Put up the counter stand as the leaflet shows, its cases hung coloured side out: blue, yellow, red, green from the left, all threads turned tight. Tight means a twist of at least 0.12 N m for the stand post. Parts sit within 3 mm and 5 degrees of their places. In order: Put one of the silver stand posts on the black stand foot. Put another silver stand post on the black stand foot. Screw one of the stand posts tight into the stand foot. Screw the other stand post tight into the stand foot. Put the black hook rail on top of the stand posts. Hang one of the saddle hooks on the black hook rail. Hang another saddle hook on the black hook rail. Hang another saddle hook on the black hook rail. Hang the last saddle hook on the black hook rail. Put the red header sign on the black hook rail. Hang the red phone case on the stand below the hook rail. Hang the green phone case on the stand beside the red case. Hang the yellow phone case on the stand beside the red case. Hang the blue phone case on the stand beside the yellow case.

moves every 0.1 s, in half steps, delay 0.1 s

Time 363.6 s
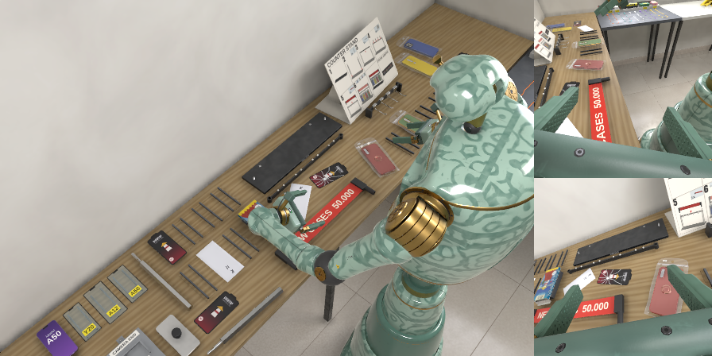C550 R603844587423546545558521579110e686795507 L520843503577541549543524413110e526802425

hold
R500500500522486488500 L494500494503508506500
R500500500556466468500 L484498485509518514500
R500500500577452455500 L474500481512526520500
R500498500584448450500 L470504479513528524500
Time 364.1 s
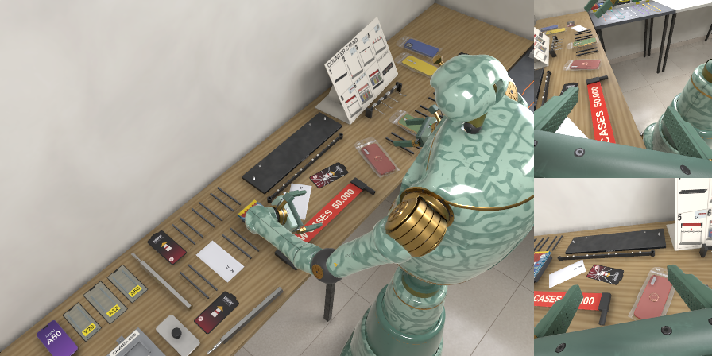C550 R603844587423546544541481589110e687794509 L517843501578545543531532410110e523799427

R500498500584448450500e507494507 L467506482513528524500
R501500499585446452500 L466508484513528524500
R501500499585446452500 L464510485516528524500
R500500500585448452500 L466512487516526524500
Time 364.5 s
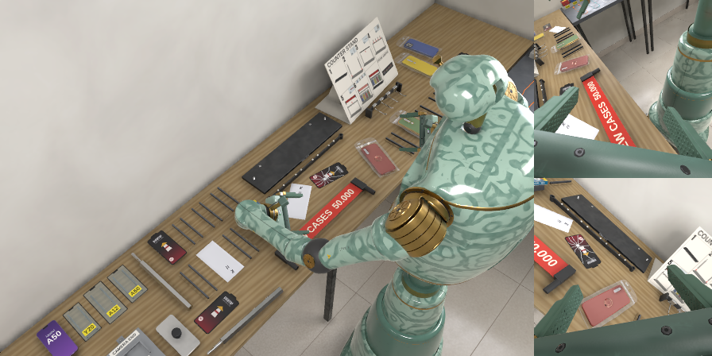C550 R603844587423546544498429571110e689793510 L511844497578553533509543410110e519796430

R500498500585448452500e506494508 L466512487515524525500
R500500500584448450500 L467512488515524525500
R500498500584448450500 L466514489516524527500
R501498499584448450500 L467516491517524525500
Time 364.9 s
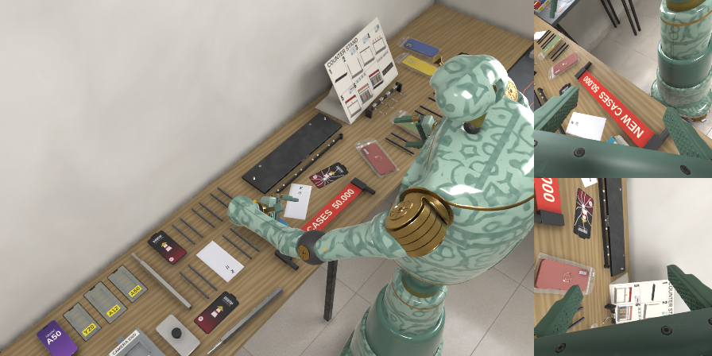C550 R603844587424546545452413508110e690791513 L503847495573563526484553417110e515791434

R501500499585448452500e513484521 L469514492517522525500
R500500500585446452500 L472512492517522525500
R501500501585448449500 L472512492519524524500
R500500500584448450500 L473512491519524524497
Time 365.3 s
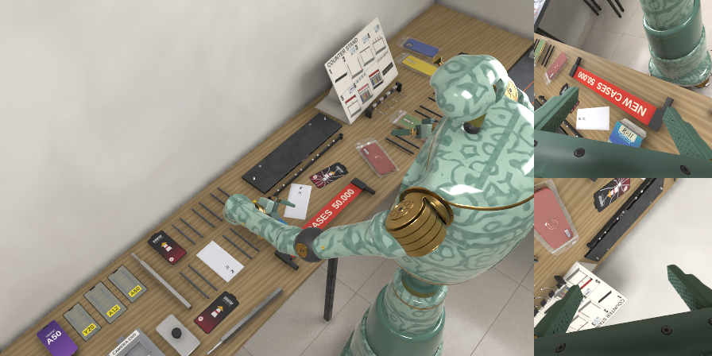C550 R603844587423546544436451440110e693788518 L497850493565572523460558429110e514789435

R500498500584446450500 L473510491520522525500
R503500500584448450500 L476510491522522524460
R497492503570456459500 L479506491522522524460
R489480509546470469500 L481504488522522521460
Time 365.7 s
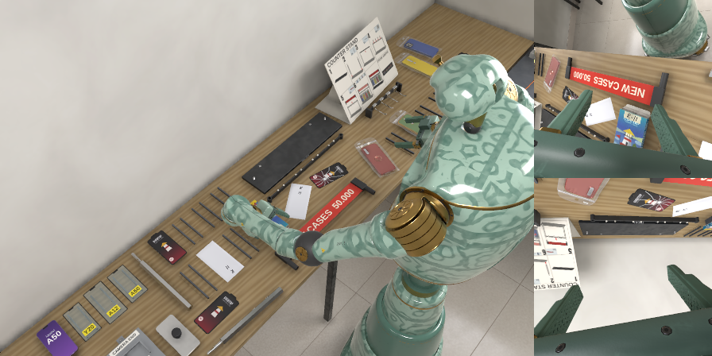C550 R603844587423547544464526410110e696782526 L491852491555580525437559450067e514791431

R483474514531478477500e488520483 L481500485522522521467
R485472516525482480500 L483498483522522521500
R485472516525482480500 L486494483523522519500
R483472517525482480500 L487490482523524519500
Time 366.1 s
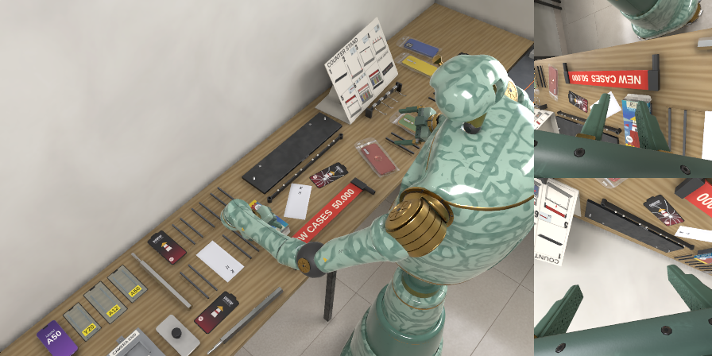C550 R599838590425550543484549415110e694786524 L487852488547583530422555471034e515794424

R483472517525482480500 L487486479523524519500
R483472517524480481500 L488482475524524518500
R485472516525480480500 L489478471523524517500
R485472516525482480500 L491474469523526517500
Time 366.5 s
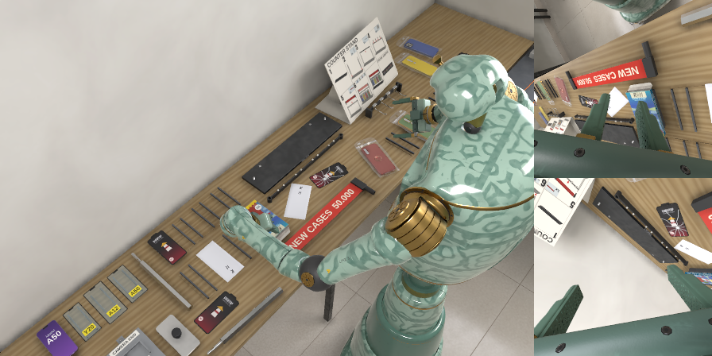C550 R596832594427553542504565425110e693785529 L484848482542583536412546495034e516797416

R489478512520486485500 L494478475517520511500
hold
hold
R500500500 L500500500500500500500
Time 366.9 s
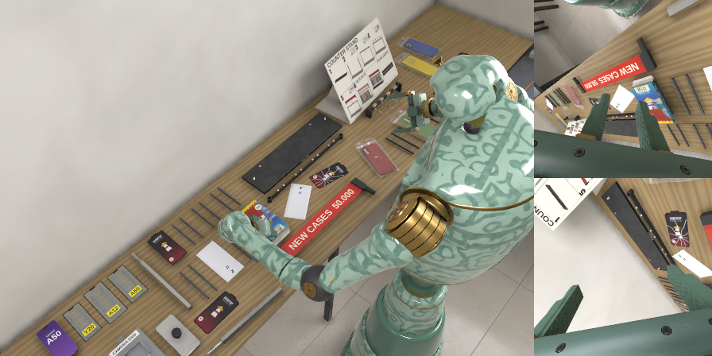C550 R594829595428554542513571431110e693784532 L484845479541583539409542507034e517797412

hold
R499496501503498497500 L498496496501502501500
R493486507513492490500 L495482482510512507500
R488476513519486483500e493498521 L492466465519522512500
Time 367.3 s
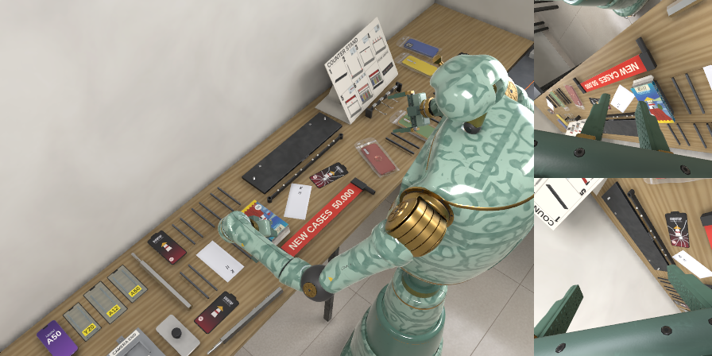C550 R594828596428555542517573434110e692784533 L483844478540582540409539511034e517797410

R485472516525482480500 L489456454522528515500
R483472514525480480500 L490452449520528514500
R485472516525480480500 L489448445519530512500e495488456
R485470516525482480500 L488444444517530514500
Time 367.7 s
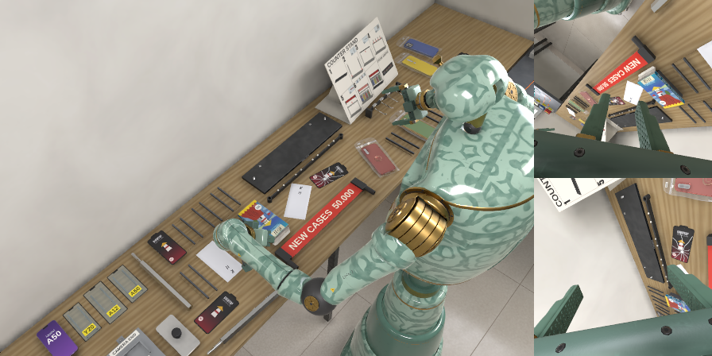C550 R590822599431558543537580452110e691781541 L481834467541580544410526535034e516795400

R485470516525482480500 L485440441517532514500
R485470516525480480500 L485440438517532514500
R483470517526480478500 L483438434516532512500
R485472516525482480500 L483440437513532512500
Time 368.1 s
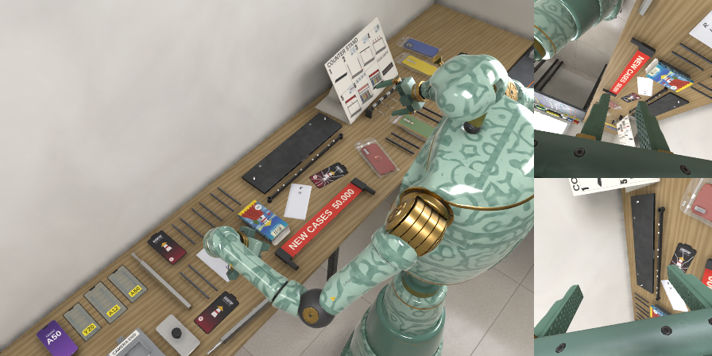C550 R587816603434560545555579474110e690776550 L478821454542579544419511558034e513789389

R485472516525482480500 L479444438513534512500
R486472517525480480500 L481454448510530513500
R486470517526480481500 L488474469506518508500
R486470517526482481500e487470534
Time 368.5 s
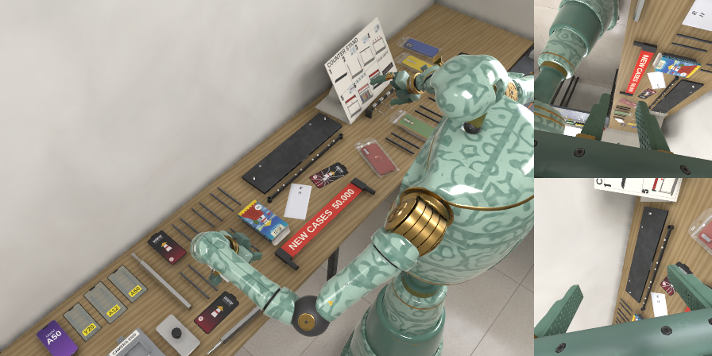C550 R584810606436561547568573498110e688768559 L474812444544580541432500573034e509782383

R485470516525482480500e484470534
R485470516525482480500 L500500500
R485472516525480480500
R485472516525480480500
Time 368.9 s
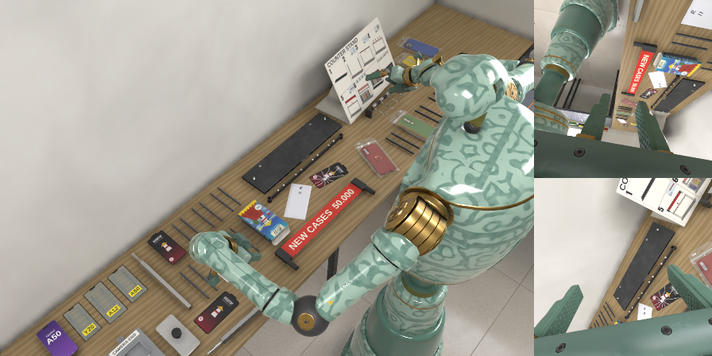C550 R581804610439561550577560521110e684761566 L474812444544580541432500573034e509782383

R488470516525482480500
R488470516526482478500
R485472516526482478500
R485472516525480480500
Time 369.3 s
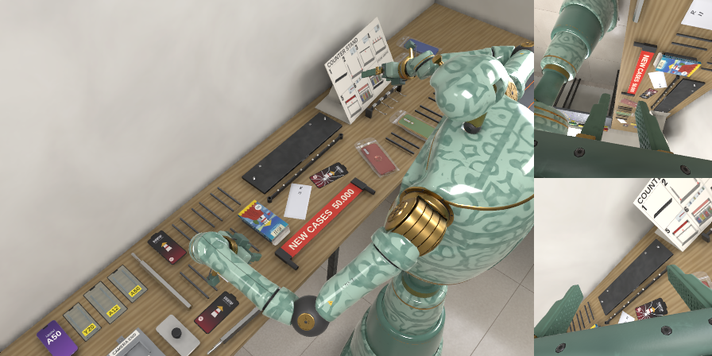C550 R578798613441561554581541542110e680752573 L474812443544580541432500573034e509782383

R485470516525480480500
R485470516525482480500
R485470516525482480500
R485470516525480480500
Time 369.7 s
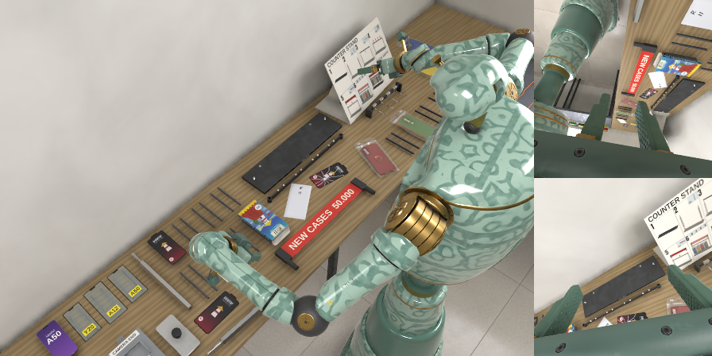C550 R574792617443559557578520559110e676743577 L474812443544580541432500573034e509782383

R488470516525480480500
R489474514522484483500
R492484509514490488500
R497494503
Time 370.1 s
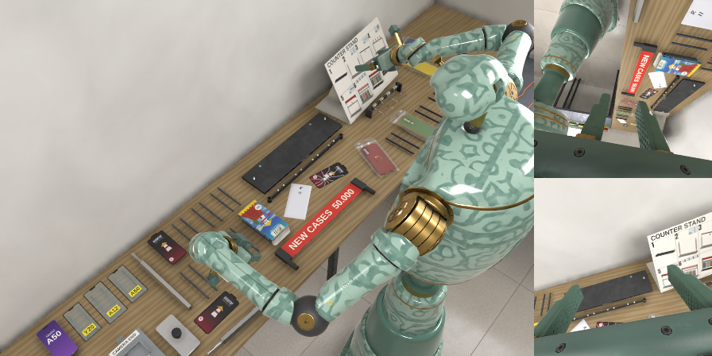C550 R572787619443558559572500569110e673739579 L474812444544580541432500573034e509782383

hold
hold
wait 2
R500502500 L500502500
R500508500e500510500 L500508500e497504494
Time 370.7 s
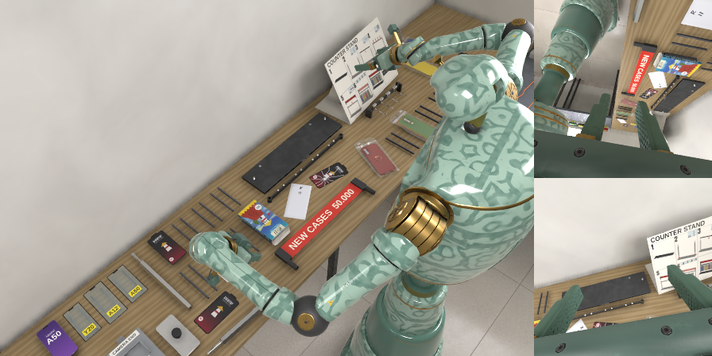C550 R572787620443558559572500569110e673739579 L474812444544580541432500573034e509782383

R501516499e501522499 L501516499e495504487
R501524499e501532499 L501524499e493508485
R499530499e500536500 L500530500e493514485
R500540500e500546500 L500540500e493524487
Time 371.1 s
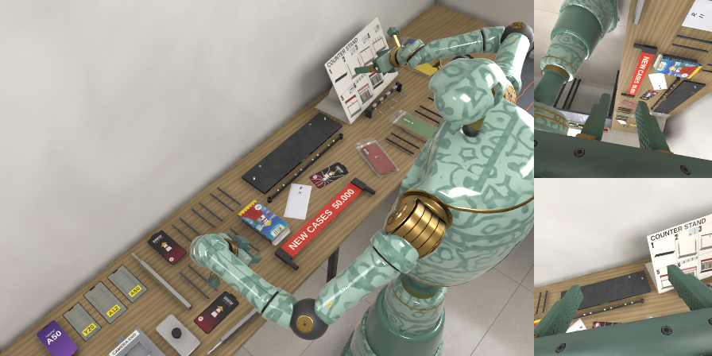C550 R572791620443558559572500569110e673744579 L474816443544580541432500573034e508784380

R500548500e500548500 L500546500e496530490
R500554500e496540502 L500552500e498534493
R500550500e496538502 L500550500e498534493
R500544500e500544500 L500544500e497534494
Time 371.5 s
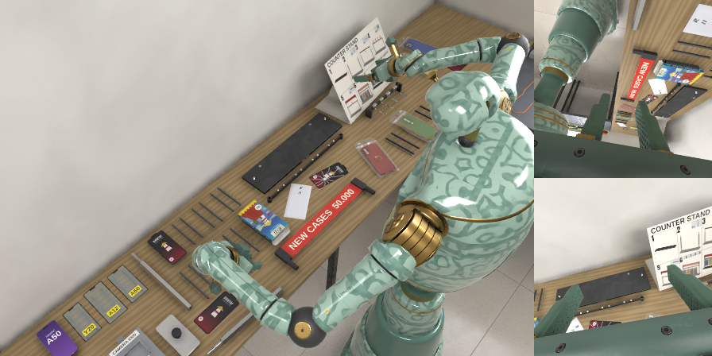C550 R572802620443558559572500569110e672753579 L474827444544580541432500573034e507791378

R500540500e501550499 L500540500e497534494
R500540500e501552499 L501540499e497534494
R501540499e503552497 L501540499e497532494
R500538497e503552497 L500538500e496532496
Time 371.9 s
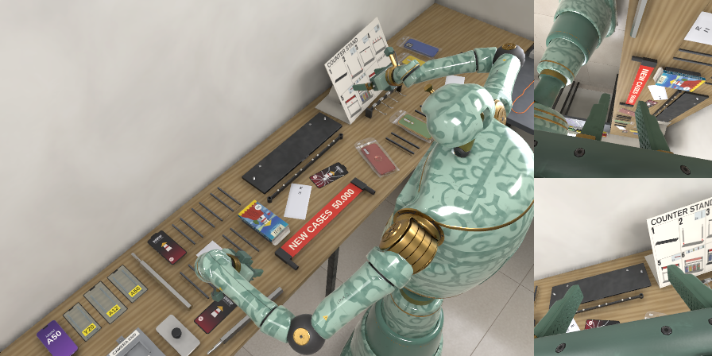C550 R571811620443558559572500569110e673764579 L474836443544580541432500573034e507798377

R501542499e501552499 L500540500e496534496
R500540500e503556497 L500540500e496536496
R500544500e503558497 L499542499e497538497
R500540500e501556499 L500542500e497536497
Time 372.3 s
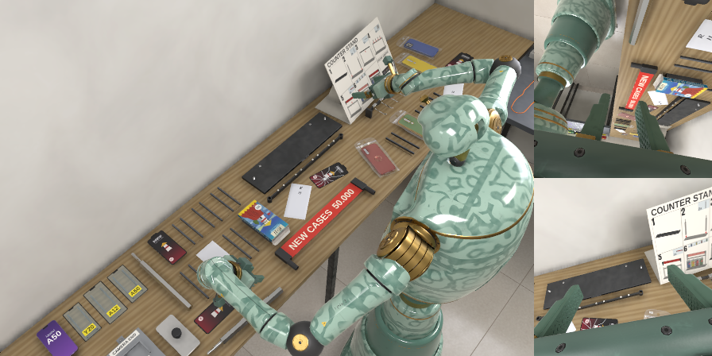C550 R571820619443558559572500569110e673776579 L474844444544580541432500573034e506806376

R500540500e501554499 L501540499e497536494
R500544500e503558497 L501542499e497538494
R500542500e503560497 L500542500e496538496
R500542500e503558497 L500542500e496538496
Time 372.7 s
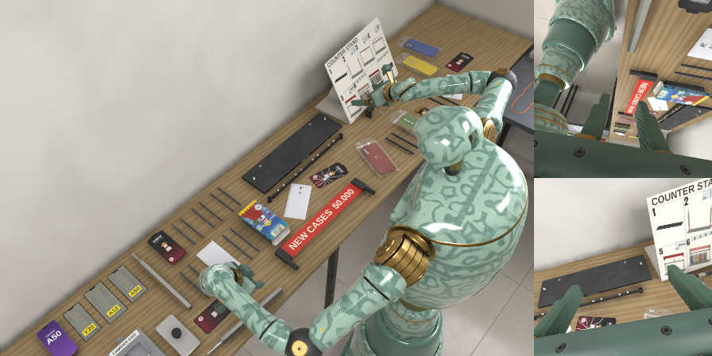C550 R571829620443558559572500569110e674788578 L474854443544580541432500573034e505814375

R501544499e501558496 L500544500e496538496
R501542499e501558496 L500542500e496538496
R500542500e500556497 L500542500e496538496
R500546500e500558497 L501544499e496540496
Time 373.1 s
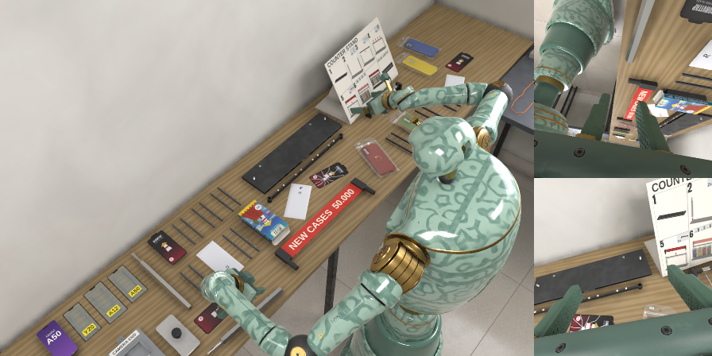C550 R571837619443558559572500569110e674797577 L474862444544580541432500573034e505820375

R500542500e500558497 L501542499e496538496
R500544500e500556497 L500544500e496538496
R500542500e500556497 L500544500e496536496
R501542499e500554497 L500540500e496536496
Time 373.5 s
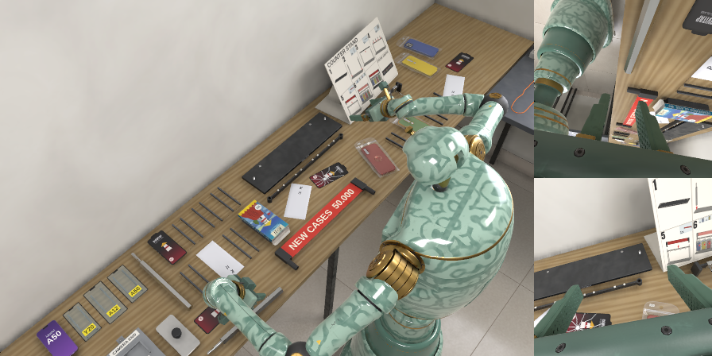C550 R571847620443558559572500569110e674809577 L474871444544580541432500573034e504828374

R501540499e501554496 L500538500e496534496
R501540499e500552497 L501540499e496534496
R500538500e500550497 L501540499e494532494
R500536500e500552497 L500536500e494530494
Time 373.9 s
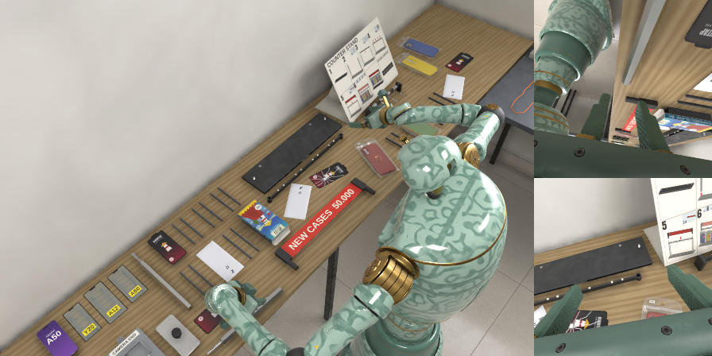C550 R571857619443558559572500569110e674824576 L474881443544580541432500573034e503837372

R500528500e500550497 L500528500e493528493
R500518500e500536497 L500518500e494518494
R503510500 L501510499e498508496
Le499500499
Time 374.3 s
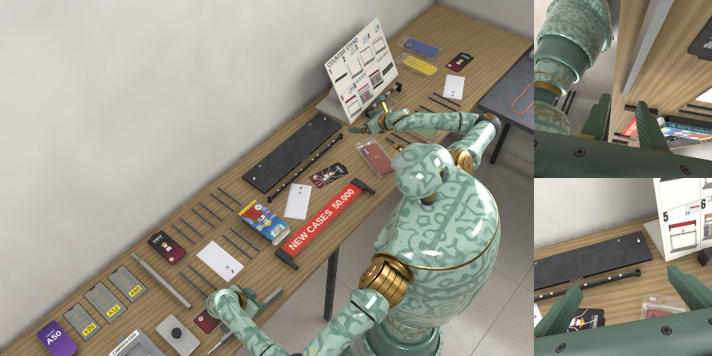C550 R571862620443557559572500569110e674832575 L473886444544580541432500573034e502841371

hold
hold
hold
L494532503
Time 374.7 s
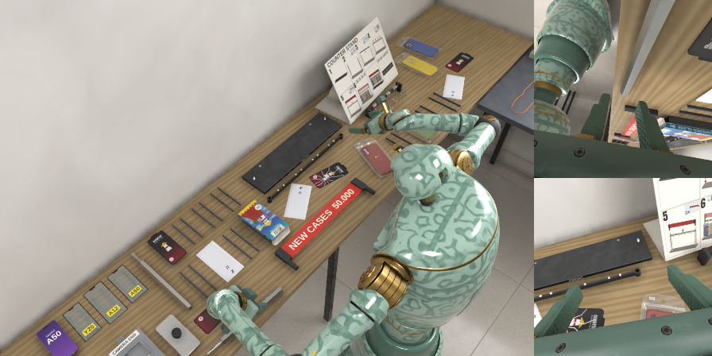C550 R572862620443557559572500569110e674832575 L474887444544580541432500574034e502841371

L489560509
L487574510500502500500
L489570509
L496560507
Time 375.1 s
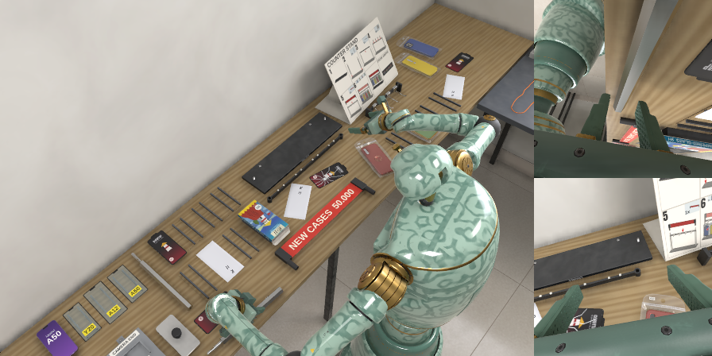C550 R572862620443557559572500569110e674832575 L471900445545580540433500574034e502849377

L502544507
L503526503
L500512500
hold
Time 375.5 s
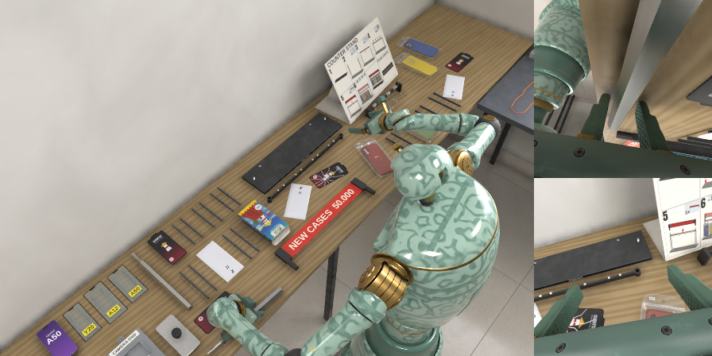C550 R572862620443557559572500569110e674832575 L471907446545580540433500574034e502852379

hold
L500500500501500501466
hold
L501500499500500500500
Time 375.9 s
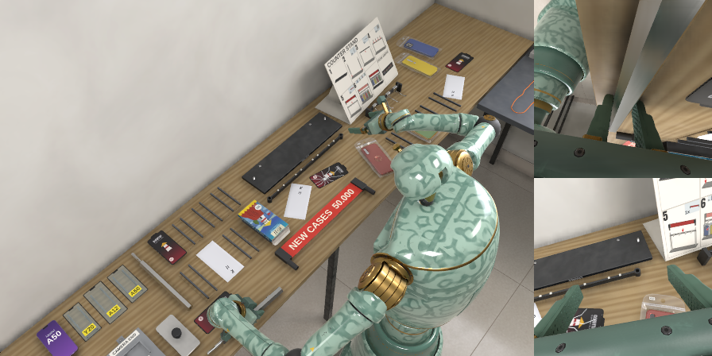C550 R572862620443557559572500569110e674832575 L471907446544580541433499574025e503852379

hold
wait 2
L503470500
L501440501
L497424503502504507500
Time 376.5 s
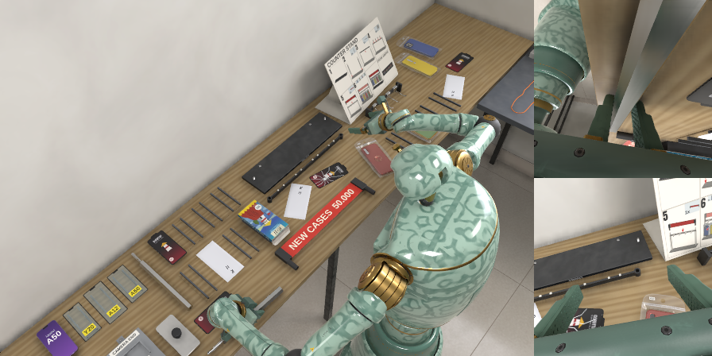C550 R572862620443557559572500569110e674832575 L472905446545580541433500574025e502851378

L495426509502510513500
L488436521502518521500
L479448533501522528500
L475456540502524532500
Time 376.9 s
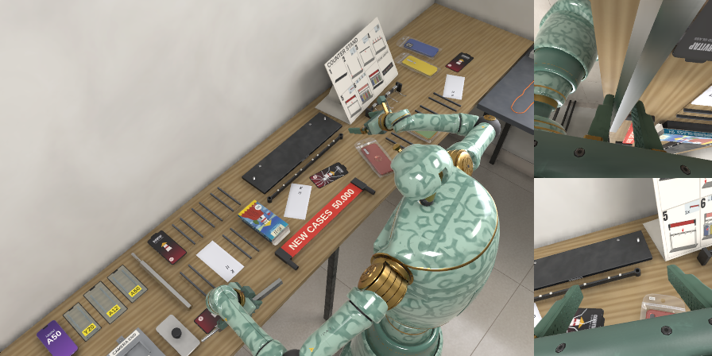C550 R572862619443557559572500569110e674832575 L469889449538585537441491580025e499845378

L474456544502522532500
L474460547503522531500
L473460549503522531500
L473462549502522532500
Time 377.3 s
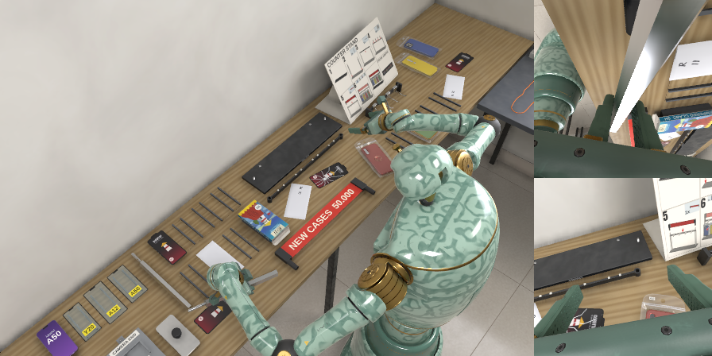C550 R572862620443557559572500569110e674832575 L464881459524591533459478588025e494844386

L473464546502522532500
L475466546502522532500
L477468544502522532500
L477468541502522532500
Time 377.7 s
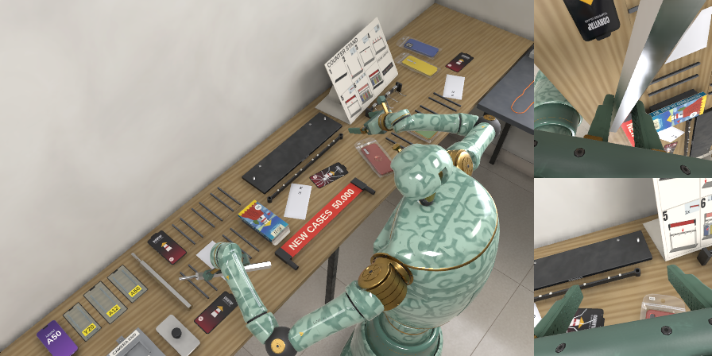C550 R572862620443557559572500569110e674832575 L458873469507595532480470593025e491844395

L478470540503524531500
L481472537503524531500e496512535
L480472536502522532500
L481472534502522532500
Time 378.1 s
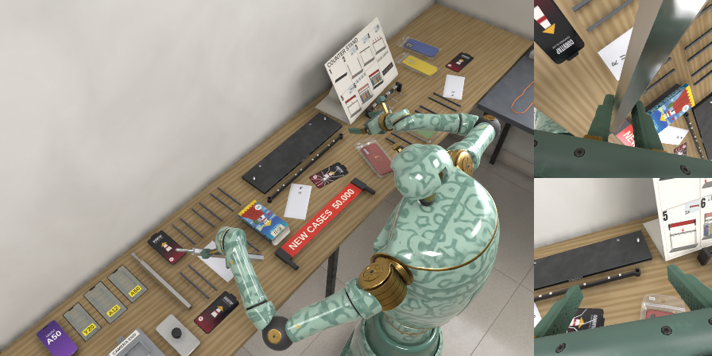C550 R572862620443557559572500569110e674832575 L453867477491594533504467594025e489846402

L482474533502522532500
L485476530503522531500
L486476529505522532500
L486478526505522532500
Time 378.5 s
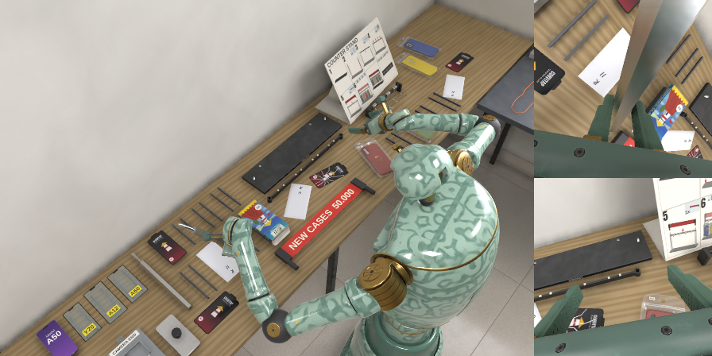C550 R572862620443558559572500569110e674832575 L449862484475589537527469591025e490848406

L488478527502522532500
L488478524502522532500
L488478524502522532500
L489480523503522531500
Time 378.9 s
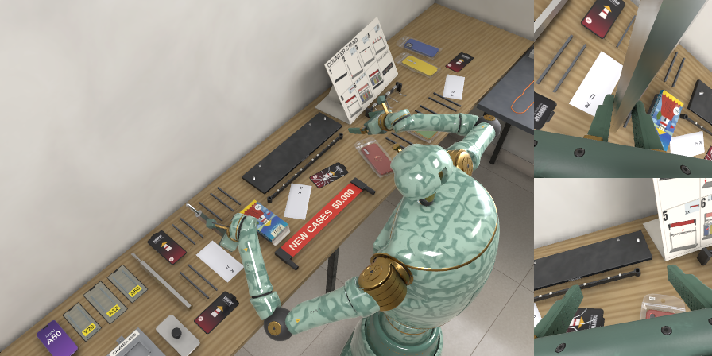C550 R572862620443558559572500569110e674832575 L446858490462581544549477584025e491851408

L489480523505522532500
L491478524505522532500
L492480523502522532500
L491478524502522532500
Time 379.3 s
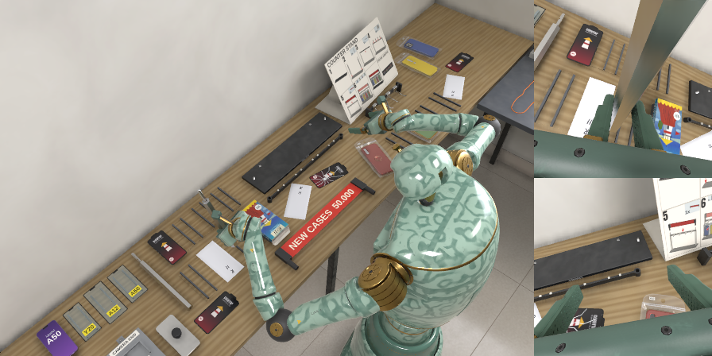C550 R572862620443557559572500569110e674832575 L444854495452570553566489574025e492853408

L491478521503522531500
L496484513502514518500
hold
L500498500501500501500
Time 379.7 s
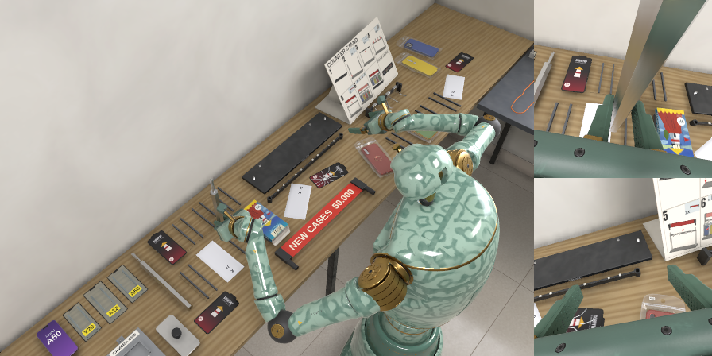C550 R572862620443557559572500569110e674832575 L442851499448561560576501565025e493854408

hold
L501498499
hold
B503495498
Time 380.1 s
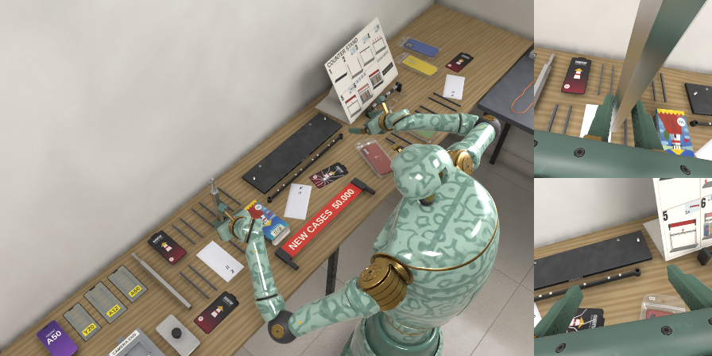C550 R572862620443557559572500569110e674832575 L442851499447560560576501565025e493854408

B507485494
B512475490
B517465487
R502502504 B521457484
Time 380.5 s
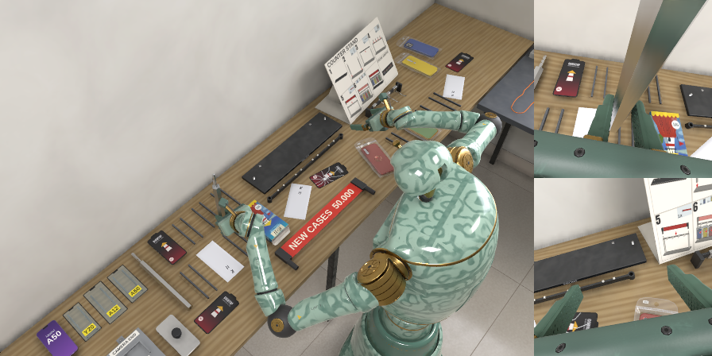C550 R575862626444557560573500568110e677832580 L443851507449560561577500564025e493854416

B524451482
B526447480
B527444479
B527443479
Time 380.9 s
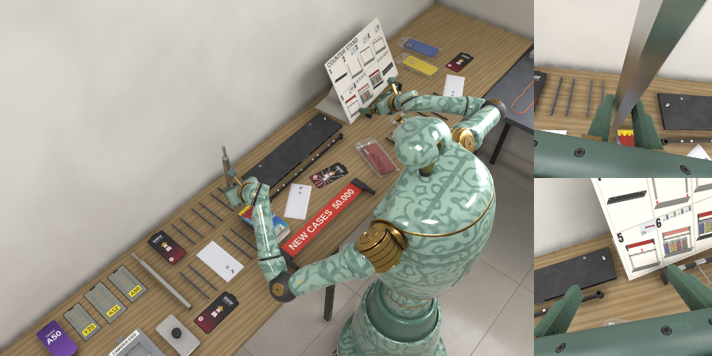C550 R589862653448557563577500564110e690832604 L451851543452560564580500560025e495854452

B526445479
B525449480
B522456483
B518463486
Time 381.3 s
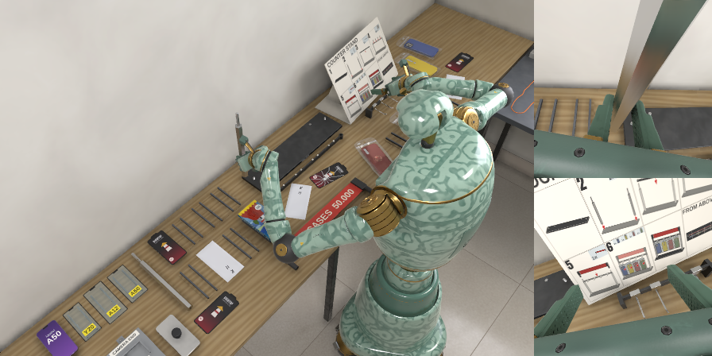C550 R605862679452558566581500559110e702832622 L460851577456560566584501555025e499854482

B513472490
B509482493
hold
hold
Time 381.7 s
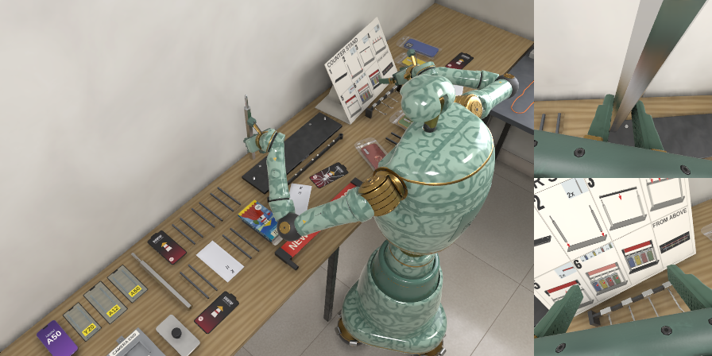C550 R613863690454558567582500557110e707832629 L466851593458560568585501552025e501854494

hold
hold
hold
hold
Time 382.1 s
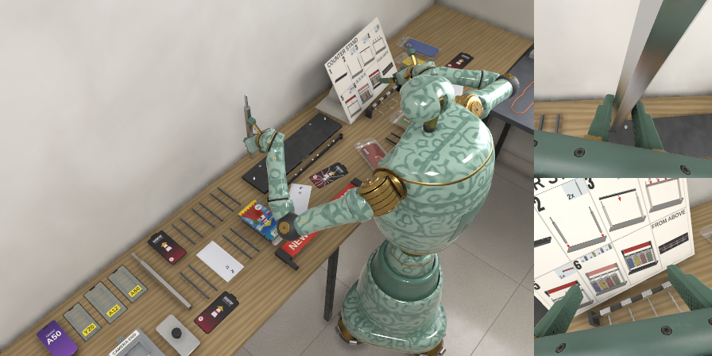C550 R613862690454557567582500557110e707832629 L465851592458560568585500552025e501854494

hold
hold
hold
hold
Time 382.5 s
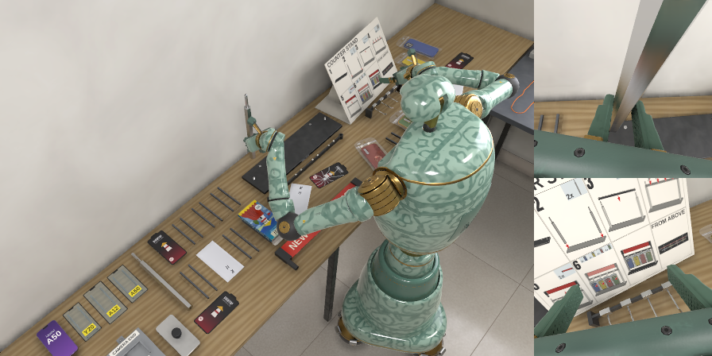C550 R613862690454557567582500557110e707832629 L465851592458560568585500552025e501854494

E504491
E515468
E529438
E540415
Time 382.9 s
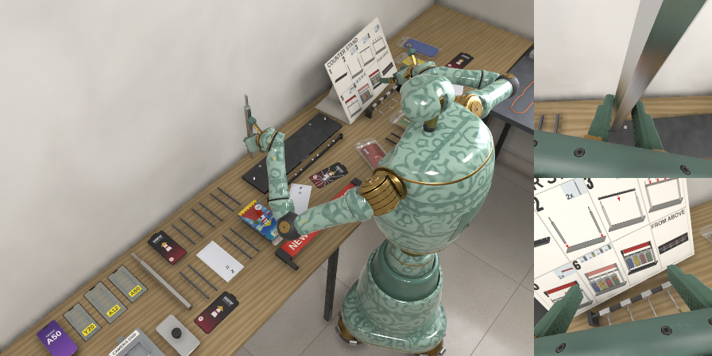C550 R613862690454557567582500557110e707832629 L465851592458560568585501552025e501854494

E541412
E532431
hold
hold
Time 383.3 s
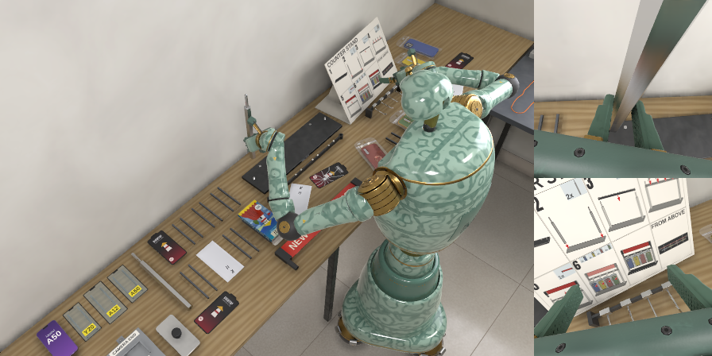C550 R613862690454557567582500557110e707832629 L465851592458560568585501552025e501854494

hold
hold
hold
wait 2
L499536499
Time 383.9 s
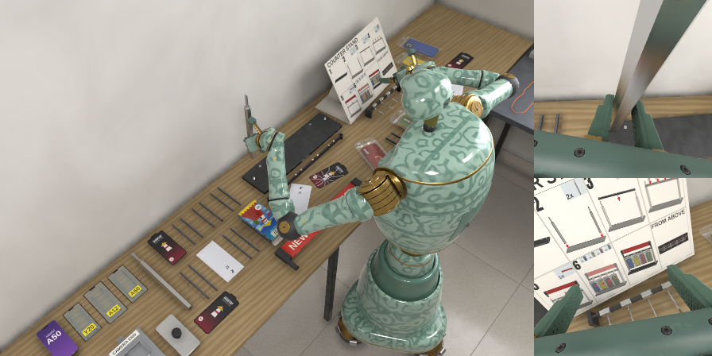C550 R613862690454557567582500557110e707832629 L465851592458560568585501552025e501854494

L497574500
L494594500
L496586498
L499554499e520524492
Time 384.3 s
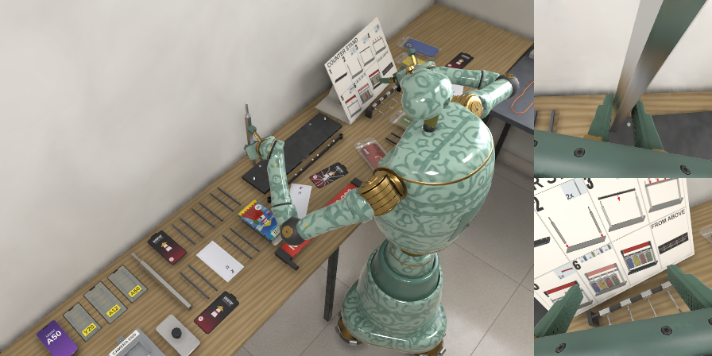C550 R613862690454558567582500557110e707832629 L464866592458560568585500552025e505860490

L501518499
hold
hold
hold
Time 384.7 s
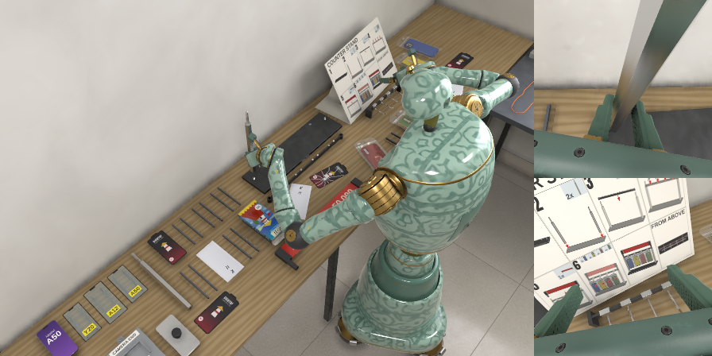C550 R613862690454557567582500557110e707832629 L464871592458560568585501552025e506862490

hold
hold
L501496499
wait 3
L496500496
L490504493
L489508491
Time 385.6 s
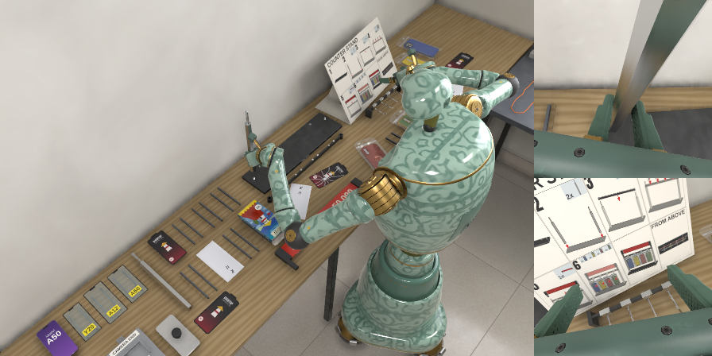C550 R613862690454557567582500557110e707832629 L464871592458560568585501552025e506862489

L490508493
L494504494
hold
hold
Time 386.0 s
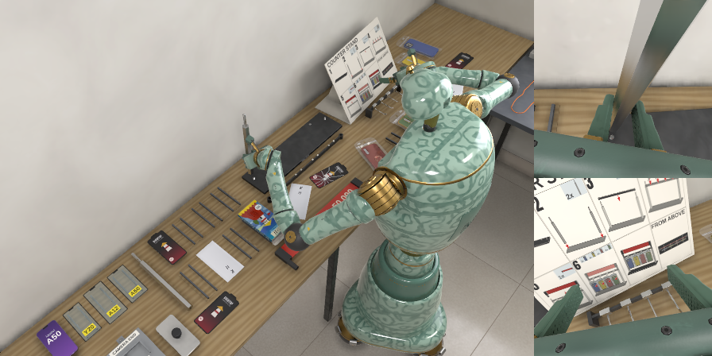C550 R613862690454557567582500557110e707832629 L462872591458560568585501552025e506862488

hold
L506502494
L512506486
L515510483501500499500
L513510485
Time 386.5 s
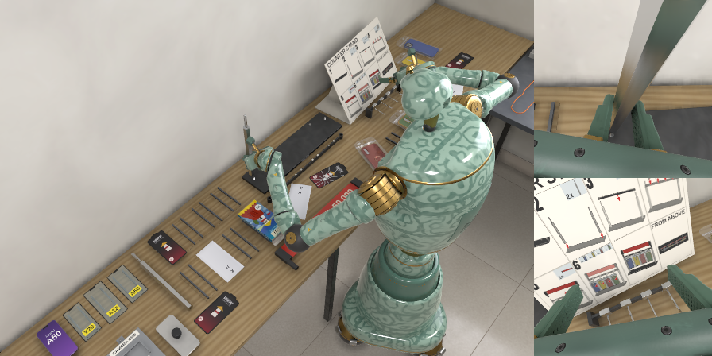C550 R613862690454558567582500557110e707832629 L463873589458560568585500552025e507862485

L509510492
L504508496
L501508499
L501512499
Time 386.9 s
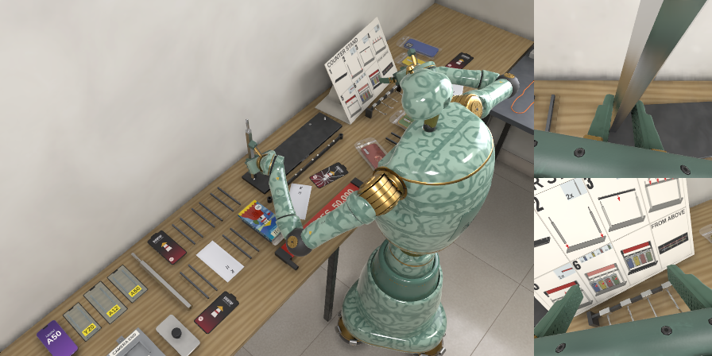C550 R613862690454558567582500557110e707832629 L465876588458560568585500552025e508863484

L501512499
L500512500
L500506500
hold
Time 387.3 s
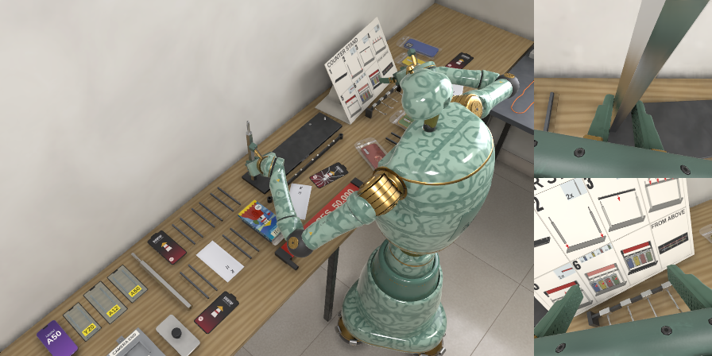C550 R613862690454558567582500557110e707832629 L465878588458560568585500552025e509864483

hold
L500500497500500500526
hold
hold
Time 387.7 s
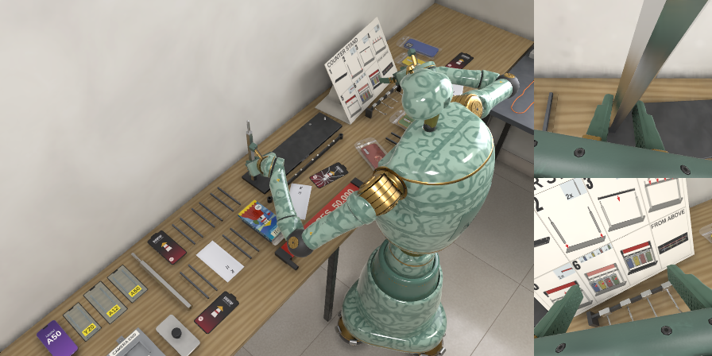C550 R613862690454557567582500557110e707832629 L465878588458560568585500552051e509864483

hold
L500500500
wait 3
R489526469500500500460 L518492472
R477554436500500500460 L534484443500498500500e510498438
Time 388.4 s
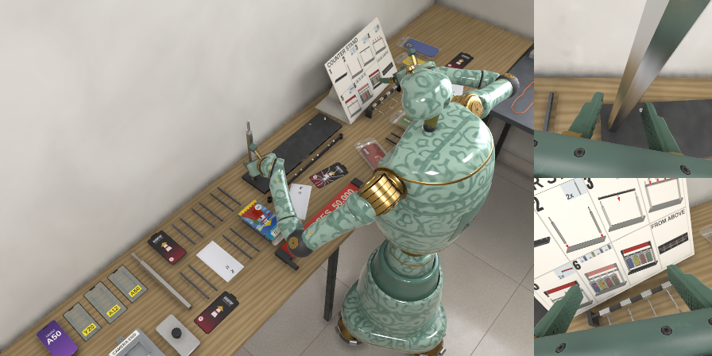C550 R612865688454558567582500557105e707832629 L466878586458560568585500552051e509864481

R475564419500500500460 L534482423503494500500e514494423
R481558425500500500460e490540493 L520482417504490499500e516488418
R488538453e493536490 L501484414504484499500
R496514482e497516494 L484484413504480502500
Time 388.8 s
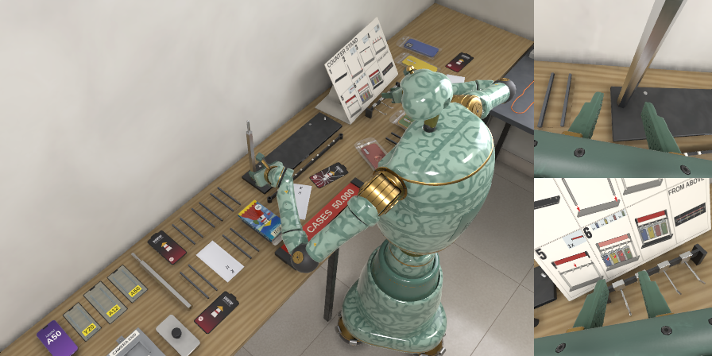C550 R608876673454557568583500556034e705839628 L470874569453559566581499558051e512861464

L477482412504478502500
L474480409503476500500
L472474410501476501500e516462435
R500500500 L474472412501476501500e518462441
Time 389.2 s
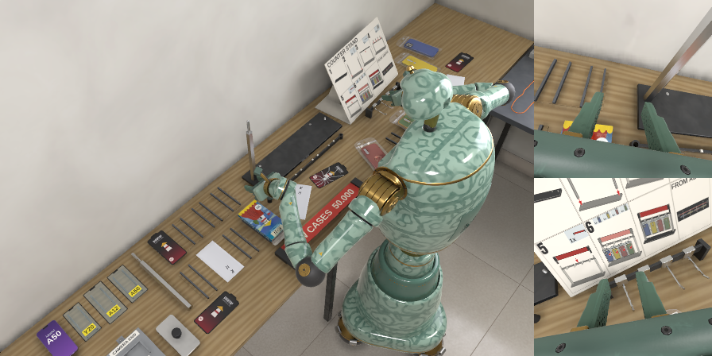C550 R608876673454558567582500557034e705839628 L465870550442556559571498571051e515854449

L471474412499476501500e520460445
L467474413497476500500e521462452
L464476413497476500500e524474461
L464480419497478500500e525486468
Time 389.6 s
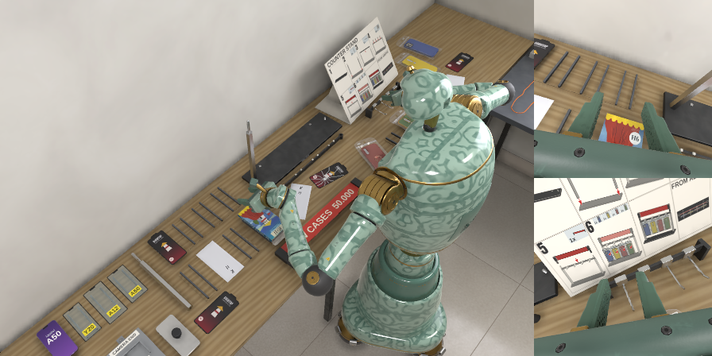C550 R608876673454558567582500557034e705839628 L458864532433557548558498582051e520846438

L476488449497486500500e517496483
L491494479497494500500
hold
hold
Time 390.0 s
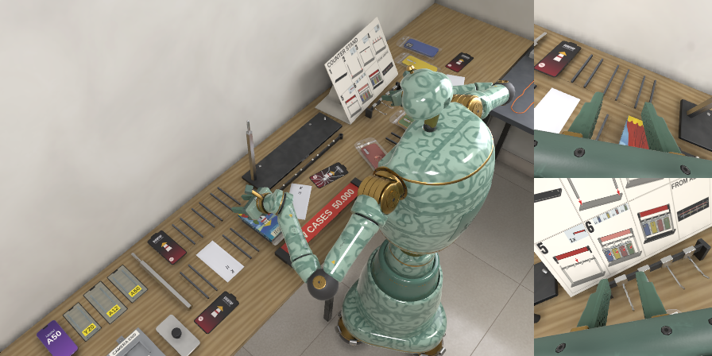C550 R608876673454558567582500557034e705839628 L455863525431557543553500585051e522845436

hold
hold
L500500500
L500502500
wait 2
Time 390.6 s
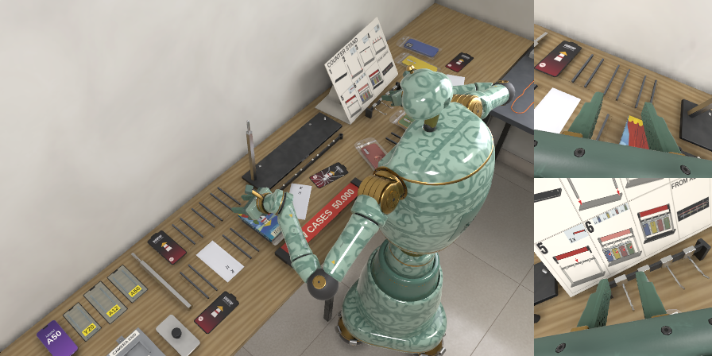C550 R608876673454558567582500557034e705839628 L455863525430557543553500585051e522845436

hold
B499502501
B497507503
B495515506
B492523510
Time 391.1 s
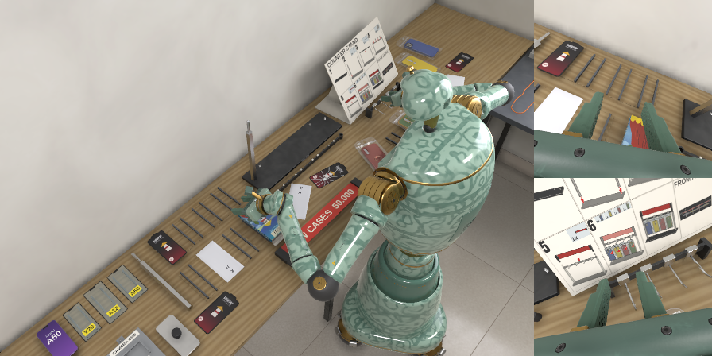C550 R605877670453558567582500557034e703839626 L454863521430557542552500586051e522846432

B489531513
B486536515
B484540517
B484542518
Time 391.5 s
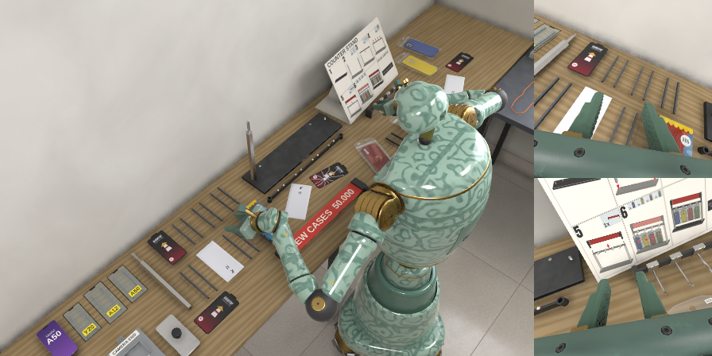C550 R593876655450558565579500561034e692839615 L448863499428557539548500588051e520845414

B484542518
B484542518
B485539517
B487535515
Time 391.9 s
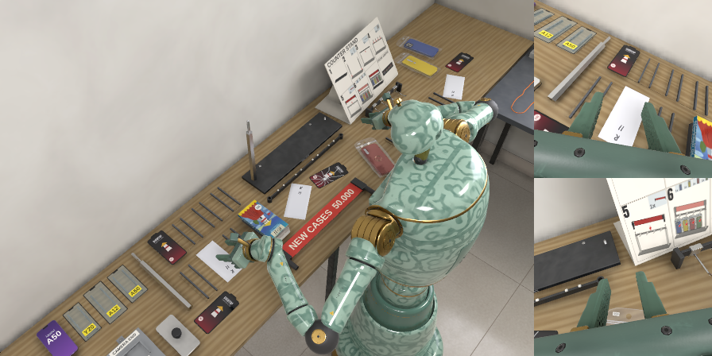C550 R579876635447558562576500565034e680839601 L443863472426557536543500590051e519845391

B489529512
B492522509
B495514506
B497507503
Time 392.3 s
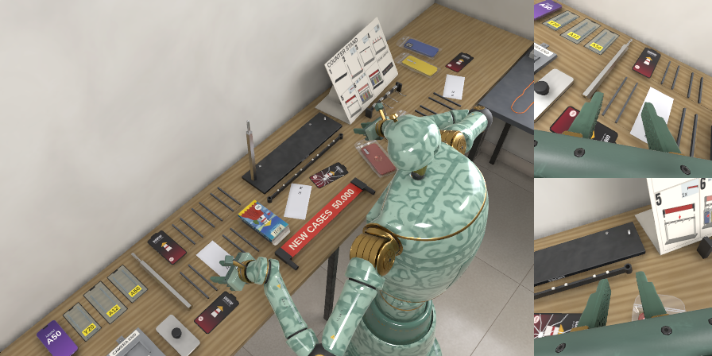C550 R571876624445558561574500567034e674839593 L440863457425557534541500591051e519846378

B501505502
B505509504
B509516508
B512524512
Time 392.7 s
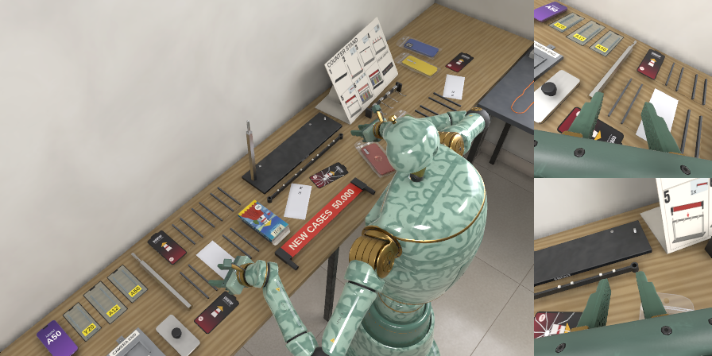C550 R566877622444558560573500568034e669839592 L437863454425557532539500592051e516846375

B516531515
B519538517
B521543519
B524549522
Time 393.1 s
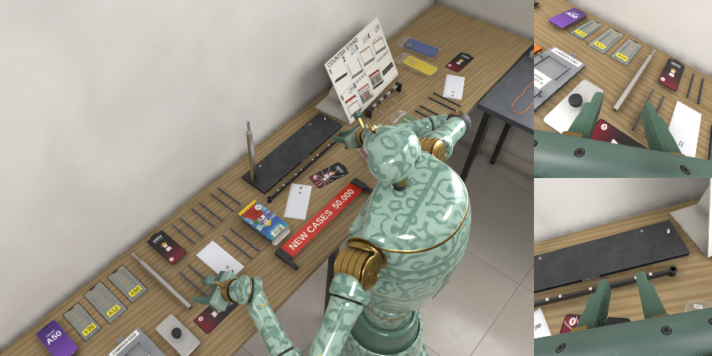C550 R544877612441558557570500572034e648839587 L423863437423557529535500594051e506846363

B527554525
B528558527
B529561528
B530563529
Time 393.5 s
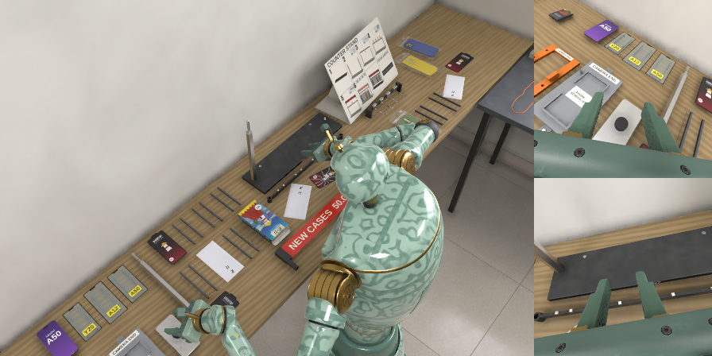C550 R509876594437558552564500577034e615839577 L403863410421557523527500596051e492846343

B531564530
B532565530
B532564529
B531564529
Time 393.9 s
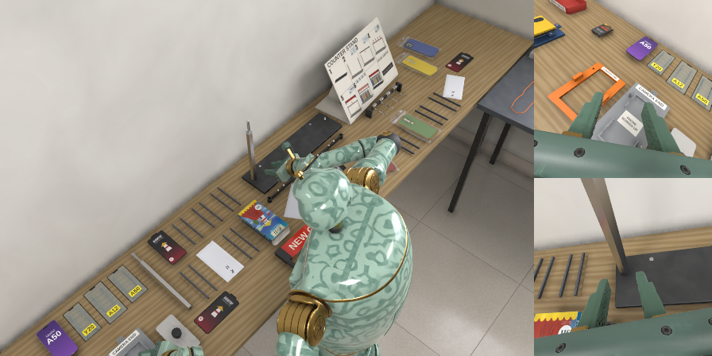C550 R473876570433558546557500582034e580839563 L383863377420557516519500598051e478845318

B530562529
B529559527
B527555525
B525550523
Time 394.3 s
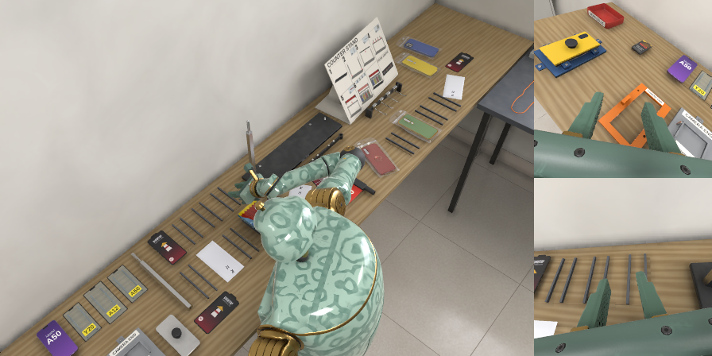C550 R445876548430558542551500586034e555839551 L369863350419557510512500599051e469845300

B523545521
B519539518
B516534516
B513527513
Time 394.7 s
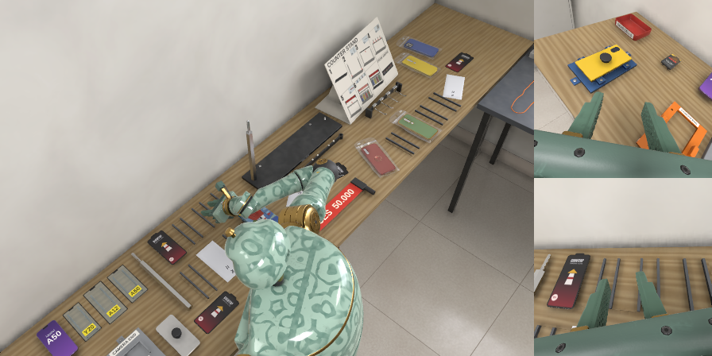C550 R421876527427558537545500589034e528839535 L358863324418557504505500600051e460845278

B510519509
B507512506
hold
hold
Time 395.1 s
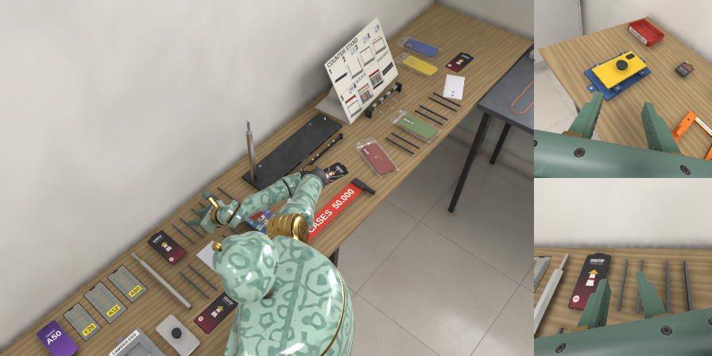C550 R414876520427558535543500590034e521839530 L355863316418557503503500600051e458845273

hold
hold
hold
R497508486491500488500
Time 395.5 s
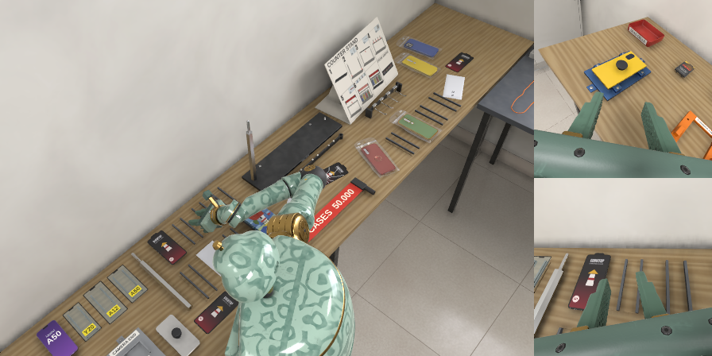C550 R414876521426558535543500590034e521839530 L356863317418557503503500600051e458846273

R496516474482502476500
R497518472478502470500
R499516469478502470500
R501514469478502470500
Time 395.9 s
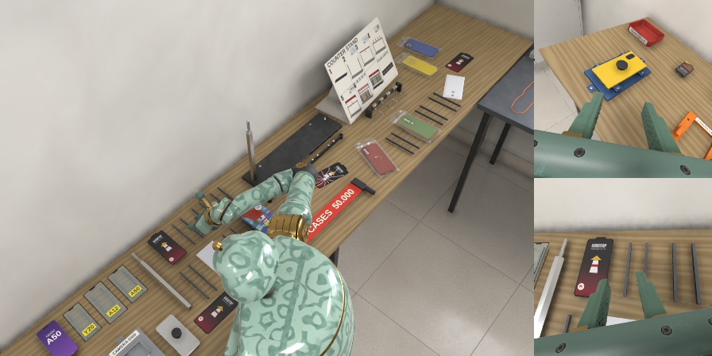C550 R413880515440575527545504589034e511838533 L356863317418557503503500600051e458846273

R500514465476502471500
R495514464476502471500
R492512461478502470500
R490512459478504470500
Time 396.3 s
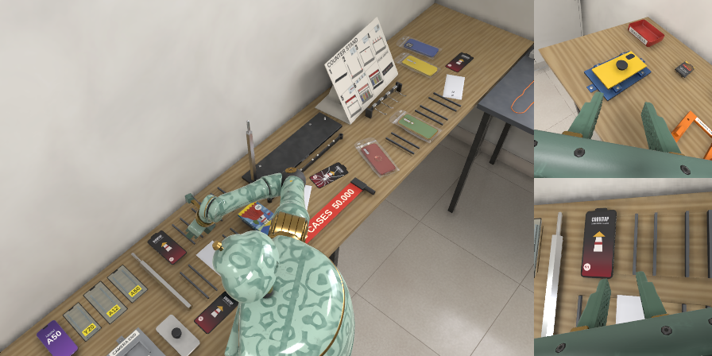C550 R413883508458590514548508587034e500845531 L356863317418557503503500600051e458845273

R488510458478504470500
R483508455478504468500
R478506454478506470500
R476506452478506470500
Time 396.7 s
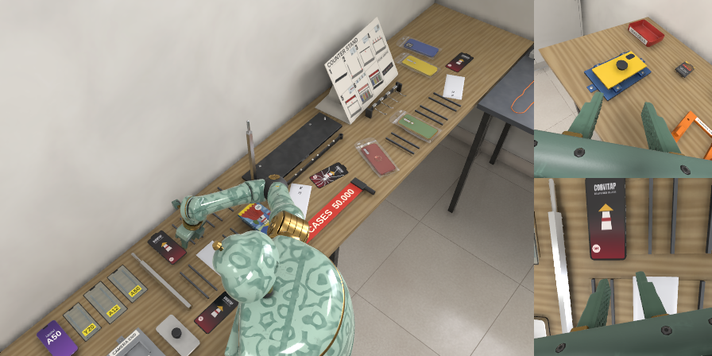C550 R409885499479598501553511584034e484849528 L356863317418557503503500600051e458845273

R476508452478506470500
R473506451480506470500
R471506449480506470500
R469506450481506472500
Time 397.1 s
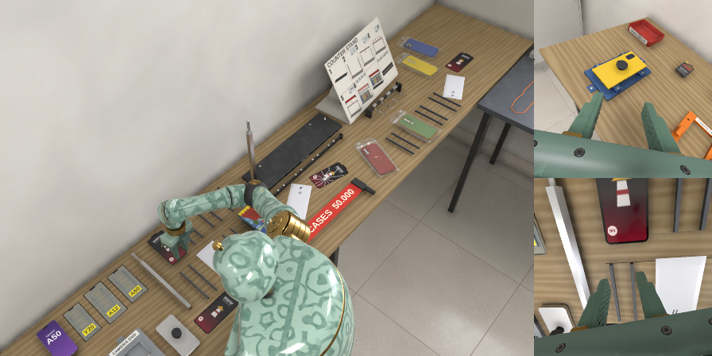C550 R403887488502599486559510580034e467848523 L356863317418557503503500600051e458845273

R469508450481506472500
R470510452482506469500
R472510453482506469500
R473512457482506469500
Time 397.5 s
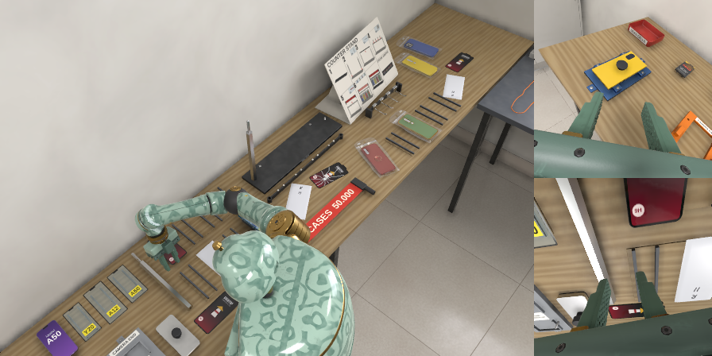C550 R396889478523593472565507576034e453846514 L356863317418557503503500600051e458845273

R476514461482506469500
R481518465482506469500
R489518474485504471500
R494512485491502482500
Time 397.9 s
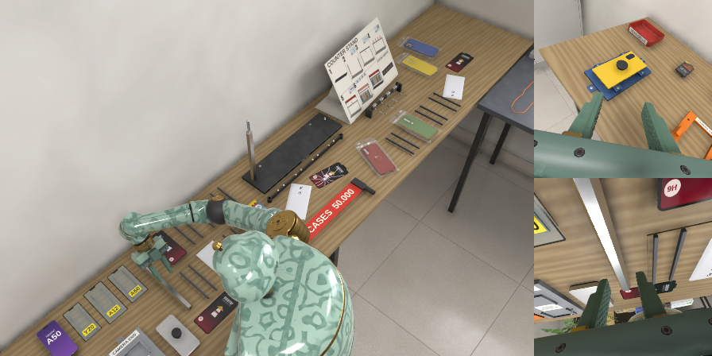C550 R392892470542581460568501573034e441844503 L356863317418557503503500600051e458846273

R499504496
hold
hold
hold
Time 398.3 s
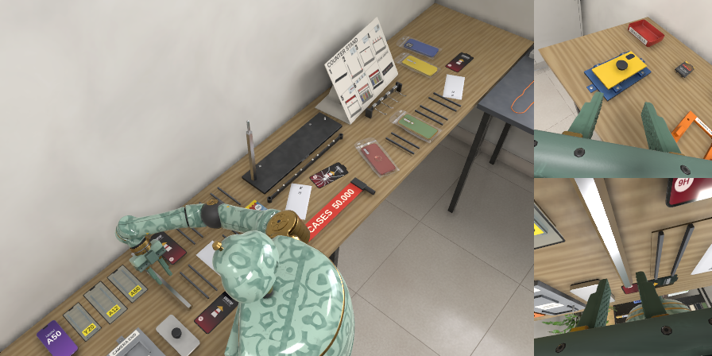C550 R392893470544580459568500573034e439844501 L356863317418557503503500600051e458845273

R500500500
R505510495
R513530485
R516542480
R514544480
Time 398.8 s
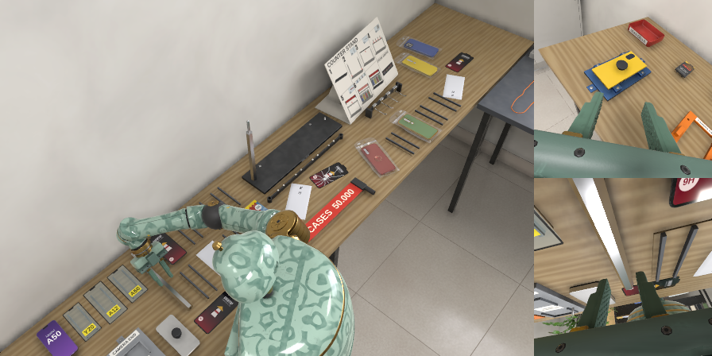C550 R394897468544580459568500573034e441848500 L356863317418557503503500600051e458846273

R511540487500500502500
R508534492
R505524497
R502514500
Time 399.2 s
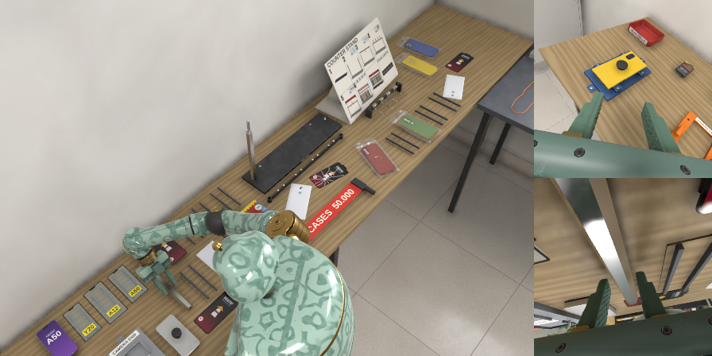C550 R395905465544580459568500573034e443852498 L356863317418557503503500600051e458846273

R500506500
hold
hold
R502500500500500500466
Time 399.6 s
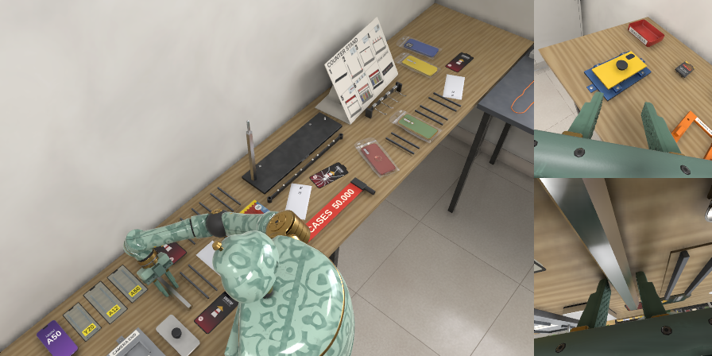C550 R396907465544580459569500573034e443852498 L356863317418557503503500600051e458845273

hold
hold
hold
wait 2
R500472500
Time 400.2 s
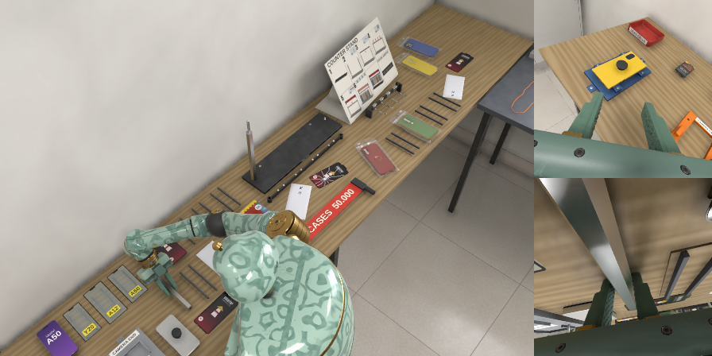C550 R396907465544580459569500573025e443852498 L356863317418557503503500600051e458846273

R500444500
R498428500501498506500
R496428499503494514500e507478527
R491438498508492523500
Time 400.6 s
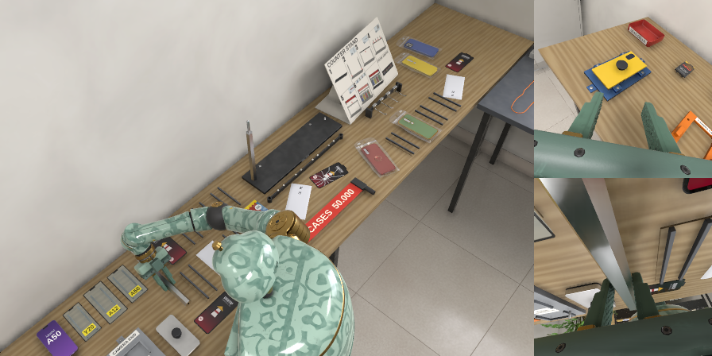C550 R395894465540583461567502574025e443848504 L356863317418557503503500600051e458846273

R486446495511488528500
R484452494512488530500
R482452494512488532500
R482454494512486532500
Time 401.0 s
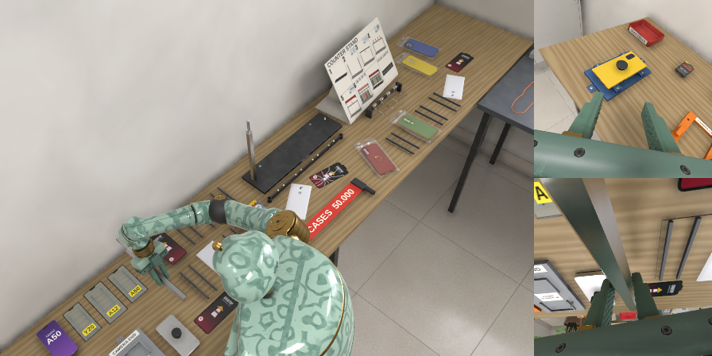C550 R392883464524593471559510580025e445845507 L356863317418557503503500600051e458846273

R482454494512486532500
R482458494512488532500
R483460496512488532500
R483462498512486532500
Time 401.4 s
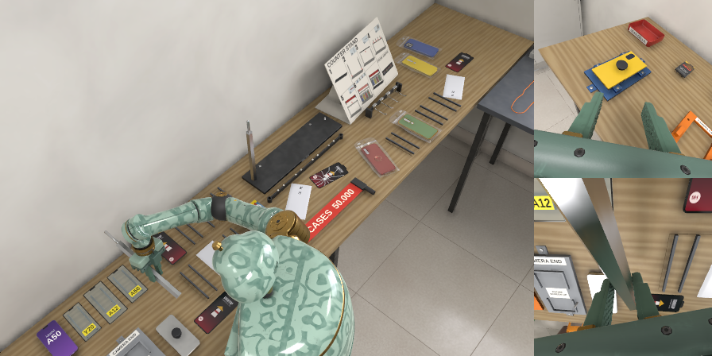C550 R388875463503598481548515586025e445843509 L356863317418557503503500600051e458846273

R483464498512486532500
R485466498512486534500
R487468499512488532500e510518498
R487470499512488532500e509522496
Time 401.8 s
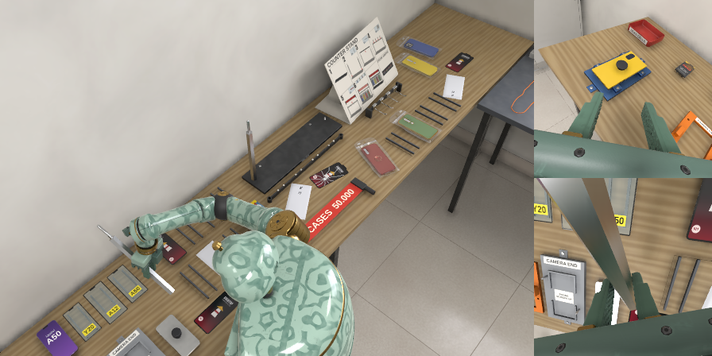C550 R385867463480597490535517592025e447845509 L356863317418557503503500600051e458845273

R485474499512486532500
R487476499512486532500
R487474499512488532500
R489476499512488532500
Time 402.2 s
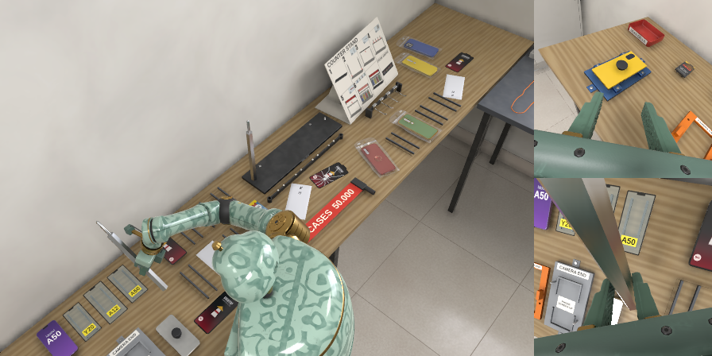C550 R382862463458591495522515596025e449850508 L356863317418557503503500600051e458846273

R489476499512486532500
R489476499512486532500
R489476499512488532500e522532490
R489476499512488532500e522532490
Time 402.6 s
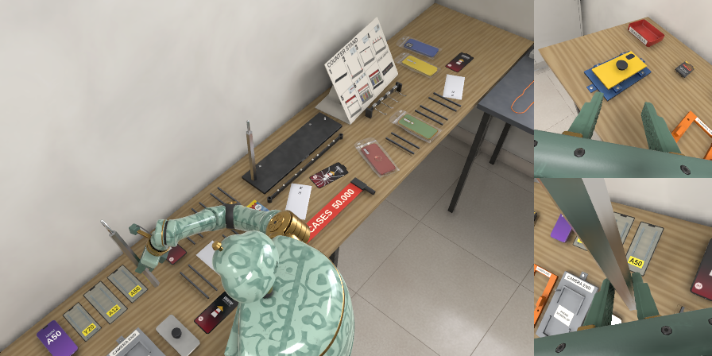C550 R379857462439579498510510599025e453856507 L356863317418557503503500600051e458845273

R491476496512488532500
R491474496514486534500
R491472496512488530500
R495482497507492519500
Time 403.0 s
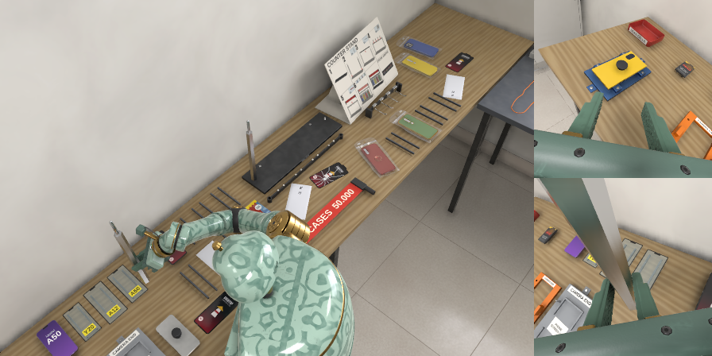C550 R377852462422563498499502600025e458860507 L356863317418557503503500600051e458846273

hold
R500498500500500502500
hold
hold
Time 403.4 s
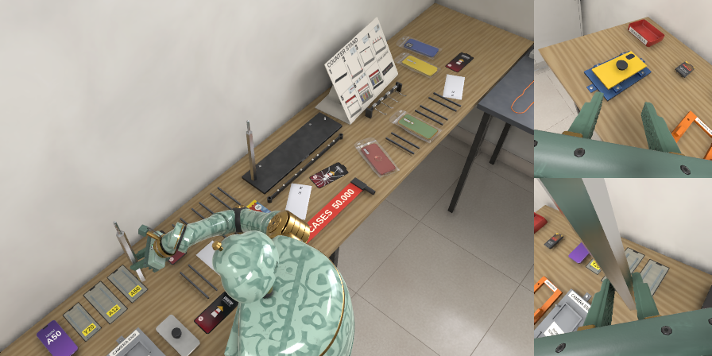C550 R376851462420560498498501600025e459861507 L356863317418557503503500600051e458846273

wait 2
B499499500
R502498500 B498496498
B496491496
B494486494
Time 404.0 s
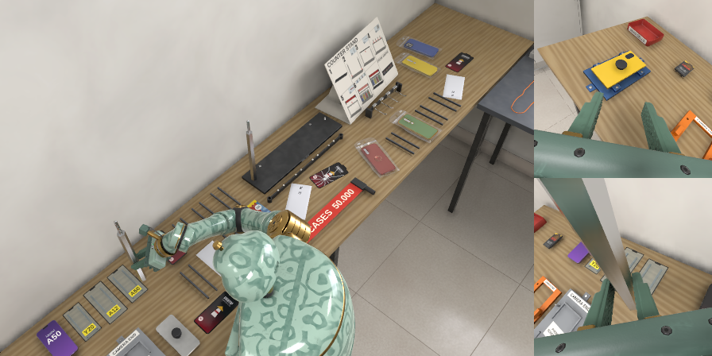C550 R378851463420560498498500600025e460861509 L356863319418557503504500600051e459846275

B491482492
B489478490
B487474488
B485470486
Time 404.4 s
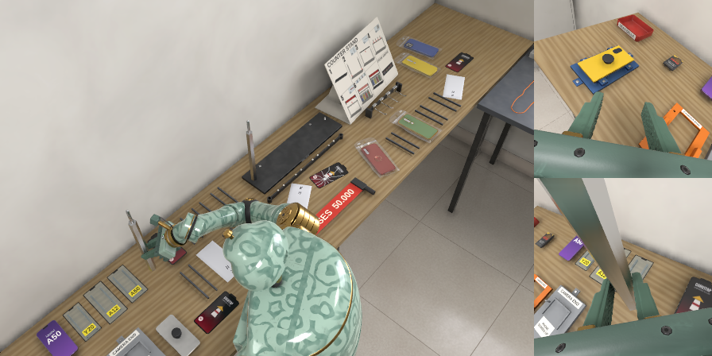C550 R386851474420560501501501600025e470861518 L361863330418557506507500600051e462846284

B483466485
B482463484
B480459482
B479457481
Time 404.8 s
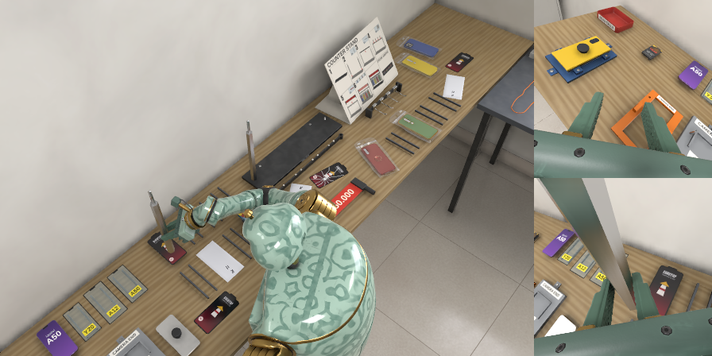C550 R399851491420560504505501600025e482861528 L368863348419557509511500599051e466846295

B477454479
B476453479
B475451478
B475450478
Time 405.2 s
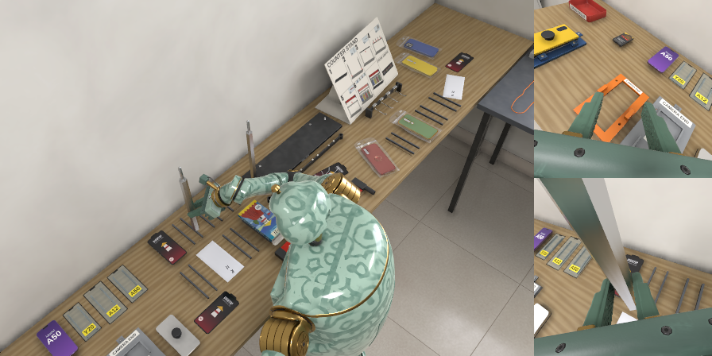C550 R423851516421560509512501599025e510861549 L381863376419557515518500598051e476846318

B475449477
B475450477
B474449477
B475450478
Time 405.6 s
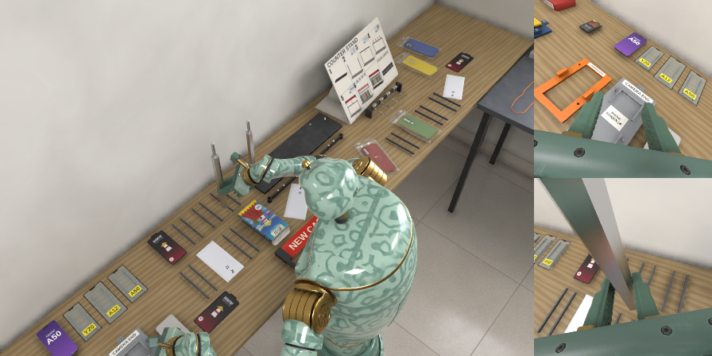C550 R444851537421560514518501598025e530861562 L394863399420557519524500597051e484846333

B476451478
B476452478
B477453479
B478456480
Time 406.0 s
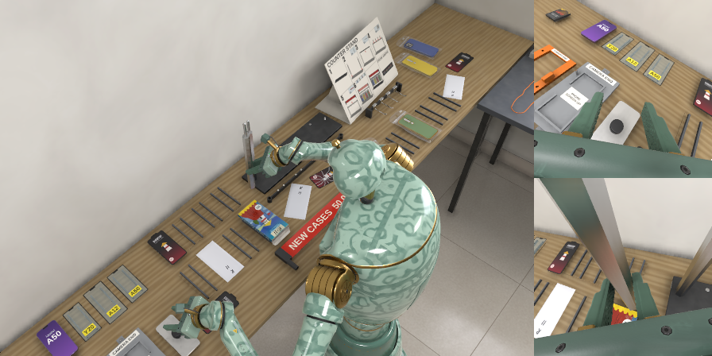C550 R468851557422560519525501597025e556861578 L409863423422557524530500595051e495846352

B479459481
B481462483
B483464485
B484468486
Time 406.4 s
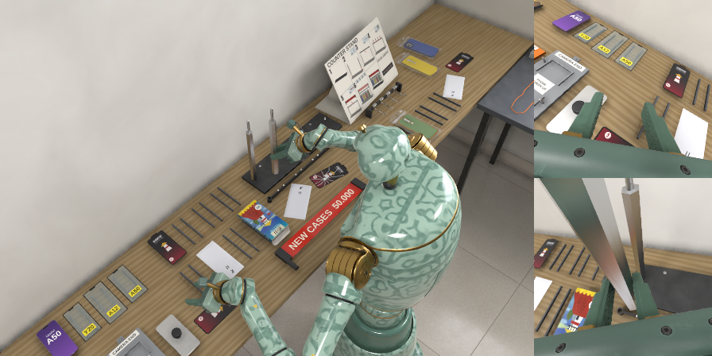C550 R491851575424560524530501595025e584861592 L425863444423557529535500594051e508846370

B486472487
B488476489
B491480491
B493485493
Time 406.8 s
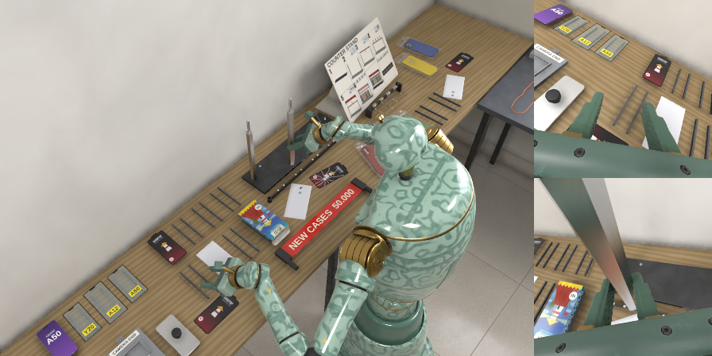C550 R505851584424560526533501594025e598861598 L434863456424557532538500592051e514846379

B495490496
B497494498
hold
hold
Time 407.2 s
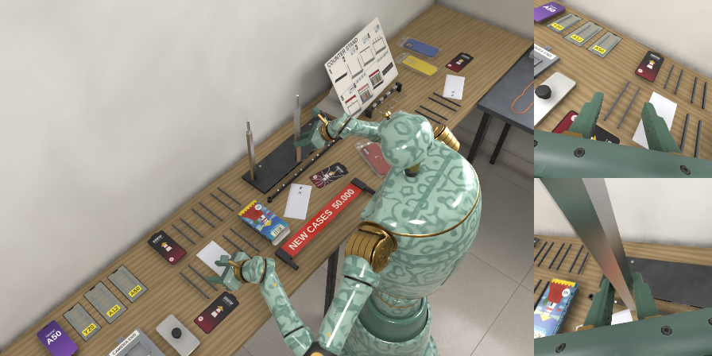C550 R509851586425560527534501594025e602861599 L437863459425557532539500592051e516846381

B501499499
B501497498
B502496498
B502495498
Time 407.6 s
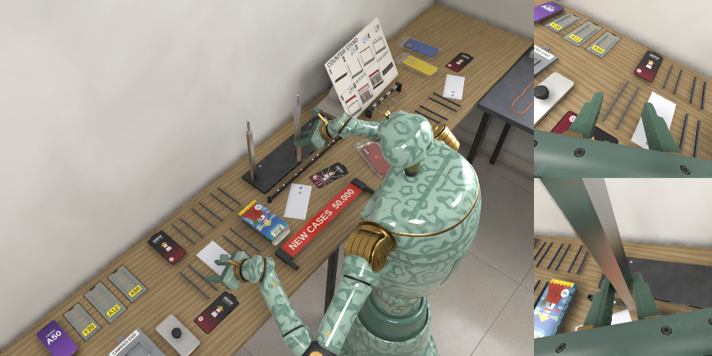C550 R509851587425560527535501594025e602861600 L437863460425557533540500592051e516846382

B502494498
B502493498
B503492497
B503492496
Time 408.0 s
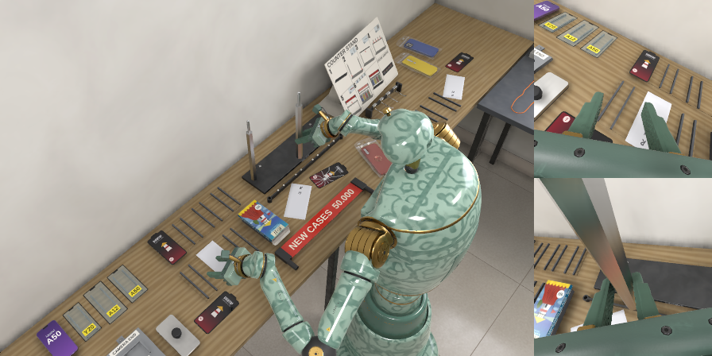C550 R511851591425560528535501594025e604861602 L438863464425557533540500592051e516846385

B503491496
B503491496
B504490496
B504490496
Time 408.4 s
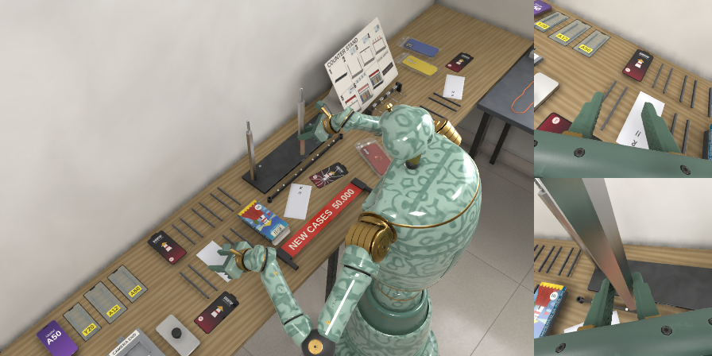C550 R513851596425560529536501593025e607861607 L439863471426557534541500591051e516846391

B504490496
B504490496
B504490496
B503490496
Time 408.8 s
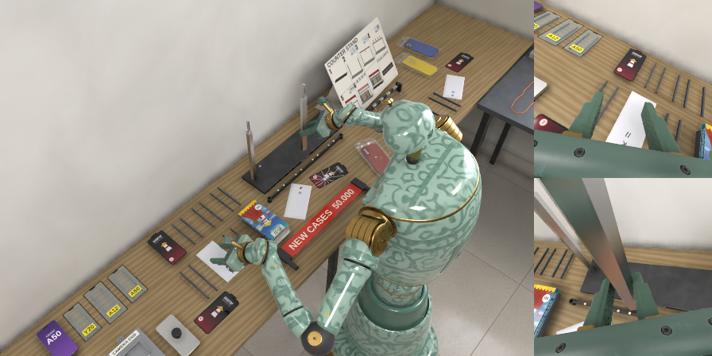C550 R516851602426560530538501593025e609861612 L439863477426557535543500591051e516846397

B503490496
B503491496
B504491496
B503492497
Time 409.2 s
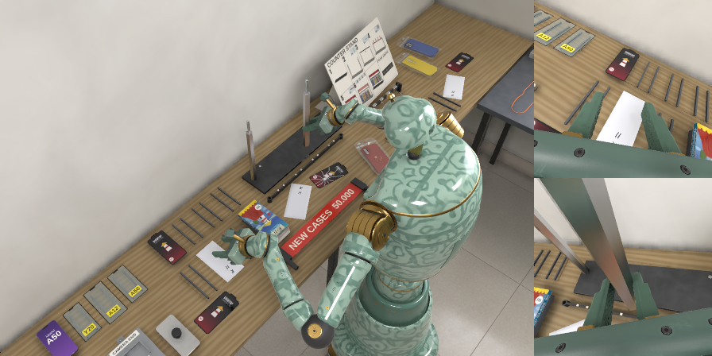C550 R518851607426560531539501592025e612861615 L441863483426557536544500590051e516846402

B503492497
B502493497
B502494497
B502495498
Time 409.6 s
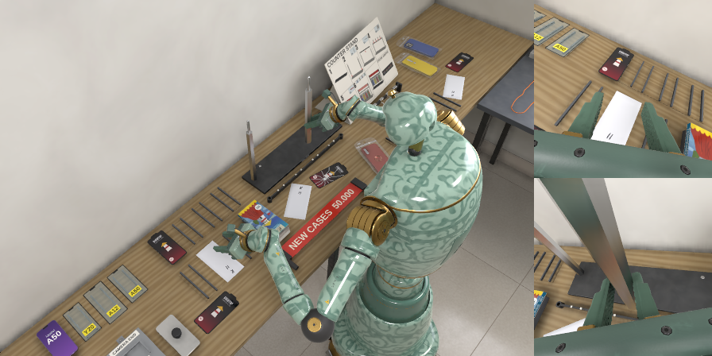C550 R520851611426560531539501592025e614861618 L442863488427557536544500590051e517846405

B502496499
B501497499
hold
hold
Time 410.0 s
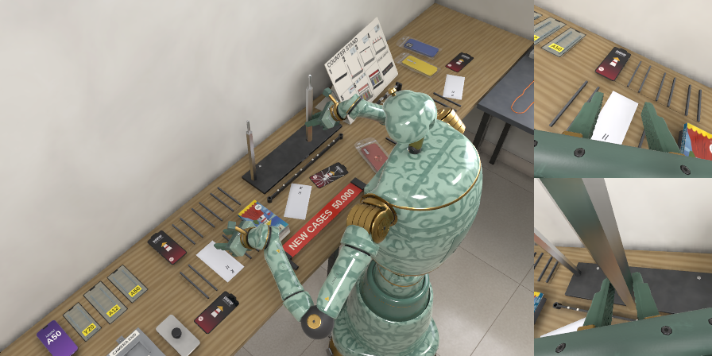C550 R521851612427560531540501592025e615861620 L442863490427557537545500589051e517846407

hold
hold
hold
hold
hold
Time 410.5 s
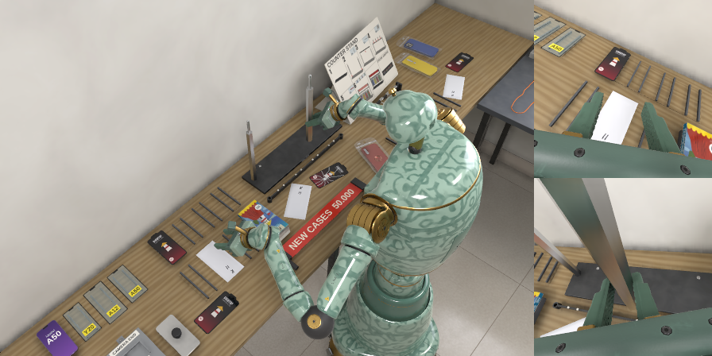C550 R521851612427560531540501592025e615861620 L442863489427557537545500589051e517846407

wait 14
B499495497
B498484491
B497472485
B496467482
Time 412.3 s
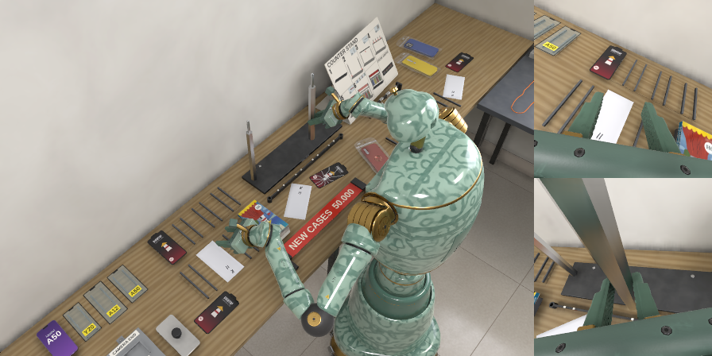C550 R525851616427560533541500591025e618861621 L444864494428557538546499589051e518846410

B496472484
B498484491
B502490495
B507483493
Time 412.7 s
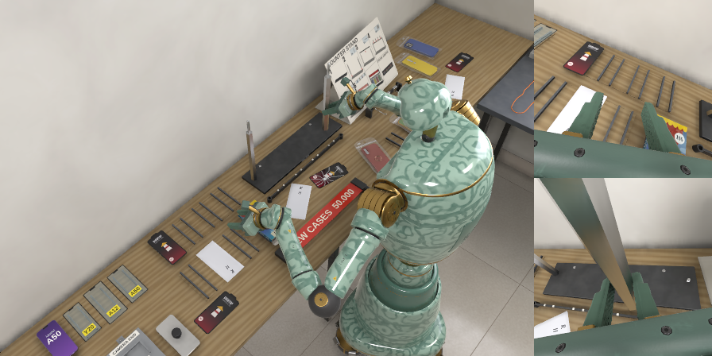C550 R538851627428560535545501589025e632861629 L452863509429557541550500587051e522845423

B512472488
B513470486
B509478490
hold
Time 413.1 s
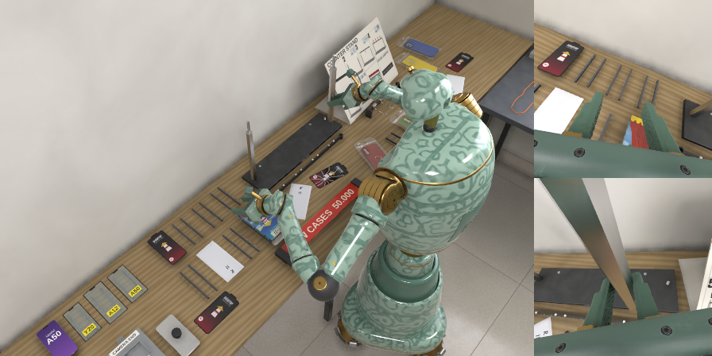C550 R546852643429560537548502588025e640861640 L456863528430558543553501585051e522846437

hold
hold
hold
hold
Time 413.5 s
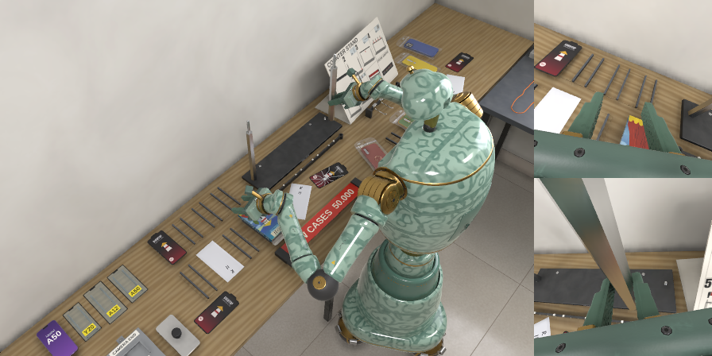C550 R545851640430560538548500588025e639861640 L455863525430557543552500585051e523845437

hold
hold
hold
hold
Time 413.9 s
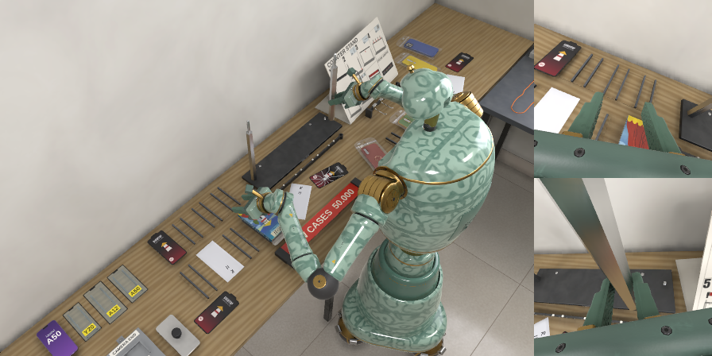C550 R545851641430560538548501588025e639861640 L455863526430557543552500585051e523846437

R494518531
R487536559
R487546573
R488544572
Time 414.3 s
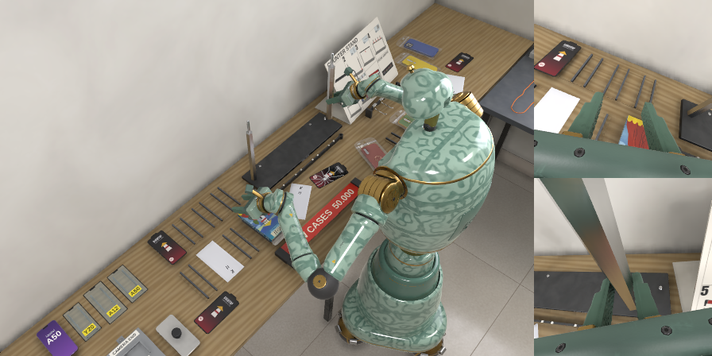C550 R543858651430560538548501588025e644861641 L455863526430557543553500585051e523846437

R490546573
R490546573e513502499
R488546575e506502497
R490542568
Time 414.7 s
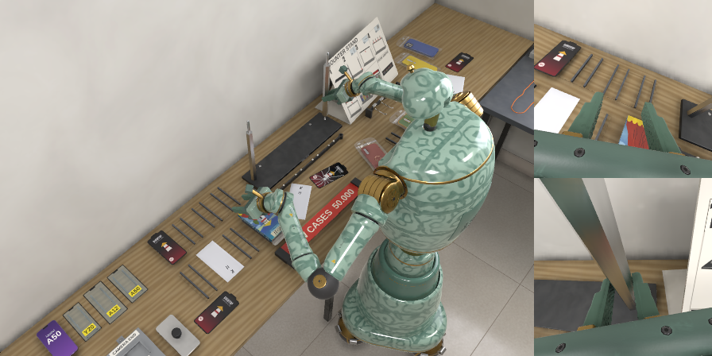C550 R541866664430560538548501588025e646861641 L456863526430557543553500585051e523845437

R495526544
hold
hold
hold
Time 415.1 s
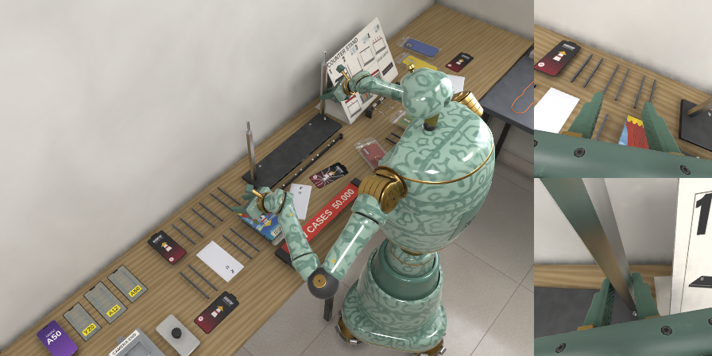C550 R539871672430560538548501588025e646860641 L456863526430557543552500585051e523845437

hold
hold
R501504499500512500500
R500512497501522501500
R502516496501528501500
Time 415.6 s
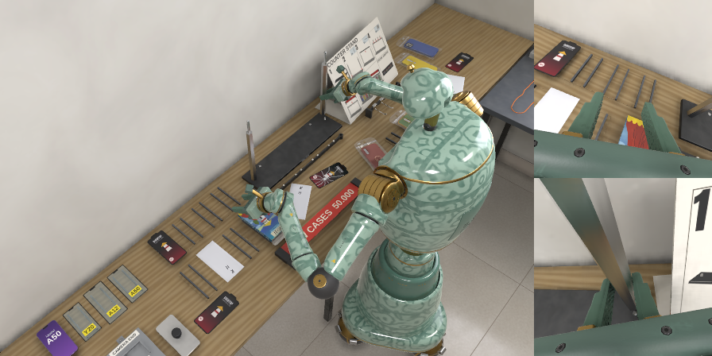C550 R539873672433560543555501584025e645862639 L456863526430557543552500585051e523845437

R502514496500526500500
R501508499500518500500
R501502499
hold
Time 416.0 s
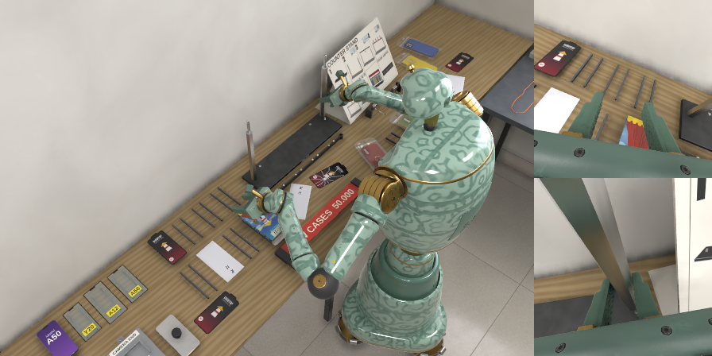C550 R539875672439560552565501576025e641865636 L455863526430557543552500585051e523845437

hold
R504506496
R510514493501500499500
R513518493
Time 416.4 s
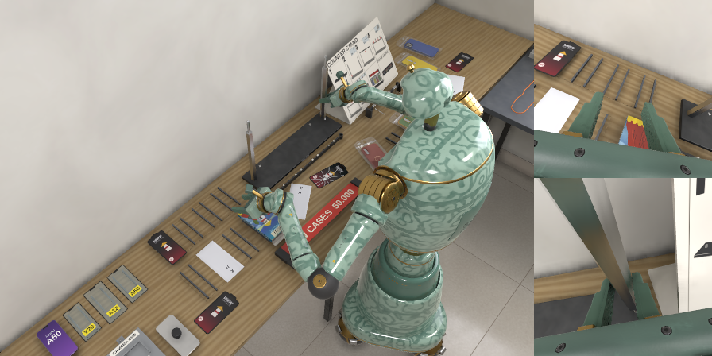C550 R540876671439560552565501576025e642866636 L455863526430557543553500585051e523845437

R513514496
R510518496
R506522497
R504528499
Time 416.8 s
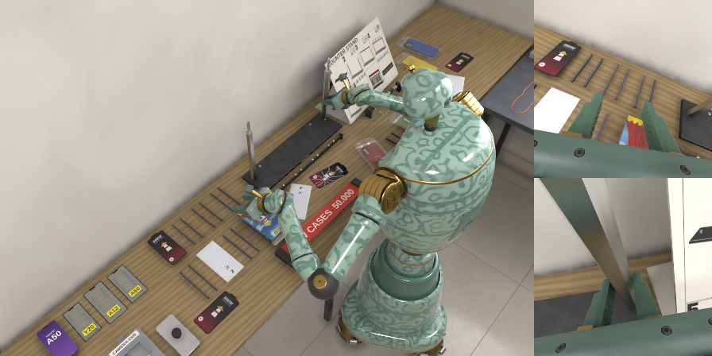C550 R542877670437557553565501576025e645867635 L456863525430557543552500585051e523845437

R503534500
R503540500495500491500
R504544502
hold
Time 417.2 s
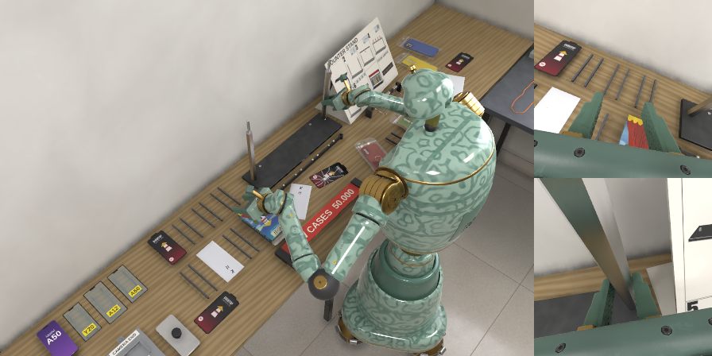C550 R542877670437556554565500576025e645867635 L456863525430557543553500585051e523845437

hold
R503544503
hold
R503542503
R506536503
R510530502e500506497
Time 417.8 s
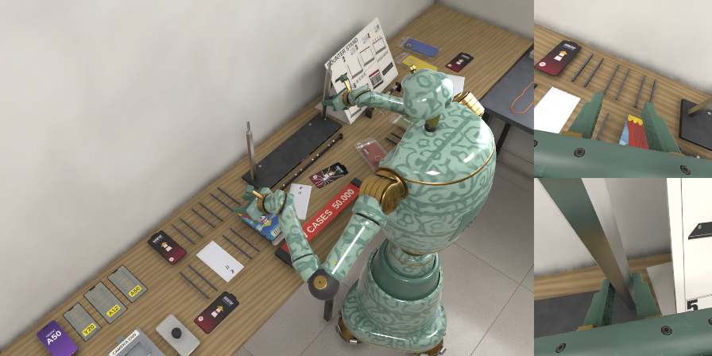C550 R542877670437556554565500576025e646867635 L456863525430557543552500585051e523845437

R508528503e499506496
hold
R503528506
R501528504
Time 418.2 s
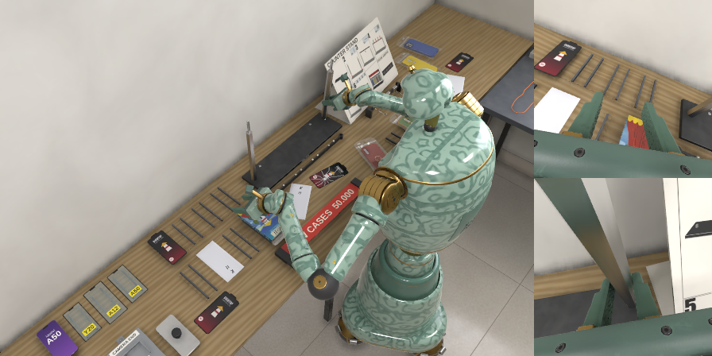C550 R542877670437557553565501576025e646868634 L456863525430557543552500585051e523846437

hold
R501528501
hold
R503528500
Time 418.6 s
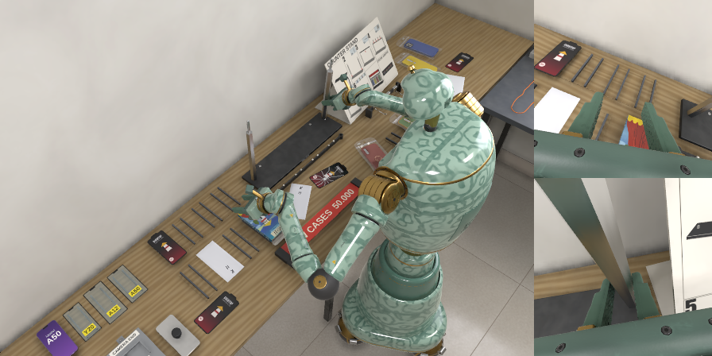C550 R542877670437557553565501576025e645868634 L456863525430557543553500585051e523846437

hold
R506528500
R507528502
R506528503
R501534504
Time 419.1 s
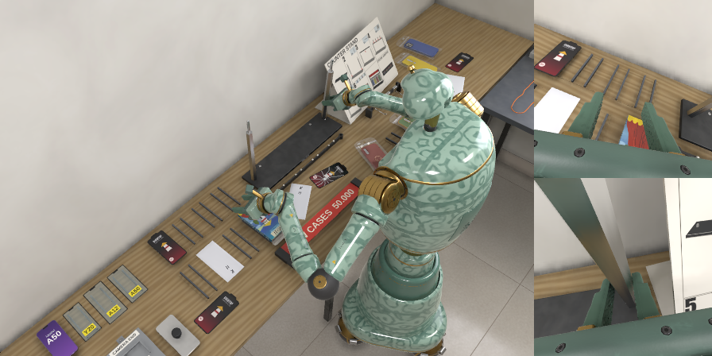C550 R543877670437557553565501576025e646868634 L456863525430557543552500585051e523846437

R497540503
R497542503
hold
hold
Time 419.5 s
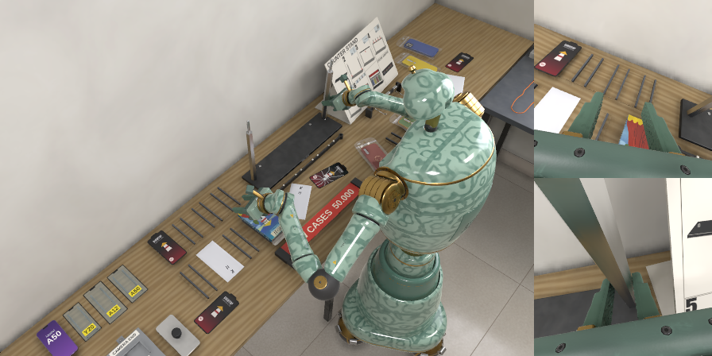C550 R542877669437557554565500576025e645868634 L456863525430557543553500585051e523846437

hold
R503534506
R504528504
R504526507
R503526506
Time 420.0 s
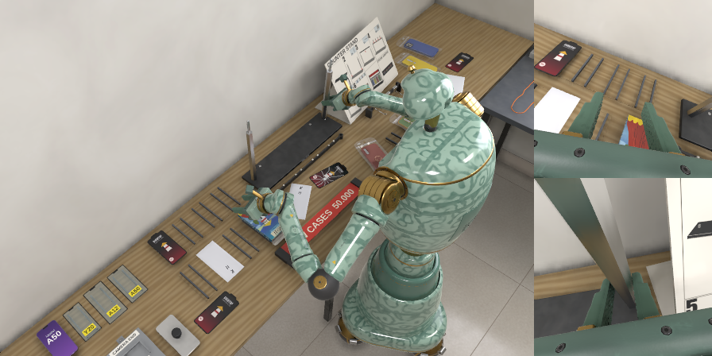C550 R542877670437557553565501576025e645868635 L456863525430557543552500585051e523846437

R501526507
R500526506
R498526504
R498526504
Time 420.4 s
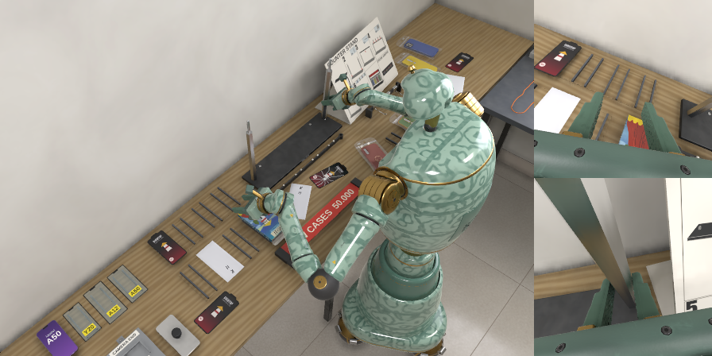C550 R542877670438558552565501576025e645867635 L456863525430557543553500585051e523845437

R497526503
hold
R499526501
R500526500
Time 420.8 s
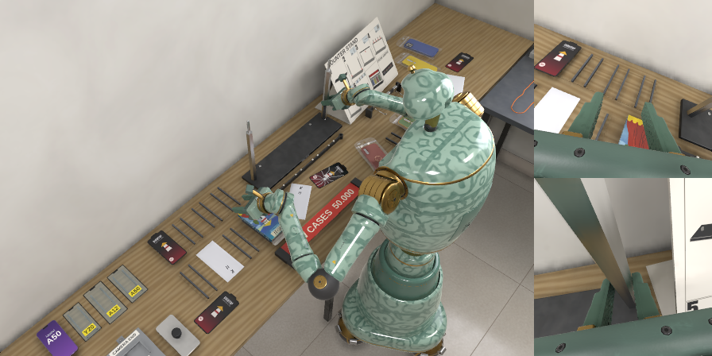C550 R542877670438558553565500576025e644867635 L456863525430557543553500585051e523845437

R501526499
R501526499
R503526500
R504526499
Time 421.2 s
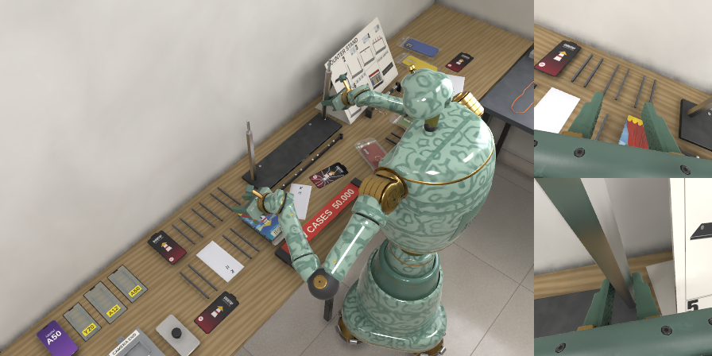C550 R542877670438557554565500576025e645868634 L456863525430557543553500585051e523846437

R506526500
R504526502
R506526503
R504528504
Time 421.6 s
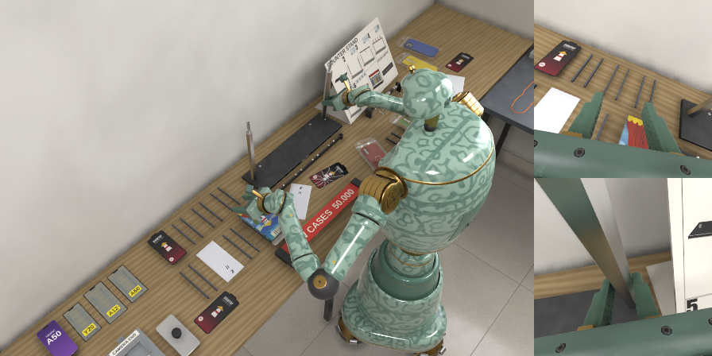C550 R542877670437557553565501576025e645868634 L456863525430557543552500585051e523846437

R501534504
R500540503
hold
hold
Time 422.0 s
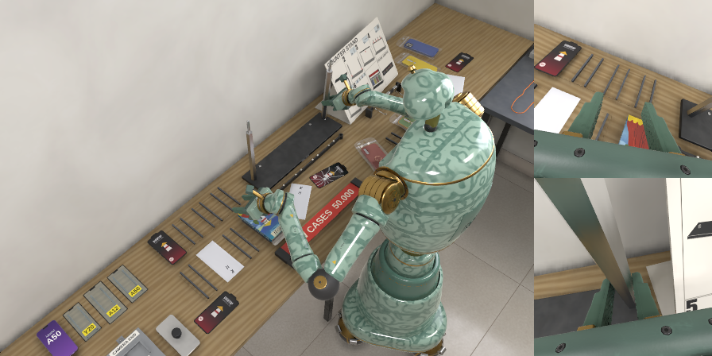C550 R542877670437557553565501576025e645868634 L456863525430557543553500585051e523845437

hold
R504534504
R507528504
R506526506
R503526509
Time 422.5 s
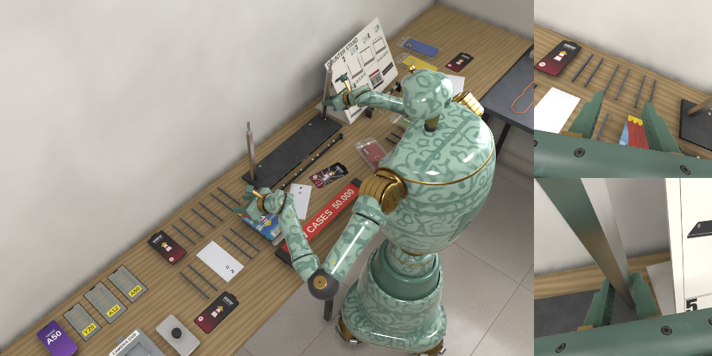C550 R542877670437557553565501576025e646867635 L456863525430557543552500585051e523846437

R500526508
R500526508
R498526507
R497526506
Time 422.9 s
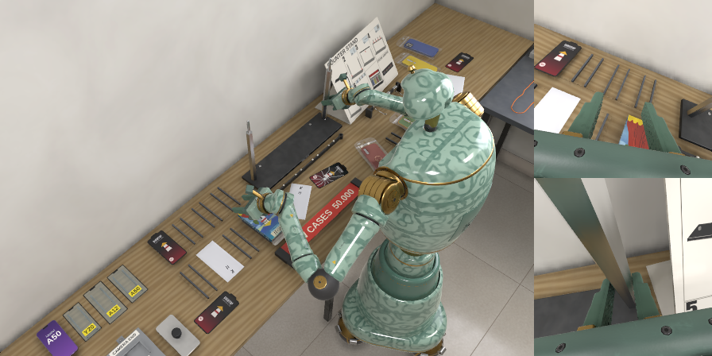C550 R542877670438558552565501576025e645867635 L456863525430557543553500585051e523845437

R497526503
R497526500
R499526499
R499526496
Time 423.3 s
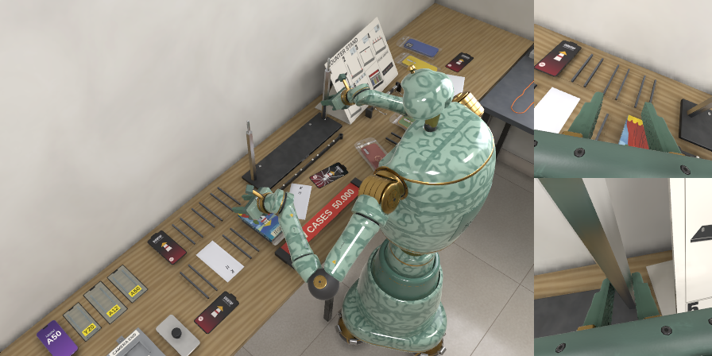C550 R542878670438558553565500576025e644867635 L456863525430557543553500585051e523845437

R500526497
R502526496
R504526496
R506526497
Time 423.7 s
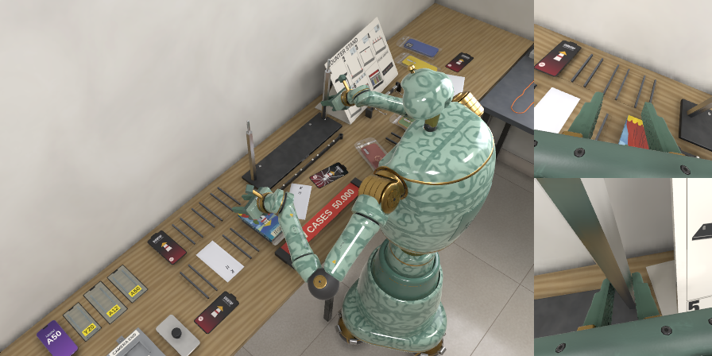C550 R542878670438557554565499576025e645868634 L456863525430557543553500585051e523846437

R508526500
hold
R507526504
R506526506
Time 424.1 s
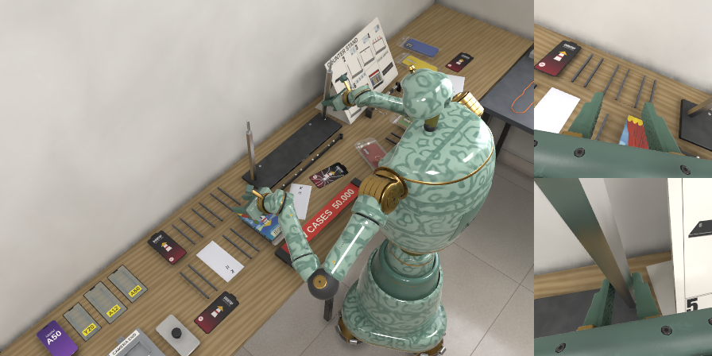C550 R542878669437557553565500576025e646867635 L456863525430557543552500585051e523845437

R503532506
R498538504
R497540503497500491500
hold
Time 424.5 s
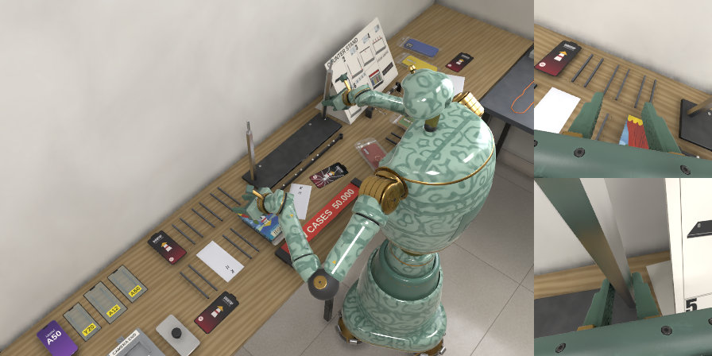C550 R542878670437557553565501576025e645867635 L456863525430557543553500585051e523845437

hold
hold
R501526501
R501512501
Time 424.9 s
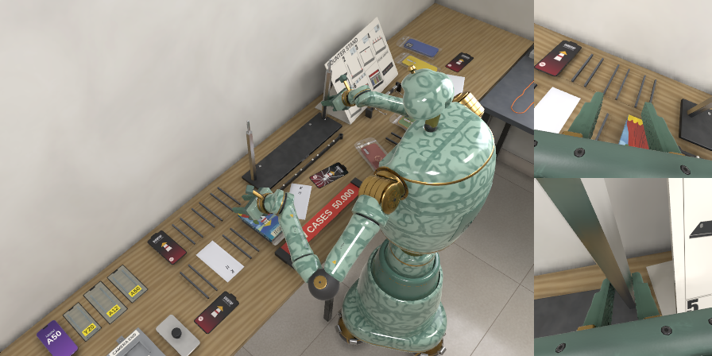C550 R542878670438557554565500576025e645867635 L456863525430557543552500585051e523846437

R501498499
R503488497e489498500
R503484497
hold
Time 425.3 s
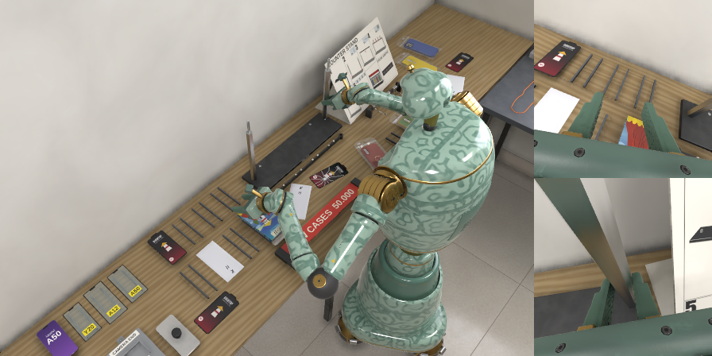C550 R542876669440560552565500576025e644867635 L456863526430557543553500585051e523846437

hold
hold
R499500501499500499500
R498502504497500497500
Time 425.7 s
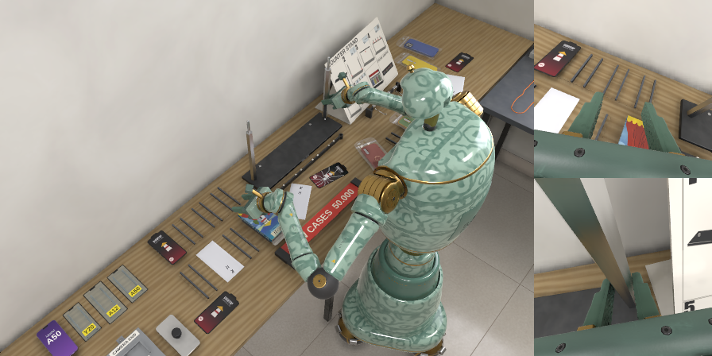C550 R542876670440561552565500576025e643867635 L456863526430557543553500585051e523845437

R500504503497500497500
R501508501
R501510501
R501512499
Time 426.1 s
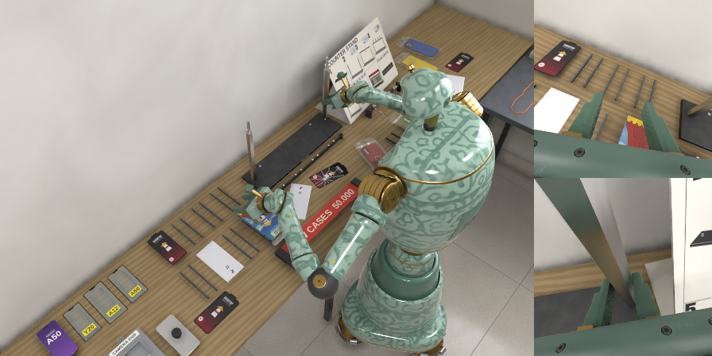C550 R542878670441562551565500576025e643867635 L456863526430557543553500585051e523845437

R501512499
R501512499
R500508500
hold
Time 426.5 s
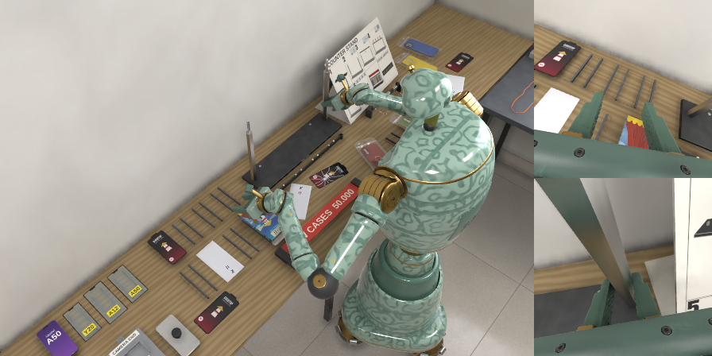C550 R542880670441562551565500576025e644867635 L456863526430557543553500585051e523845437

hold
hold
R499502499500500500516
hold
hold
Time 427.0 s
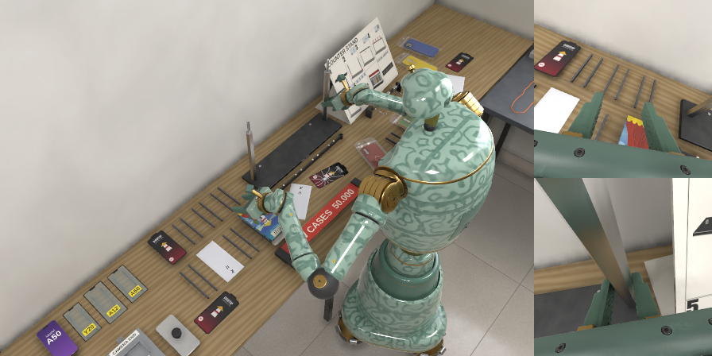C550 R542880670441562551565500576041e643867635 L456863526430557543552500585051e523846437

hold
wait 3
R523480481 L501498521490512498500
R546462464 L503494544480524497500
R556454457500498500500 L503490550476528495500e433410520
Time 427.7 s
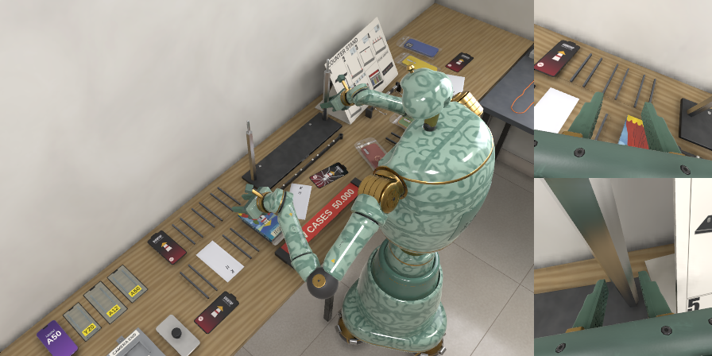C550 R545877667441562551565500576041e647867635 L456863529433560544557503582051e517838438

R555454464499496499500 L502490545478526494500e444438531
R550456486500486494500 L498488544478524494500e455484546
R546456514502474490500 L496482548479526492500
R539444535502466487500 L499472554478530491500
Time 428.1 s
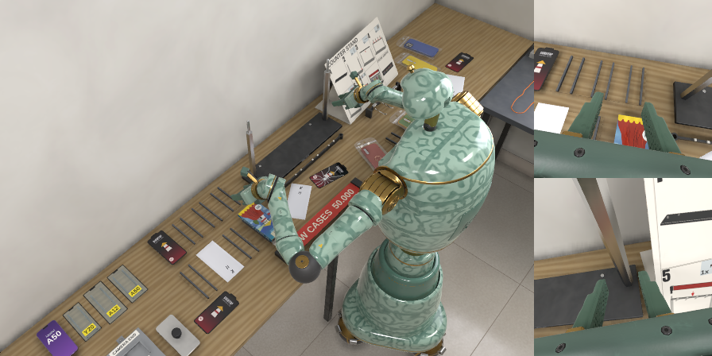C550 R556868662439563547560498580041e657862639 L455861538444570544572514568051e506833447

R531432545498466486500e531430547 L500464555478530488500
R517418541493470484500e499430545 L497454552478528488500
R504410530492472483505 L496444551478528488494
R488404514489476480500 L499430551479526487500
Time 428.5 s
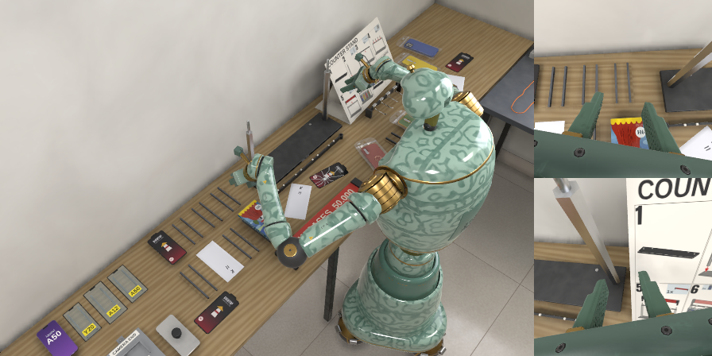C550 R561853671437571531539494592043e658847649 L455853549460582542586517549050e497836466

R479406501489480477500 L502420551479524484500
R469406491488484476500 L504412551479522484500
R462412484485486473500 L507410551478520485500
R459418481485490470500 L513410557476516484500
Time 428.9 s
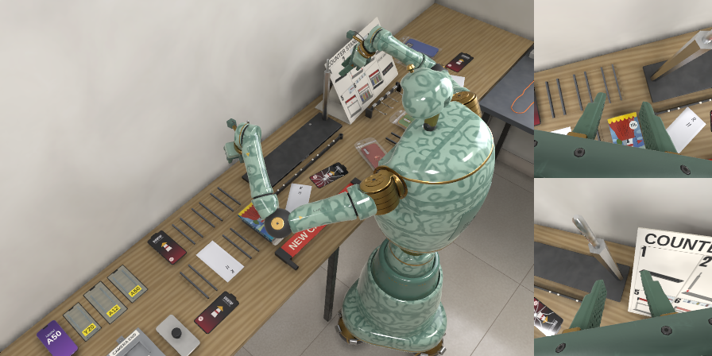C550 R556834671447583516525497597046e641828656 L455837561478592533594512531045e490823489

R459430483487494469500 L518414563475510482500
R464446488489498469500 L528430570475504482500
R470462492489500469500 L535450577474500484500e533398615
R476478498491500467500 L539482579472494485500e548416611
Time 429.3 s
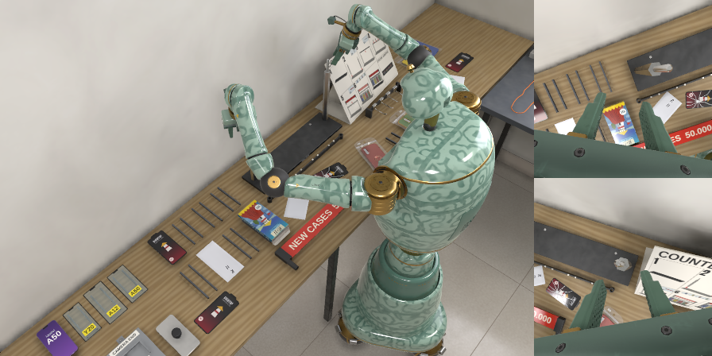C550 R548821668468594506521501598046e622807652 L460821575492598516597504522045e493801514

R482492504492502466500 L538506572473488487500e558444613
R489506505495504466500 L527514546483490491500
R496518507495504466500
R500512503498504477500 L500502500
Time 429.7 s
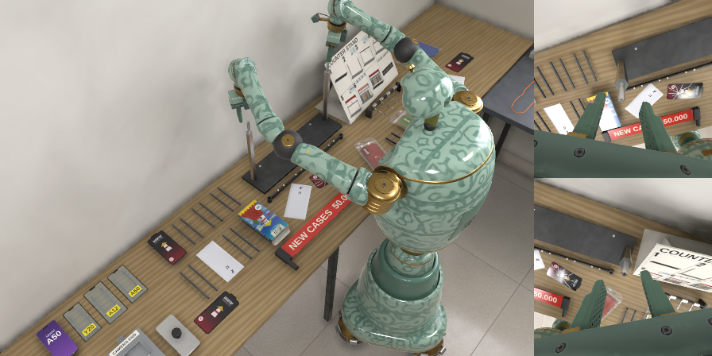C550 R544820669489599501522502598046e610798645 L466821587500600500596500527045e501793530

R501504499
hold
hold
hold
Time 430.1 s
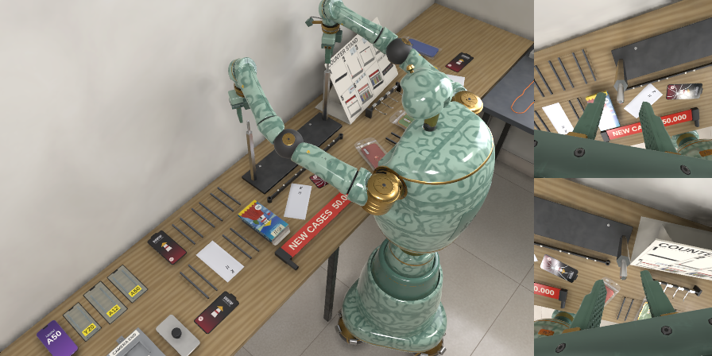C550 R544821669500600500524501597046e604795640 L466822587500600500596500528045e501794530

R499500499501500499500
hold
L500498497
hold
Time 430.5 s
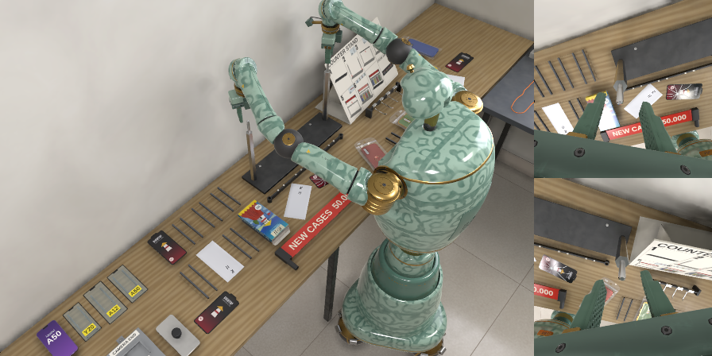C550 R544822669500600500524500597046e604795640 L466822587500600500596500528045e501794530

hold
hold
R499520499499496501492e508512509 L499518496499486501493
R499542499499494501490e511524517 L496536493499472501491
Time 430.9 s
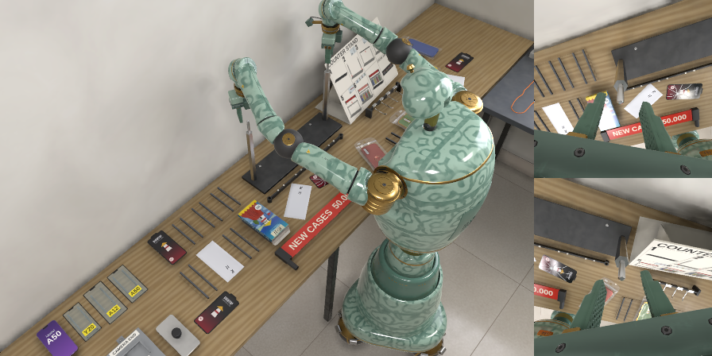C550 R544823669500600500523500597037e605796641 L466823587500600500595500531043e501794529

R497550500500494500500 L494546494500464500500
R499544499500494500500 L497544497500464500500
R500542497500494500500 L500546497500464500500
R501542499 L501546499500466500500
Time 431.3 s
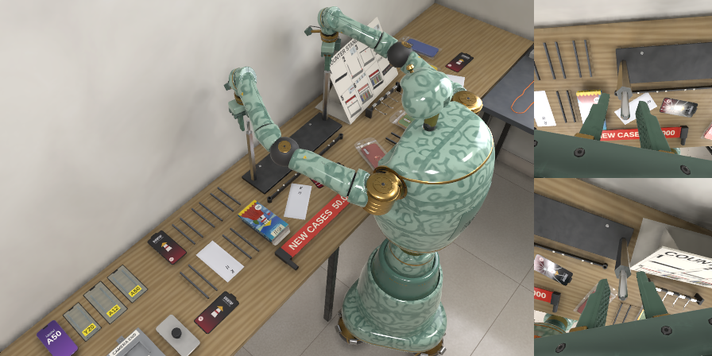C550 R543833669500600500518500598036e607802644 L465833586500600500583500555036e497800525

R500542500500496500500 L501546499500466500500
R500540500500494500500 L501544499500466500500
R501524499 L501524499500480500500
L501508499
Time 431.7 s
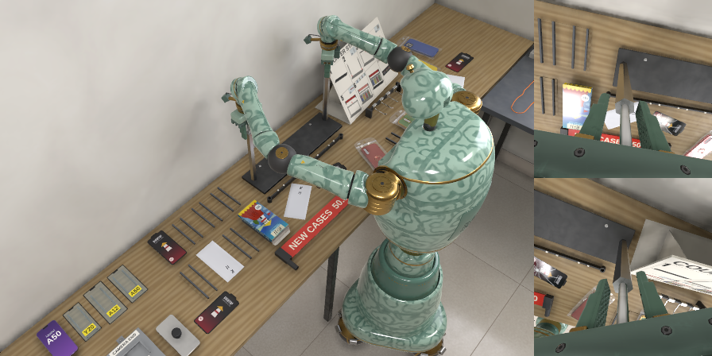C550 R543841669500600500515500599036e608808645 L465842586500600499569501572036e496805523

L501498499500500500500
hold
hold
hold
L501498501
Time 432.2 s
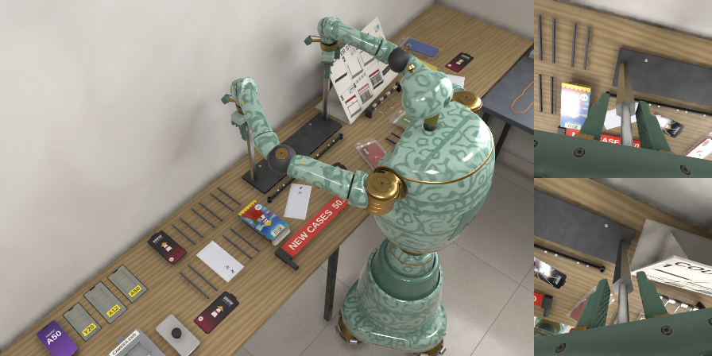C550 R543841669500600500515500599036e608808645 L465842586500600499569501572036e496805523

R501496499 L503496503
hold
L501498499
hold
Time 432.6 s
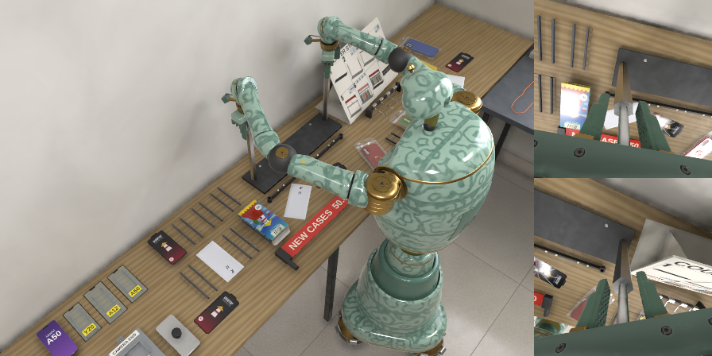C550 R543841669500600500515500599036e608808645 L465841587500600499570501572036e496804524

hold
R501500499500500500465
hold
hold
hold
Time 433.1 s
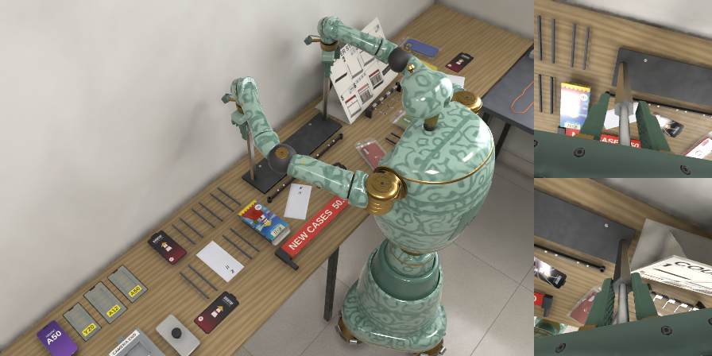C550 R543841669500600500515500599021e608808645 L465841587500600499569501572036e496804524

R501498499500524500500 L501498499500478500500
R501498499500566500500 L501498499500438500500
R501498499500596500500 L500498497500408500500
R501498499500606500500 L501500499500400500500e500476497
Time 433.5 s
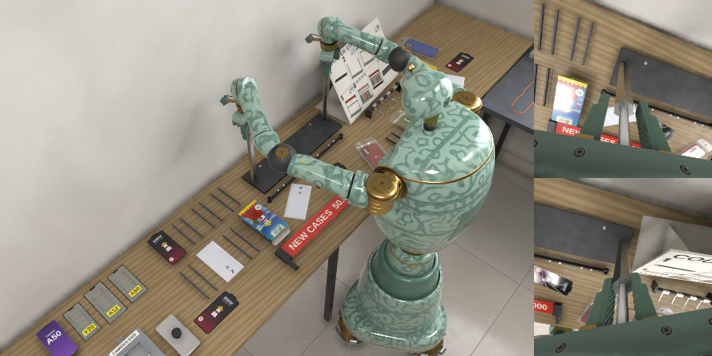C550 R543841669500600500536500593021e609807645 L465841587500600499553501585036e496803524

R501498499500606500500 L500498500500400500500
R501498499500606500500 L500498500500400500500
R501498499501608499500 L501498499500400500500
R503498500501608499500 L503498500500400500500
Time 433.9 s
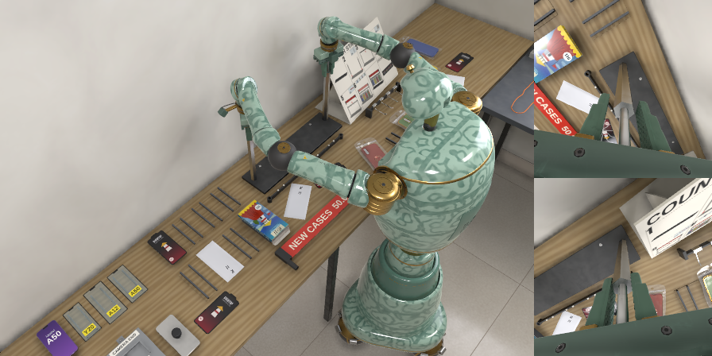C550 R543841669499600499595501531021e610803646 L465841586500600499473501596036e496798523

R503498500501608499500 L501498499500400500500
R503496500501608499500 L501498499500400500500
R503496500501608499500 L501498499500400500500e504480496
R504496502501606499500 L503498500500400500500
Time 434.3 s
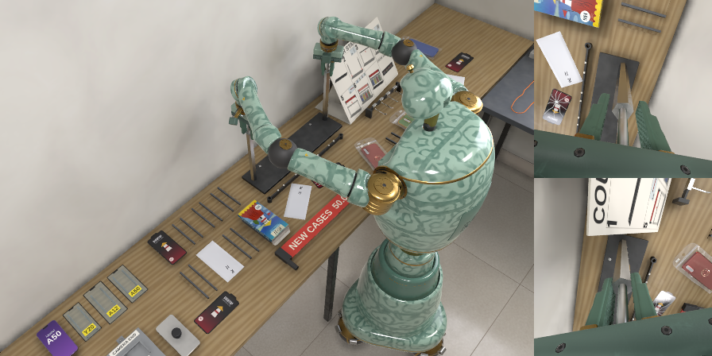C550 R543841669499600499589501454021e611799646 L465841586500600499415500553036e497795522

R506496500501606499500 L501498499500400500500
R506496500500608497500e502474493 L501498499500400500500
R506496500499608499500 L503498497500400500500
R504496499499608499500 L504496499500398500500
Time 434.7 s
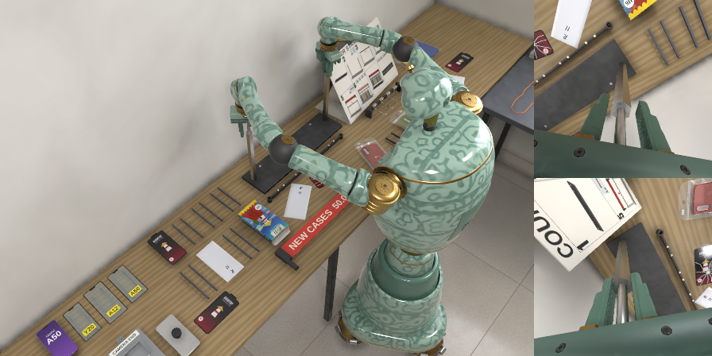C550 R543841669499600500530500405021e612795645 L465841587500600499402500482036e498791522

R506496497499606499500 L504498499500400500500
R506496497499608499500 L503496500500400500500e501500499
R506496497499608499500 L501498499500400500500
R506496497499608499500 L503498497500398500500
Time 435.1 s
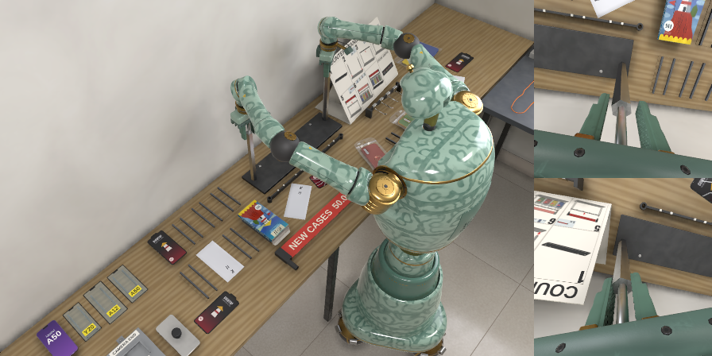C550 R543842669499600500453500412021e611791644 L465841587500600499439499421036e499790523

R504494496499606499500e499492496 L504496499501400501500e500496497
R504494496499606499500 L504498499501400501500e496506493
R504494496499608499500e501502499 L500498497500398500500
R504494496499606499500 L503498497501400499500e499500501
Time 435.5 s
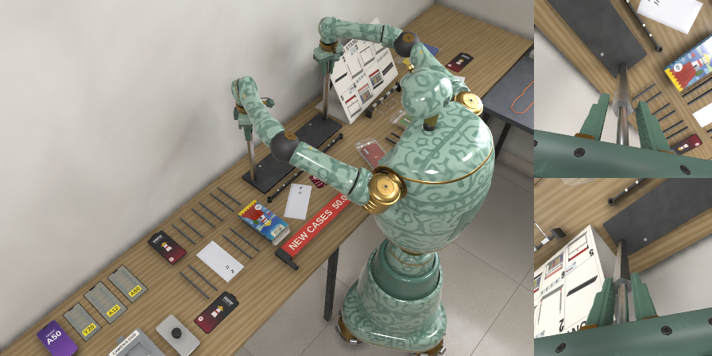C550 R543842670499600500404500472021e611790644 L465841587500600499509499400036e499789523

R504494496499582499500e499502499 L504498499500422500500
R503494494500542500500 L502498496500460500500
hold
hold
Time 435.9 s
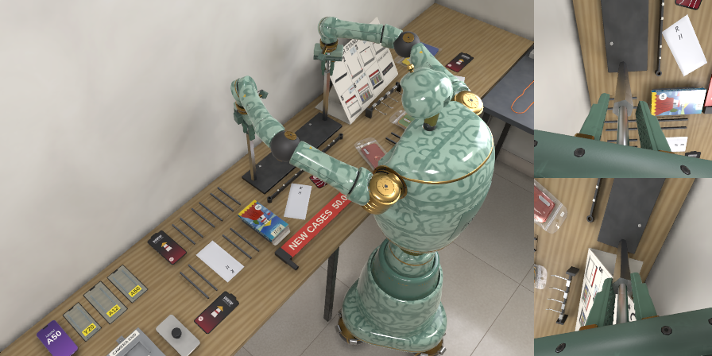C550 R543842670500600500402500519021e611790644 L465841587500600499552499414036e499789523

hold
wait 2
L503498497
L504498496
hold
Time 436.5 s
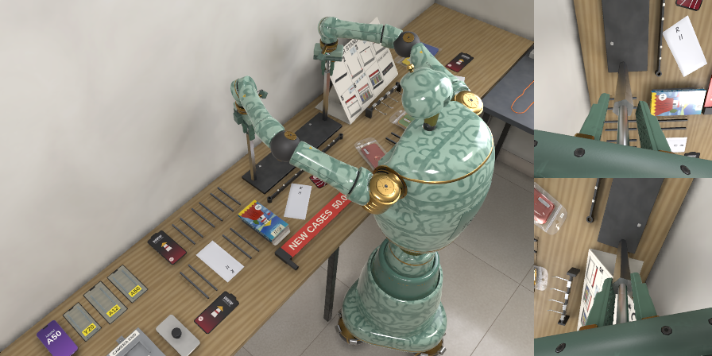C550 R543842670500600500402500519021e611790644 L465841586500600499551499414036e499789522

hold
hold
R502494496500500500515 L501498499500500500464
hold
L503498497
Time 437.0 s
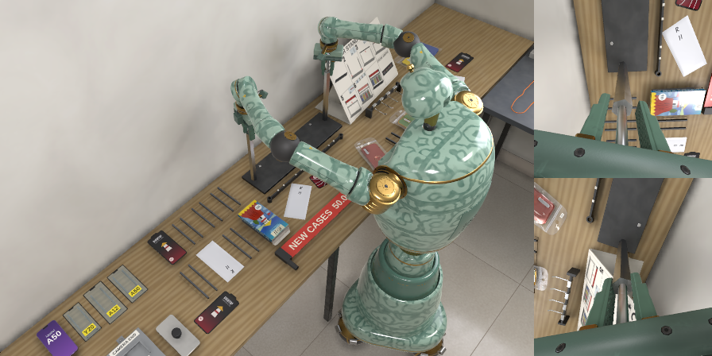C550 R543841670500600500402500520037e611790644 L465841587500600499551499414022e499789523

hold
R503498497500474500500 L504498496500524500500
R503498497500432500500 L504498496500566500500
R503498497500402500500 L504498496500598500500
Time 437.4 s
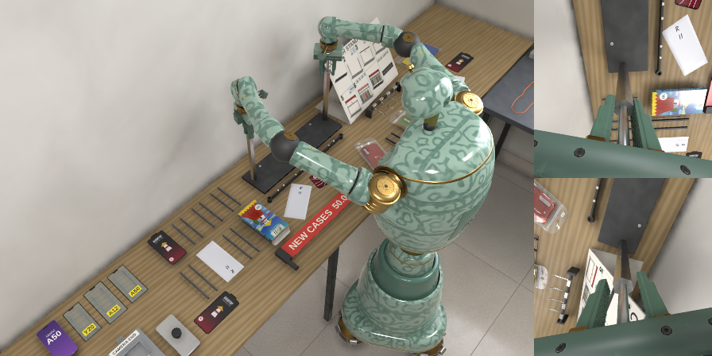C550 R543841669500600500400500506036e612791644 L465841587500600499540500408021e498790522

R502498496500392500500 L504498496500608500500
R503498497500390500500 L504498496500612500500
R503498497500392500500 L504498496500610500500
R503498497500390500500 L506498494500612500500
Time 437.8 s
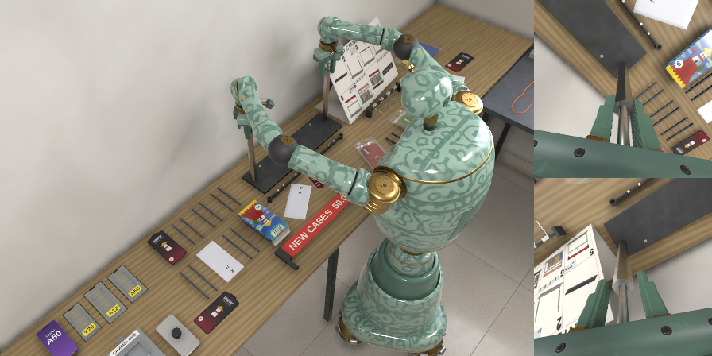C550 R543841669499600500425499433036e611796645 L465841587500600499464499407021e497795522

R503498497500390500500 L504498493500612500500
R504498496500392500500e497514503 L504496493500610500500
R504498496500392500500 L504496493500610500500
R503496497500392500500 L504496493500610500500
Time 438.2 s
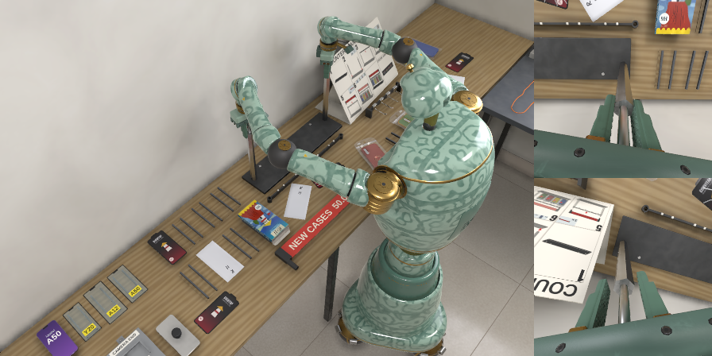C550 R543841670500600499497499400036e611800646 L465841587500600499408499462021e496799523

R502496496500392500500 L504496493501610499500
R503498494501392501500 L503496492501610499500e497512500
R503498494501392501500 L503496492500610500500
R503498497500390500500 L502496493500610500500
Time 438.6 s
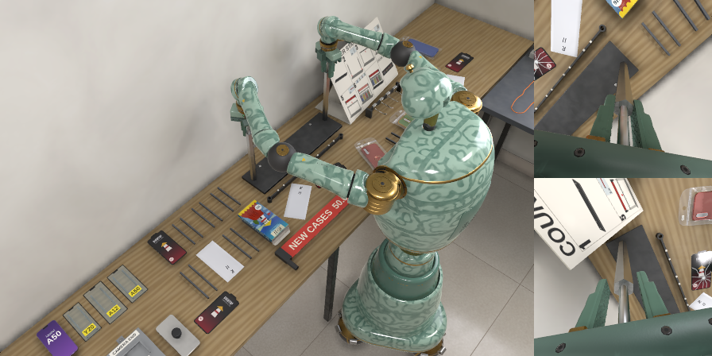C550 R543841669499600499569500428036e610804646 L465841587500600500408500540022e496803523

R502498496500390500500 L502496493500612500500
R502496496501392501500 L502496493500610500500
R503498497501392501500 L502496493500610500500
R502498496500390500500 L502496493500612500500
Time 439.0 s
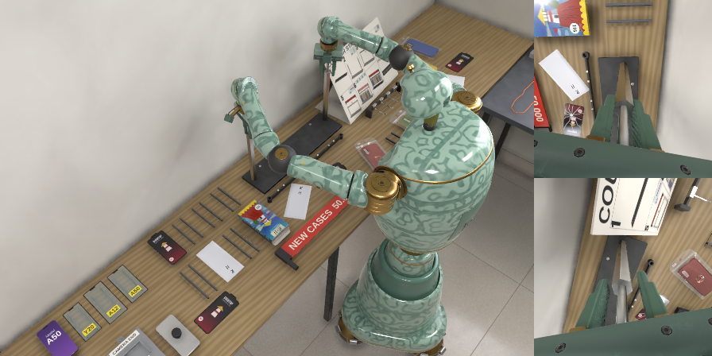C550 R543841670499600500600501500036e609808646 L466841587500600499465500594021e496807524

R502498496500390500500 L500496494500610500500
R502498496500390500500 L500496494500610500500
R501498499500390500500e499504499 L500496494500612500500e503510503
R501498499501390501500e501496501 L500496494501612499500e497502497
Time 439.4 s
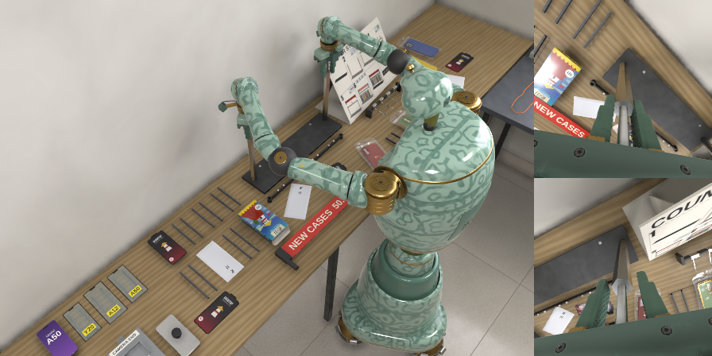C550 R543841669500600499569501573036e607810645 L466842587499600499543501590021e497810526

R501498499501392501500 L502496496501610499500e499498499
R503498497500392500500e499502499 L502496496501610499500e499500499
R500498497500392500500 L502496496501610499500e499496499
R501496499500416500500 L503496497501586499500
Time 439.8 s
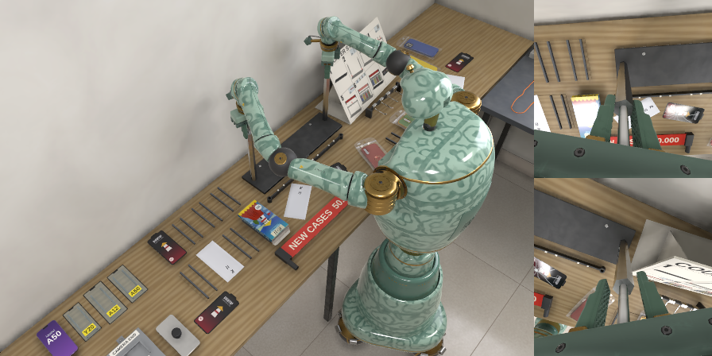C550 R543841669500600500505500600036e607811645 L465842586499600499591501541021e496810526

R503500497500458500500 L503496497501544499500
R503498497500488500500
hold
hold
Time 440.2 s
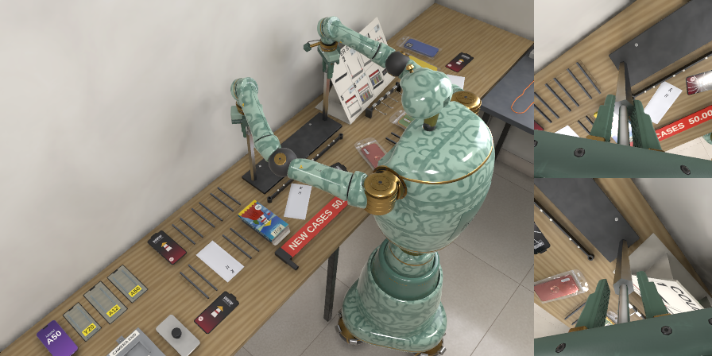C550 R543841669500600500467500594036e606812644 L465842586499600499600501503021e497811526

hold
hold
R503496497
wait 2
R503498497
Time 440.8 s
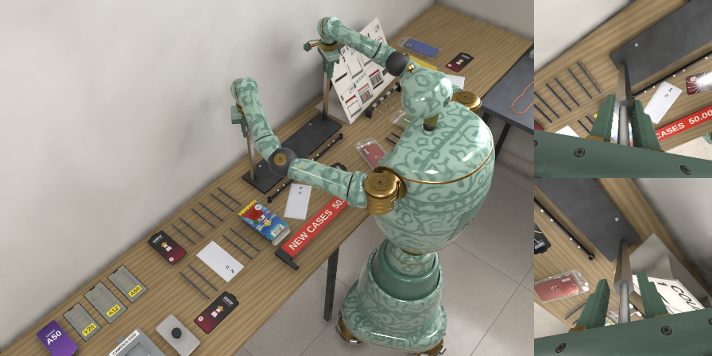C550 R543841669500600500467500594036e607812644 L465842586499600499600501503021e497811526

hold
R503498497500500500464 L503496497501500499515
R501498499
hold
L503496497500500500500
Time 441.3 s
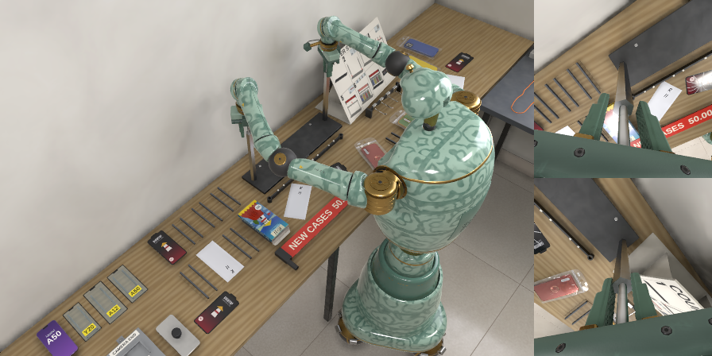C550 R543841670500600500467500595022e606812644 L465841586500600500600500503036e496811526

R500498494500506500500 L501498499500494500500
R503498494500544500500 L501498499500456500500
R502498496500584500500 L502498496500414500500
R502498496500604500500 L502498496500394500500
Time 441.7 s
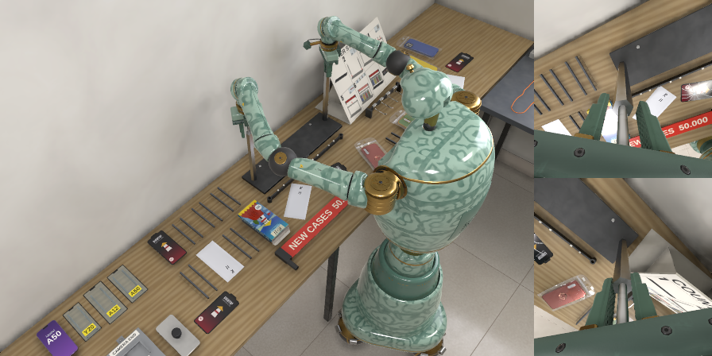C550 R543841669500600500498500600022e607810645 L465841586500600499594500534036e496809525

R502498496500610500500 L501498499500392500500
R502498496500610500500 L500498500500392500500
R503498497500608500500 L501498499500392500500
R503496497500610500500 L503496497500392500500
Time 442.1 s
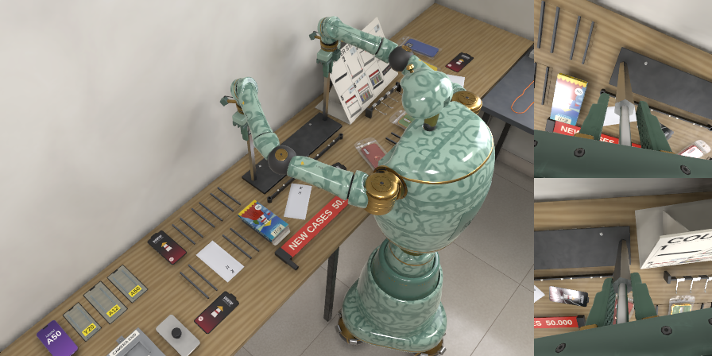C550 R543841669500600500570501572021e609806646 L465841586500600500542500591036e496805523

R503496497500612500500 L501498499500390500500
R501496499500608500500 L501498499500392500500
R503496500500610500500 L501498499500390500500
R504496499501610499500 L503496497500390500500
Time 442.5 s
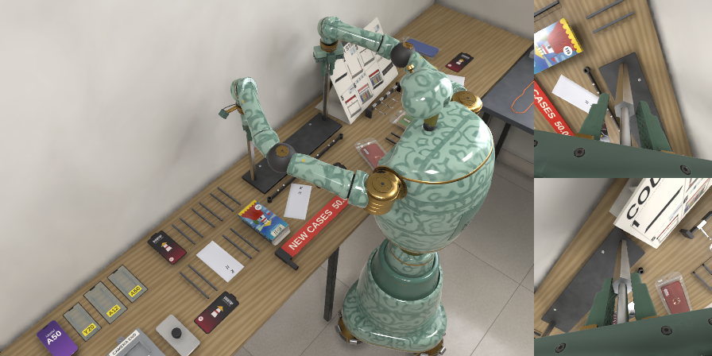C550 R543841669499600500600501500021e610803646 L465841586500600500463500593036e496801522

R504496499501610499500 L503496500500390500500
R504496499500608500500 L503498500500392500500e504474499
R506496500500610500500 L503498497500390500500
R507496499500608500500 L503496497500392500500
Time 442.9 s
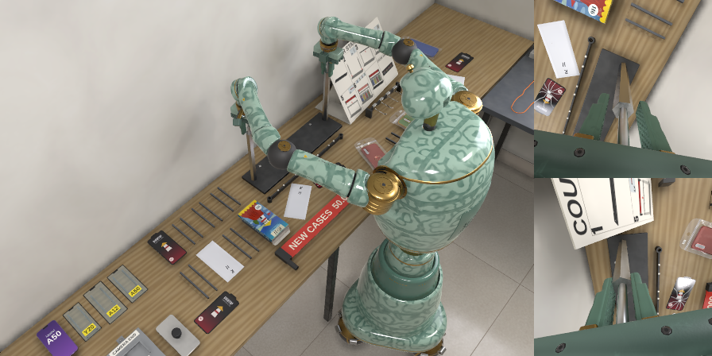C550 R543841669499600500569500427021e611799646 L465841586500600499407500537036e497796522

R507496499499608499500 L503496497500392500500
R506494497499608499500e502470493 L504496499500392500500
R506494497499608499500 L504498499500390500500
R507494496499610499500 L503496497501390499500
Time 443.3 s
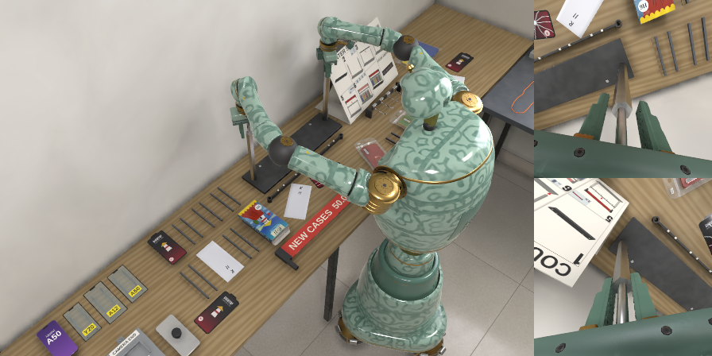C550 R543841669499600500496500400021e612794645 L465841587500600499409499459036e498792522

R507494496499610499500 L503496497501392499500
R507494496499608499500 L503496497500392500500
R507494496499608499500 L503498497500390500500
R506494494499608499500 L503496497500392500500e501496501
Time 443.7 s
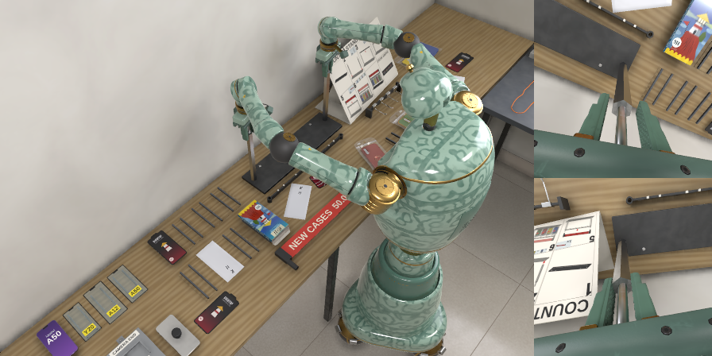C550 R543842670499600500426499433021e612790644 L465841586500600499466500406036e499789522

R506494494499610499500e499494499 L503496497500392500500e500506500
R506494494499608499500e503504500 L503498497500390500500
R506494494499600499500e501504501 L503498497500396500500e501500499
R504494493499564499500 L504496496500434500500
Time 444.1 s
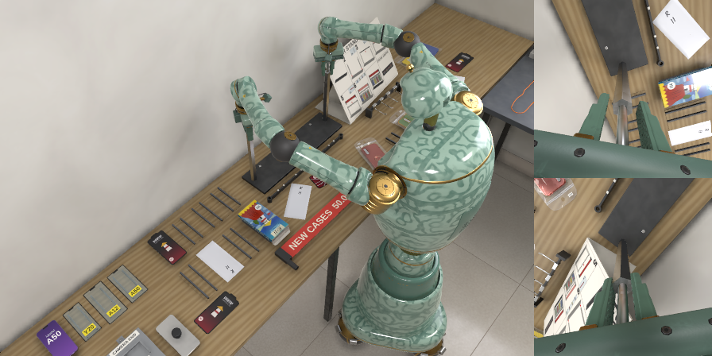C550 R543842670500600500400500505021e612790644 L465841587500600500543499410036e499789522

R504494493499524499500
hold
hold
R504494493497498500515 L503498497501500501464
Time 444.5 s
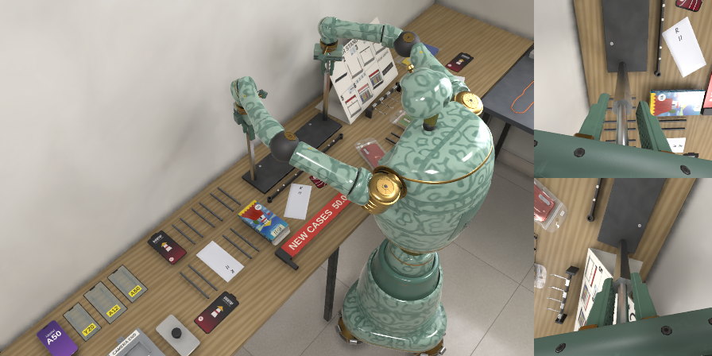C550 R543842670500600500401500516021e611790644 L465841586500600499552499415036e499789522

hold
hold
R504494493500500500500
hold
hold
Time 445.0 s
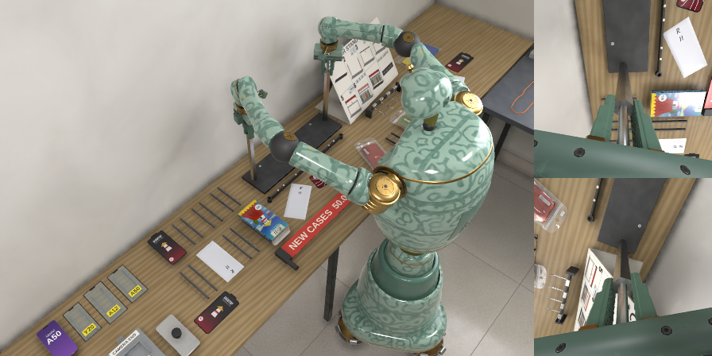C550 R543842670500600500401500517027e612790644 L465841587500600500552500415021e498789522

hold
hold
R501498499500492500500 L503496497500508500500
R501498499500454500500 L503496497500540500500
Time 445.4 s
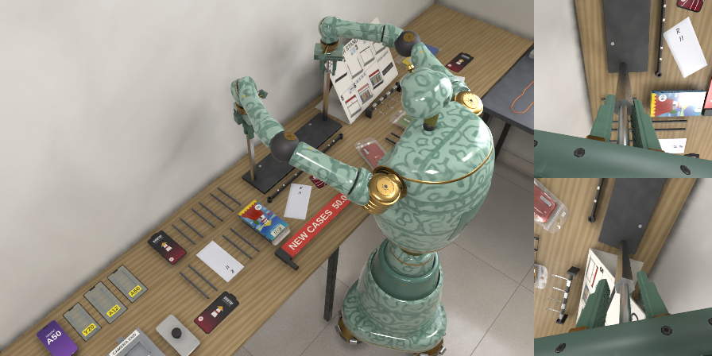C550 R544841669500600500401500516036e612790644 L465841587500600500552500414021e499789522

R503498497500414500500 L504496496500574500500
R503498497500394500500 L504496496500592500500
R503498497500390500500 L504496496500598500500
R503496497500390500500 L504496496500600500500
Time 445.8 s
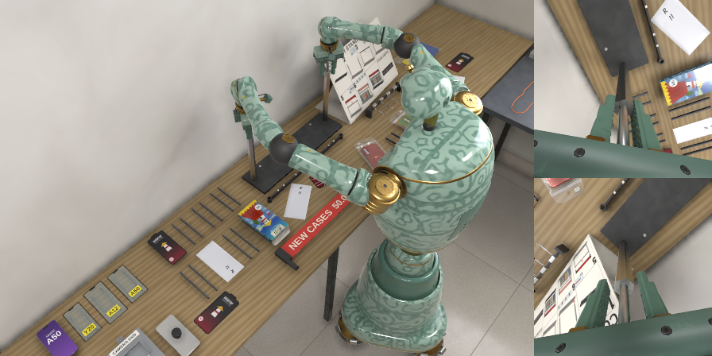C550 R543841669500600500410500455036e612794645 L465841587500600500502500400021e497793522

R503498497500392500500 L504496496500598500500
R503498497500392500500 L503496494500596500500
R503498497500392500500 L504496493501596501500
R504498496500390500500 L504496493501598501500
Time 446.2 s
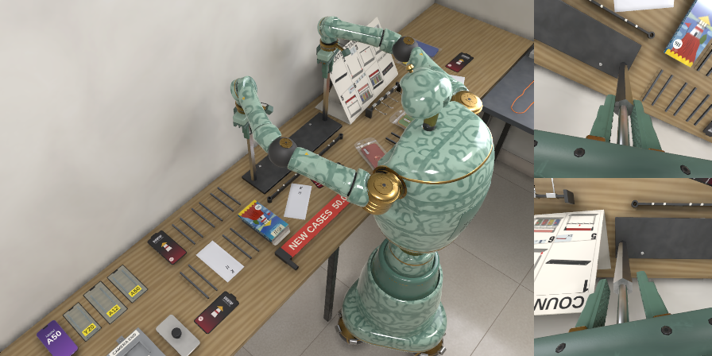C550 R543841669500600499470499405036e611799646 L465841587500600499436500423021e497797522

R504498496501390501500 L504496493500598500500
R504496496501390501500 L504496493500598500500
R503498497500390500500 L504496493500598500500
R502498496500392500500 L504496493500596500500
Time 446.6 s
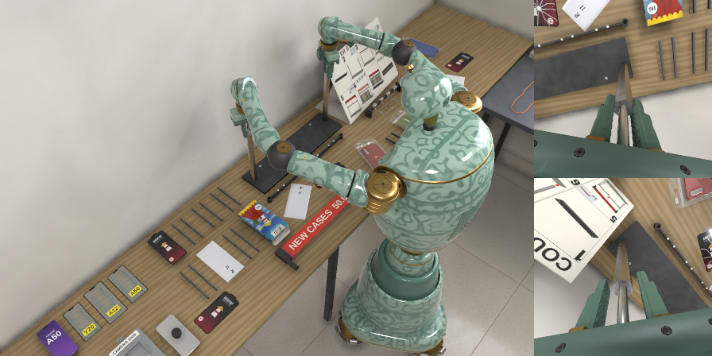C550 R543841669499600499548500412036e610803646 L465841587500600500401500483021e496801523

R503496494501392501500 L502496493500596500500
R504496496501390501500 L502496493500598500500
R503496497500390500500 L502496493500598500500
R502498496501392499500 L502496493500598500500
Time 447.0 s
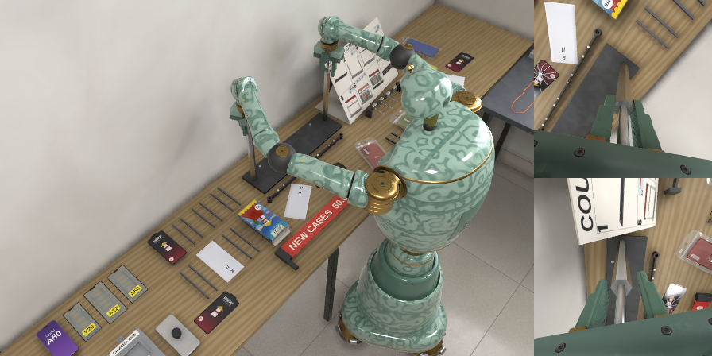C550 R544841669499600499596500474036e609807646 L465841587500600499414500551021e496804524

R502498496501390501500 L502496493500598500500
R502498496500392500500 L502496493500596500500
R503498497500390500500e497508497 L502496493501598499500
R502498496500390500500e501502499 L502496493501598499500
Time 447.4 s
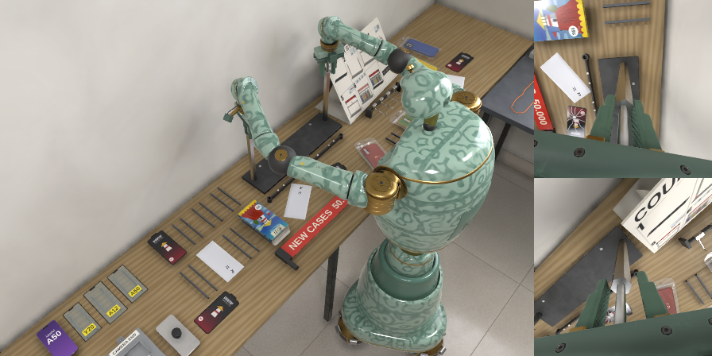C550 R544841669500600499586500551036e608810645 L466842587500600499467501594021e496808525

R501496499501392501500e501498501 L502496493500598500500
R500498497500390500500e500498500 L500496494500598500500e503508503
R502498496500390500500 L502496496500598500500
R502498496499390501500 L502496496500598500500e500498497
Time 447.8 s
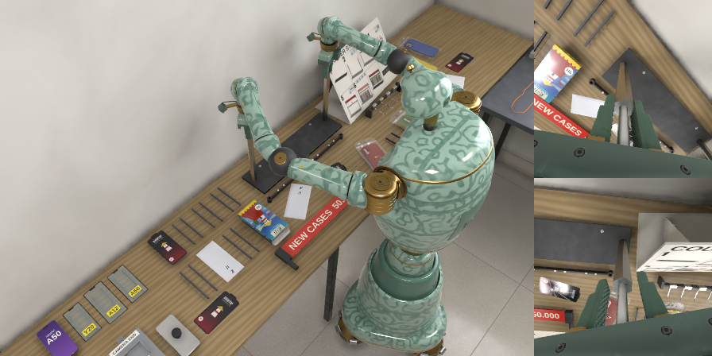C550 R543841669500600500522500597036e607810645 L466842587500600499537501593021e497811526

R500498497499398501500 L502496496501590499500
R503498497500436500500 L502496496501558499500e499496496
R503498497500476500500
hold
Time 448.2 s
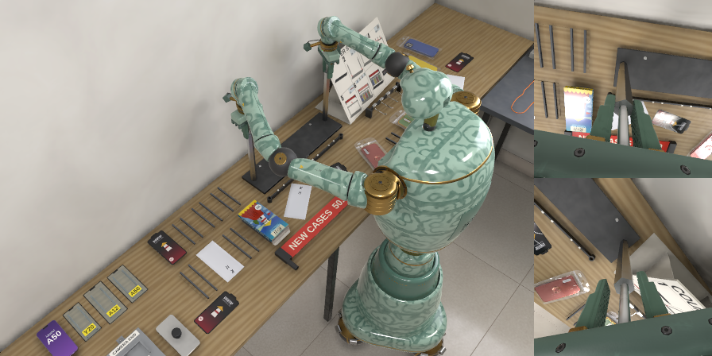C550 R543841669500600499465500594036e606813644 L465842587500600499578501563022e496810526

R501498499
hold
R501498499503502500464 L502496496500502500515
hold
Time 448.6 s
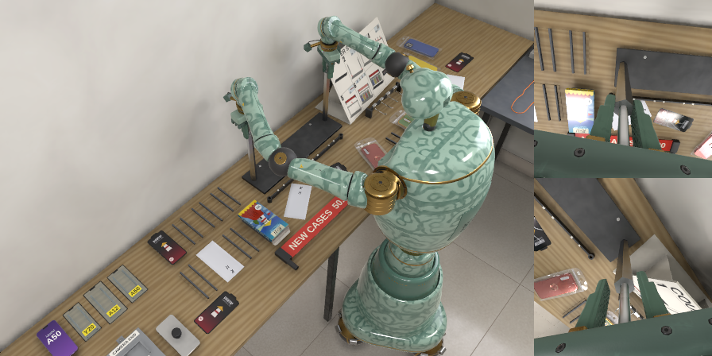C550 R543841669500600500464500593025e606813644 L465841586499600499578501562037e496810526

R501498499500500500500 L503496497501500499500
R503498494
R503498494497508500500 L501498499500494500500
R503498494497544500500 L501498499500464500500
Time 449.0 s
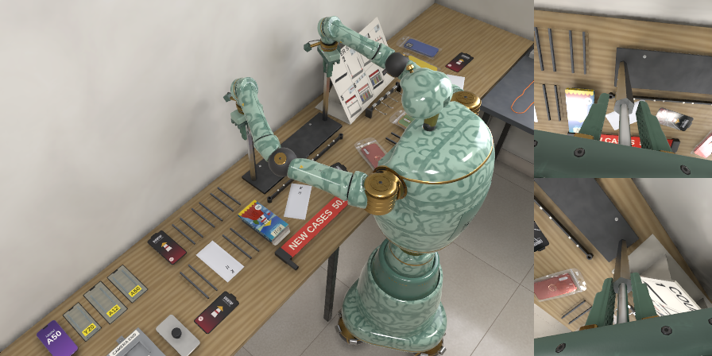C550 R543841670500600500466500594022e606813644 L465841586500600499577500563036e496810525

R503498494500584500500 L501498499500432500500
R503498494500606500500 L503498497500416500500
R502498496500610500500 L503498497500414500500
R502498496500612500500 L501496499500412500500
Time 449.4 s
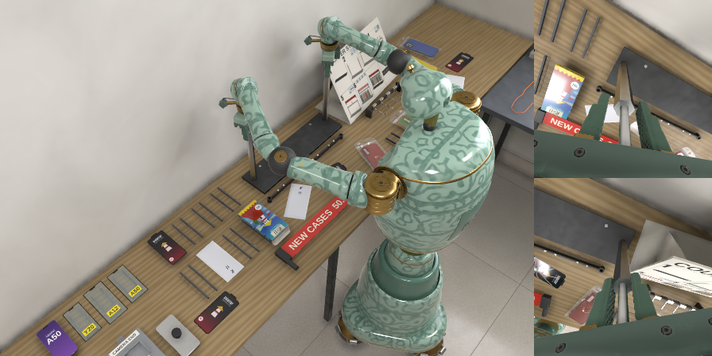C550 R543841669500600500534500594022e608809645 L466841586500600499532501595036e496807524

R503498497500610500500 L500498497500412500500
R503496497500612500500 L501498499500412500500
R503496497500612500500 L501498499500414500500
R503496497500610500500 L501496499500414500500
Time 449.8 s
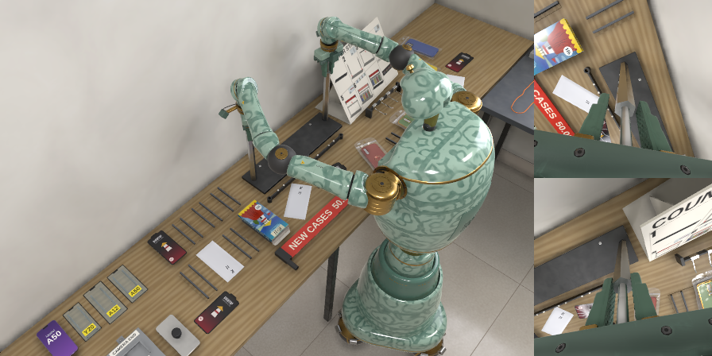C550 R543841669500600500587500549021e609806646 L465841586500600499476501597036e496805523

R503496497500610500500 L503498497500414500500
R504496499500612500500 L503498497500412500500
R504496499500612500500 L501498499500412500500
R504496499500610500500 L501496499500414500500
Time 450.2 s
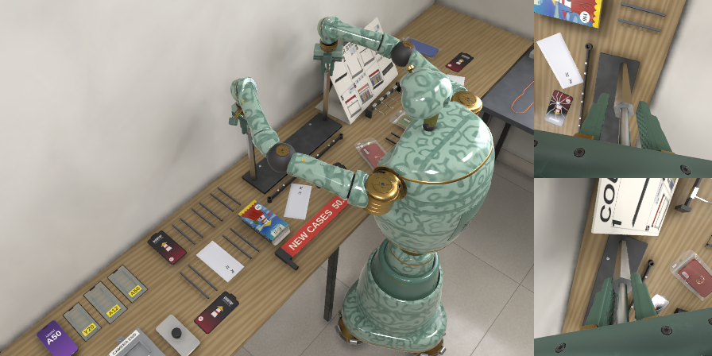C550 R543841669499600500593500462021e611801646 L465841586500600500418500557036e496801522

R504496499500610500500 L503496497500414500500
R506496497500612500500e507472499 L503498497500412500500
R506496497500612500500 L503498497500412500500
R506494497500612500500 L504498499500414500500
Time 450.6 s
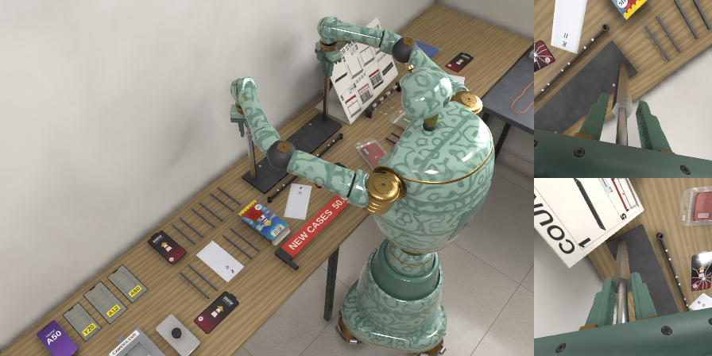C550 R543841669499600500537500407021e611797646 L465842586500600499400500496036e496797522

R506494497500610500500 L504496499500414500500
R506494497500610500500 L503496497500412500500
R506494497500610500500 L503496497500414500500e504480499
R507494496500612500500 L503496497500414500500
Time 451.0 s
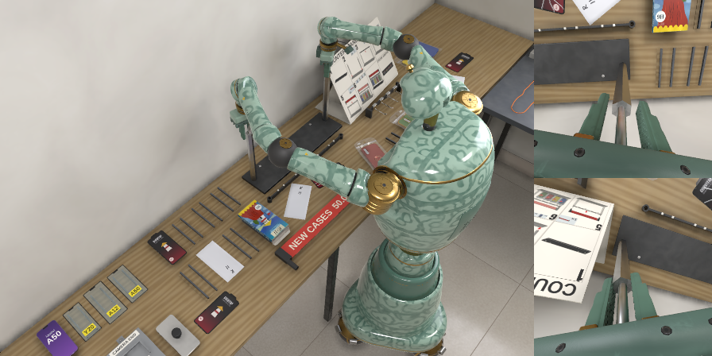C550 R543842669499600500459500409021e612793645 L465841586500600499423499437036e497794522

R507494496500612500500 L503496497500414500500
R506494494500612500500 L503498497500412500500
R506494494500610500500 L503496497501412501500
R506494494500610500500e497496500 L503496497501412501500
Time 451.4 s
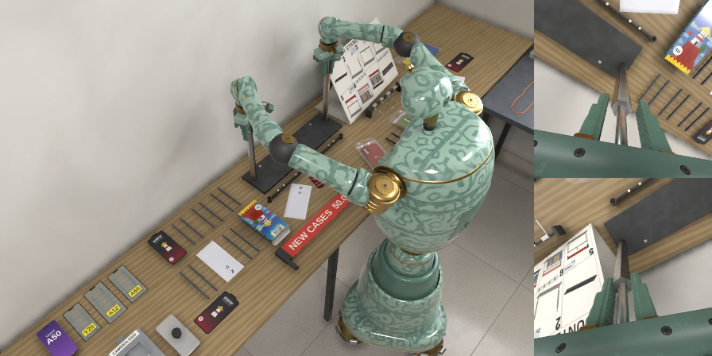C550 R543842670499600500406499467021e611789644 L465841587500600499476499403036e498791522

R506494494500602500500e501500501 L504496496500420500500
R506494494500566500500 L503496497500450500500
R504494496500526500500 L503496497500480500500
hold
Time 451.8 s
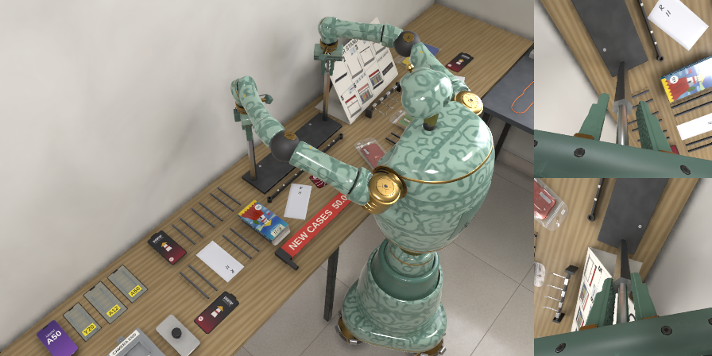C550 R543842670500600500401500515021e611790644 L465841587500600499515499401036e499789522

hold
R503494494500500500515 L503498497501502501464
hold
R504494496
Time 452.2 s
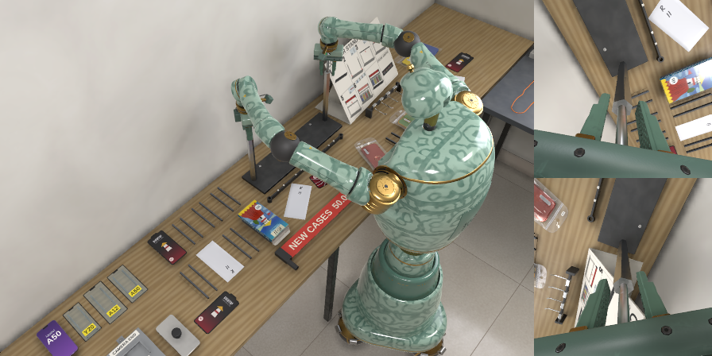C550 R543841669500600500401500516036e612789643 L466841587499600500515500401022e499789522

hold
R501498499500492500500 L502498496499506499500
R500498497500456500500 L502498496499542499500
R500498497500416500500 L502498496500580500500
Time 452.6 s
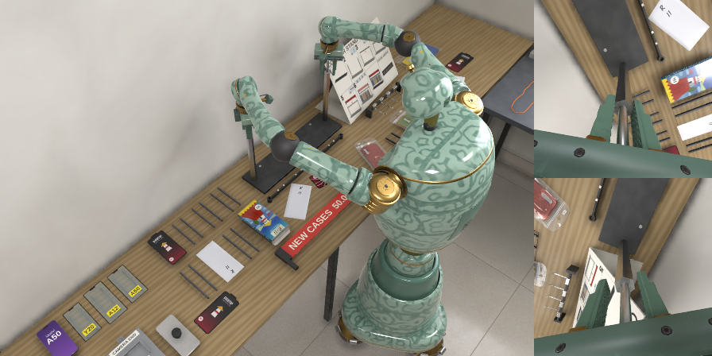C550 R543841669500600500400500502036e612790644 L465841587500600500503500400022e498790522

R503498497500396500500 L502498496500598500500
R503500497500390500500 L502498496500602500500
R501498499500390500500 L503498494500602500500
R501498499500392500500 L503498494500602500500
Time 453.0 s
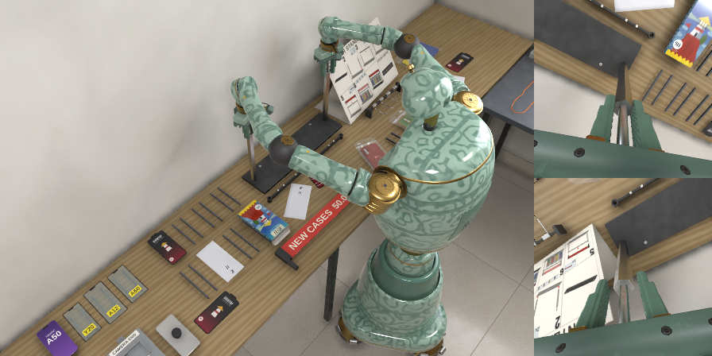C550 R543841669500600500428499431036e612795645 L465841587500600500436500423021e497794522

R503498497500392500500 L503498494500602500500
R503498497500390500500 L503498494500602500500
R503498497500390500500 L502498496500604500500
R502498496500390500500 L503498494500604500500
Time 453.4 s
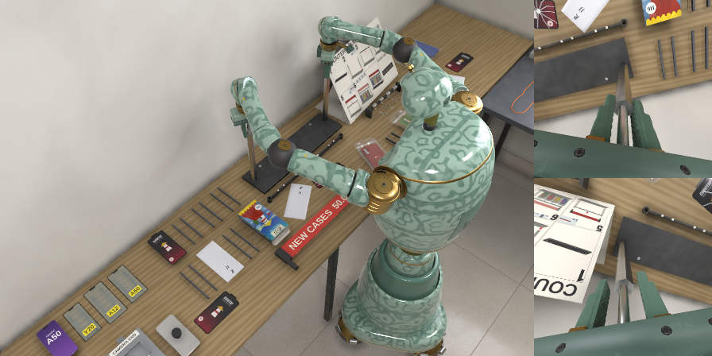C550 R543841669500600499500499400036e611799646 L465841587500600500401500487021e496798522

R502498496500392500500 L503498494500602500500
R503500497500392500500 L503498494500602500500
R503498497501390501500 L503498494500604500500
R503498497501390501500 L503498494500604500500
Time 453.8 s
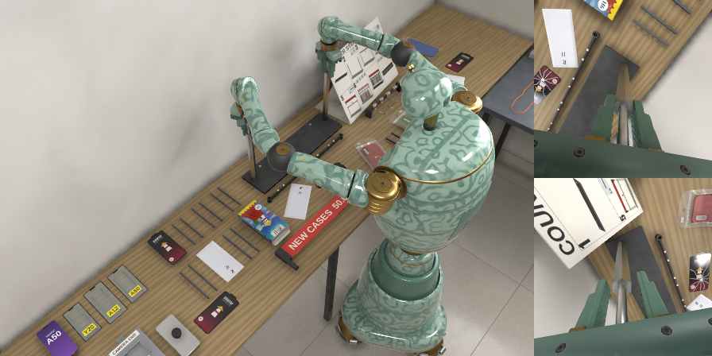C550 R543841669500600499572500430036e610804646 L465841587500600499418500558021e496802523

R502496496500390500500 L503498494500602500500
R502498496500390500500 L503498494500602500500
R502498496500392500500 L503498494501602499500
R503498497501392501500 L503498494501602499500
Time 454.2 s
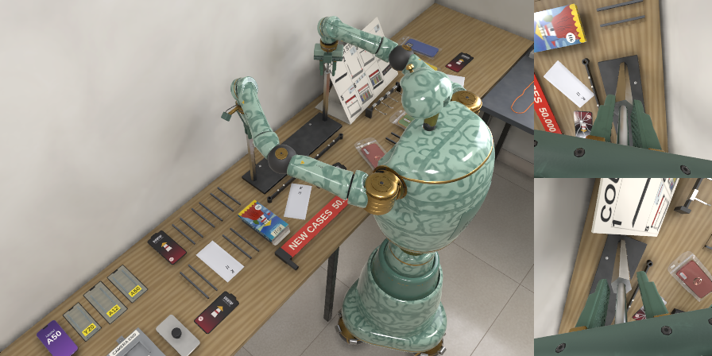C550 R543841669500600499600500504036e609807646 L465841587500600499479501598022e496806524

R503498497501392501500 L503498494501602499500
R503498497500390500500e494510497 L503498494500602500500
R502498496500390500500e496502498 L503498494501602499500
R502496496500392500500e499500499 L503496494501602499500e500506500
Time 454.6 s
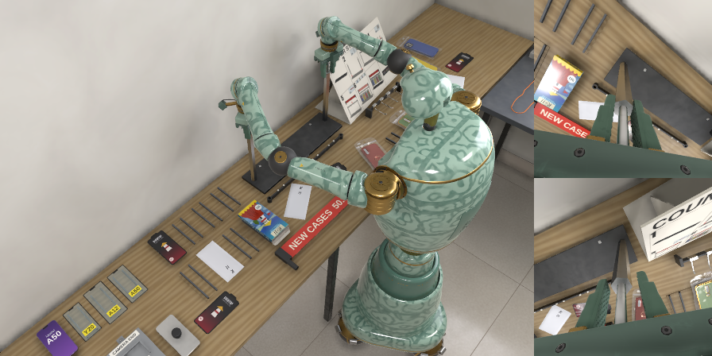C550 R543841669500600499566500575036e608810645 L465841587500600499551501586022e497810526

R503496497500392500500e501500499 L503496494501602499500
R501496499500392500500e500500500 L503496494501602499500e500498500
R503496497499392501500 L503496494501602499500e499498496
R502498496499396501500 L503496494501596499500
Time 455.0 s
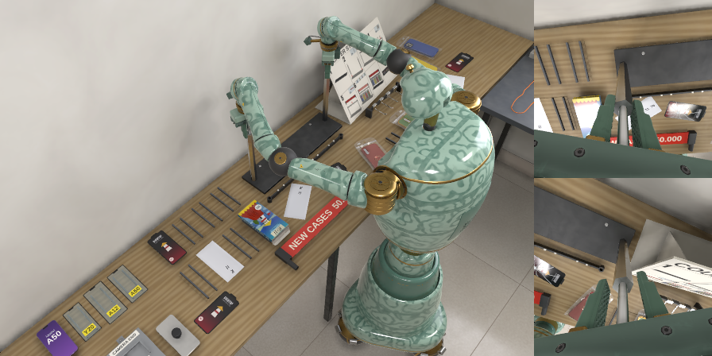C550 R543841669500600499493501600036e607810645 L465841587499600499596501529022e497810526

R502498496500434500500 L503496494501562499500
R503498497
R503496497501496501500
hold
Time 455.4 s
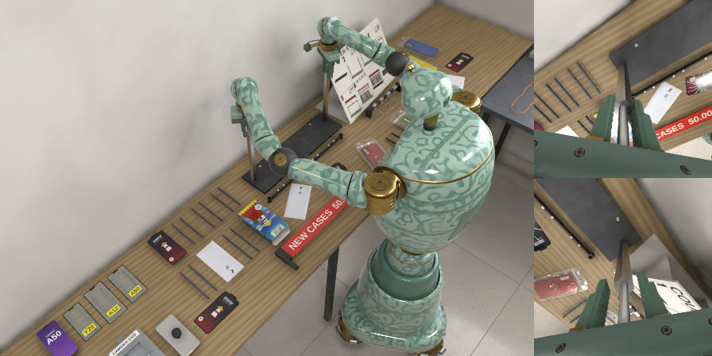C550 R543841669500600500464500593036e607812644 L465841587499600499600501503021e497811526

hold
R503498497500502500464 L503496494500502500515
hold
hold
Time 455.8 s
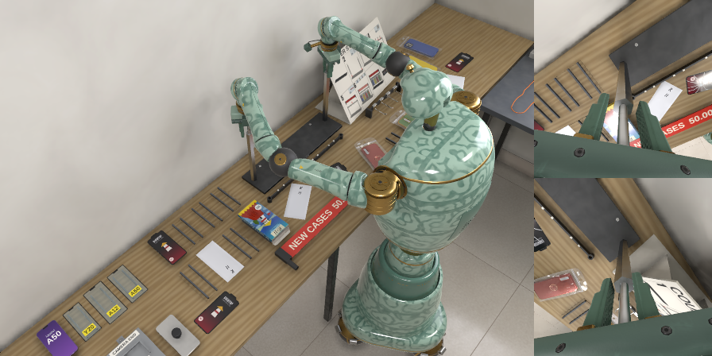C550 R543841670500600500464500593022e607812644 L465841586499600499600501502036e497811526

hold
R502498493500504500500 L503498497501492499500
R502498493500532500500 L503498497501454499500
R503498494500562500500 L501498499500414500500
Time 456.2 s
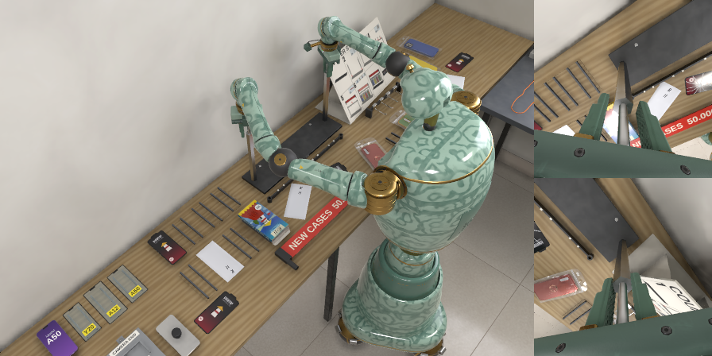C550 R543841669499600500468500595021e607812644 L465841586500600500600500508036e497811526

R502498496500576500500 L501498499500396500500
R502498496500580500500 L503496497500392500500
R502498496500582500500 L503498497500390500500
R502498496500582500500 L501498499500390500500
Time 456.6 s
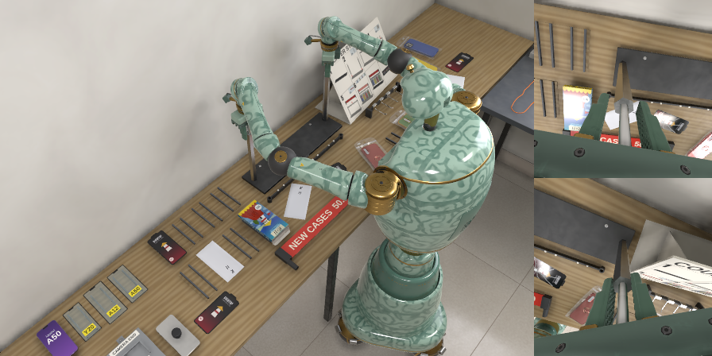C550 R543841669499600500529500596021e608809645 L466841586500600500559500581036e496807524

R503498497500580500500 L500498497500390500500
R503496497500580500500 L500498497500392500500
R503496497500580500500 L501498499500392500500e500472497
R503496497500582500500 L503498500500390500500
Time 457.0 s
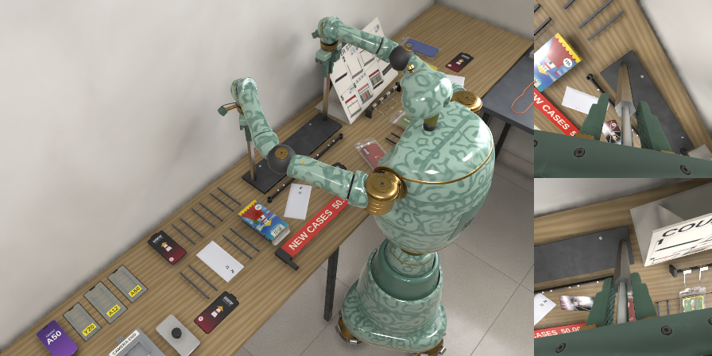C550 R543841669499600500572500569021e609807646 L465841586500600500493500600036e496804523

R503496497500582500500 L501496499500390500500
R503496497500580500500 L503496497500392500500
R504496499500580500500 L501496499500390500500
R504496499500580500500 L501498499501390499500
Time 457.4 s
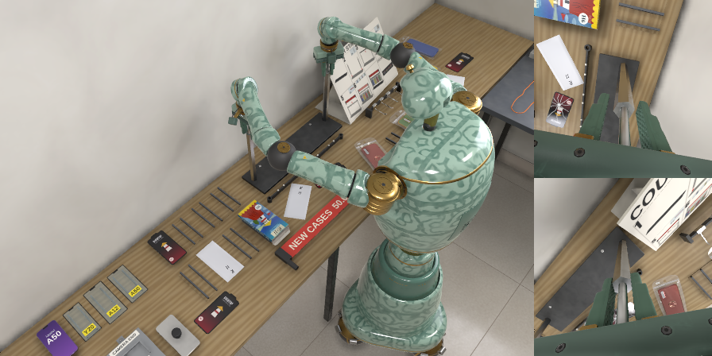C550 R543841669499600500599501511021e610803646 L465841586499600499417500555036e496798522

R504496499500582500500 L503498497501390499500
R504496499500582500500 L503498497500392500500
R504496499500582500500e503492500 L503496500500392500500e507476502
R504496499500582500500e501480499 L503496500500390500500
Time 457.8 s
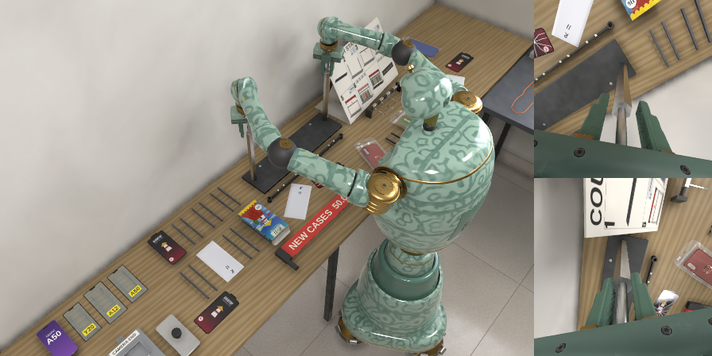C550 R543841669499600500589500454021e611801646 L465841586500600500402500478036e497794522

R504496499500580500500 L503496497500392500500
R506496497500580500500 L503496497500392500500
R506496497500580500500 L503498497500392500500
R507494499500580500500 L504496499501392499500
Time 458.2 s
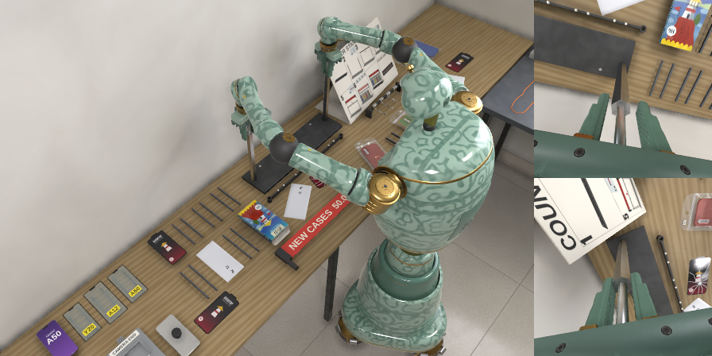C550 R543841669499600500549500413021e611797646 L465841586499600499448499415036e498789522

R506494497500580500500 L504498499501392499500e500500500
R506494497500582500500 L503496497500390500500
R506494497500582500500 L503498497500390500500e499504499
R507494496500576500500 L503496497500398500500e497508497
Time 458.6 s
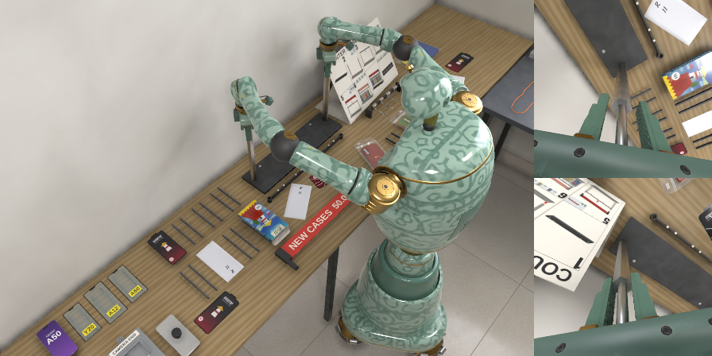C550 R543842669499600500493500400021e611795645 L465841587500600500525500403036e499789522

R507494496500550500500 L503498497500436500500
L503496497500476500500
hold
hold
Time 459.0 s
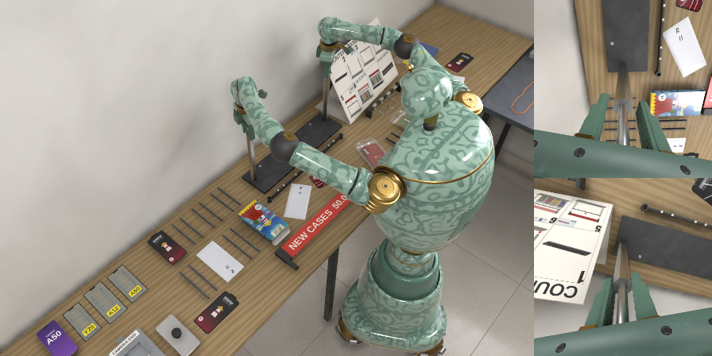C550 R543842669499600500474500404022e612793645 L465841587500600499553499415036e499790522

R504494496499506499514 L503498497501502501464
hold
hold
hold
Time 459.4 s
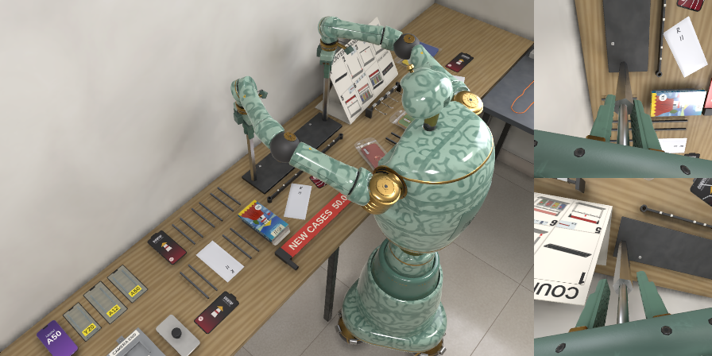C550 R544841669500600500472500404036e612793645 L465841587500600500552500415021e498790522

R501498499500496500500 L503498497500508500500
R503498497500472500500 L504498496500544500500
R503498497500444500500 L504498496500582500500
R504498499500430500500 L504498496500602500500
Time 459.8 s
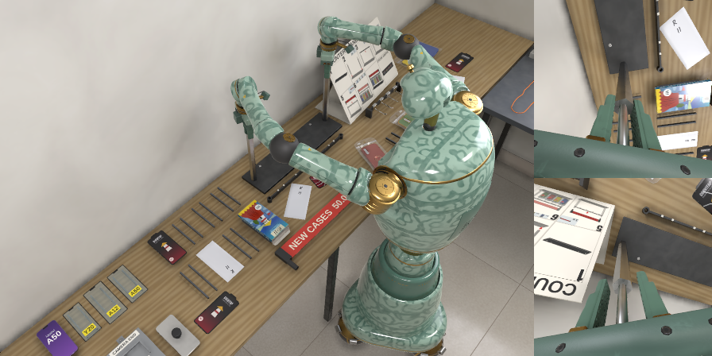C550 R543841669500600500492500400036e611794645 L465841587500600500524500403021e498791522

R503498497500426500500e501510501 L504498496500608500500
R503498497500426500500 L504498496500610500500
R503498497501426501500 L504498496500610500500
R503498497500426500500 L506498494500610500500
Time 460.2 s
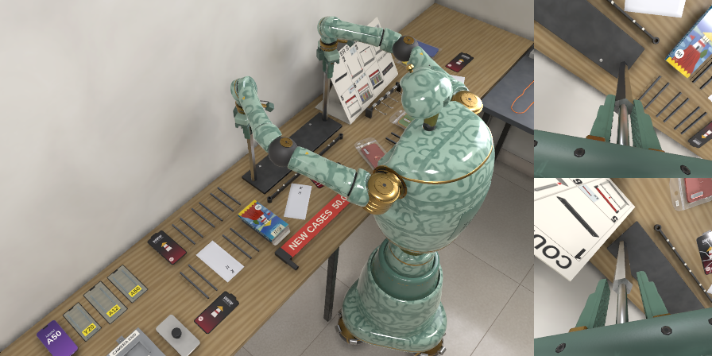C550 R543841669500600500545500411036e612797646 L465841587500600500448500415021e497796522

R503498497500428500500 L504498493500608500500
R502496496500428500500 L504498493500608500500
R503498497500426500500 L504496493500608500500
R503496497500426500500 L504496493500610500500
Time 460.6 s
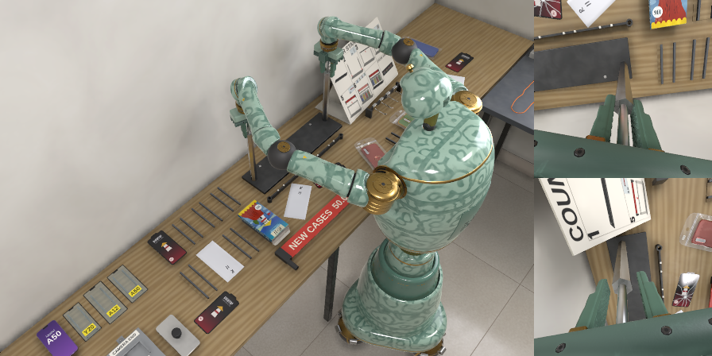C550 R543841669500600500585500447036e611800646 L465841587500600499403500476021e496800523

R503498494501428501500e501506504 L504496493500610500500
R503496494501426501500 L503496492500610500500
R503496497500426500500 L502496493500608500500
R503496497500426500500 L502496493500608500500
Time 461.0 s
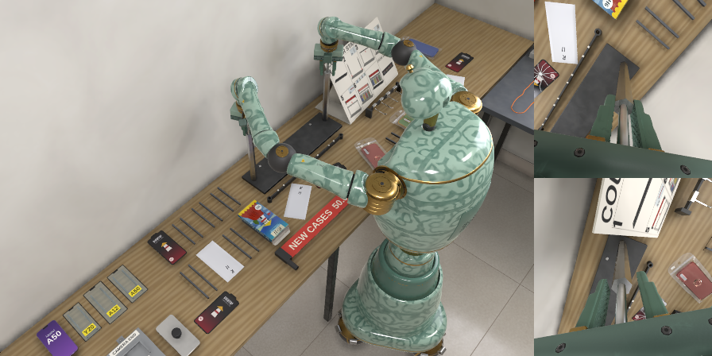C550 R543841669500600500600500492036e611801646 L465841587500600499410500543021e496803523

R502498496500426500500 L502496493500610500500
R503498497500426500500 L502496493501610499500
R502498496500428500500 L502496493501608499500
R502498496500428500500 L502496493500608500500
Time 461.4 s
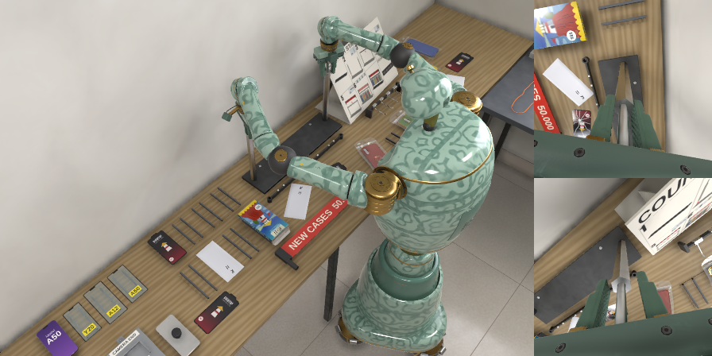C550 R544841669500600500586500550036e610805646 L466841587500600499477501597022e496808525

R502498496500426500500 L500496494500608500500
R502498496500426500500 L500496494501608501500e499502501
R503498497500432500500 L500496494503602500500e496492496
R501498499500458500500 L500496494500566500500
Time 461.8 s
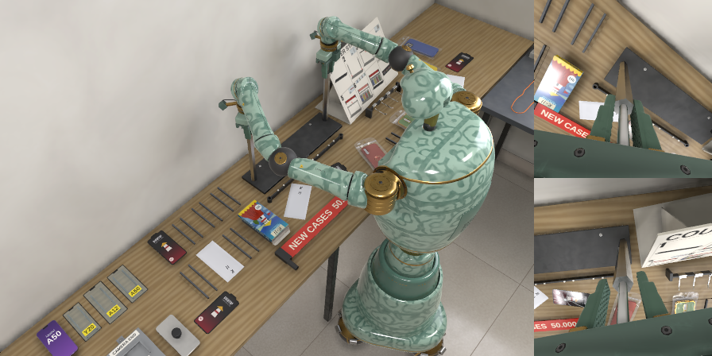C550 R543841669500600500549500587036e609807645 L466841587500600499550501586022e496810525

L502496496500528500500
hold
hold
L500496497500506500513
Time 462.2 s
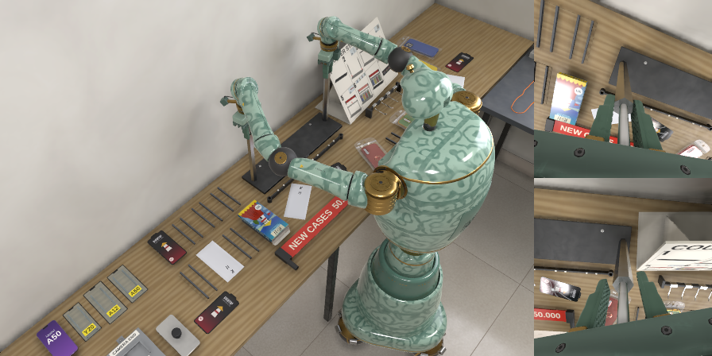C550 R543841669500600500543500590036e608808645 L466841587500600499558500581023e496810525

hold
hold
hold
hold
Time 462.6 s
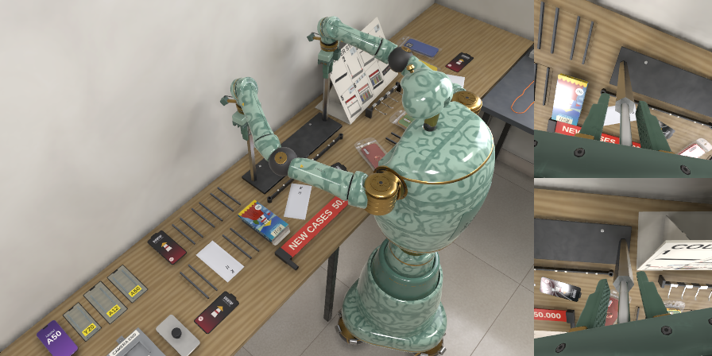C550 R543841669500600500543500590036e608808645 L465841586500600499560500580036e497810526

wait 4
L500500500
hold
hold
hold
R534492484501500501500 L530492477500498500500
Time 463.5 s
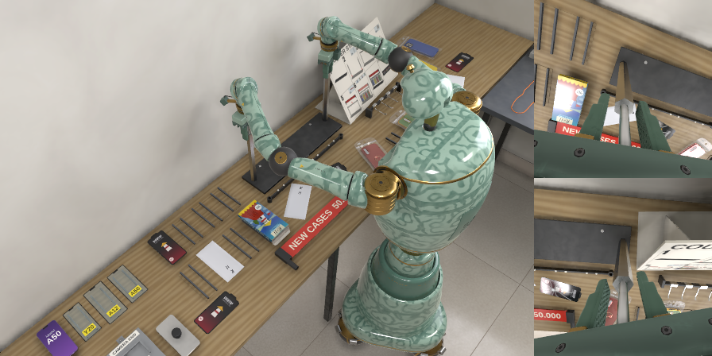C550 R544841669500600500543500590036e608808645 L465841586500600499561500580036e497810526

R569488470503502503500 L559486455501496499500
R587492472510506507500 L566488451502486493500
R585500482517512515500 L555494462502474487500
R582518502519516517500 L537504478502468482500
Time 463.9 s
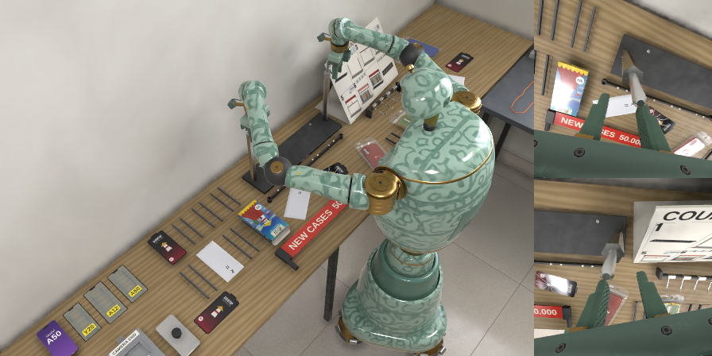C550 R557839664496600506546497589036e630811655 L476839579502600501555498584036e492809512

R582532516522520520500 L526512489500466480500
R584540522522520520500 L524518496502466482500
R587542525522518520500 L527524499503464483500
R589542526521516522500 L531530504503464483500
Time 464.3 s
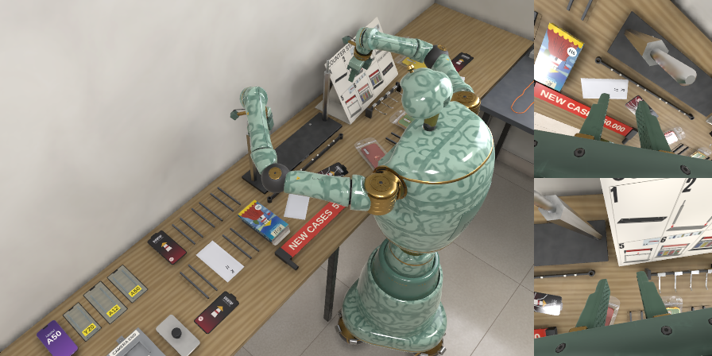C550 R574846668483596523559491580036e655820657 L481843577514599505532491594036e490811507

R587542528521516522500 L531534506502466482500
R584540530519516523500 L535538511502466482500
R584540533519518523500 L538544514503466483494
R578534536521516525500 L542548518502466484500
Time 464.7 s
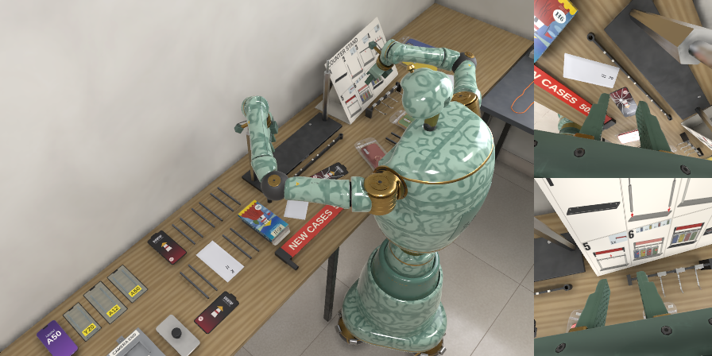C550 R592856674471587540570491571036e682823650 L488851579525596512504487599036e490817504

R573528538523516527500 L545550521502466484500
R560522542523514530500 L548554524502466484500
R549514542522512529500 L549556525502466484500
R543508542522512529500 L552560531502466482500
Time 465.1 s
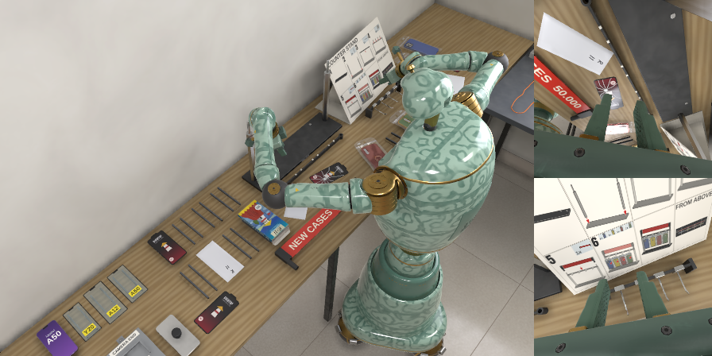C550 R606861683460572557579495561036e700812640 L498862584531593520478487597030e491825502

R537506539522510529500 L554562534502464482500
R522502523515506519500 L556562538500466483500
R508500509 L554562539502466484500
R501498501 L551564539500466483500
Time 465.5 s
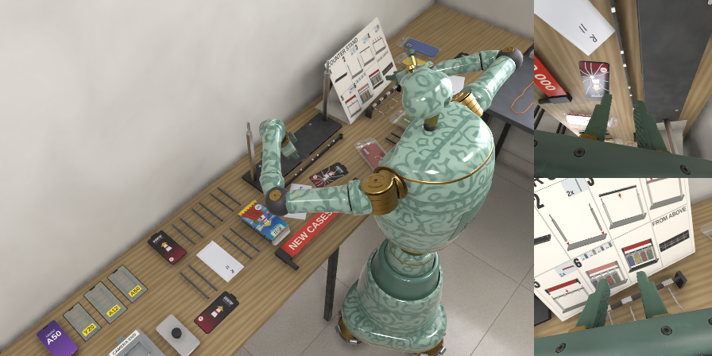C550 R613863689454557567583501556036e704806636 L510875591536588529453491588030e493835504

L549562539500466483500
L542562538500466483500
L532556530500468483500
L517534517500480489500
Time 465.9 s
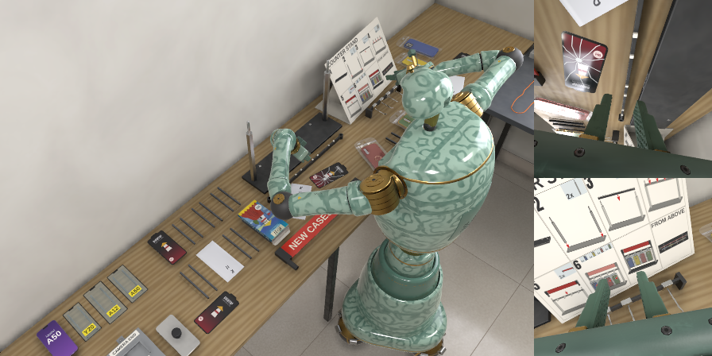C550 R613863689454557568583501556036e704806636 L518887599538584538434497575030e497843506

L506512506
hold
hold
hold
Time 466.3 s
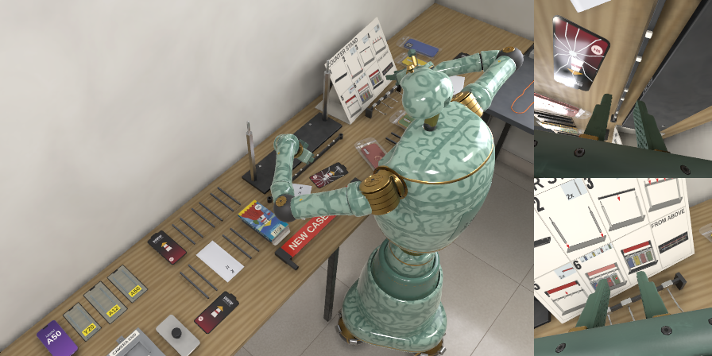C550 R613863689454557568583501556036e704806636 L521892601539582541427500569030e498846506

L499500499
R499500501 L497500500
hold
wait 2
L500522503
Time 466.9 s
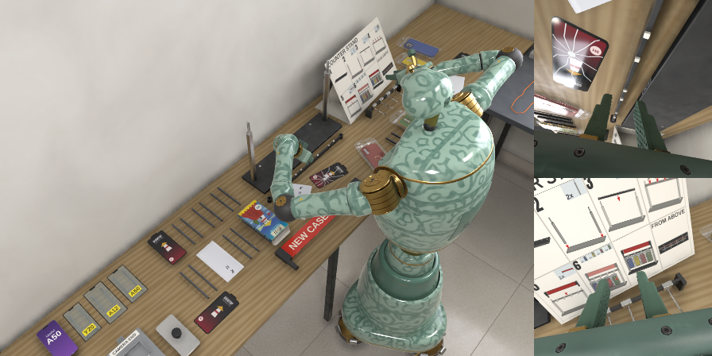C550 R613863689454557568583501556036e704807636 L520892601539582541427500569030e498846507

L498546507503500500500
L500554508
L500548506
L503540503
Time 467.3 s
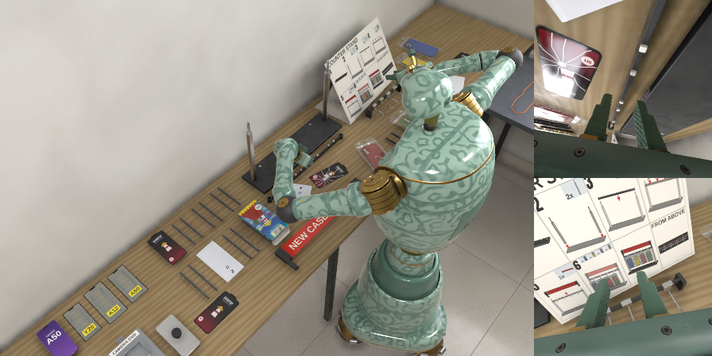C550 R613863689454557568583501556036e704807636 L520901603540582542427500569030e501851508

L503532503
L501520501
L501508501
L500502500
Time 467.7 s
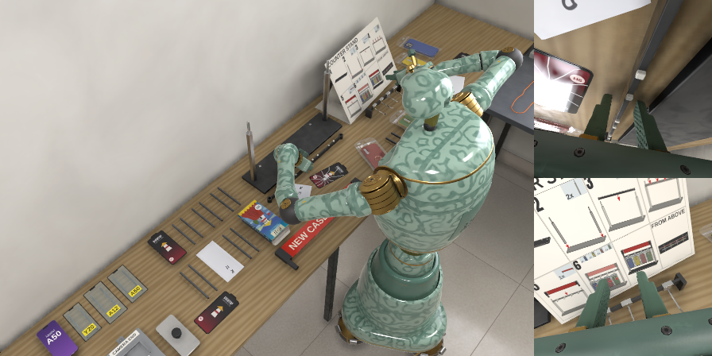C550 R613863689454557568583501556036e704807636 L520907603539582542427500569030e503854509

hold
hold
L501500499500500500470
hold
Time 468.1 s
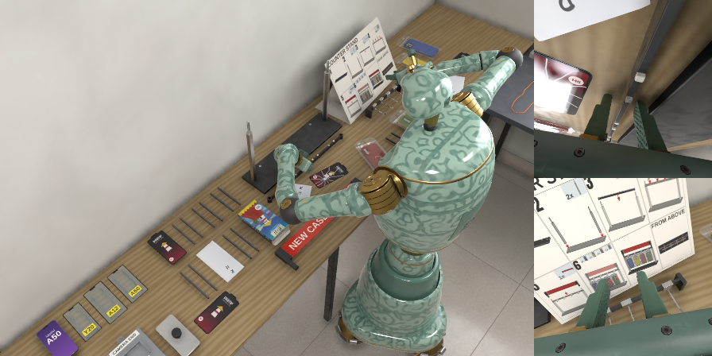C550 R613863689454557568583501556036e704807636 L521907603539582542427500569025e503854509

hold
hold
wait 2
L500466500
L500432500
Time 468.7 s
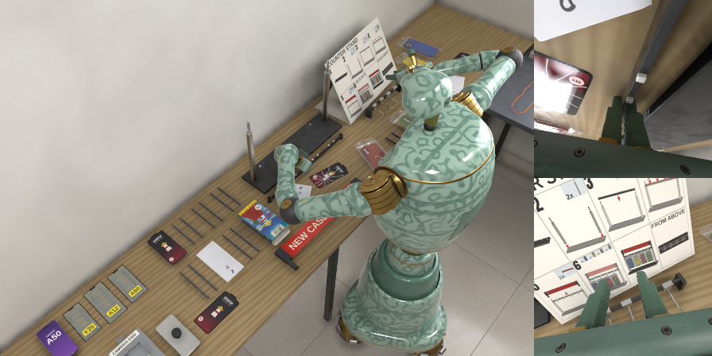C550 R613863689454557568583501556036e704807636 L521907603539582542427500569005e502853509

L500414503
L501412501
L498402510
L497394517
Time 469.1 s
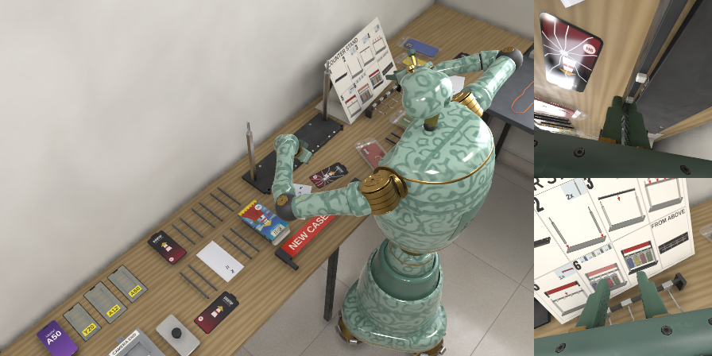C550 R613863689454557568583501556036e704807636 L520889604539582542427499568005e498844509

L497392525
L494394528500500497500
L491394531
L491392531
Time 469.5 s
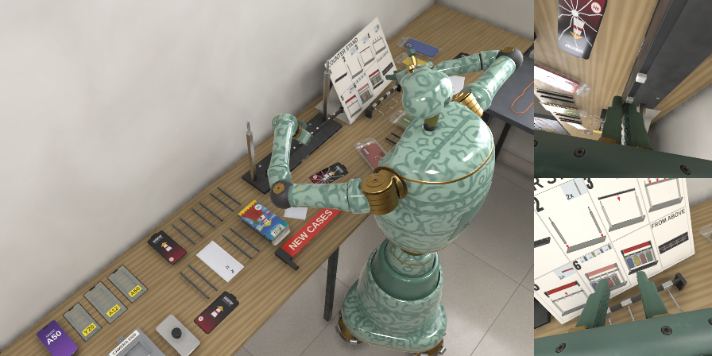C550 R613863689454557568583501556036e704807636 L519870609539582542427500569005e496835514

L491392531
L488394531
L487394529
L484396529
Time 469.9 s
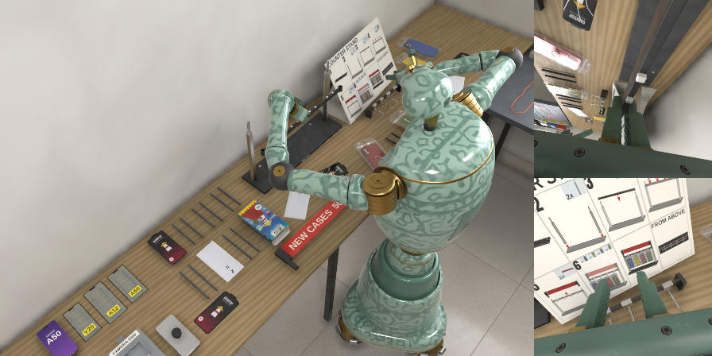C550 R613863689454557568583501556036e704807636 L517844616540582542427501569005e496818525

L479396533
L474402536
L464424540501500501500
L455446546
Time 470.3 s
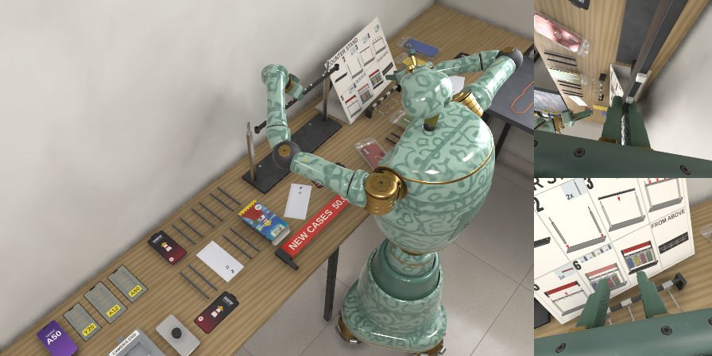C550 R613863689454557568583501556036e704807636 L512823623540582542427501569005e503804536

L465472533
L486490514
hold
R500498497
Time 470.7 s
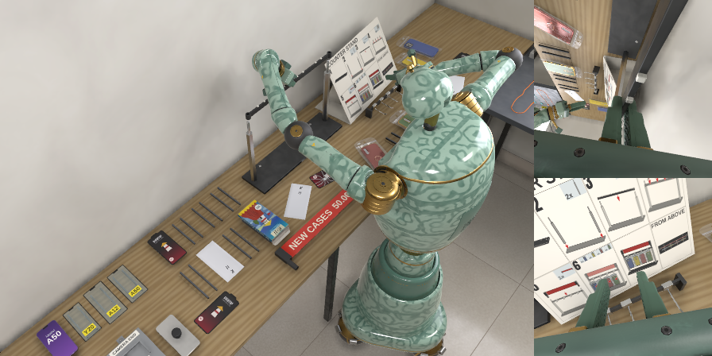C550 R613863690454557568583501556036e704807636 L506818629540582542427500569005e509799543

hold
hold
L503498500
L503498500
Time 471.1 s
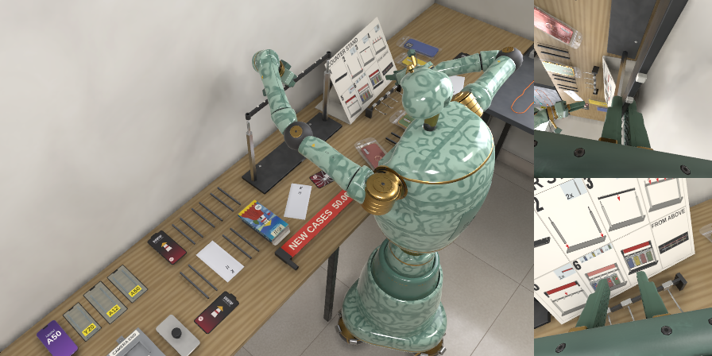C550 R613863689454557568583501556036e704807636 L506818629540582542427500569005e509799543

hold
hold
L497510500
L494518500
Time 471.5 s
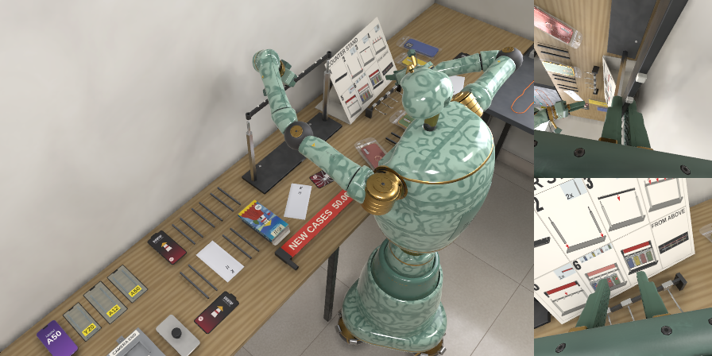C550 R613863689454557568583501556036e704807636 L506819629540582542427500569005e509799543

L496516498497500500500
L499508499
L501508499500500500500
L500510497
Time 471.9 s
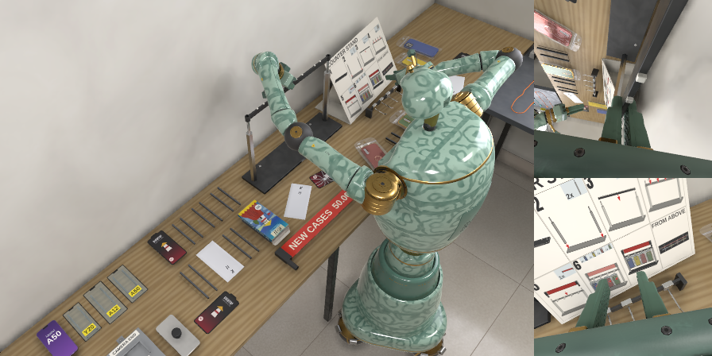C550 R613863689454557568583501556036e704807636 L505822629540582541427501569005e509801543

L499510499
L501510499
L501506499
hold
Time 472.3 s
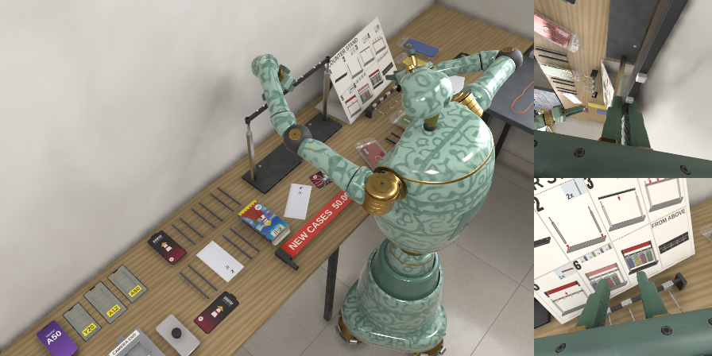C550 R613863689454557568583501556036e704807636 L505825629540582541427501569005e508803543

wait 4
L500496497
hold
hold
hold
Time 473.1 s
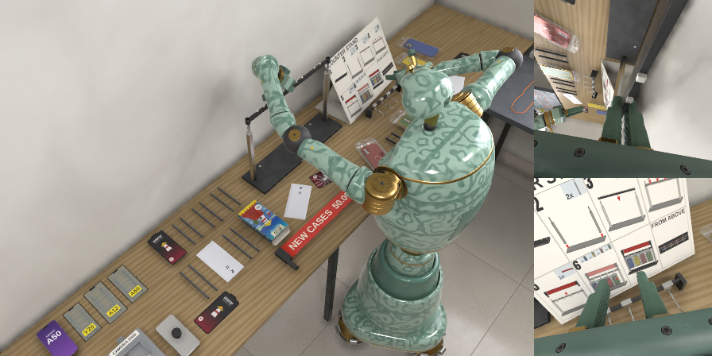C550 R613863689454557568583501556036e704807636 L505825629540582541427501569005e508803543

L501518499
L501538499
L500548497e486528486
L500546497e488526487
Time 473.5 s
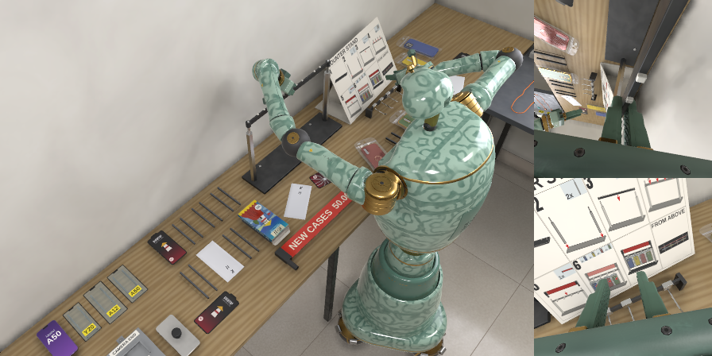C550 R613863689454557568583501556036e704807636 L505830629540582541427501569006e507805542

L501538499e493522493
L500526497e496516496
L500510497
L501502499
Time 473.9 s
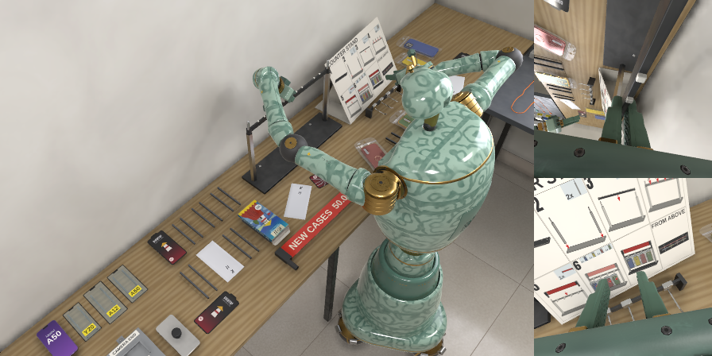C550 R613863689454557568583501556036e704807636 L505837629540582541427501569005e505810540

hold
hold
L501500499500500500525
hold
hold
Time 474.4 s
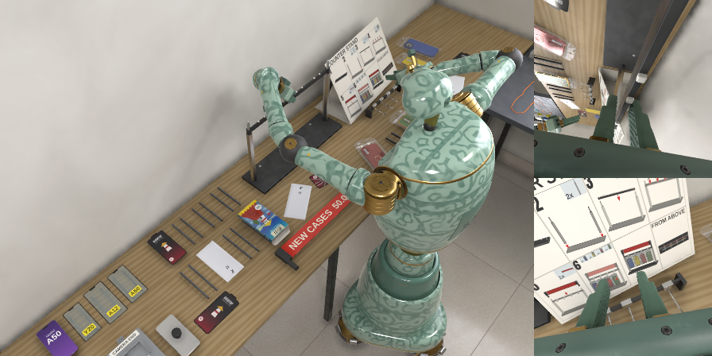C550 R613863689454557568583501556036e704807636 L505838629540582542427501569030e505811540

hold
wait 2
R500540492499494496500 L492462491
R500580483495486491482 L485426481500502500500
R505598479493484493500 L485410470500510503500
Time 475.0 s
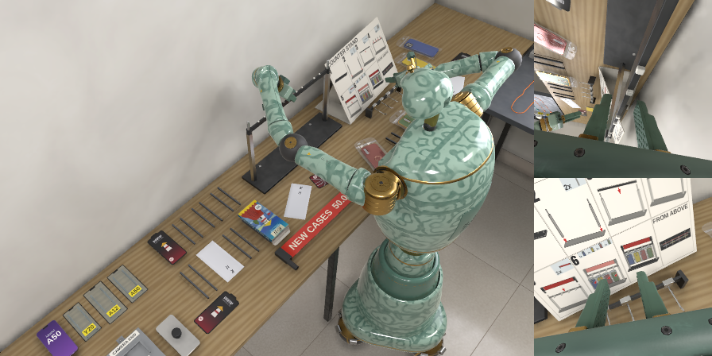C550 R612869688453559566581499558036e704808637 L504832628540582542427501569030e505809540

R513596479494482494500 L488416456500518506500
R520594475494480497500 L483436436500526511500
R525584471493478498500 L475458416498530516500
R517552478496484498500 L464482404497530520500
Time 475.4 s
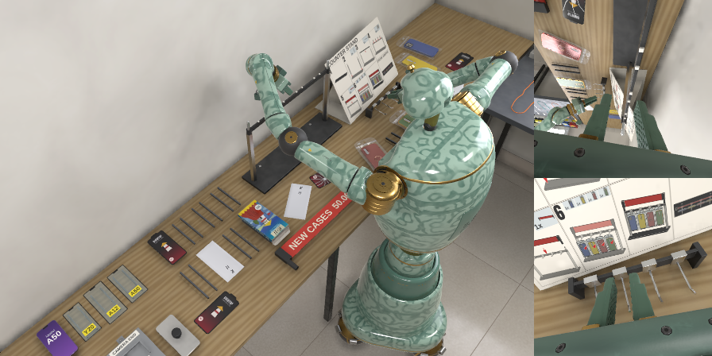C550 R616891683446564554571500571018e702813638 L500816615540585534441496580030e503799535

L458504404495526524500
L453520404494526525500e464504427
R500498500 L451532408494524525500
L451540411494522528500
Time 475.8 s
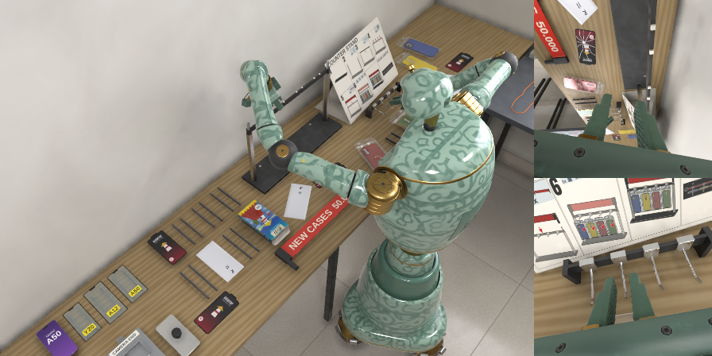C550 R617893682444564553569500573018e702813638 L490819595529592525458489590030e495800520

L451546414494522531500
L451550417494522531500
L451552420495520530500
L452554421496520531500
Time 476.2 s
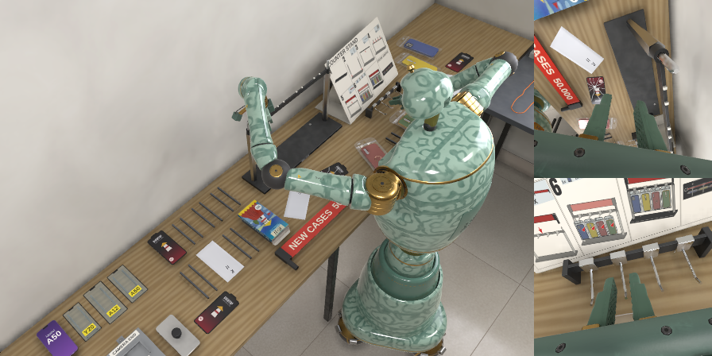C550 R617893682444564553569500573018e702813638 L480829578511598519475485596030e490807504

L455552424496520534500
L458552430496520534500
L461550433498518532500
L463548435499518534500
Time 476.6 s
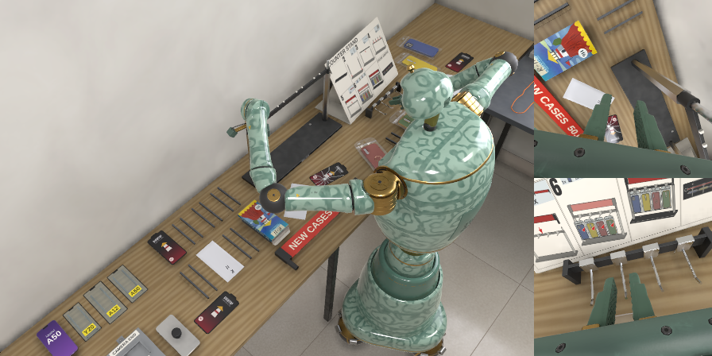C550 R617893682444564553569500573018e702813638 L470840563489598517493483598030e489816489

L466546438499518534500e512552431
L469544441499518534500
L470542443499518534500
L474536444501518533500
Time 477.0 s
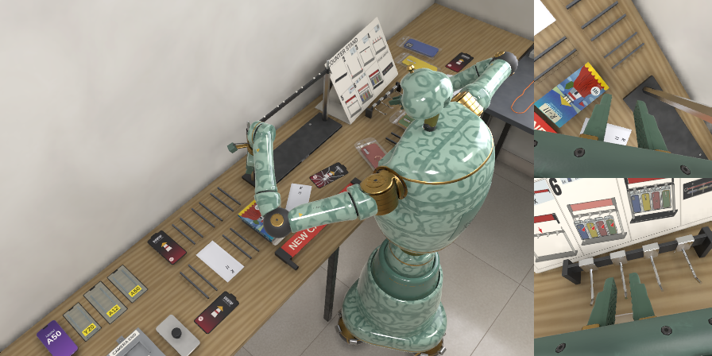C550 R617893682444564553569500573018e702813638 L463850550468593519511483598030e492826473

L477534447501518533500
L480532450502520534500
L481528454502520534500
L483524456502520534500
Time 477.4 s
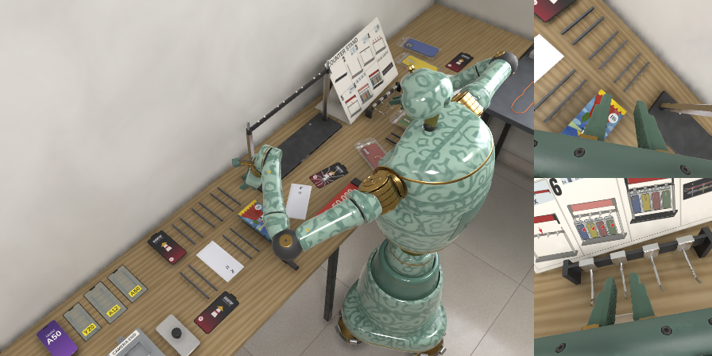C550 R617893682444564553569500573018e702813638 L459856540452584525526487596030e497828460

L484520457503518533500
L487518457503520533500
L487516460503520533500
L488514462505520531500
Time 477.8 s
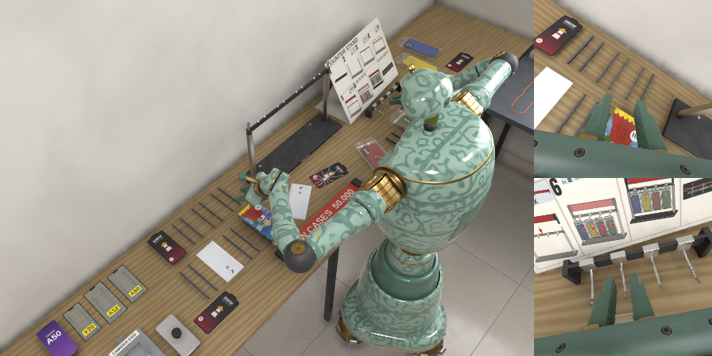C550 R617893682444564553569500573018e702813638 L456861530435568535544495590030e508814441

L489510466505520528500
L495506480504514518500
L499502493501506507500
hold
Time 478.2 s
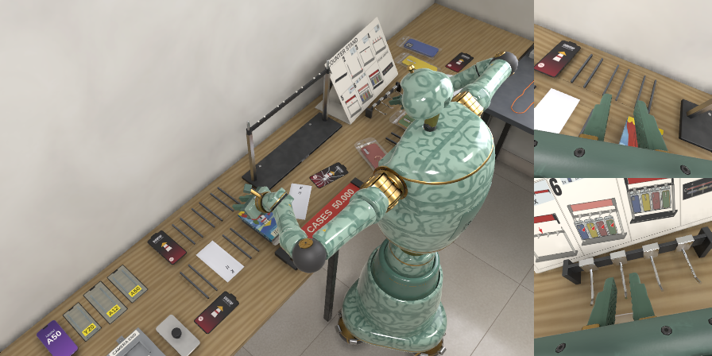C550 R617893682444564553569500573018e702813638 L454863526431557544553500585030e512805437

hold
hold
R484522512
R468544522
R468548525
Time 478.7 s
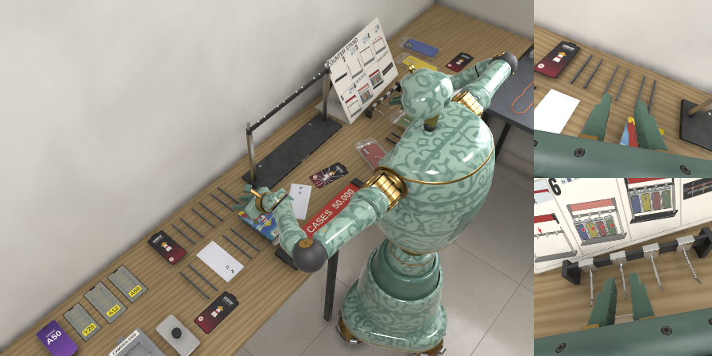C550 R615896684444564553569500573018e700819640 L454863525431557544553500585030e512805437

R477536519
R488520511
hold
hold
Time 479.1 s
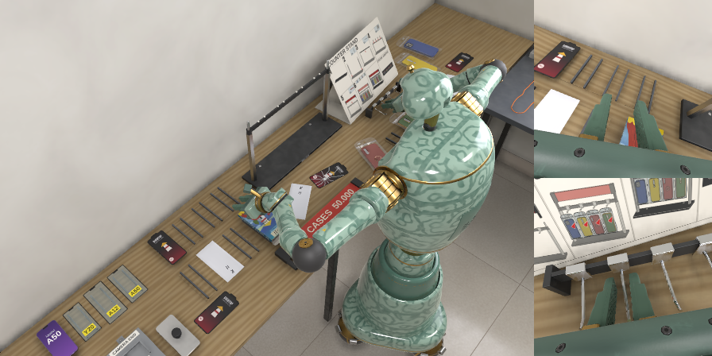C550 R610903687444564553569500573018e696824642 L454863526431557544553500585030e512805437

R501500501500500500482
hold
R500500500
hold
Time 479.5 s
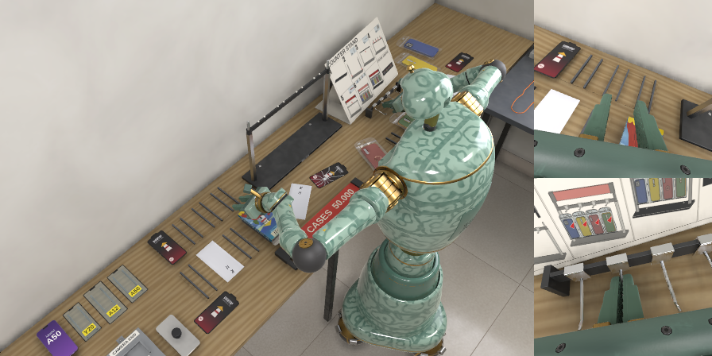C550 R610903687444564553569500573003e696824642 L454863526431557544553500585030e512806437

hold
hold
R499472499
R496442496
R481422485500500500500
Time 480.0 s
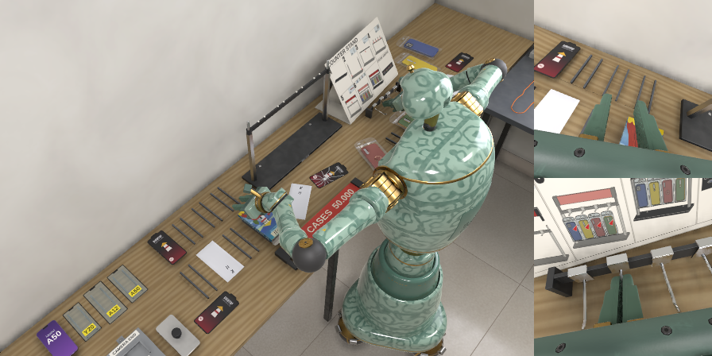C550 R610899687444565552569500573002e697823642 L454863526431558544553500585030e512806437

R462422472497500500500
R444426459496500498500
R432436449
R425442442497500497500e464524523
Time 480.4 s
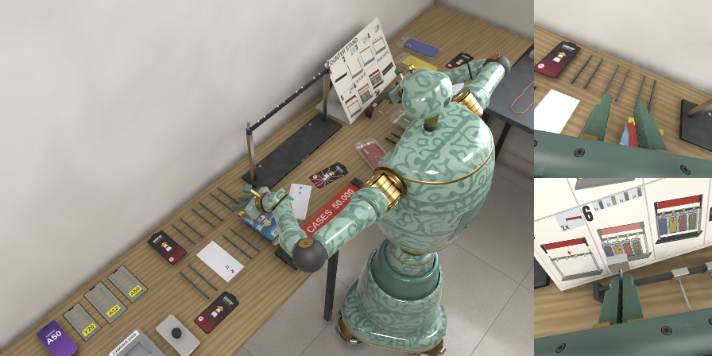C550 R599882679445566551569501573002e697820642 L454863526431557544553500585030e512806437

R424444440
R422446442
R424448440499500499500
R422448442
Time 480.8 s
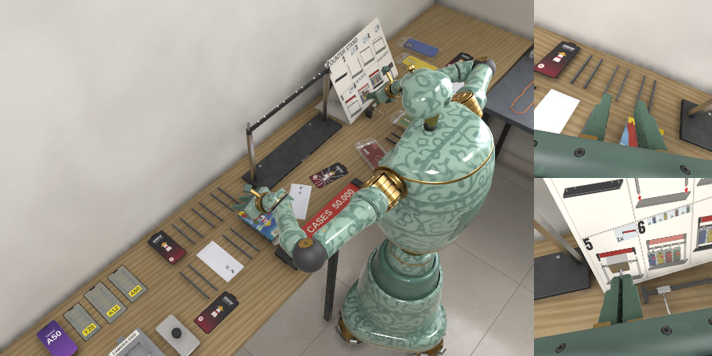C550 R583871666446568550569501573002e684827649 L454863526431557543553500585030e512806437

R422450442
R422450442500500500500
R422450442499500499500
R422450442
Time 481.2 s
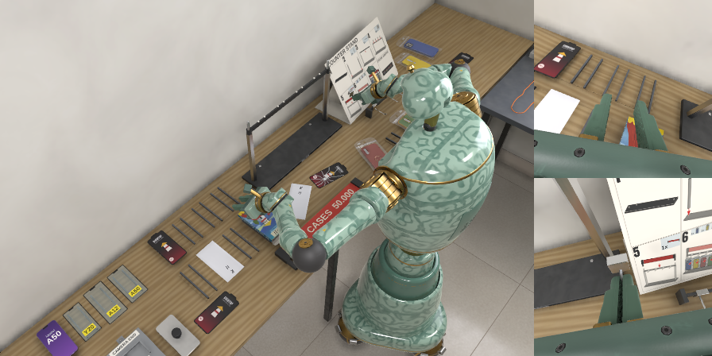C550 R567860653447568550569501573002e662834654 L454863526431558543553500585030e512806437

R422450442
R422452442
R421452440
R419452442
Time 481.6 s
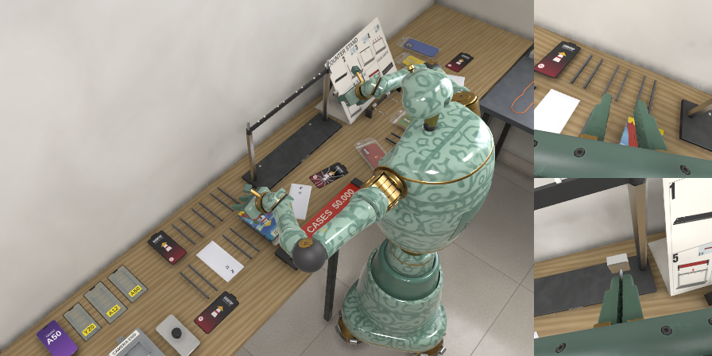C550 R550850641447569550569501573002e636832654 L454863526431558543553500585030e512806437

R419452442
R418454443
R418456443
R418456446
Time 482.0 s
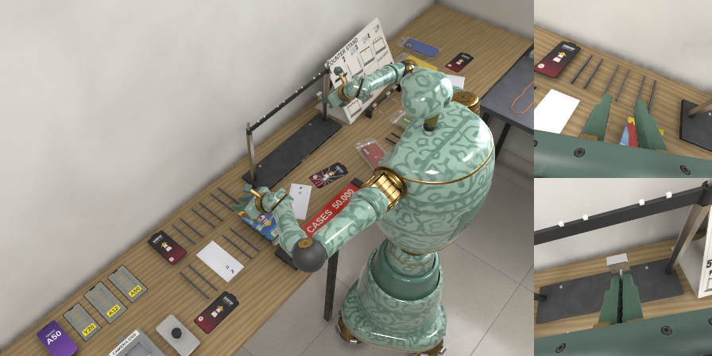C550 R532840629447569550569500572002e613824647 L454863526431558543553500585030e512806437

R415458446
R412460448
R409464454
R406472468
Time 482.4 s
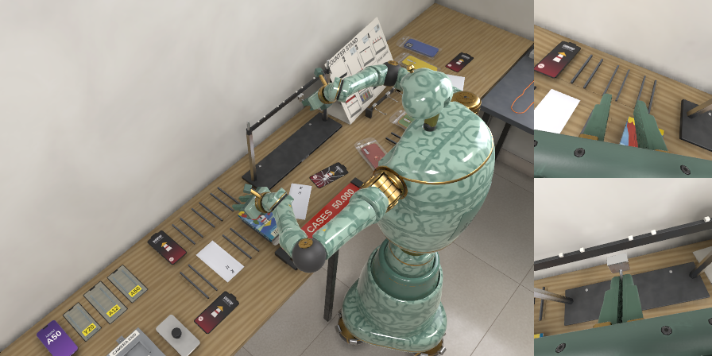C550 R513832618448569550569500572002e595817634 L454863526431558543553500585030e512806437

R407482481503498503500
R441492493
R479498501
R500498506500500503500
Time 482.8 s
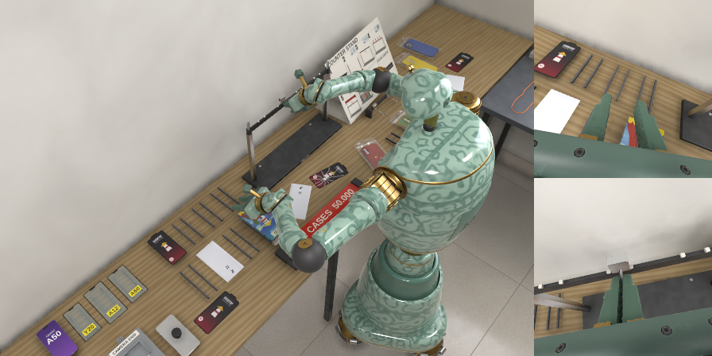C550 R500830615447568550569500573002e587814625 L454863526431558544553500585030e512806437

hold
hold
R497514497501500499500
R496526493503498497500
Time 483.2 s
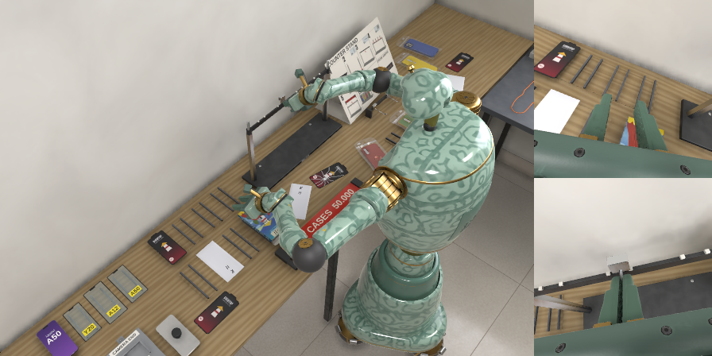C550 R500831615447568551569500573002e587815625 L454863526431557544553500585030e512805437

R497524494
R499516499
R496508504
R494504508
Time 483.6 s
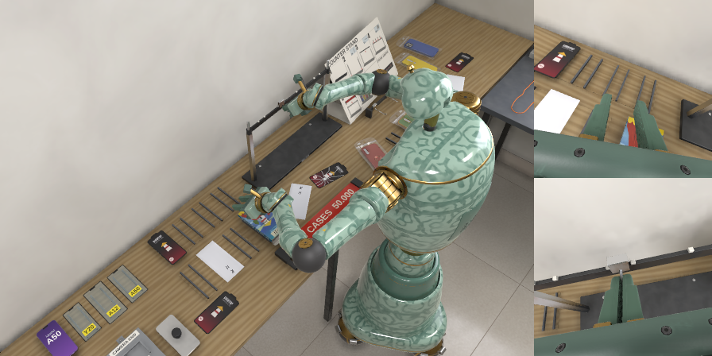C550 R499835615447568551568499573002e587817625 L454863526431557544553500585030e512805437

R497504506
R499508501
R499514501
R501516501
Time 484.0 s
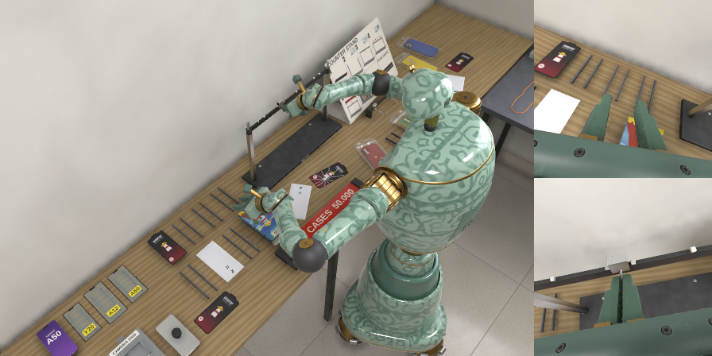C550 R498836615447568551568498573002e587818625 L454863526431557544553500585030e512805437

R501516501
R500514500
R501510499
R501508501
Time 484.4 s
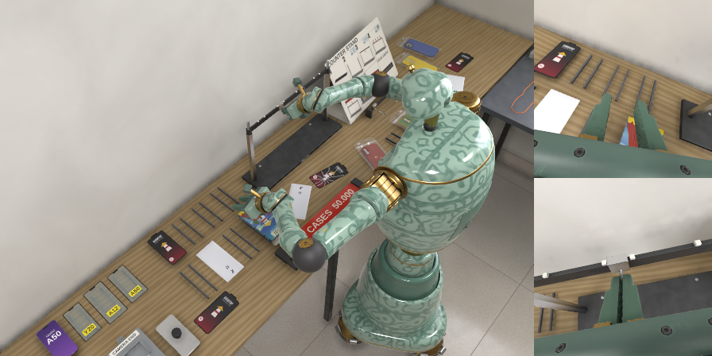C550 R499839615447568551568499573002e587820625 L454863526431557544553500585030e512806437

hold
hold
R504504499
R506504497
R507504496
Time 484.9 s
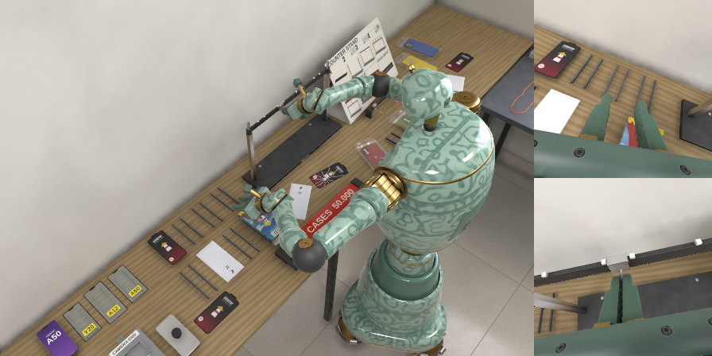C550 R499839615446567551568499573002e587820625 L454863526431557544553500585030e512806437

R509504495499500499518
hold
hold
hold
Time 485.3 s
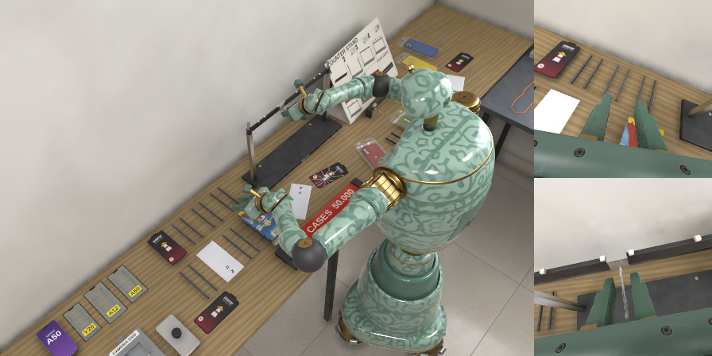C550 R500840614447568551568499573020e588820626 L454863526431558544553500585030e512806437

R501498499
hold
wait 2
R517470483
R535442467
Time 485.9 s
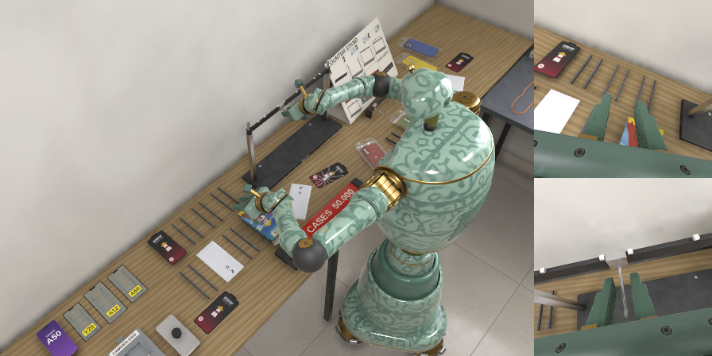C550 R500840614447568551568499573020e588819626 L454863526431557544553500585030e512806437

R549428467
R557428482499498499500
R568442513497494500500
R580460543496494498500
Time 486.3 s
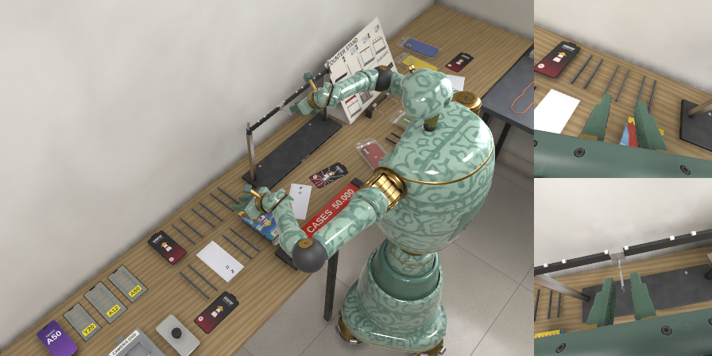C550 R511825609446568549567499574020e591811631 L454863525431557544553500585030e512805437

R586484561496496498500
R589500567497496497500e583514570
R586520567499496499500e588534563
R582532566499498499500e592542556
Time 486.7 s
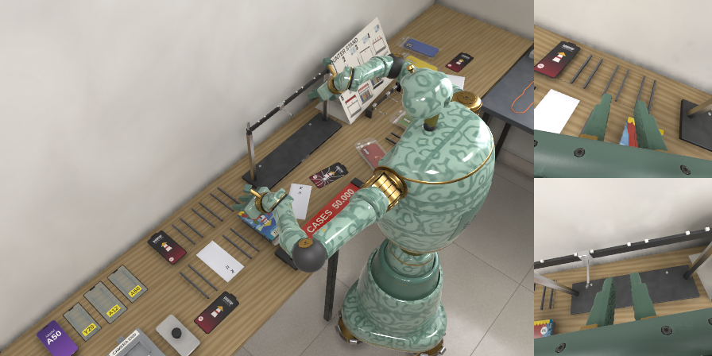C550 R529823621444569546564501577020e608814645 L454863526431557544553500585030e512805437

R581544564499498499500e594550546
R579550563499498499497e600558538
R578558561e604562528
R575560558e604560517
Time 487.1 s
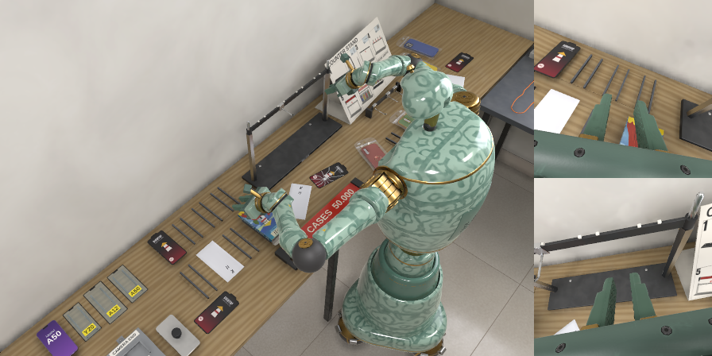C550 R545832635443569544562501578017e629826654 L454863526431558544553500585030e512805437

R572562555
R571566554
R571568554
R571566551
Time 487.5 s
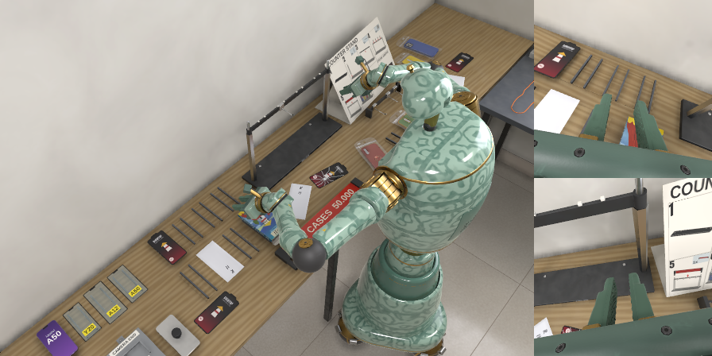C550 R561846646443570544562501578017e654836654 L454863526431557544553500585030e512805437

R570566550
R572566550
R574566551501502501500
R574564548
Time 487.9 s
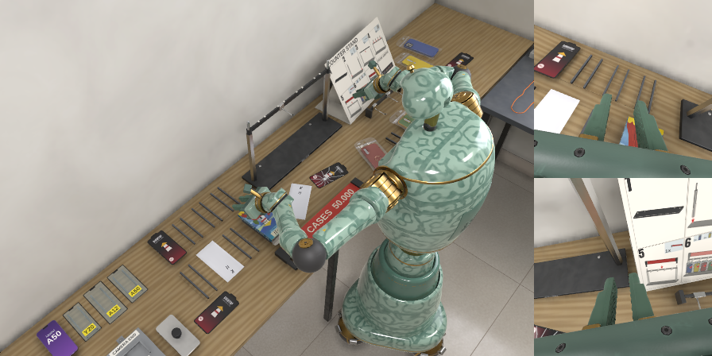C550 R576860657443569544563501578017e679835649 L454863526431557544553500585030e512805437

R574562548501502501500
R577560548
R578558550501502501500
R579554551
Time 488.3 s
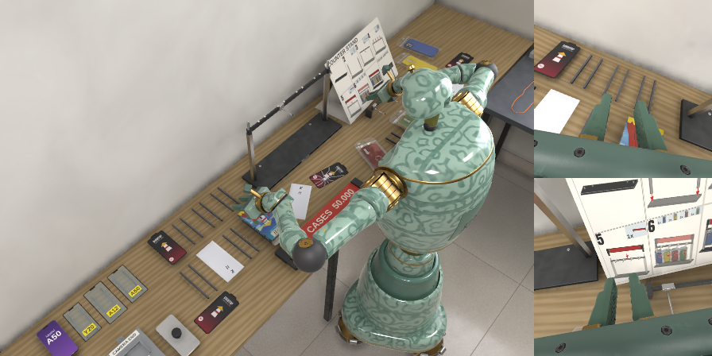C550 R591874668443568546564501577017e695822643 L454863526431557544553500585030e512805437

R582550551501504501500
R584546553501504501500
R586542553501504501500
R586540556503504503500
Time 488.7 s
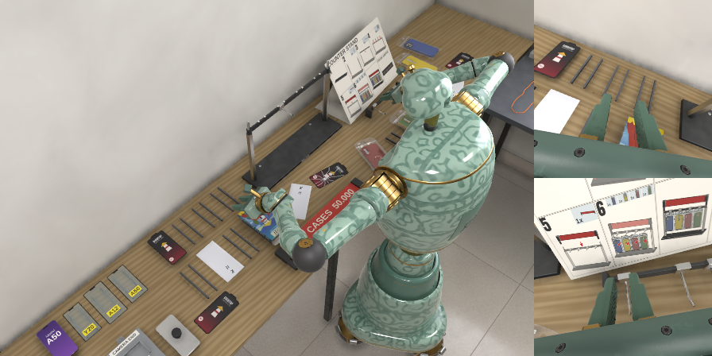C550 R609884679444567548565500576017e702810639 L454863526431557544553500585030e512805437

R585538557504506504500
R577534554504508504500
R549522537504506502500
R518508513
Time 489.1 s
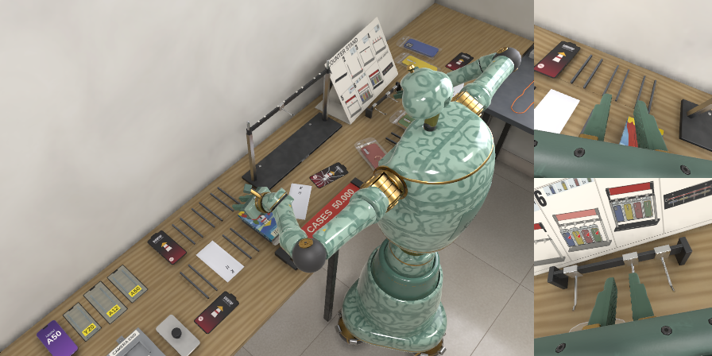C550 R626892691444565552569501573017e704808637 L454863526431557544553500585030e512805437

hold
hold
hold
hold
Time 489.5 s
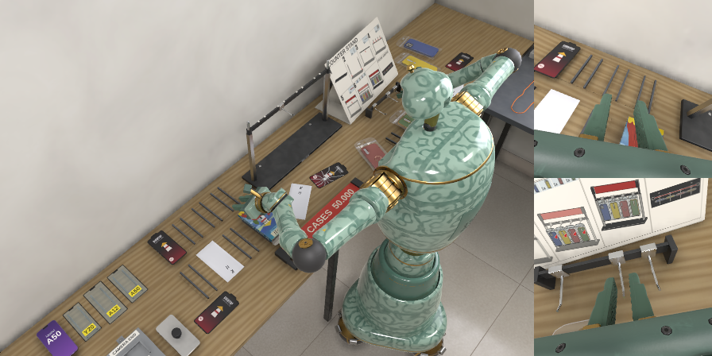C550 R627893692445564553569500572017e704808637 L454863526431557544553500585030e512805437

R480524511
R461546520
R463550522
R477538519
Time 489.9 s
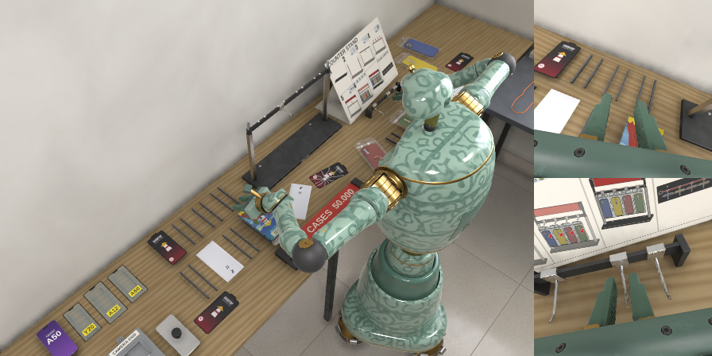C550 R621900695445564553569500572017e700818640 L454863526431558544553500585030e512806437

R487520512
R496508504
R500502500
hold
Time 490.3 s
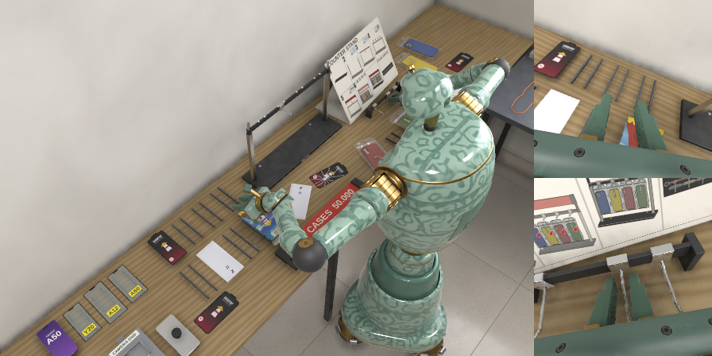C550 R619903697445564553569500572017e699822641 L454863526431557544553500585030e512805437

hold
R500498500500500500483
hold
R500500500
hold
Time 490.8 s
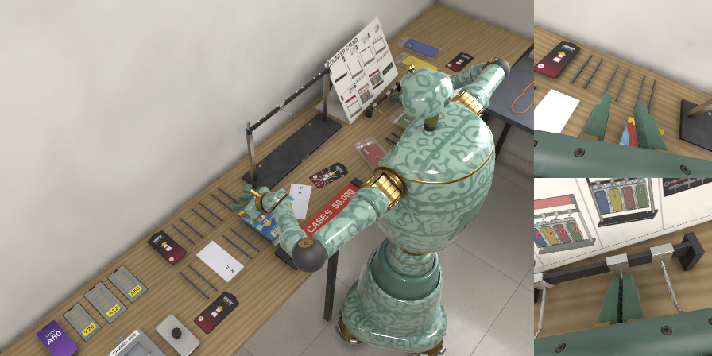C550 R619903697445564553569500573002e699821641 L454863526431557544553500585030e512805437

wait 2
R499472499
R496444496
R479424487
R458424471499500501500
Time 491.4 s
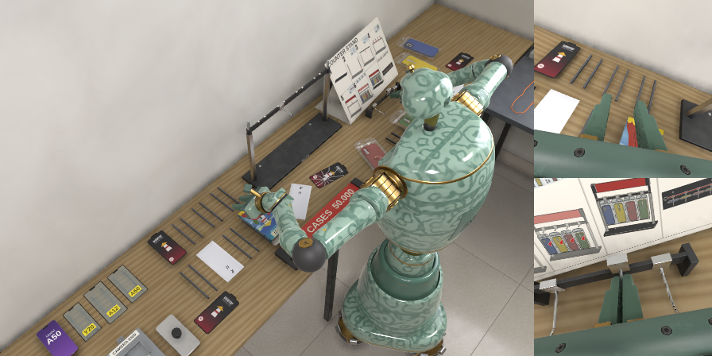C550 R617893695445564553569500572002e700816640 L454863526431557544553500585030e512805437

R439432456
R428440447
R424446443
R422450442499500501500
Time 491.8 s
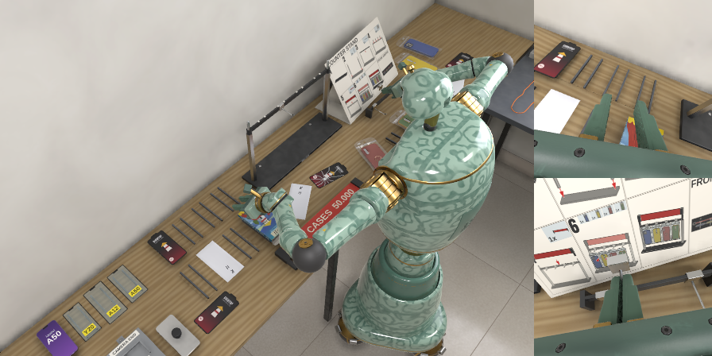C550 R603880685445565552569500572002e699817641 L454863526431557544553500585030e512806437

R419450442
R419450442
R419450442499500499500e440550530
R419450442e424552531
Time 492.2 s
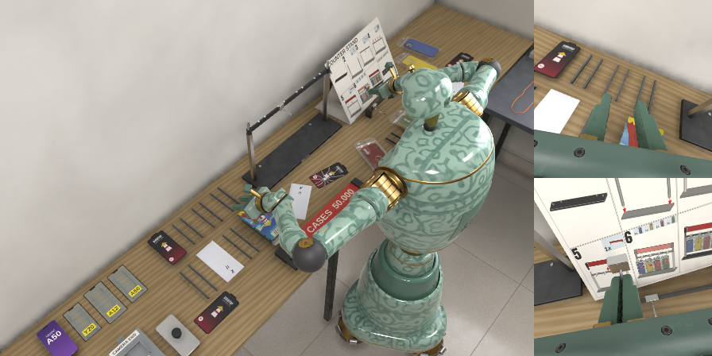C550 R586870672445565552569501572002e689827646 L454863526431557543553500585030e512806437

R421450443
R422450442
R422450444
R422450444500500500500
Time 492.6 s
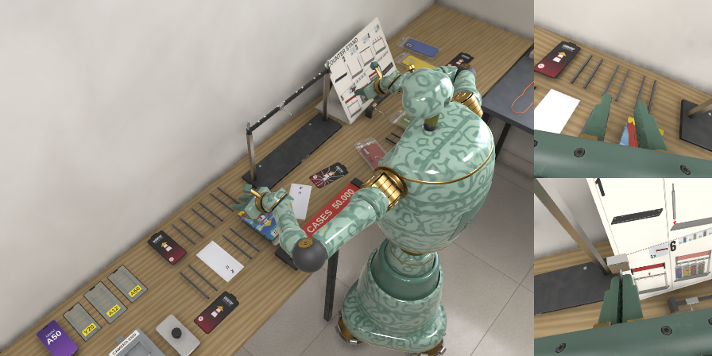C550 R569859660445566552569501572002e668837652 L454863526431558543553500585030e512806437

R419450444
R421448446
R421448446499500499500
R419446447
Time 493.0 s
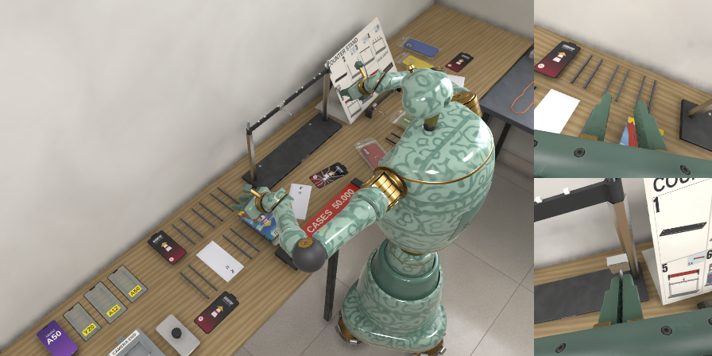C550 R554850650445566551569501572002e648839653 L454863526431558543553500585030e512806437

R418448449
R418446449
R416446453500498500500
R415450460
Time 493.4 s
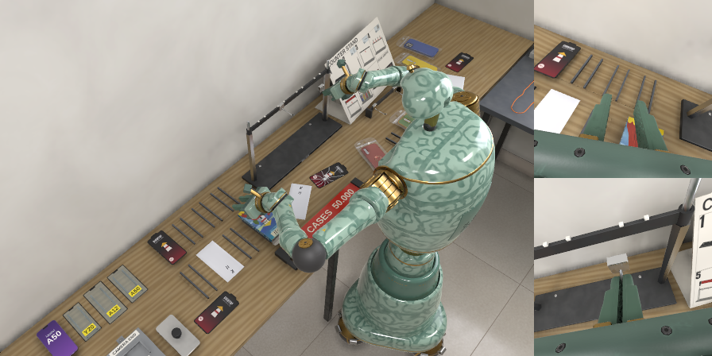C550 R537839639446567551569501572002e623833650 L454863526431558543553500585030e512806437

R411458474499500499500
R414466488500500497500
R445478497
hold
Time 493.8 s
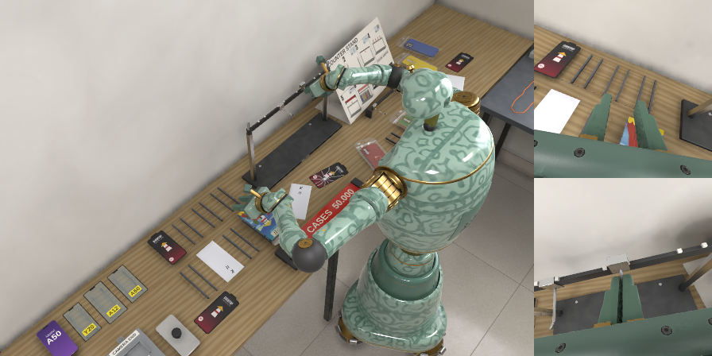C550 R518830634448568551569499572002e602823640 L454863526431558543553500585030e512806437

R500498503
R503500503
R501502501
R503512500499498501500 L500500500
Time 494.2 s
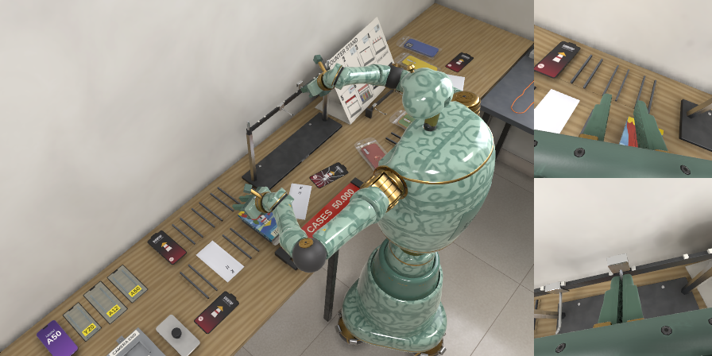C550 R517830634447568551569500573002e603824640 L454863526431558544553500585030e512805437

R504522499
R504522502
R500514503
R496508504
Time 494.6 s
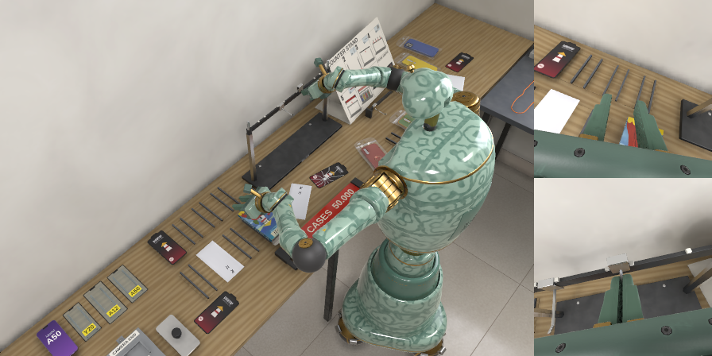C550 R518834634446568550568501573002e604827641 L454863526431557544553500585030e512806437

R494504506
R496504504
R500508503
R500514503
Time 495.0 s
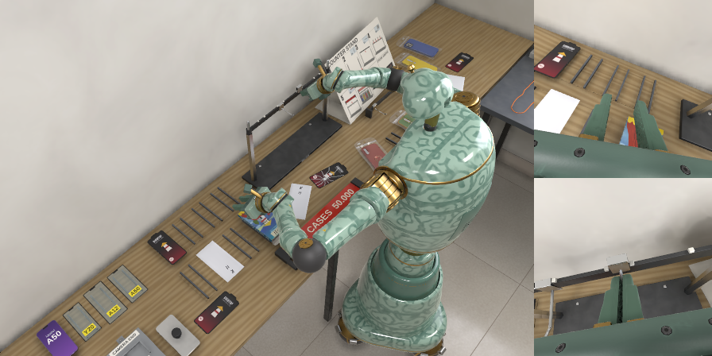C550 R517835635446568550568501573002e604827641 L454863526431557544553500585030e512806437

R500516500
R500516500
R500514500
R503510500
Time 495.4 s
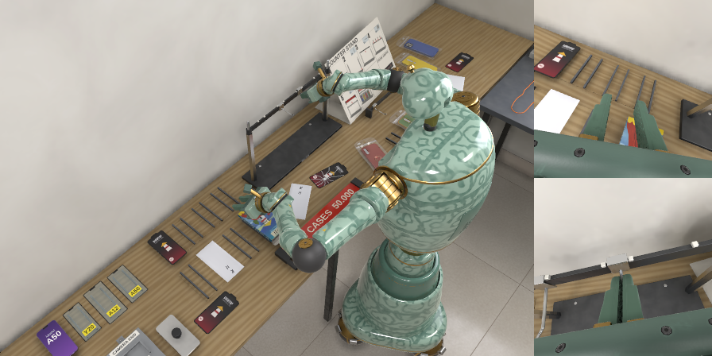C550 R517839635446568550568501573002e605829641 L454863526431557544553500585030e512806437

R501508501
R500506500
hold
hold
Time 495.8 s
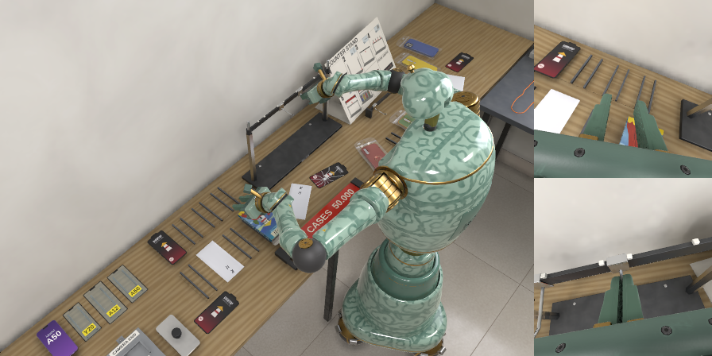C550 R517839635445567550568501573002e605830641 L454863526431557544553500585030e512806437

R503504497
R504504493
R506504492
R506502492499500499518
hold
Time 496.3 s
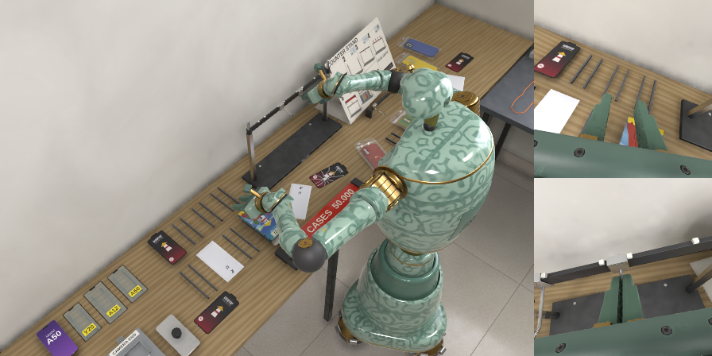C550 R518839634445567550568501573008e605830641 L454863526431558544553500585030e512806437

hold
hold
hold
hold
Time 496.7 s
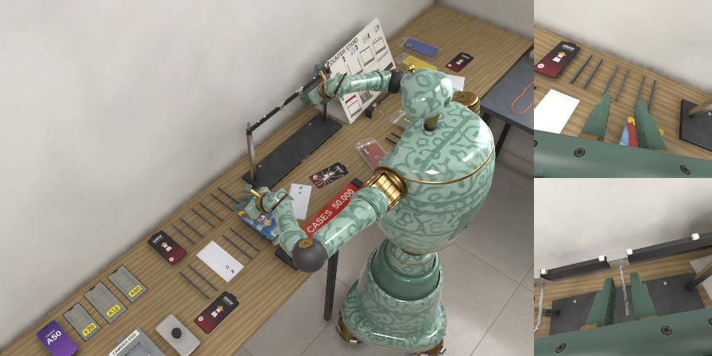C550 R518840634446568550568501573020e605830641 L454863526431557544553500585030e512806437

hold
R520470483
R540444470
R554438479
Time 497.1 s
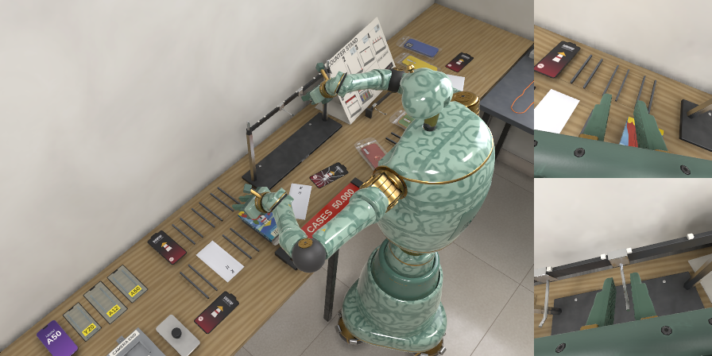C550 R522834630446568550568501573020e605827642 L454863526431558544553500585030e512806437

R561452500501500501500e531476526
R570490533e557508534
R575528558501500501500
R579548568501502501500
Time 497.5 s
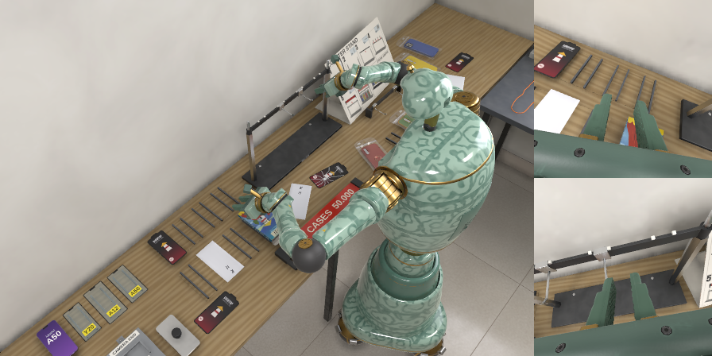C550 R536831636444566550568501573020e617827648 L454863526431557544553500585030e512806437

R581554564
R582554560
R584556556500500500497
R585556557500500500497e624534503
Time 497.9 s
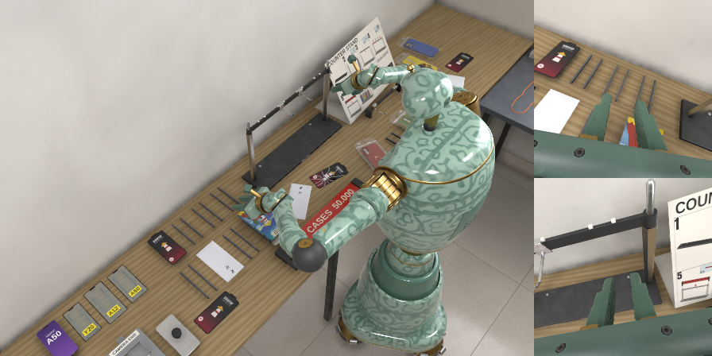C550 R553843648444566551568502573018e641836653 L454863526431557544553500585030e512806437

R586554556
R586554553
R585554549501502501500
R587554550
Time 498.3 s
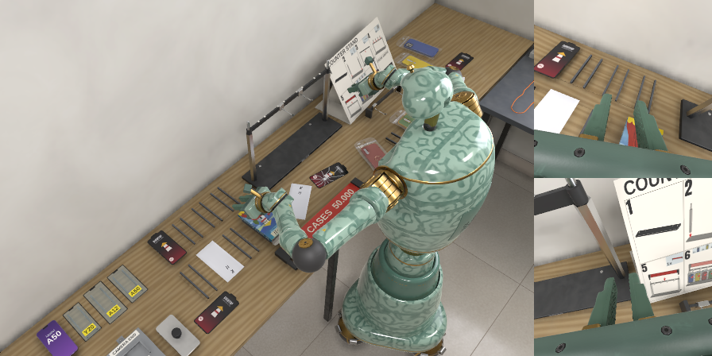C550 R571854660444565551569502573017e669838651 L454863526431557544553500585030e512806437

R587552550
R588552549
R588550549
R589550547500500500500
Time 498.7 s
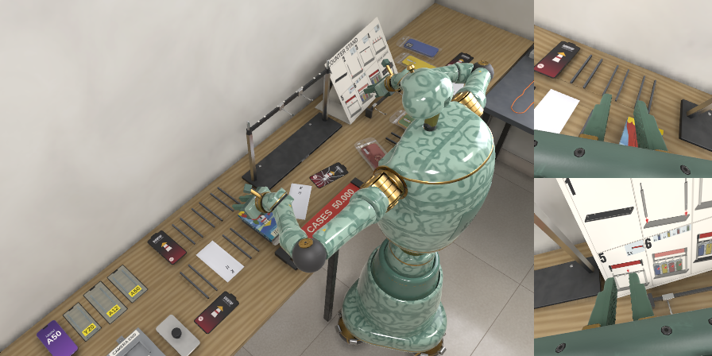C550 R590866671444565552569502573017e692825644 L454863526431557544553500585030e512806437

R589548547
R588548549
R588548549500500500500
R589546550
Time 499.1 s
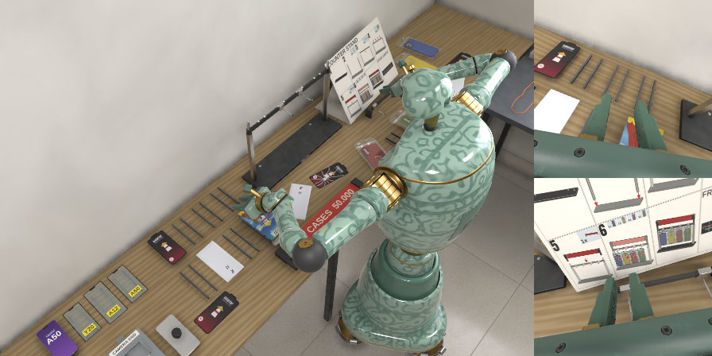C550 R608876681444565552569501573017e702808638 L454863526431557544553500585030e512806437

R588544552501500501500
R588544554
R585544557
R576548563501500499500
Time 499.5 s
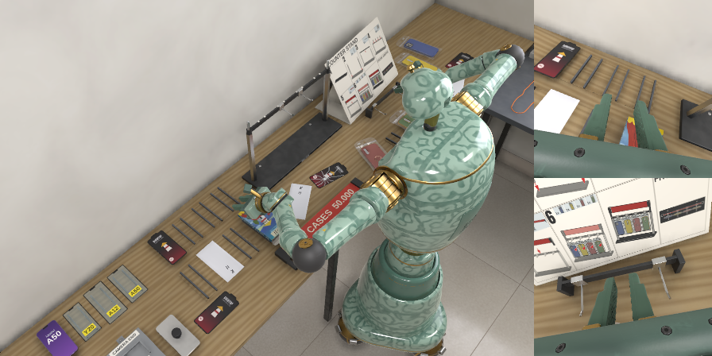C550 R627886693444564552569502573017e705804635 L454863526431557544553500585030e512806437

R561550561500500497500
R534534539500500497500
R512512513
hold
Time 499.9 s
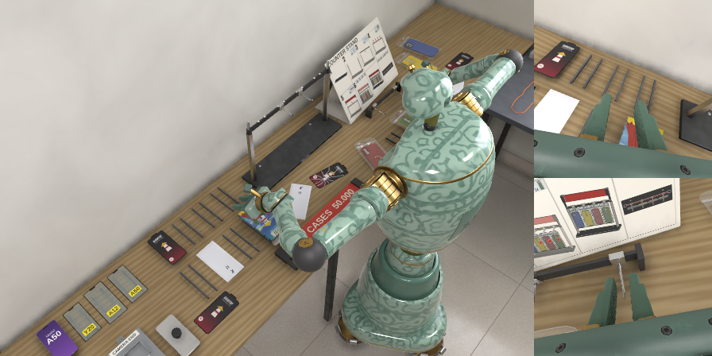C550 R635893702444565552569501573017e705809636 L454863526431558544553500585030e512806437

hold
R481522509503500500500
R464544520
R463548522
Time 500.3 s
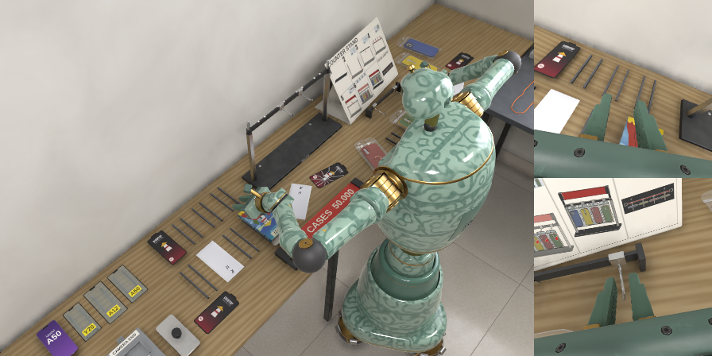C550 R631898704444564553569500573017e702814638 L454863526431557544553500585030e512806437

R476536518
R488520511
R496508504
hold
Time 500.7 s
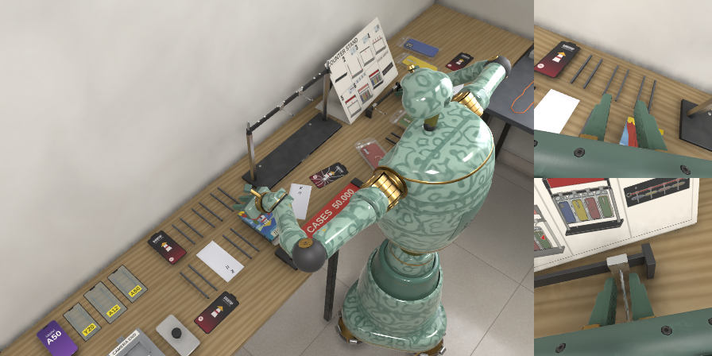C550 R628903706444564553569500573017e699820641 L454863526431557544553500585030e512806437

hold
hold
R500498500500500500483
hold
R500500500
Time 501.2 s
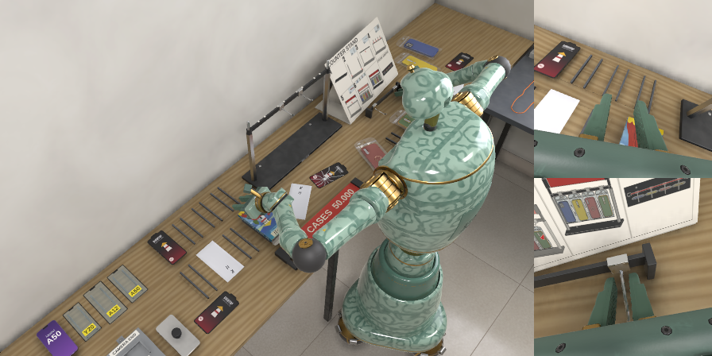C550 R628903706444564553569500573017e699820641 L454863526431557544553500585030e512806437

hold
hold
hold
hold
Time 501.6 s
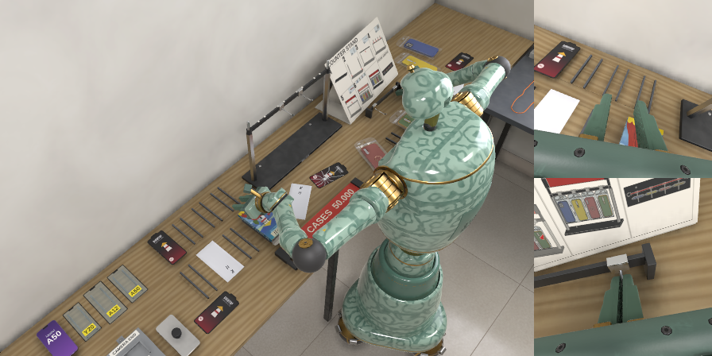C550 R628903706444564553569500573002e699820641 L454863526431557544553500585030e512806437

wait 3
R501472499
R499442496
R485420484503502500500
R465420469503502500500
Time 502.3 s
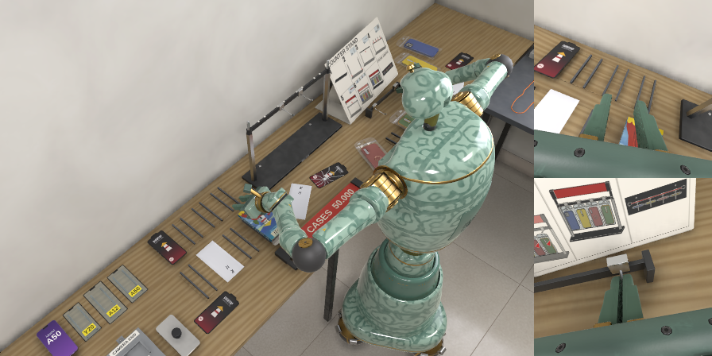C550 R628895706445564553569499572002e702814639 L454863526431557544553500585030e512806437

R446426458503502500500
R432434449
R425440444501502501500
R422444444
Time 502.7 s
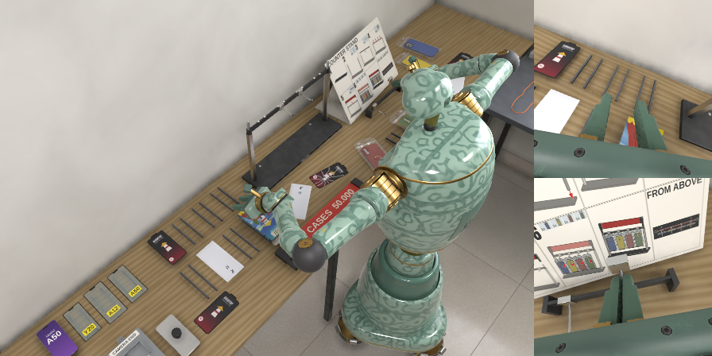C550 R618882698446563555570498571002e703811638 L454863526431557544553500585030e512806437

R421446443
R421448443500500500500
R421446446e460532530
R421446446
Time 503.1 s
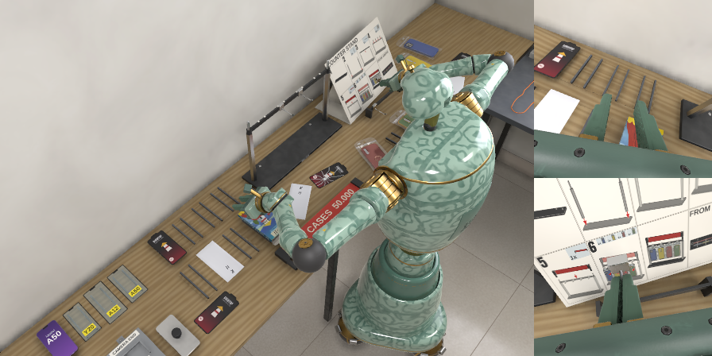C550 R599869684446563556571498571002e697817643 L454863526431557544553500585030e512806437

R419446447
R421448446
R421446449
R418446449499500499500
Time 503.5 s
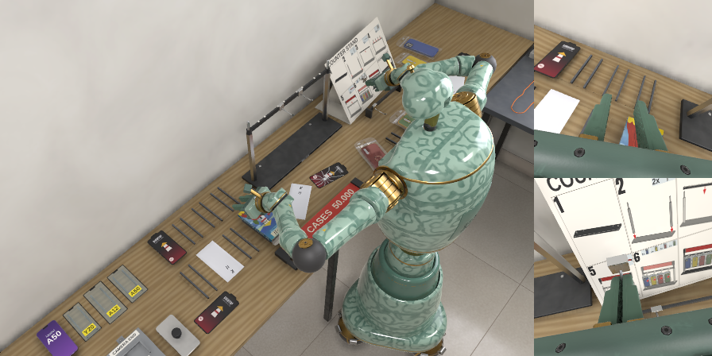C550 R582857672446563556570498571002e681824651 L454863526431557543553500585030e512806437

R419446450
R418444451
R418444454499500499500
R415442454e382478513
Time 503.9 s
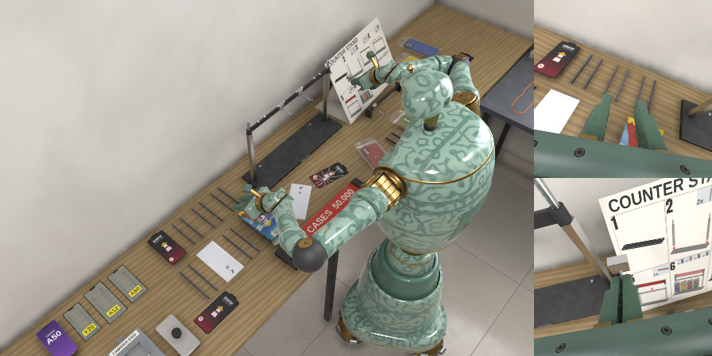C550 R567847663446564555570498571002e664826655 L454863526431558543553500585030e512806437

R415442457499498499500
R415446465497498500500
R410452478494498500500
R412460492493498498500
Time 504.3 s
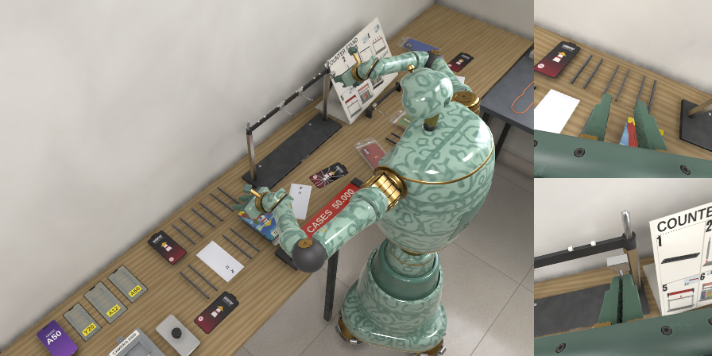C550 R546834654447566553570499572002e634819656 L454863526431557543553500585030e512806437

R445478500
R482492501
R501498501
hold
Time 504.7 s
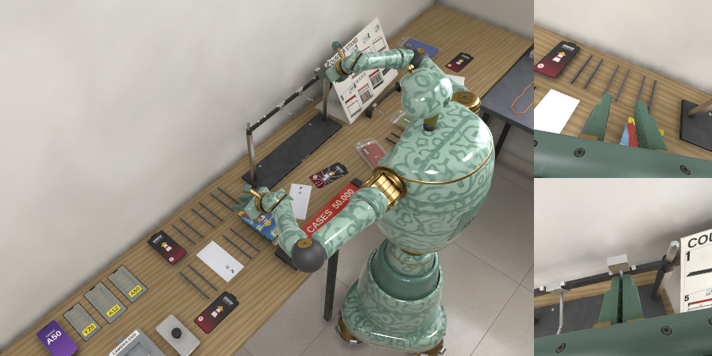C550 R536830653447568551569500572002e627818654 L454863526431558544553500585030e512806437

hold
hold
R500512500500498500500
R499522499500496500500
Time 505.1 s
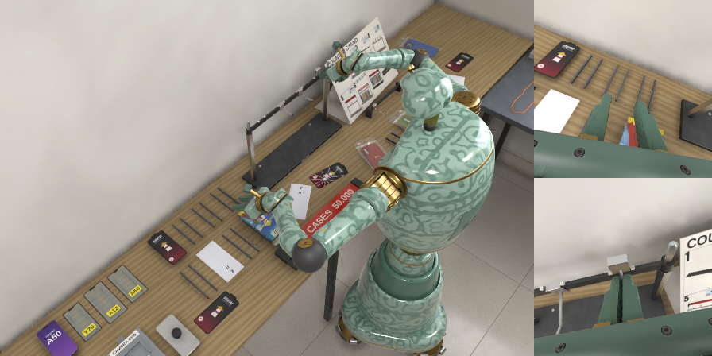C550 R536830653447568551569500572002e627818654 L454863526431558544553500585030e512806437

R499522499
R500514500
R497506503
R494502506
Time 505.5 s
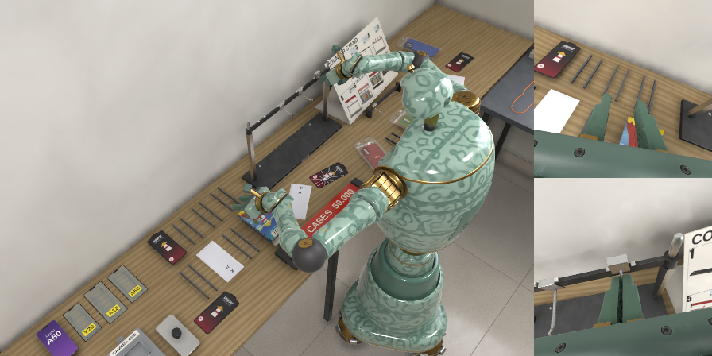C550 R535834653446568550568500573002e628820654 L454863526431558544553500585030e512806437

R496504504
R499510501
R500514500
R500516500
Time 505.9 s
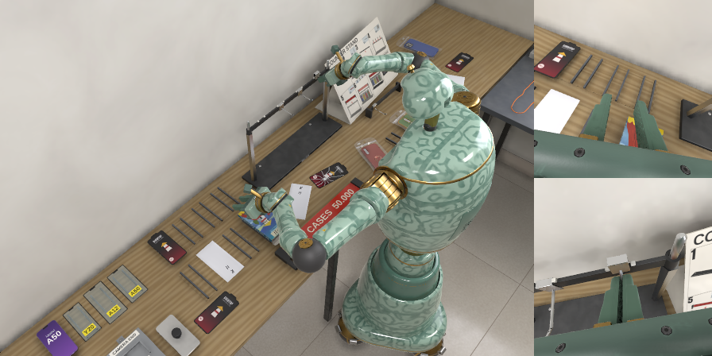C550 R535836654446568550568500573002e628822654 L454863526431557544553500585030e512806437

R501514499
R501512499
R501510501
R501508501
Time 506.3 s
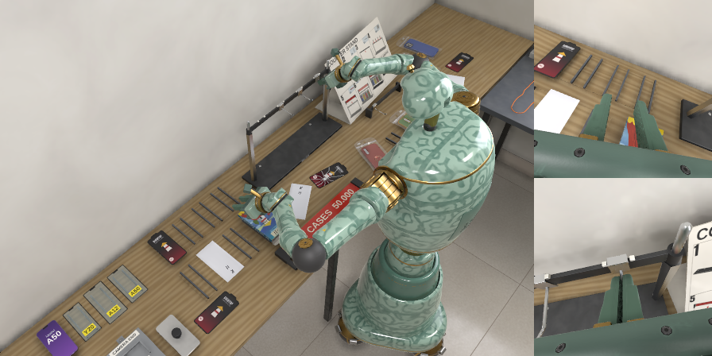C550 R535839654446568550568500573002e628823654 L454863526431557544553500585030e512806437

R501504499
R501504499499500499500
hold
hold
R503504497
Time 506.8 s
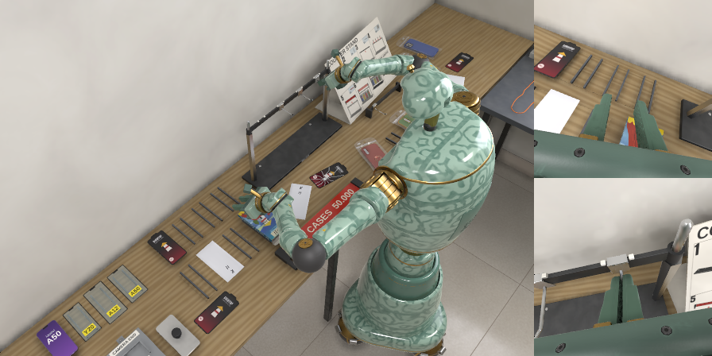C550 R535839654446567550568500573002e628823654 L454863526431557544553500585030e512806437

R504504496
R507502493
R507502493499500499518
hold
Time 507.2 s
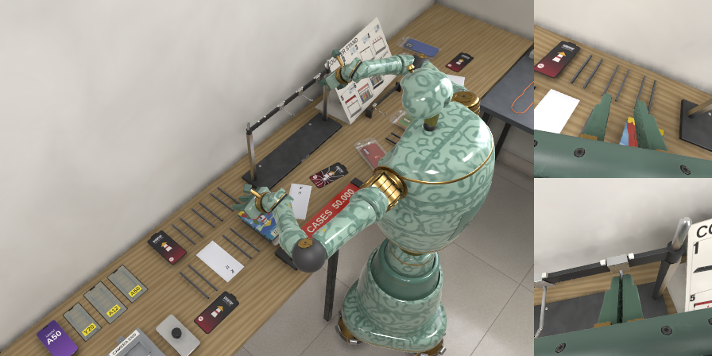C550 R535839653446567550568500573002e629823654 L454863526431558544553500585030e512806437

hold
R503498497
hold
hold
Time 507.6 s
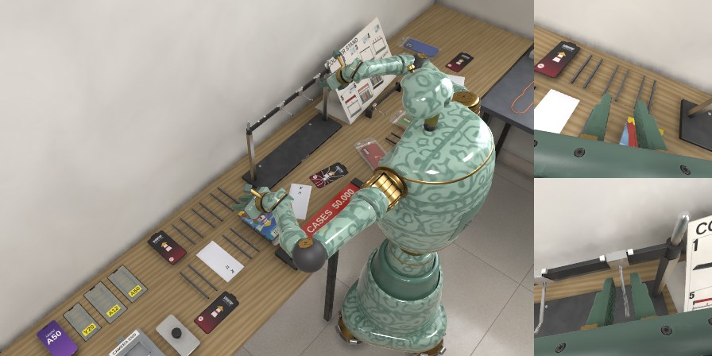C550 R536840653446568550568500573020e629823654 L454863526431557544553500585030e512806437

R520470483
R539442468
R553434469497496503500
R558448480493494507500
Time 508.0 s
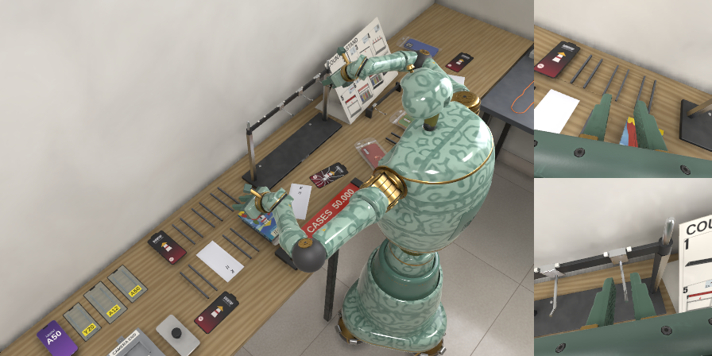C550 R543831648445568549567501574020e632817655 L454863526431557544553500585030e512806437

R565494510490494507500
R568540537491494505500
R568570548494494506500
R564578547497496503497
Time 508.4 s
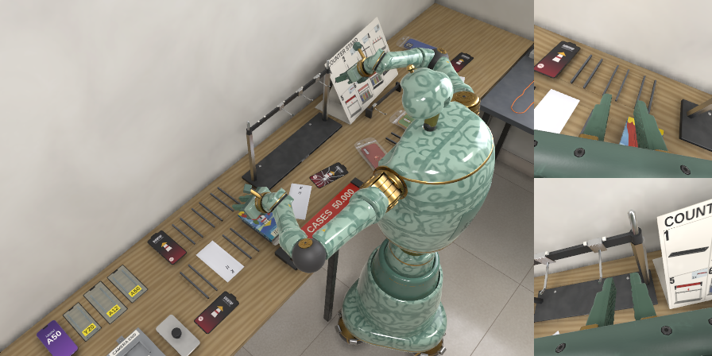C550 R556836653440567543564509577020e652823657 L454863526431557544553500585030e512806437

R564582541499498501500
R564582538
R567584538501500501500
R569582534
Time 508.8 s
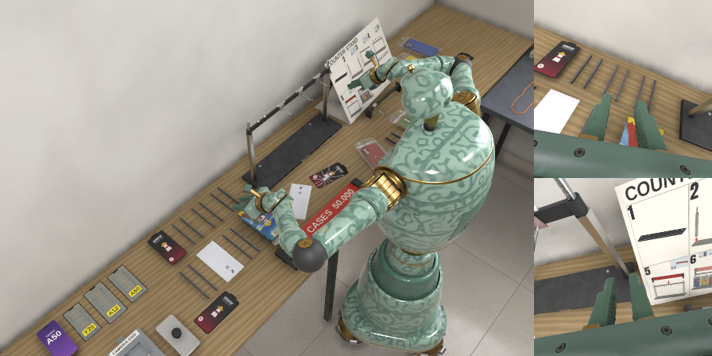C550 R570854662438567542563509577017e674828653 L454863526431557544553500585030e512806437

R570580530
R571578529503502500500
R574578526
R577578523504504499500
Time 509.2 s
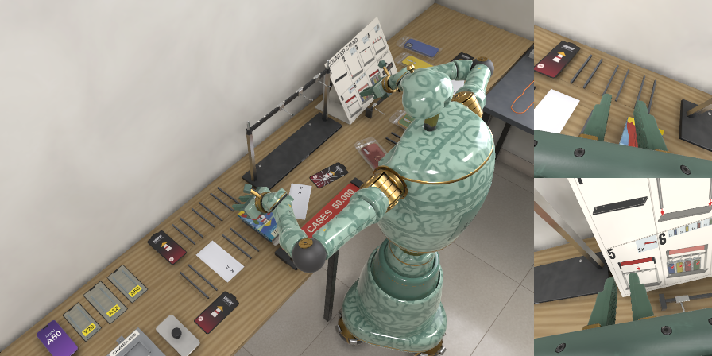C550 R585871668439566543563508577017e690824646 L454863526431557544553500585030e512806437

R583574520506504497500
R584570516506504497500
R583570515509508495500
R576570513511510495500
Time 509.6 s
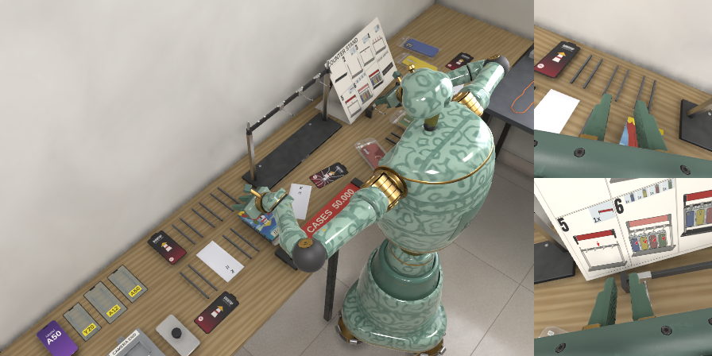C550 R600885672441565548566505575017e698819642 L454863526431557544553500585030e512806437

R546544508
hold
hold
R500498500
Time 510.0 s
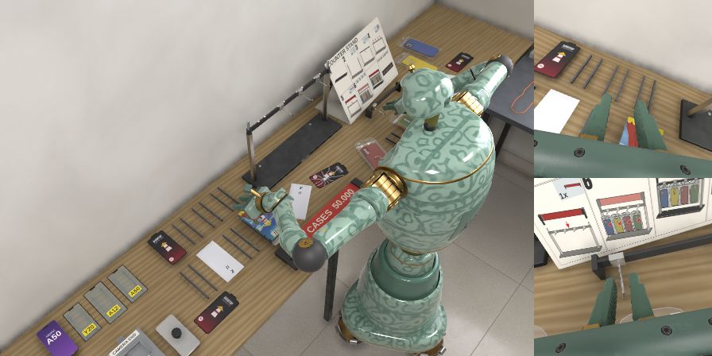C550 R608892673444564552568500573017e700818640 L454863526431557544553500585030e512806437

R497504503
R483524511501502499500
R467546518
R466550519
R476538518
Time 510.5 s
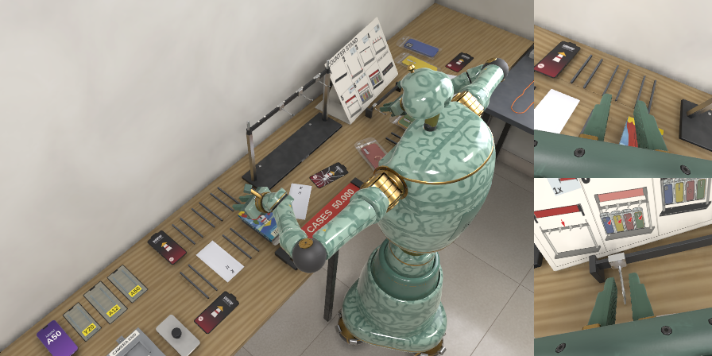C550 R604899676445564553569499572017e695827642 L454863526431558544553500585030e512806437

R488520511
R496508504
hold
hold
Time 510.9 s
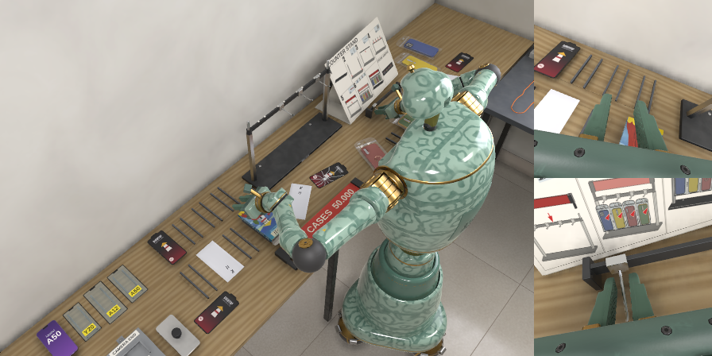C550 R601903678445564553569499572017e693830643 L454863526431557544553500585030e512806437

R500500500500500500483
hold
hold
R500498500500502500500
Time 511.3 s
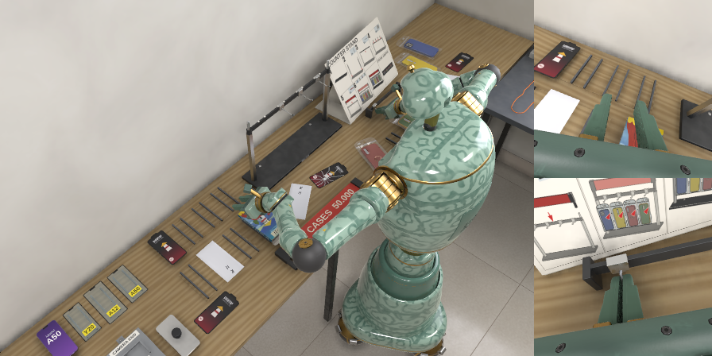C550 R601903678445564553569499573003e693830643 L454863526431557544553500585030e512806437

hold
hold
R501476499
R500450497
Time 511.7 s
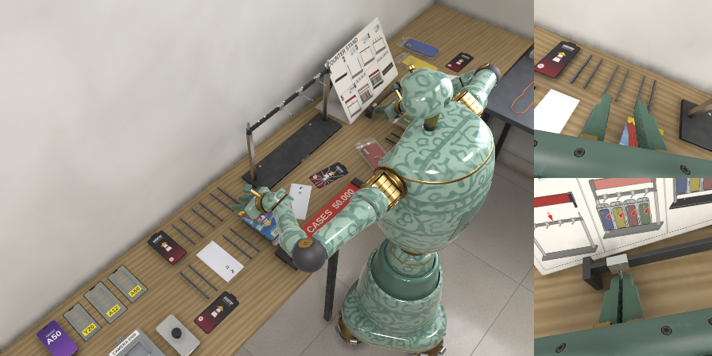C550 R601903678445565553569499572002e693829643 L454863526431557544553500585030e512806437

R492432488
R482428478
R471426467
R461430457
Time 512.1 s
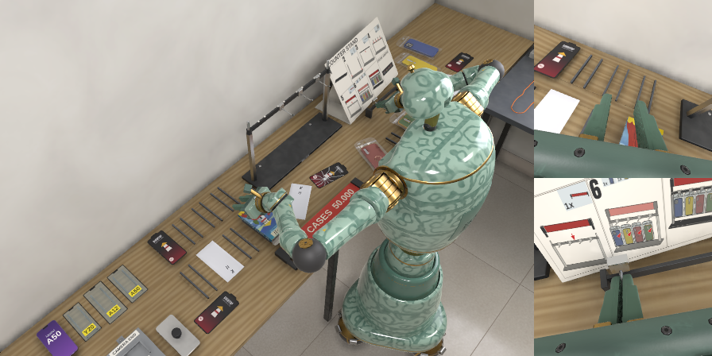C550 R600891676445564554570499572002e695824643 L454863526431557544553500585030e512806437

R453430454
R454436458
R471460475
R489486491
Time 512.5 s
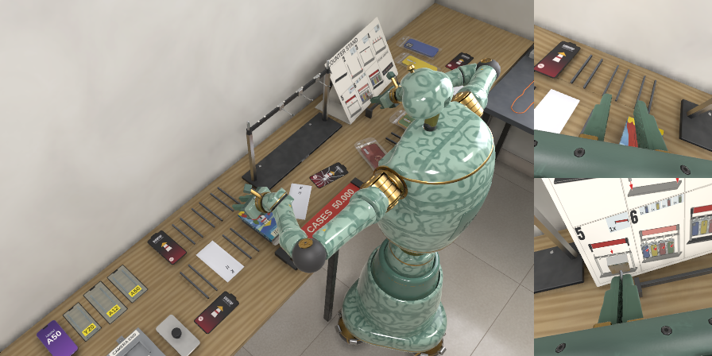C550 R590875666445564554569499572002e690826645 L454863526431557544553500585030e512806437

R499498499
hold
hold
hold
B499502500
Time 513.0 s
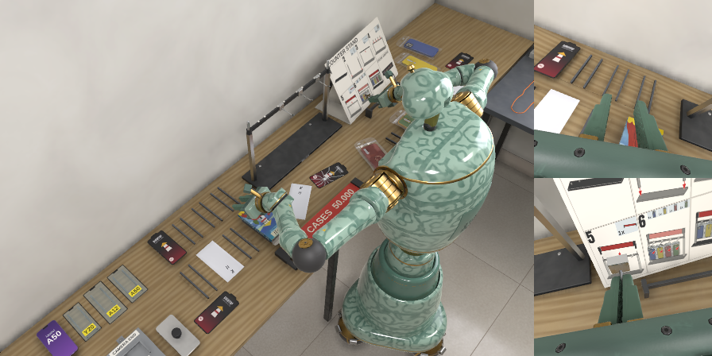C550 R589874665445564553569499572002e690826645 L454863526431557544553500585030e512806437

B496508500
B491516500
B487524501
B484531501
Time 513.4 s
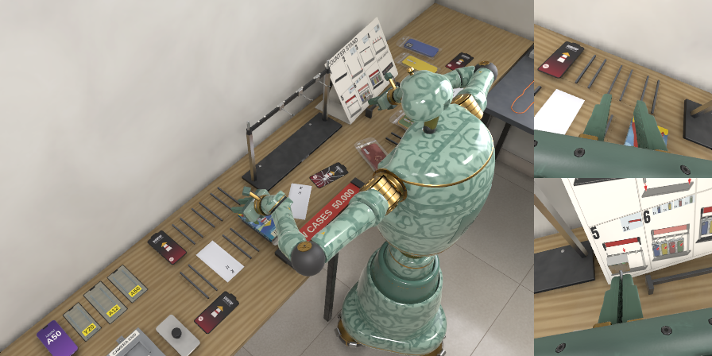C550 R588875659445564553569499572002e688826639 L453863519431558543553500585030e510806430

B482536501
B480538500
B480538500
B481535500
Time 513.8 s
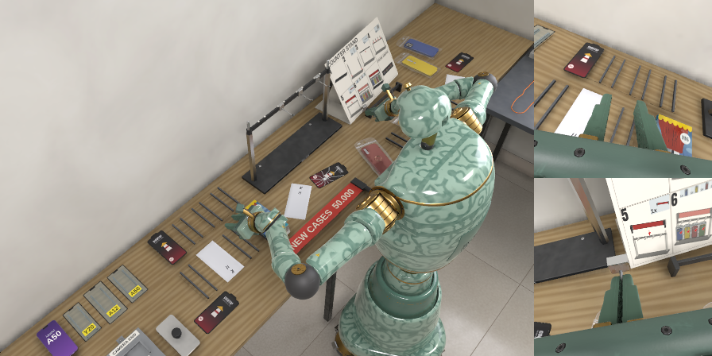C550 R582874641445564553569499572002e683826622 L448863502431557543553500585030e505806413

B483531501
B486526501
B491518500
B495509500
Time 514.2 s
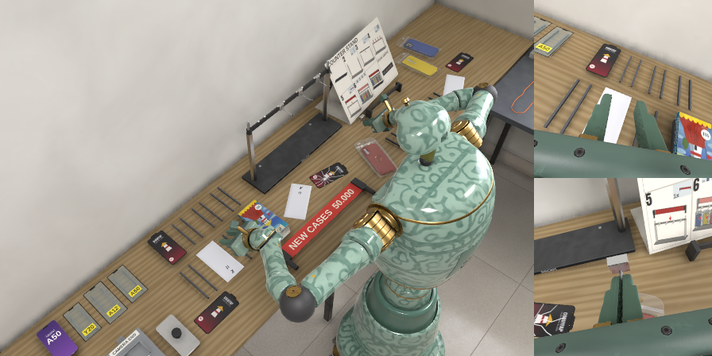C550 R579874629445564554569499572002e680827610 L444863489431557543553500585030e502806401

B501505500
B507507501
B511511500
B509510500
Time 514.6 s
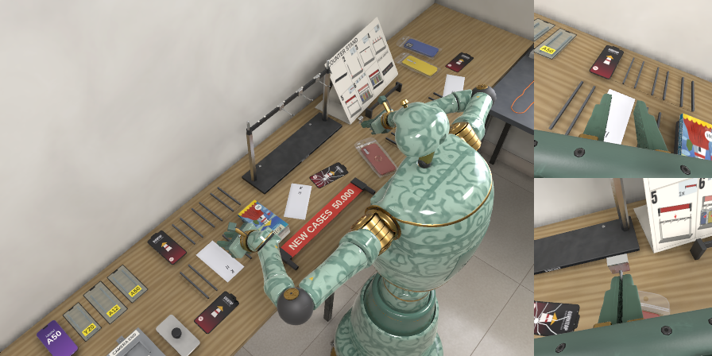C550 R575875629445564553569499572002e676826609 L441863488430557543553500585030e498806400

hold
hold
hold
hold
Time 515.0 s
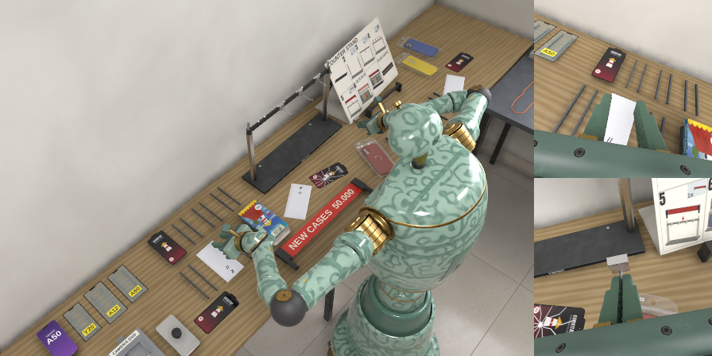C550 R574874628445564553569499572002e674826609 L440862488430557543553500585030e497806400

hold
hold
hold
hold
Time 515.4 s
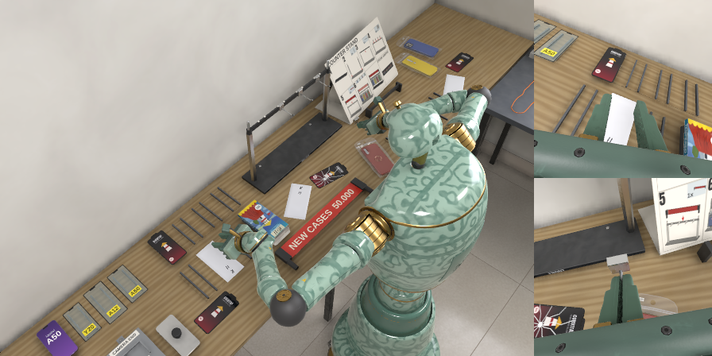C550 R574874628445564553569499572002e674826609 L439863488431557543553500585030e497806399

hold
R465480481
R432458463499500499500
R416450452
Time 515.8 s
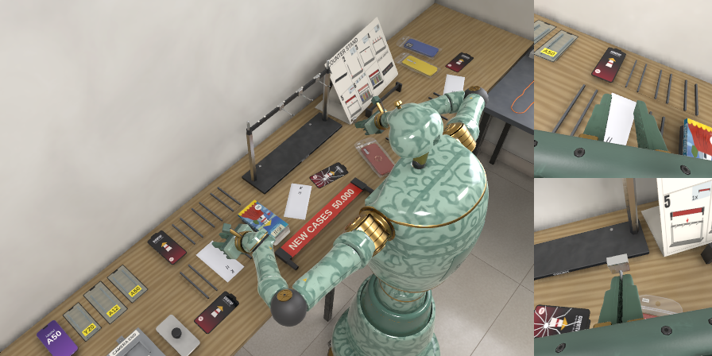C550 R569872626445564553569499572002e672828610 L439863488430557543553500585030e497806400

R415448451497498500500
R419446450
R422446450
R422446450499500499500
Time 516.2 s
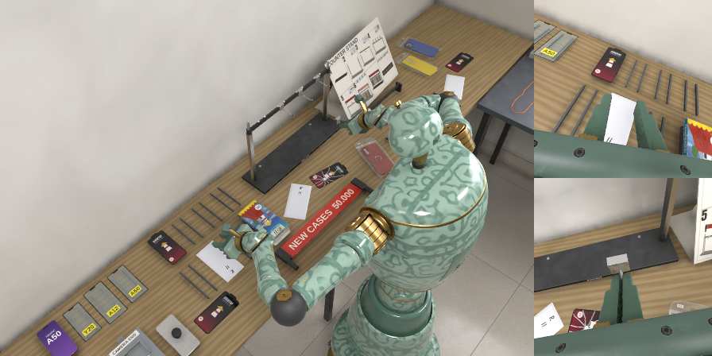C550 R550859614445566552569500573002e644839616 L439863488430557543553500585030e497806400

R422448450
R422448450
R421446451
R418448454500498500500
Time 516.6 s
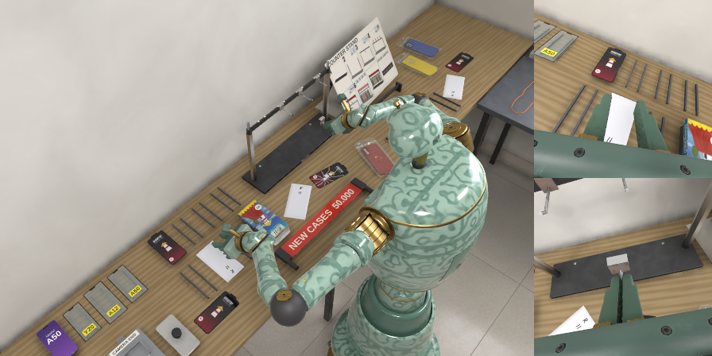C550 R533848604446567551569500573002e618837615 L439863488430558543553500585030e497806400

R418450457
R415450459
R413452464499500499500
R410456469
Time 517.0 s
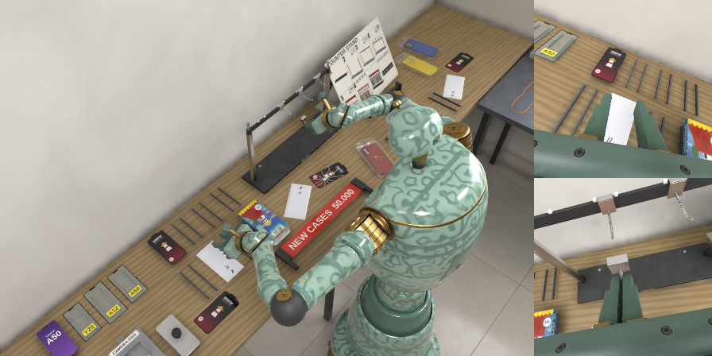C550 R514838595447568551568499573002e596829608 L439863488430558543553500585030e497806400

R407460475
R404464483
R402470496
R402484513500500500500
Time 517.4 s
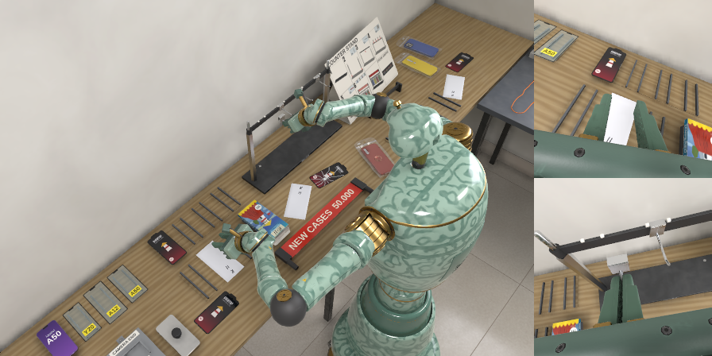C550 R494831591447568551569499573002e580822597 L439863488431558543553500585030e497806400

R410498527
R444502523
R481500512
hold
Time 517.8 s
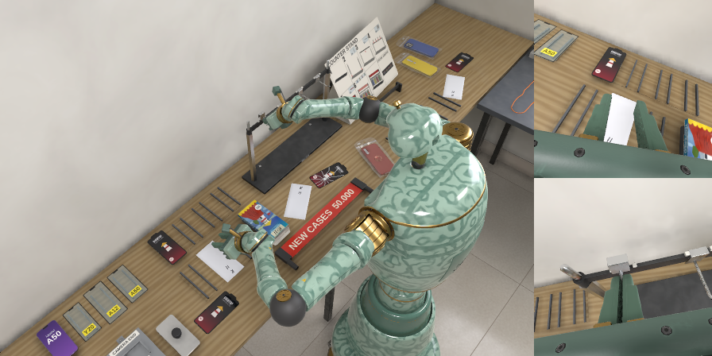C550 R481830595447568551569499573002e573818591 L439863488431558543553500585030e497806400

hold
hold
hold
R500512500
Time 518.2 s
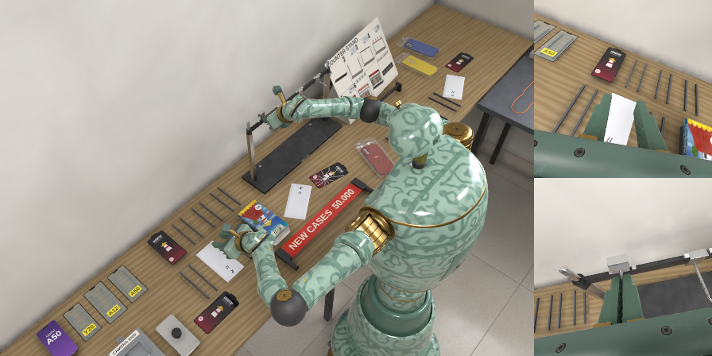C550 R481830595447568551569499573002e574818591 L439863488431558543553500585030e497806399

R501522501
R500522503
R499516501
R496508504
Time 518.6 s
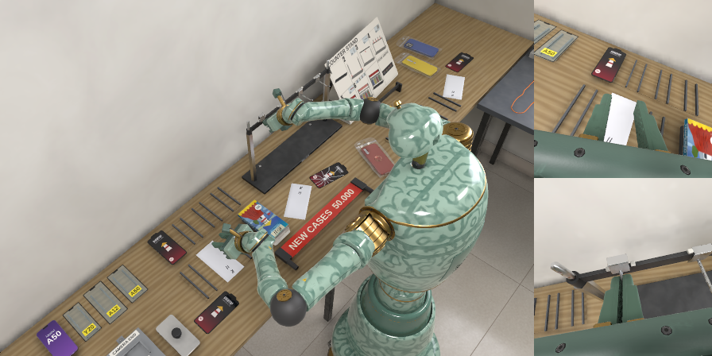C550 R481834596447568551569499573002e574820591 L439863488431558543553500585030e497806399

R494502505
R496502504
R498508504
R500514503
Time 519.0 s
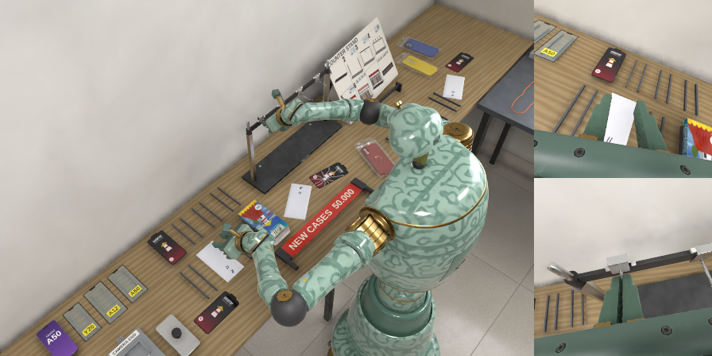C550 R480835596447568550568499573002e574821591 L439863488430557543553500585030e497806399

R501516501
R501516501500500500500
R501514501
R501512501
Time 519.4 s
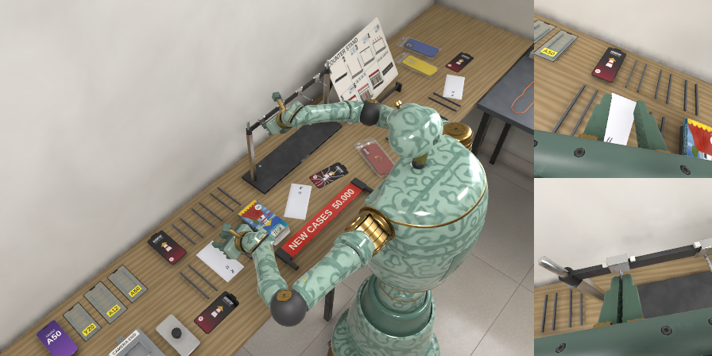C550 R480839596447568550568499573002e575823591 L439863488431557543553500585030e497806400

R500510500
hold
hold
R503506497
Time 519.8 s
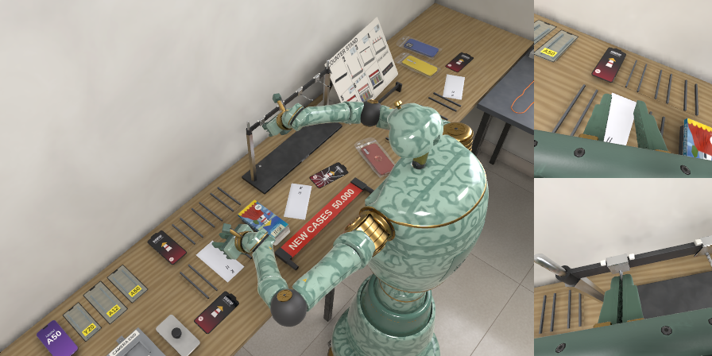C550 R480839596447567551568499573002e575823591 L439863488431557543553500585030e497806400

R504504496
R506504495
R509504495499500499518
hold
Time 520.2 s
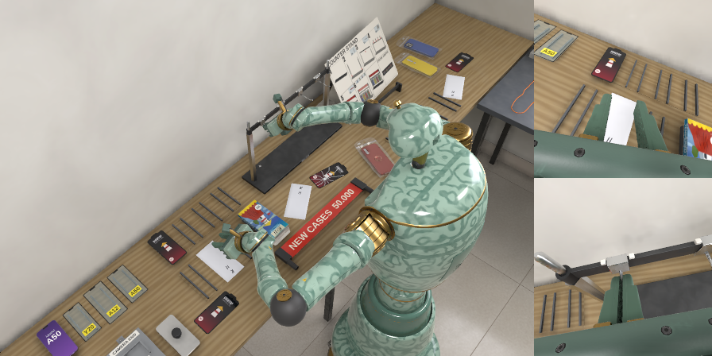C550 R481840595447568551568499573021e575824592 L439863488431558543553500585030e497806400

hold
R501498499
hold
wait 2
R519470482 L528508512502492487500
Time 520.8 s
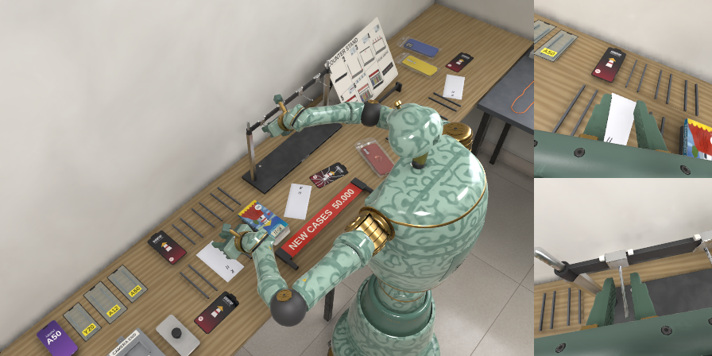C550 R481840595447568551568499573020e575824592 L439863488431557543553500585030e497806399

R536442466 L554516526502482476500
R552432467497500500500 L570518533504478472500
R560442479 L571520535504478469500
R573466505496502498500 L570522536504478469500
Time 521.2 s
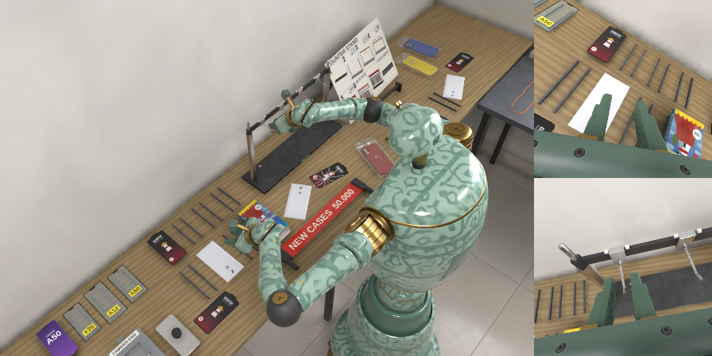C550 R491828589447568550568500573020e577821595 L452867494437569536539488591030e493816404

R584488531496504498500 L573524536502478470500
R588506546496504498500 L574522537502478470500
R589514551496504498500 L574522537502480470503
R588518549 L573524536502480470500
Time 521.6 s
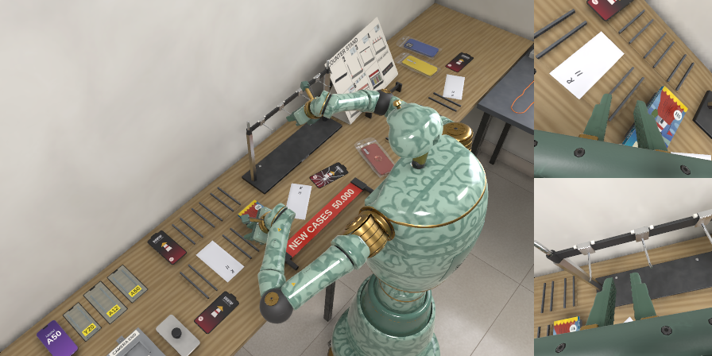C550 R509828597448570549570502572020e591823606 L467872502449581529520479596030e488831414

R586520550497504500500 L574524535502478470540
R585524552e585528538 L574524537502478470540
R586526553500504500500e590530531 L574524537502478468513
R585528552501504501500e597528527 L574524537502480468500
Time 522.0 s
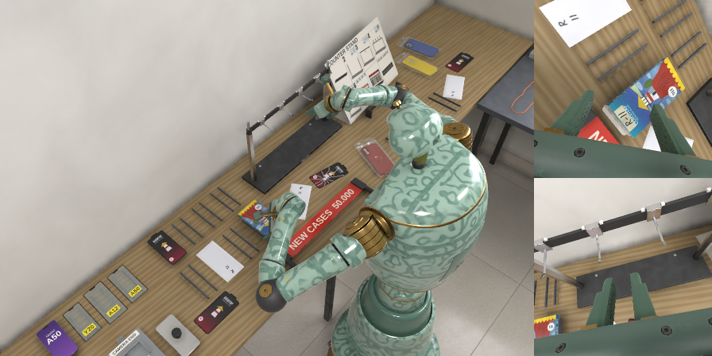C550 R525832606448570549571503571020e604827613 L481877509462589524503475597076e485840425

R583526550501506501500e596526520 L573522536502480470500
R583530550 L571522535502478470500
R582532552503504500500 L570520536504478469500
R582532552503506500500 L570518536504480469500
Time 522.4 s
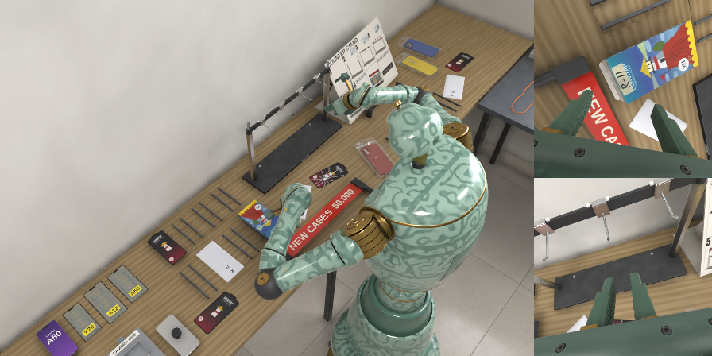C550 R544839619449568552573503568020e631834618 L498882518481596522479475594076e484847441

R581532550501506501500 L568518534504480469500
R581534550503506503500 L567516533504480469500
R581536550504506502500 L564514533504480469500
R581536550504506502500 L561512533504480469500
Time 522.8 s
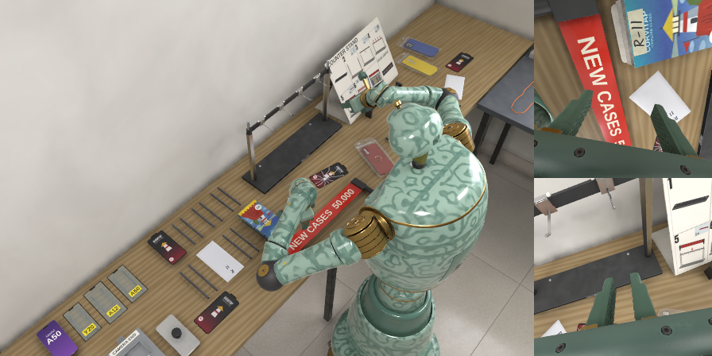C550 R561846629450566556576503565020e655834615 L512886526500597523460479589076e485852449

R578536550504506502500 L559512530505480470500
R578536550506506503500 L554510528505480470500e522534515
R578536550506506503500 L550510527507480469500
R578536550507506502500 L546510525507478469500
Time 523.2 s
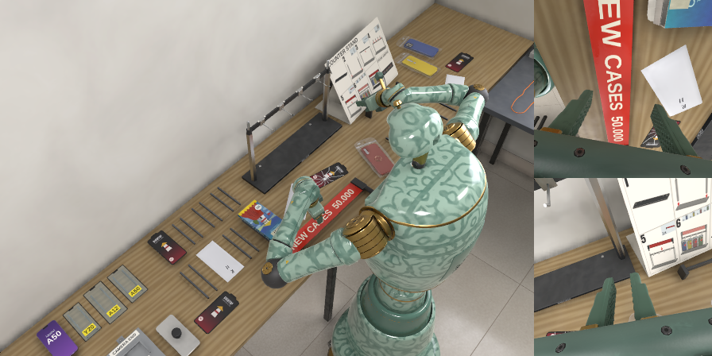C550 R578854640451563560579502562020e677822608 L524888532518595527443487581076e489859453

R576536552508508503500 L542512524505478470500
R576536552507508504500 L532516519505480470500
R572532547507506504500 L525518515505482470500
R547518527506504503500 L514510506505488482500
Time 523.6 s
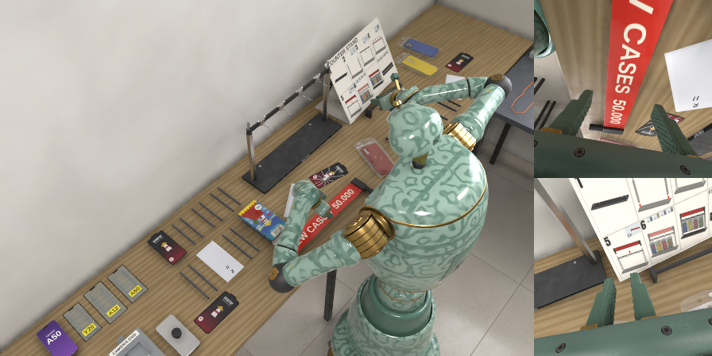C550 R592861650453559565581500558020e685810603 L530891536531589534431497572076e493863452

R518506508 L504504502
L500500500500500500500
hold
hold
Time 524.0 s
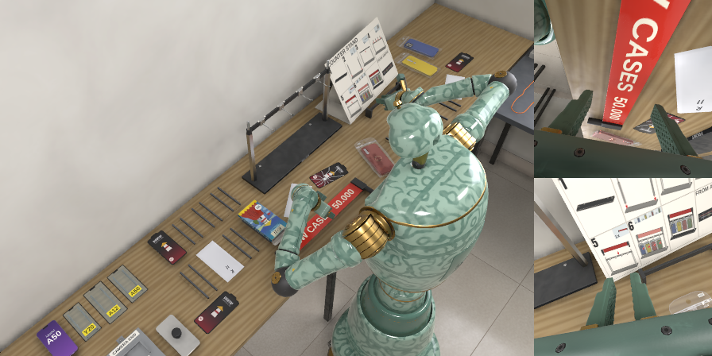C550 R596863653453558567582500557020e687804601 L532892537535587536428500570076e495866450

L501522504
L503546509
L504554510
L504548510e530528497
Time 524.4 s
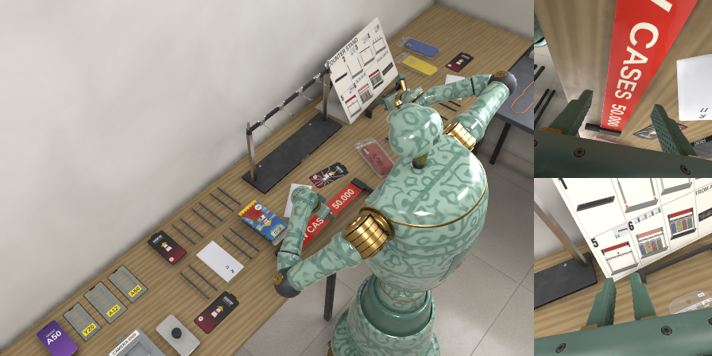C550 R596863652453558567582500557020e687805601 L532900538535587535429500570076e499869450

L503540506
L503532503
L501522501500498500500
R500500500 L501510501
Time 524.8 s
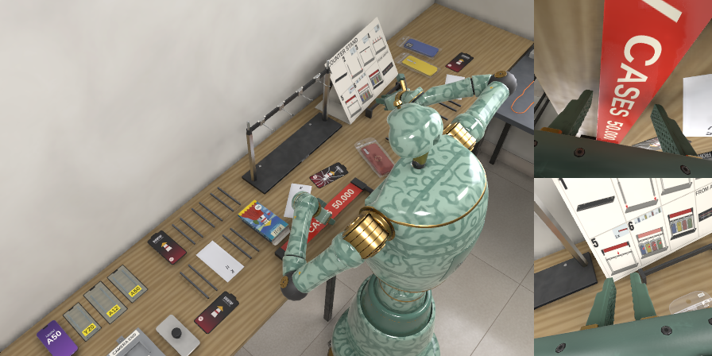C550 R596863652453558567582500557020e687805601 L533907539535587536428500570076e503873449

hold
hold
L500500500500500500497
hold
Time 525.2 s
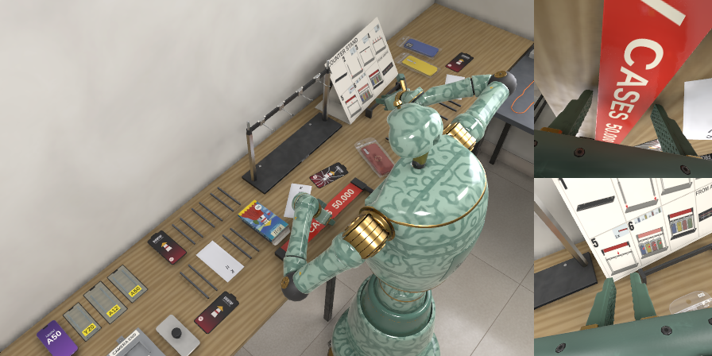C550 R596863653453558567582500557020e687805601 L533907539535587536428500569075e503873449

L501500499500500500497
hold
L500500500500500500497
hold
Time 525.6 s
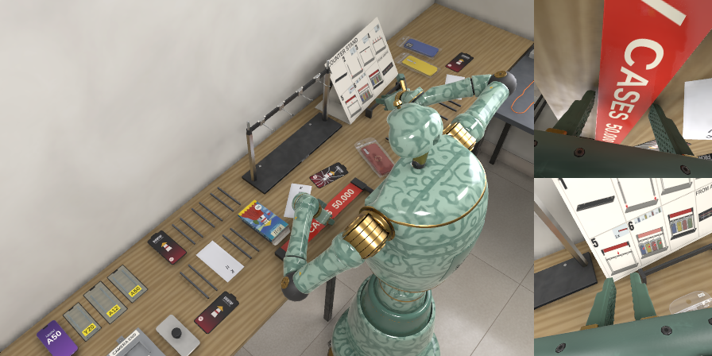C550 R596863653453558567582500557020e687805601 L533908539535587536428500569067e503873449

L500500500500500500497
hold
L500500500500500500497
hold
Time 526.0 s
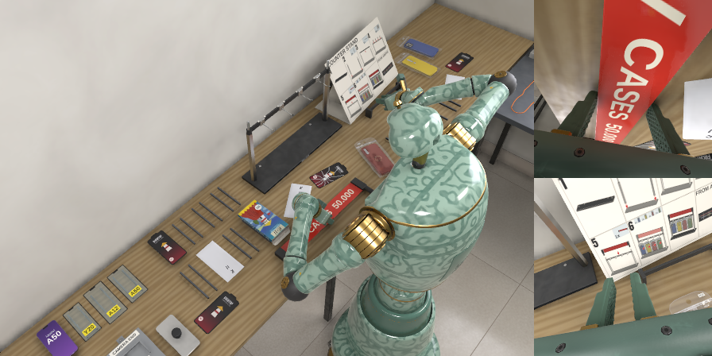C550 R596863653453558567582500557020e687805601 L533908539535587536428500569061e503873449

L500500500500500500497
hold
L501500499500500500497
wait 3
L500500500
hold
L499502501
hold
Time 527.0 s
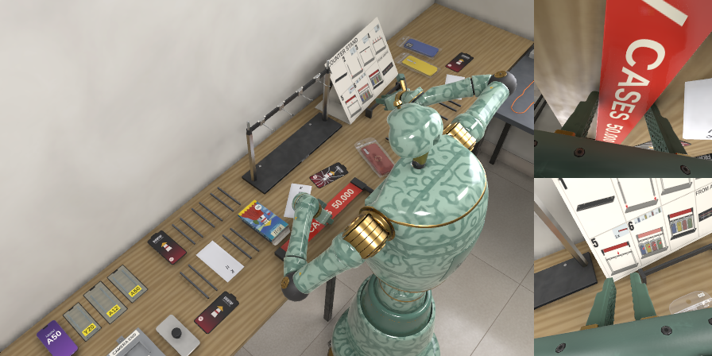C550 R596863652453558567582500557020e687805601 L533908539535587536428500569060e503873449

hold
L500468500
L500434500
L497412503503502500500
L496408507508502503500
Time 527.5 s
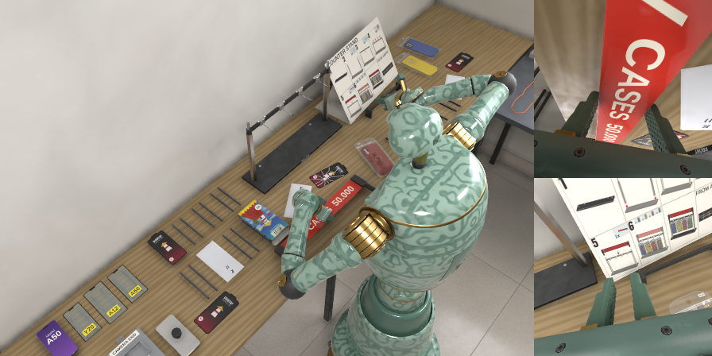C550 R596863653453558567582500557020e687805601 L532899539534587536428500569060e498868452

L488410519518502510500e477476519
L479412533526502516500e485486519
L470412544532504519500
L467408553533504521500
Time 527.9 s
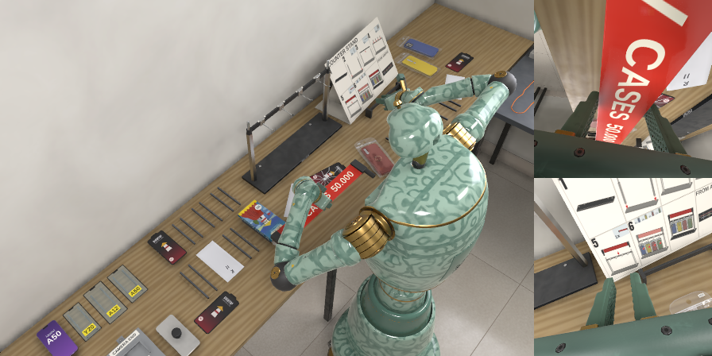C550 R596863653453558567582500557020e687805601 L529880545527583548430483569060e493864456

L464406558532504522500
L464404564532504522500
L464406567532502522500e496482554
L466408568530502523500e498484557
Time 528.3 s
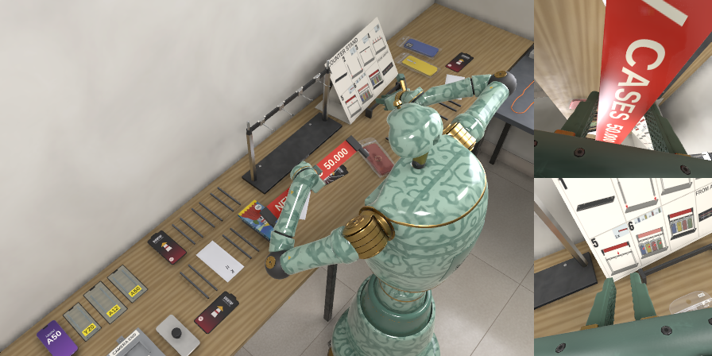C550 R596863653454558567582500557020e687805601 L521860558517574566437457565060e490858466

L467408570530502526500e500480561
L468408574530502526500e504480562
L471410577530500526500
L475412579529500528500
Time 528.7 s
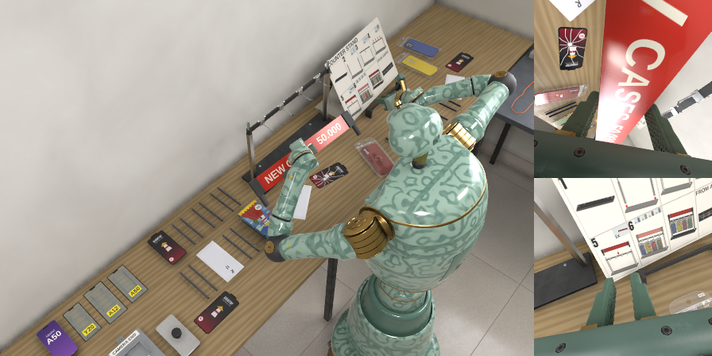C550 R596863653454558567582500557020e687805601 L515843571507562578447436556060e490855476

L478414581529498528500
L481418584529498528500
L485420589529496528500
L488422592527496529500
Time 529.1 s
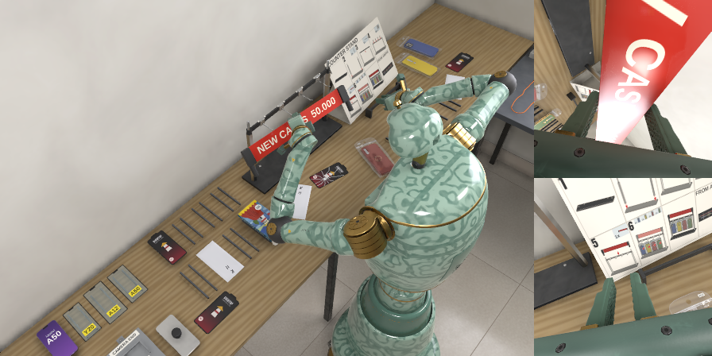C550 R596863653454558567582500557020e687805601 L510823591495543590464415539060e494847494

L492426593527494529500
L492432593529492528500
L495438596529490528500
L493450595528490526500
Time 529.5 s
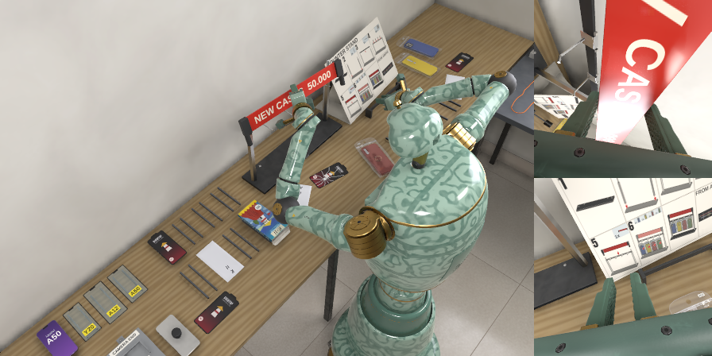C550 R596863653454558567582500557020e687805601 L508808611484523596482404520060e500840507

L490468589528488526500
L487484576526488525500
L492496544516492517500
hold
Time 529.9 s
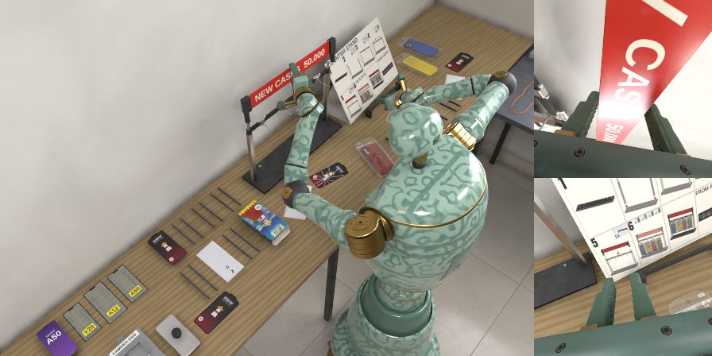C550 R596863653454558567582500557020e687805601 L505802629474501596498400501060e508837514

hold
hold
L500500500
hold
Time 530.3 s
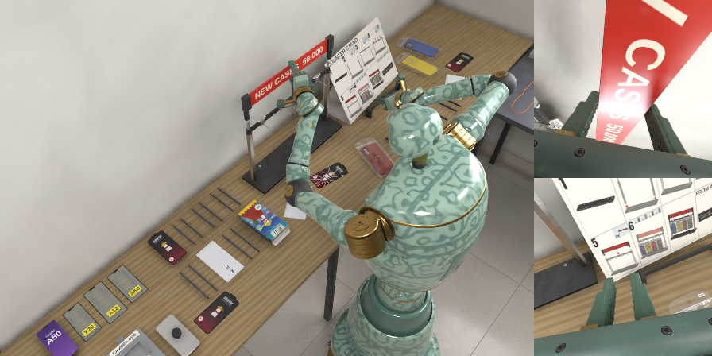C550 R596863653453558567582500557020e687805601 L505802629473500596500400500060e508837514

L500504503
L500514508500496500500
L500518508
L501512504
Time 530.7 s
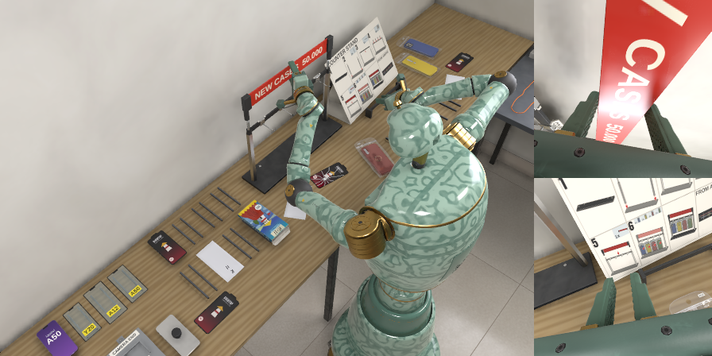C550 R596863653453558567582500557020e687805601 L505804631472500596500400500060e509837515

L500508500
L499510499
L500512497
L501512499
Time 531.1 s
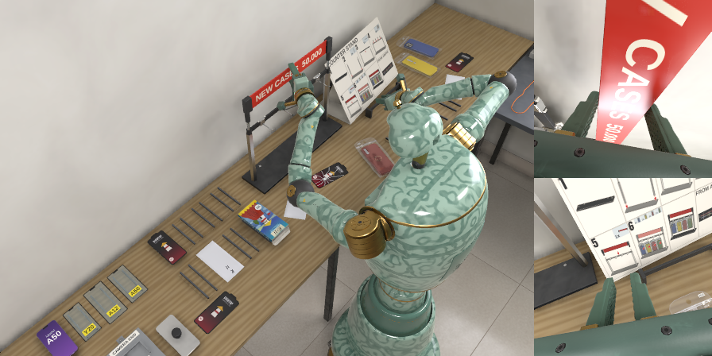C550 R596863653453558567582500557020e687805601 L505806631471500596500400500060e510839515

L501508499
hold
hold
hold
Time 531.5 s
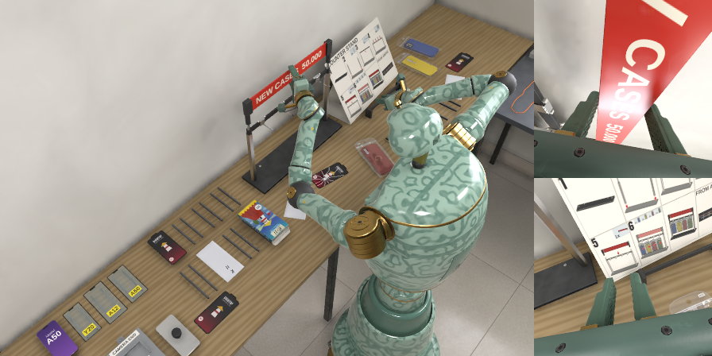C550 R596863653453558567582500557020e687805601 L505808631471500596500400500060e510840515

hold
hold
L501496499
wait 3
L501508499
L501520499
L500526500
L500524500
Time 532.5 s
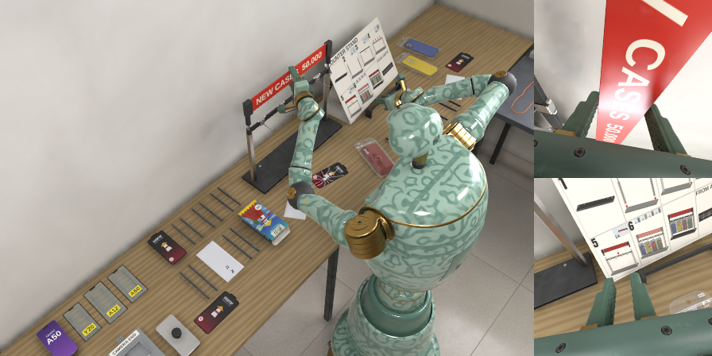C550 R596863653453558567582500557020e687805601 L505811631471500596500400500060e510842514

L501524499
L501522499
hold
L500502500
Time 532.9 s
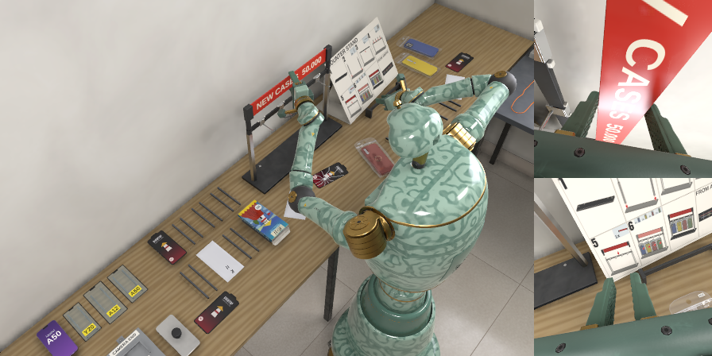C550 R596863653453558567582500557020e687805601 L505816631471500596500400500060e511845513

hold
hold
L501500499500500500516
hold
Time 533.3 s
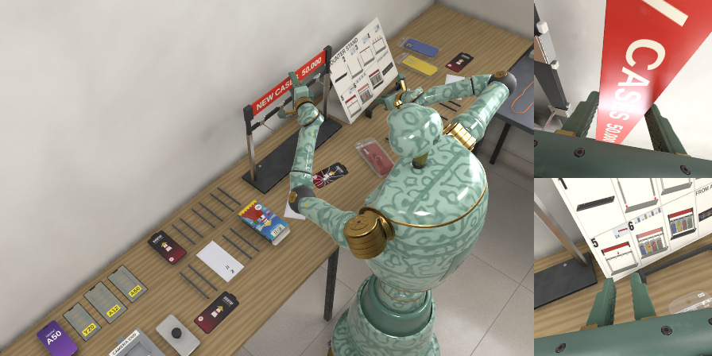C550 R596863653453558567582500557020e687805601 L505816631471500596500400500074e511844513

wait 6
L499500499
hold
hold
hold
R495524474487504493500 L526498472
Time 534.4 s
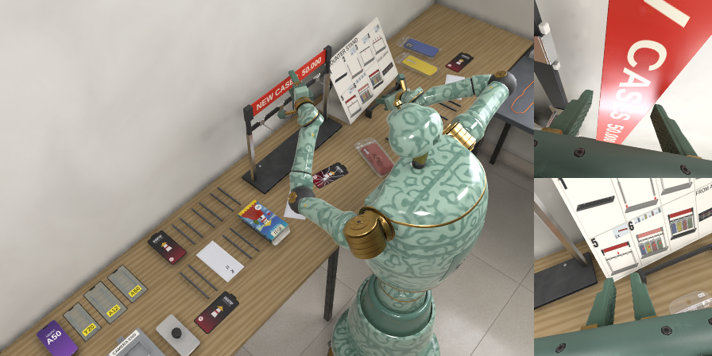C550 R596863653453558567582500557020e687805601 L505816631471500596500400500076e511845513

R490548449476508487511 L551500443497500500500
R490560435471510484500 L548502419489498503500
R492560433471512484540 L527504409480496505500
R491562432471512484540 L506508401474494505500
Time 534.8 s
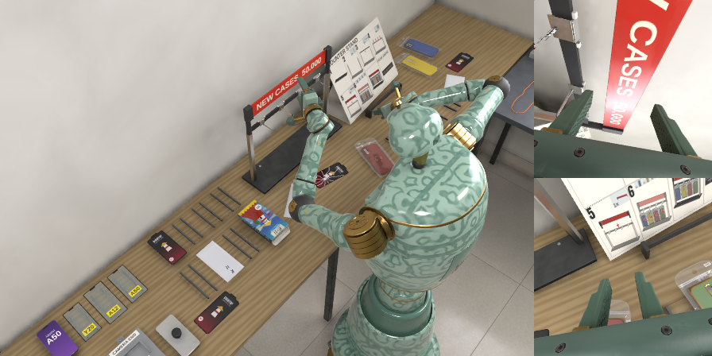C550 R594874641465574557586502551061e683815604 L513817616470507595502400508076e510853507

R489564430472510482540 L490510399474494505500
R491562429471510484531 L479510399474494508500
R491558429471510484500 L473510399476496509500
R492556436471510484500 L469510400474496511500
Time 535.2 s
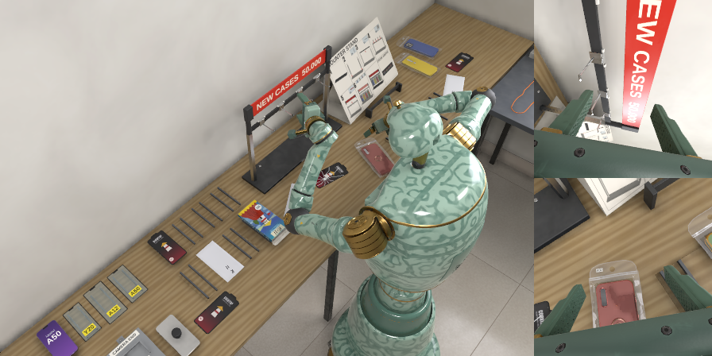C550 R592888626479588542590501544102e675831607 L510819595466523591506404526076e505857498

R493550446472510485500 L463510403473494512500
R497532467483506491500 L457514403471494513500e480508464
R497510489494502497500 L453516404473494515500
L450518407471494516500
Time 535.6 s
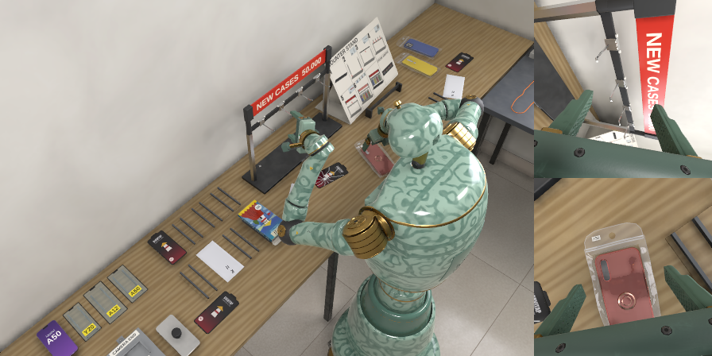C550 R591895619487594531592500540102e670838608 L501822574460536584514411544076e500859490

R500498500 L447522409470496518500
L442526412471496519500
L440528413471496519500e469498430
L439530415471498519500e472498421
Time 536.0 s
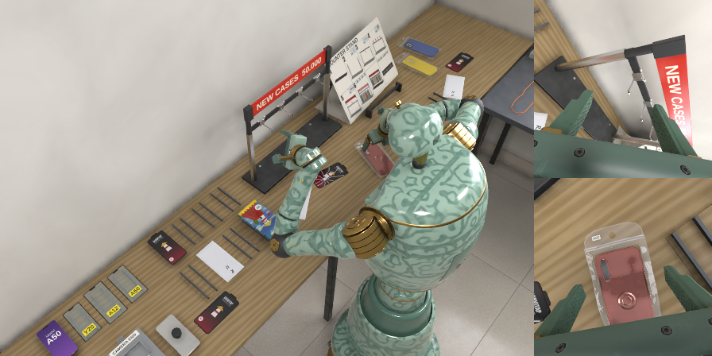C550 R591895619487594531592500540102e670838608 L490827556452546574523425562076e493859476

L439534418474500519500e476498413
L437538419474500519500e480498403
L437538422474500519500e489498401
L438540423475500518500e499496397
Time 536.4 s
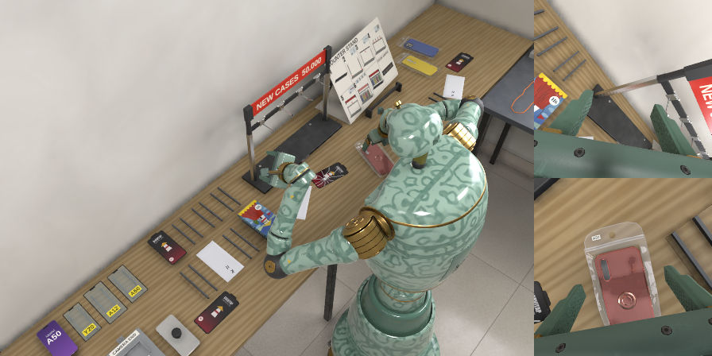C550 R591895619486594531592500540102e670838608 L476835539445552565533442575076e489858456

L441542423477502516500e504496394
L441542423478502518500e511492393
L441542423478502518500e518486394
L441542423480502516500e526480396
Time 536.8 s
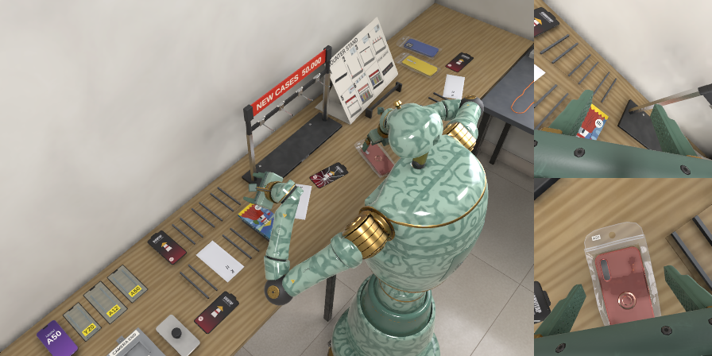C550 R591895619486594531592500540102e670838608 L464844523439555557541460582076e491857433

L443544422478502515500e530476400
L443544422478504515500e534472405
L444542423480504516500e538472415
L446542422478504515500e540476423
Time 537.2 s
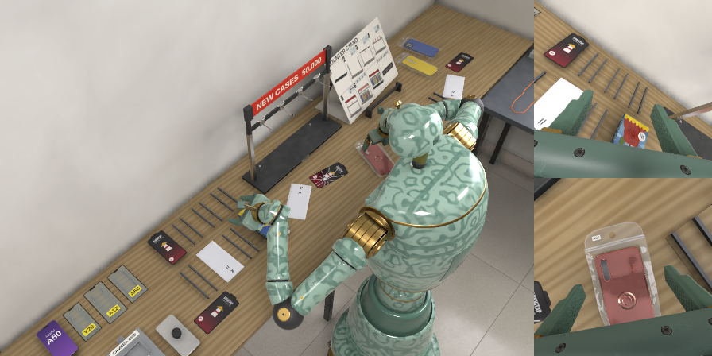C550 R591895619486594531592500540102e670838608 L452854506435557550547478586076e499851413

L447542421478504515500e543484438
L447540418478504515500e547492448
L453538421477504514500e544498459
L470524448484502509500
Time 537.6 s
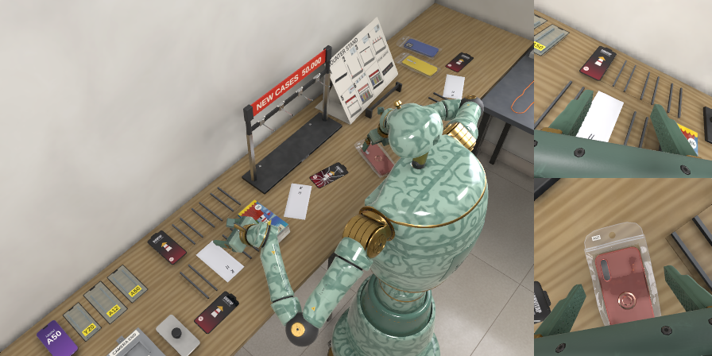C550 R591895619486594531592500540102e670838608 L441862489431557544552497586076e508849401

L491508481
L499500499499500501500
L501500501
hold
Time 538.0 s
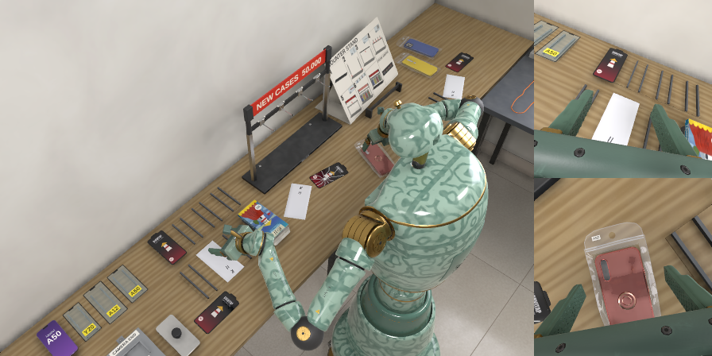C550 R591895619487594531592500540102e670838608 L439863487430557543552500585076e509849400

hold
hold
hold
L501500501
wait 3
R499526493
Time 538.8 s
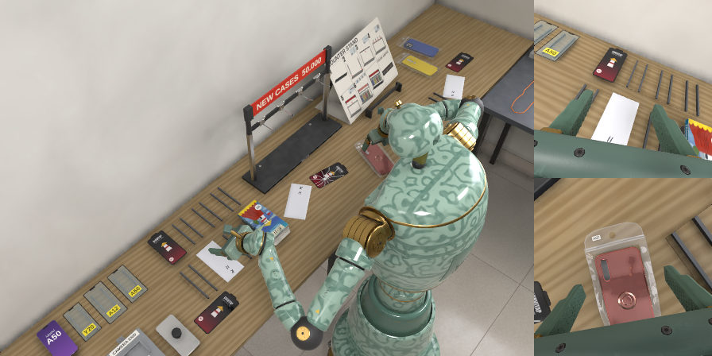C550 R591895619487594531592500540102e670838608 L440863487430557543552500585076e509849401

R498550486500498500500
R500554483
R503542486
R505526490
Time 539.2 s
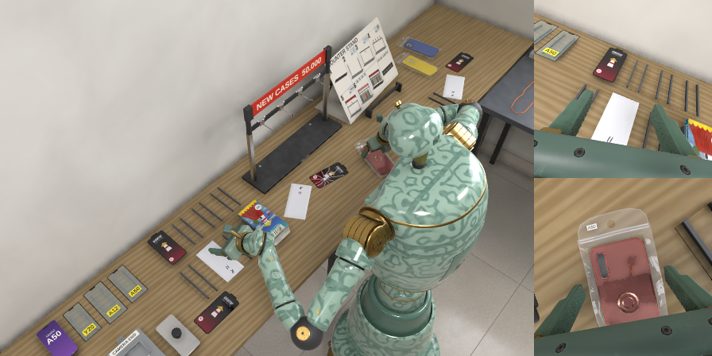C550 R591905616486594531591500540102e670843606 L440863487430557543552500585076e509849401

hold
R501502499
hold
R500500500500500500497
R500500500500500500496
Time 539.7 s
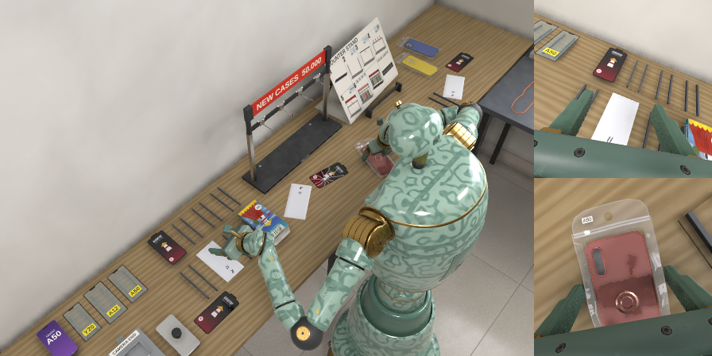C550 R591906615486594531591500540102e670843606 L440863487430557543552500585076e509849401

R500500500500500500497
hold
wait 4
R500470500
R499442501501500501500
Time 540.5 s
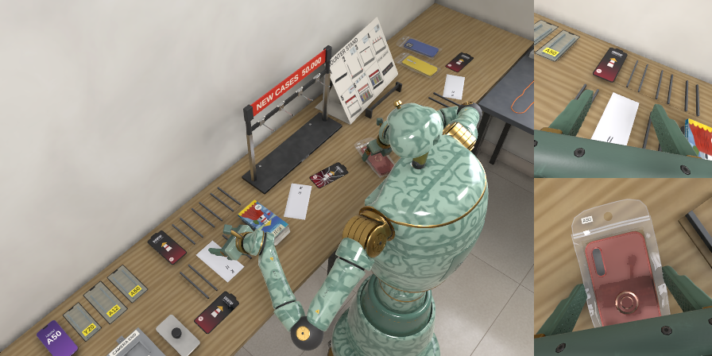C550 R591906615486594531591500540098e670842606 L440863487430557543552500585076e509849401

R491422503507498504500
R480418505513496505500
R457420510521494510500
R437424512529494516500
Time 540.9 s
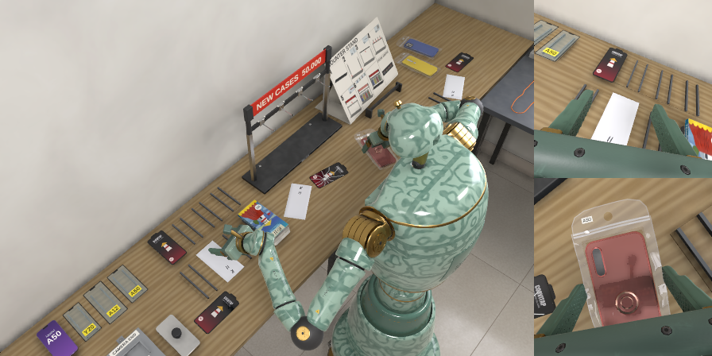C550 R588890616483591537591500542098e668839608 L440863487430557543552500585076e509849401

R428430511532494519500
R428438508532492519500
R432448504532492519500
R438456501533494521500
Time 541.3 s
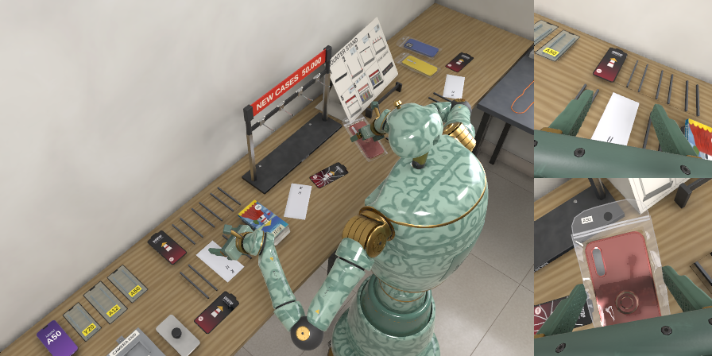C550 R573876618469577555588502547098e657846610 L440863487430557543552500585076e509849401

R443462498532494522500
R448466497532492522500
R452472496531492521500
R455476493531492521500
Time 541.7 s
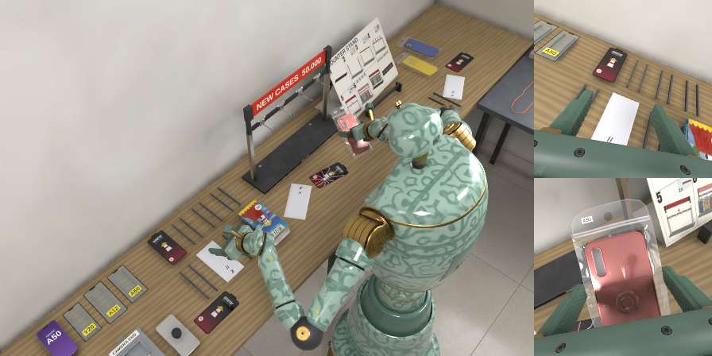C550 R562869618457559568586504551098e651851609 L440863487430557543552500585076e509849401

R456478495532492522500
R459480497530492523500
R459480497530490523500
R460480499530490523500
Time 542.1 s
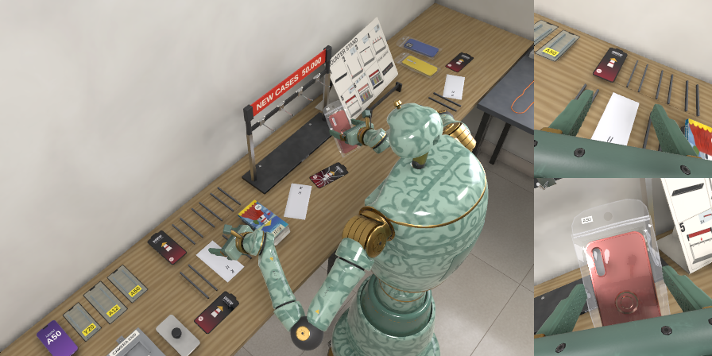C550 R552864617444532576581505558098e647855607 L440863487430557543552500585076e509849401

R459480500530490523500
R460480502530492523500
R459480503530492523500
R459478506532490522500
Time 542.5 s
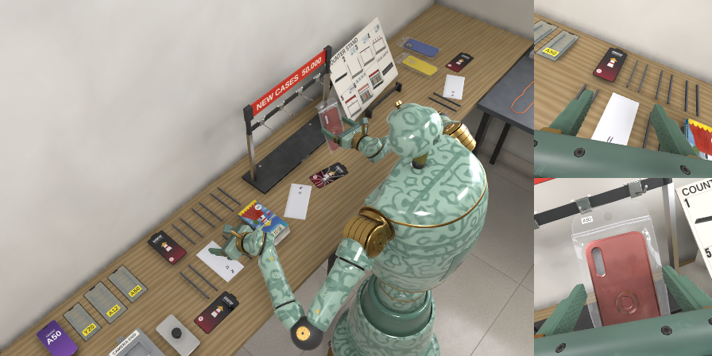C550 R543860618436505577577505564098e643856607 L440863487430557543552500585076e509849401

R457478510531490521500
R459480514529490522500
R460480516530490523500
R467484515528490521500
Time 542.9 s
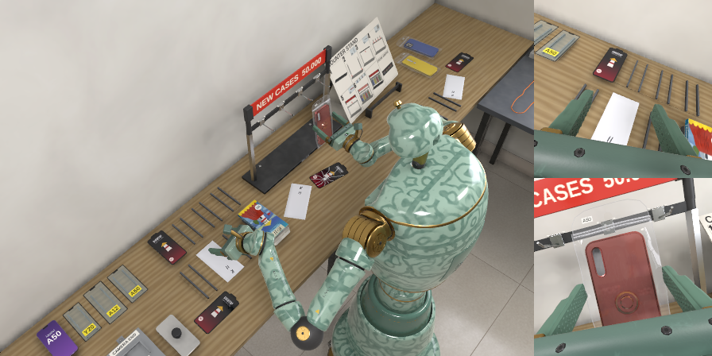C550 R534856620432478570572502570098e637857607 L440863487430557543552500585076e509849401

R481490509518492513500
R494496503
L503498500
hold
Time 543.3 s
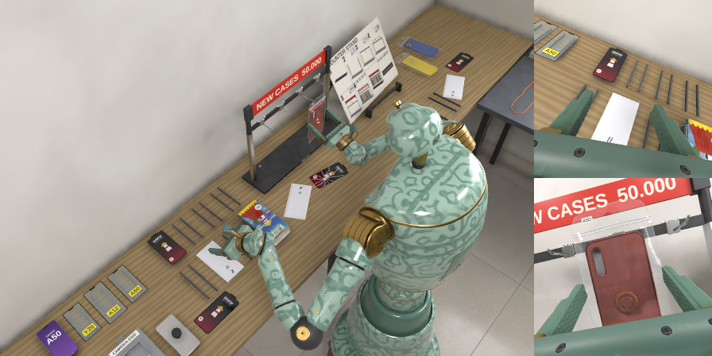C550 R530854622432465564568500573098e635856607 L440863487430557543552500585076e509849401

R501500501
R497506508
R491512514
R488516517499502499500e484498501
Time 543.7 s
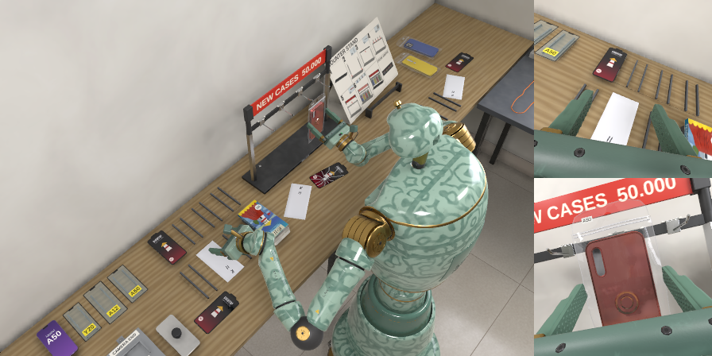C550 R529855623432465564569500573098e634857607 L440863488430557543552500585076e509849401

R487516515
R488510514
R488506514
R487504512
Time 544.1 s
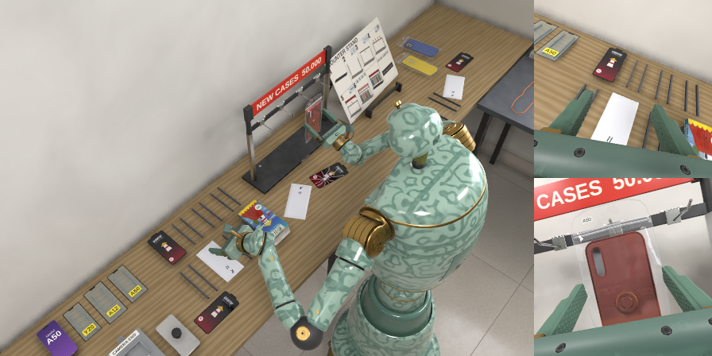C550 R527858626432466565569500572098e631856607 L440863488430557543552500585076e509849401

R487506512
R485504514
R484502515
R484500515
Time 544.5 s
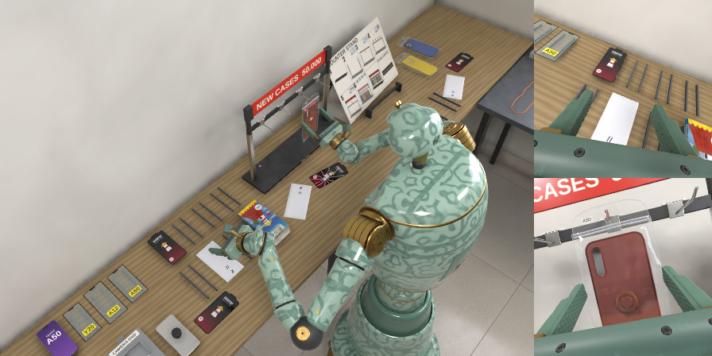C550 R523859629432466565569500572098e628856607 L440863488430557543552500585076e509849401

R484500515
R488500511
R494502508
hold
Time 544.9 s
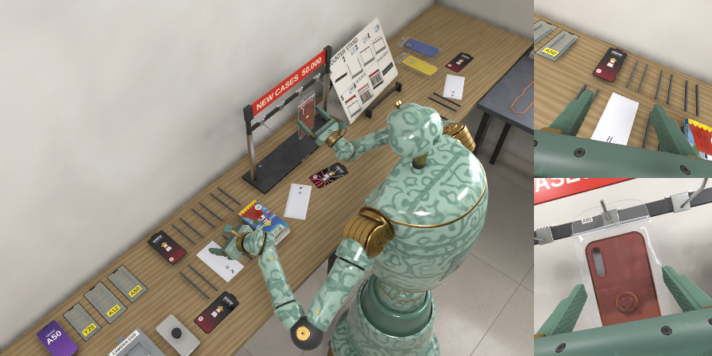C550 R520859632432466565569500572098e626856607 L440863488430557543552500585076e509849401

hold
hold
R499500499
R497502497499500501504
hold
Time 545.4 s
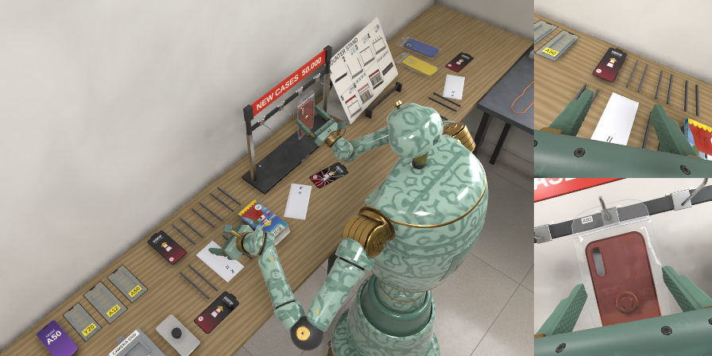C550 R520860632432466565569501572102e625856606 L440863488430557543552500585076e509849401

hold
hold
hold
hold
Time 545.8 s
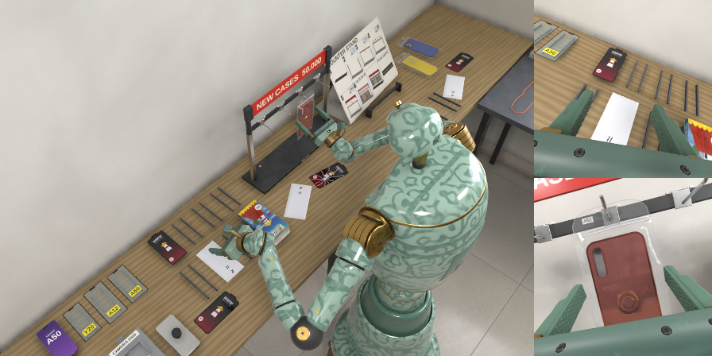C550 R520860632432466565569501572102e625857606 L440863488430557543552500585076e509849401

E492503
E468511
E436523
E408533
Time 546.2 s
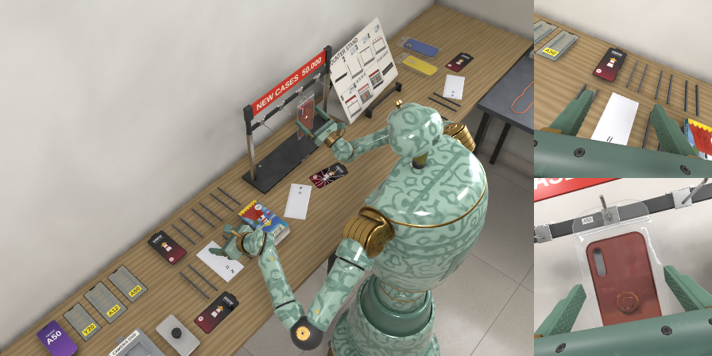C550 R520860632432466565569501572102e625857606 L440863488430557543552500585076e509849401

E397537
E408533
E437523
hold
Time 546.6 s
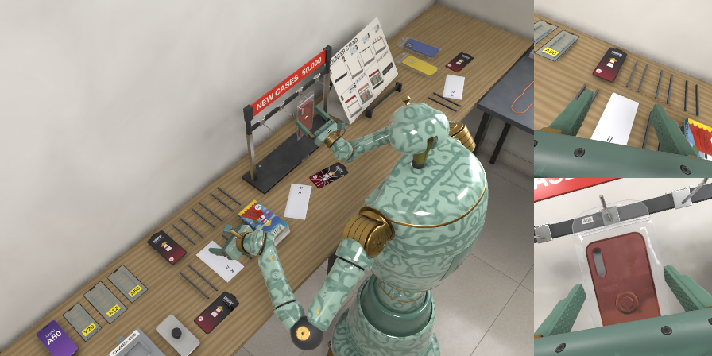C550 R520860632432466565569501572102e625857606 L440863488430557543552500585076e509849401

hold
hold
hold
hold
hold
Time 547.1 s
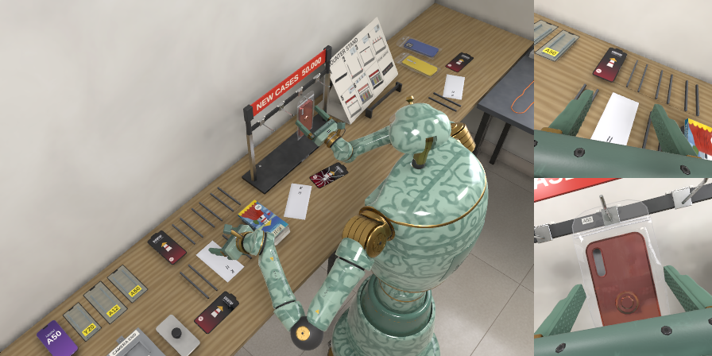C550 R520860632432466565569501572102e625857606 L440863488430557543552500585076e509849401

R522498481
R541498464
R551498456
R555498459499500498500e545500504
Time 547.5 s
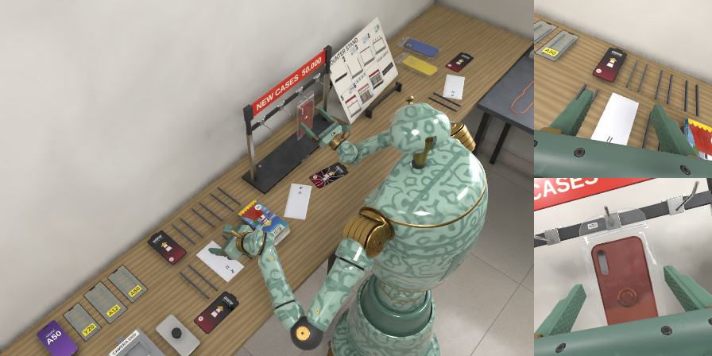C550 R526860626432466565569501572102e631858606 L440863488430557543552500585076e509849401

R566500470491502489500e559488510
R579502484482504481500e575476512
R590502504478506475500e588460513
R596504520476506473500
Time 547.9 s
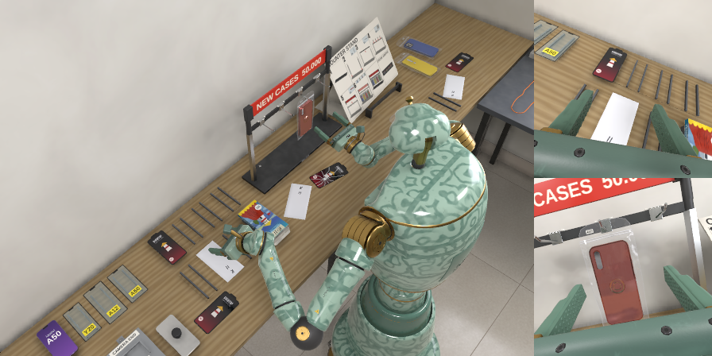C550 R542860623431482570571500571102e647853608 L440863488430557543552500585076e509849401

R599508533475504470500
R601508540474502472500
R602508542474502472500
R602510544476504473500
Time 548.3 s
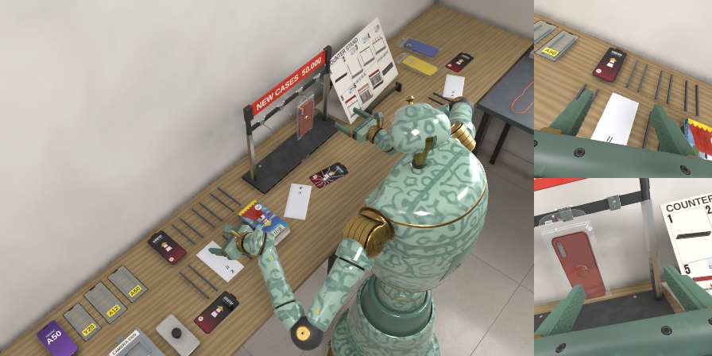C550 R563862630431510572572498570102e668836610 L440863488430557543552500585076e509849401

R597512547476502473500
R595516547474502472500
R593518546474502472500
R592520544474500472500
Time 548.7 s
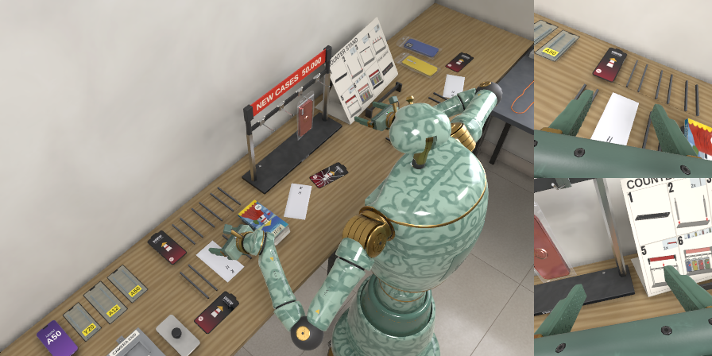C550 R584865640436536568572496569102e684815603 L440863488430557543552500585076e509849401

R588520543474500472500
R585522540472500472500
R581524537472500472500
R578526534472500472500e509458482
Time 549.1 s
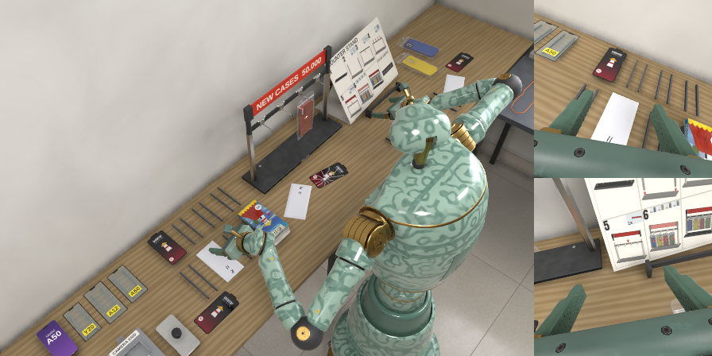C550 R602870648446560559571495570102e691802596 L440863488430557543552500585076e509849401

R572528532474500472500e498460493
R569528529474500474500e487456503
R564528524472500474500e478460511
R560530523472500474500
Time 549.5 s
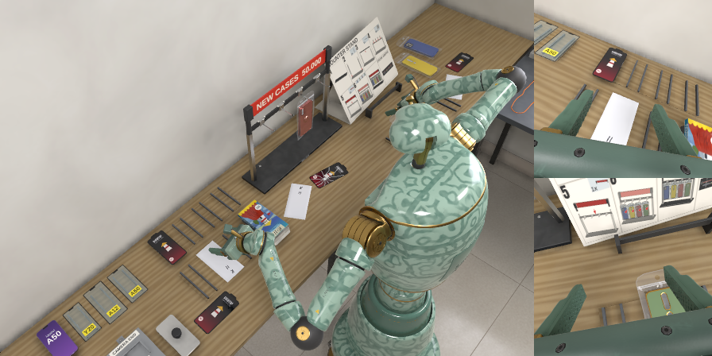C550 R616876655460580545570495571102e689793596 L440863488430557543552500585076e509849401

R555532519472500474500
R552532514472498474500
R545532510471498476500
R542532507471500476500
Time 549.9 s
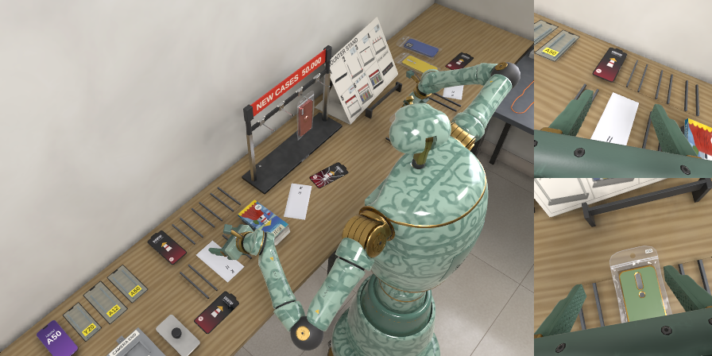C550 R627883659476593527568497573102e686796600 L440863488430557543552500585076e509849401

R536534504471502476500
R533534501472502474500
R528534495472502474500
R523532492473502476500
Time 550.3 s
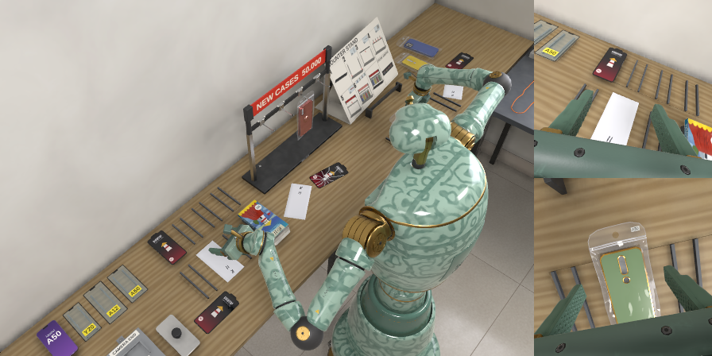C550 R634890659493600507569500573102e684813604 L440863488430557543552500585076e509849401

R512520495483500485500
hold
hold
R501498498
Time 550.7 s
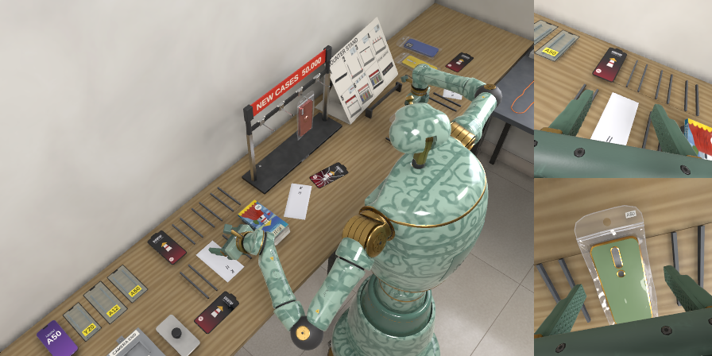C550 R636893659500600499569501573102e681823605 L440863488430557543552500585076e509849401

hold
hold
R498530493502500499500
R497558487
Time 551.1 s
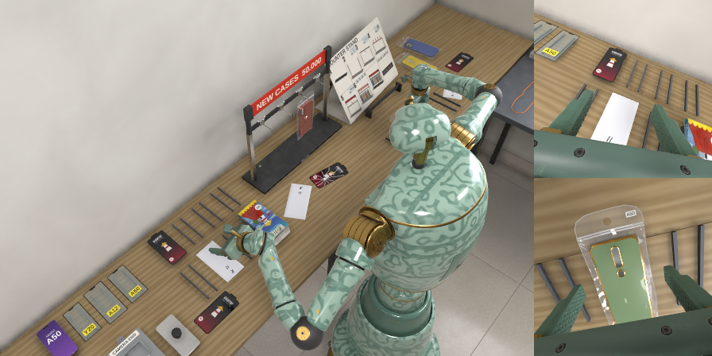C550 R635895658500600500569500573102e681823605 L440863488430557543552500585076e509849401

R502562486
R509546490
R508526494
R503510497
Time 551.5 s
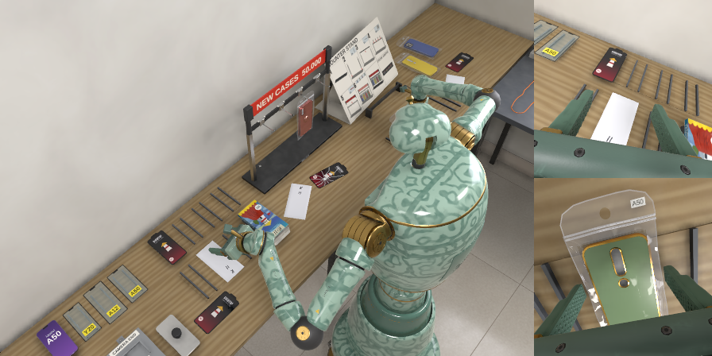C550 R636905656500600500569500573102e681827604 L440863488430557543552500585076e509849401

hold
hold
R500498500500500500497
hold
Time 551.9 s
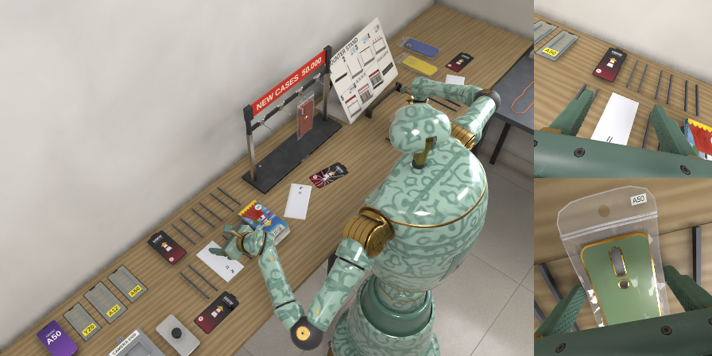C550 R636906656500600500569499573102e681827604 L440863488430557543552500585076e509849401

R500498500500500500497
hold
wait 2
R501472498
R498442499501500502500
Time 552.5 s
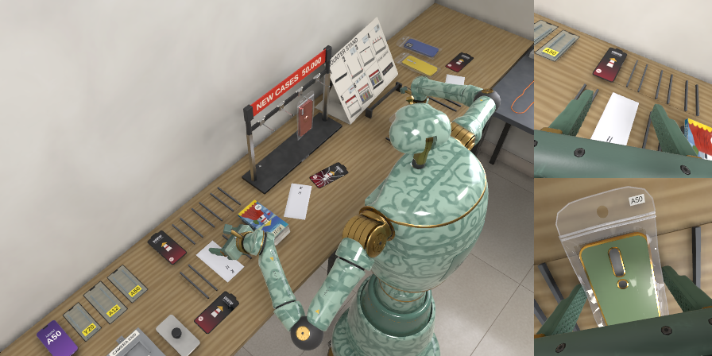C550 R636904656500600500569499573098e682825604 L440863488430557543552500585076e509849401

R490424499506498508500
R477420502511498511500
R451426503518498519500
R429434503522500525500
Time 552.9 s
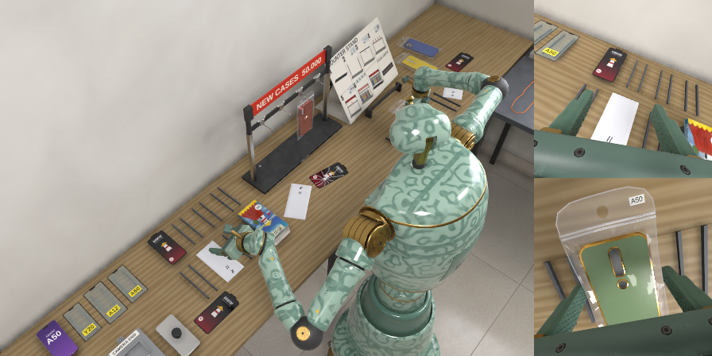C550 R631888656492599509568499573098e684808604 L440863488430557543552500585076e509849401

R415440500526500528500
R406444495527498530500
R402450486525498530500
R401454481526500528500
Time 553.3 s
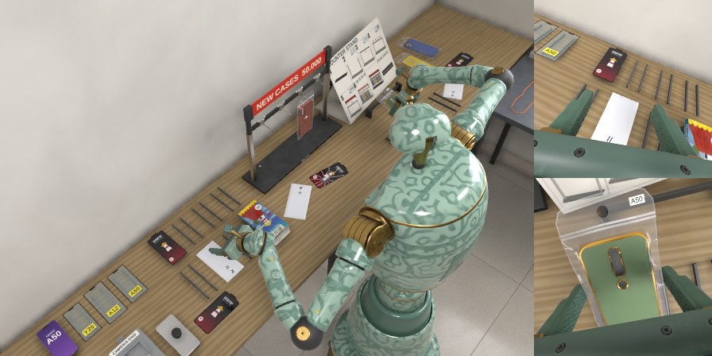C550 R612876655472592527568499574098e684802603 L440863488430557543552500585076e509849401

R404456478528500528500
R405460474527498530500
R411464470525498530500
R413468468525500530500
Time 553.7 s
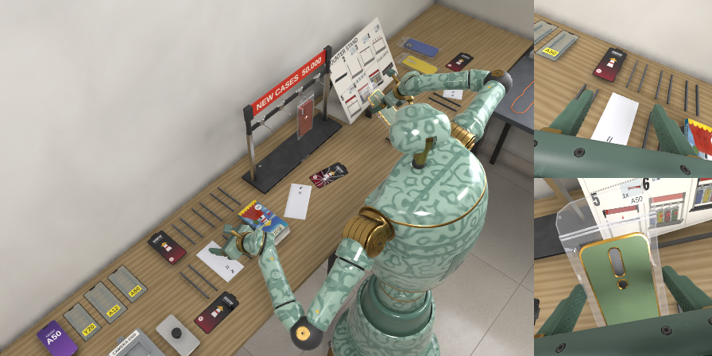C550 R592867649455578543568499574098e684808604 L440863488430557543552500585076e509849401

R415470469528500528500
R419472470528500528500
R421472470527500530500
R422474473527500530500
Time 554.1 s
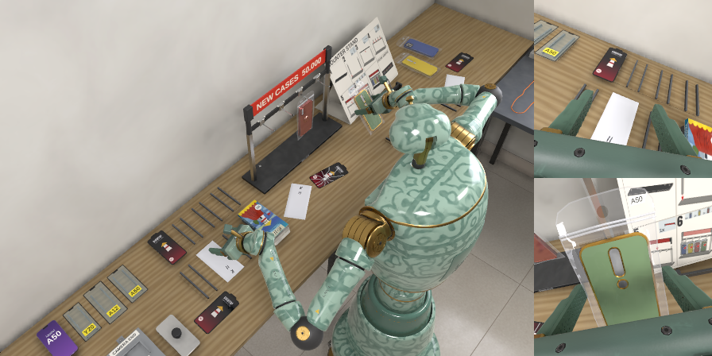C550 R575861643440557556568499573098e680828605 L440863488430557543552500585076e509849401

R427478478526502528500
R430478483526502528500
R433478488525500530500
R438482493525500530500
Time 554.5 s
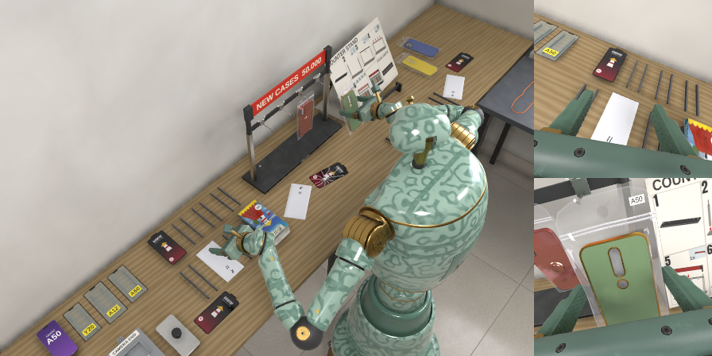C550 R559856639432532565569500572098e669850602 L440863488430557543552500585076e509849401

R443484503527500530500
R451486512524500527500
R471492509516500517500
hold
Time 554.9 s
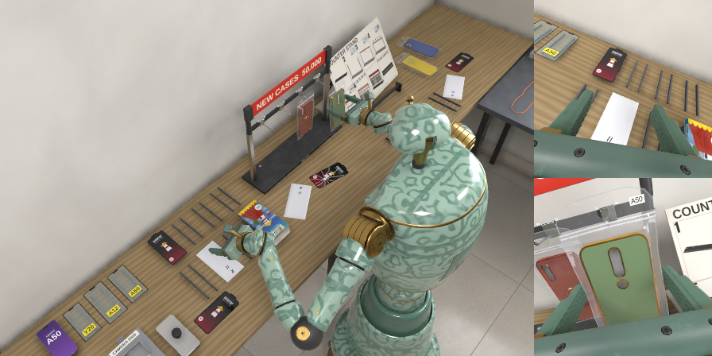C550 R549853640428509569569501572098e660863597 L440863488430557543552500585076e509849401

hold
hold
hold
hold
R492506506498500499496
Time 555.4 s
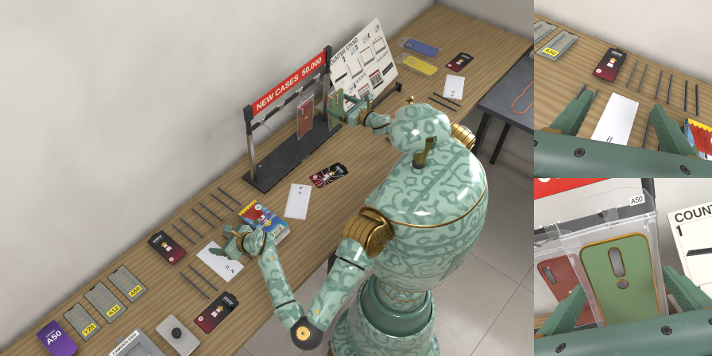C550 R549854640428508569569500572098e660863597 L440863488430557543552500585076e509849401

R484512514498500499509
R479516517
R481516518
R484512514499500498500
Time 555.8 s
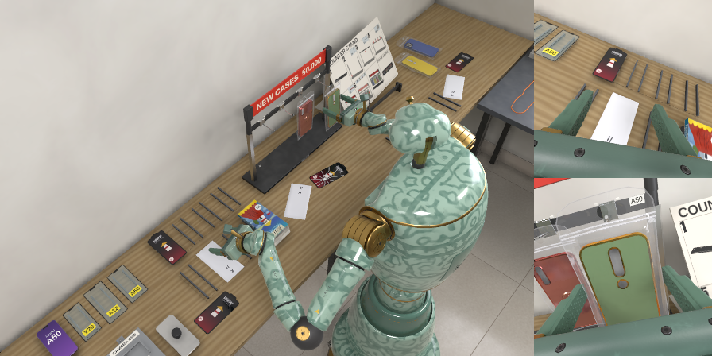C550 R545857644428509569569501572098e656864597 L440863488430557543552500585076e509849401

R486506513
R488504513
R488506513
R486504515
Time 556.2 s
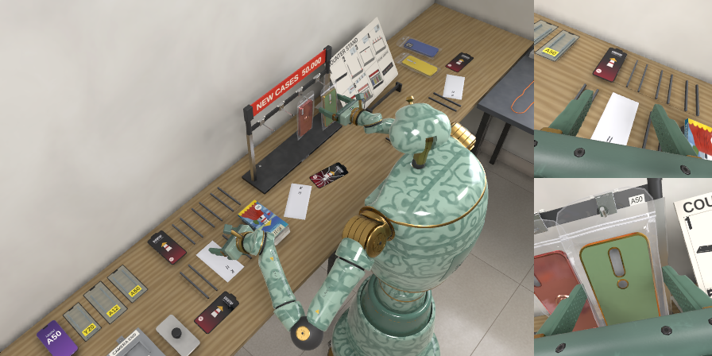C550 R542858647428510569569501572098e653864598 L440863488430557543552500585076e509849401

R483500516
R483498518
R485500519
R491504512
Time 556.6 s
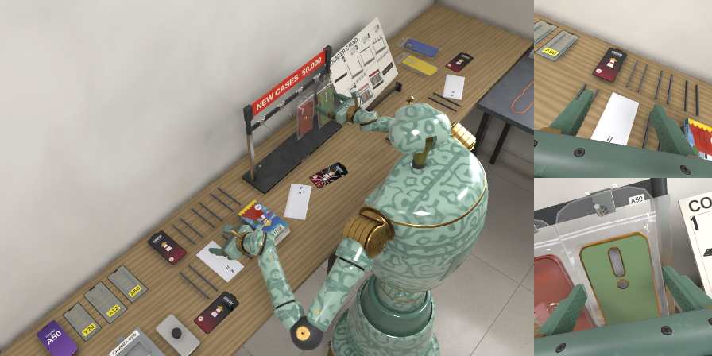C550 R539858650428510569569501572098e649864599 L440863488430557543552500585076e509849401

R497508503
hold
R501502498
hold
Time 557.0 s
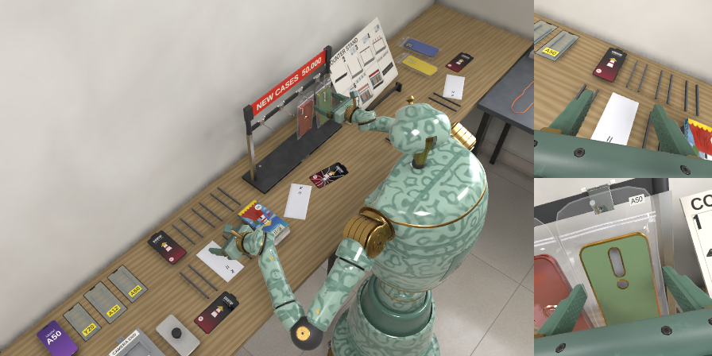C550 R538859651428510569569501572098e648864599 L440863488430557543552500585076e509849401

hold
hold
R502498501
hold
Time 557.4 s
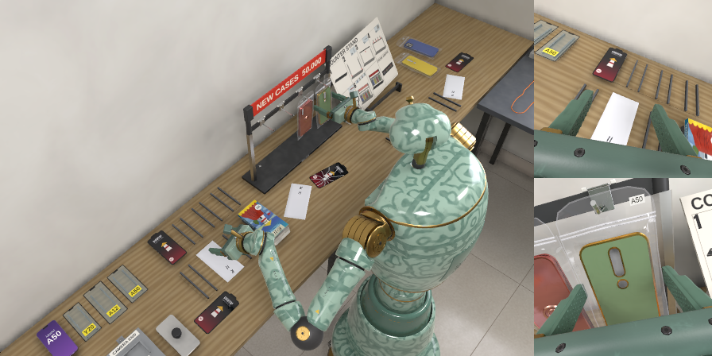C550 R538859651428510569569501572098e648864599 L440863488430557543552500585076e509849401

R502500501500500500510
R502500499500500500504
hold
hold
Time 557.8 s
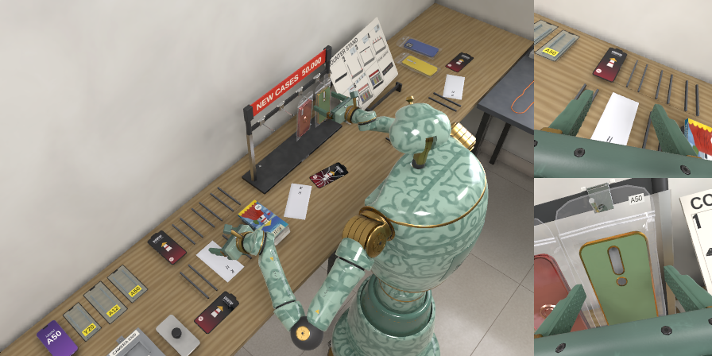C550 R538860651428510569569501572102e648864599 L440863488430557543552500585076e509849401

hold
hold
hold
hold
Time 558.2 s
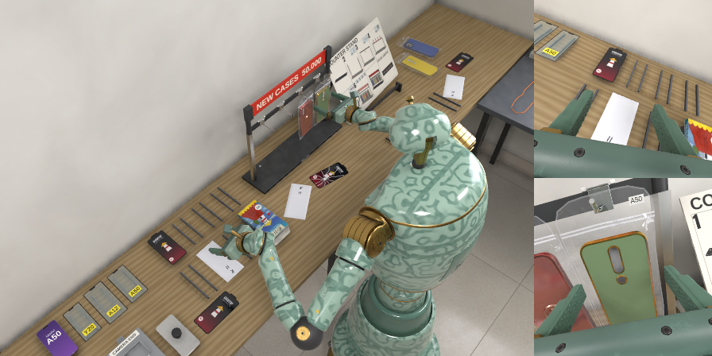C550 R538860651428510569569501572102e648864599 L440863488430557543552500585076e509849401

hold
hold
hold
hold
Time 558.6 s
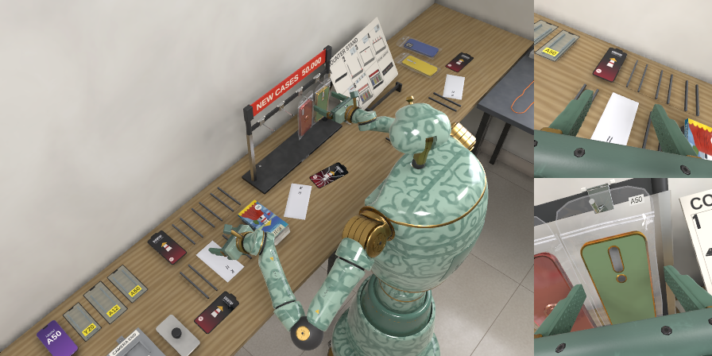C550 R538859651428510569569501572102e648864599 L440863488430557543552500585076e509849401

hold
hold
hold
hold
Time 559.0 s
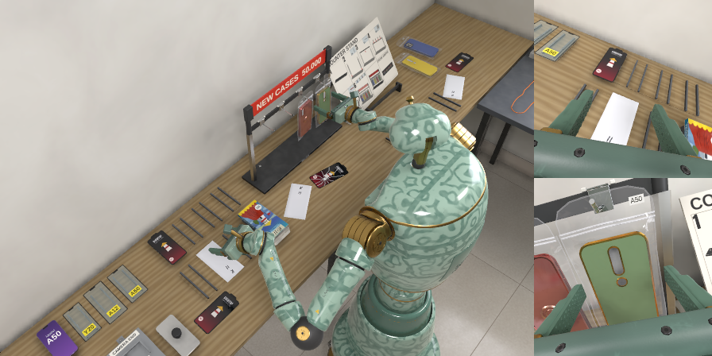C550 R538859651428510569569501572102e648864599 L440863488430557543552500585076e509849401

hold
hold
hold
hold
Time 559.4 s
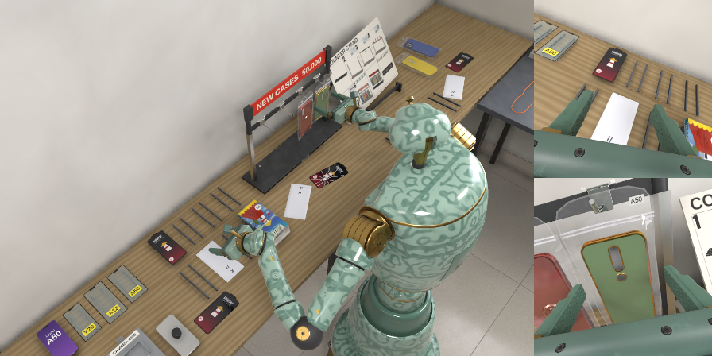C550 R538859651428510569569501572102e648864599 L440863488430557543552500585076e509849401

hold
hold
hold
hold
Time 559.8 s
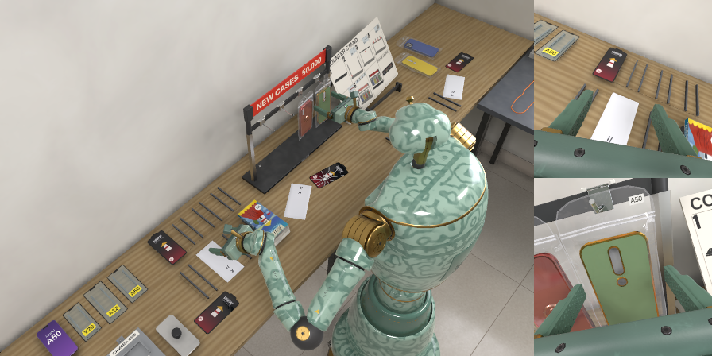C550 R538859651428510569569501572102e648864599 L440863488430557543552500585076e509849401

hold
hold
hold
hold
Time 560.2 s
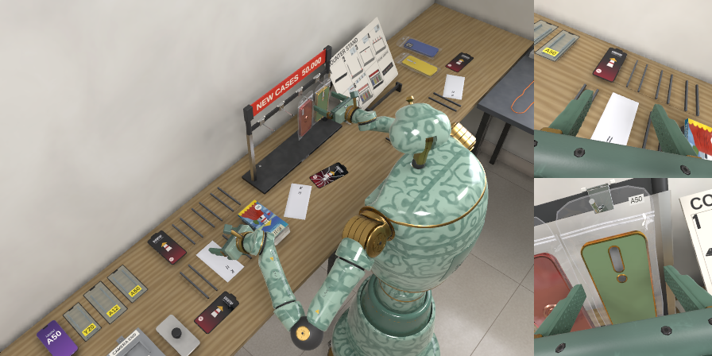C550 R538859651428510569569501572102e648864599 L440863488430557543552500585076e509849401

hold
hold
hold
hold
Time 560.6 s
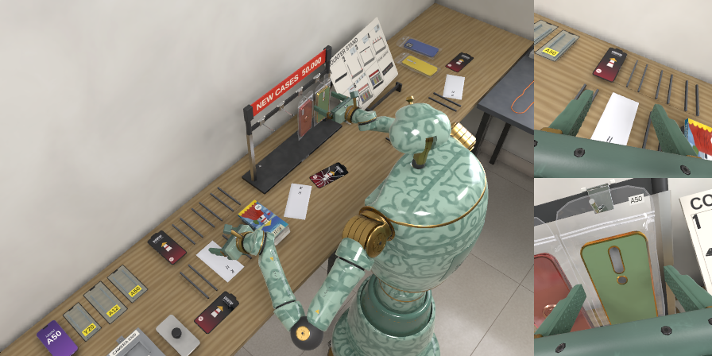C550 R538859651428510569569501572102e648864599 L440863488430557543552500585076e509849401

hold
hold
hold
hold
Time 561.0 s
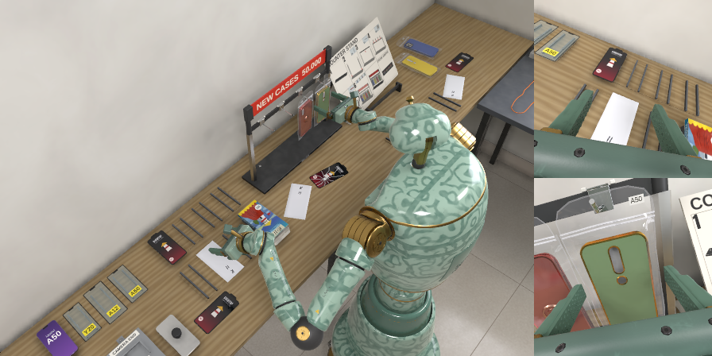C550 R538859651428510569569501572102e648864599 L440863488430557543552500585076e509849401

hold
hold
hold
hold
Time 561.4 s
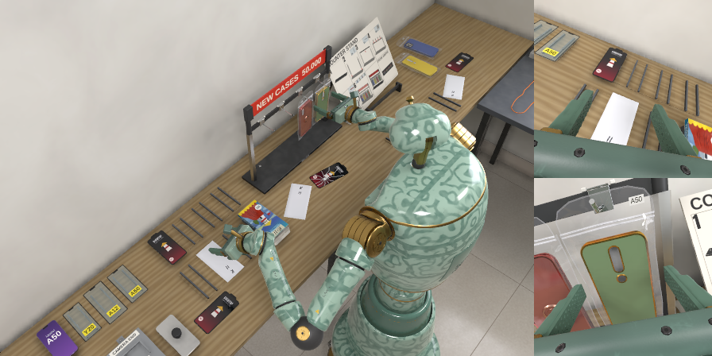C550 R538859651428510569569501572102e648864599 L440863488430557543552500585076e509849401

hold
hold
hold
hold
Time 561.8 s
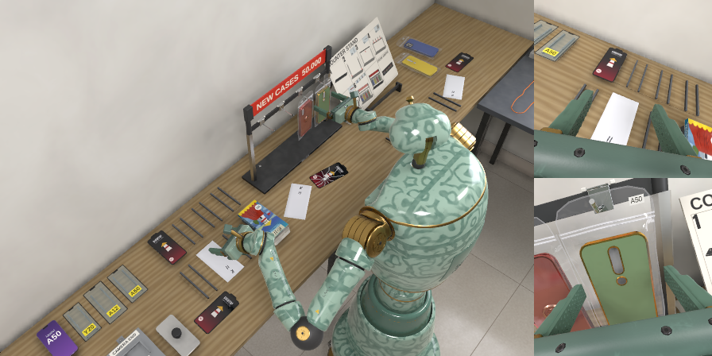C550 R538859651428510569569501572102e648864599 L440863488430557543552500585076e509849401

hold
hold
hold
hold
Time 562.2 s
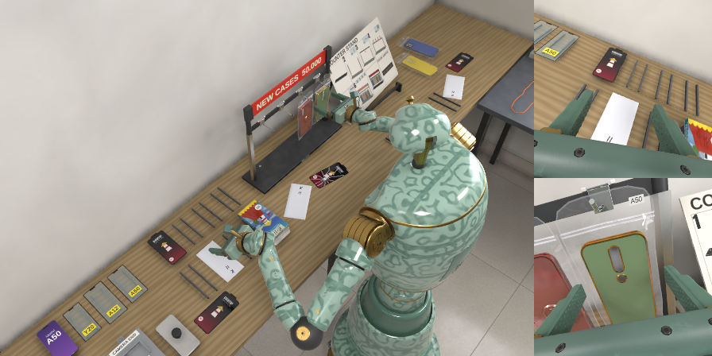C550 R538859651428510569569501572102e648864599 L440863488430557543552500585076e509849401

R522498481e522506487
R542500460
R551500450
R548498455
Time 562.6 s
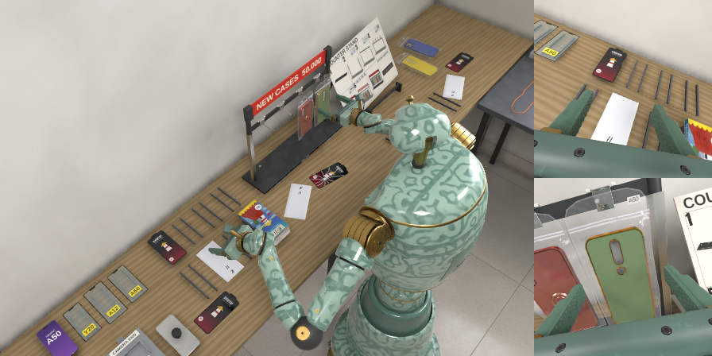C550 R544860646428510569569501572102e653865597 L440863488430557543552500585076e509849401

R528500472
hold
hold
R500498500
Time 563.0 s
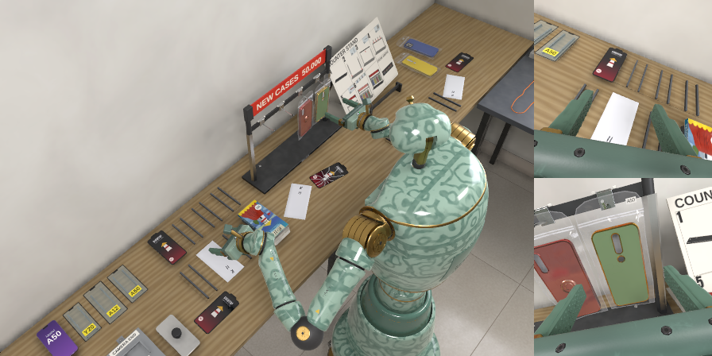C550 R549860641428510569569501572102e660865595 L440863488430557543552500585076e509849401

hold
B500497500
B501490500
B503481500
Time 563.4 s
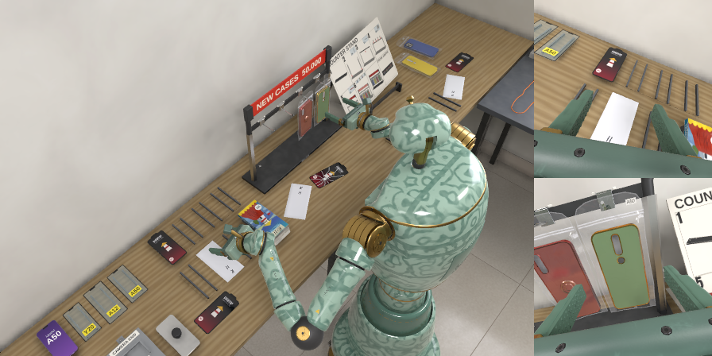C550 R550859642428510569569500572102e661865596 L440863488430557543552500585076e510849402

B504473500
B505466500
B505460500
B506454500
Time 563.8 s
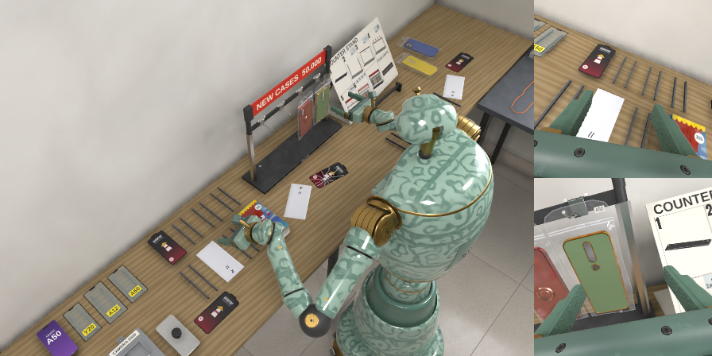C550 R558859653428510569569501572102e669865607 L449863500430557543552500585076e518849413

B507448499
B508443499
B508440500
B509437500
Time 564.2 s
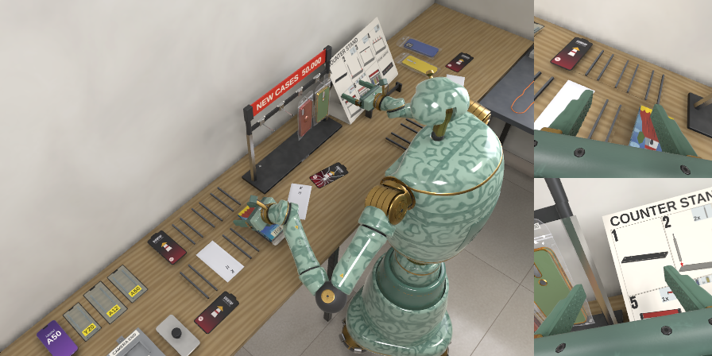C550 R572860673428510569569501572102e683865627 L463863520430557543552500585076e532849433

B509435500
B509434500
B509434500
B509436499
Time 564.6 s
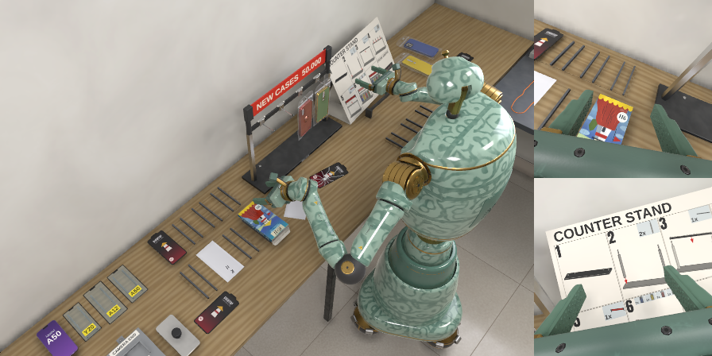C550 R589860696428510569569501572102e699865649 L479863543430557543552500585076e548849456

B508438499
B507442500
B507445500
B507451500
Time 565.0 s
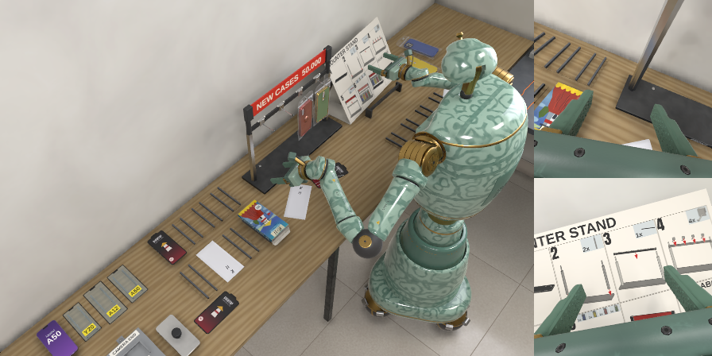C550 R604860716428510569569501572102e714865670 L494863564430557543552500585076e563849476

B506457500
B505463500
B504470500
B503478500
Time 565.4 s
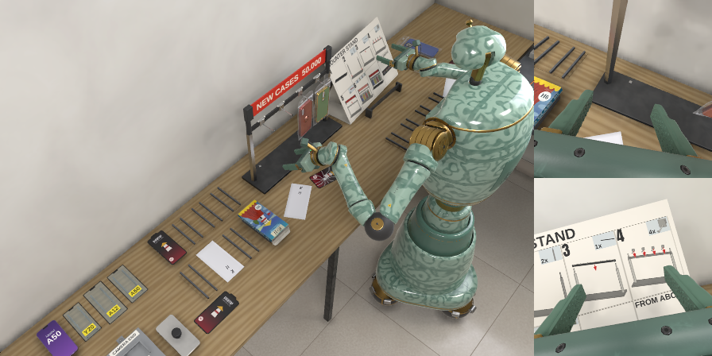C550 R613860730428510569569501572102e724865683 L504863577430557543552500585076e573849490

B502486500
hold
hold
hold
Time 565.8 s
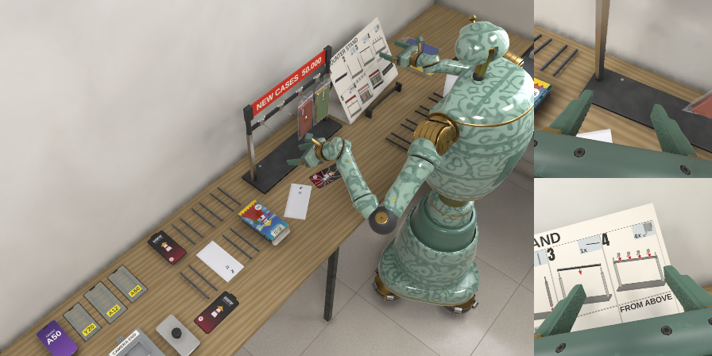C550 R616860733428510569569501572102e726865686 L506863580430557543552500585076e575849493

hold
hold
hold
hold
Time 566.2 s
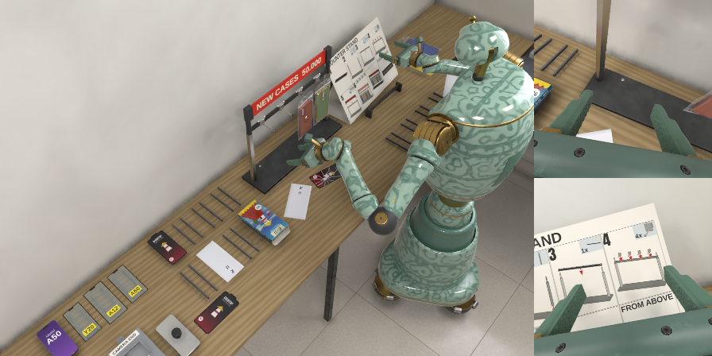C550 R615860733428510569569501572102e726865686 L506863580430557543552500585076e575849493

R518520532501488496500
R541540565503476490500
R557544582501476488500
R561536581497480489500
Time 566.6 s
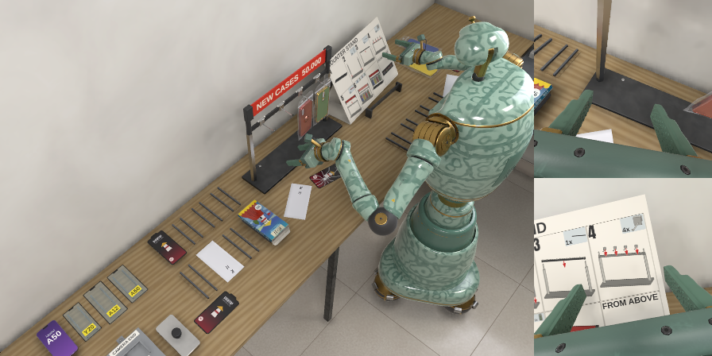C550 R620865741422512561561497579102e732858689 L506863580430557543552500585076e575849493

R564532579493484488500
R566526578491486487500
R569524574490488485500
R573522576488492484500
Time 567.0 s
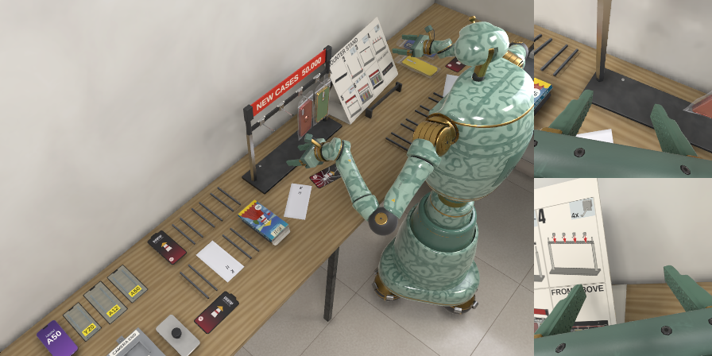C550 R636873760417524549550496586102e741840696 L506863580430557543552500585076e575849493

R573520574484494481500
R574520570483496479500
R575520562480498476500
R569526552477500471500
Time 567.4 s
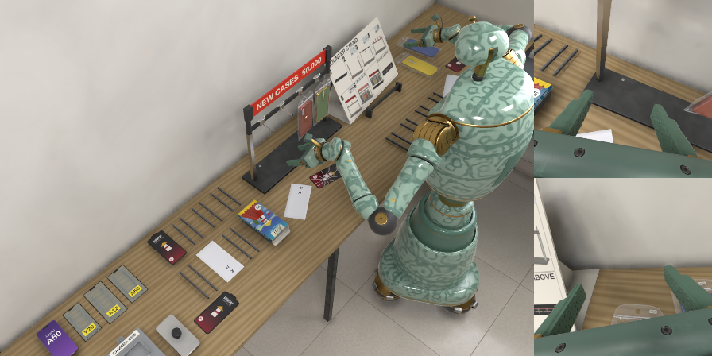C550 R651877775420542542547500588102e739825702 L506863580430557543552500585076e575849493

R556528540477502469500
R540530527477504469500
R525530513479504470500e471492515
R515530504480506468500
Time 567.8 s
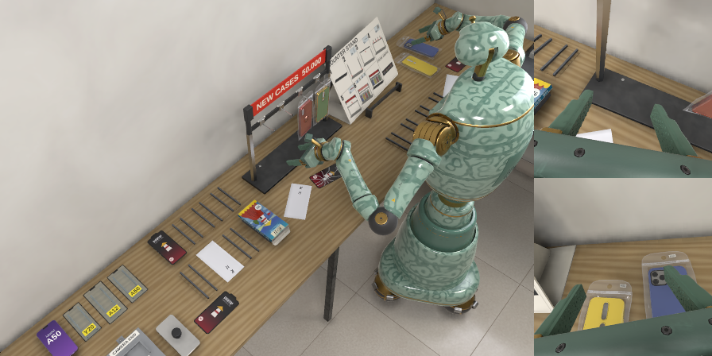C550 R660883781432565535549504587102e733821705 L506863580430557543552500585076e575849493

R502530492480508466500
R493528486482508466500
R489528480482508466500
R487526478484508467500
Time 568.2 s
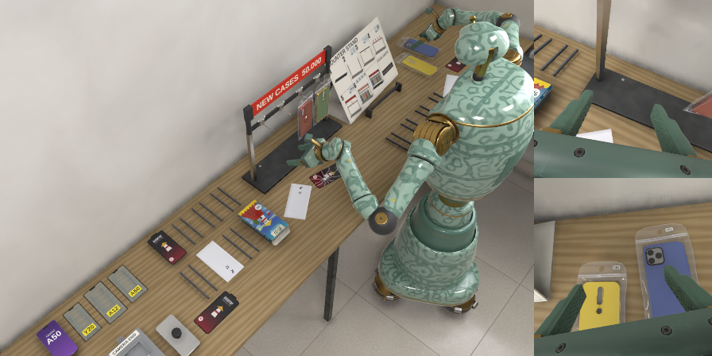C550 R660889779449581529554504584102e728819707 L506863580430557543552500585076e575849493

R488524476484508467500
R488522476484508469500
R492514485489504478500
hold
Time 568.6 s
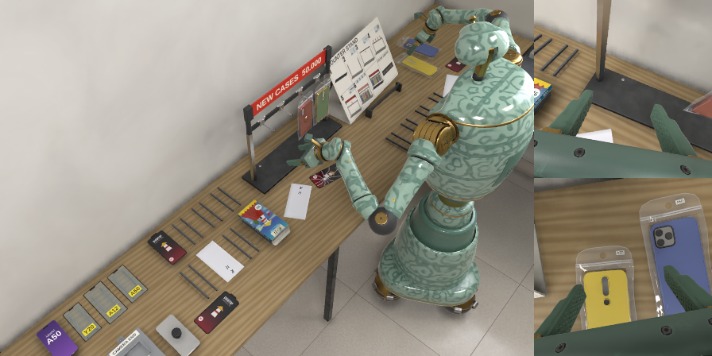C550 R657894775472594520559500581102e716817711 L506863580430557543552500585076e575849493

hold
hold
R498496477496494514500
R495492457493488527500
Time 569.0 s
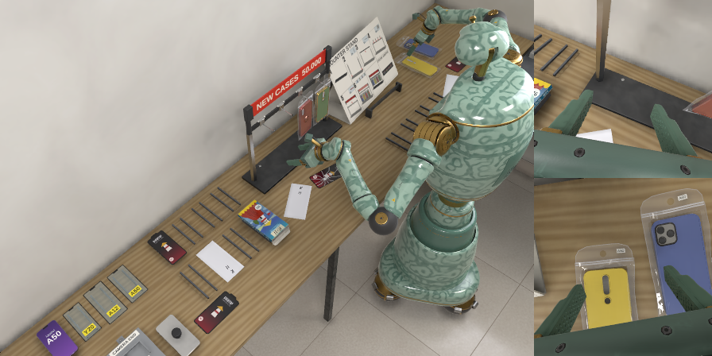C550 R657894773469593519558503582102e717817711 L506863580430557543552500585076e575849493

R497486449493488535500
R494480453494490538500
R489474456496492538500
R488468461500496537500
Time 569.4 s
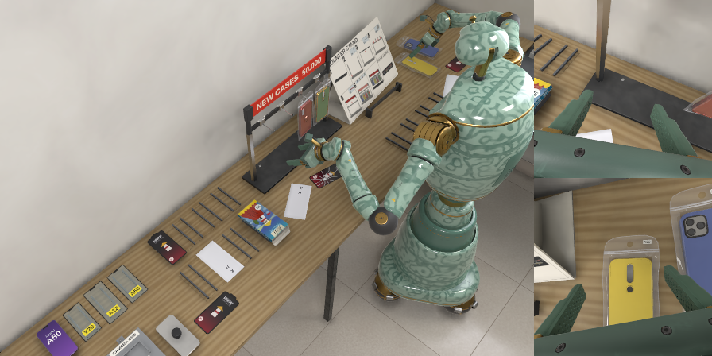C550 R656891764448585512550518585102e728818708 L506863580430557543552500585076e575849493

R490462466502500538500
R493456473504502538500
R496452484509506538500
R498452493510512534500
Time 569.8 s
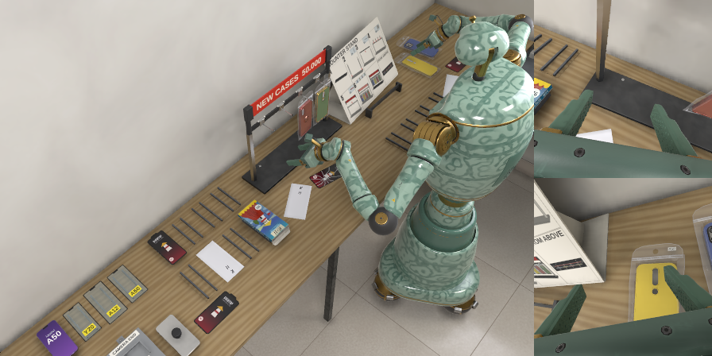C550 R654882758426565516544529585102e741818701 L506863580430557543552500585076e575849493

R502450501513516530500
R506450510514520526500
R515452521515526523500
R521458530516528517500
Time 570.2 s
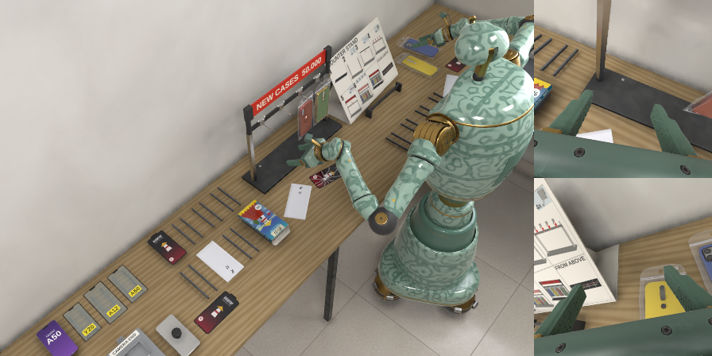C550 R655871760418547533550530581102e748816697 L506863580430557543552500585076e575849493

R527466536514532508500
R531474539514532502500
R526482534511526497500
R522492527506520493500
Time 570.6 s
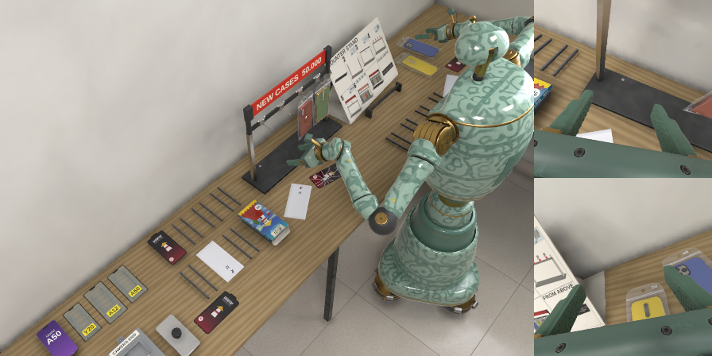C550 R661866768427541555566523571102e751814694 L506863580430557543552500585076e575849493

R519498522503516490500
R519500522501516488500
R522504527501518482500
R525512530500522475500
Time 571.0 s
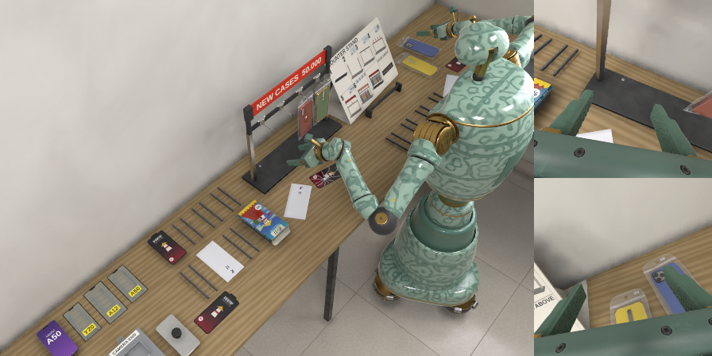C550 R666866773438546564576515563102e751814695 L506863580430557543552500585076e575849493

R524522527496520470500
R519528522492514467500e480518513
R510534511486508467500e475532516 Le500502500
R499538502482504468500
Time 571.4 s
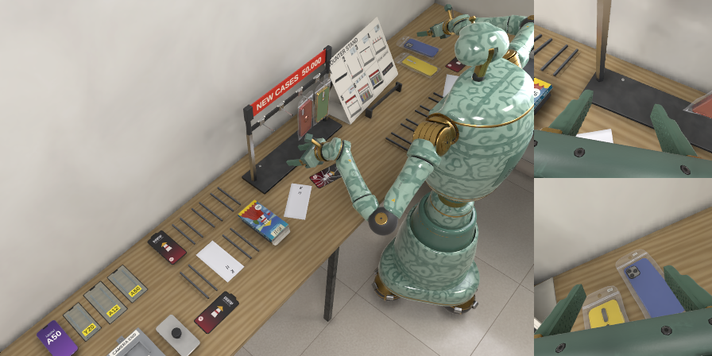C550 R669871778457561567584499554102e747817698 L506863580430557543552500585076e575849493

R494546492478500467500
R485544488477494471500
R478542482476490475500
R474544474473488478500
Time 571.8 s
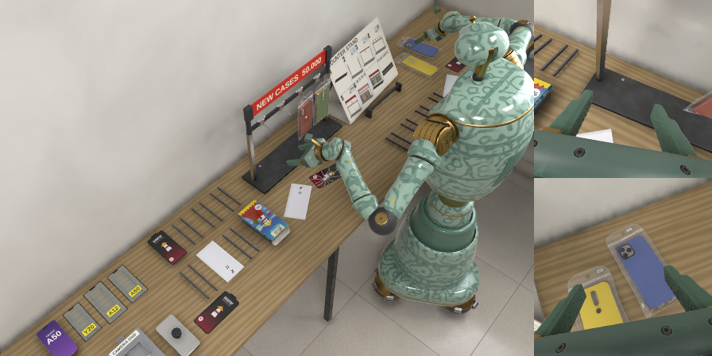C550 R666881775470579554581491558102e739825702 L506863580430557543552500585076e575849493

R470546467472486482500
R467546462471484486500
R466546456470482490500
R468544456471482492500
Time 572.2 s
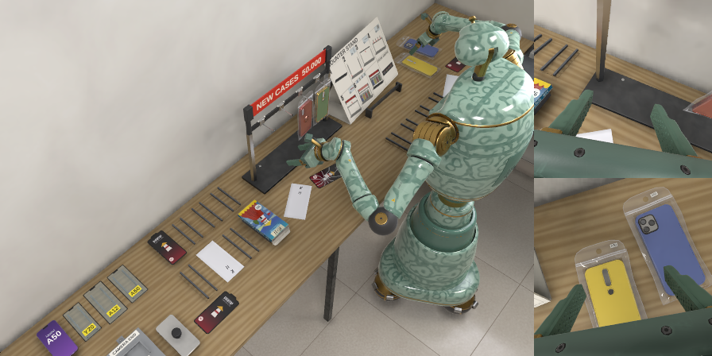C550 R660890769475590535574494567102e732830704 L506863580430557543552500585076e575849493

R479526471483488495500
hold
R501500498498500499500
hold
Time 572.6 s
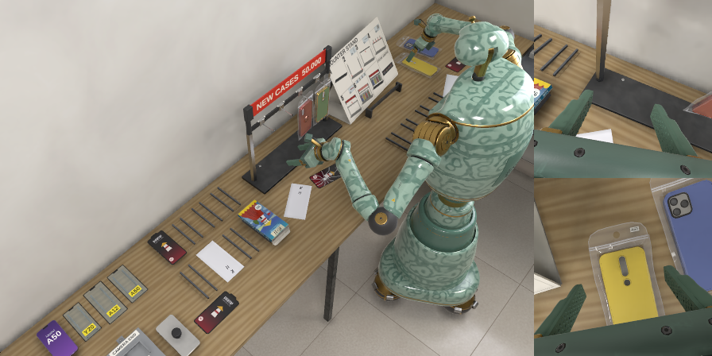C550 R657895764475594524568500573102e726833706 L506863580430557543552500585076e575849493

hold
R505524497502500501500
R510550494
R512554493
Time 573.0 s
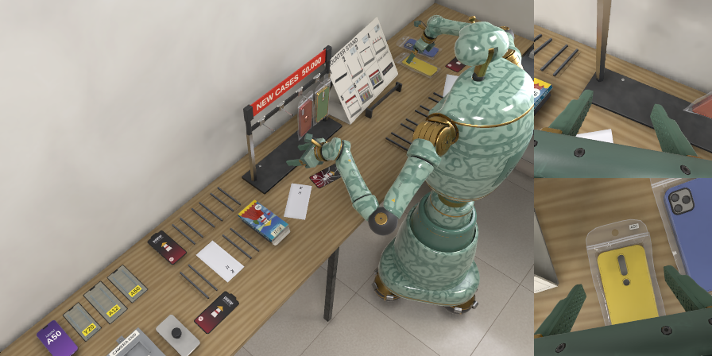C550 R658900763475594524569500573102e726835705 L506863580430557543552500585076e575849493

R512542493
R508524494
R503510497
R501502498
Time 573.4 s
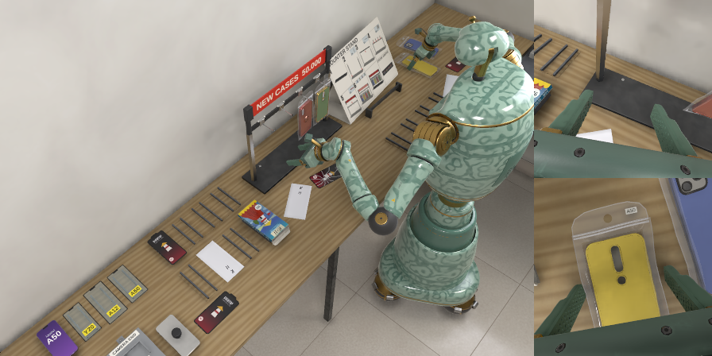C550 R659906762475594524569500573102e727836704 L506863580430557543552500585076e575849493

hold
R500498500500500500497
R500498500500500500496
R500500500500500500497
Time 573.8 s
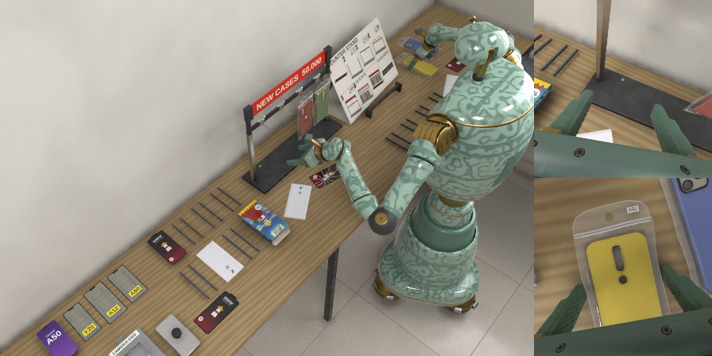C550 R659906762475594524569500573098e727836704 L506863580430557543552500585076e575849493

hold
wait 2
R501472498
R501446496
R505430491
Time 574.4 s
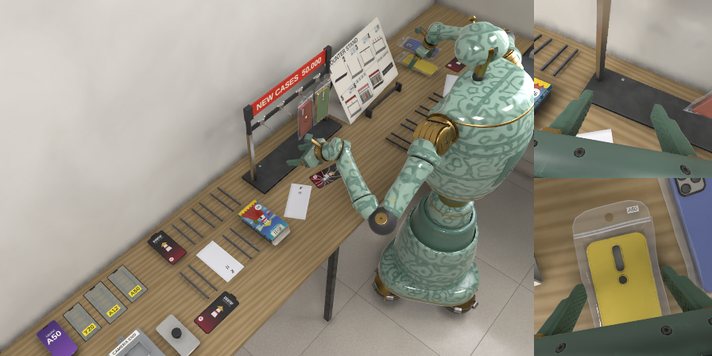C550 R659901762475594524569500573098e728834704 L506863580430557543552500585076e575849493

R506428477
R513432452
R517438428499500502500
R518440416
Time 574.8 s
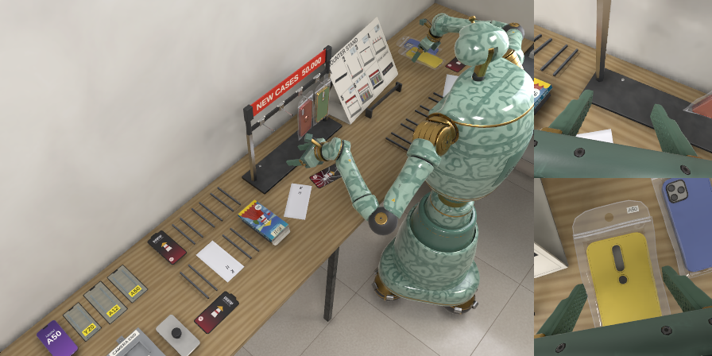C550 R662887752475594524569500573098e737826702 L506863580430557543552500585076e575849493

R517440415
R515444415
R514452419
R508470446
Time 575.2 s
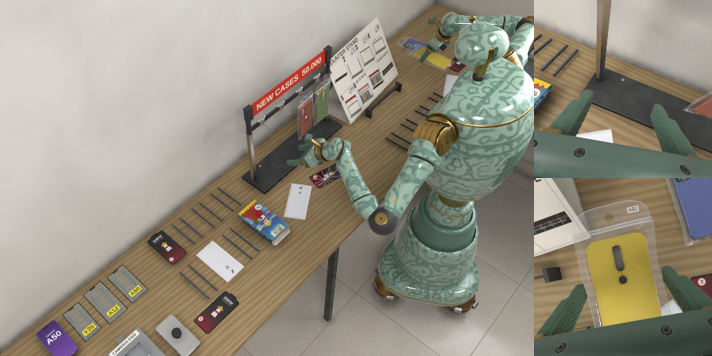C550 R665875735474594524569500573098e747816698 L506863580430557543552500585076e575849493

R504488478
hold
hold
hold
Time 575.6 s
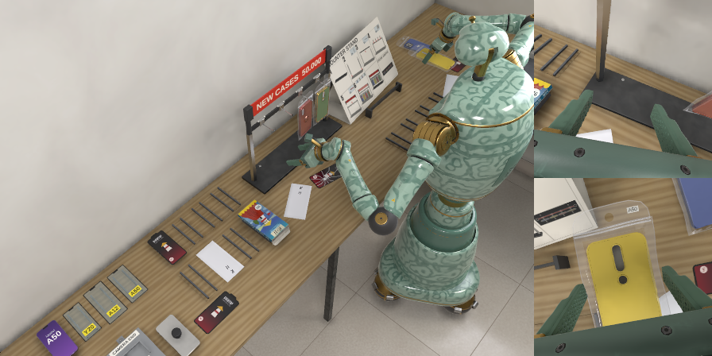C550 R665874732475594524569500573098e748815697 L506863580430557543552500585076e575849493

B500504500
B500512500
B500521500
B500528499
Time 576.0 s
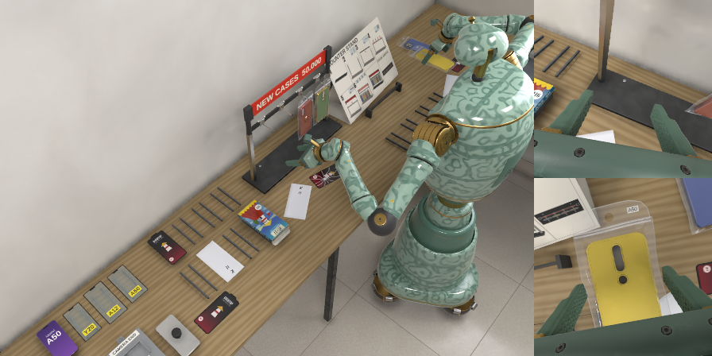C550 R663874729474594523569501573098e745815694 L503863577430557543552500585076e572849489

B500535499
B500542499
B500548500
B500552500
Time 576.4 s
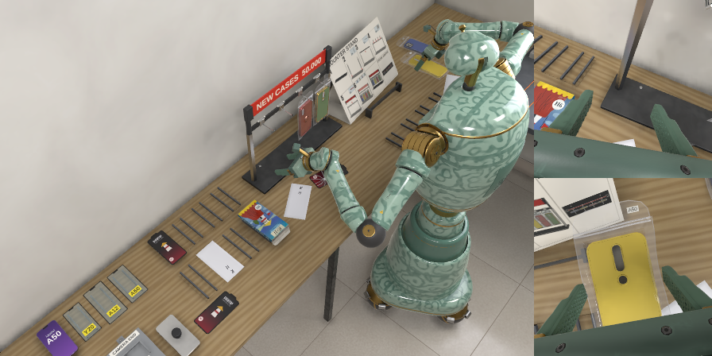C550 R651874717474594524569500573098e733815681 L491863565430557543552500585076e560849477

B500555499
B500556499
B500556499
B500555499
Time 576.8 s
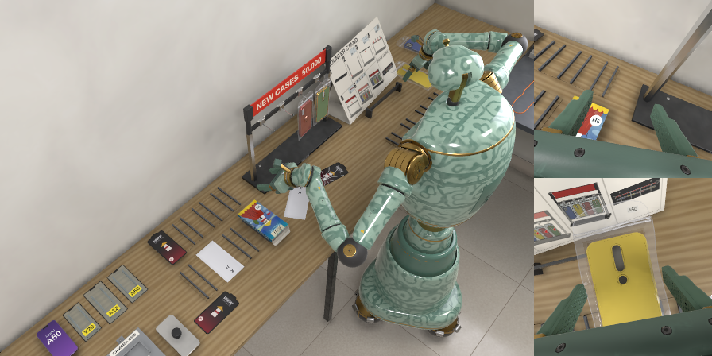C550 R635874699475594524569500572098e717815664 L474863548430557543553500585076e543849460

B500552499
B499548500
B499544500
B500538499
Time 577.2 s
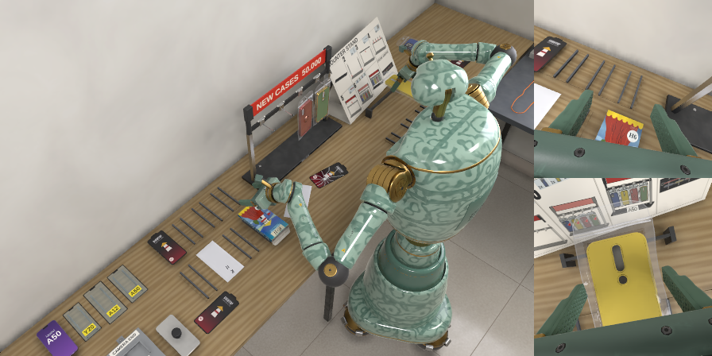C550 R620874684475594524569500572098e703815648 L460863532430557543553500585076e529849445

B500531499
B500523500
R503502503500500500500 B500515500
hold
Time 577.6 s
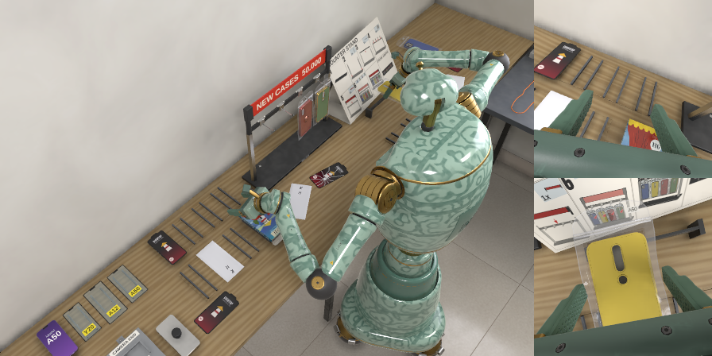C550 R614874676475594524569500572098e697815642 L453863525431557543553500585076e522849439

hold
hold
hold
hold
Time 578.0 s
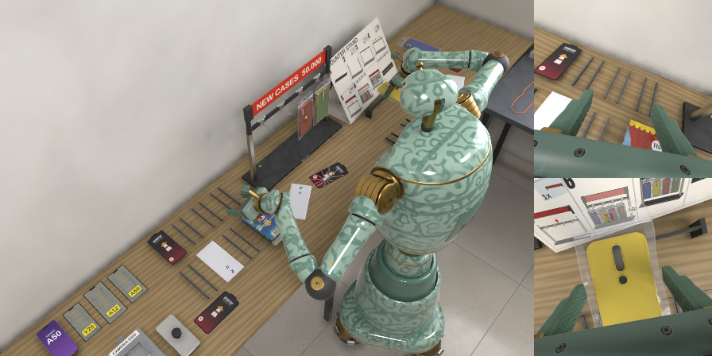C550 R614874676475594524569500572098e696815641 L453863525430557543553500585076e521849438

E501499
E516492
E545478
E576464
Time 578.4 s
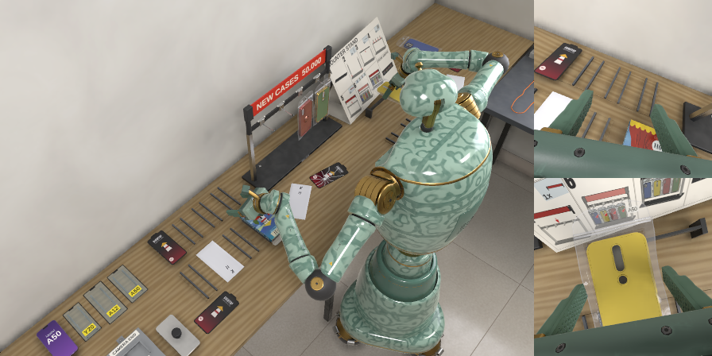C550 R614874676475594524569500572098e696815640 L453863525430557543553500585076e521849438

E596454
E594455
E570466
hold
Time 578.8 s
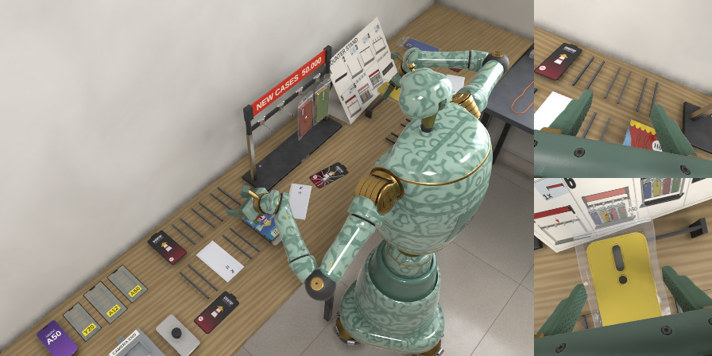C550 R613874676475594524569500572098e696815640 L453863525430557543553500585076e521849438

hold
hold
hold
hold
hold
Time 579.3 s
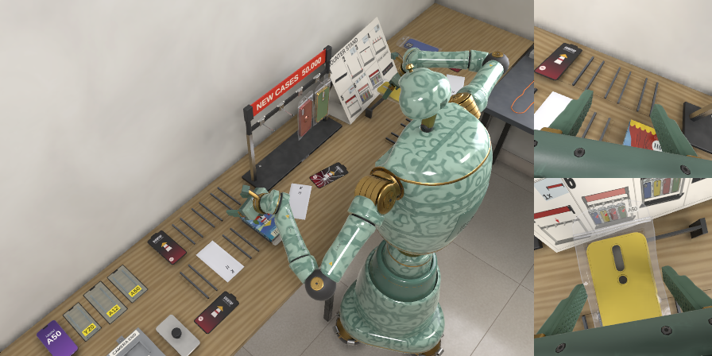C550 R613874676475594524569500572098e696815640 L453863525430557543553500585076e521849438

R494498495501500501500
R462496476509500508500
R429492453516500518500
R413490438521500522500
R411490434521500522500
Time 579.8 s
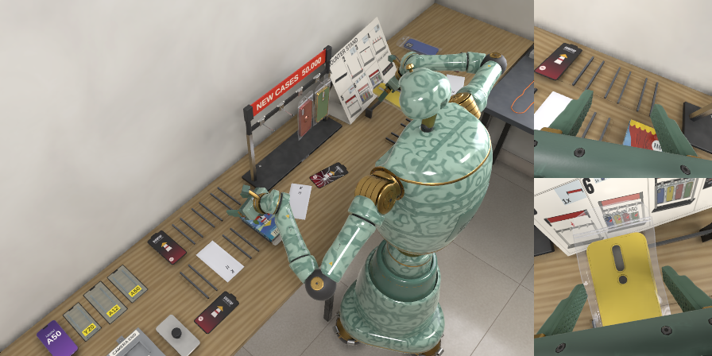C550 R604873670467589531569500572098e692819643 L453863525430557543553500585076e521849438

R414492433518500522500
R417494433516502521500
R417494428518500519500
R418494426518500519500
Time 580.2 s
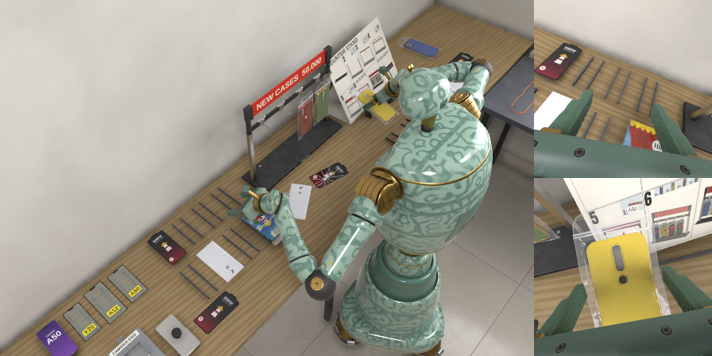C550 R585872655455578543570501572098e679832647 L453863525430557543553500585076e521849438

R420494428518500519500
R421494426518500519500
R425494425518500519500
R424494423518500519500
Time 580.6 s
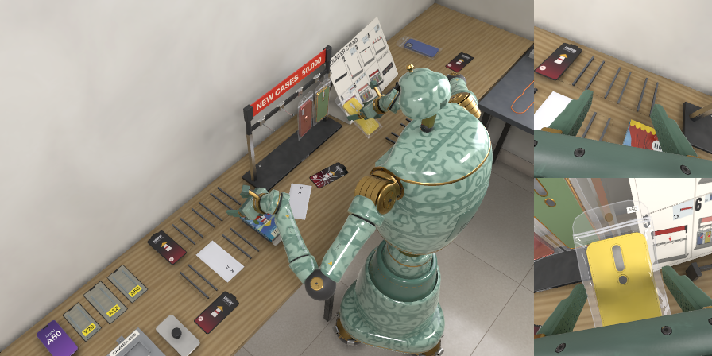C550 R570870642446567551570501572098e663845647 L453863525430557543553500585076e521849438

R422492422518500519500
R425492422519500521500
R425490422521498522500
R425488425521498522500e408534449
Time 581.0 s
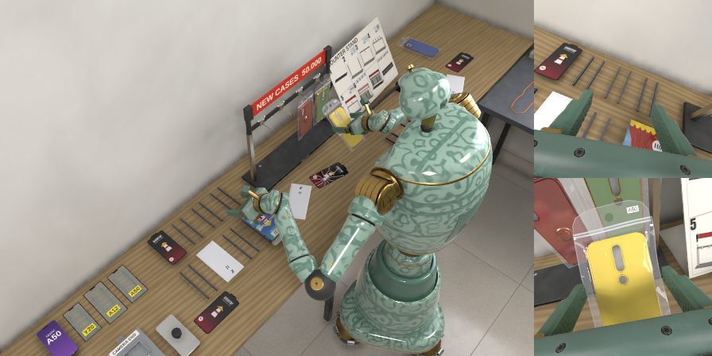C550 R552869624437549560570502572098e636864635 L452863525430557543553500585076e521849438

R423484425522500523500e408520449
R423482428523500525500
R423478433523498525500
R427476443526498525500
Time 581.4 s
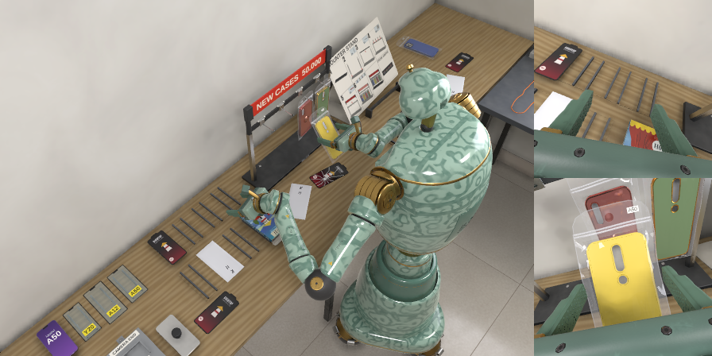C550 R536866608431527567570502572098e617867624 L452863525430557543553500585076e521849438

R431472457526498525500
R437472468525498526500
R441470484525500526500
R448470500525500526500e453466494
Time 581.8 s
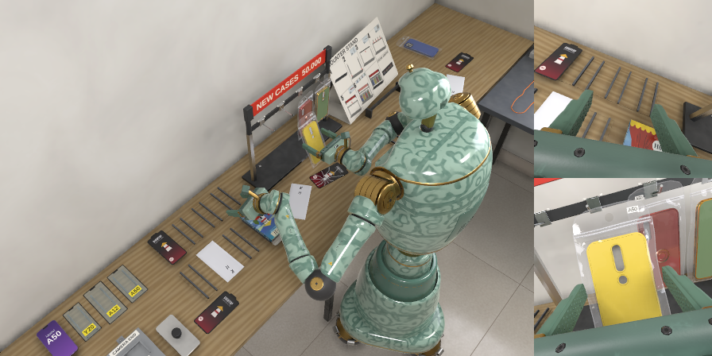C550 R521860599428500569569501572098e604863617 L452863525430557543553500585076e521849438

R455472516526500525500
R463474525525500523500
R478482518516498515500
R493494507
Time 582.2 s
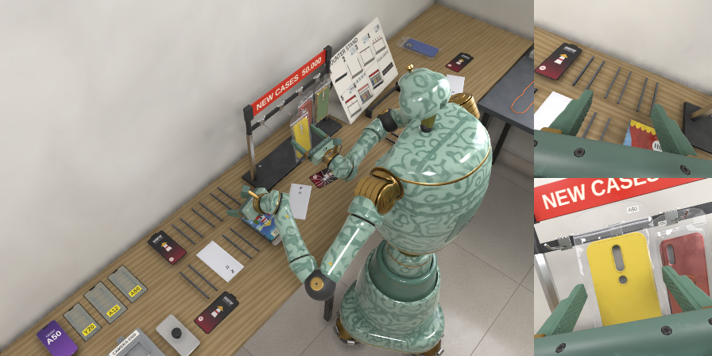C550 R512854602431475567570501572098e598857618 L452863525430557543553500585076e521849438

hold
hold
hold
hold
hold
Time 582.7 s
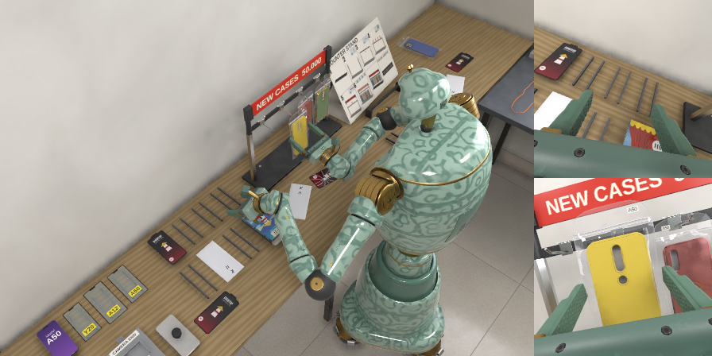C550 R512854603430474567569500572098e599857618 L453863525430557543553500585076e521849438

R501500501
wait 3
R492514509
R484526518
R484520518
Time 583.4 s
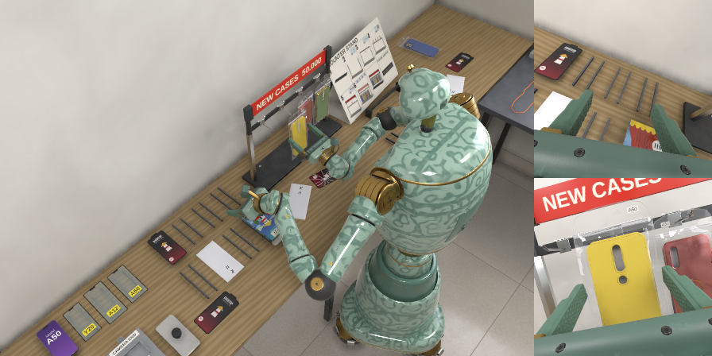C550 R510857604430474567569500572098e598857618 L453863525430557543553500585076e521849438

R486508515
R488504513
R488506513
R486504515
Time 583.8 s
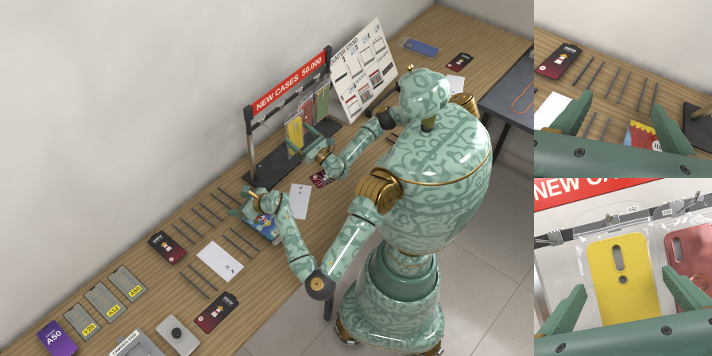C550 R507859607430474567569500572098e597856618 L453863525430557543553500585076e521849438

R485500516
R485498516
R486500515
R490502510
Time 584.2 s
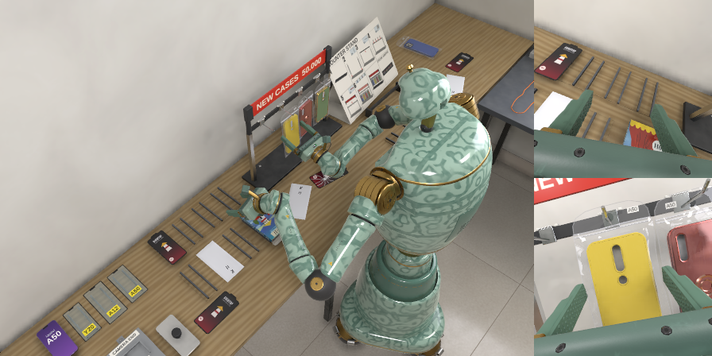C550 R504859611430474567569500572098e596854618 L453863525430557543553500585076e521849438

R495502506
R497500503
hold
hold
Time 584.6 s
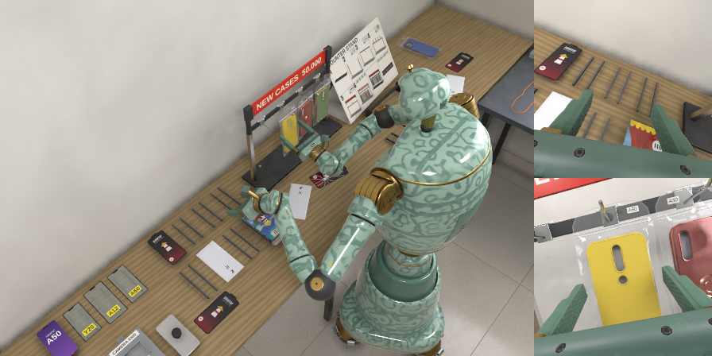C550 R503859612430474567569500572098e596854618 L453863525430557543553500585076e521849438

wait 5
R501500499
R500500497500500500504
hold
hold
hold
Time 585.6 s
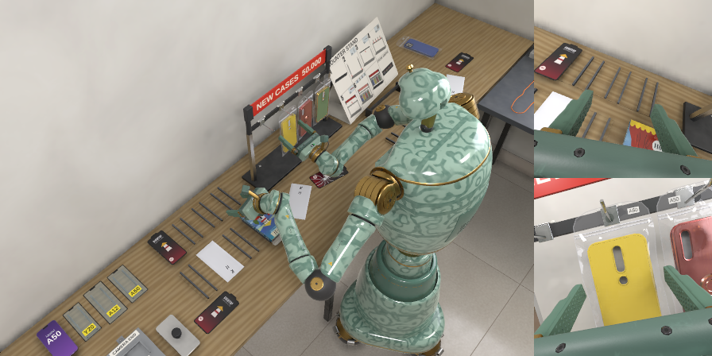C550 R503860611430474567569500572102e596854618 L453863525430557543553500585076e521849438

hold
hold
hold
hold
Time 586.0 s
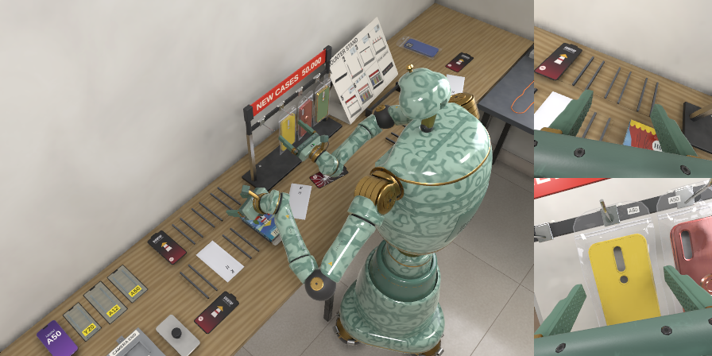C550 R503860611430474567569500572102e596854618 L453863525430557543553500585076e521849438

hold
hold
hold
hold
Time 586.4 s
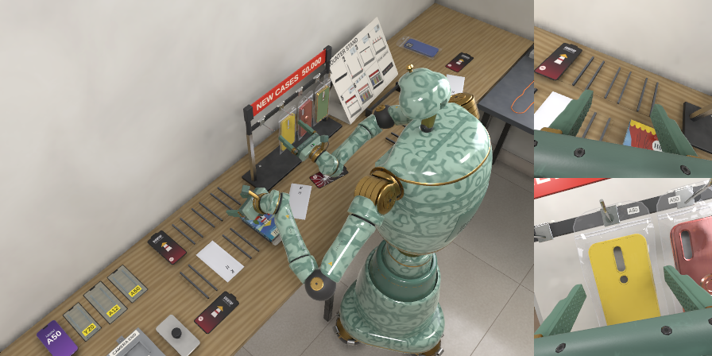C550 R503860612430474567569500572102e596854618 L453863525430557543553500585076e521849438

hold
hold
hold
hold
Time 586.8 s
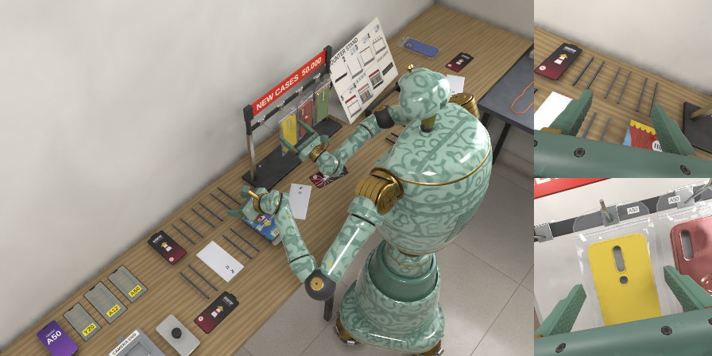C550 R503860612430474567569500572102e596854618 L453863525430557543553500585076e521849438

hold
hold
hold
hold
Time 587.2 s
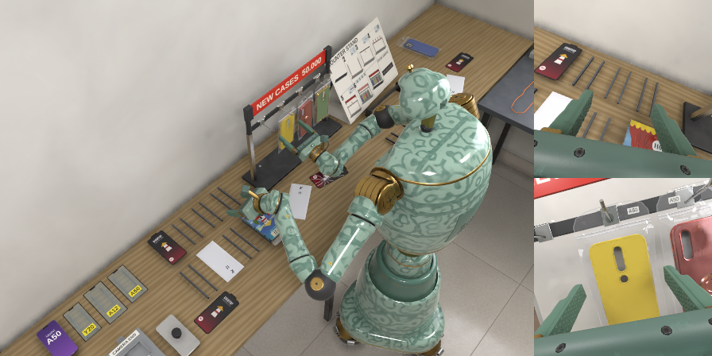C550 R503860612430474567569500572102e596854618 L453863525430557543553500585076e521849438

R521498481
R540498463e514516500
R549498456e517522497
R547492459e515520495
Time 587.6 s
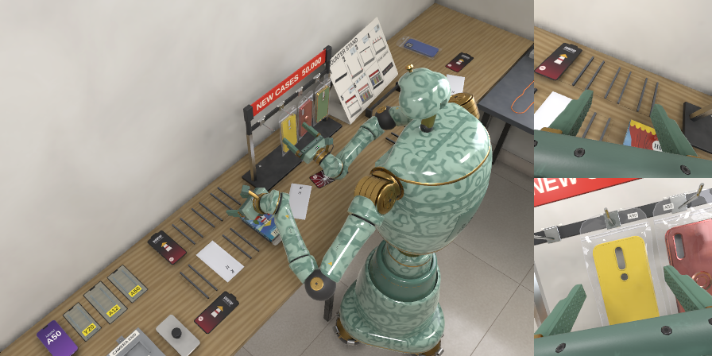C550 R508859607430474567569500572102e597856618 L453863525430557543553500585076e521849438

R533460471
R516432485
R507446496
hold
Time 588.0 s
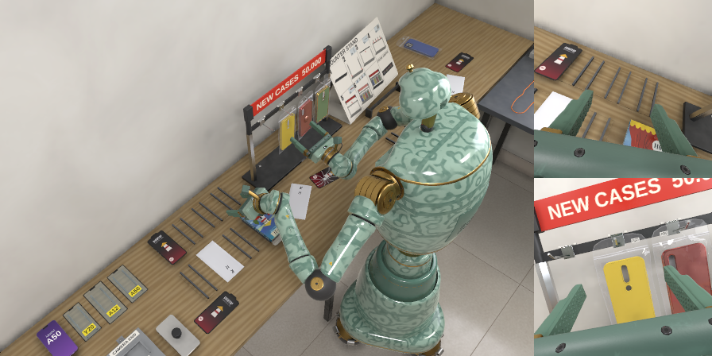C550 R514850601430474567569500573102e599856619 L453863525430557543553500585076e521849438

hold
hold
B500499500
B500495500
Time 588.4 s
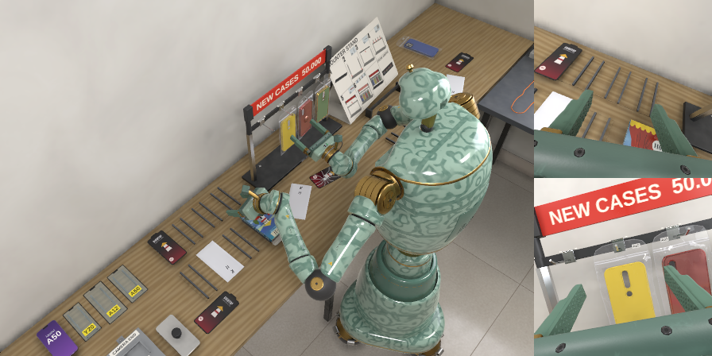C550 R514849602430474567569500572102e599856620 L453863525430557543553500585076e521849438

B500488500
B500480500
B500472500
B500465501
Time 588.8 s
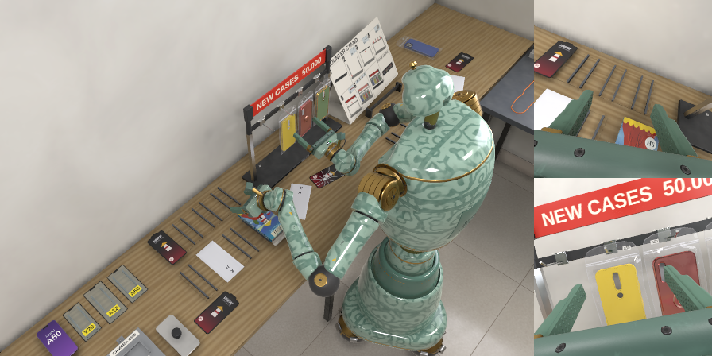C550 R519849607430474567569500572102e605856625 L458863531431557544553500585076e526849443

R503498500 B500459501
B500454501
B500448500
B499443501
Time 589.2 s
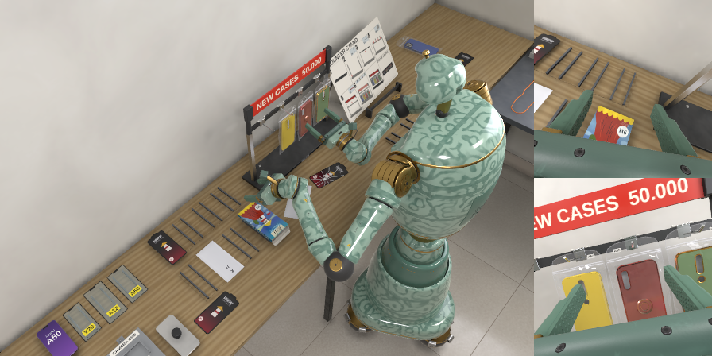C550 R532849620430474566569500573102e618856639 L471863544430557543553500585076e540849457

B499440501
B500437501
B500435501
B500433501
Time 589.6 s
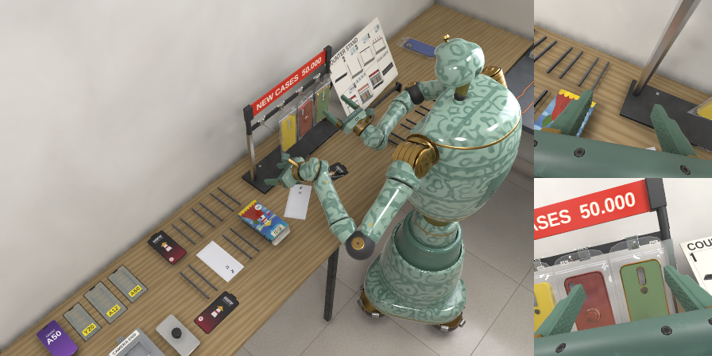C550 R551849639430474566569500573102e636856658 L490863563430557543552500585076e559849476

B500431501
B500432501
B500433501
B500436501
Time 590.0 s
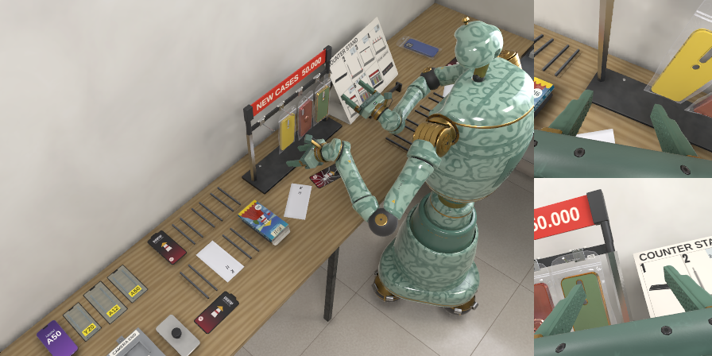C550 R569849658430474566568500573102e651856674 L508863581430557543552500585076e574849492

B499438500
B499442500
B500446501
B500451501
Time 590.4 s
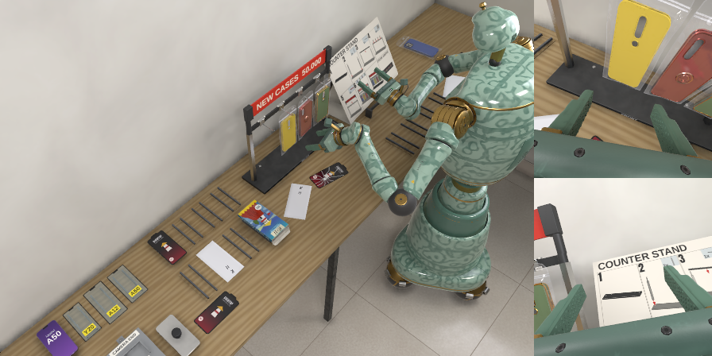C550 R589849678429474566568500573102e673856697 L528863602430557543552500585076e597849515

B500456501
B500462500
B500468500
B500476500
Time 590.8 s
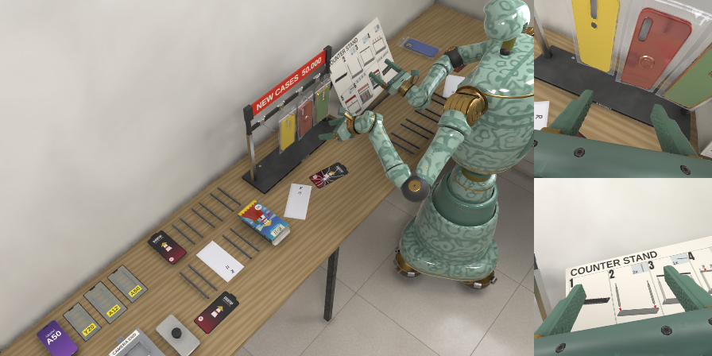C550 R600849691429474566568500573102e685856709 L539863614430557543552500585076e609849527

B500483501
B500491500
hold
hold
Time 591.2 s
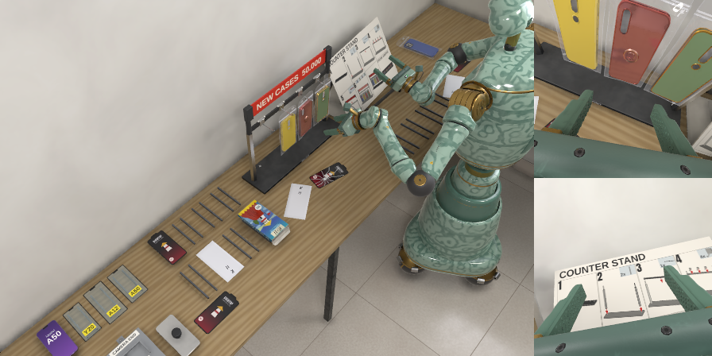C550 R603849694429474566568500573102e688856713 L543863617430557543552500585076e612849530

R499500499
hold
hold
hold
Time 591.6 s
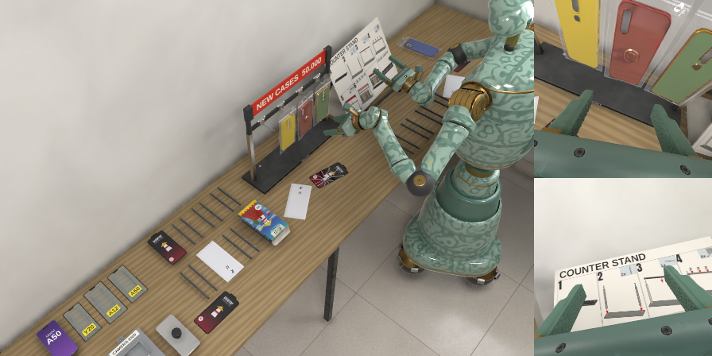C550 R603849694429474566568500573102e688856713 L542863617430557543552500585076e612849530

hold
hold
hold
R519512538490500487500
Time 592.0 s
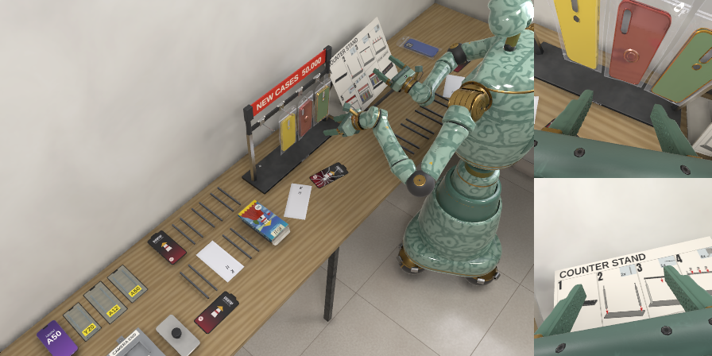C550 R603849694429474566568500573102e688856713 L542863617430557543552500585076e612849530

R537524577480502475500
R549528599475502471500
R550526601475502471500e574476576
R553526598477500469500e575466575
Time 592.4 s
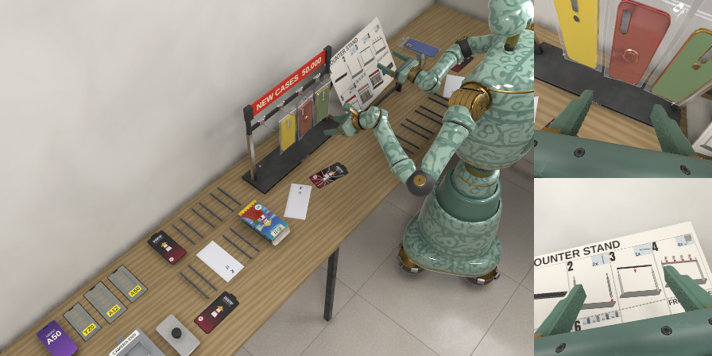C550 R612855712427499568568499573102e701854727 L542863617430557543552500585076e612849530

R554528596477500469500e581460569
R556532595475502471500e582458559
R559532595475502471500e583450555
R560536591475500468500
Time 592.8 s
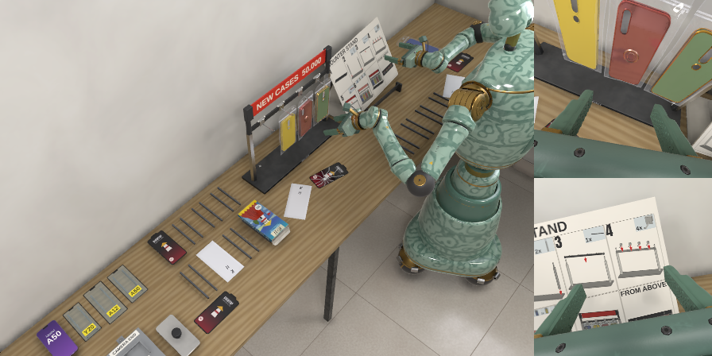C550 R622861730429524567568497573102e714847738 L542863617430557543552500585076e612849530

R563536588475500468500
R564538586475500471500
R564540586475500471500
R564540586475498471500
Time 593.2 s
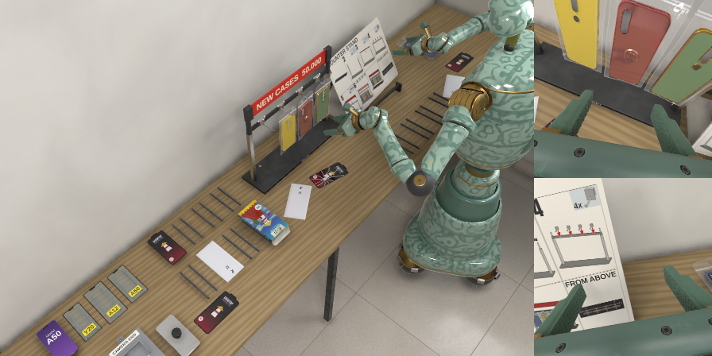C550 R637870751439553558566495575102e737834747 L542863617430557543552500585076e612849530

R563542585474498472500
R561544586475498474500
R560542588477498475500
R559542589477498475500
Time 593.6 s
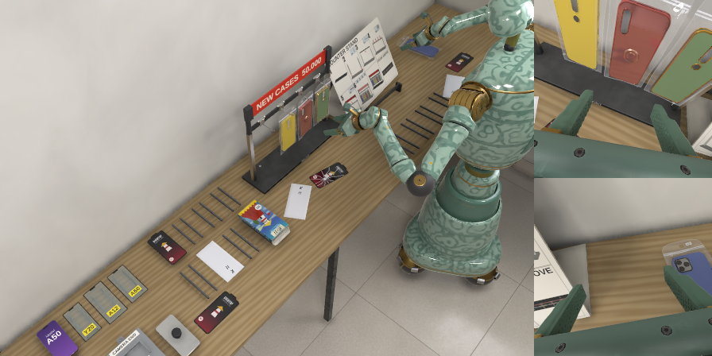C550 R649879770450573546564496577102e748826748 L542863617430557543552500585076e612849530

R554540588477498475500
R549540588478498476500
R547544590478498476500
R543548583475498476500
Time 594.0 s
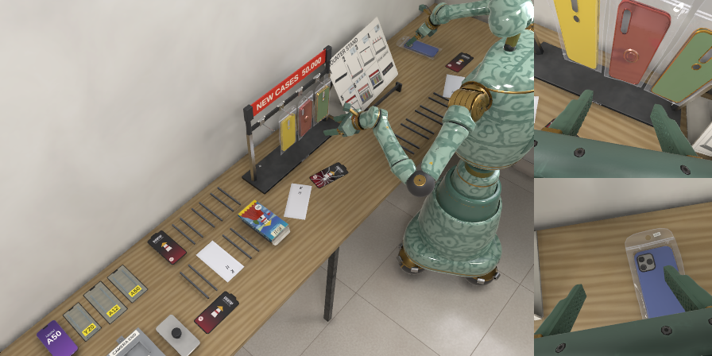C550 R660889789463587532562498578102e747824749 L542863617430557543552500585076e612849530

R538548570475500476500
R522532541484500485500
R509512514
hold
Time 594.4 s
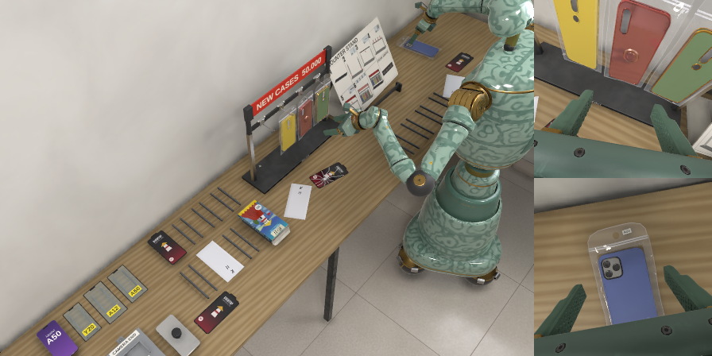C550 R665895799473594521562501579102e739826749 L542863617430557543552500585076e612849530

hold
hold
hold
hold
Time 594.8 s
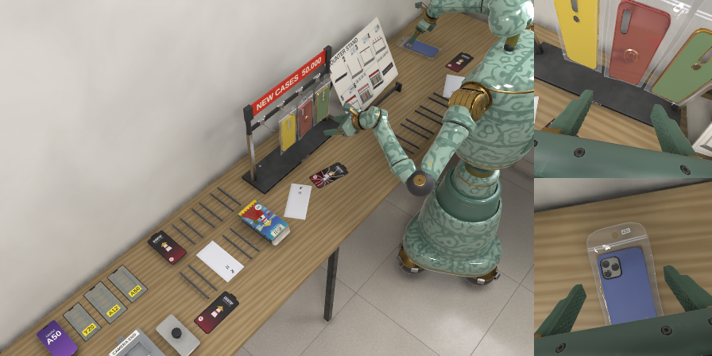C550 R665895799473594521562500579102e739827749 L542863617430557543552500585076e612849530

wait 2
R503524494
R510548490e500514497
R511554488
R511540491
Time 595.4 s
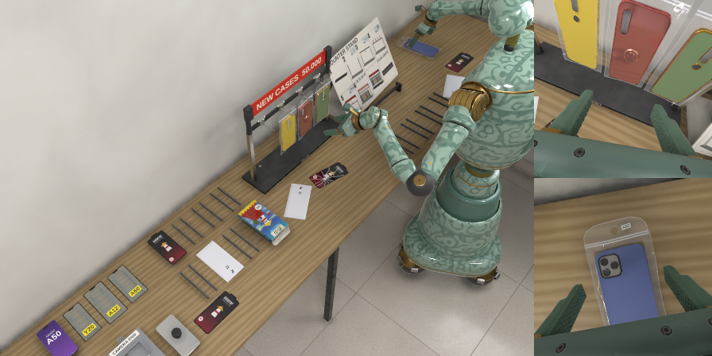C550 R666902798473594521562500578102e739829748 L542863617430557543552500585076e612849530

R508526494
hold
R501502499
R501500499500500500497
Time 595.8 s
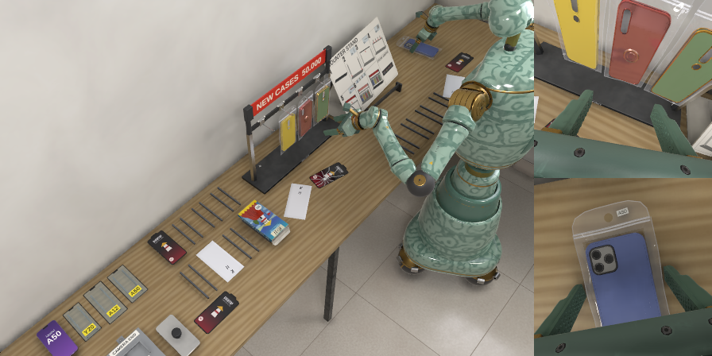C550 R667907797473594521562500579102e739830748 L542863617430557543552500585076e612849530

hold
R500498500500500500497
hold
hold
hold
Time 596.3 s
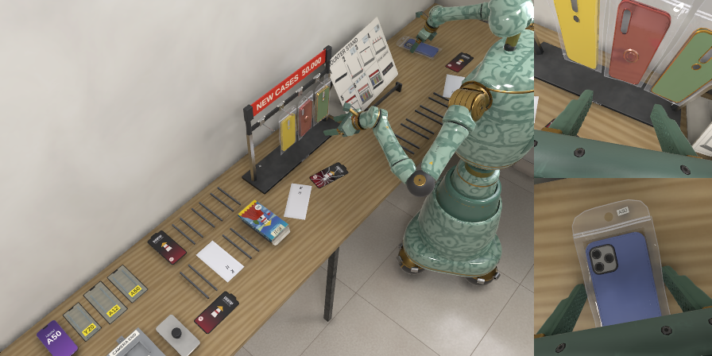C550 R667907797473594521562500579098e739830748 L542863617430557543552500585076e612849530

hold
R501472499
R500444497501500501500
R500426494503500506500
R497424489506500511500
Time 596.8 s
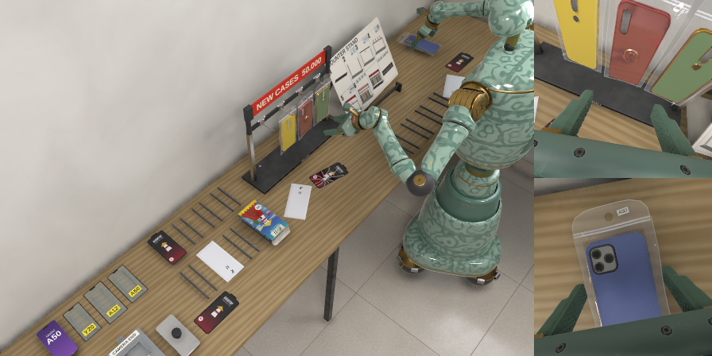C550 R667897796472593522562500578098e743826749 L542863617430557543552500585076e612849530

R488428478513500518500
R479436464519500526500
R471442450520500531500
R465444439522500529500
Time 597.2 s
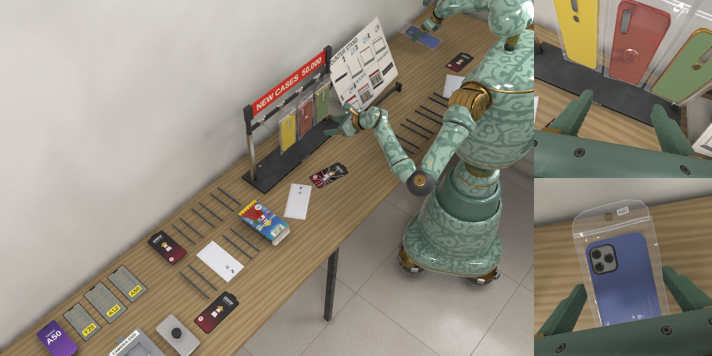C550 R663883789456583533562501578098e755823748 L542863617430557543552500585076e612849530

R459448433523500528500
R452450429523500528500
R448452428525502526500
R446456423526502528500
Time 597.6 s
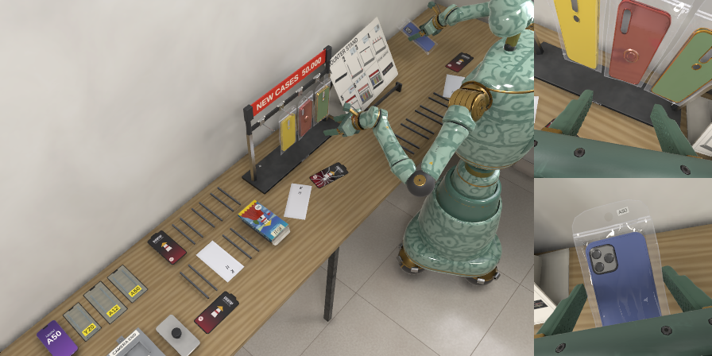C550 R654872774442566547562500578098e757824747 L542863617430557543552500585076e612849530

R443456423526504528500e466526504
R442456422527504526500
R443458421526506525500
R444460416526508525500
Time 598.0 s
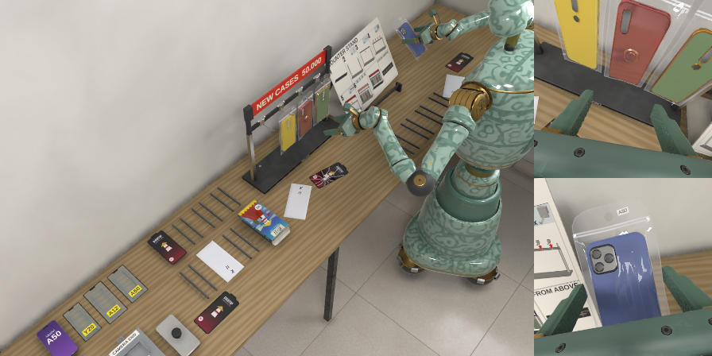C550 R642863757433544560565497576098e747832747 L542863617430557543552500585076e612849530

R447462416527508523500
R450464413527508523500
R456466410527510523500
R460468406526512525500
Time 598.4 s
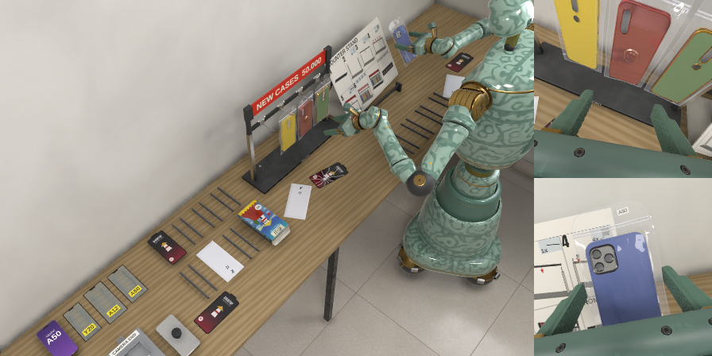C550 R632855739432519570571495570098e728846742 L542863617430557543552500585076e612849530

R465470403526514525500
R471472403526514522500e409562430
R475472402526514522500
R478472401525514524500
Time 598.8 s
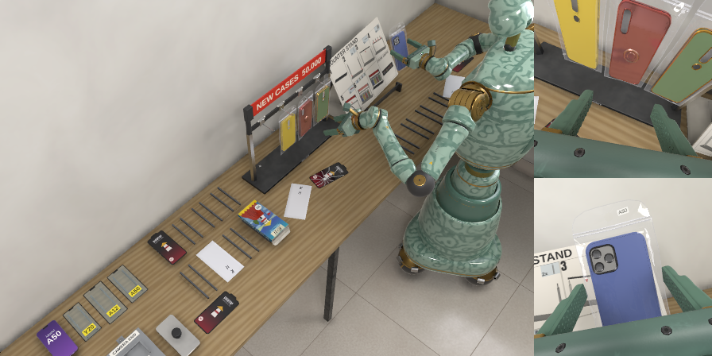C550 R625849719438494578579495562098e709860727 L542863617430557543552500585076e612849530

R482472403523516525500
R485472411522514524500
R490482446513508515500
R497494480
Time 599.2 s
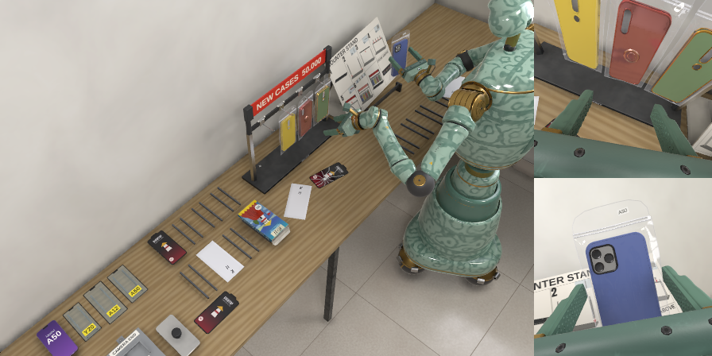C550 R622844701449474582585500553098e697867710 L542863617430557543552500585076e612849530

hold
hold
hold
hold
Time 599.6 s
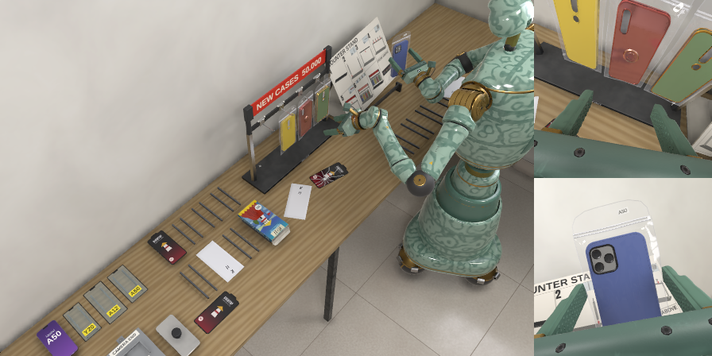C550 R622844701449474582585500553098e697867710 L542863617430557543552500585076e612849530

B500501500
B500504501
R500498500 B501509503
B501514504
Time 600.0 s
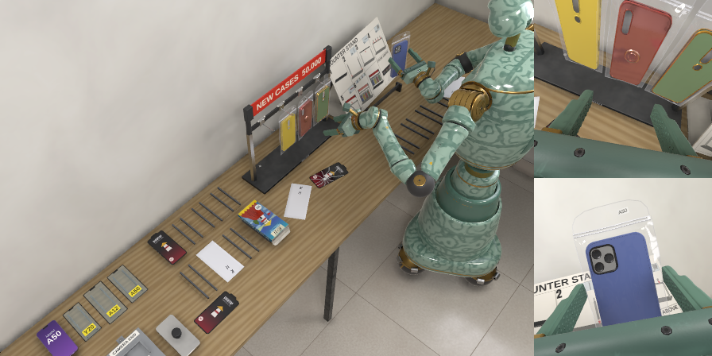C550 R620844700448474582584500554098e695866709 L541863615430557542552500586076e611849528

B501519505
B501524506
B501528508
B502532509
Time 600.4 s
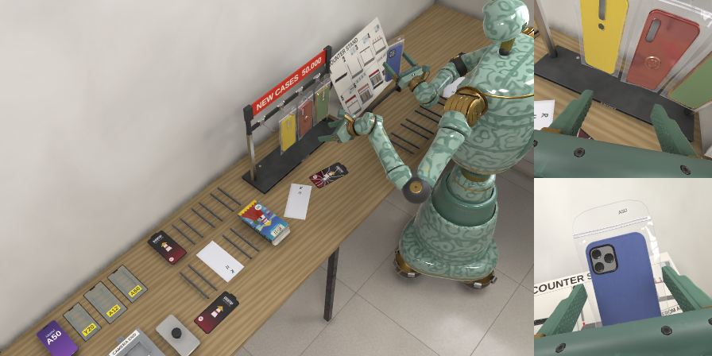C550 R612844691447474581583500555098e687866702 L534863605429557541550500587076e605849520

B502536510
B502540511
B502543513
B502546514
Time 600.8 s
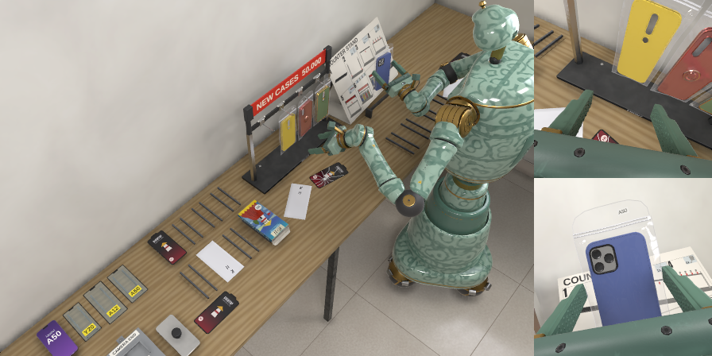C550 R597844677444474579582500558098e672866690 L523863588428557539547500588076e597849505

B502548514
B502551514
B503553514
B503555515
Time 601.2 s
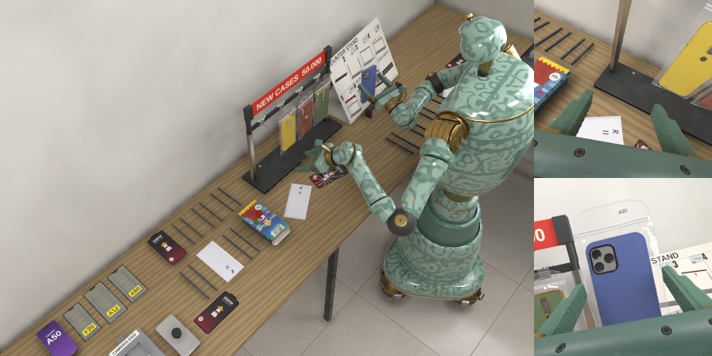C550 R580844657441474576579500561098e653866673 L509863565426557536543500590076e586849485

B502555516
B502556516
B502555516
B503556516
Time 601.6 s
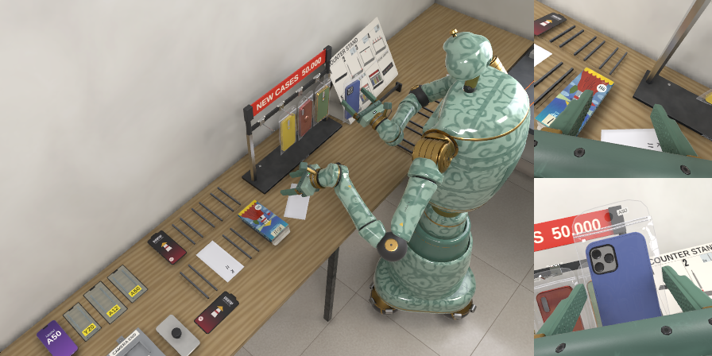C550 R561844634437474573576500565098e634866654 L495863539425557532539500592076e576849463

B503556515
B503554515
B502553515
B502551515
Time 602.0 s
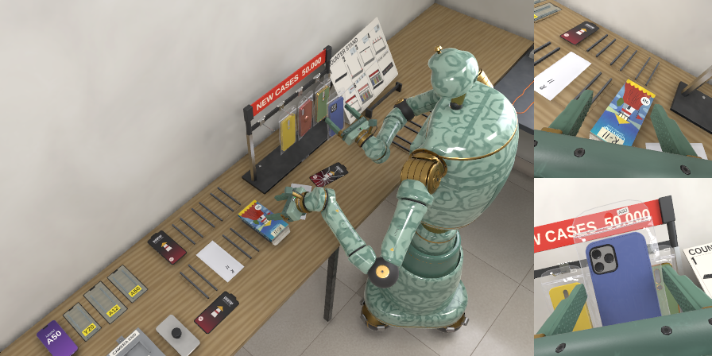C550 R544844611434474571573500568098e616866635 L482863513423557529535500594076e566849441

B502548513
B502545513
B502542512
B502538511
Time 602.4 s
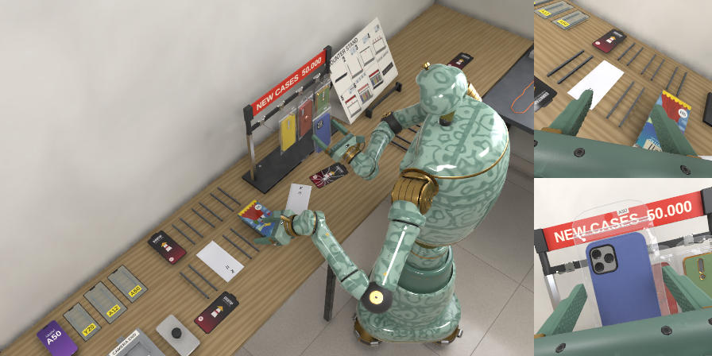C550 R530844591431474568570500571098e602866617 L472863491422557526531500595076e559849422

B502535510
B502531509
B501526507
B501522506
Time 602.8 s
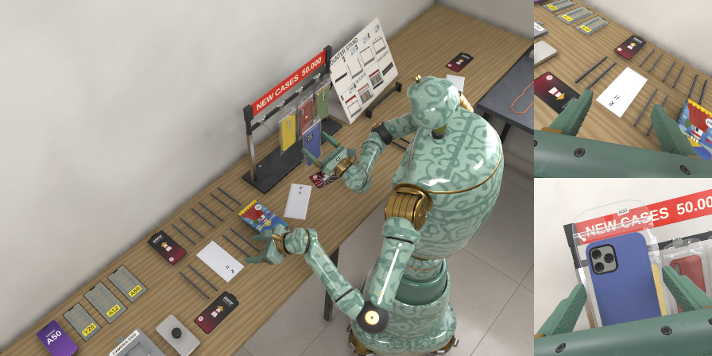C550 R521844577430474566568500573098e592866605 L466863475422557524529500596076e555849409

B501517505
B501512504
B500508502
hold
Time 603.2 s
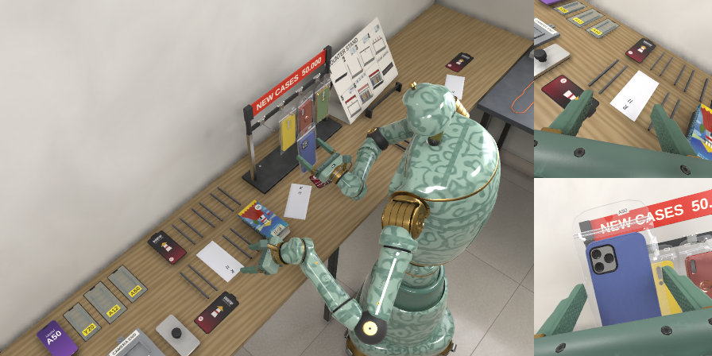C550 R517844571429474565568500574098e588866600 L463863469421557523528500596076e553849403

hold
hold
hold
hold
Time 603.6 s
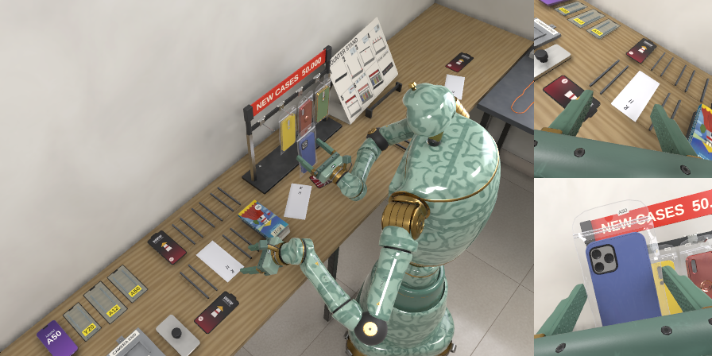C550 R518844571429474565568500574098e588866600 L464863469421557523528500596076e553849403

hold
hold
R471512518
R442526532500502500500
R428532539
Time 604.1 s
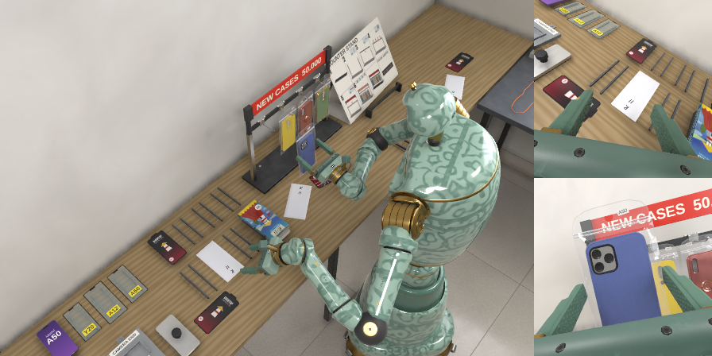C550 R514846573429474566568500573098e587865601 L464863469421557523528500596076e553849403

R427532537
R428530539500500500500
R433528536
R458518523
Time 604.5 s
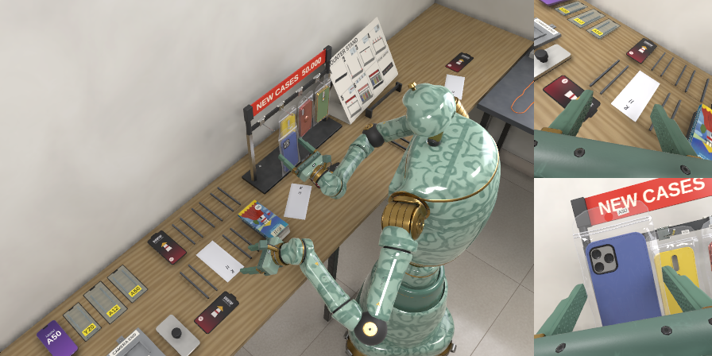C550 R498852581430473566569501573098e582860600 L464863469421557523528500596076e553849403

Re491490501
hold
hold
R489514509499500498500
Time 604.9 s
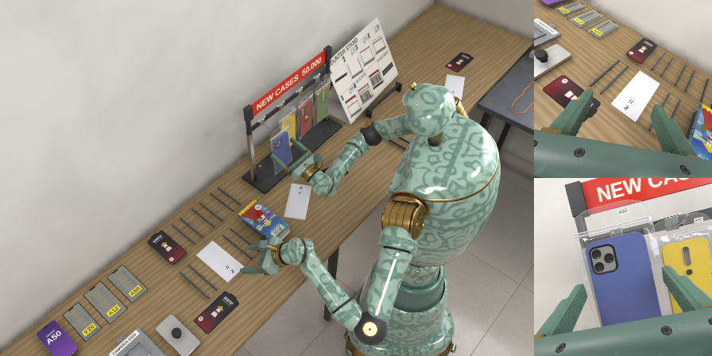C550 R495854583430474566569500573098e581859600 L464863469421557523528500596076e553849403

R480526517499502498500
R479520520
R483510515
R487506513
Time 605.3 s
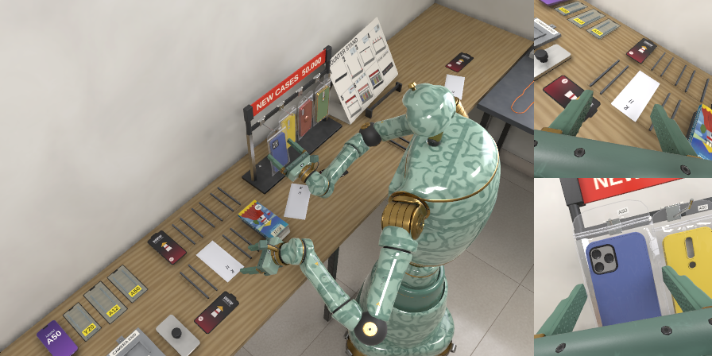C550 R491858586430474567569500572098e580858599 L463863469421557523528500596076e553849403

R488506512
R488504514
R486500515
R487498517
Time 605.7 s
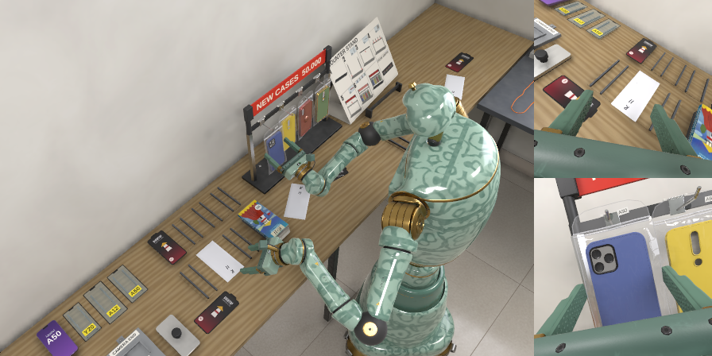C550 R488859589430474567569500572098e579857599 L463863469421557523528500596076e553849403

R487500517
R491502512
R494502506
hold
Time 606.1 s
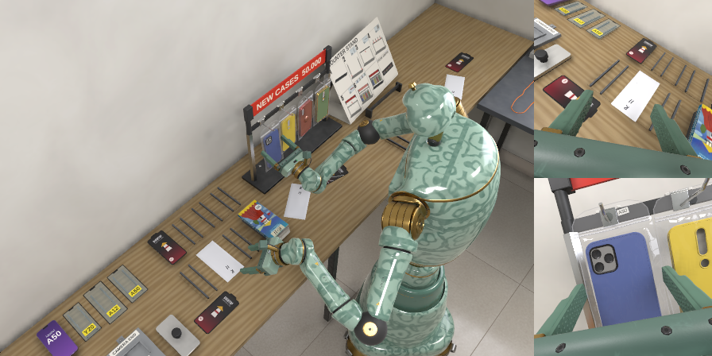C550 R485859592430474567569500572098e578856600 L463863469421557523528500596076e553849403

R500500500
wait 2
R500498500
R499498498500500500505
hold
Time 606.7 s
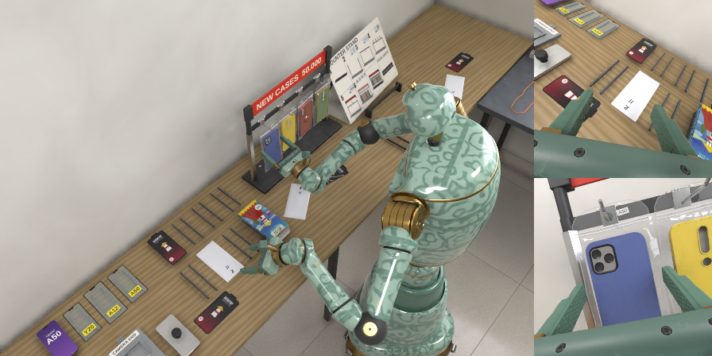C550 R485860592430475567569500572098e578856599 L463863469421557523528500596076e553849403

R500498500
hold
hold
hold
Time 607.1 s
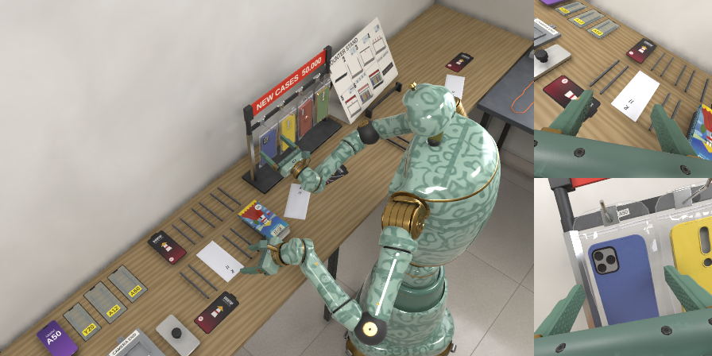C550 R485859592430475567569500572103e578855599 L463863469421557523528500596076e553849403

hold
hold
hold
hold
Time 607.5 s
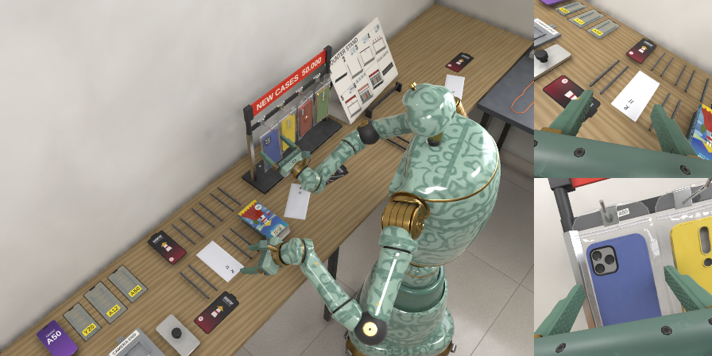C550 R485859592430475567569500572103e578855599 L463863469421557523528500596076e553849403

hold
hold
hold
hold
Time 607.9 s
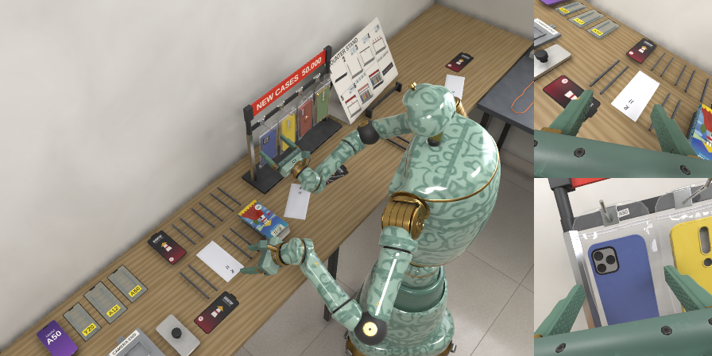C550 R485859592430475567569500572103e578855599 L463863469421557523528500596076e553849403

hold
hold
hold
hold
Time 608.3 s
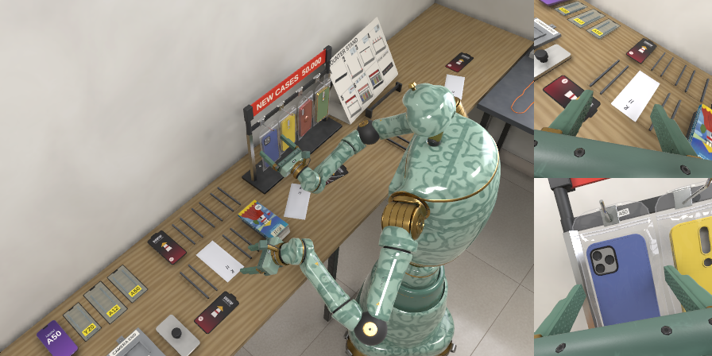C550 R485859592430475567569500572103e578855599 L463863469421557523528500596076e553849403

hold
hold
hold
hold
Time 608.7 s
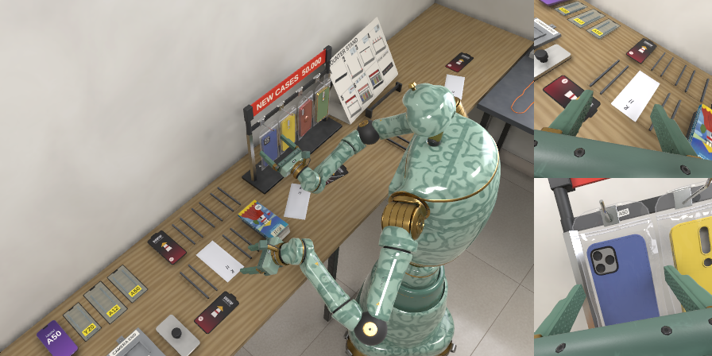C550 R485859592430475567569500572103e578855599 L463863469421557523528500596076e553849403

hold
hold
hold
hold
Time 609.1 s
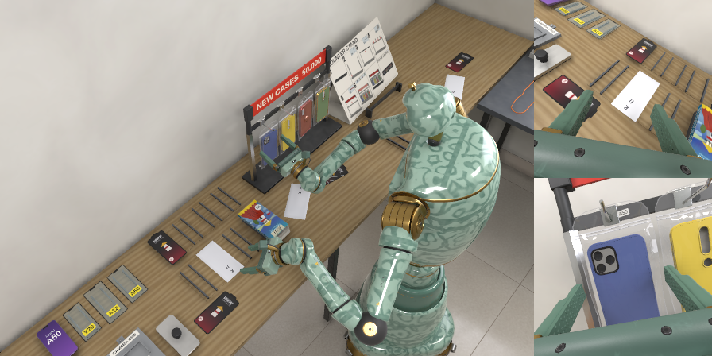C550 R485859592430475567569500572103e578855599 L463863469421557523528500596076e553849403

hold
R521500480
R545500462
R556500453e519524500
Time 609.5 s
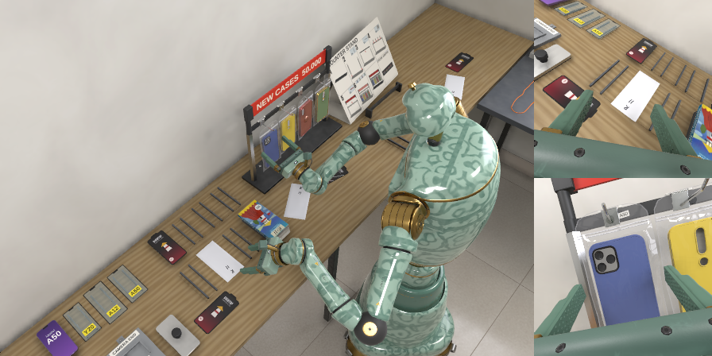C550 R489860588430475567569500572103e580858599 L463863469421557523528500596076e553849403

R556498462
R556498504
R558498549
R561496571
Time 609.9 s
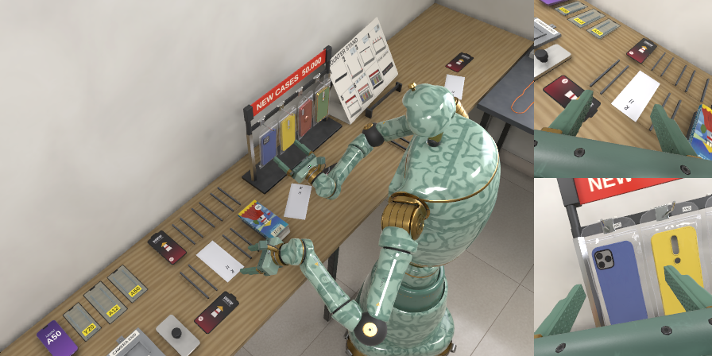C550 R501859588430475567569500572103e586862606 L463863469421557523528500596076e553849403

R564498571
R567498569
R569496568e563488570
R565496569
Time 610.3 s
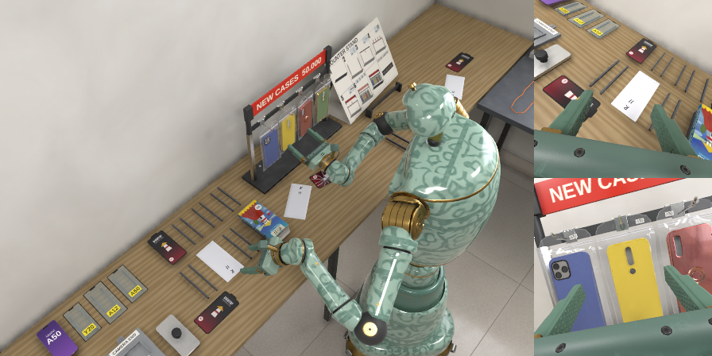C550 R515859603430475567569500573103e599861621 L463863469421557523528500596076e553849403

R562498572
R559498574
R553496573
R532496546
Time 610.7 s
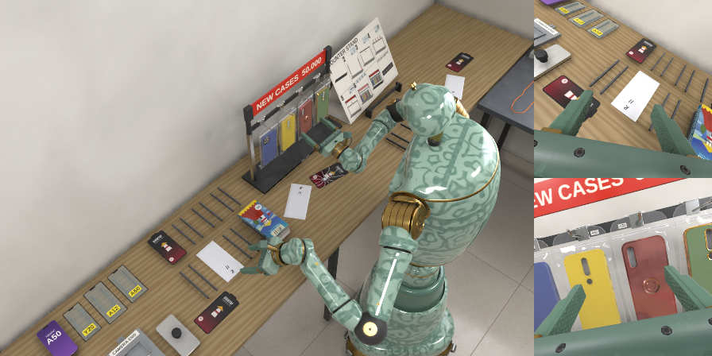C550 R527858618430475567569500572103e613856633 L464863469421557523528500596076e553849403

R512500516
hold
hold
hold
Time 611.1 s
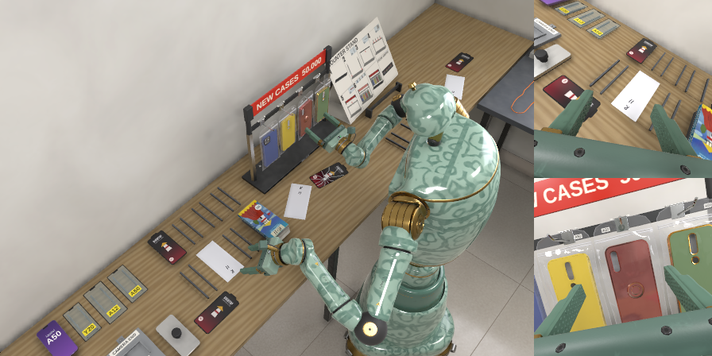C550 R528858620430475567569500572103e615856634 L463863469421557523528500596076e553849403

hold
hold
hold
hold
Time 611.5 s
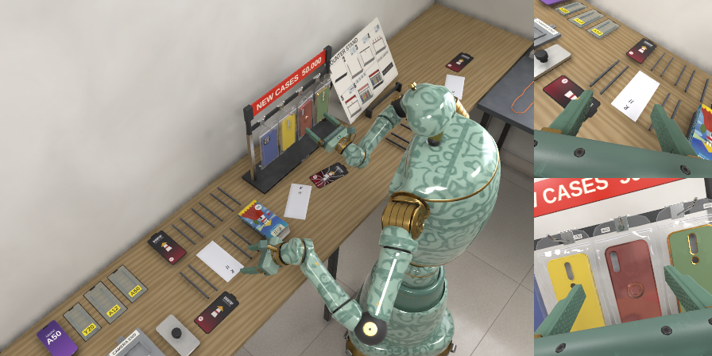C550 R528858620430475567569500572103e615856634 L463863469421557523528500596076e553849403

hold
hold
hold
hold
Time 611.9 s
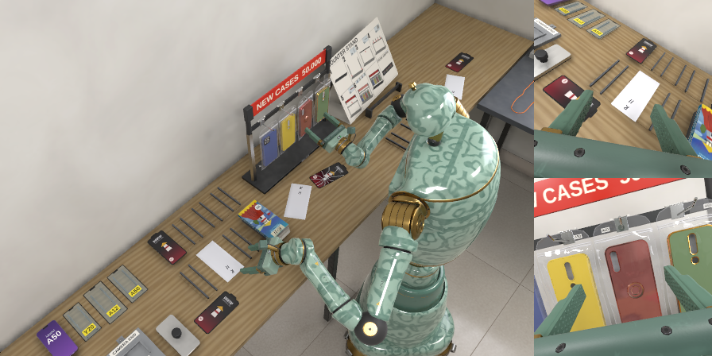C550 R528858620430475567569500572103e615856634 L464863469421557523528500596076e553849403

hold
hold
hold
hold
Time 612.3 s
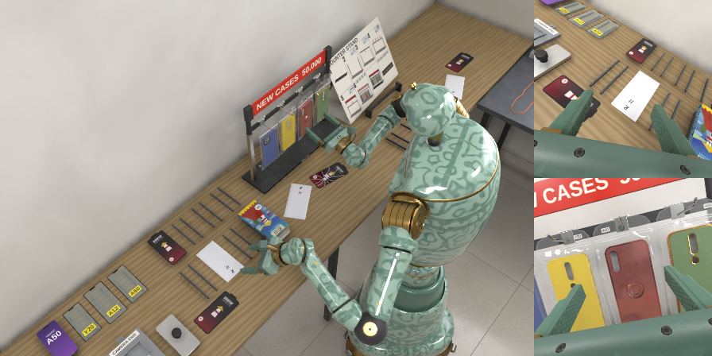C550 R528858620430475567569500572103e615856634 L464863469421557523528500596076e553849403

hold
hold
hold
hold
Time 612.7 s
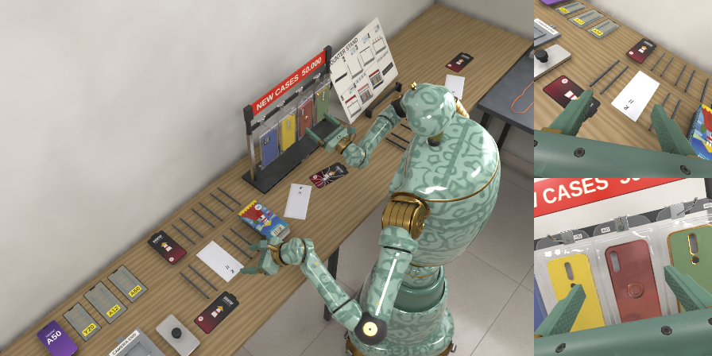C550 R528858620430474567569500572103e615856634 L464863469421557523528500596076e553849403

hold
hold
hold
hold
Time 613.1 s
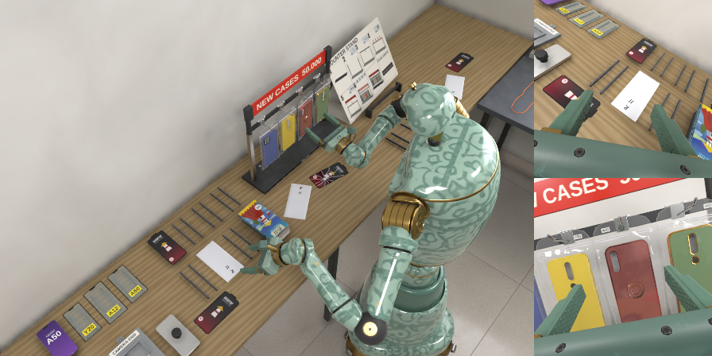C550 R528858620430474567569500572103e615856634 L464863469421557523528500596076e553849403

hold
hold
hold
hold
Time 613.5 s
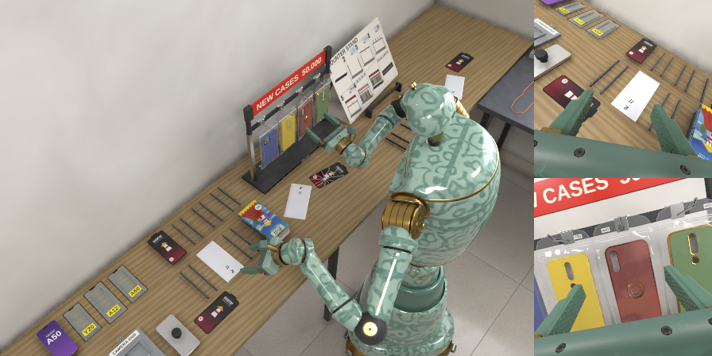C550 R528858620430474567569500572103e615856634 L464863469421557523528500596076e553849403

R522480489500500500497
R542460477e518494510
R553450473500500500497e520494509
R549454473e517500506
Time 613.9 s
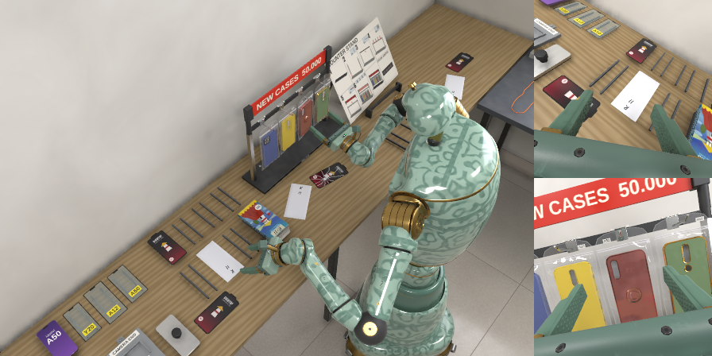C550 R535852616430475567569500572097e618855636 L464863469421557523528500596076e553849403

R532472483500500500497e511502503
hold
R502498499501500502497
hold
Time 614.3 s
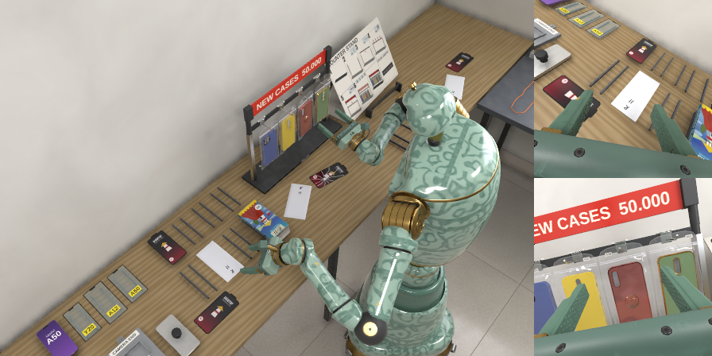C550 R539848614430475567569500572091e620855636 L463863469421557523528500596076e553849403

R500498500500500500497
hold
R500498500500500500497
B500500499
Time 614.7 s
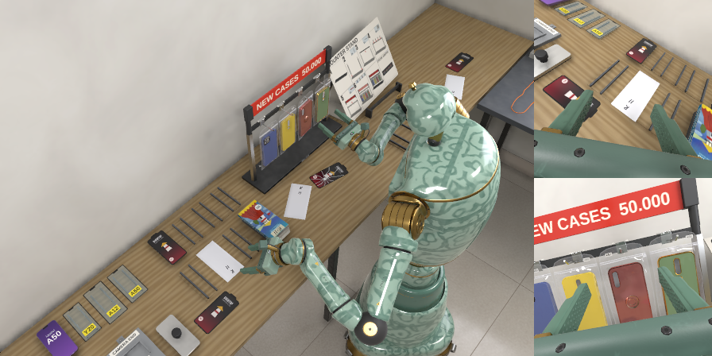C550 R539848614430475567569500572085e619855636 L464863469421557523528500596076e553849403

R502500499500500500497 B503498491
B507494475
R500502504498500501497 B512489457
R500502507 B515486444
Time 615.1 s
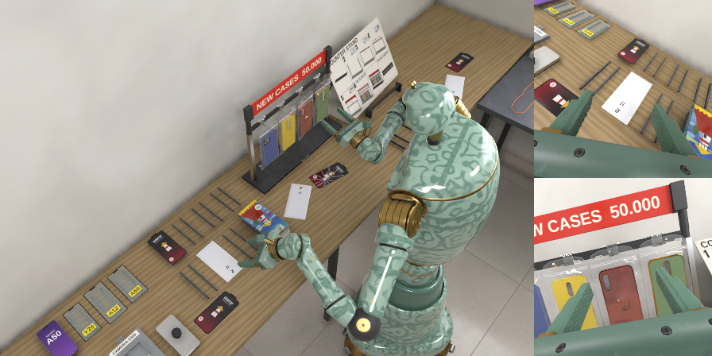C550 R545848622435475571574500567079e627855639 L460863482423557528534500594076e545849412

R501500504500500500497 B516485438
B515486441
R502498496500500500497 B513488452
B509492469
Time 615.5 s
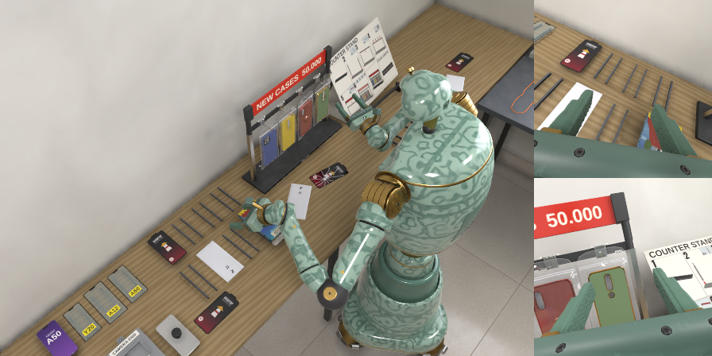C550 R562848643448475581584500554073e645855645 L454863519429557540549500587076e526849434

R500498497501500501497 B504497487
hold
R500498494500500500497
R501500499
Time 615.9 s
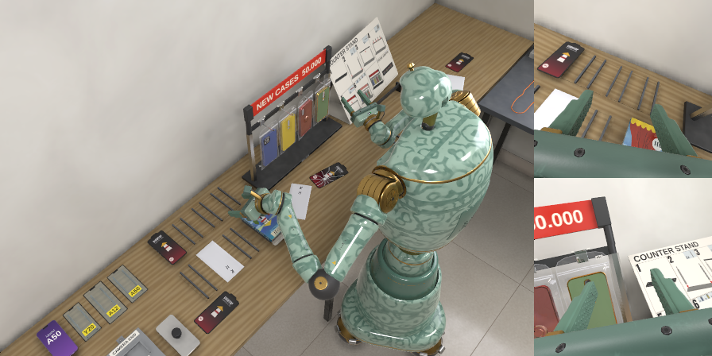C550 R564848644450474582585500552067e648855645 L454863524430557542551500586076e524849438

R501500504500500500497
hold
R501498499500500500497
hold
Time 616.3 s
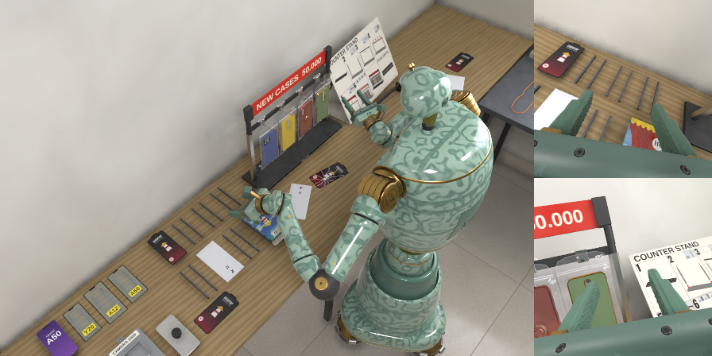C550 R564848645449475582585500552061e648855645 L454863524430557542551500586076e524849438

R500500500500500500497
R500500500
hold
R481494485497494497500
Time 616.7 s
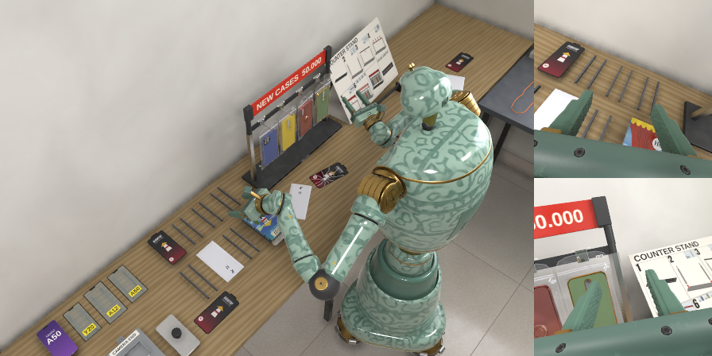C550 R564848645449475582585500552058e648855645 L454863524430557542551500586076e524849438

R449484464491488492500
R424478449487482487500
R417478445486480489500
R420478445486482489500e422492488
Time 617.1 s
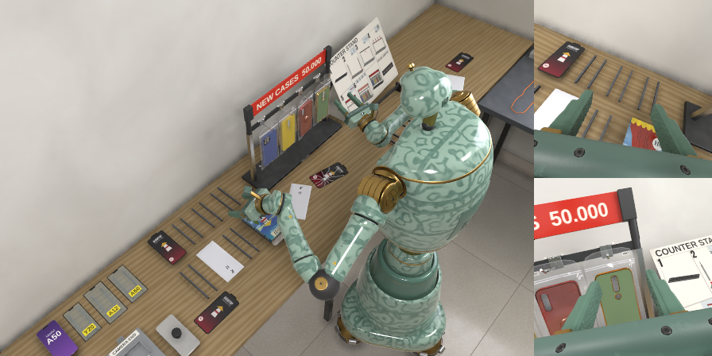C550 R551845636439485578579499562058e636856644 L454863524430557542551500586076e524849438

R421476446486484489500
R419474449486482489500
R417476453487482490500
R439482468491486492500
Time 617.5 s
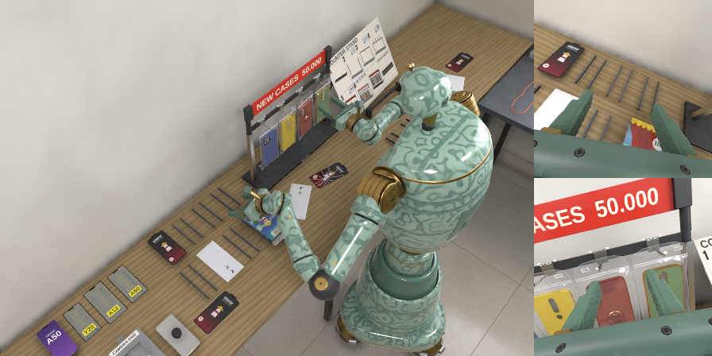C550 R533840625429497571571500571058e619853640 L454863524430557542551500586076e524849438

R473490488496494496500
hold
R501500501
hold
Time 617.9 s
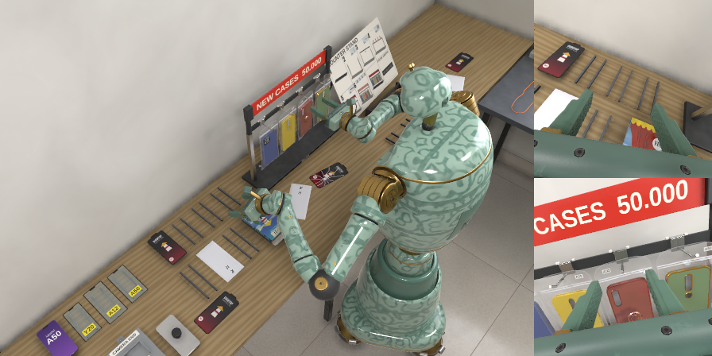C550 R530838623428500569569500572058e616852639 L454863524430557542551500586076e524849438

R494500506
R485500513
R478500520
R476500522
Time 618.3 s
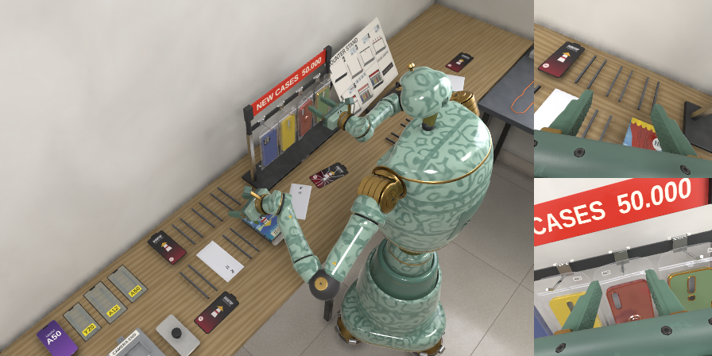C550 R527839626428500569569500572058e615851640 L454863524430557542551500586076e524849438

R476500524
R478500523
R483500517e494480509
R489500509
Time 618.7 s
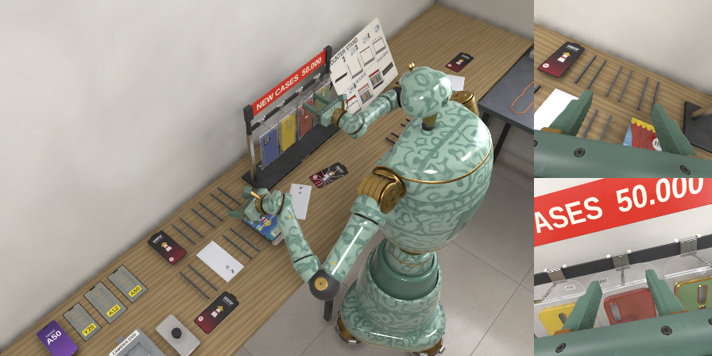C550 R522839630428500569569500572058e614847641 L454863524430557542551500586076e524849438

R494500506
R496498504
R496498504
R496500504
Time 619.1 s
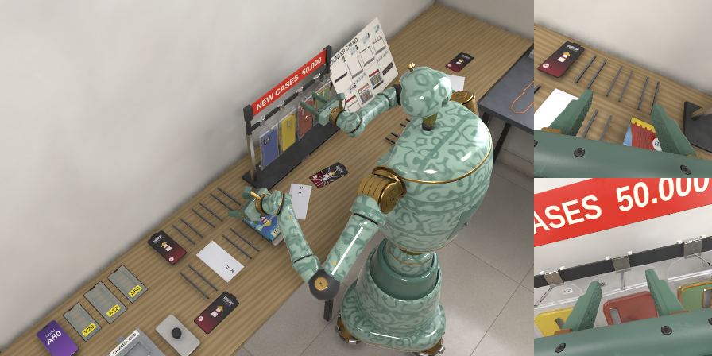C550 R520839631427500569569500573058e614846642 L454863524430557542551500586076e524849438

R497500503
hold
hold
hold
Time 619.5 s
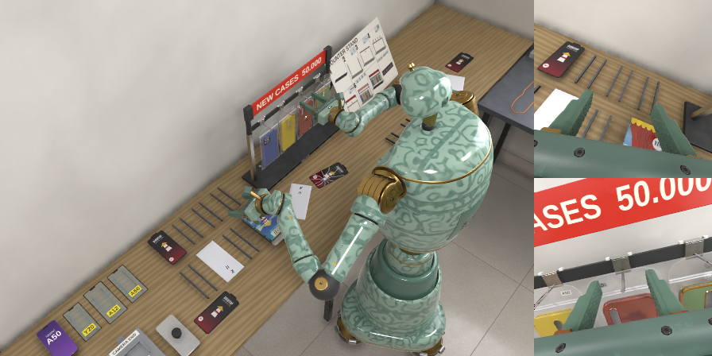C550 R520839632427500569569500573058e614845642 L454863524430557542551500586076e524849438

hold
hold
R503498497
R517498486
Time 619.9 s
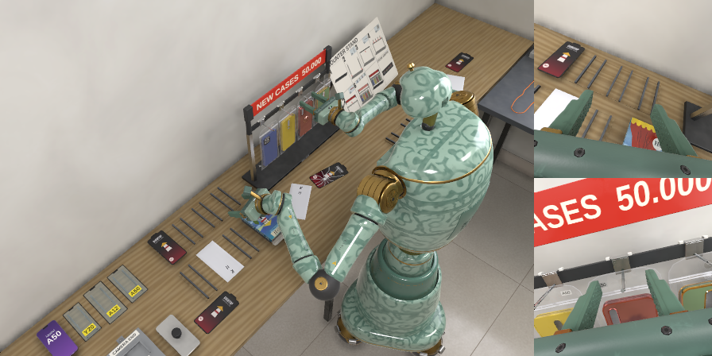C550 R520839632427500569569500573058e614845642 L454863524430557542551500586076e524849438

R531500471
R536500466
R541498467
R549502478
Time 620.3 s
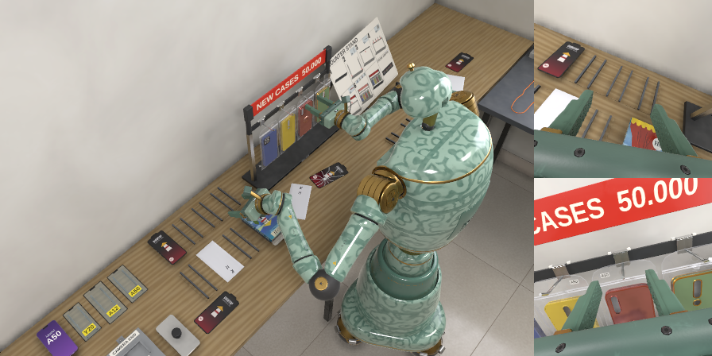C550 R527839625427500569569500573058e616851640 L454863524430557542551500586076e524849438

R557506496
R561510523
R560514547e573482540
R559516560
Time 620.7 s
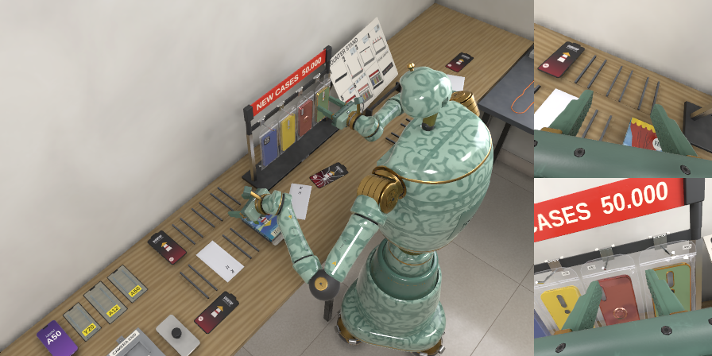C550 R540841629427500569569500573058e628851644 L454863524430557542551500586076e524849438

R557516561
R559518560
R560516559
R560516559
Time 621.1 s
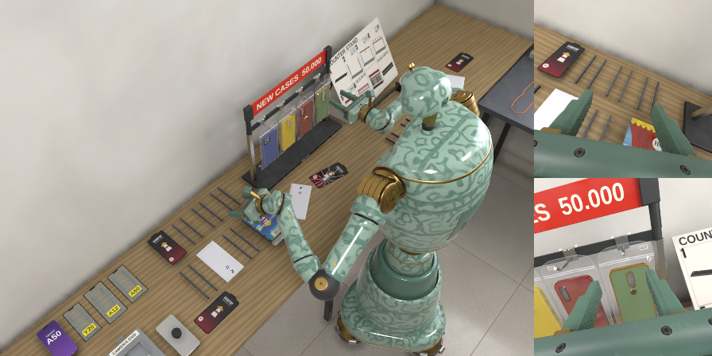C550 R552845642427500569569500573058e647845651 L454863524430557542551500586076e524849438

R562514557e589454514
R562514557e589452509
R560512553e583456500
R539508532
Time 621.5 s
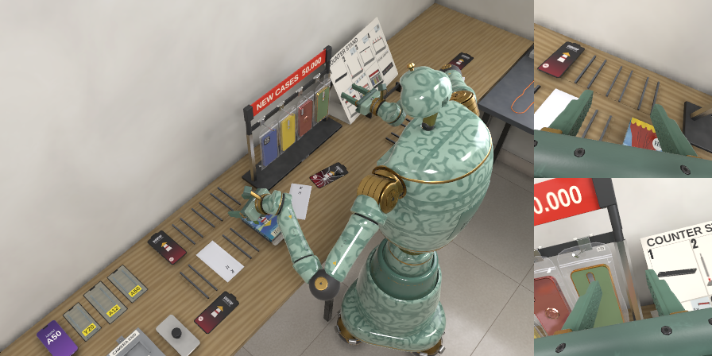C550 R565848654427500569569500573058e666835653 L454863524430557542551500586076e524849438

hold
R499500501
hold
hold
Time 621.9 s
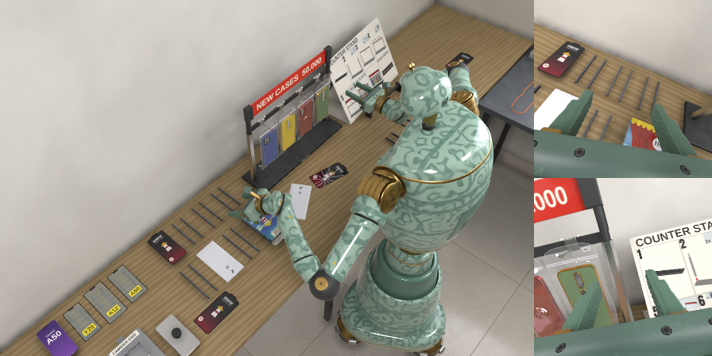C550 R566848655427500569569500573058e668834653 L454863524430557542551500586076e524849438

hold
hold
hold
hold
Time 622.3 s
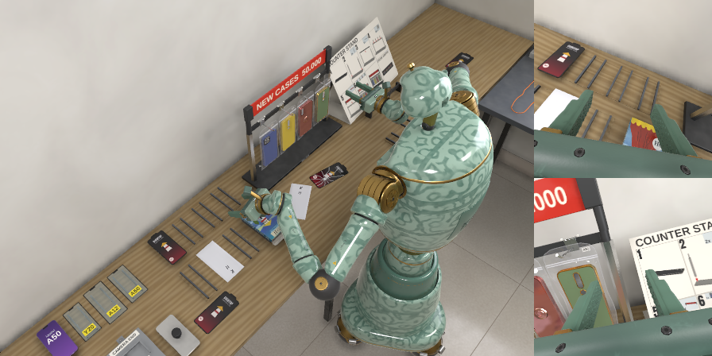C550 R566848655428500569569500572058e668834653 L454863524430557542551500586076e524849438

hold
hold
hold
hold
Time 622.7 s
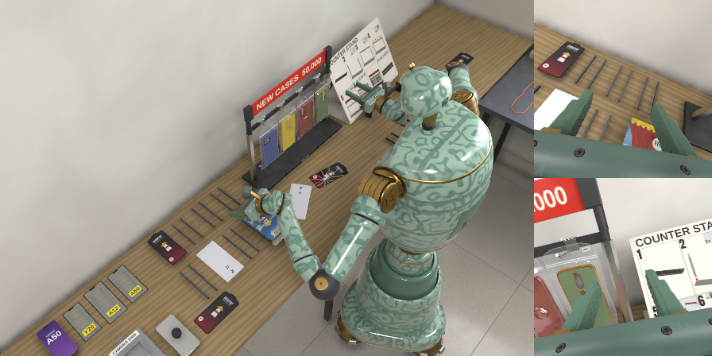C550 R566848655428500569569500572058e668834653 L454863524430557542551500586076e524849438

hold
hold
hold
hold
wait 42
done
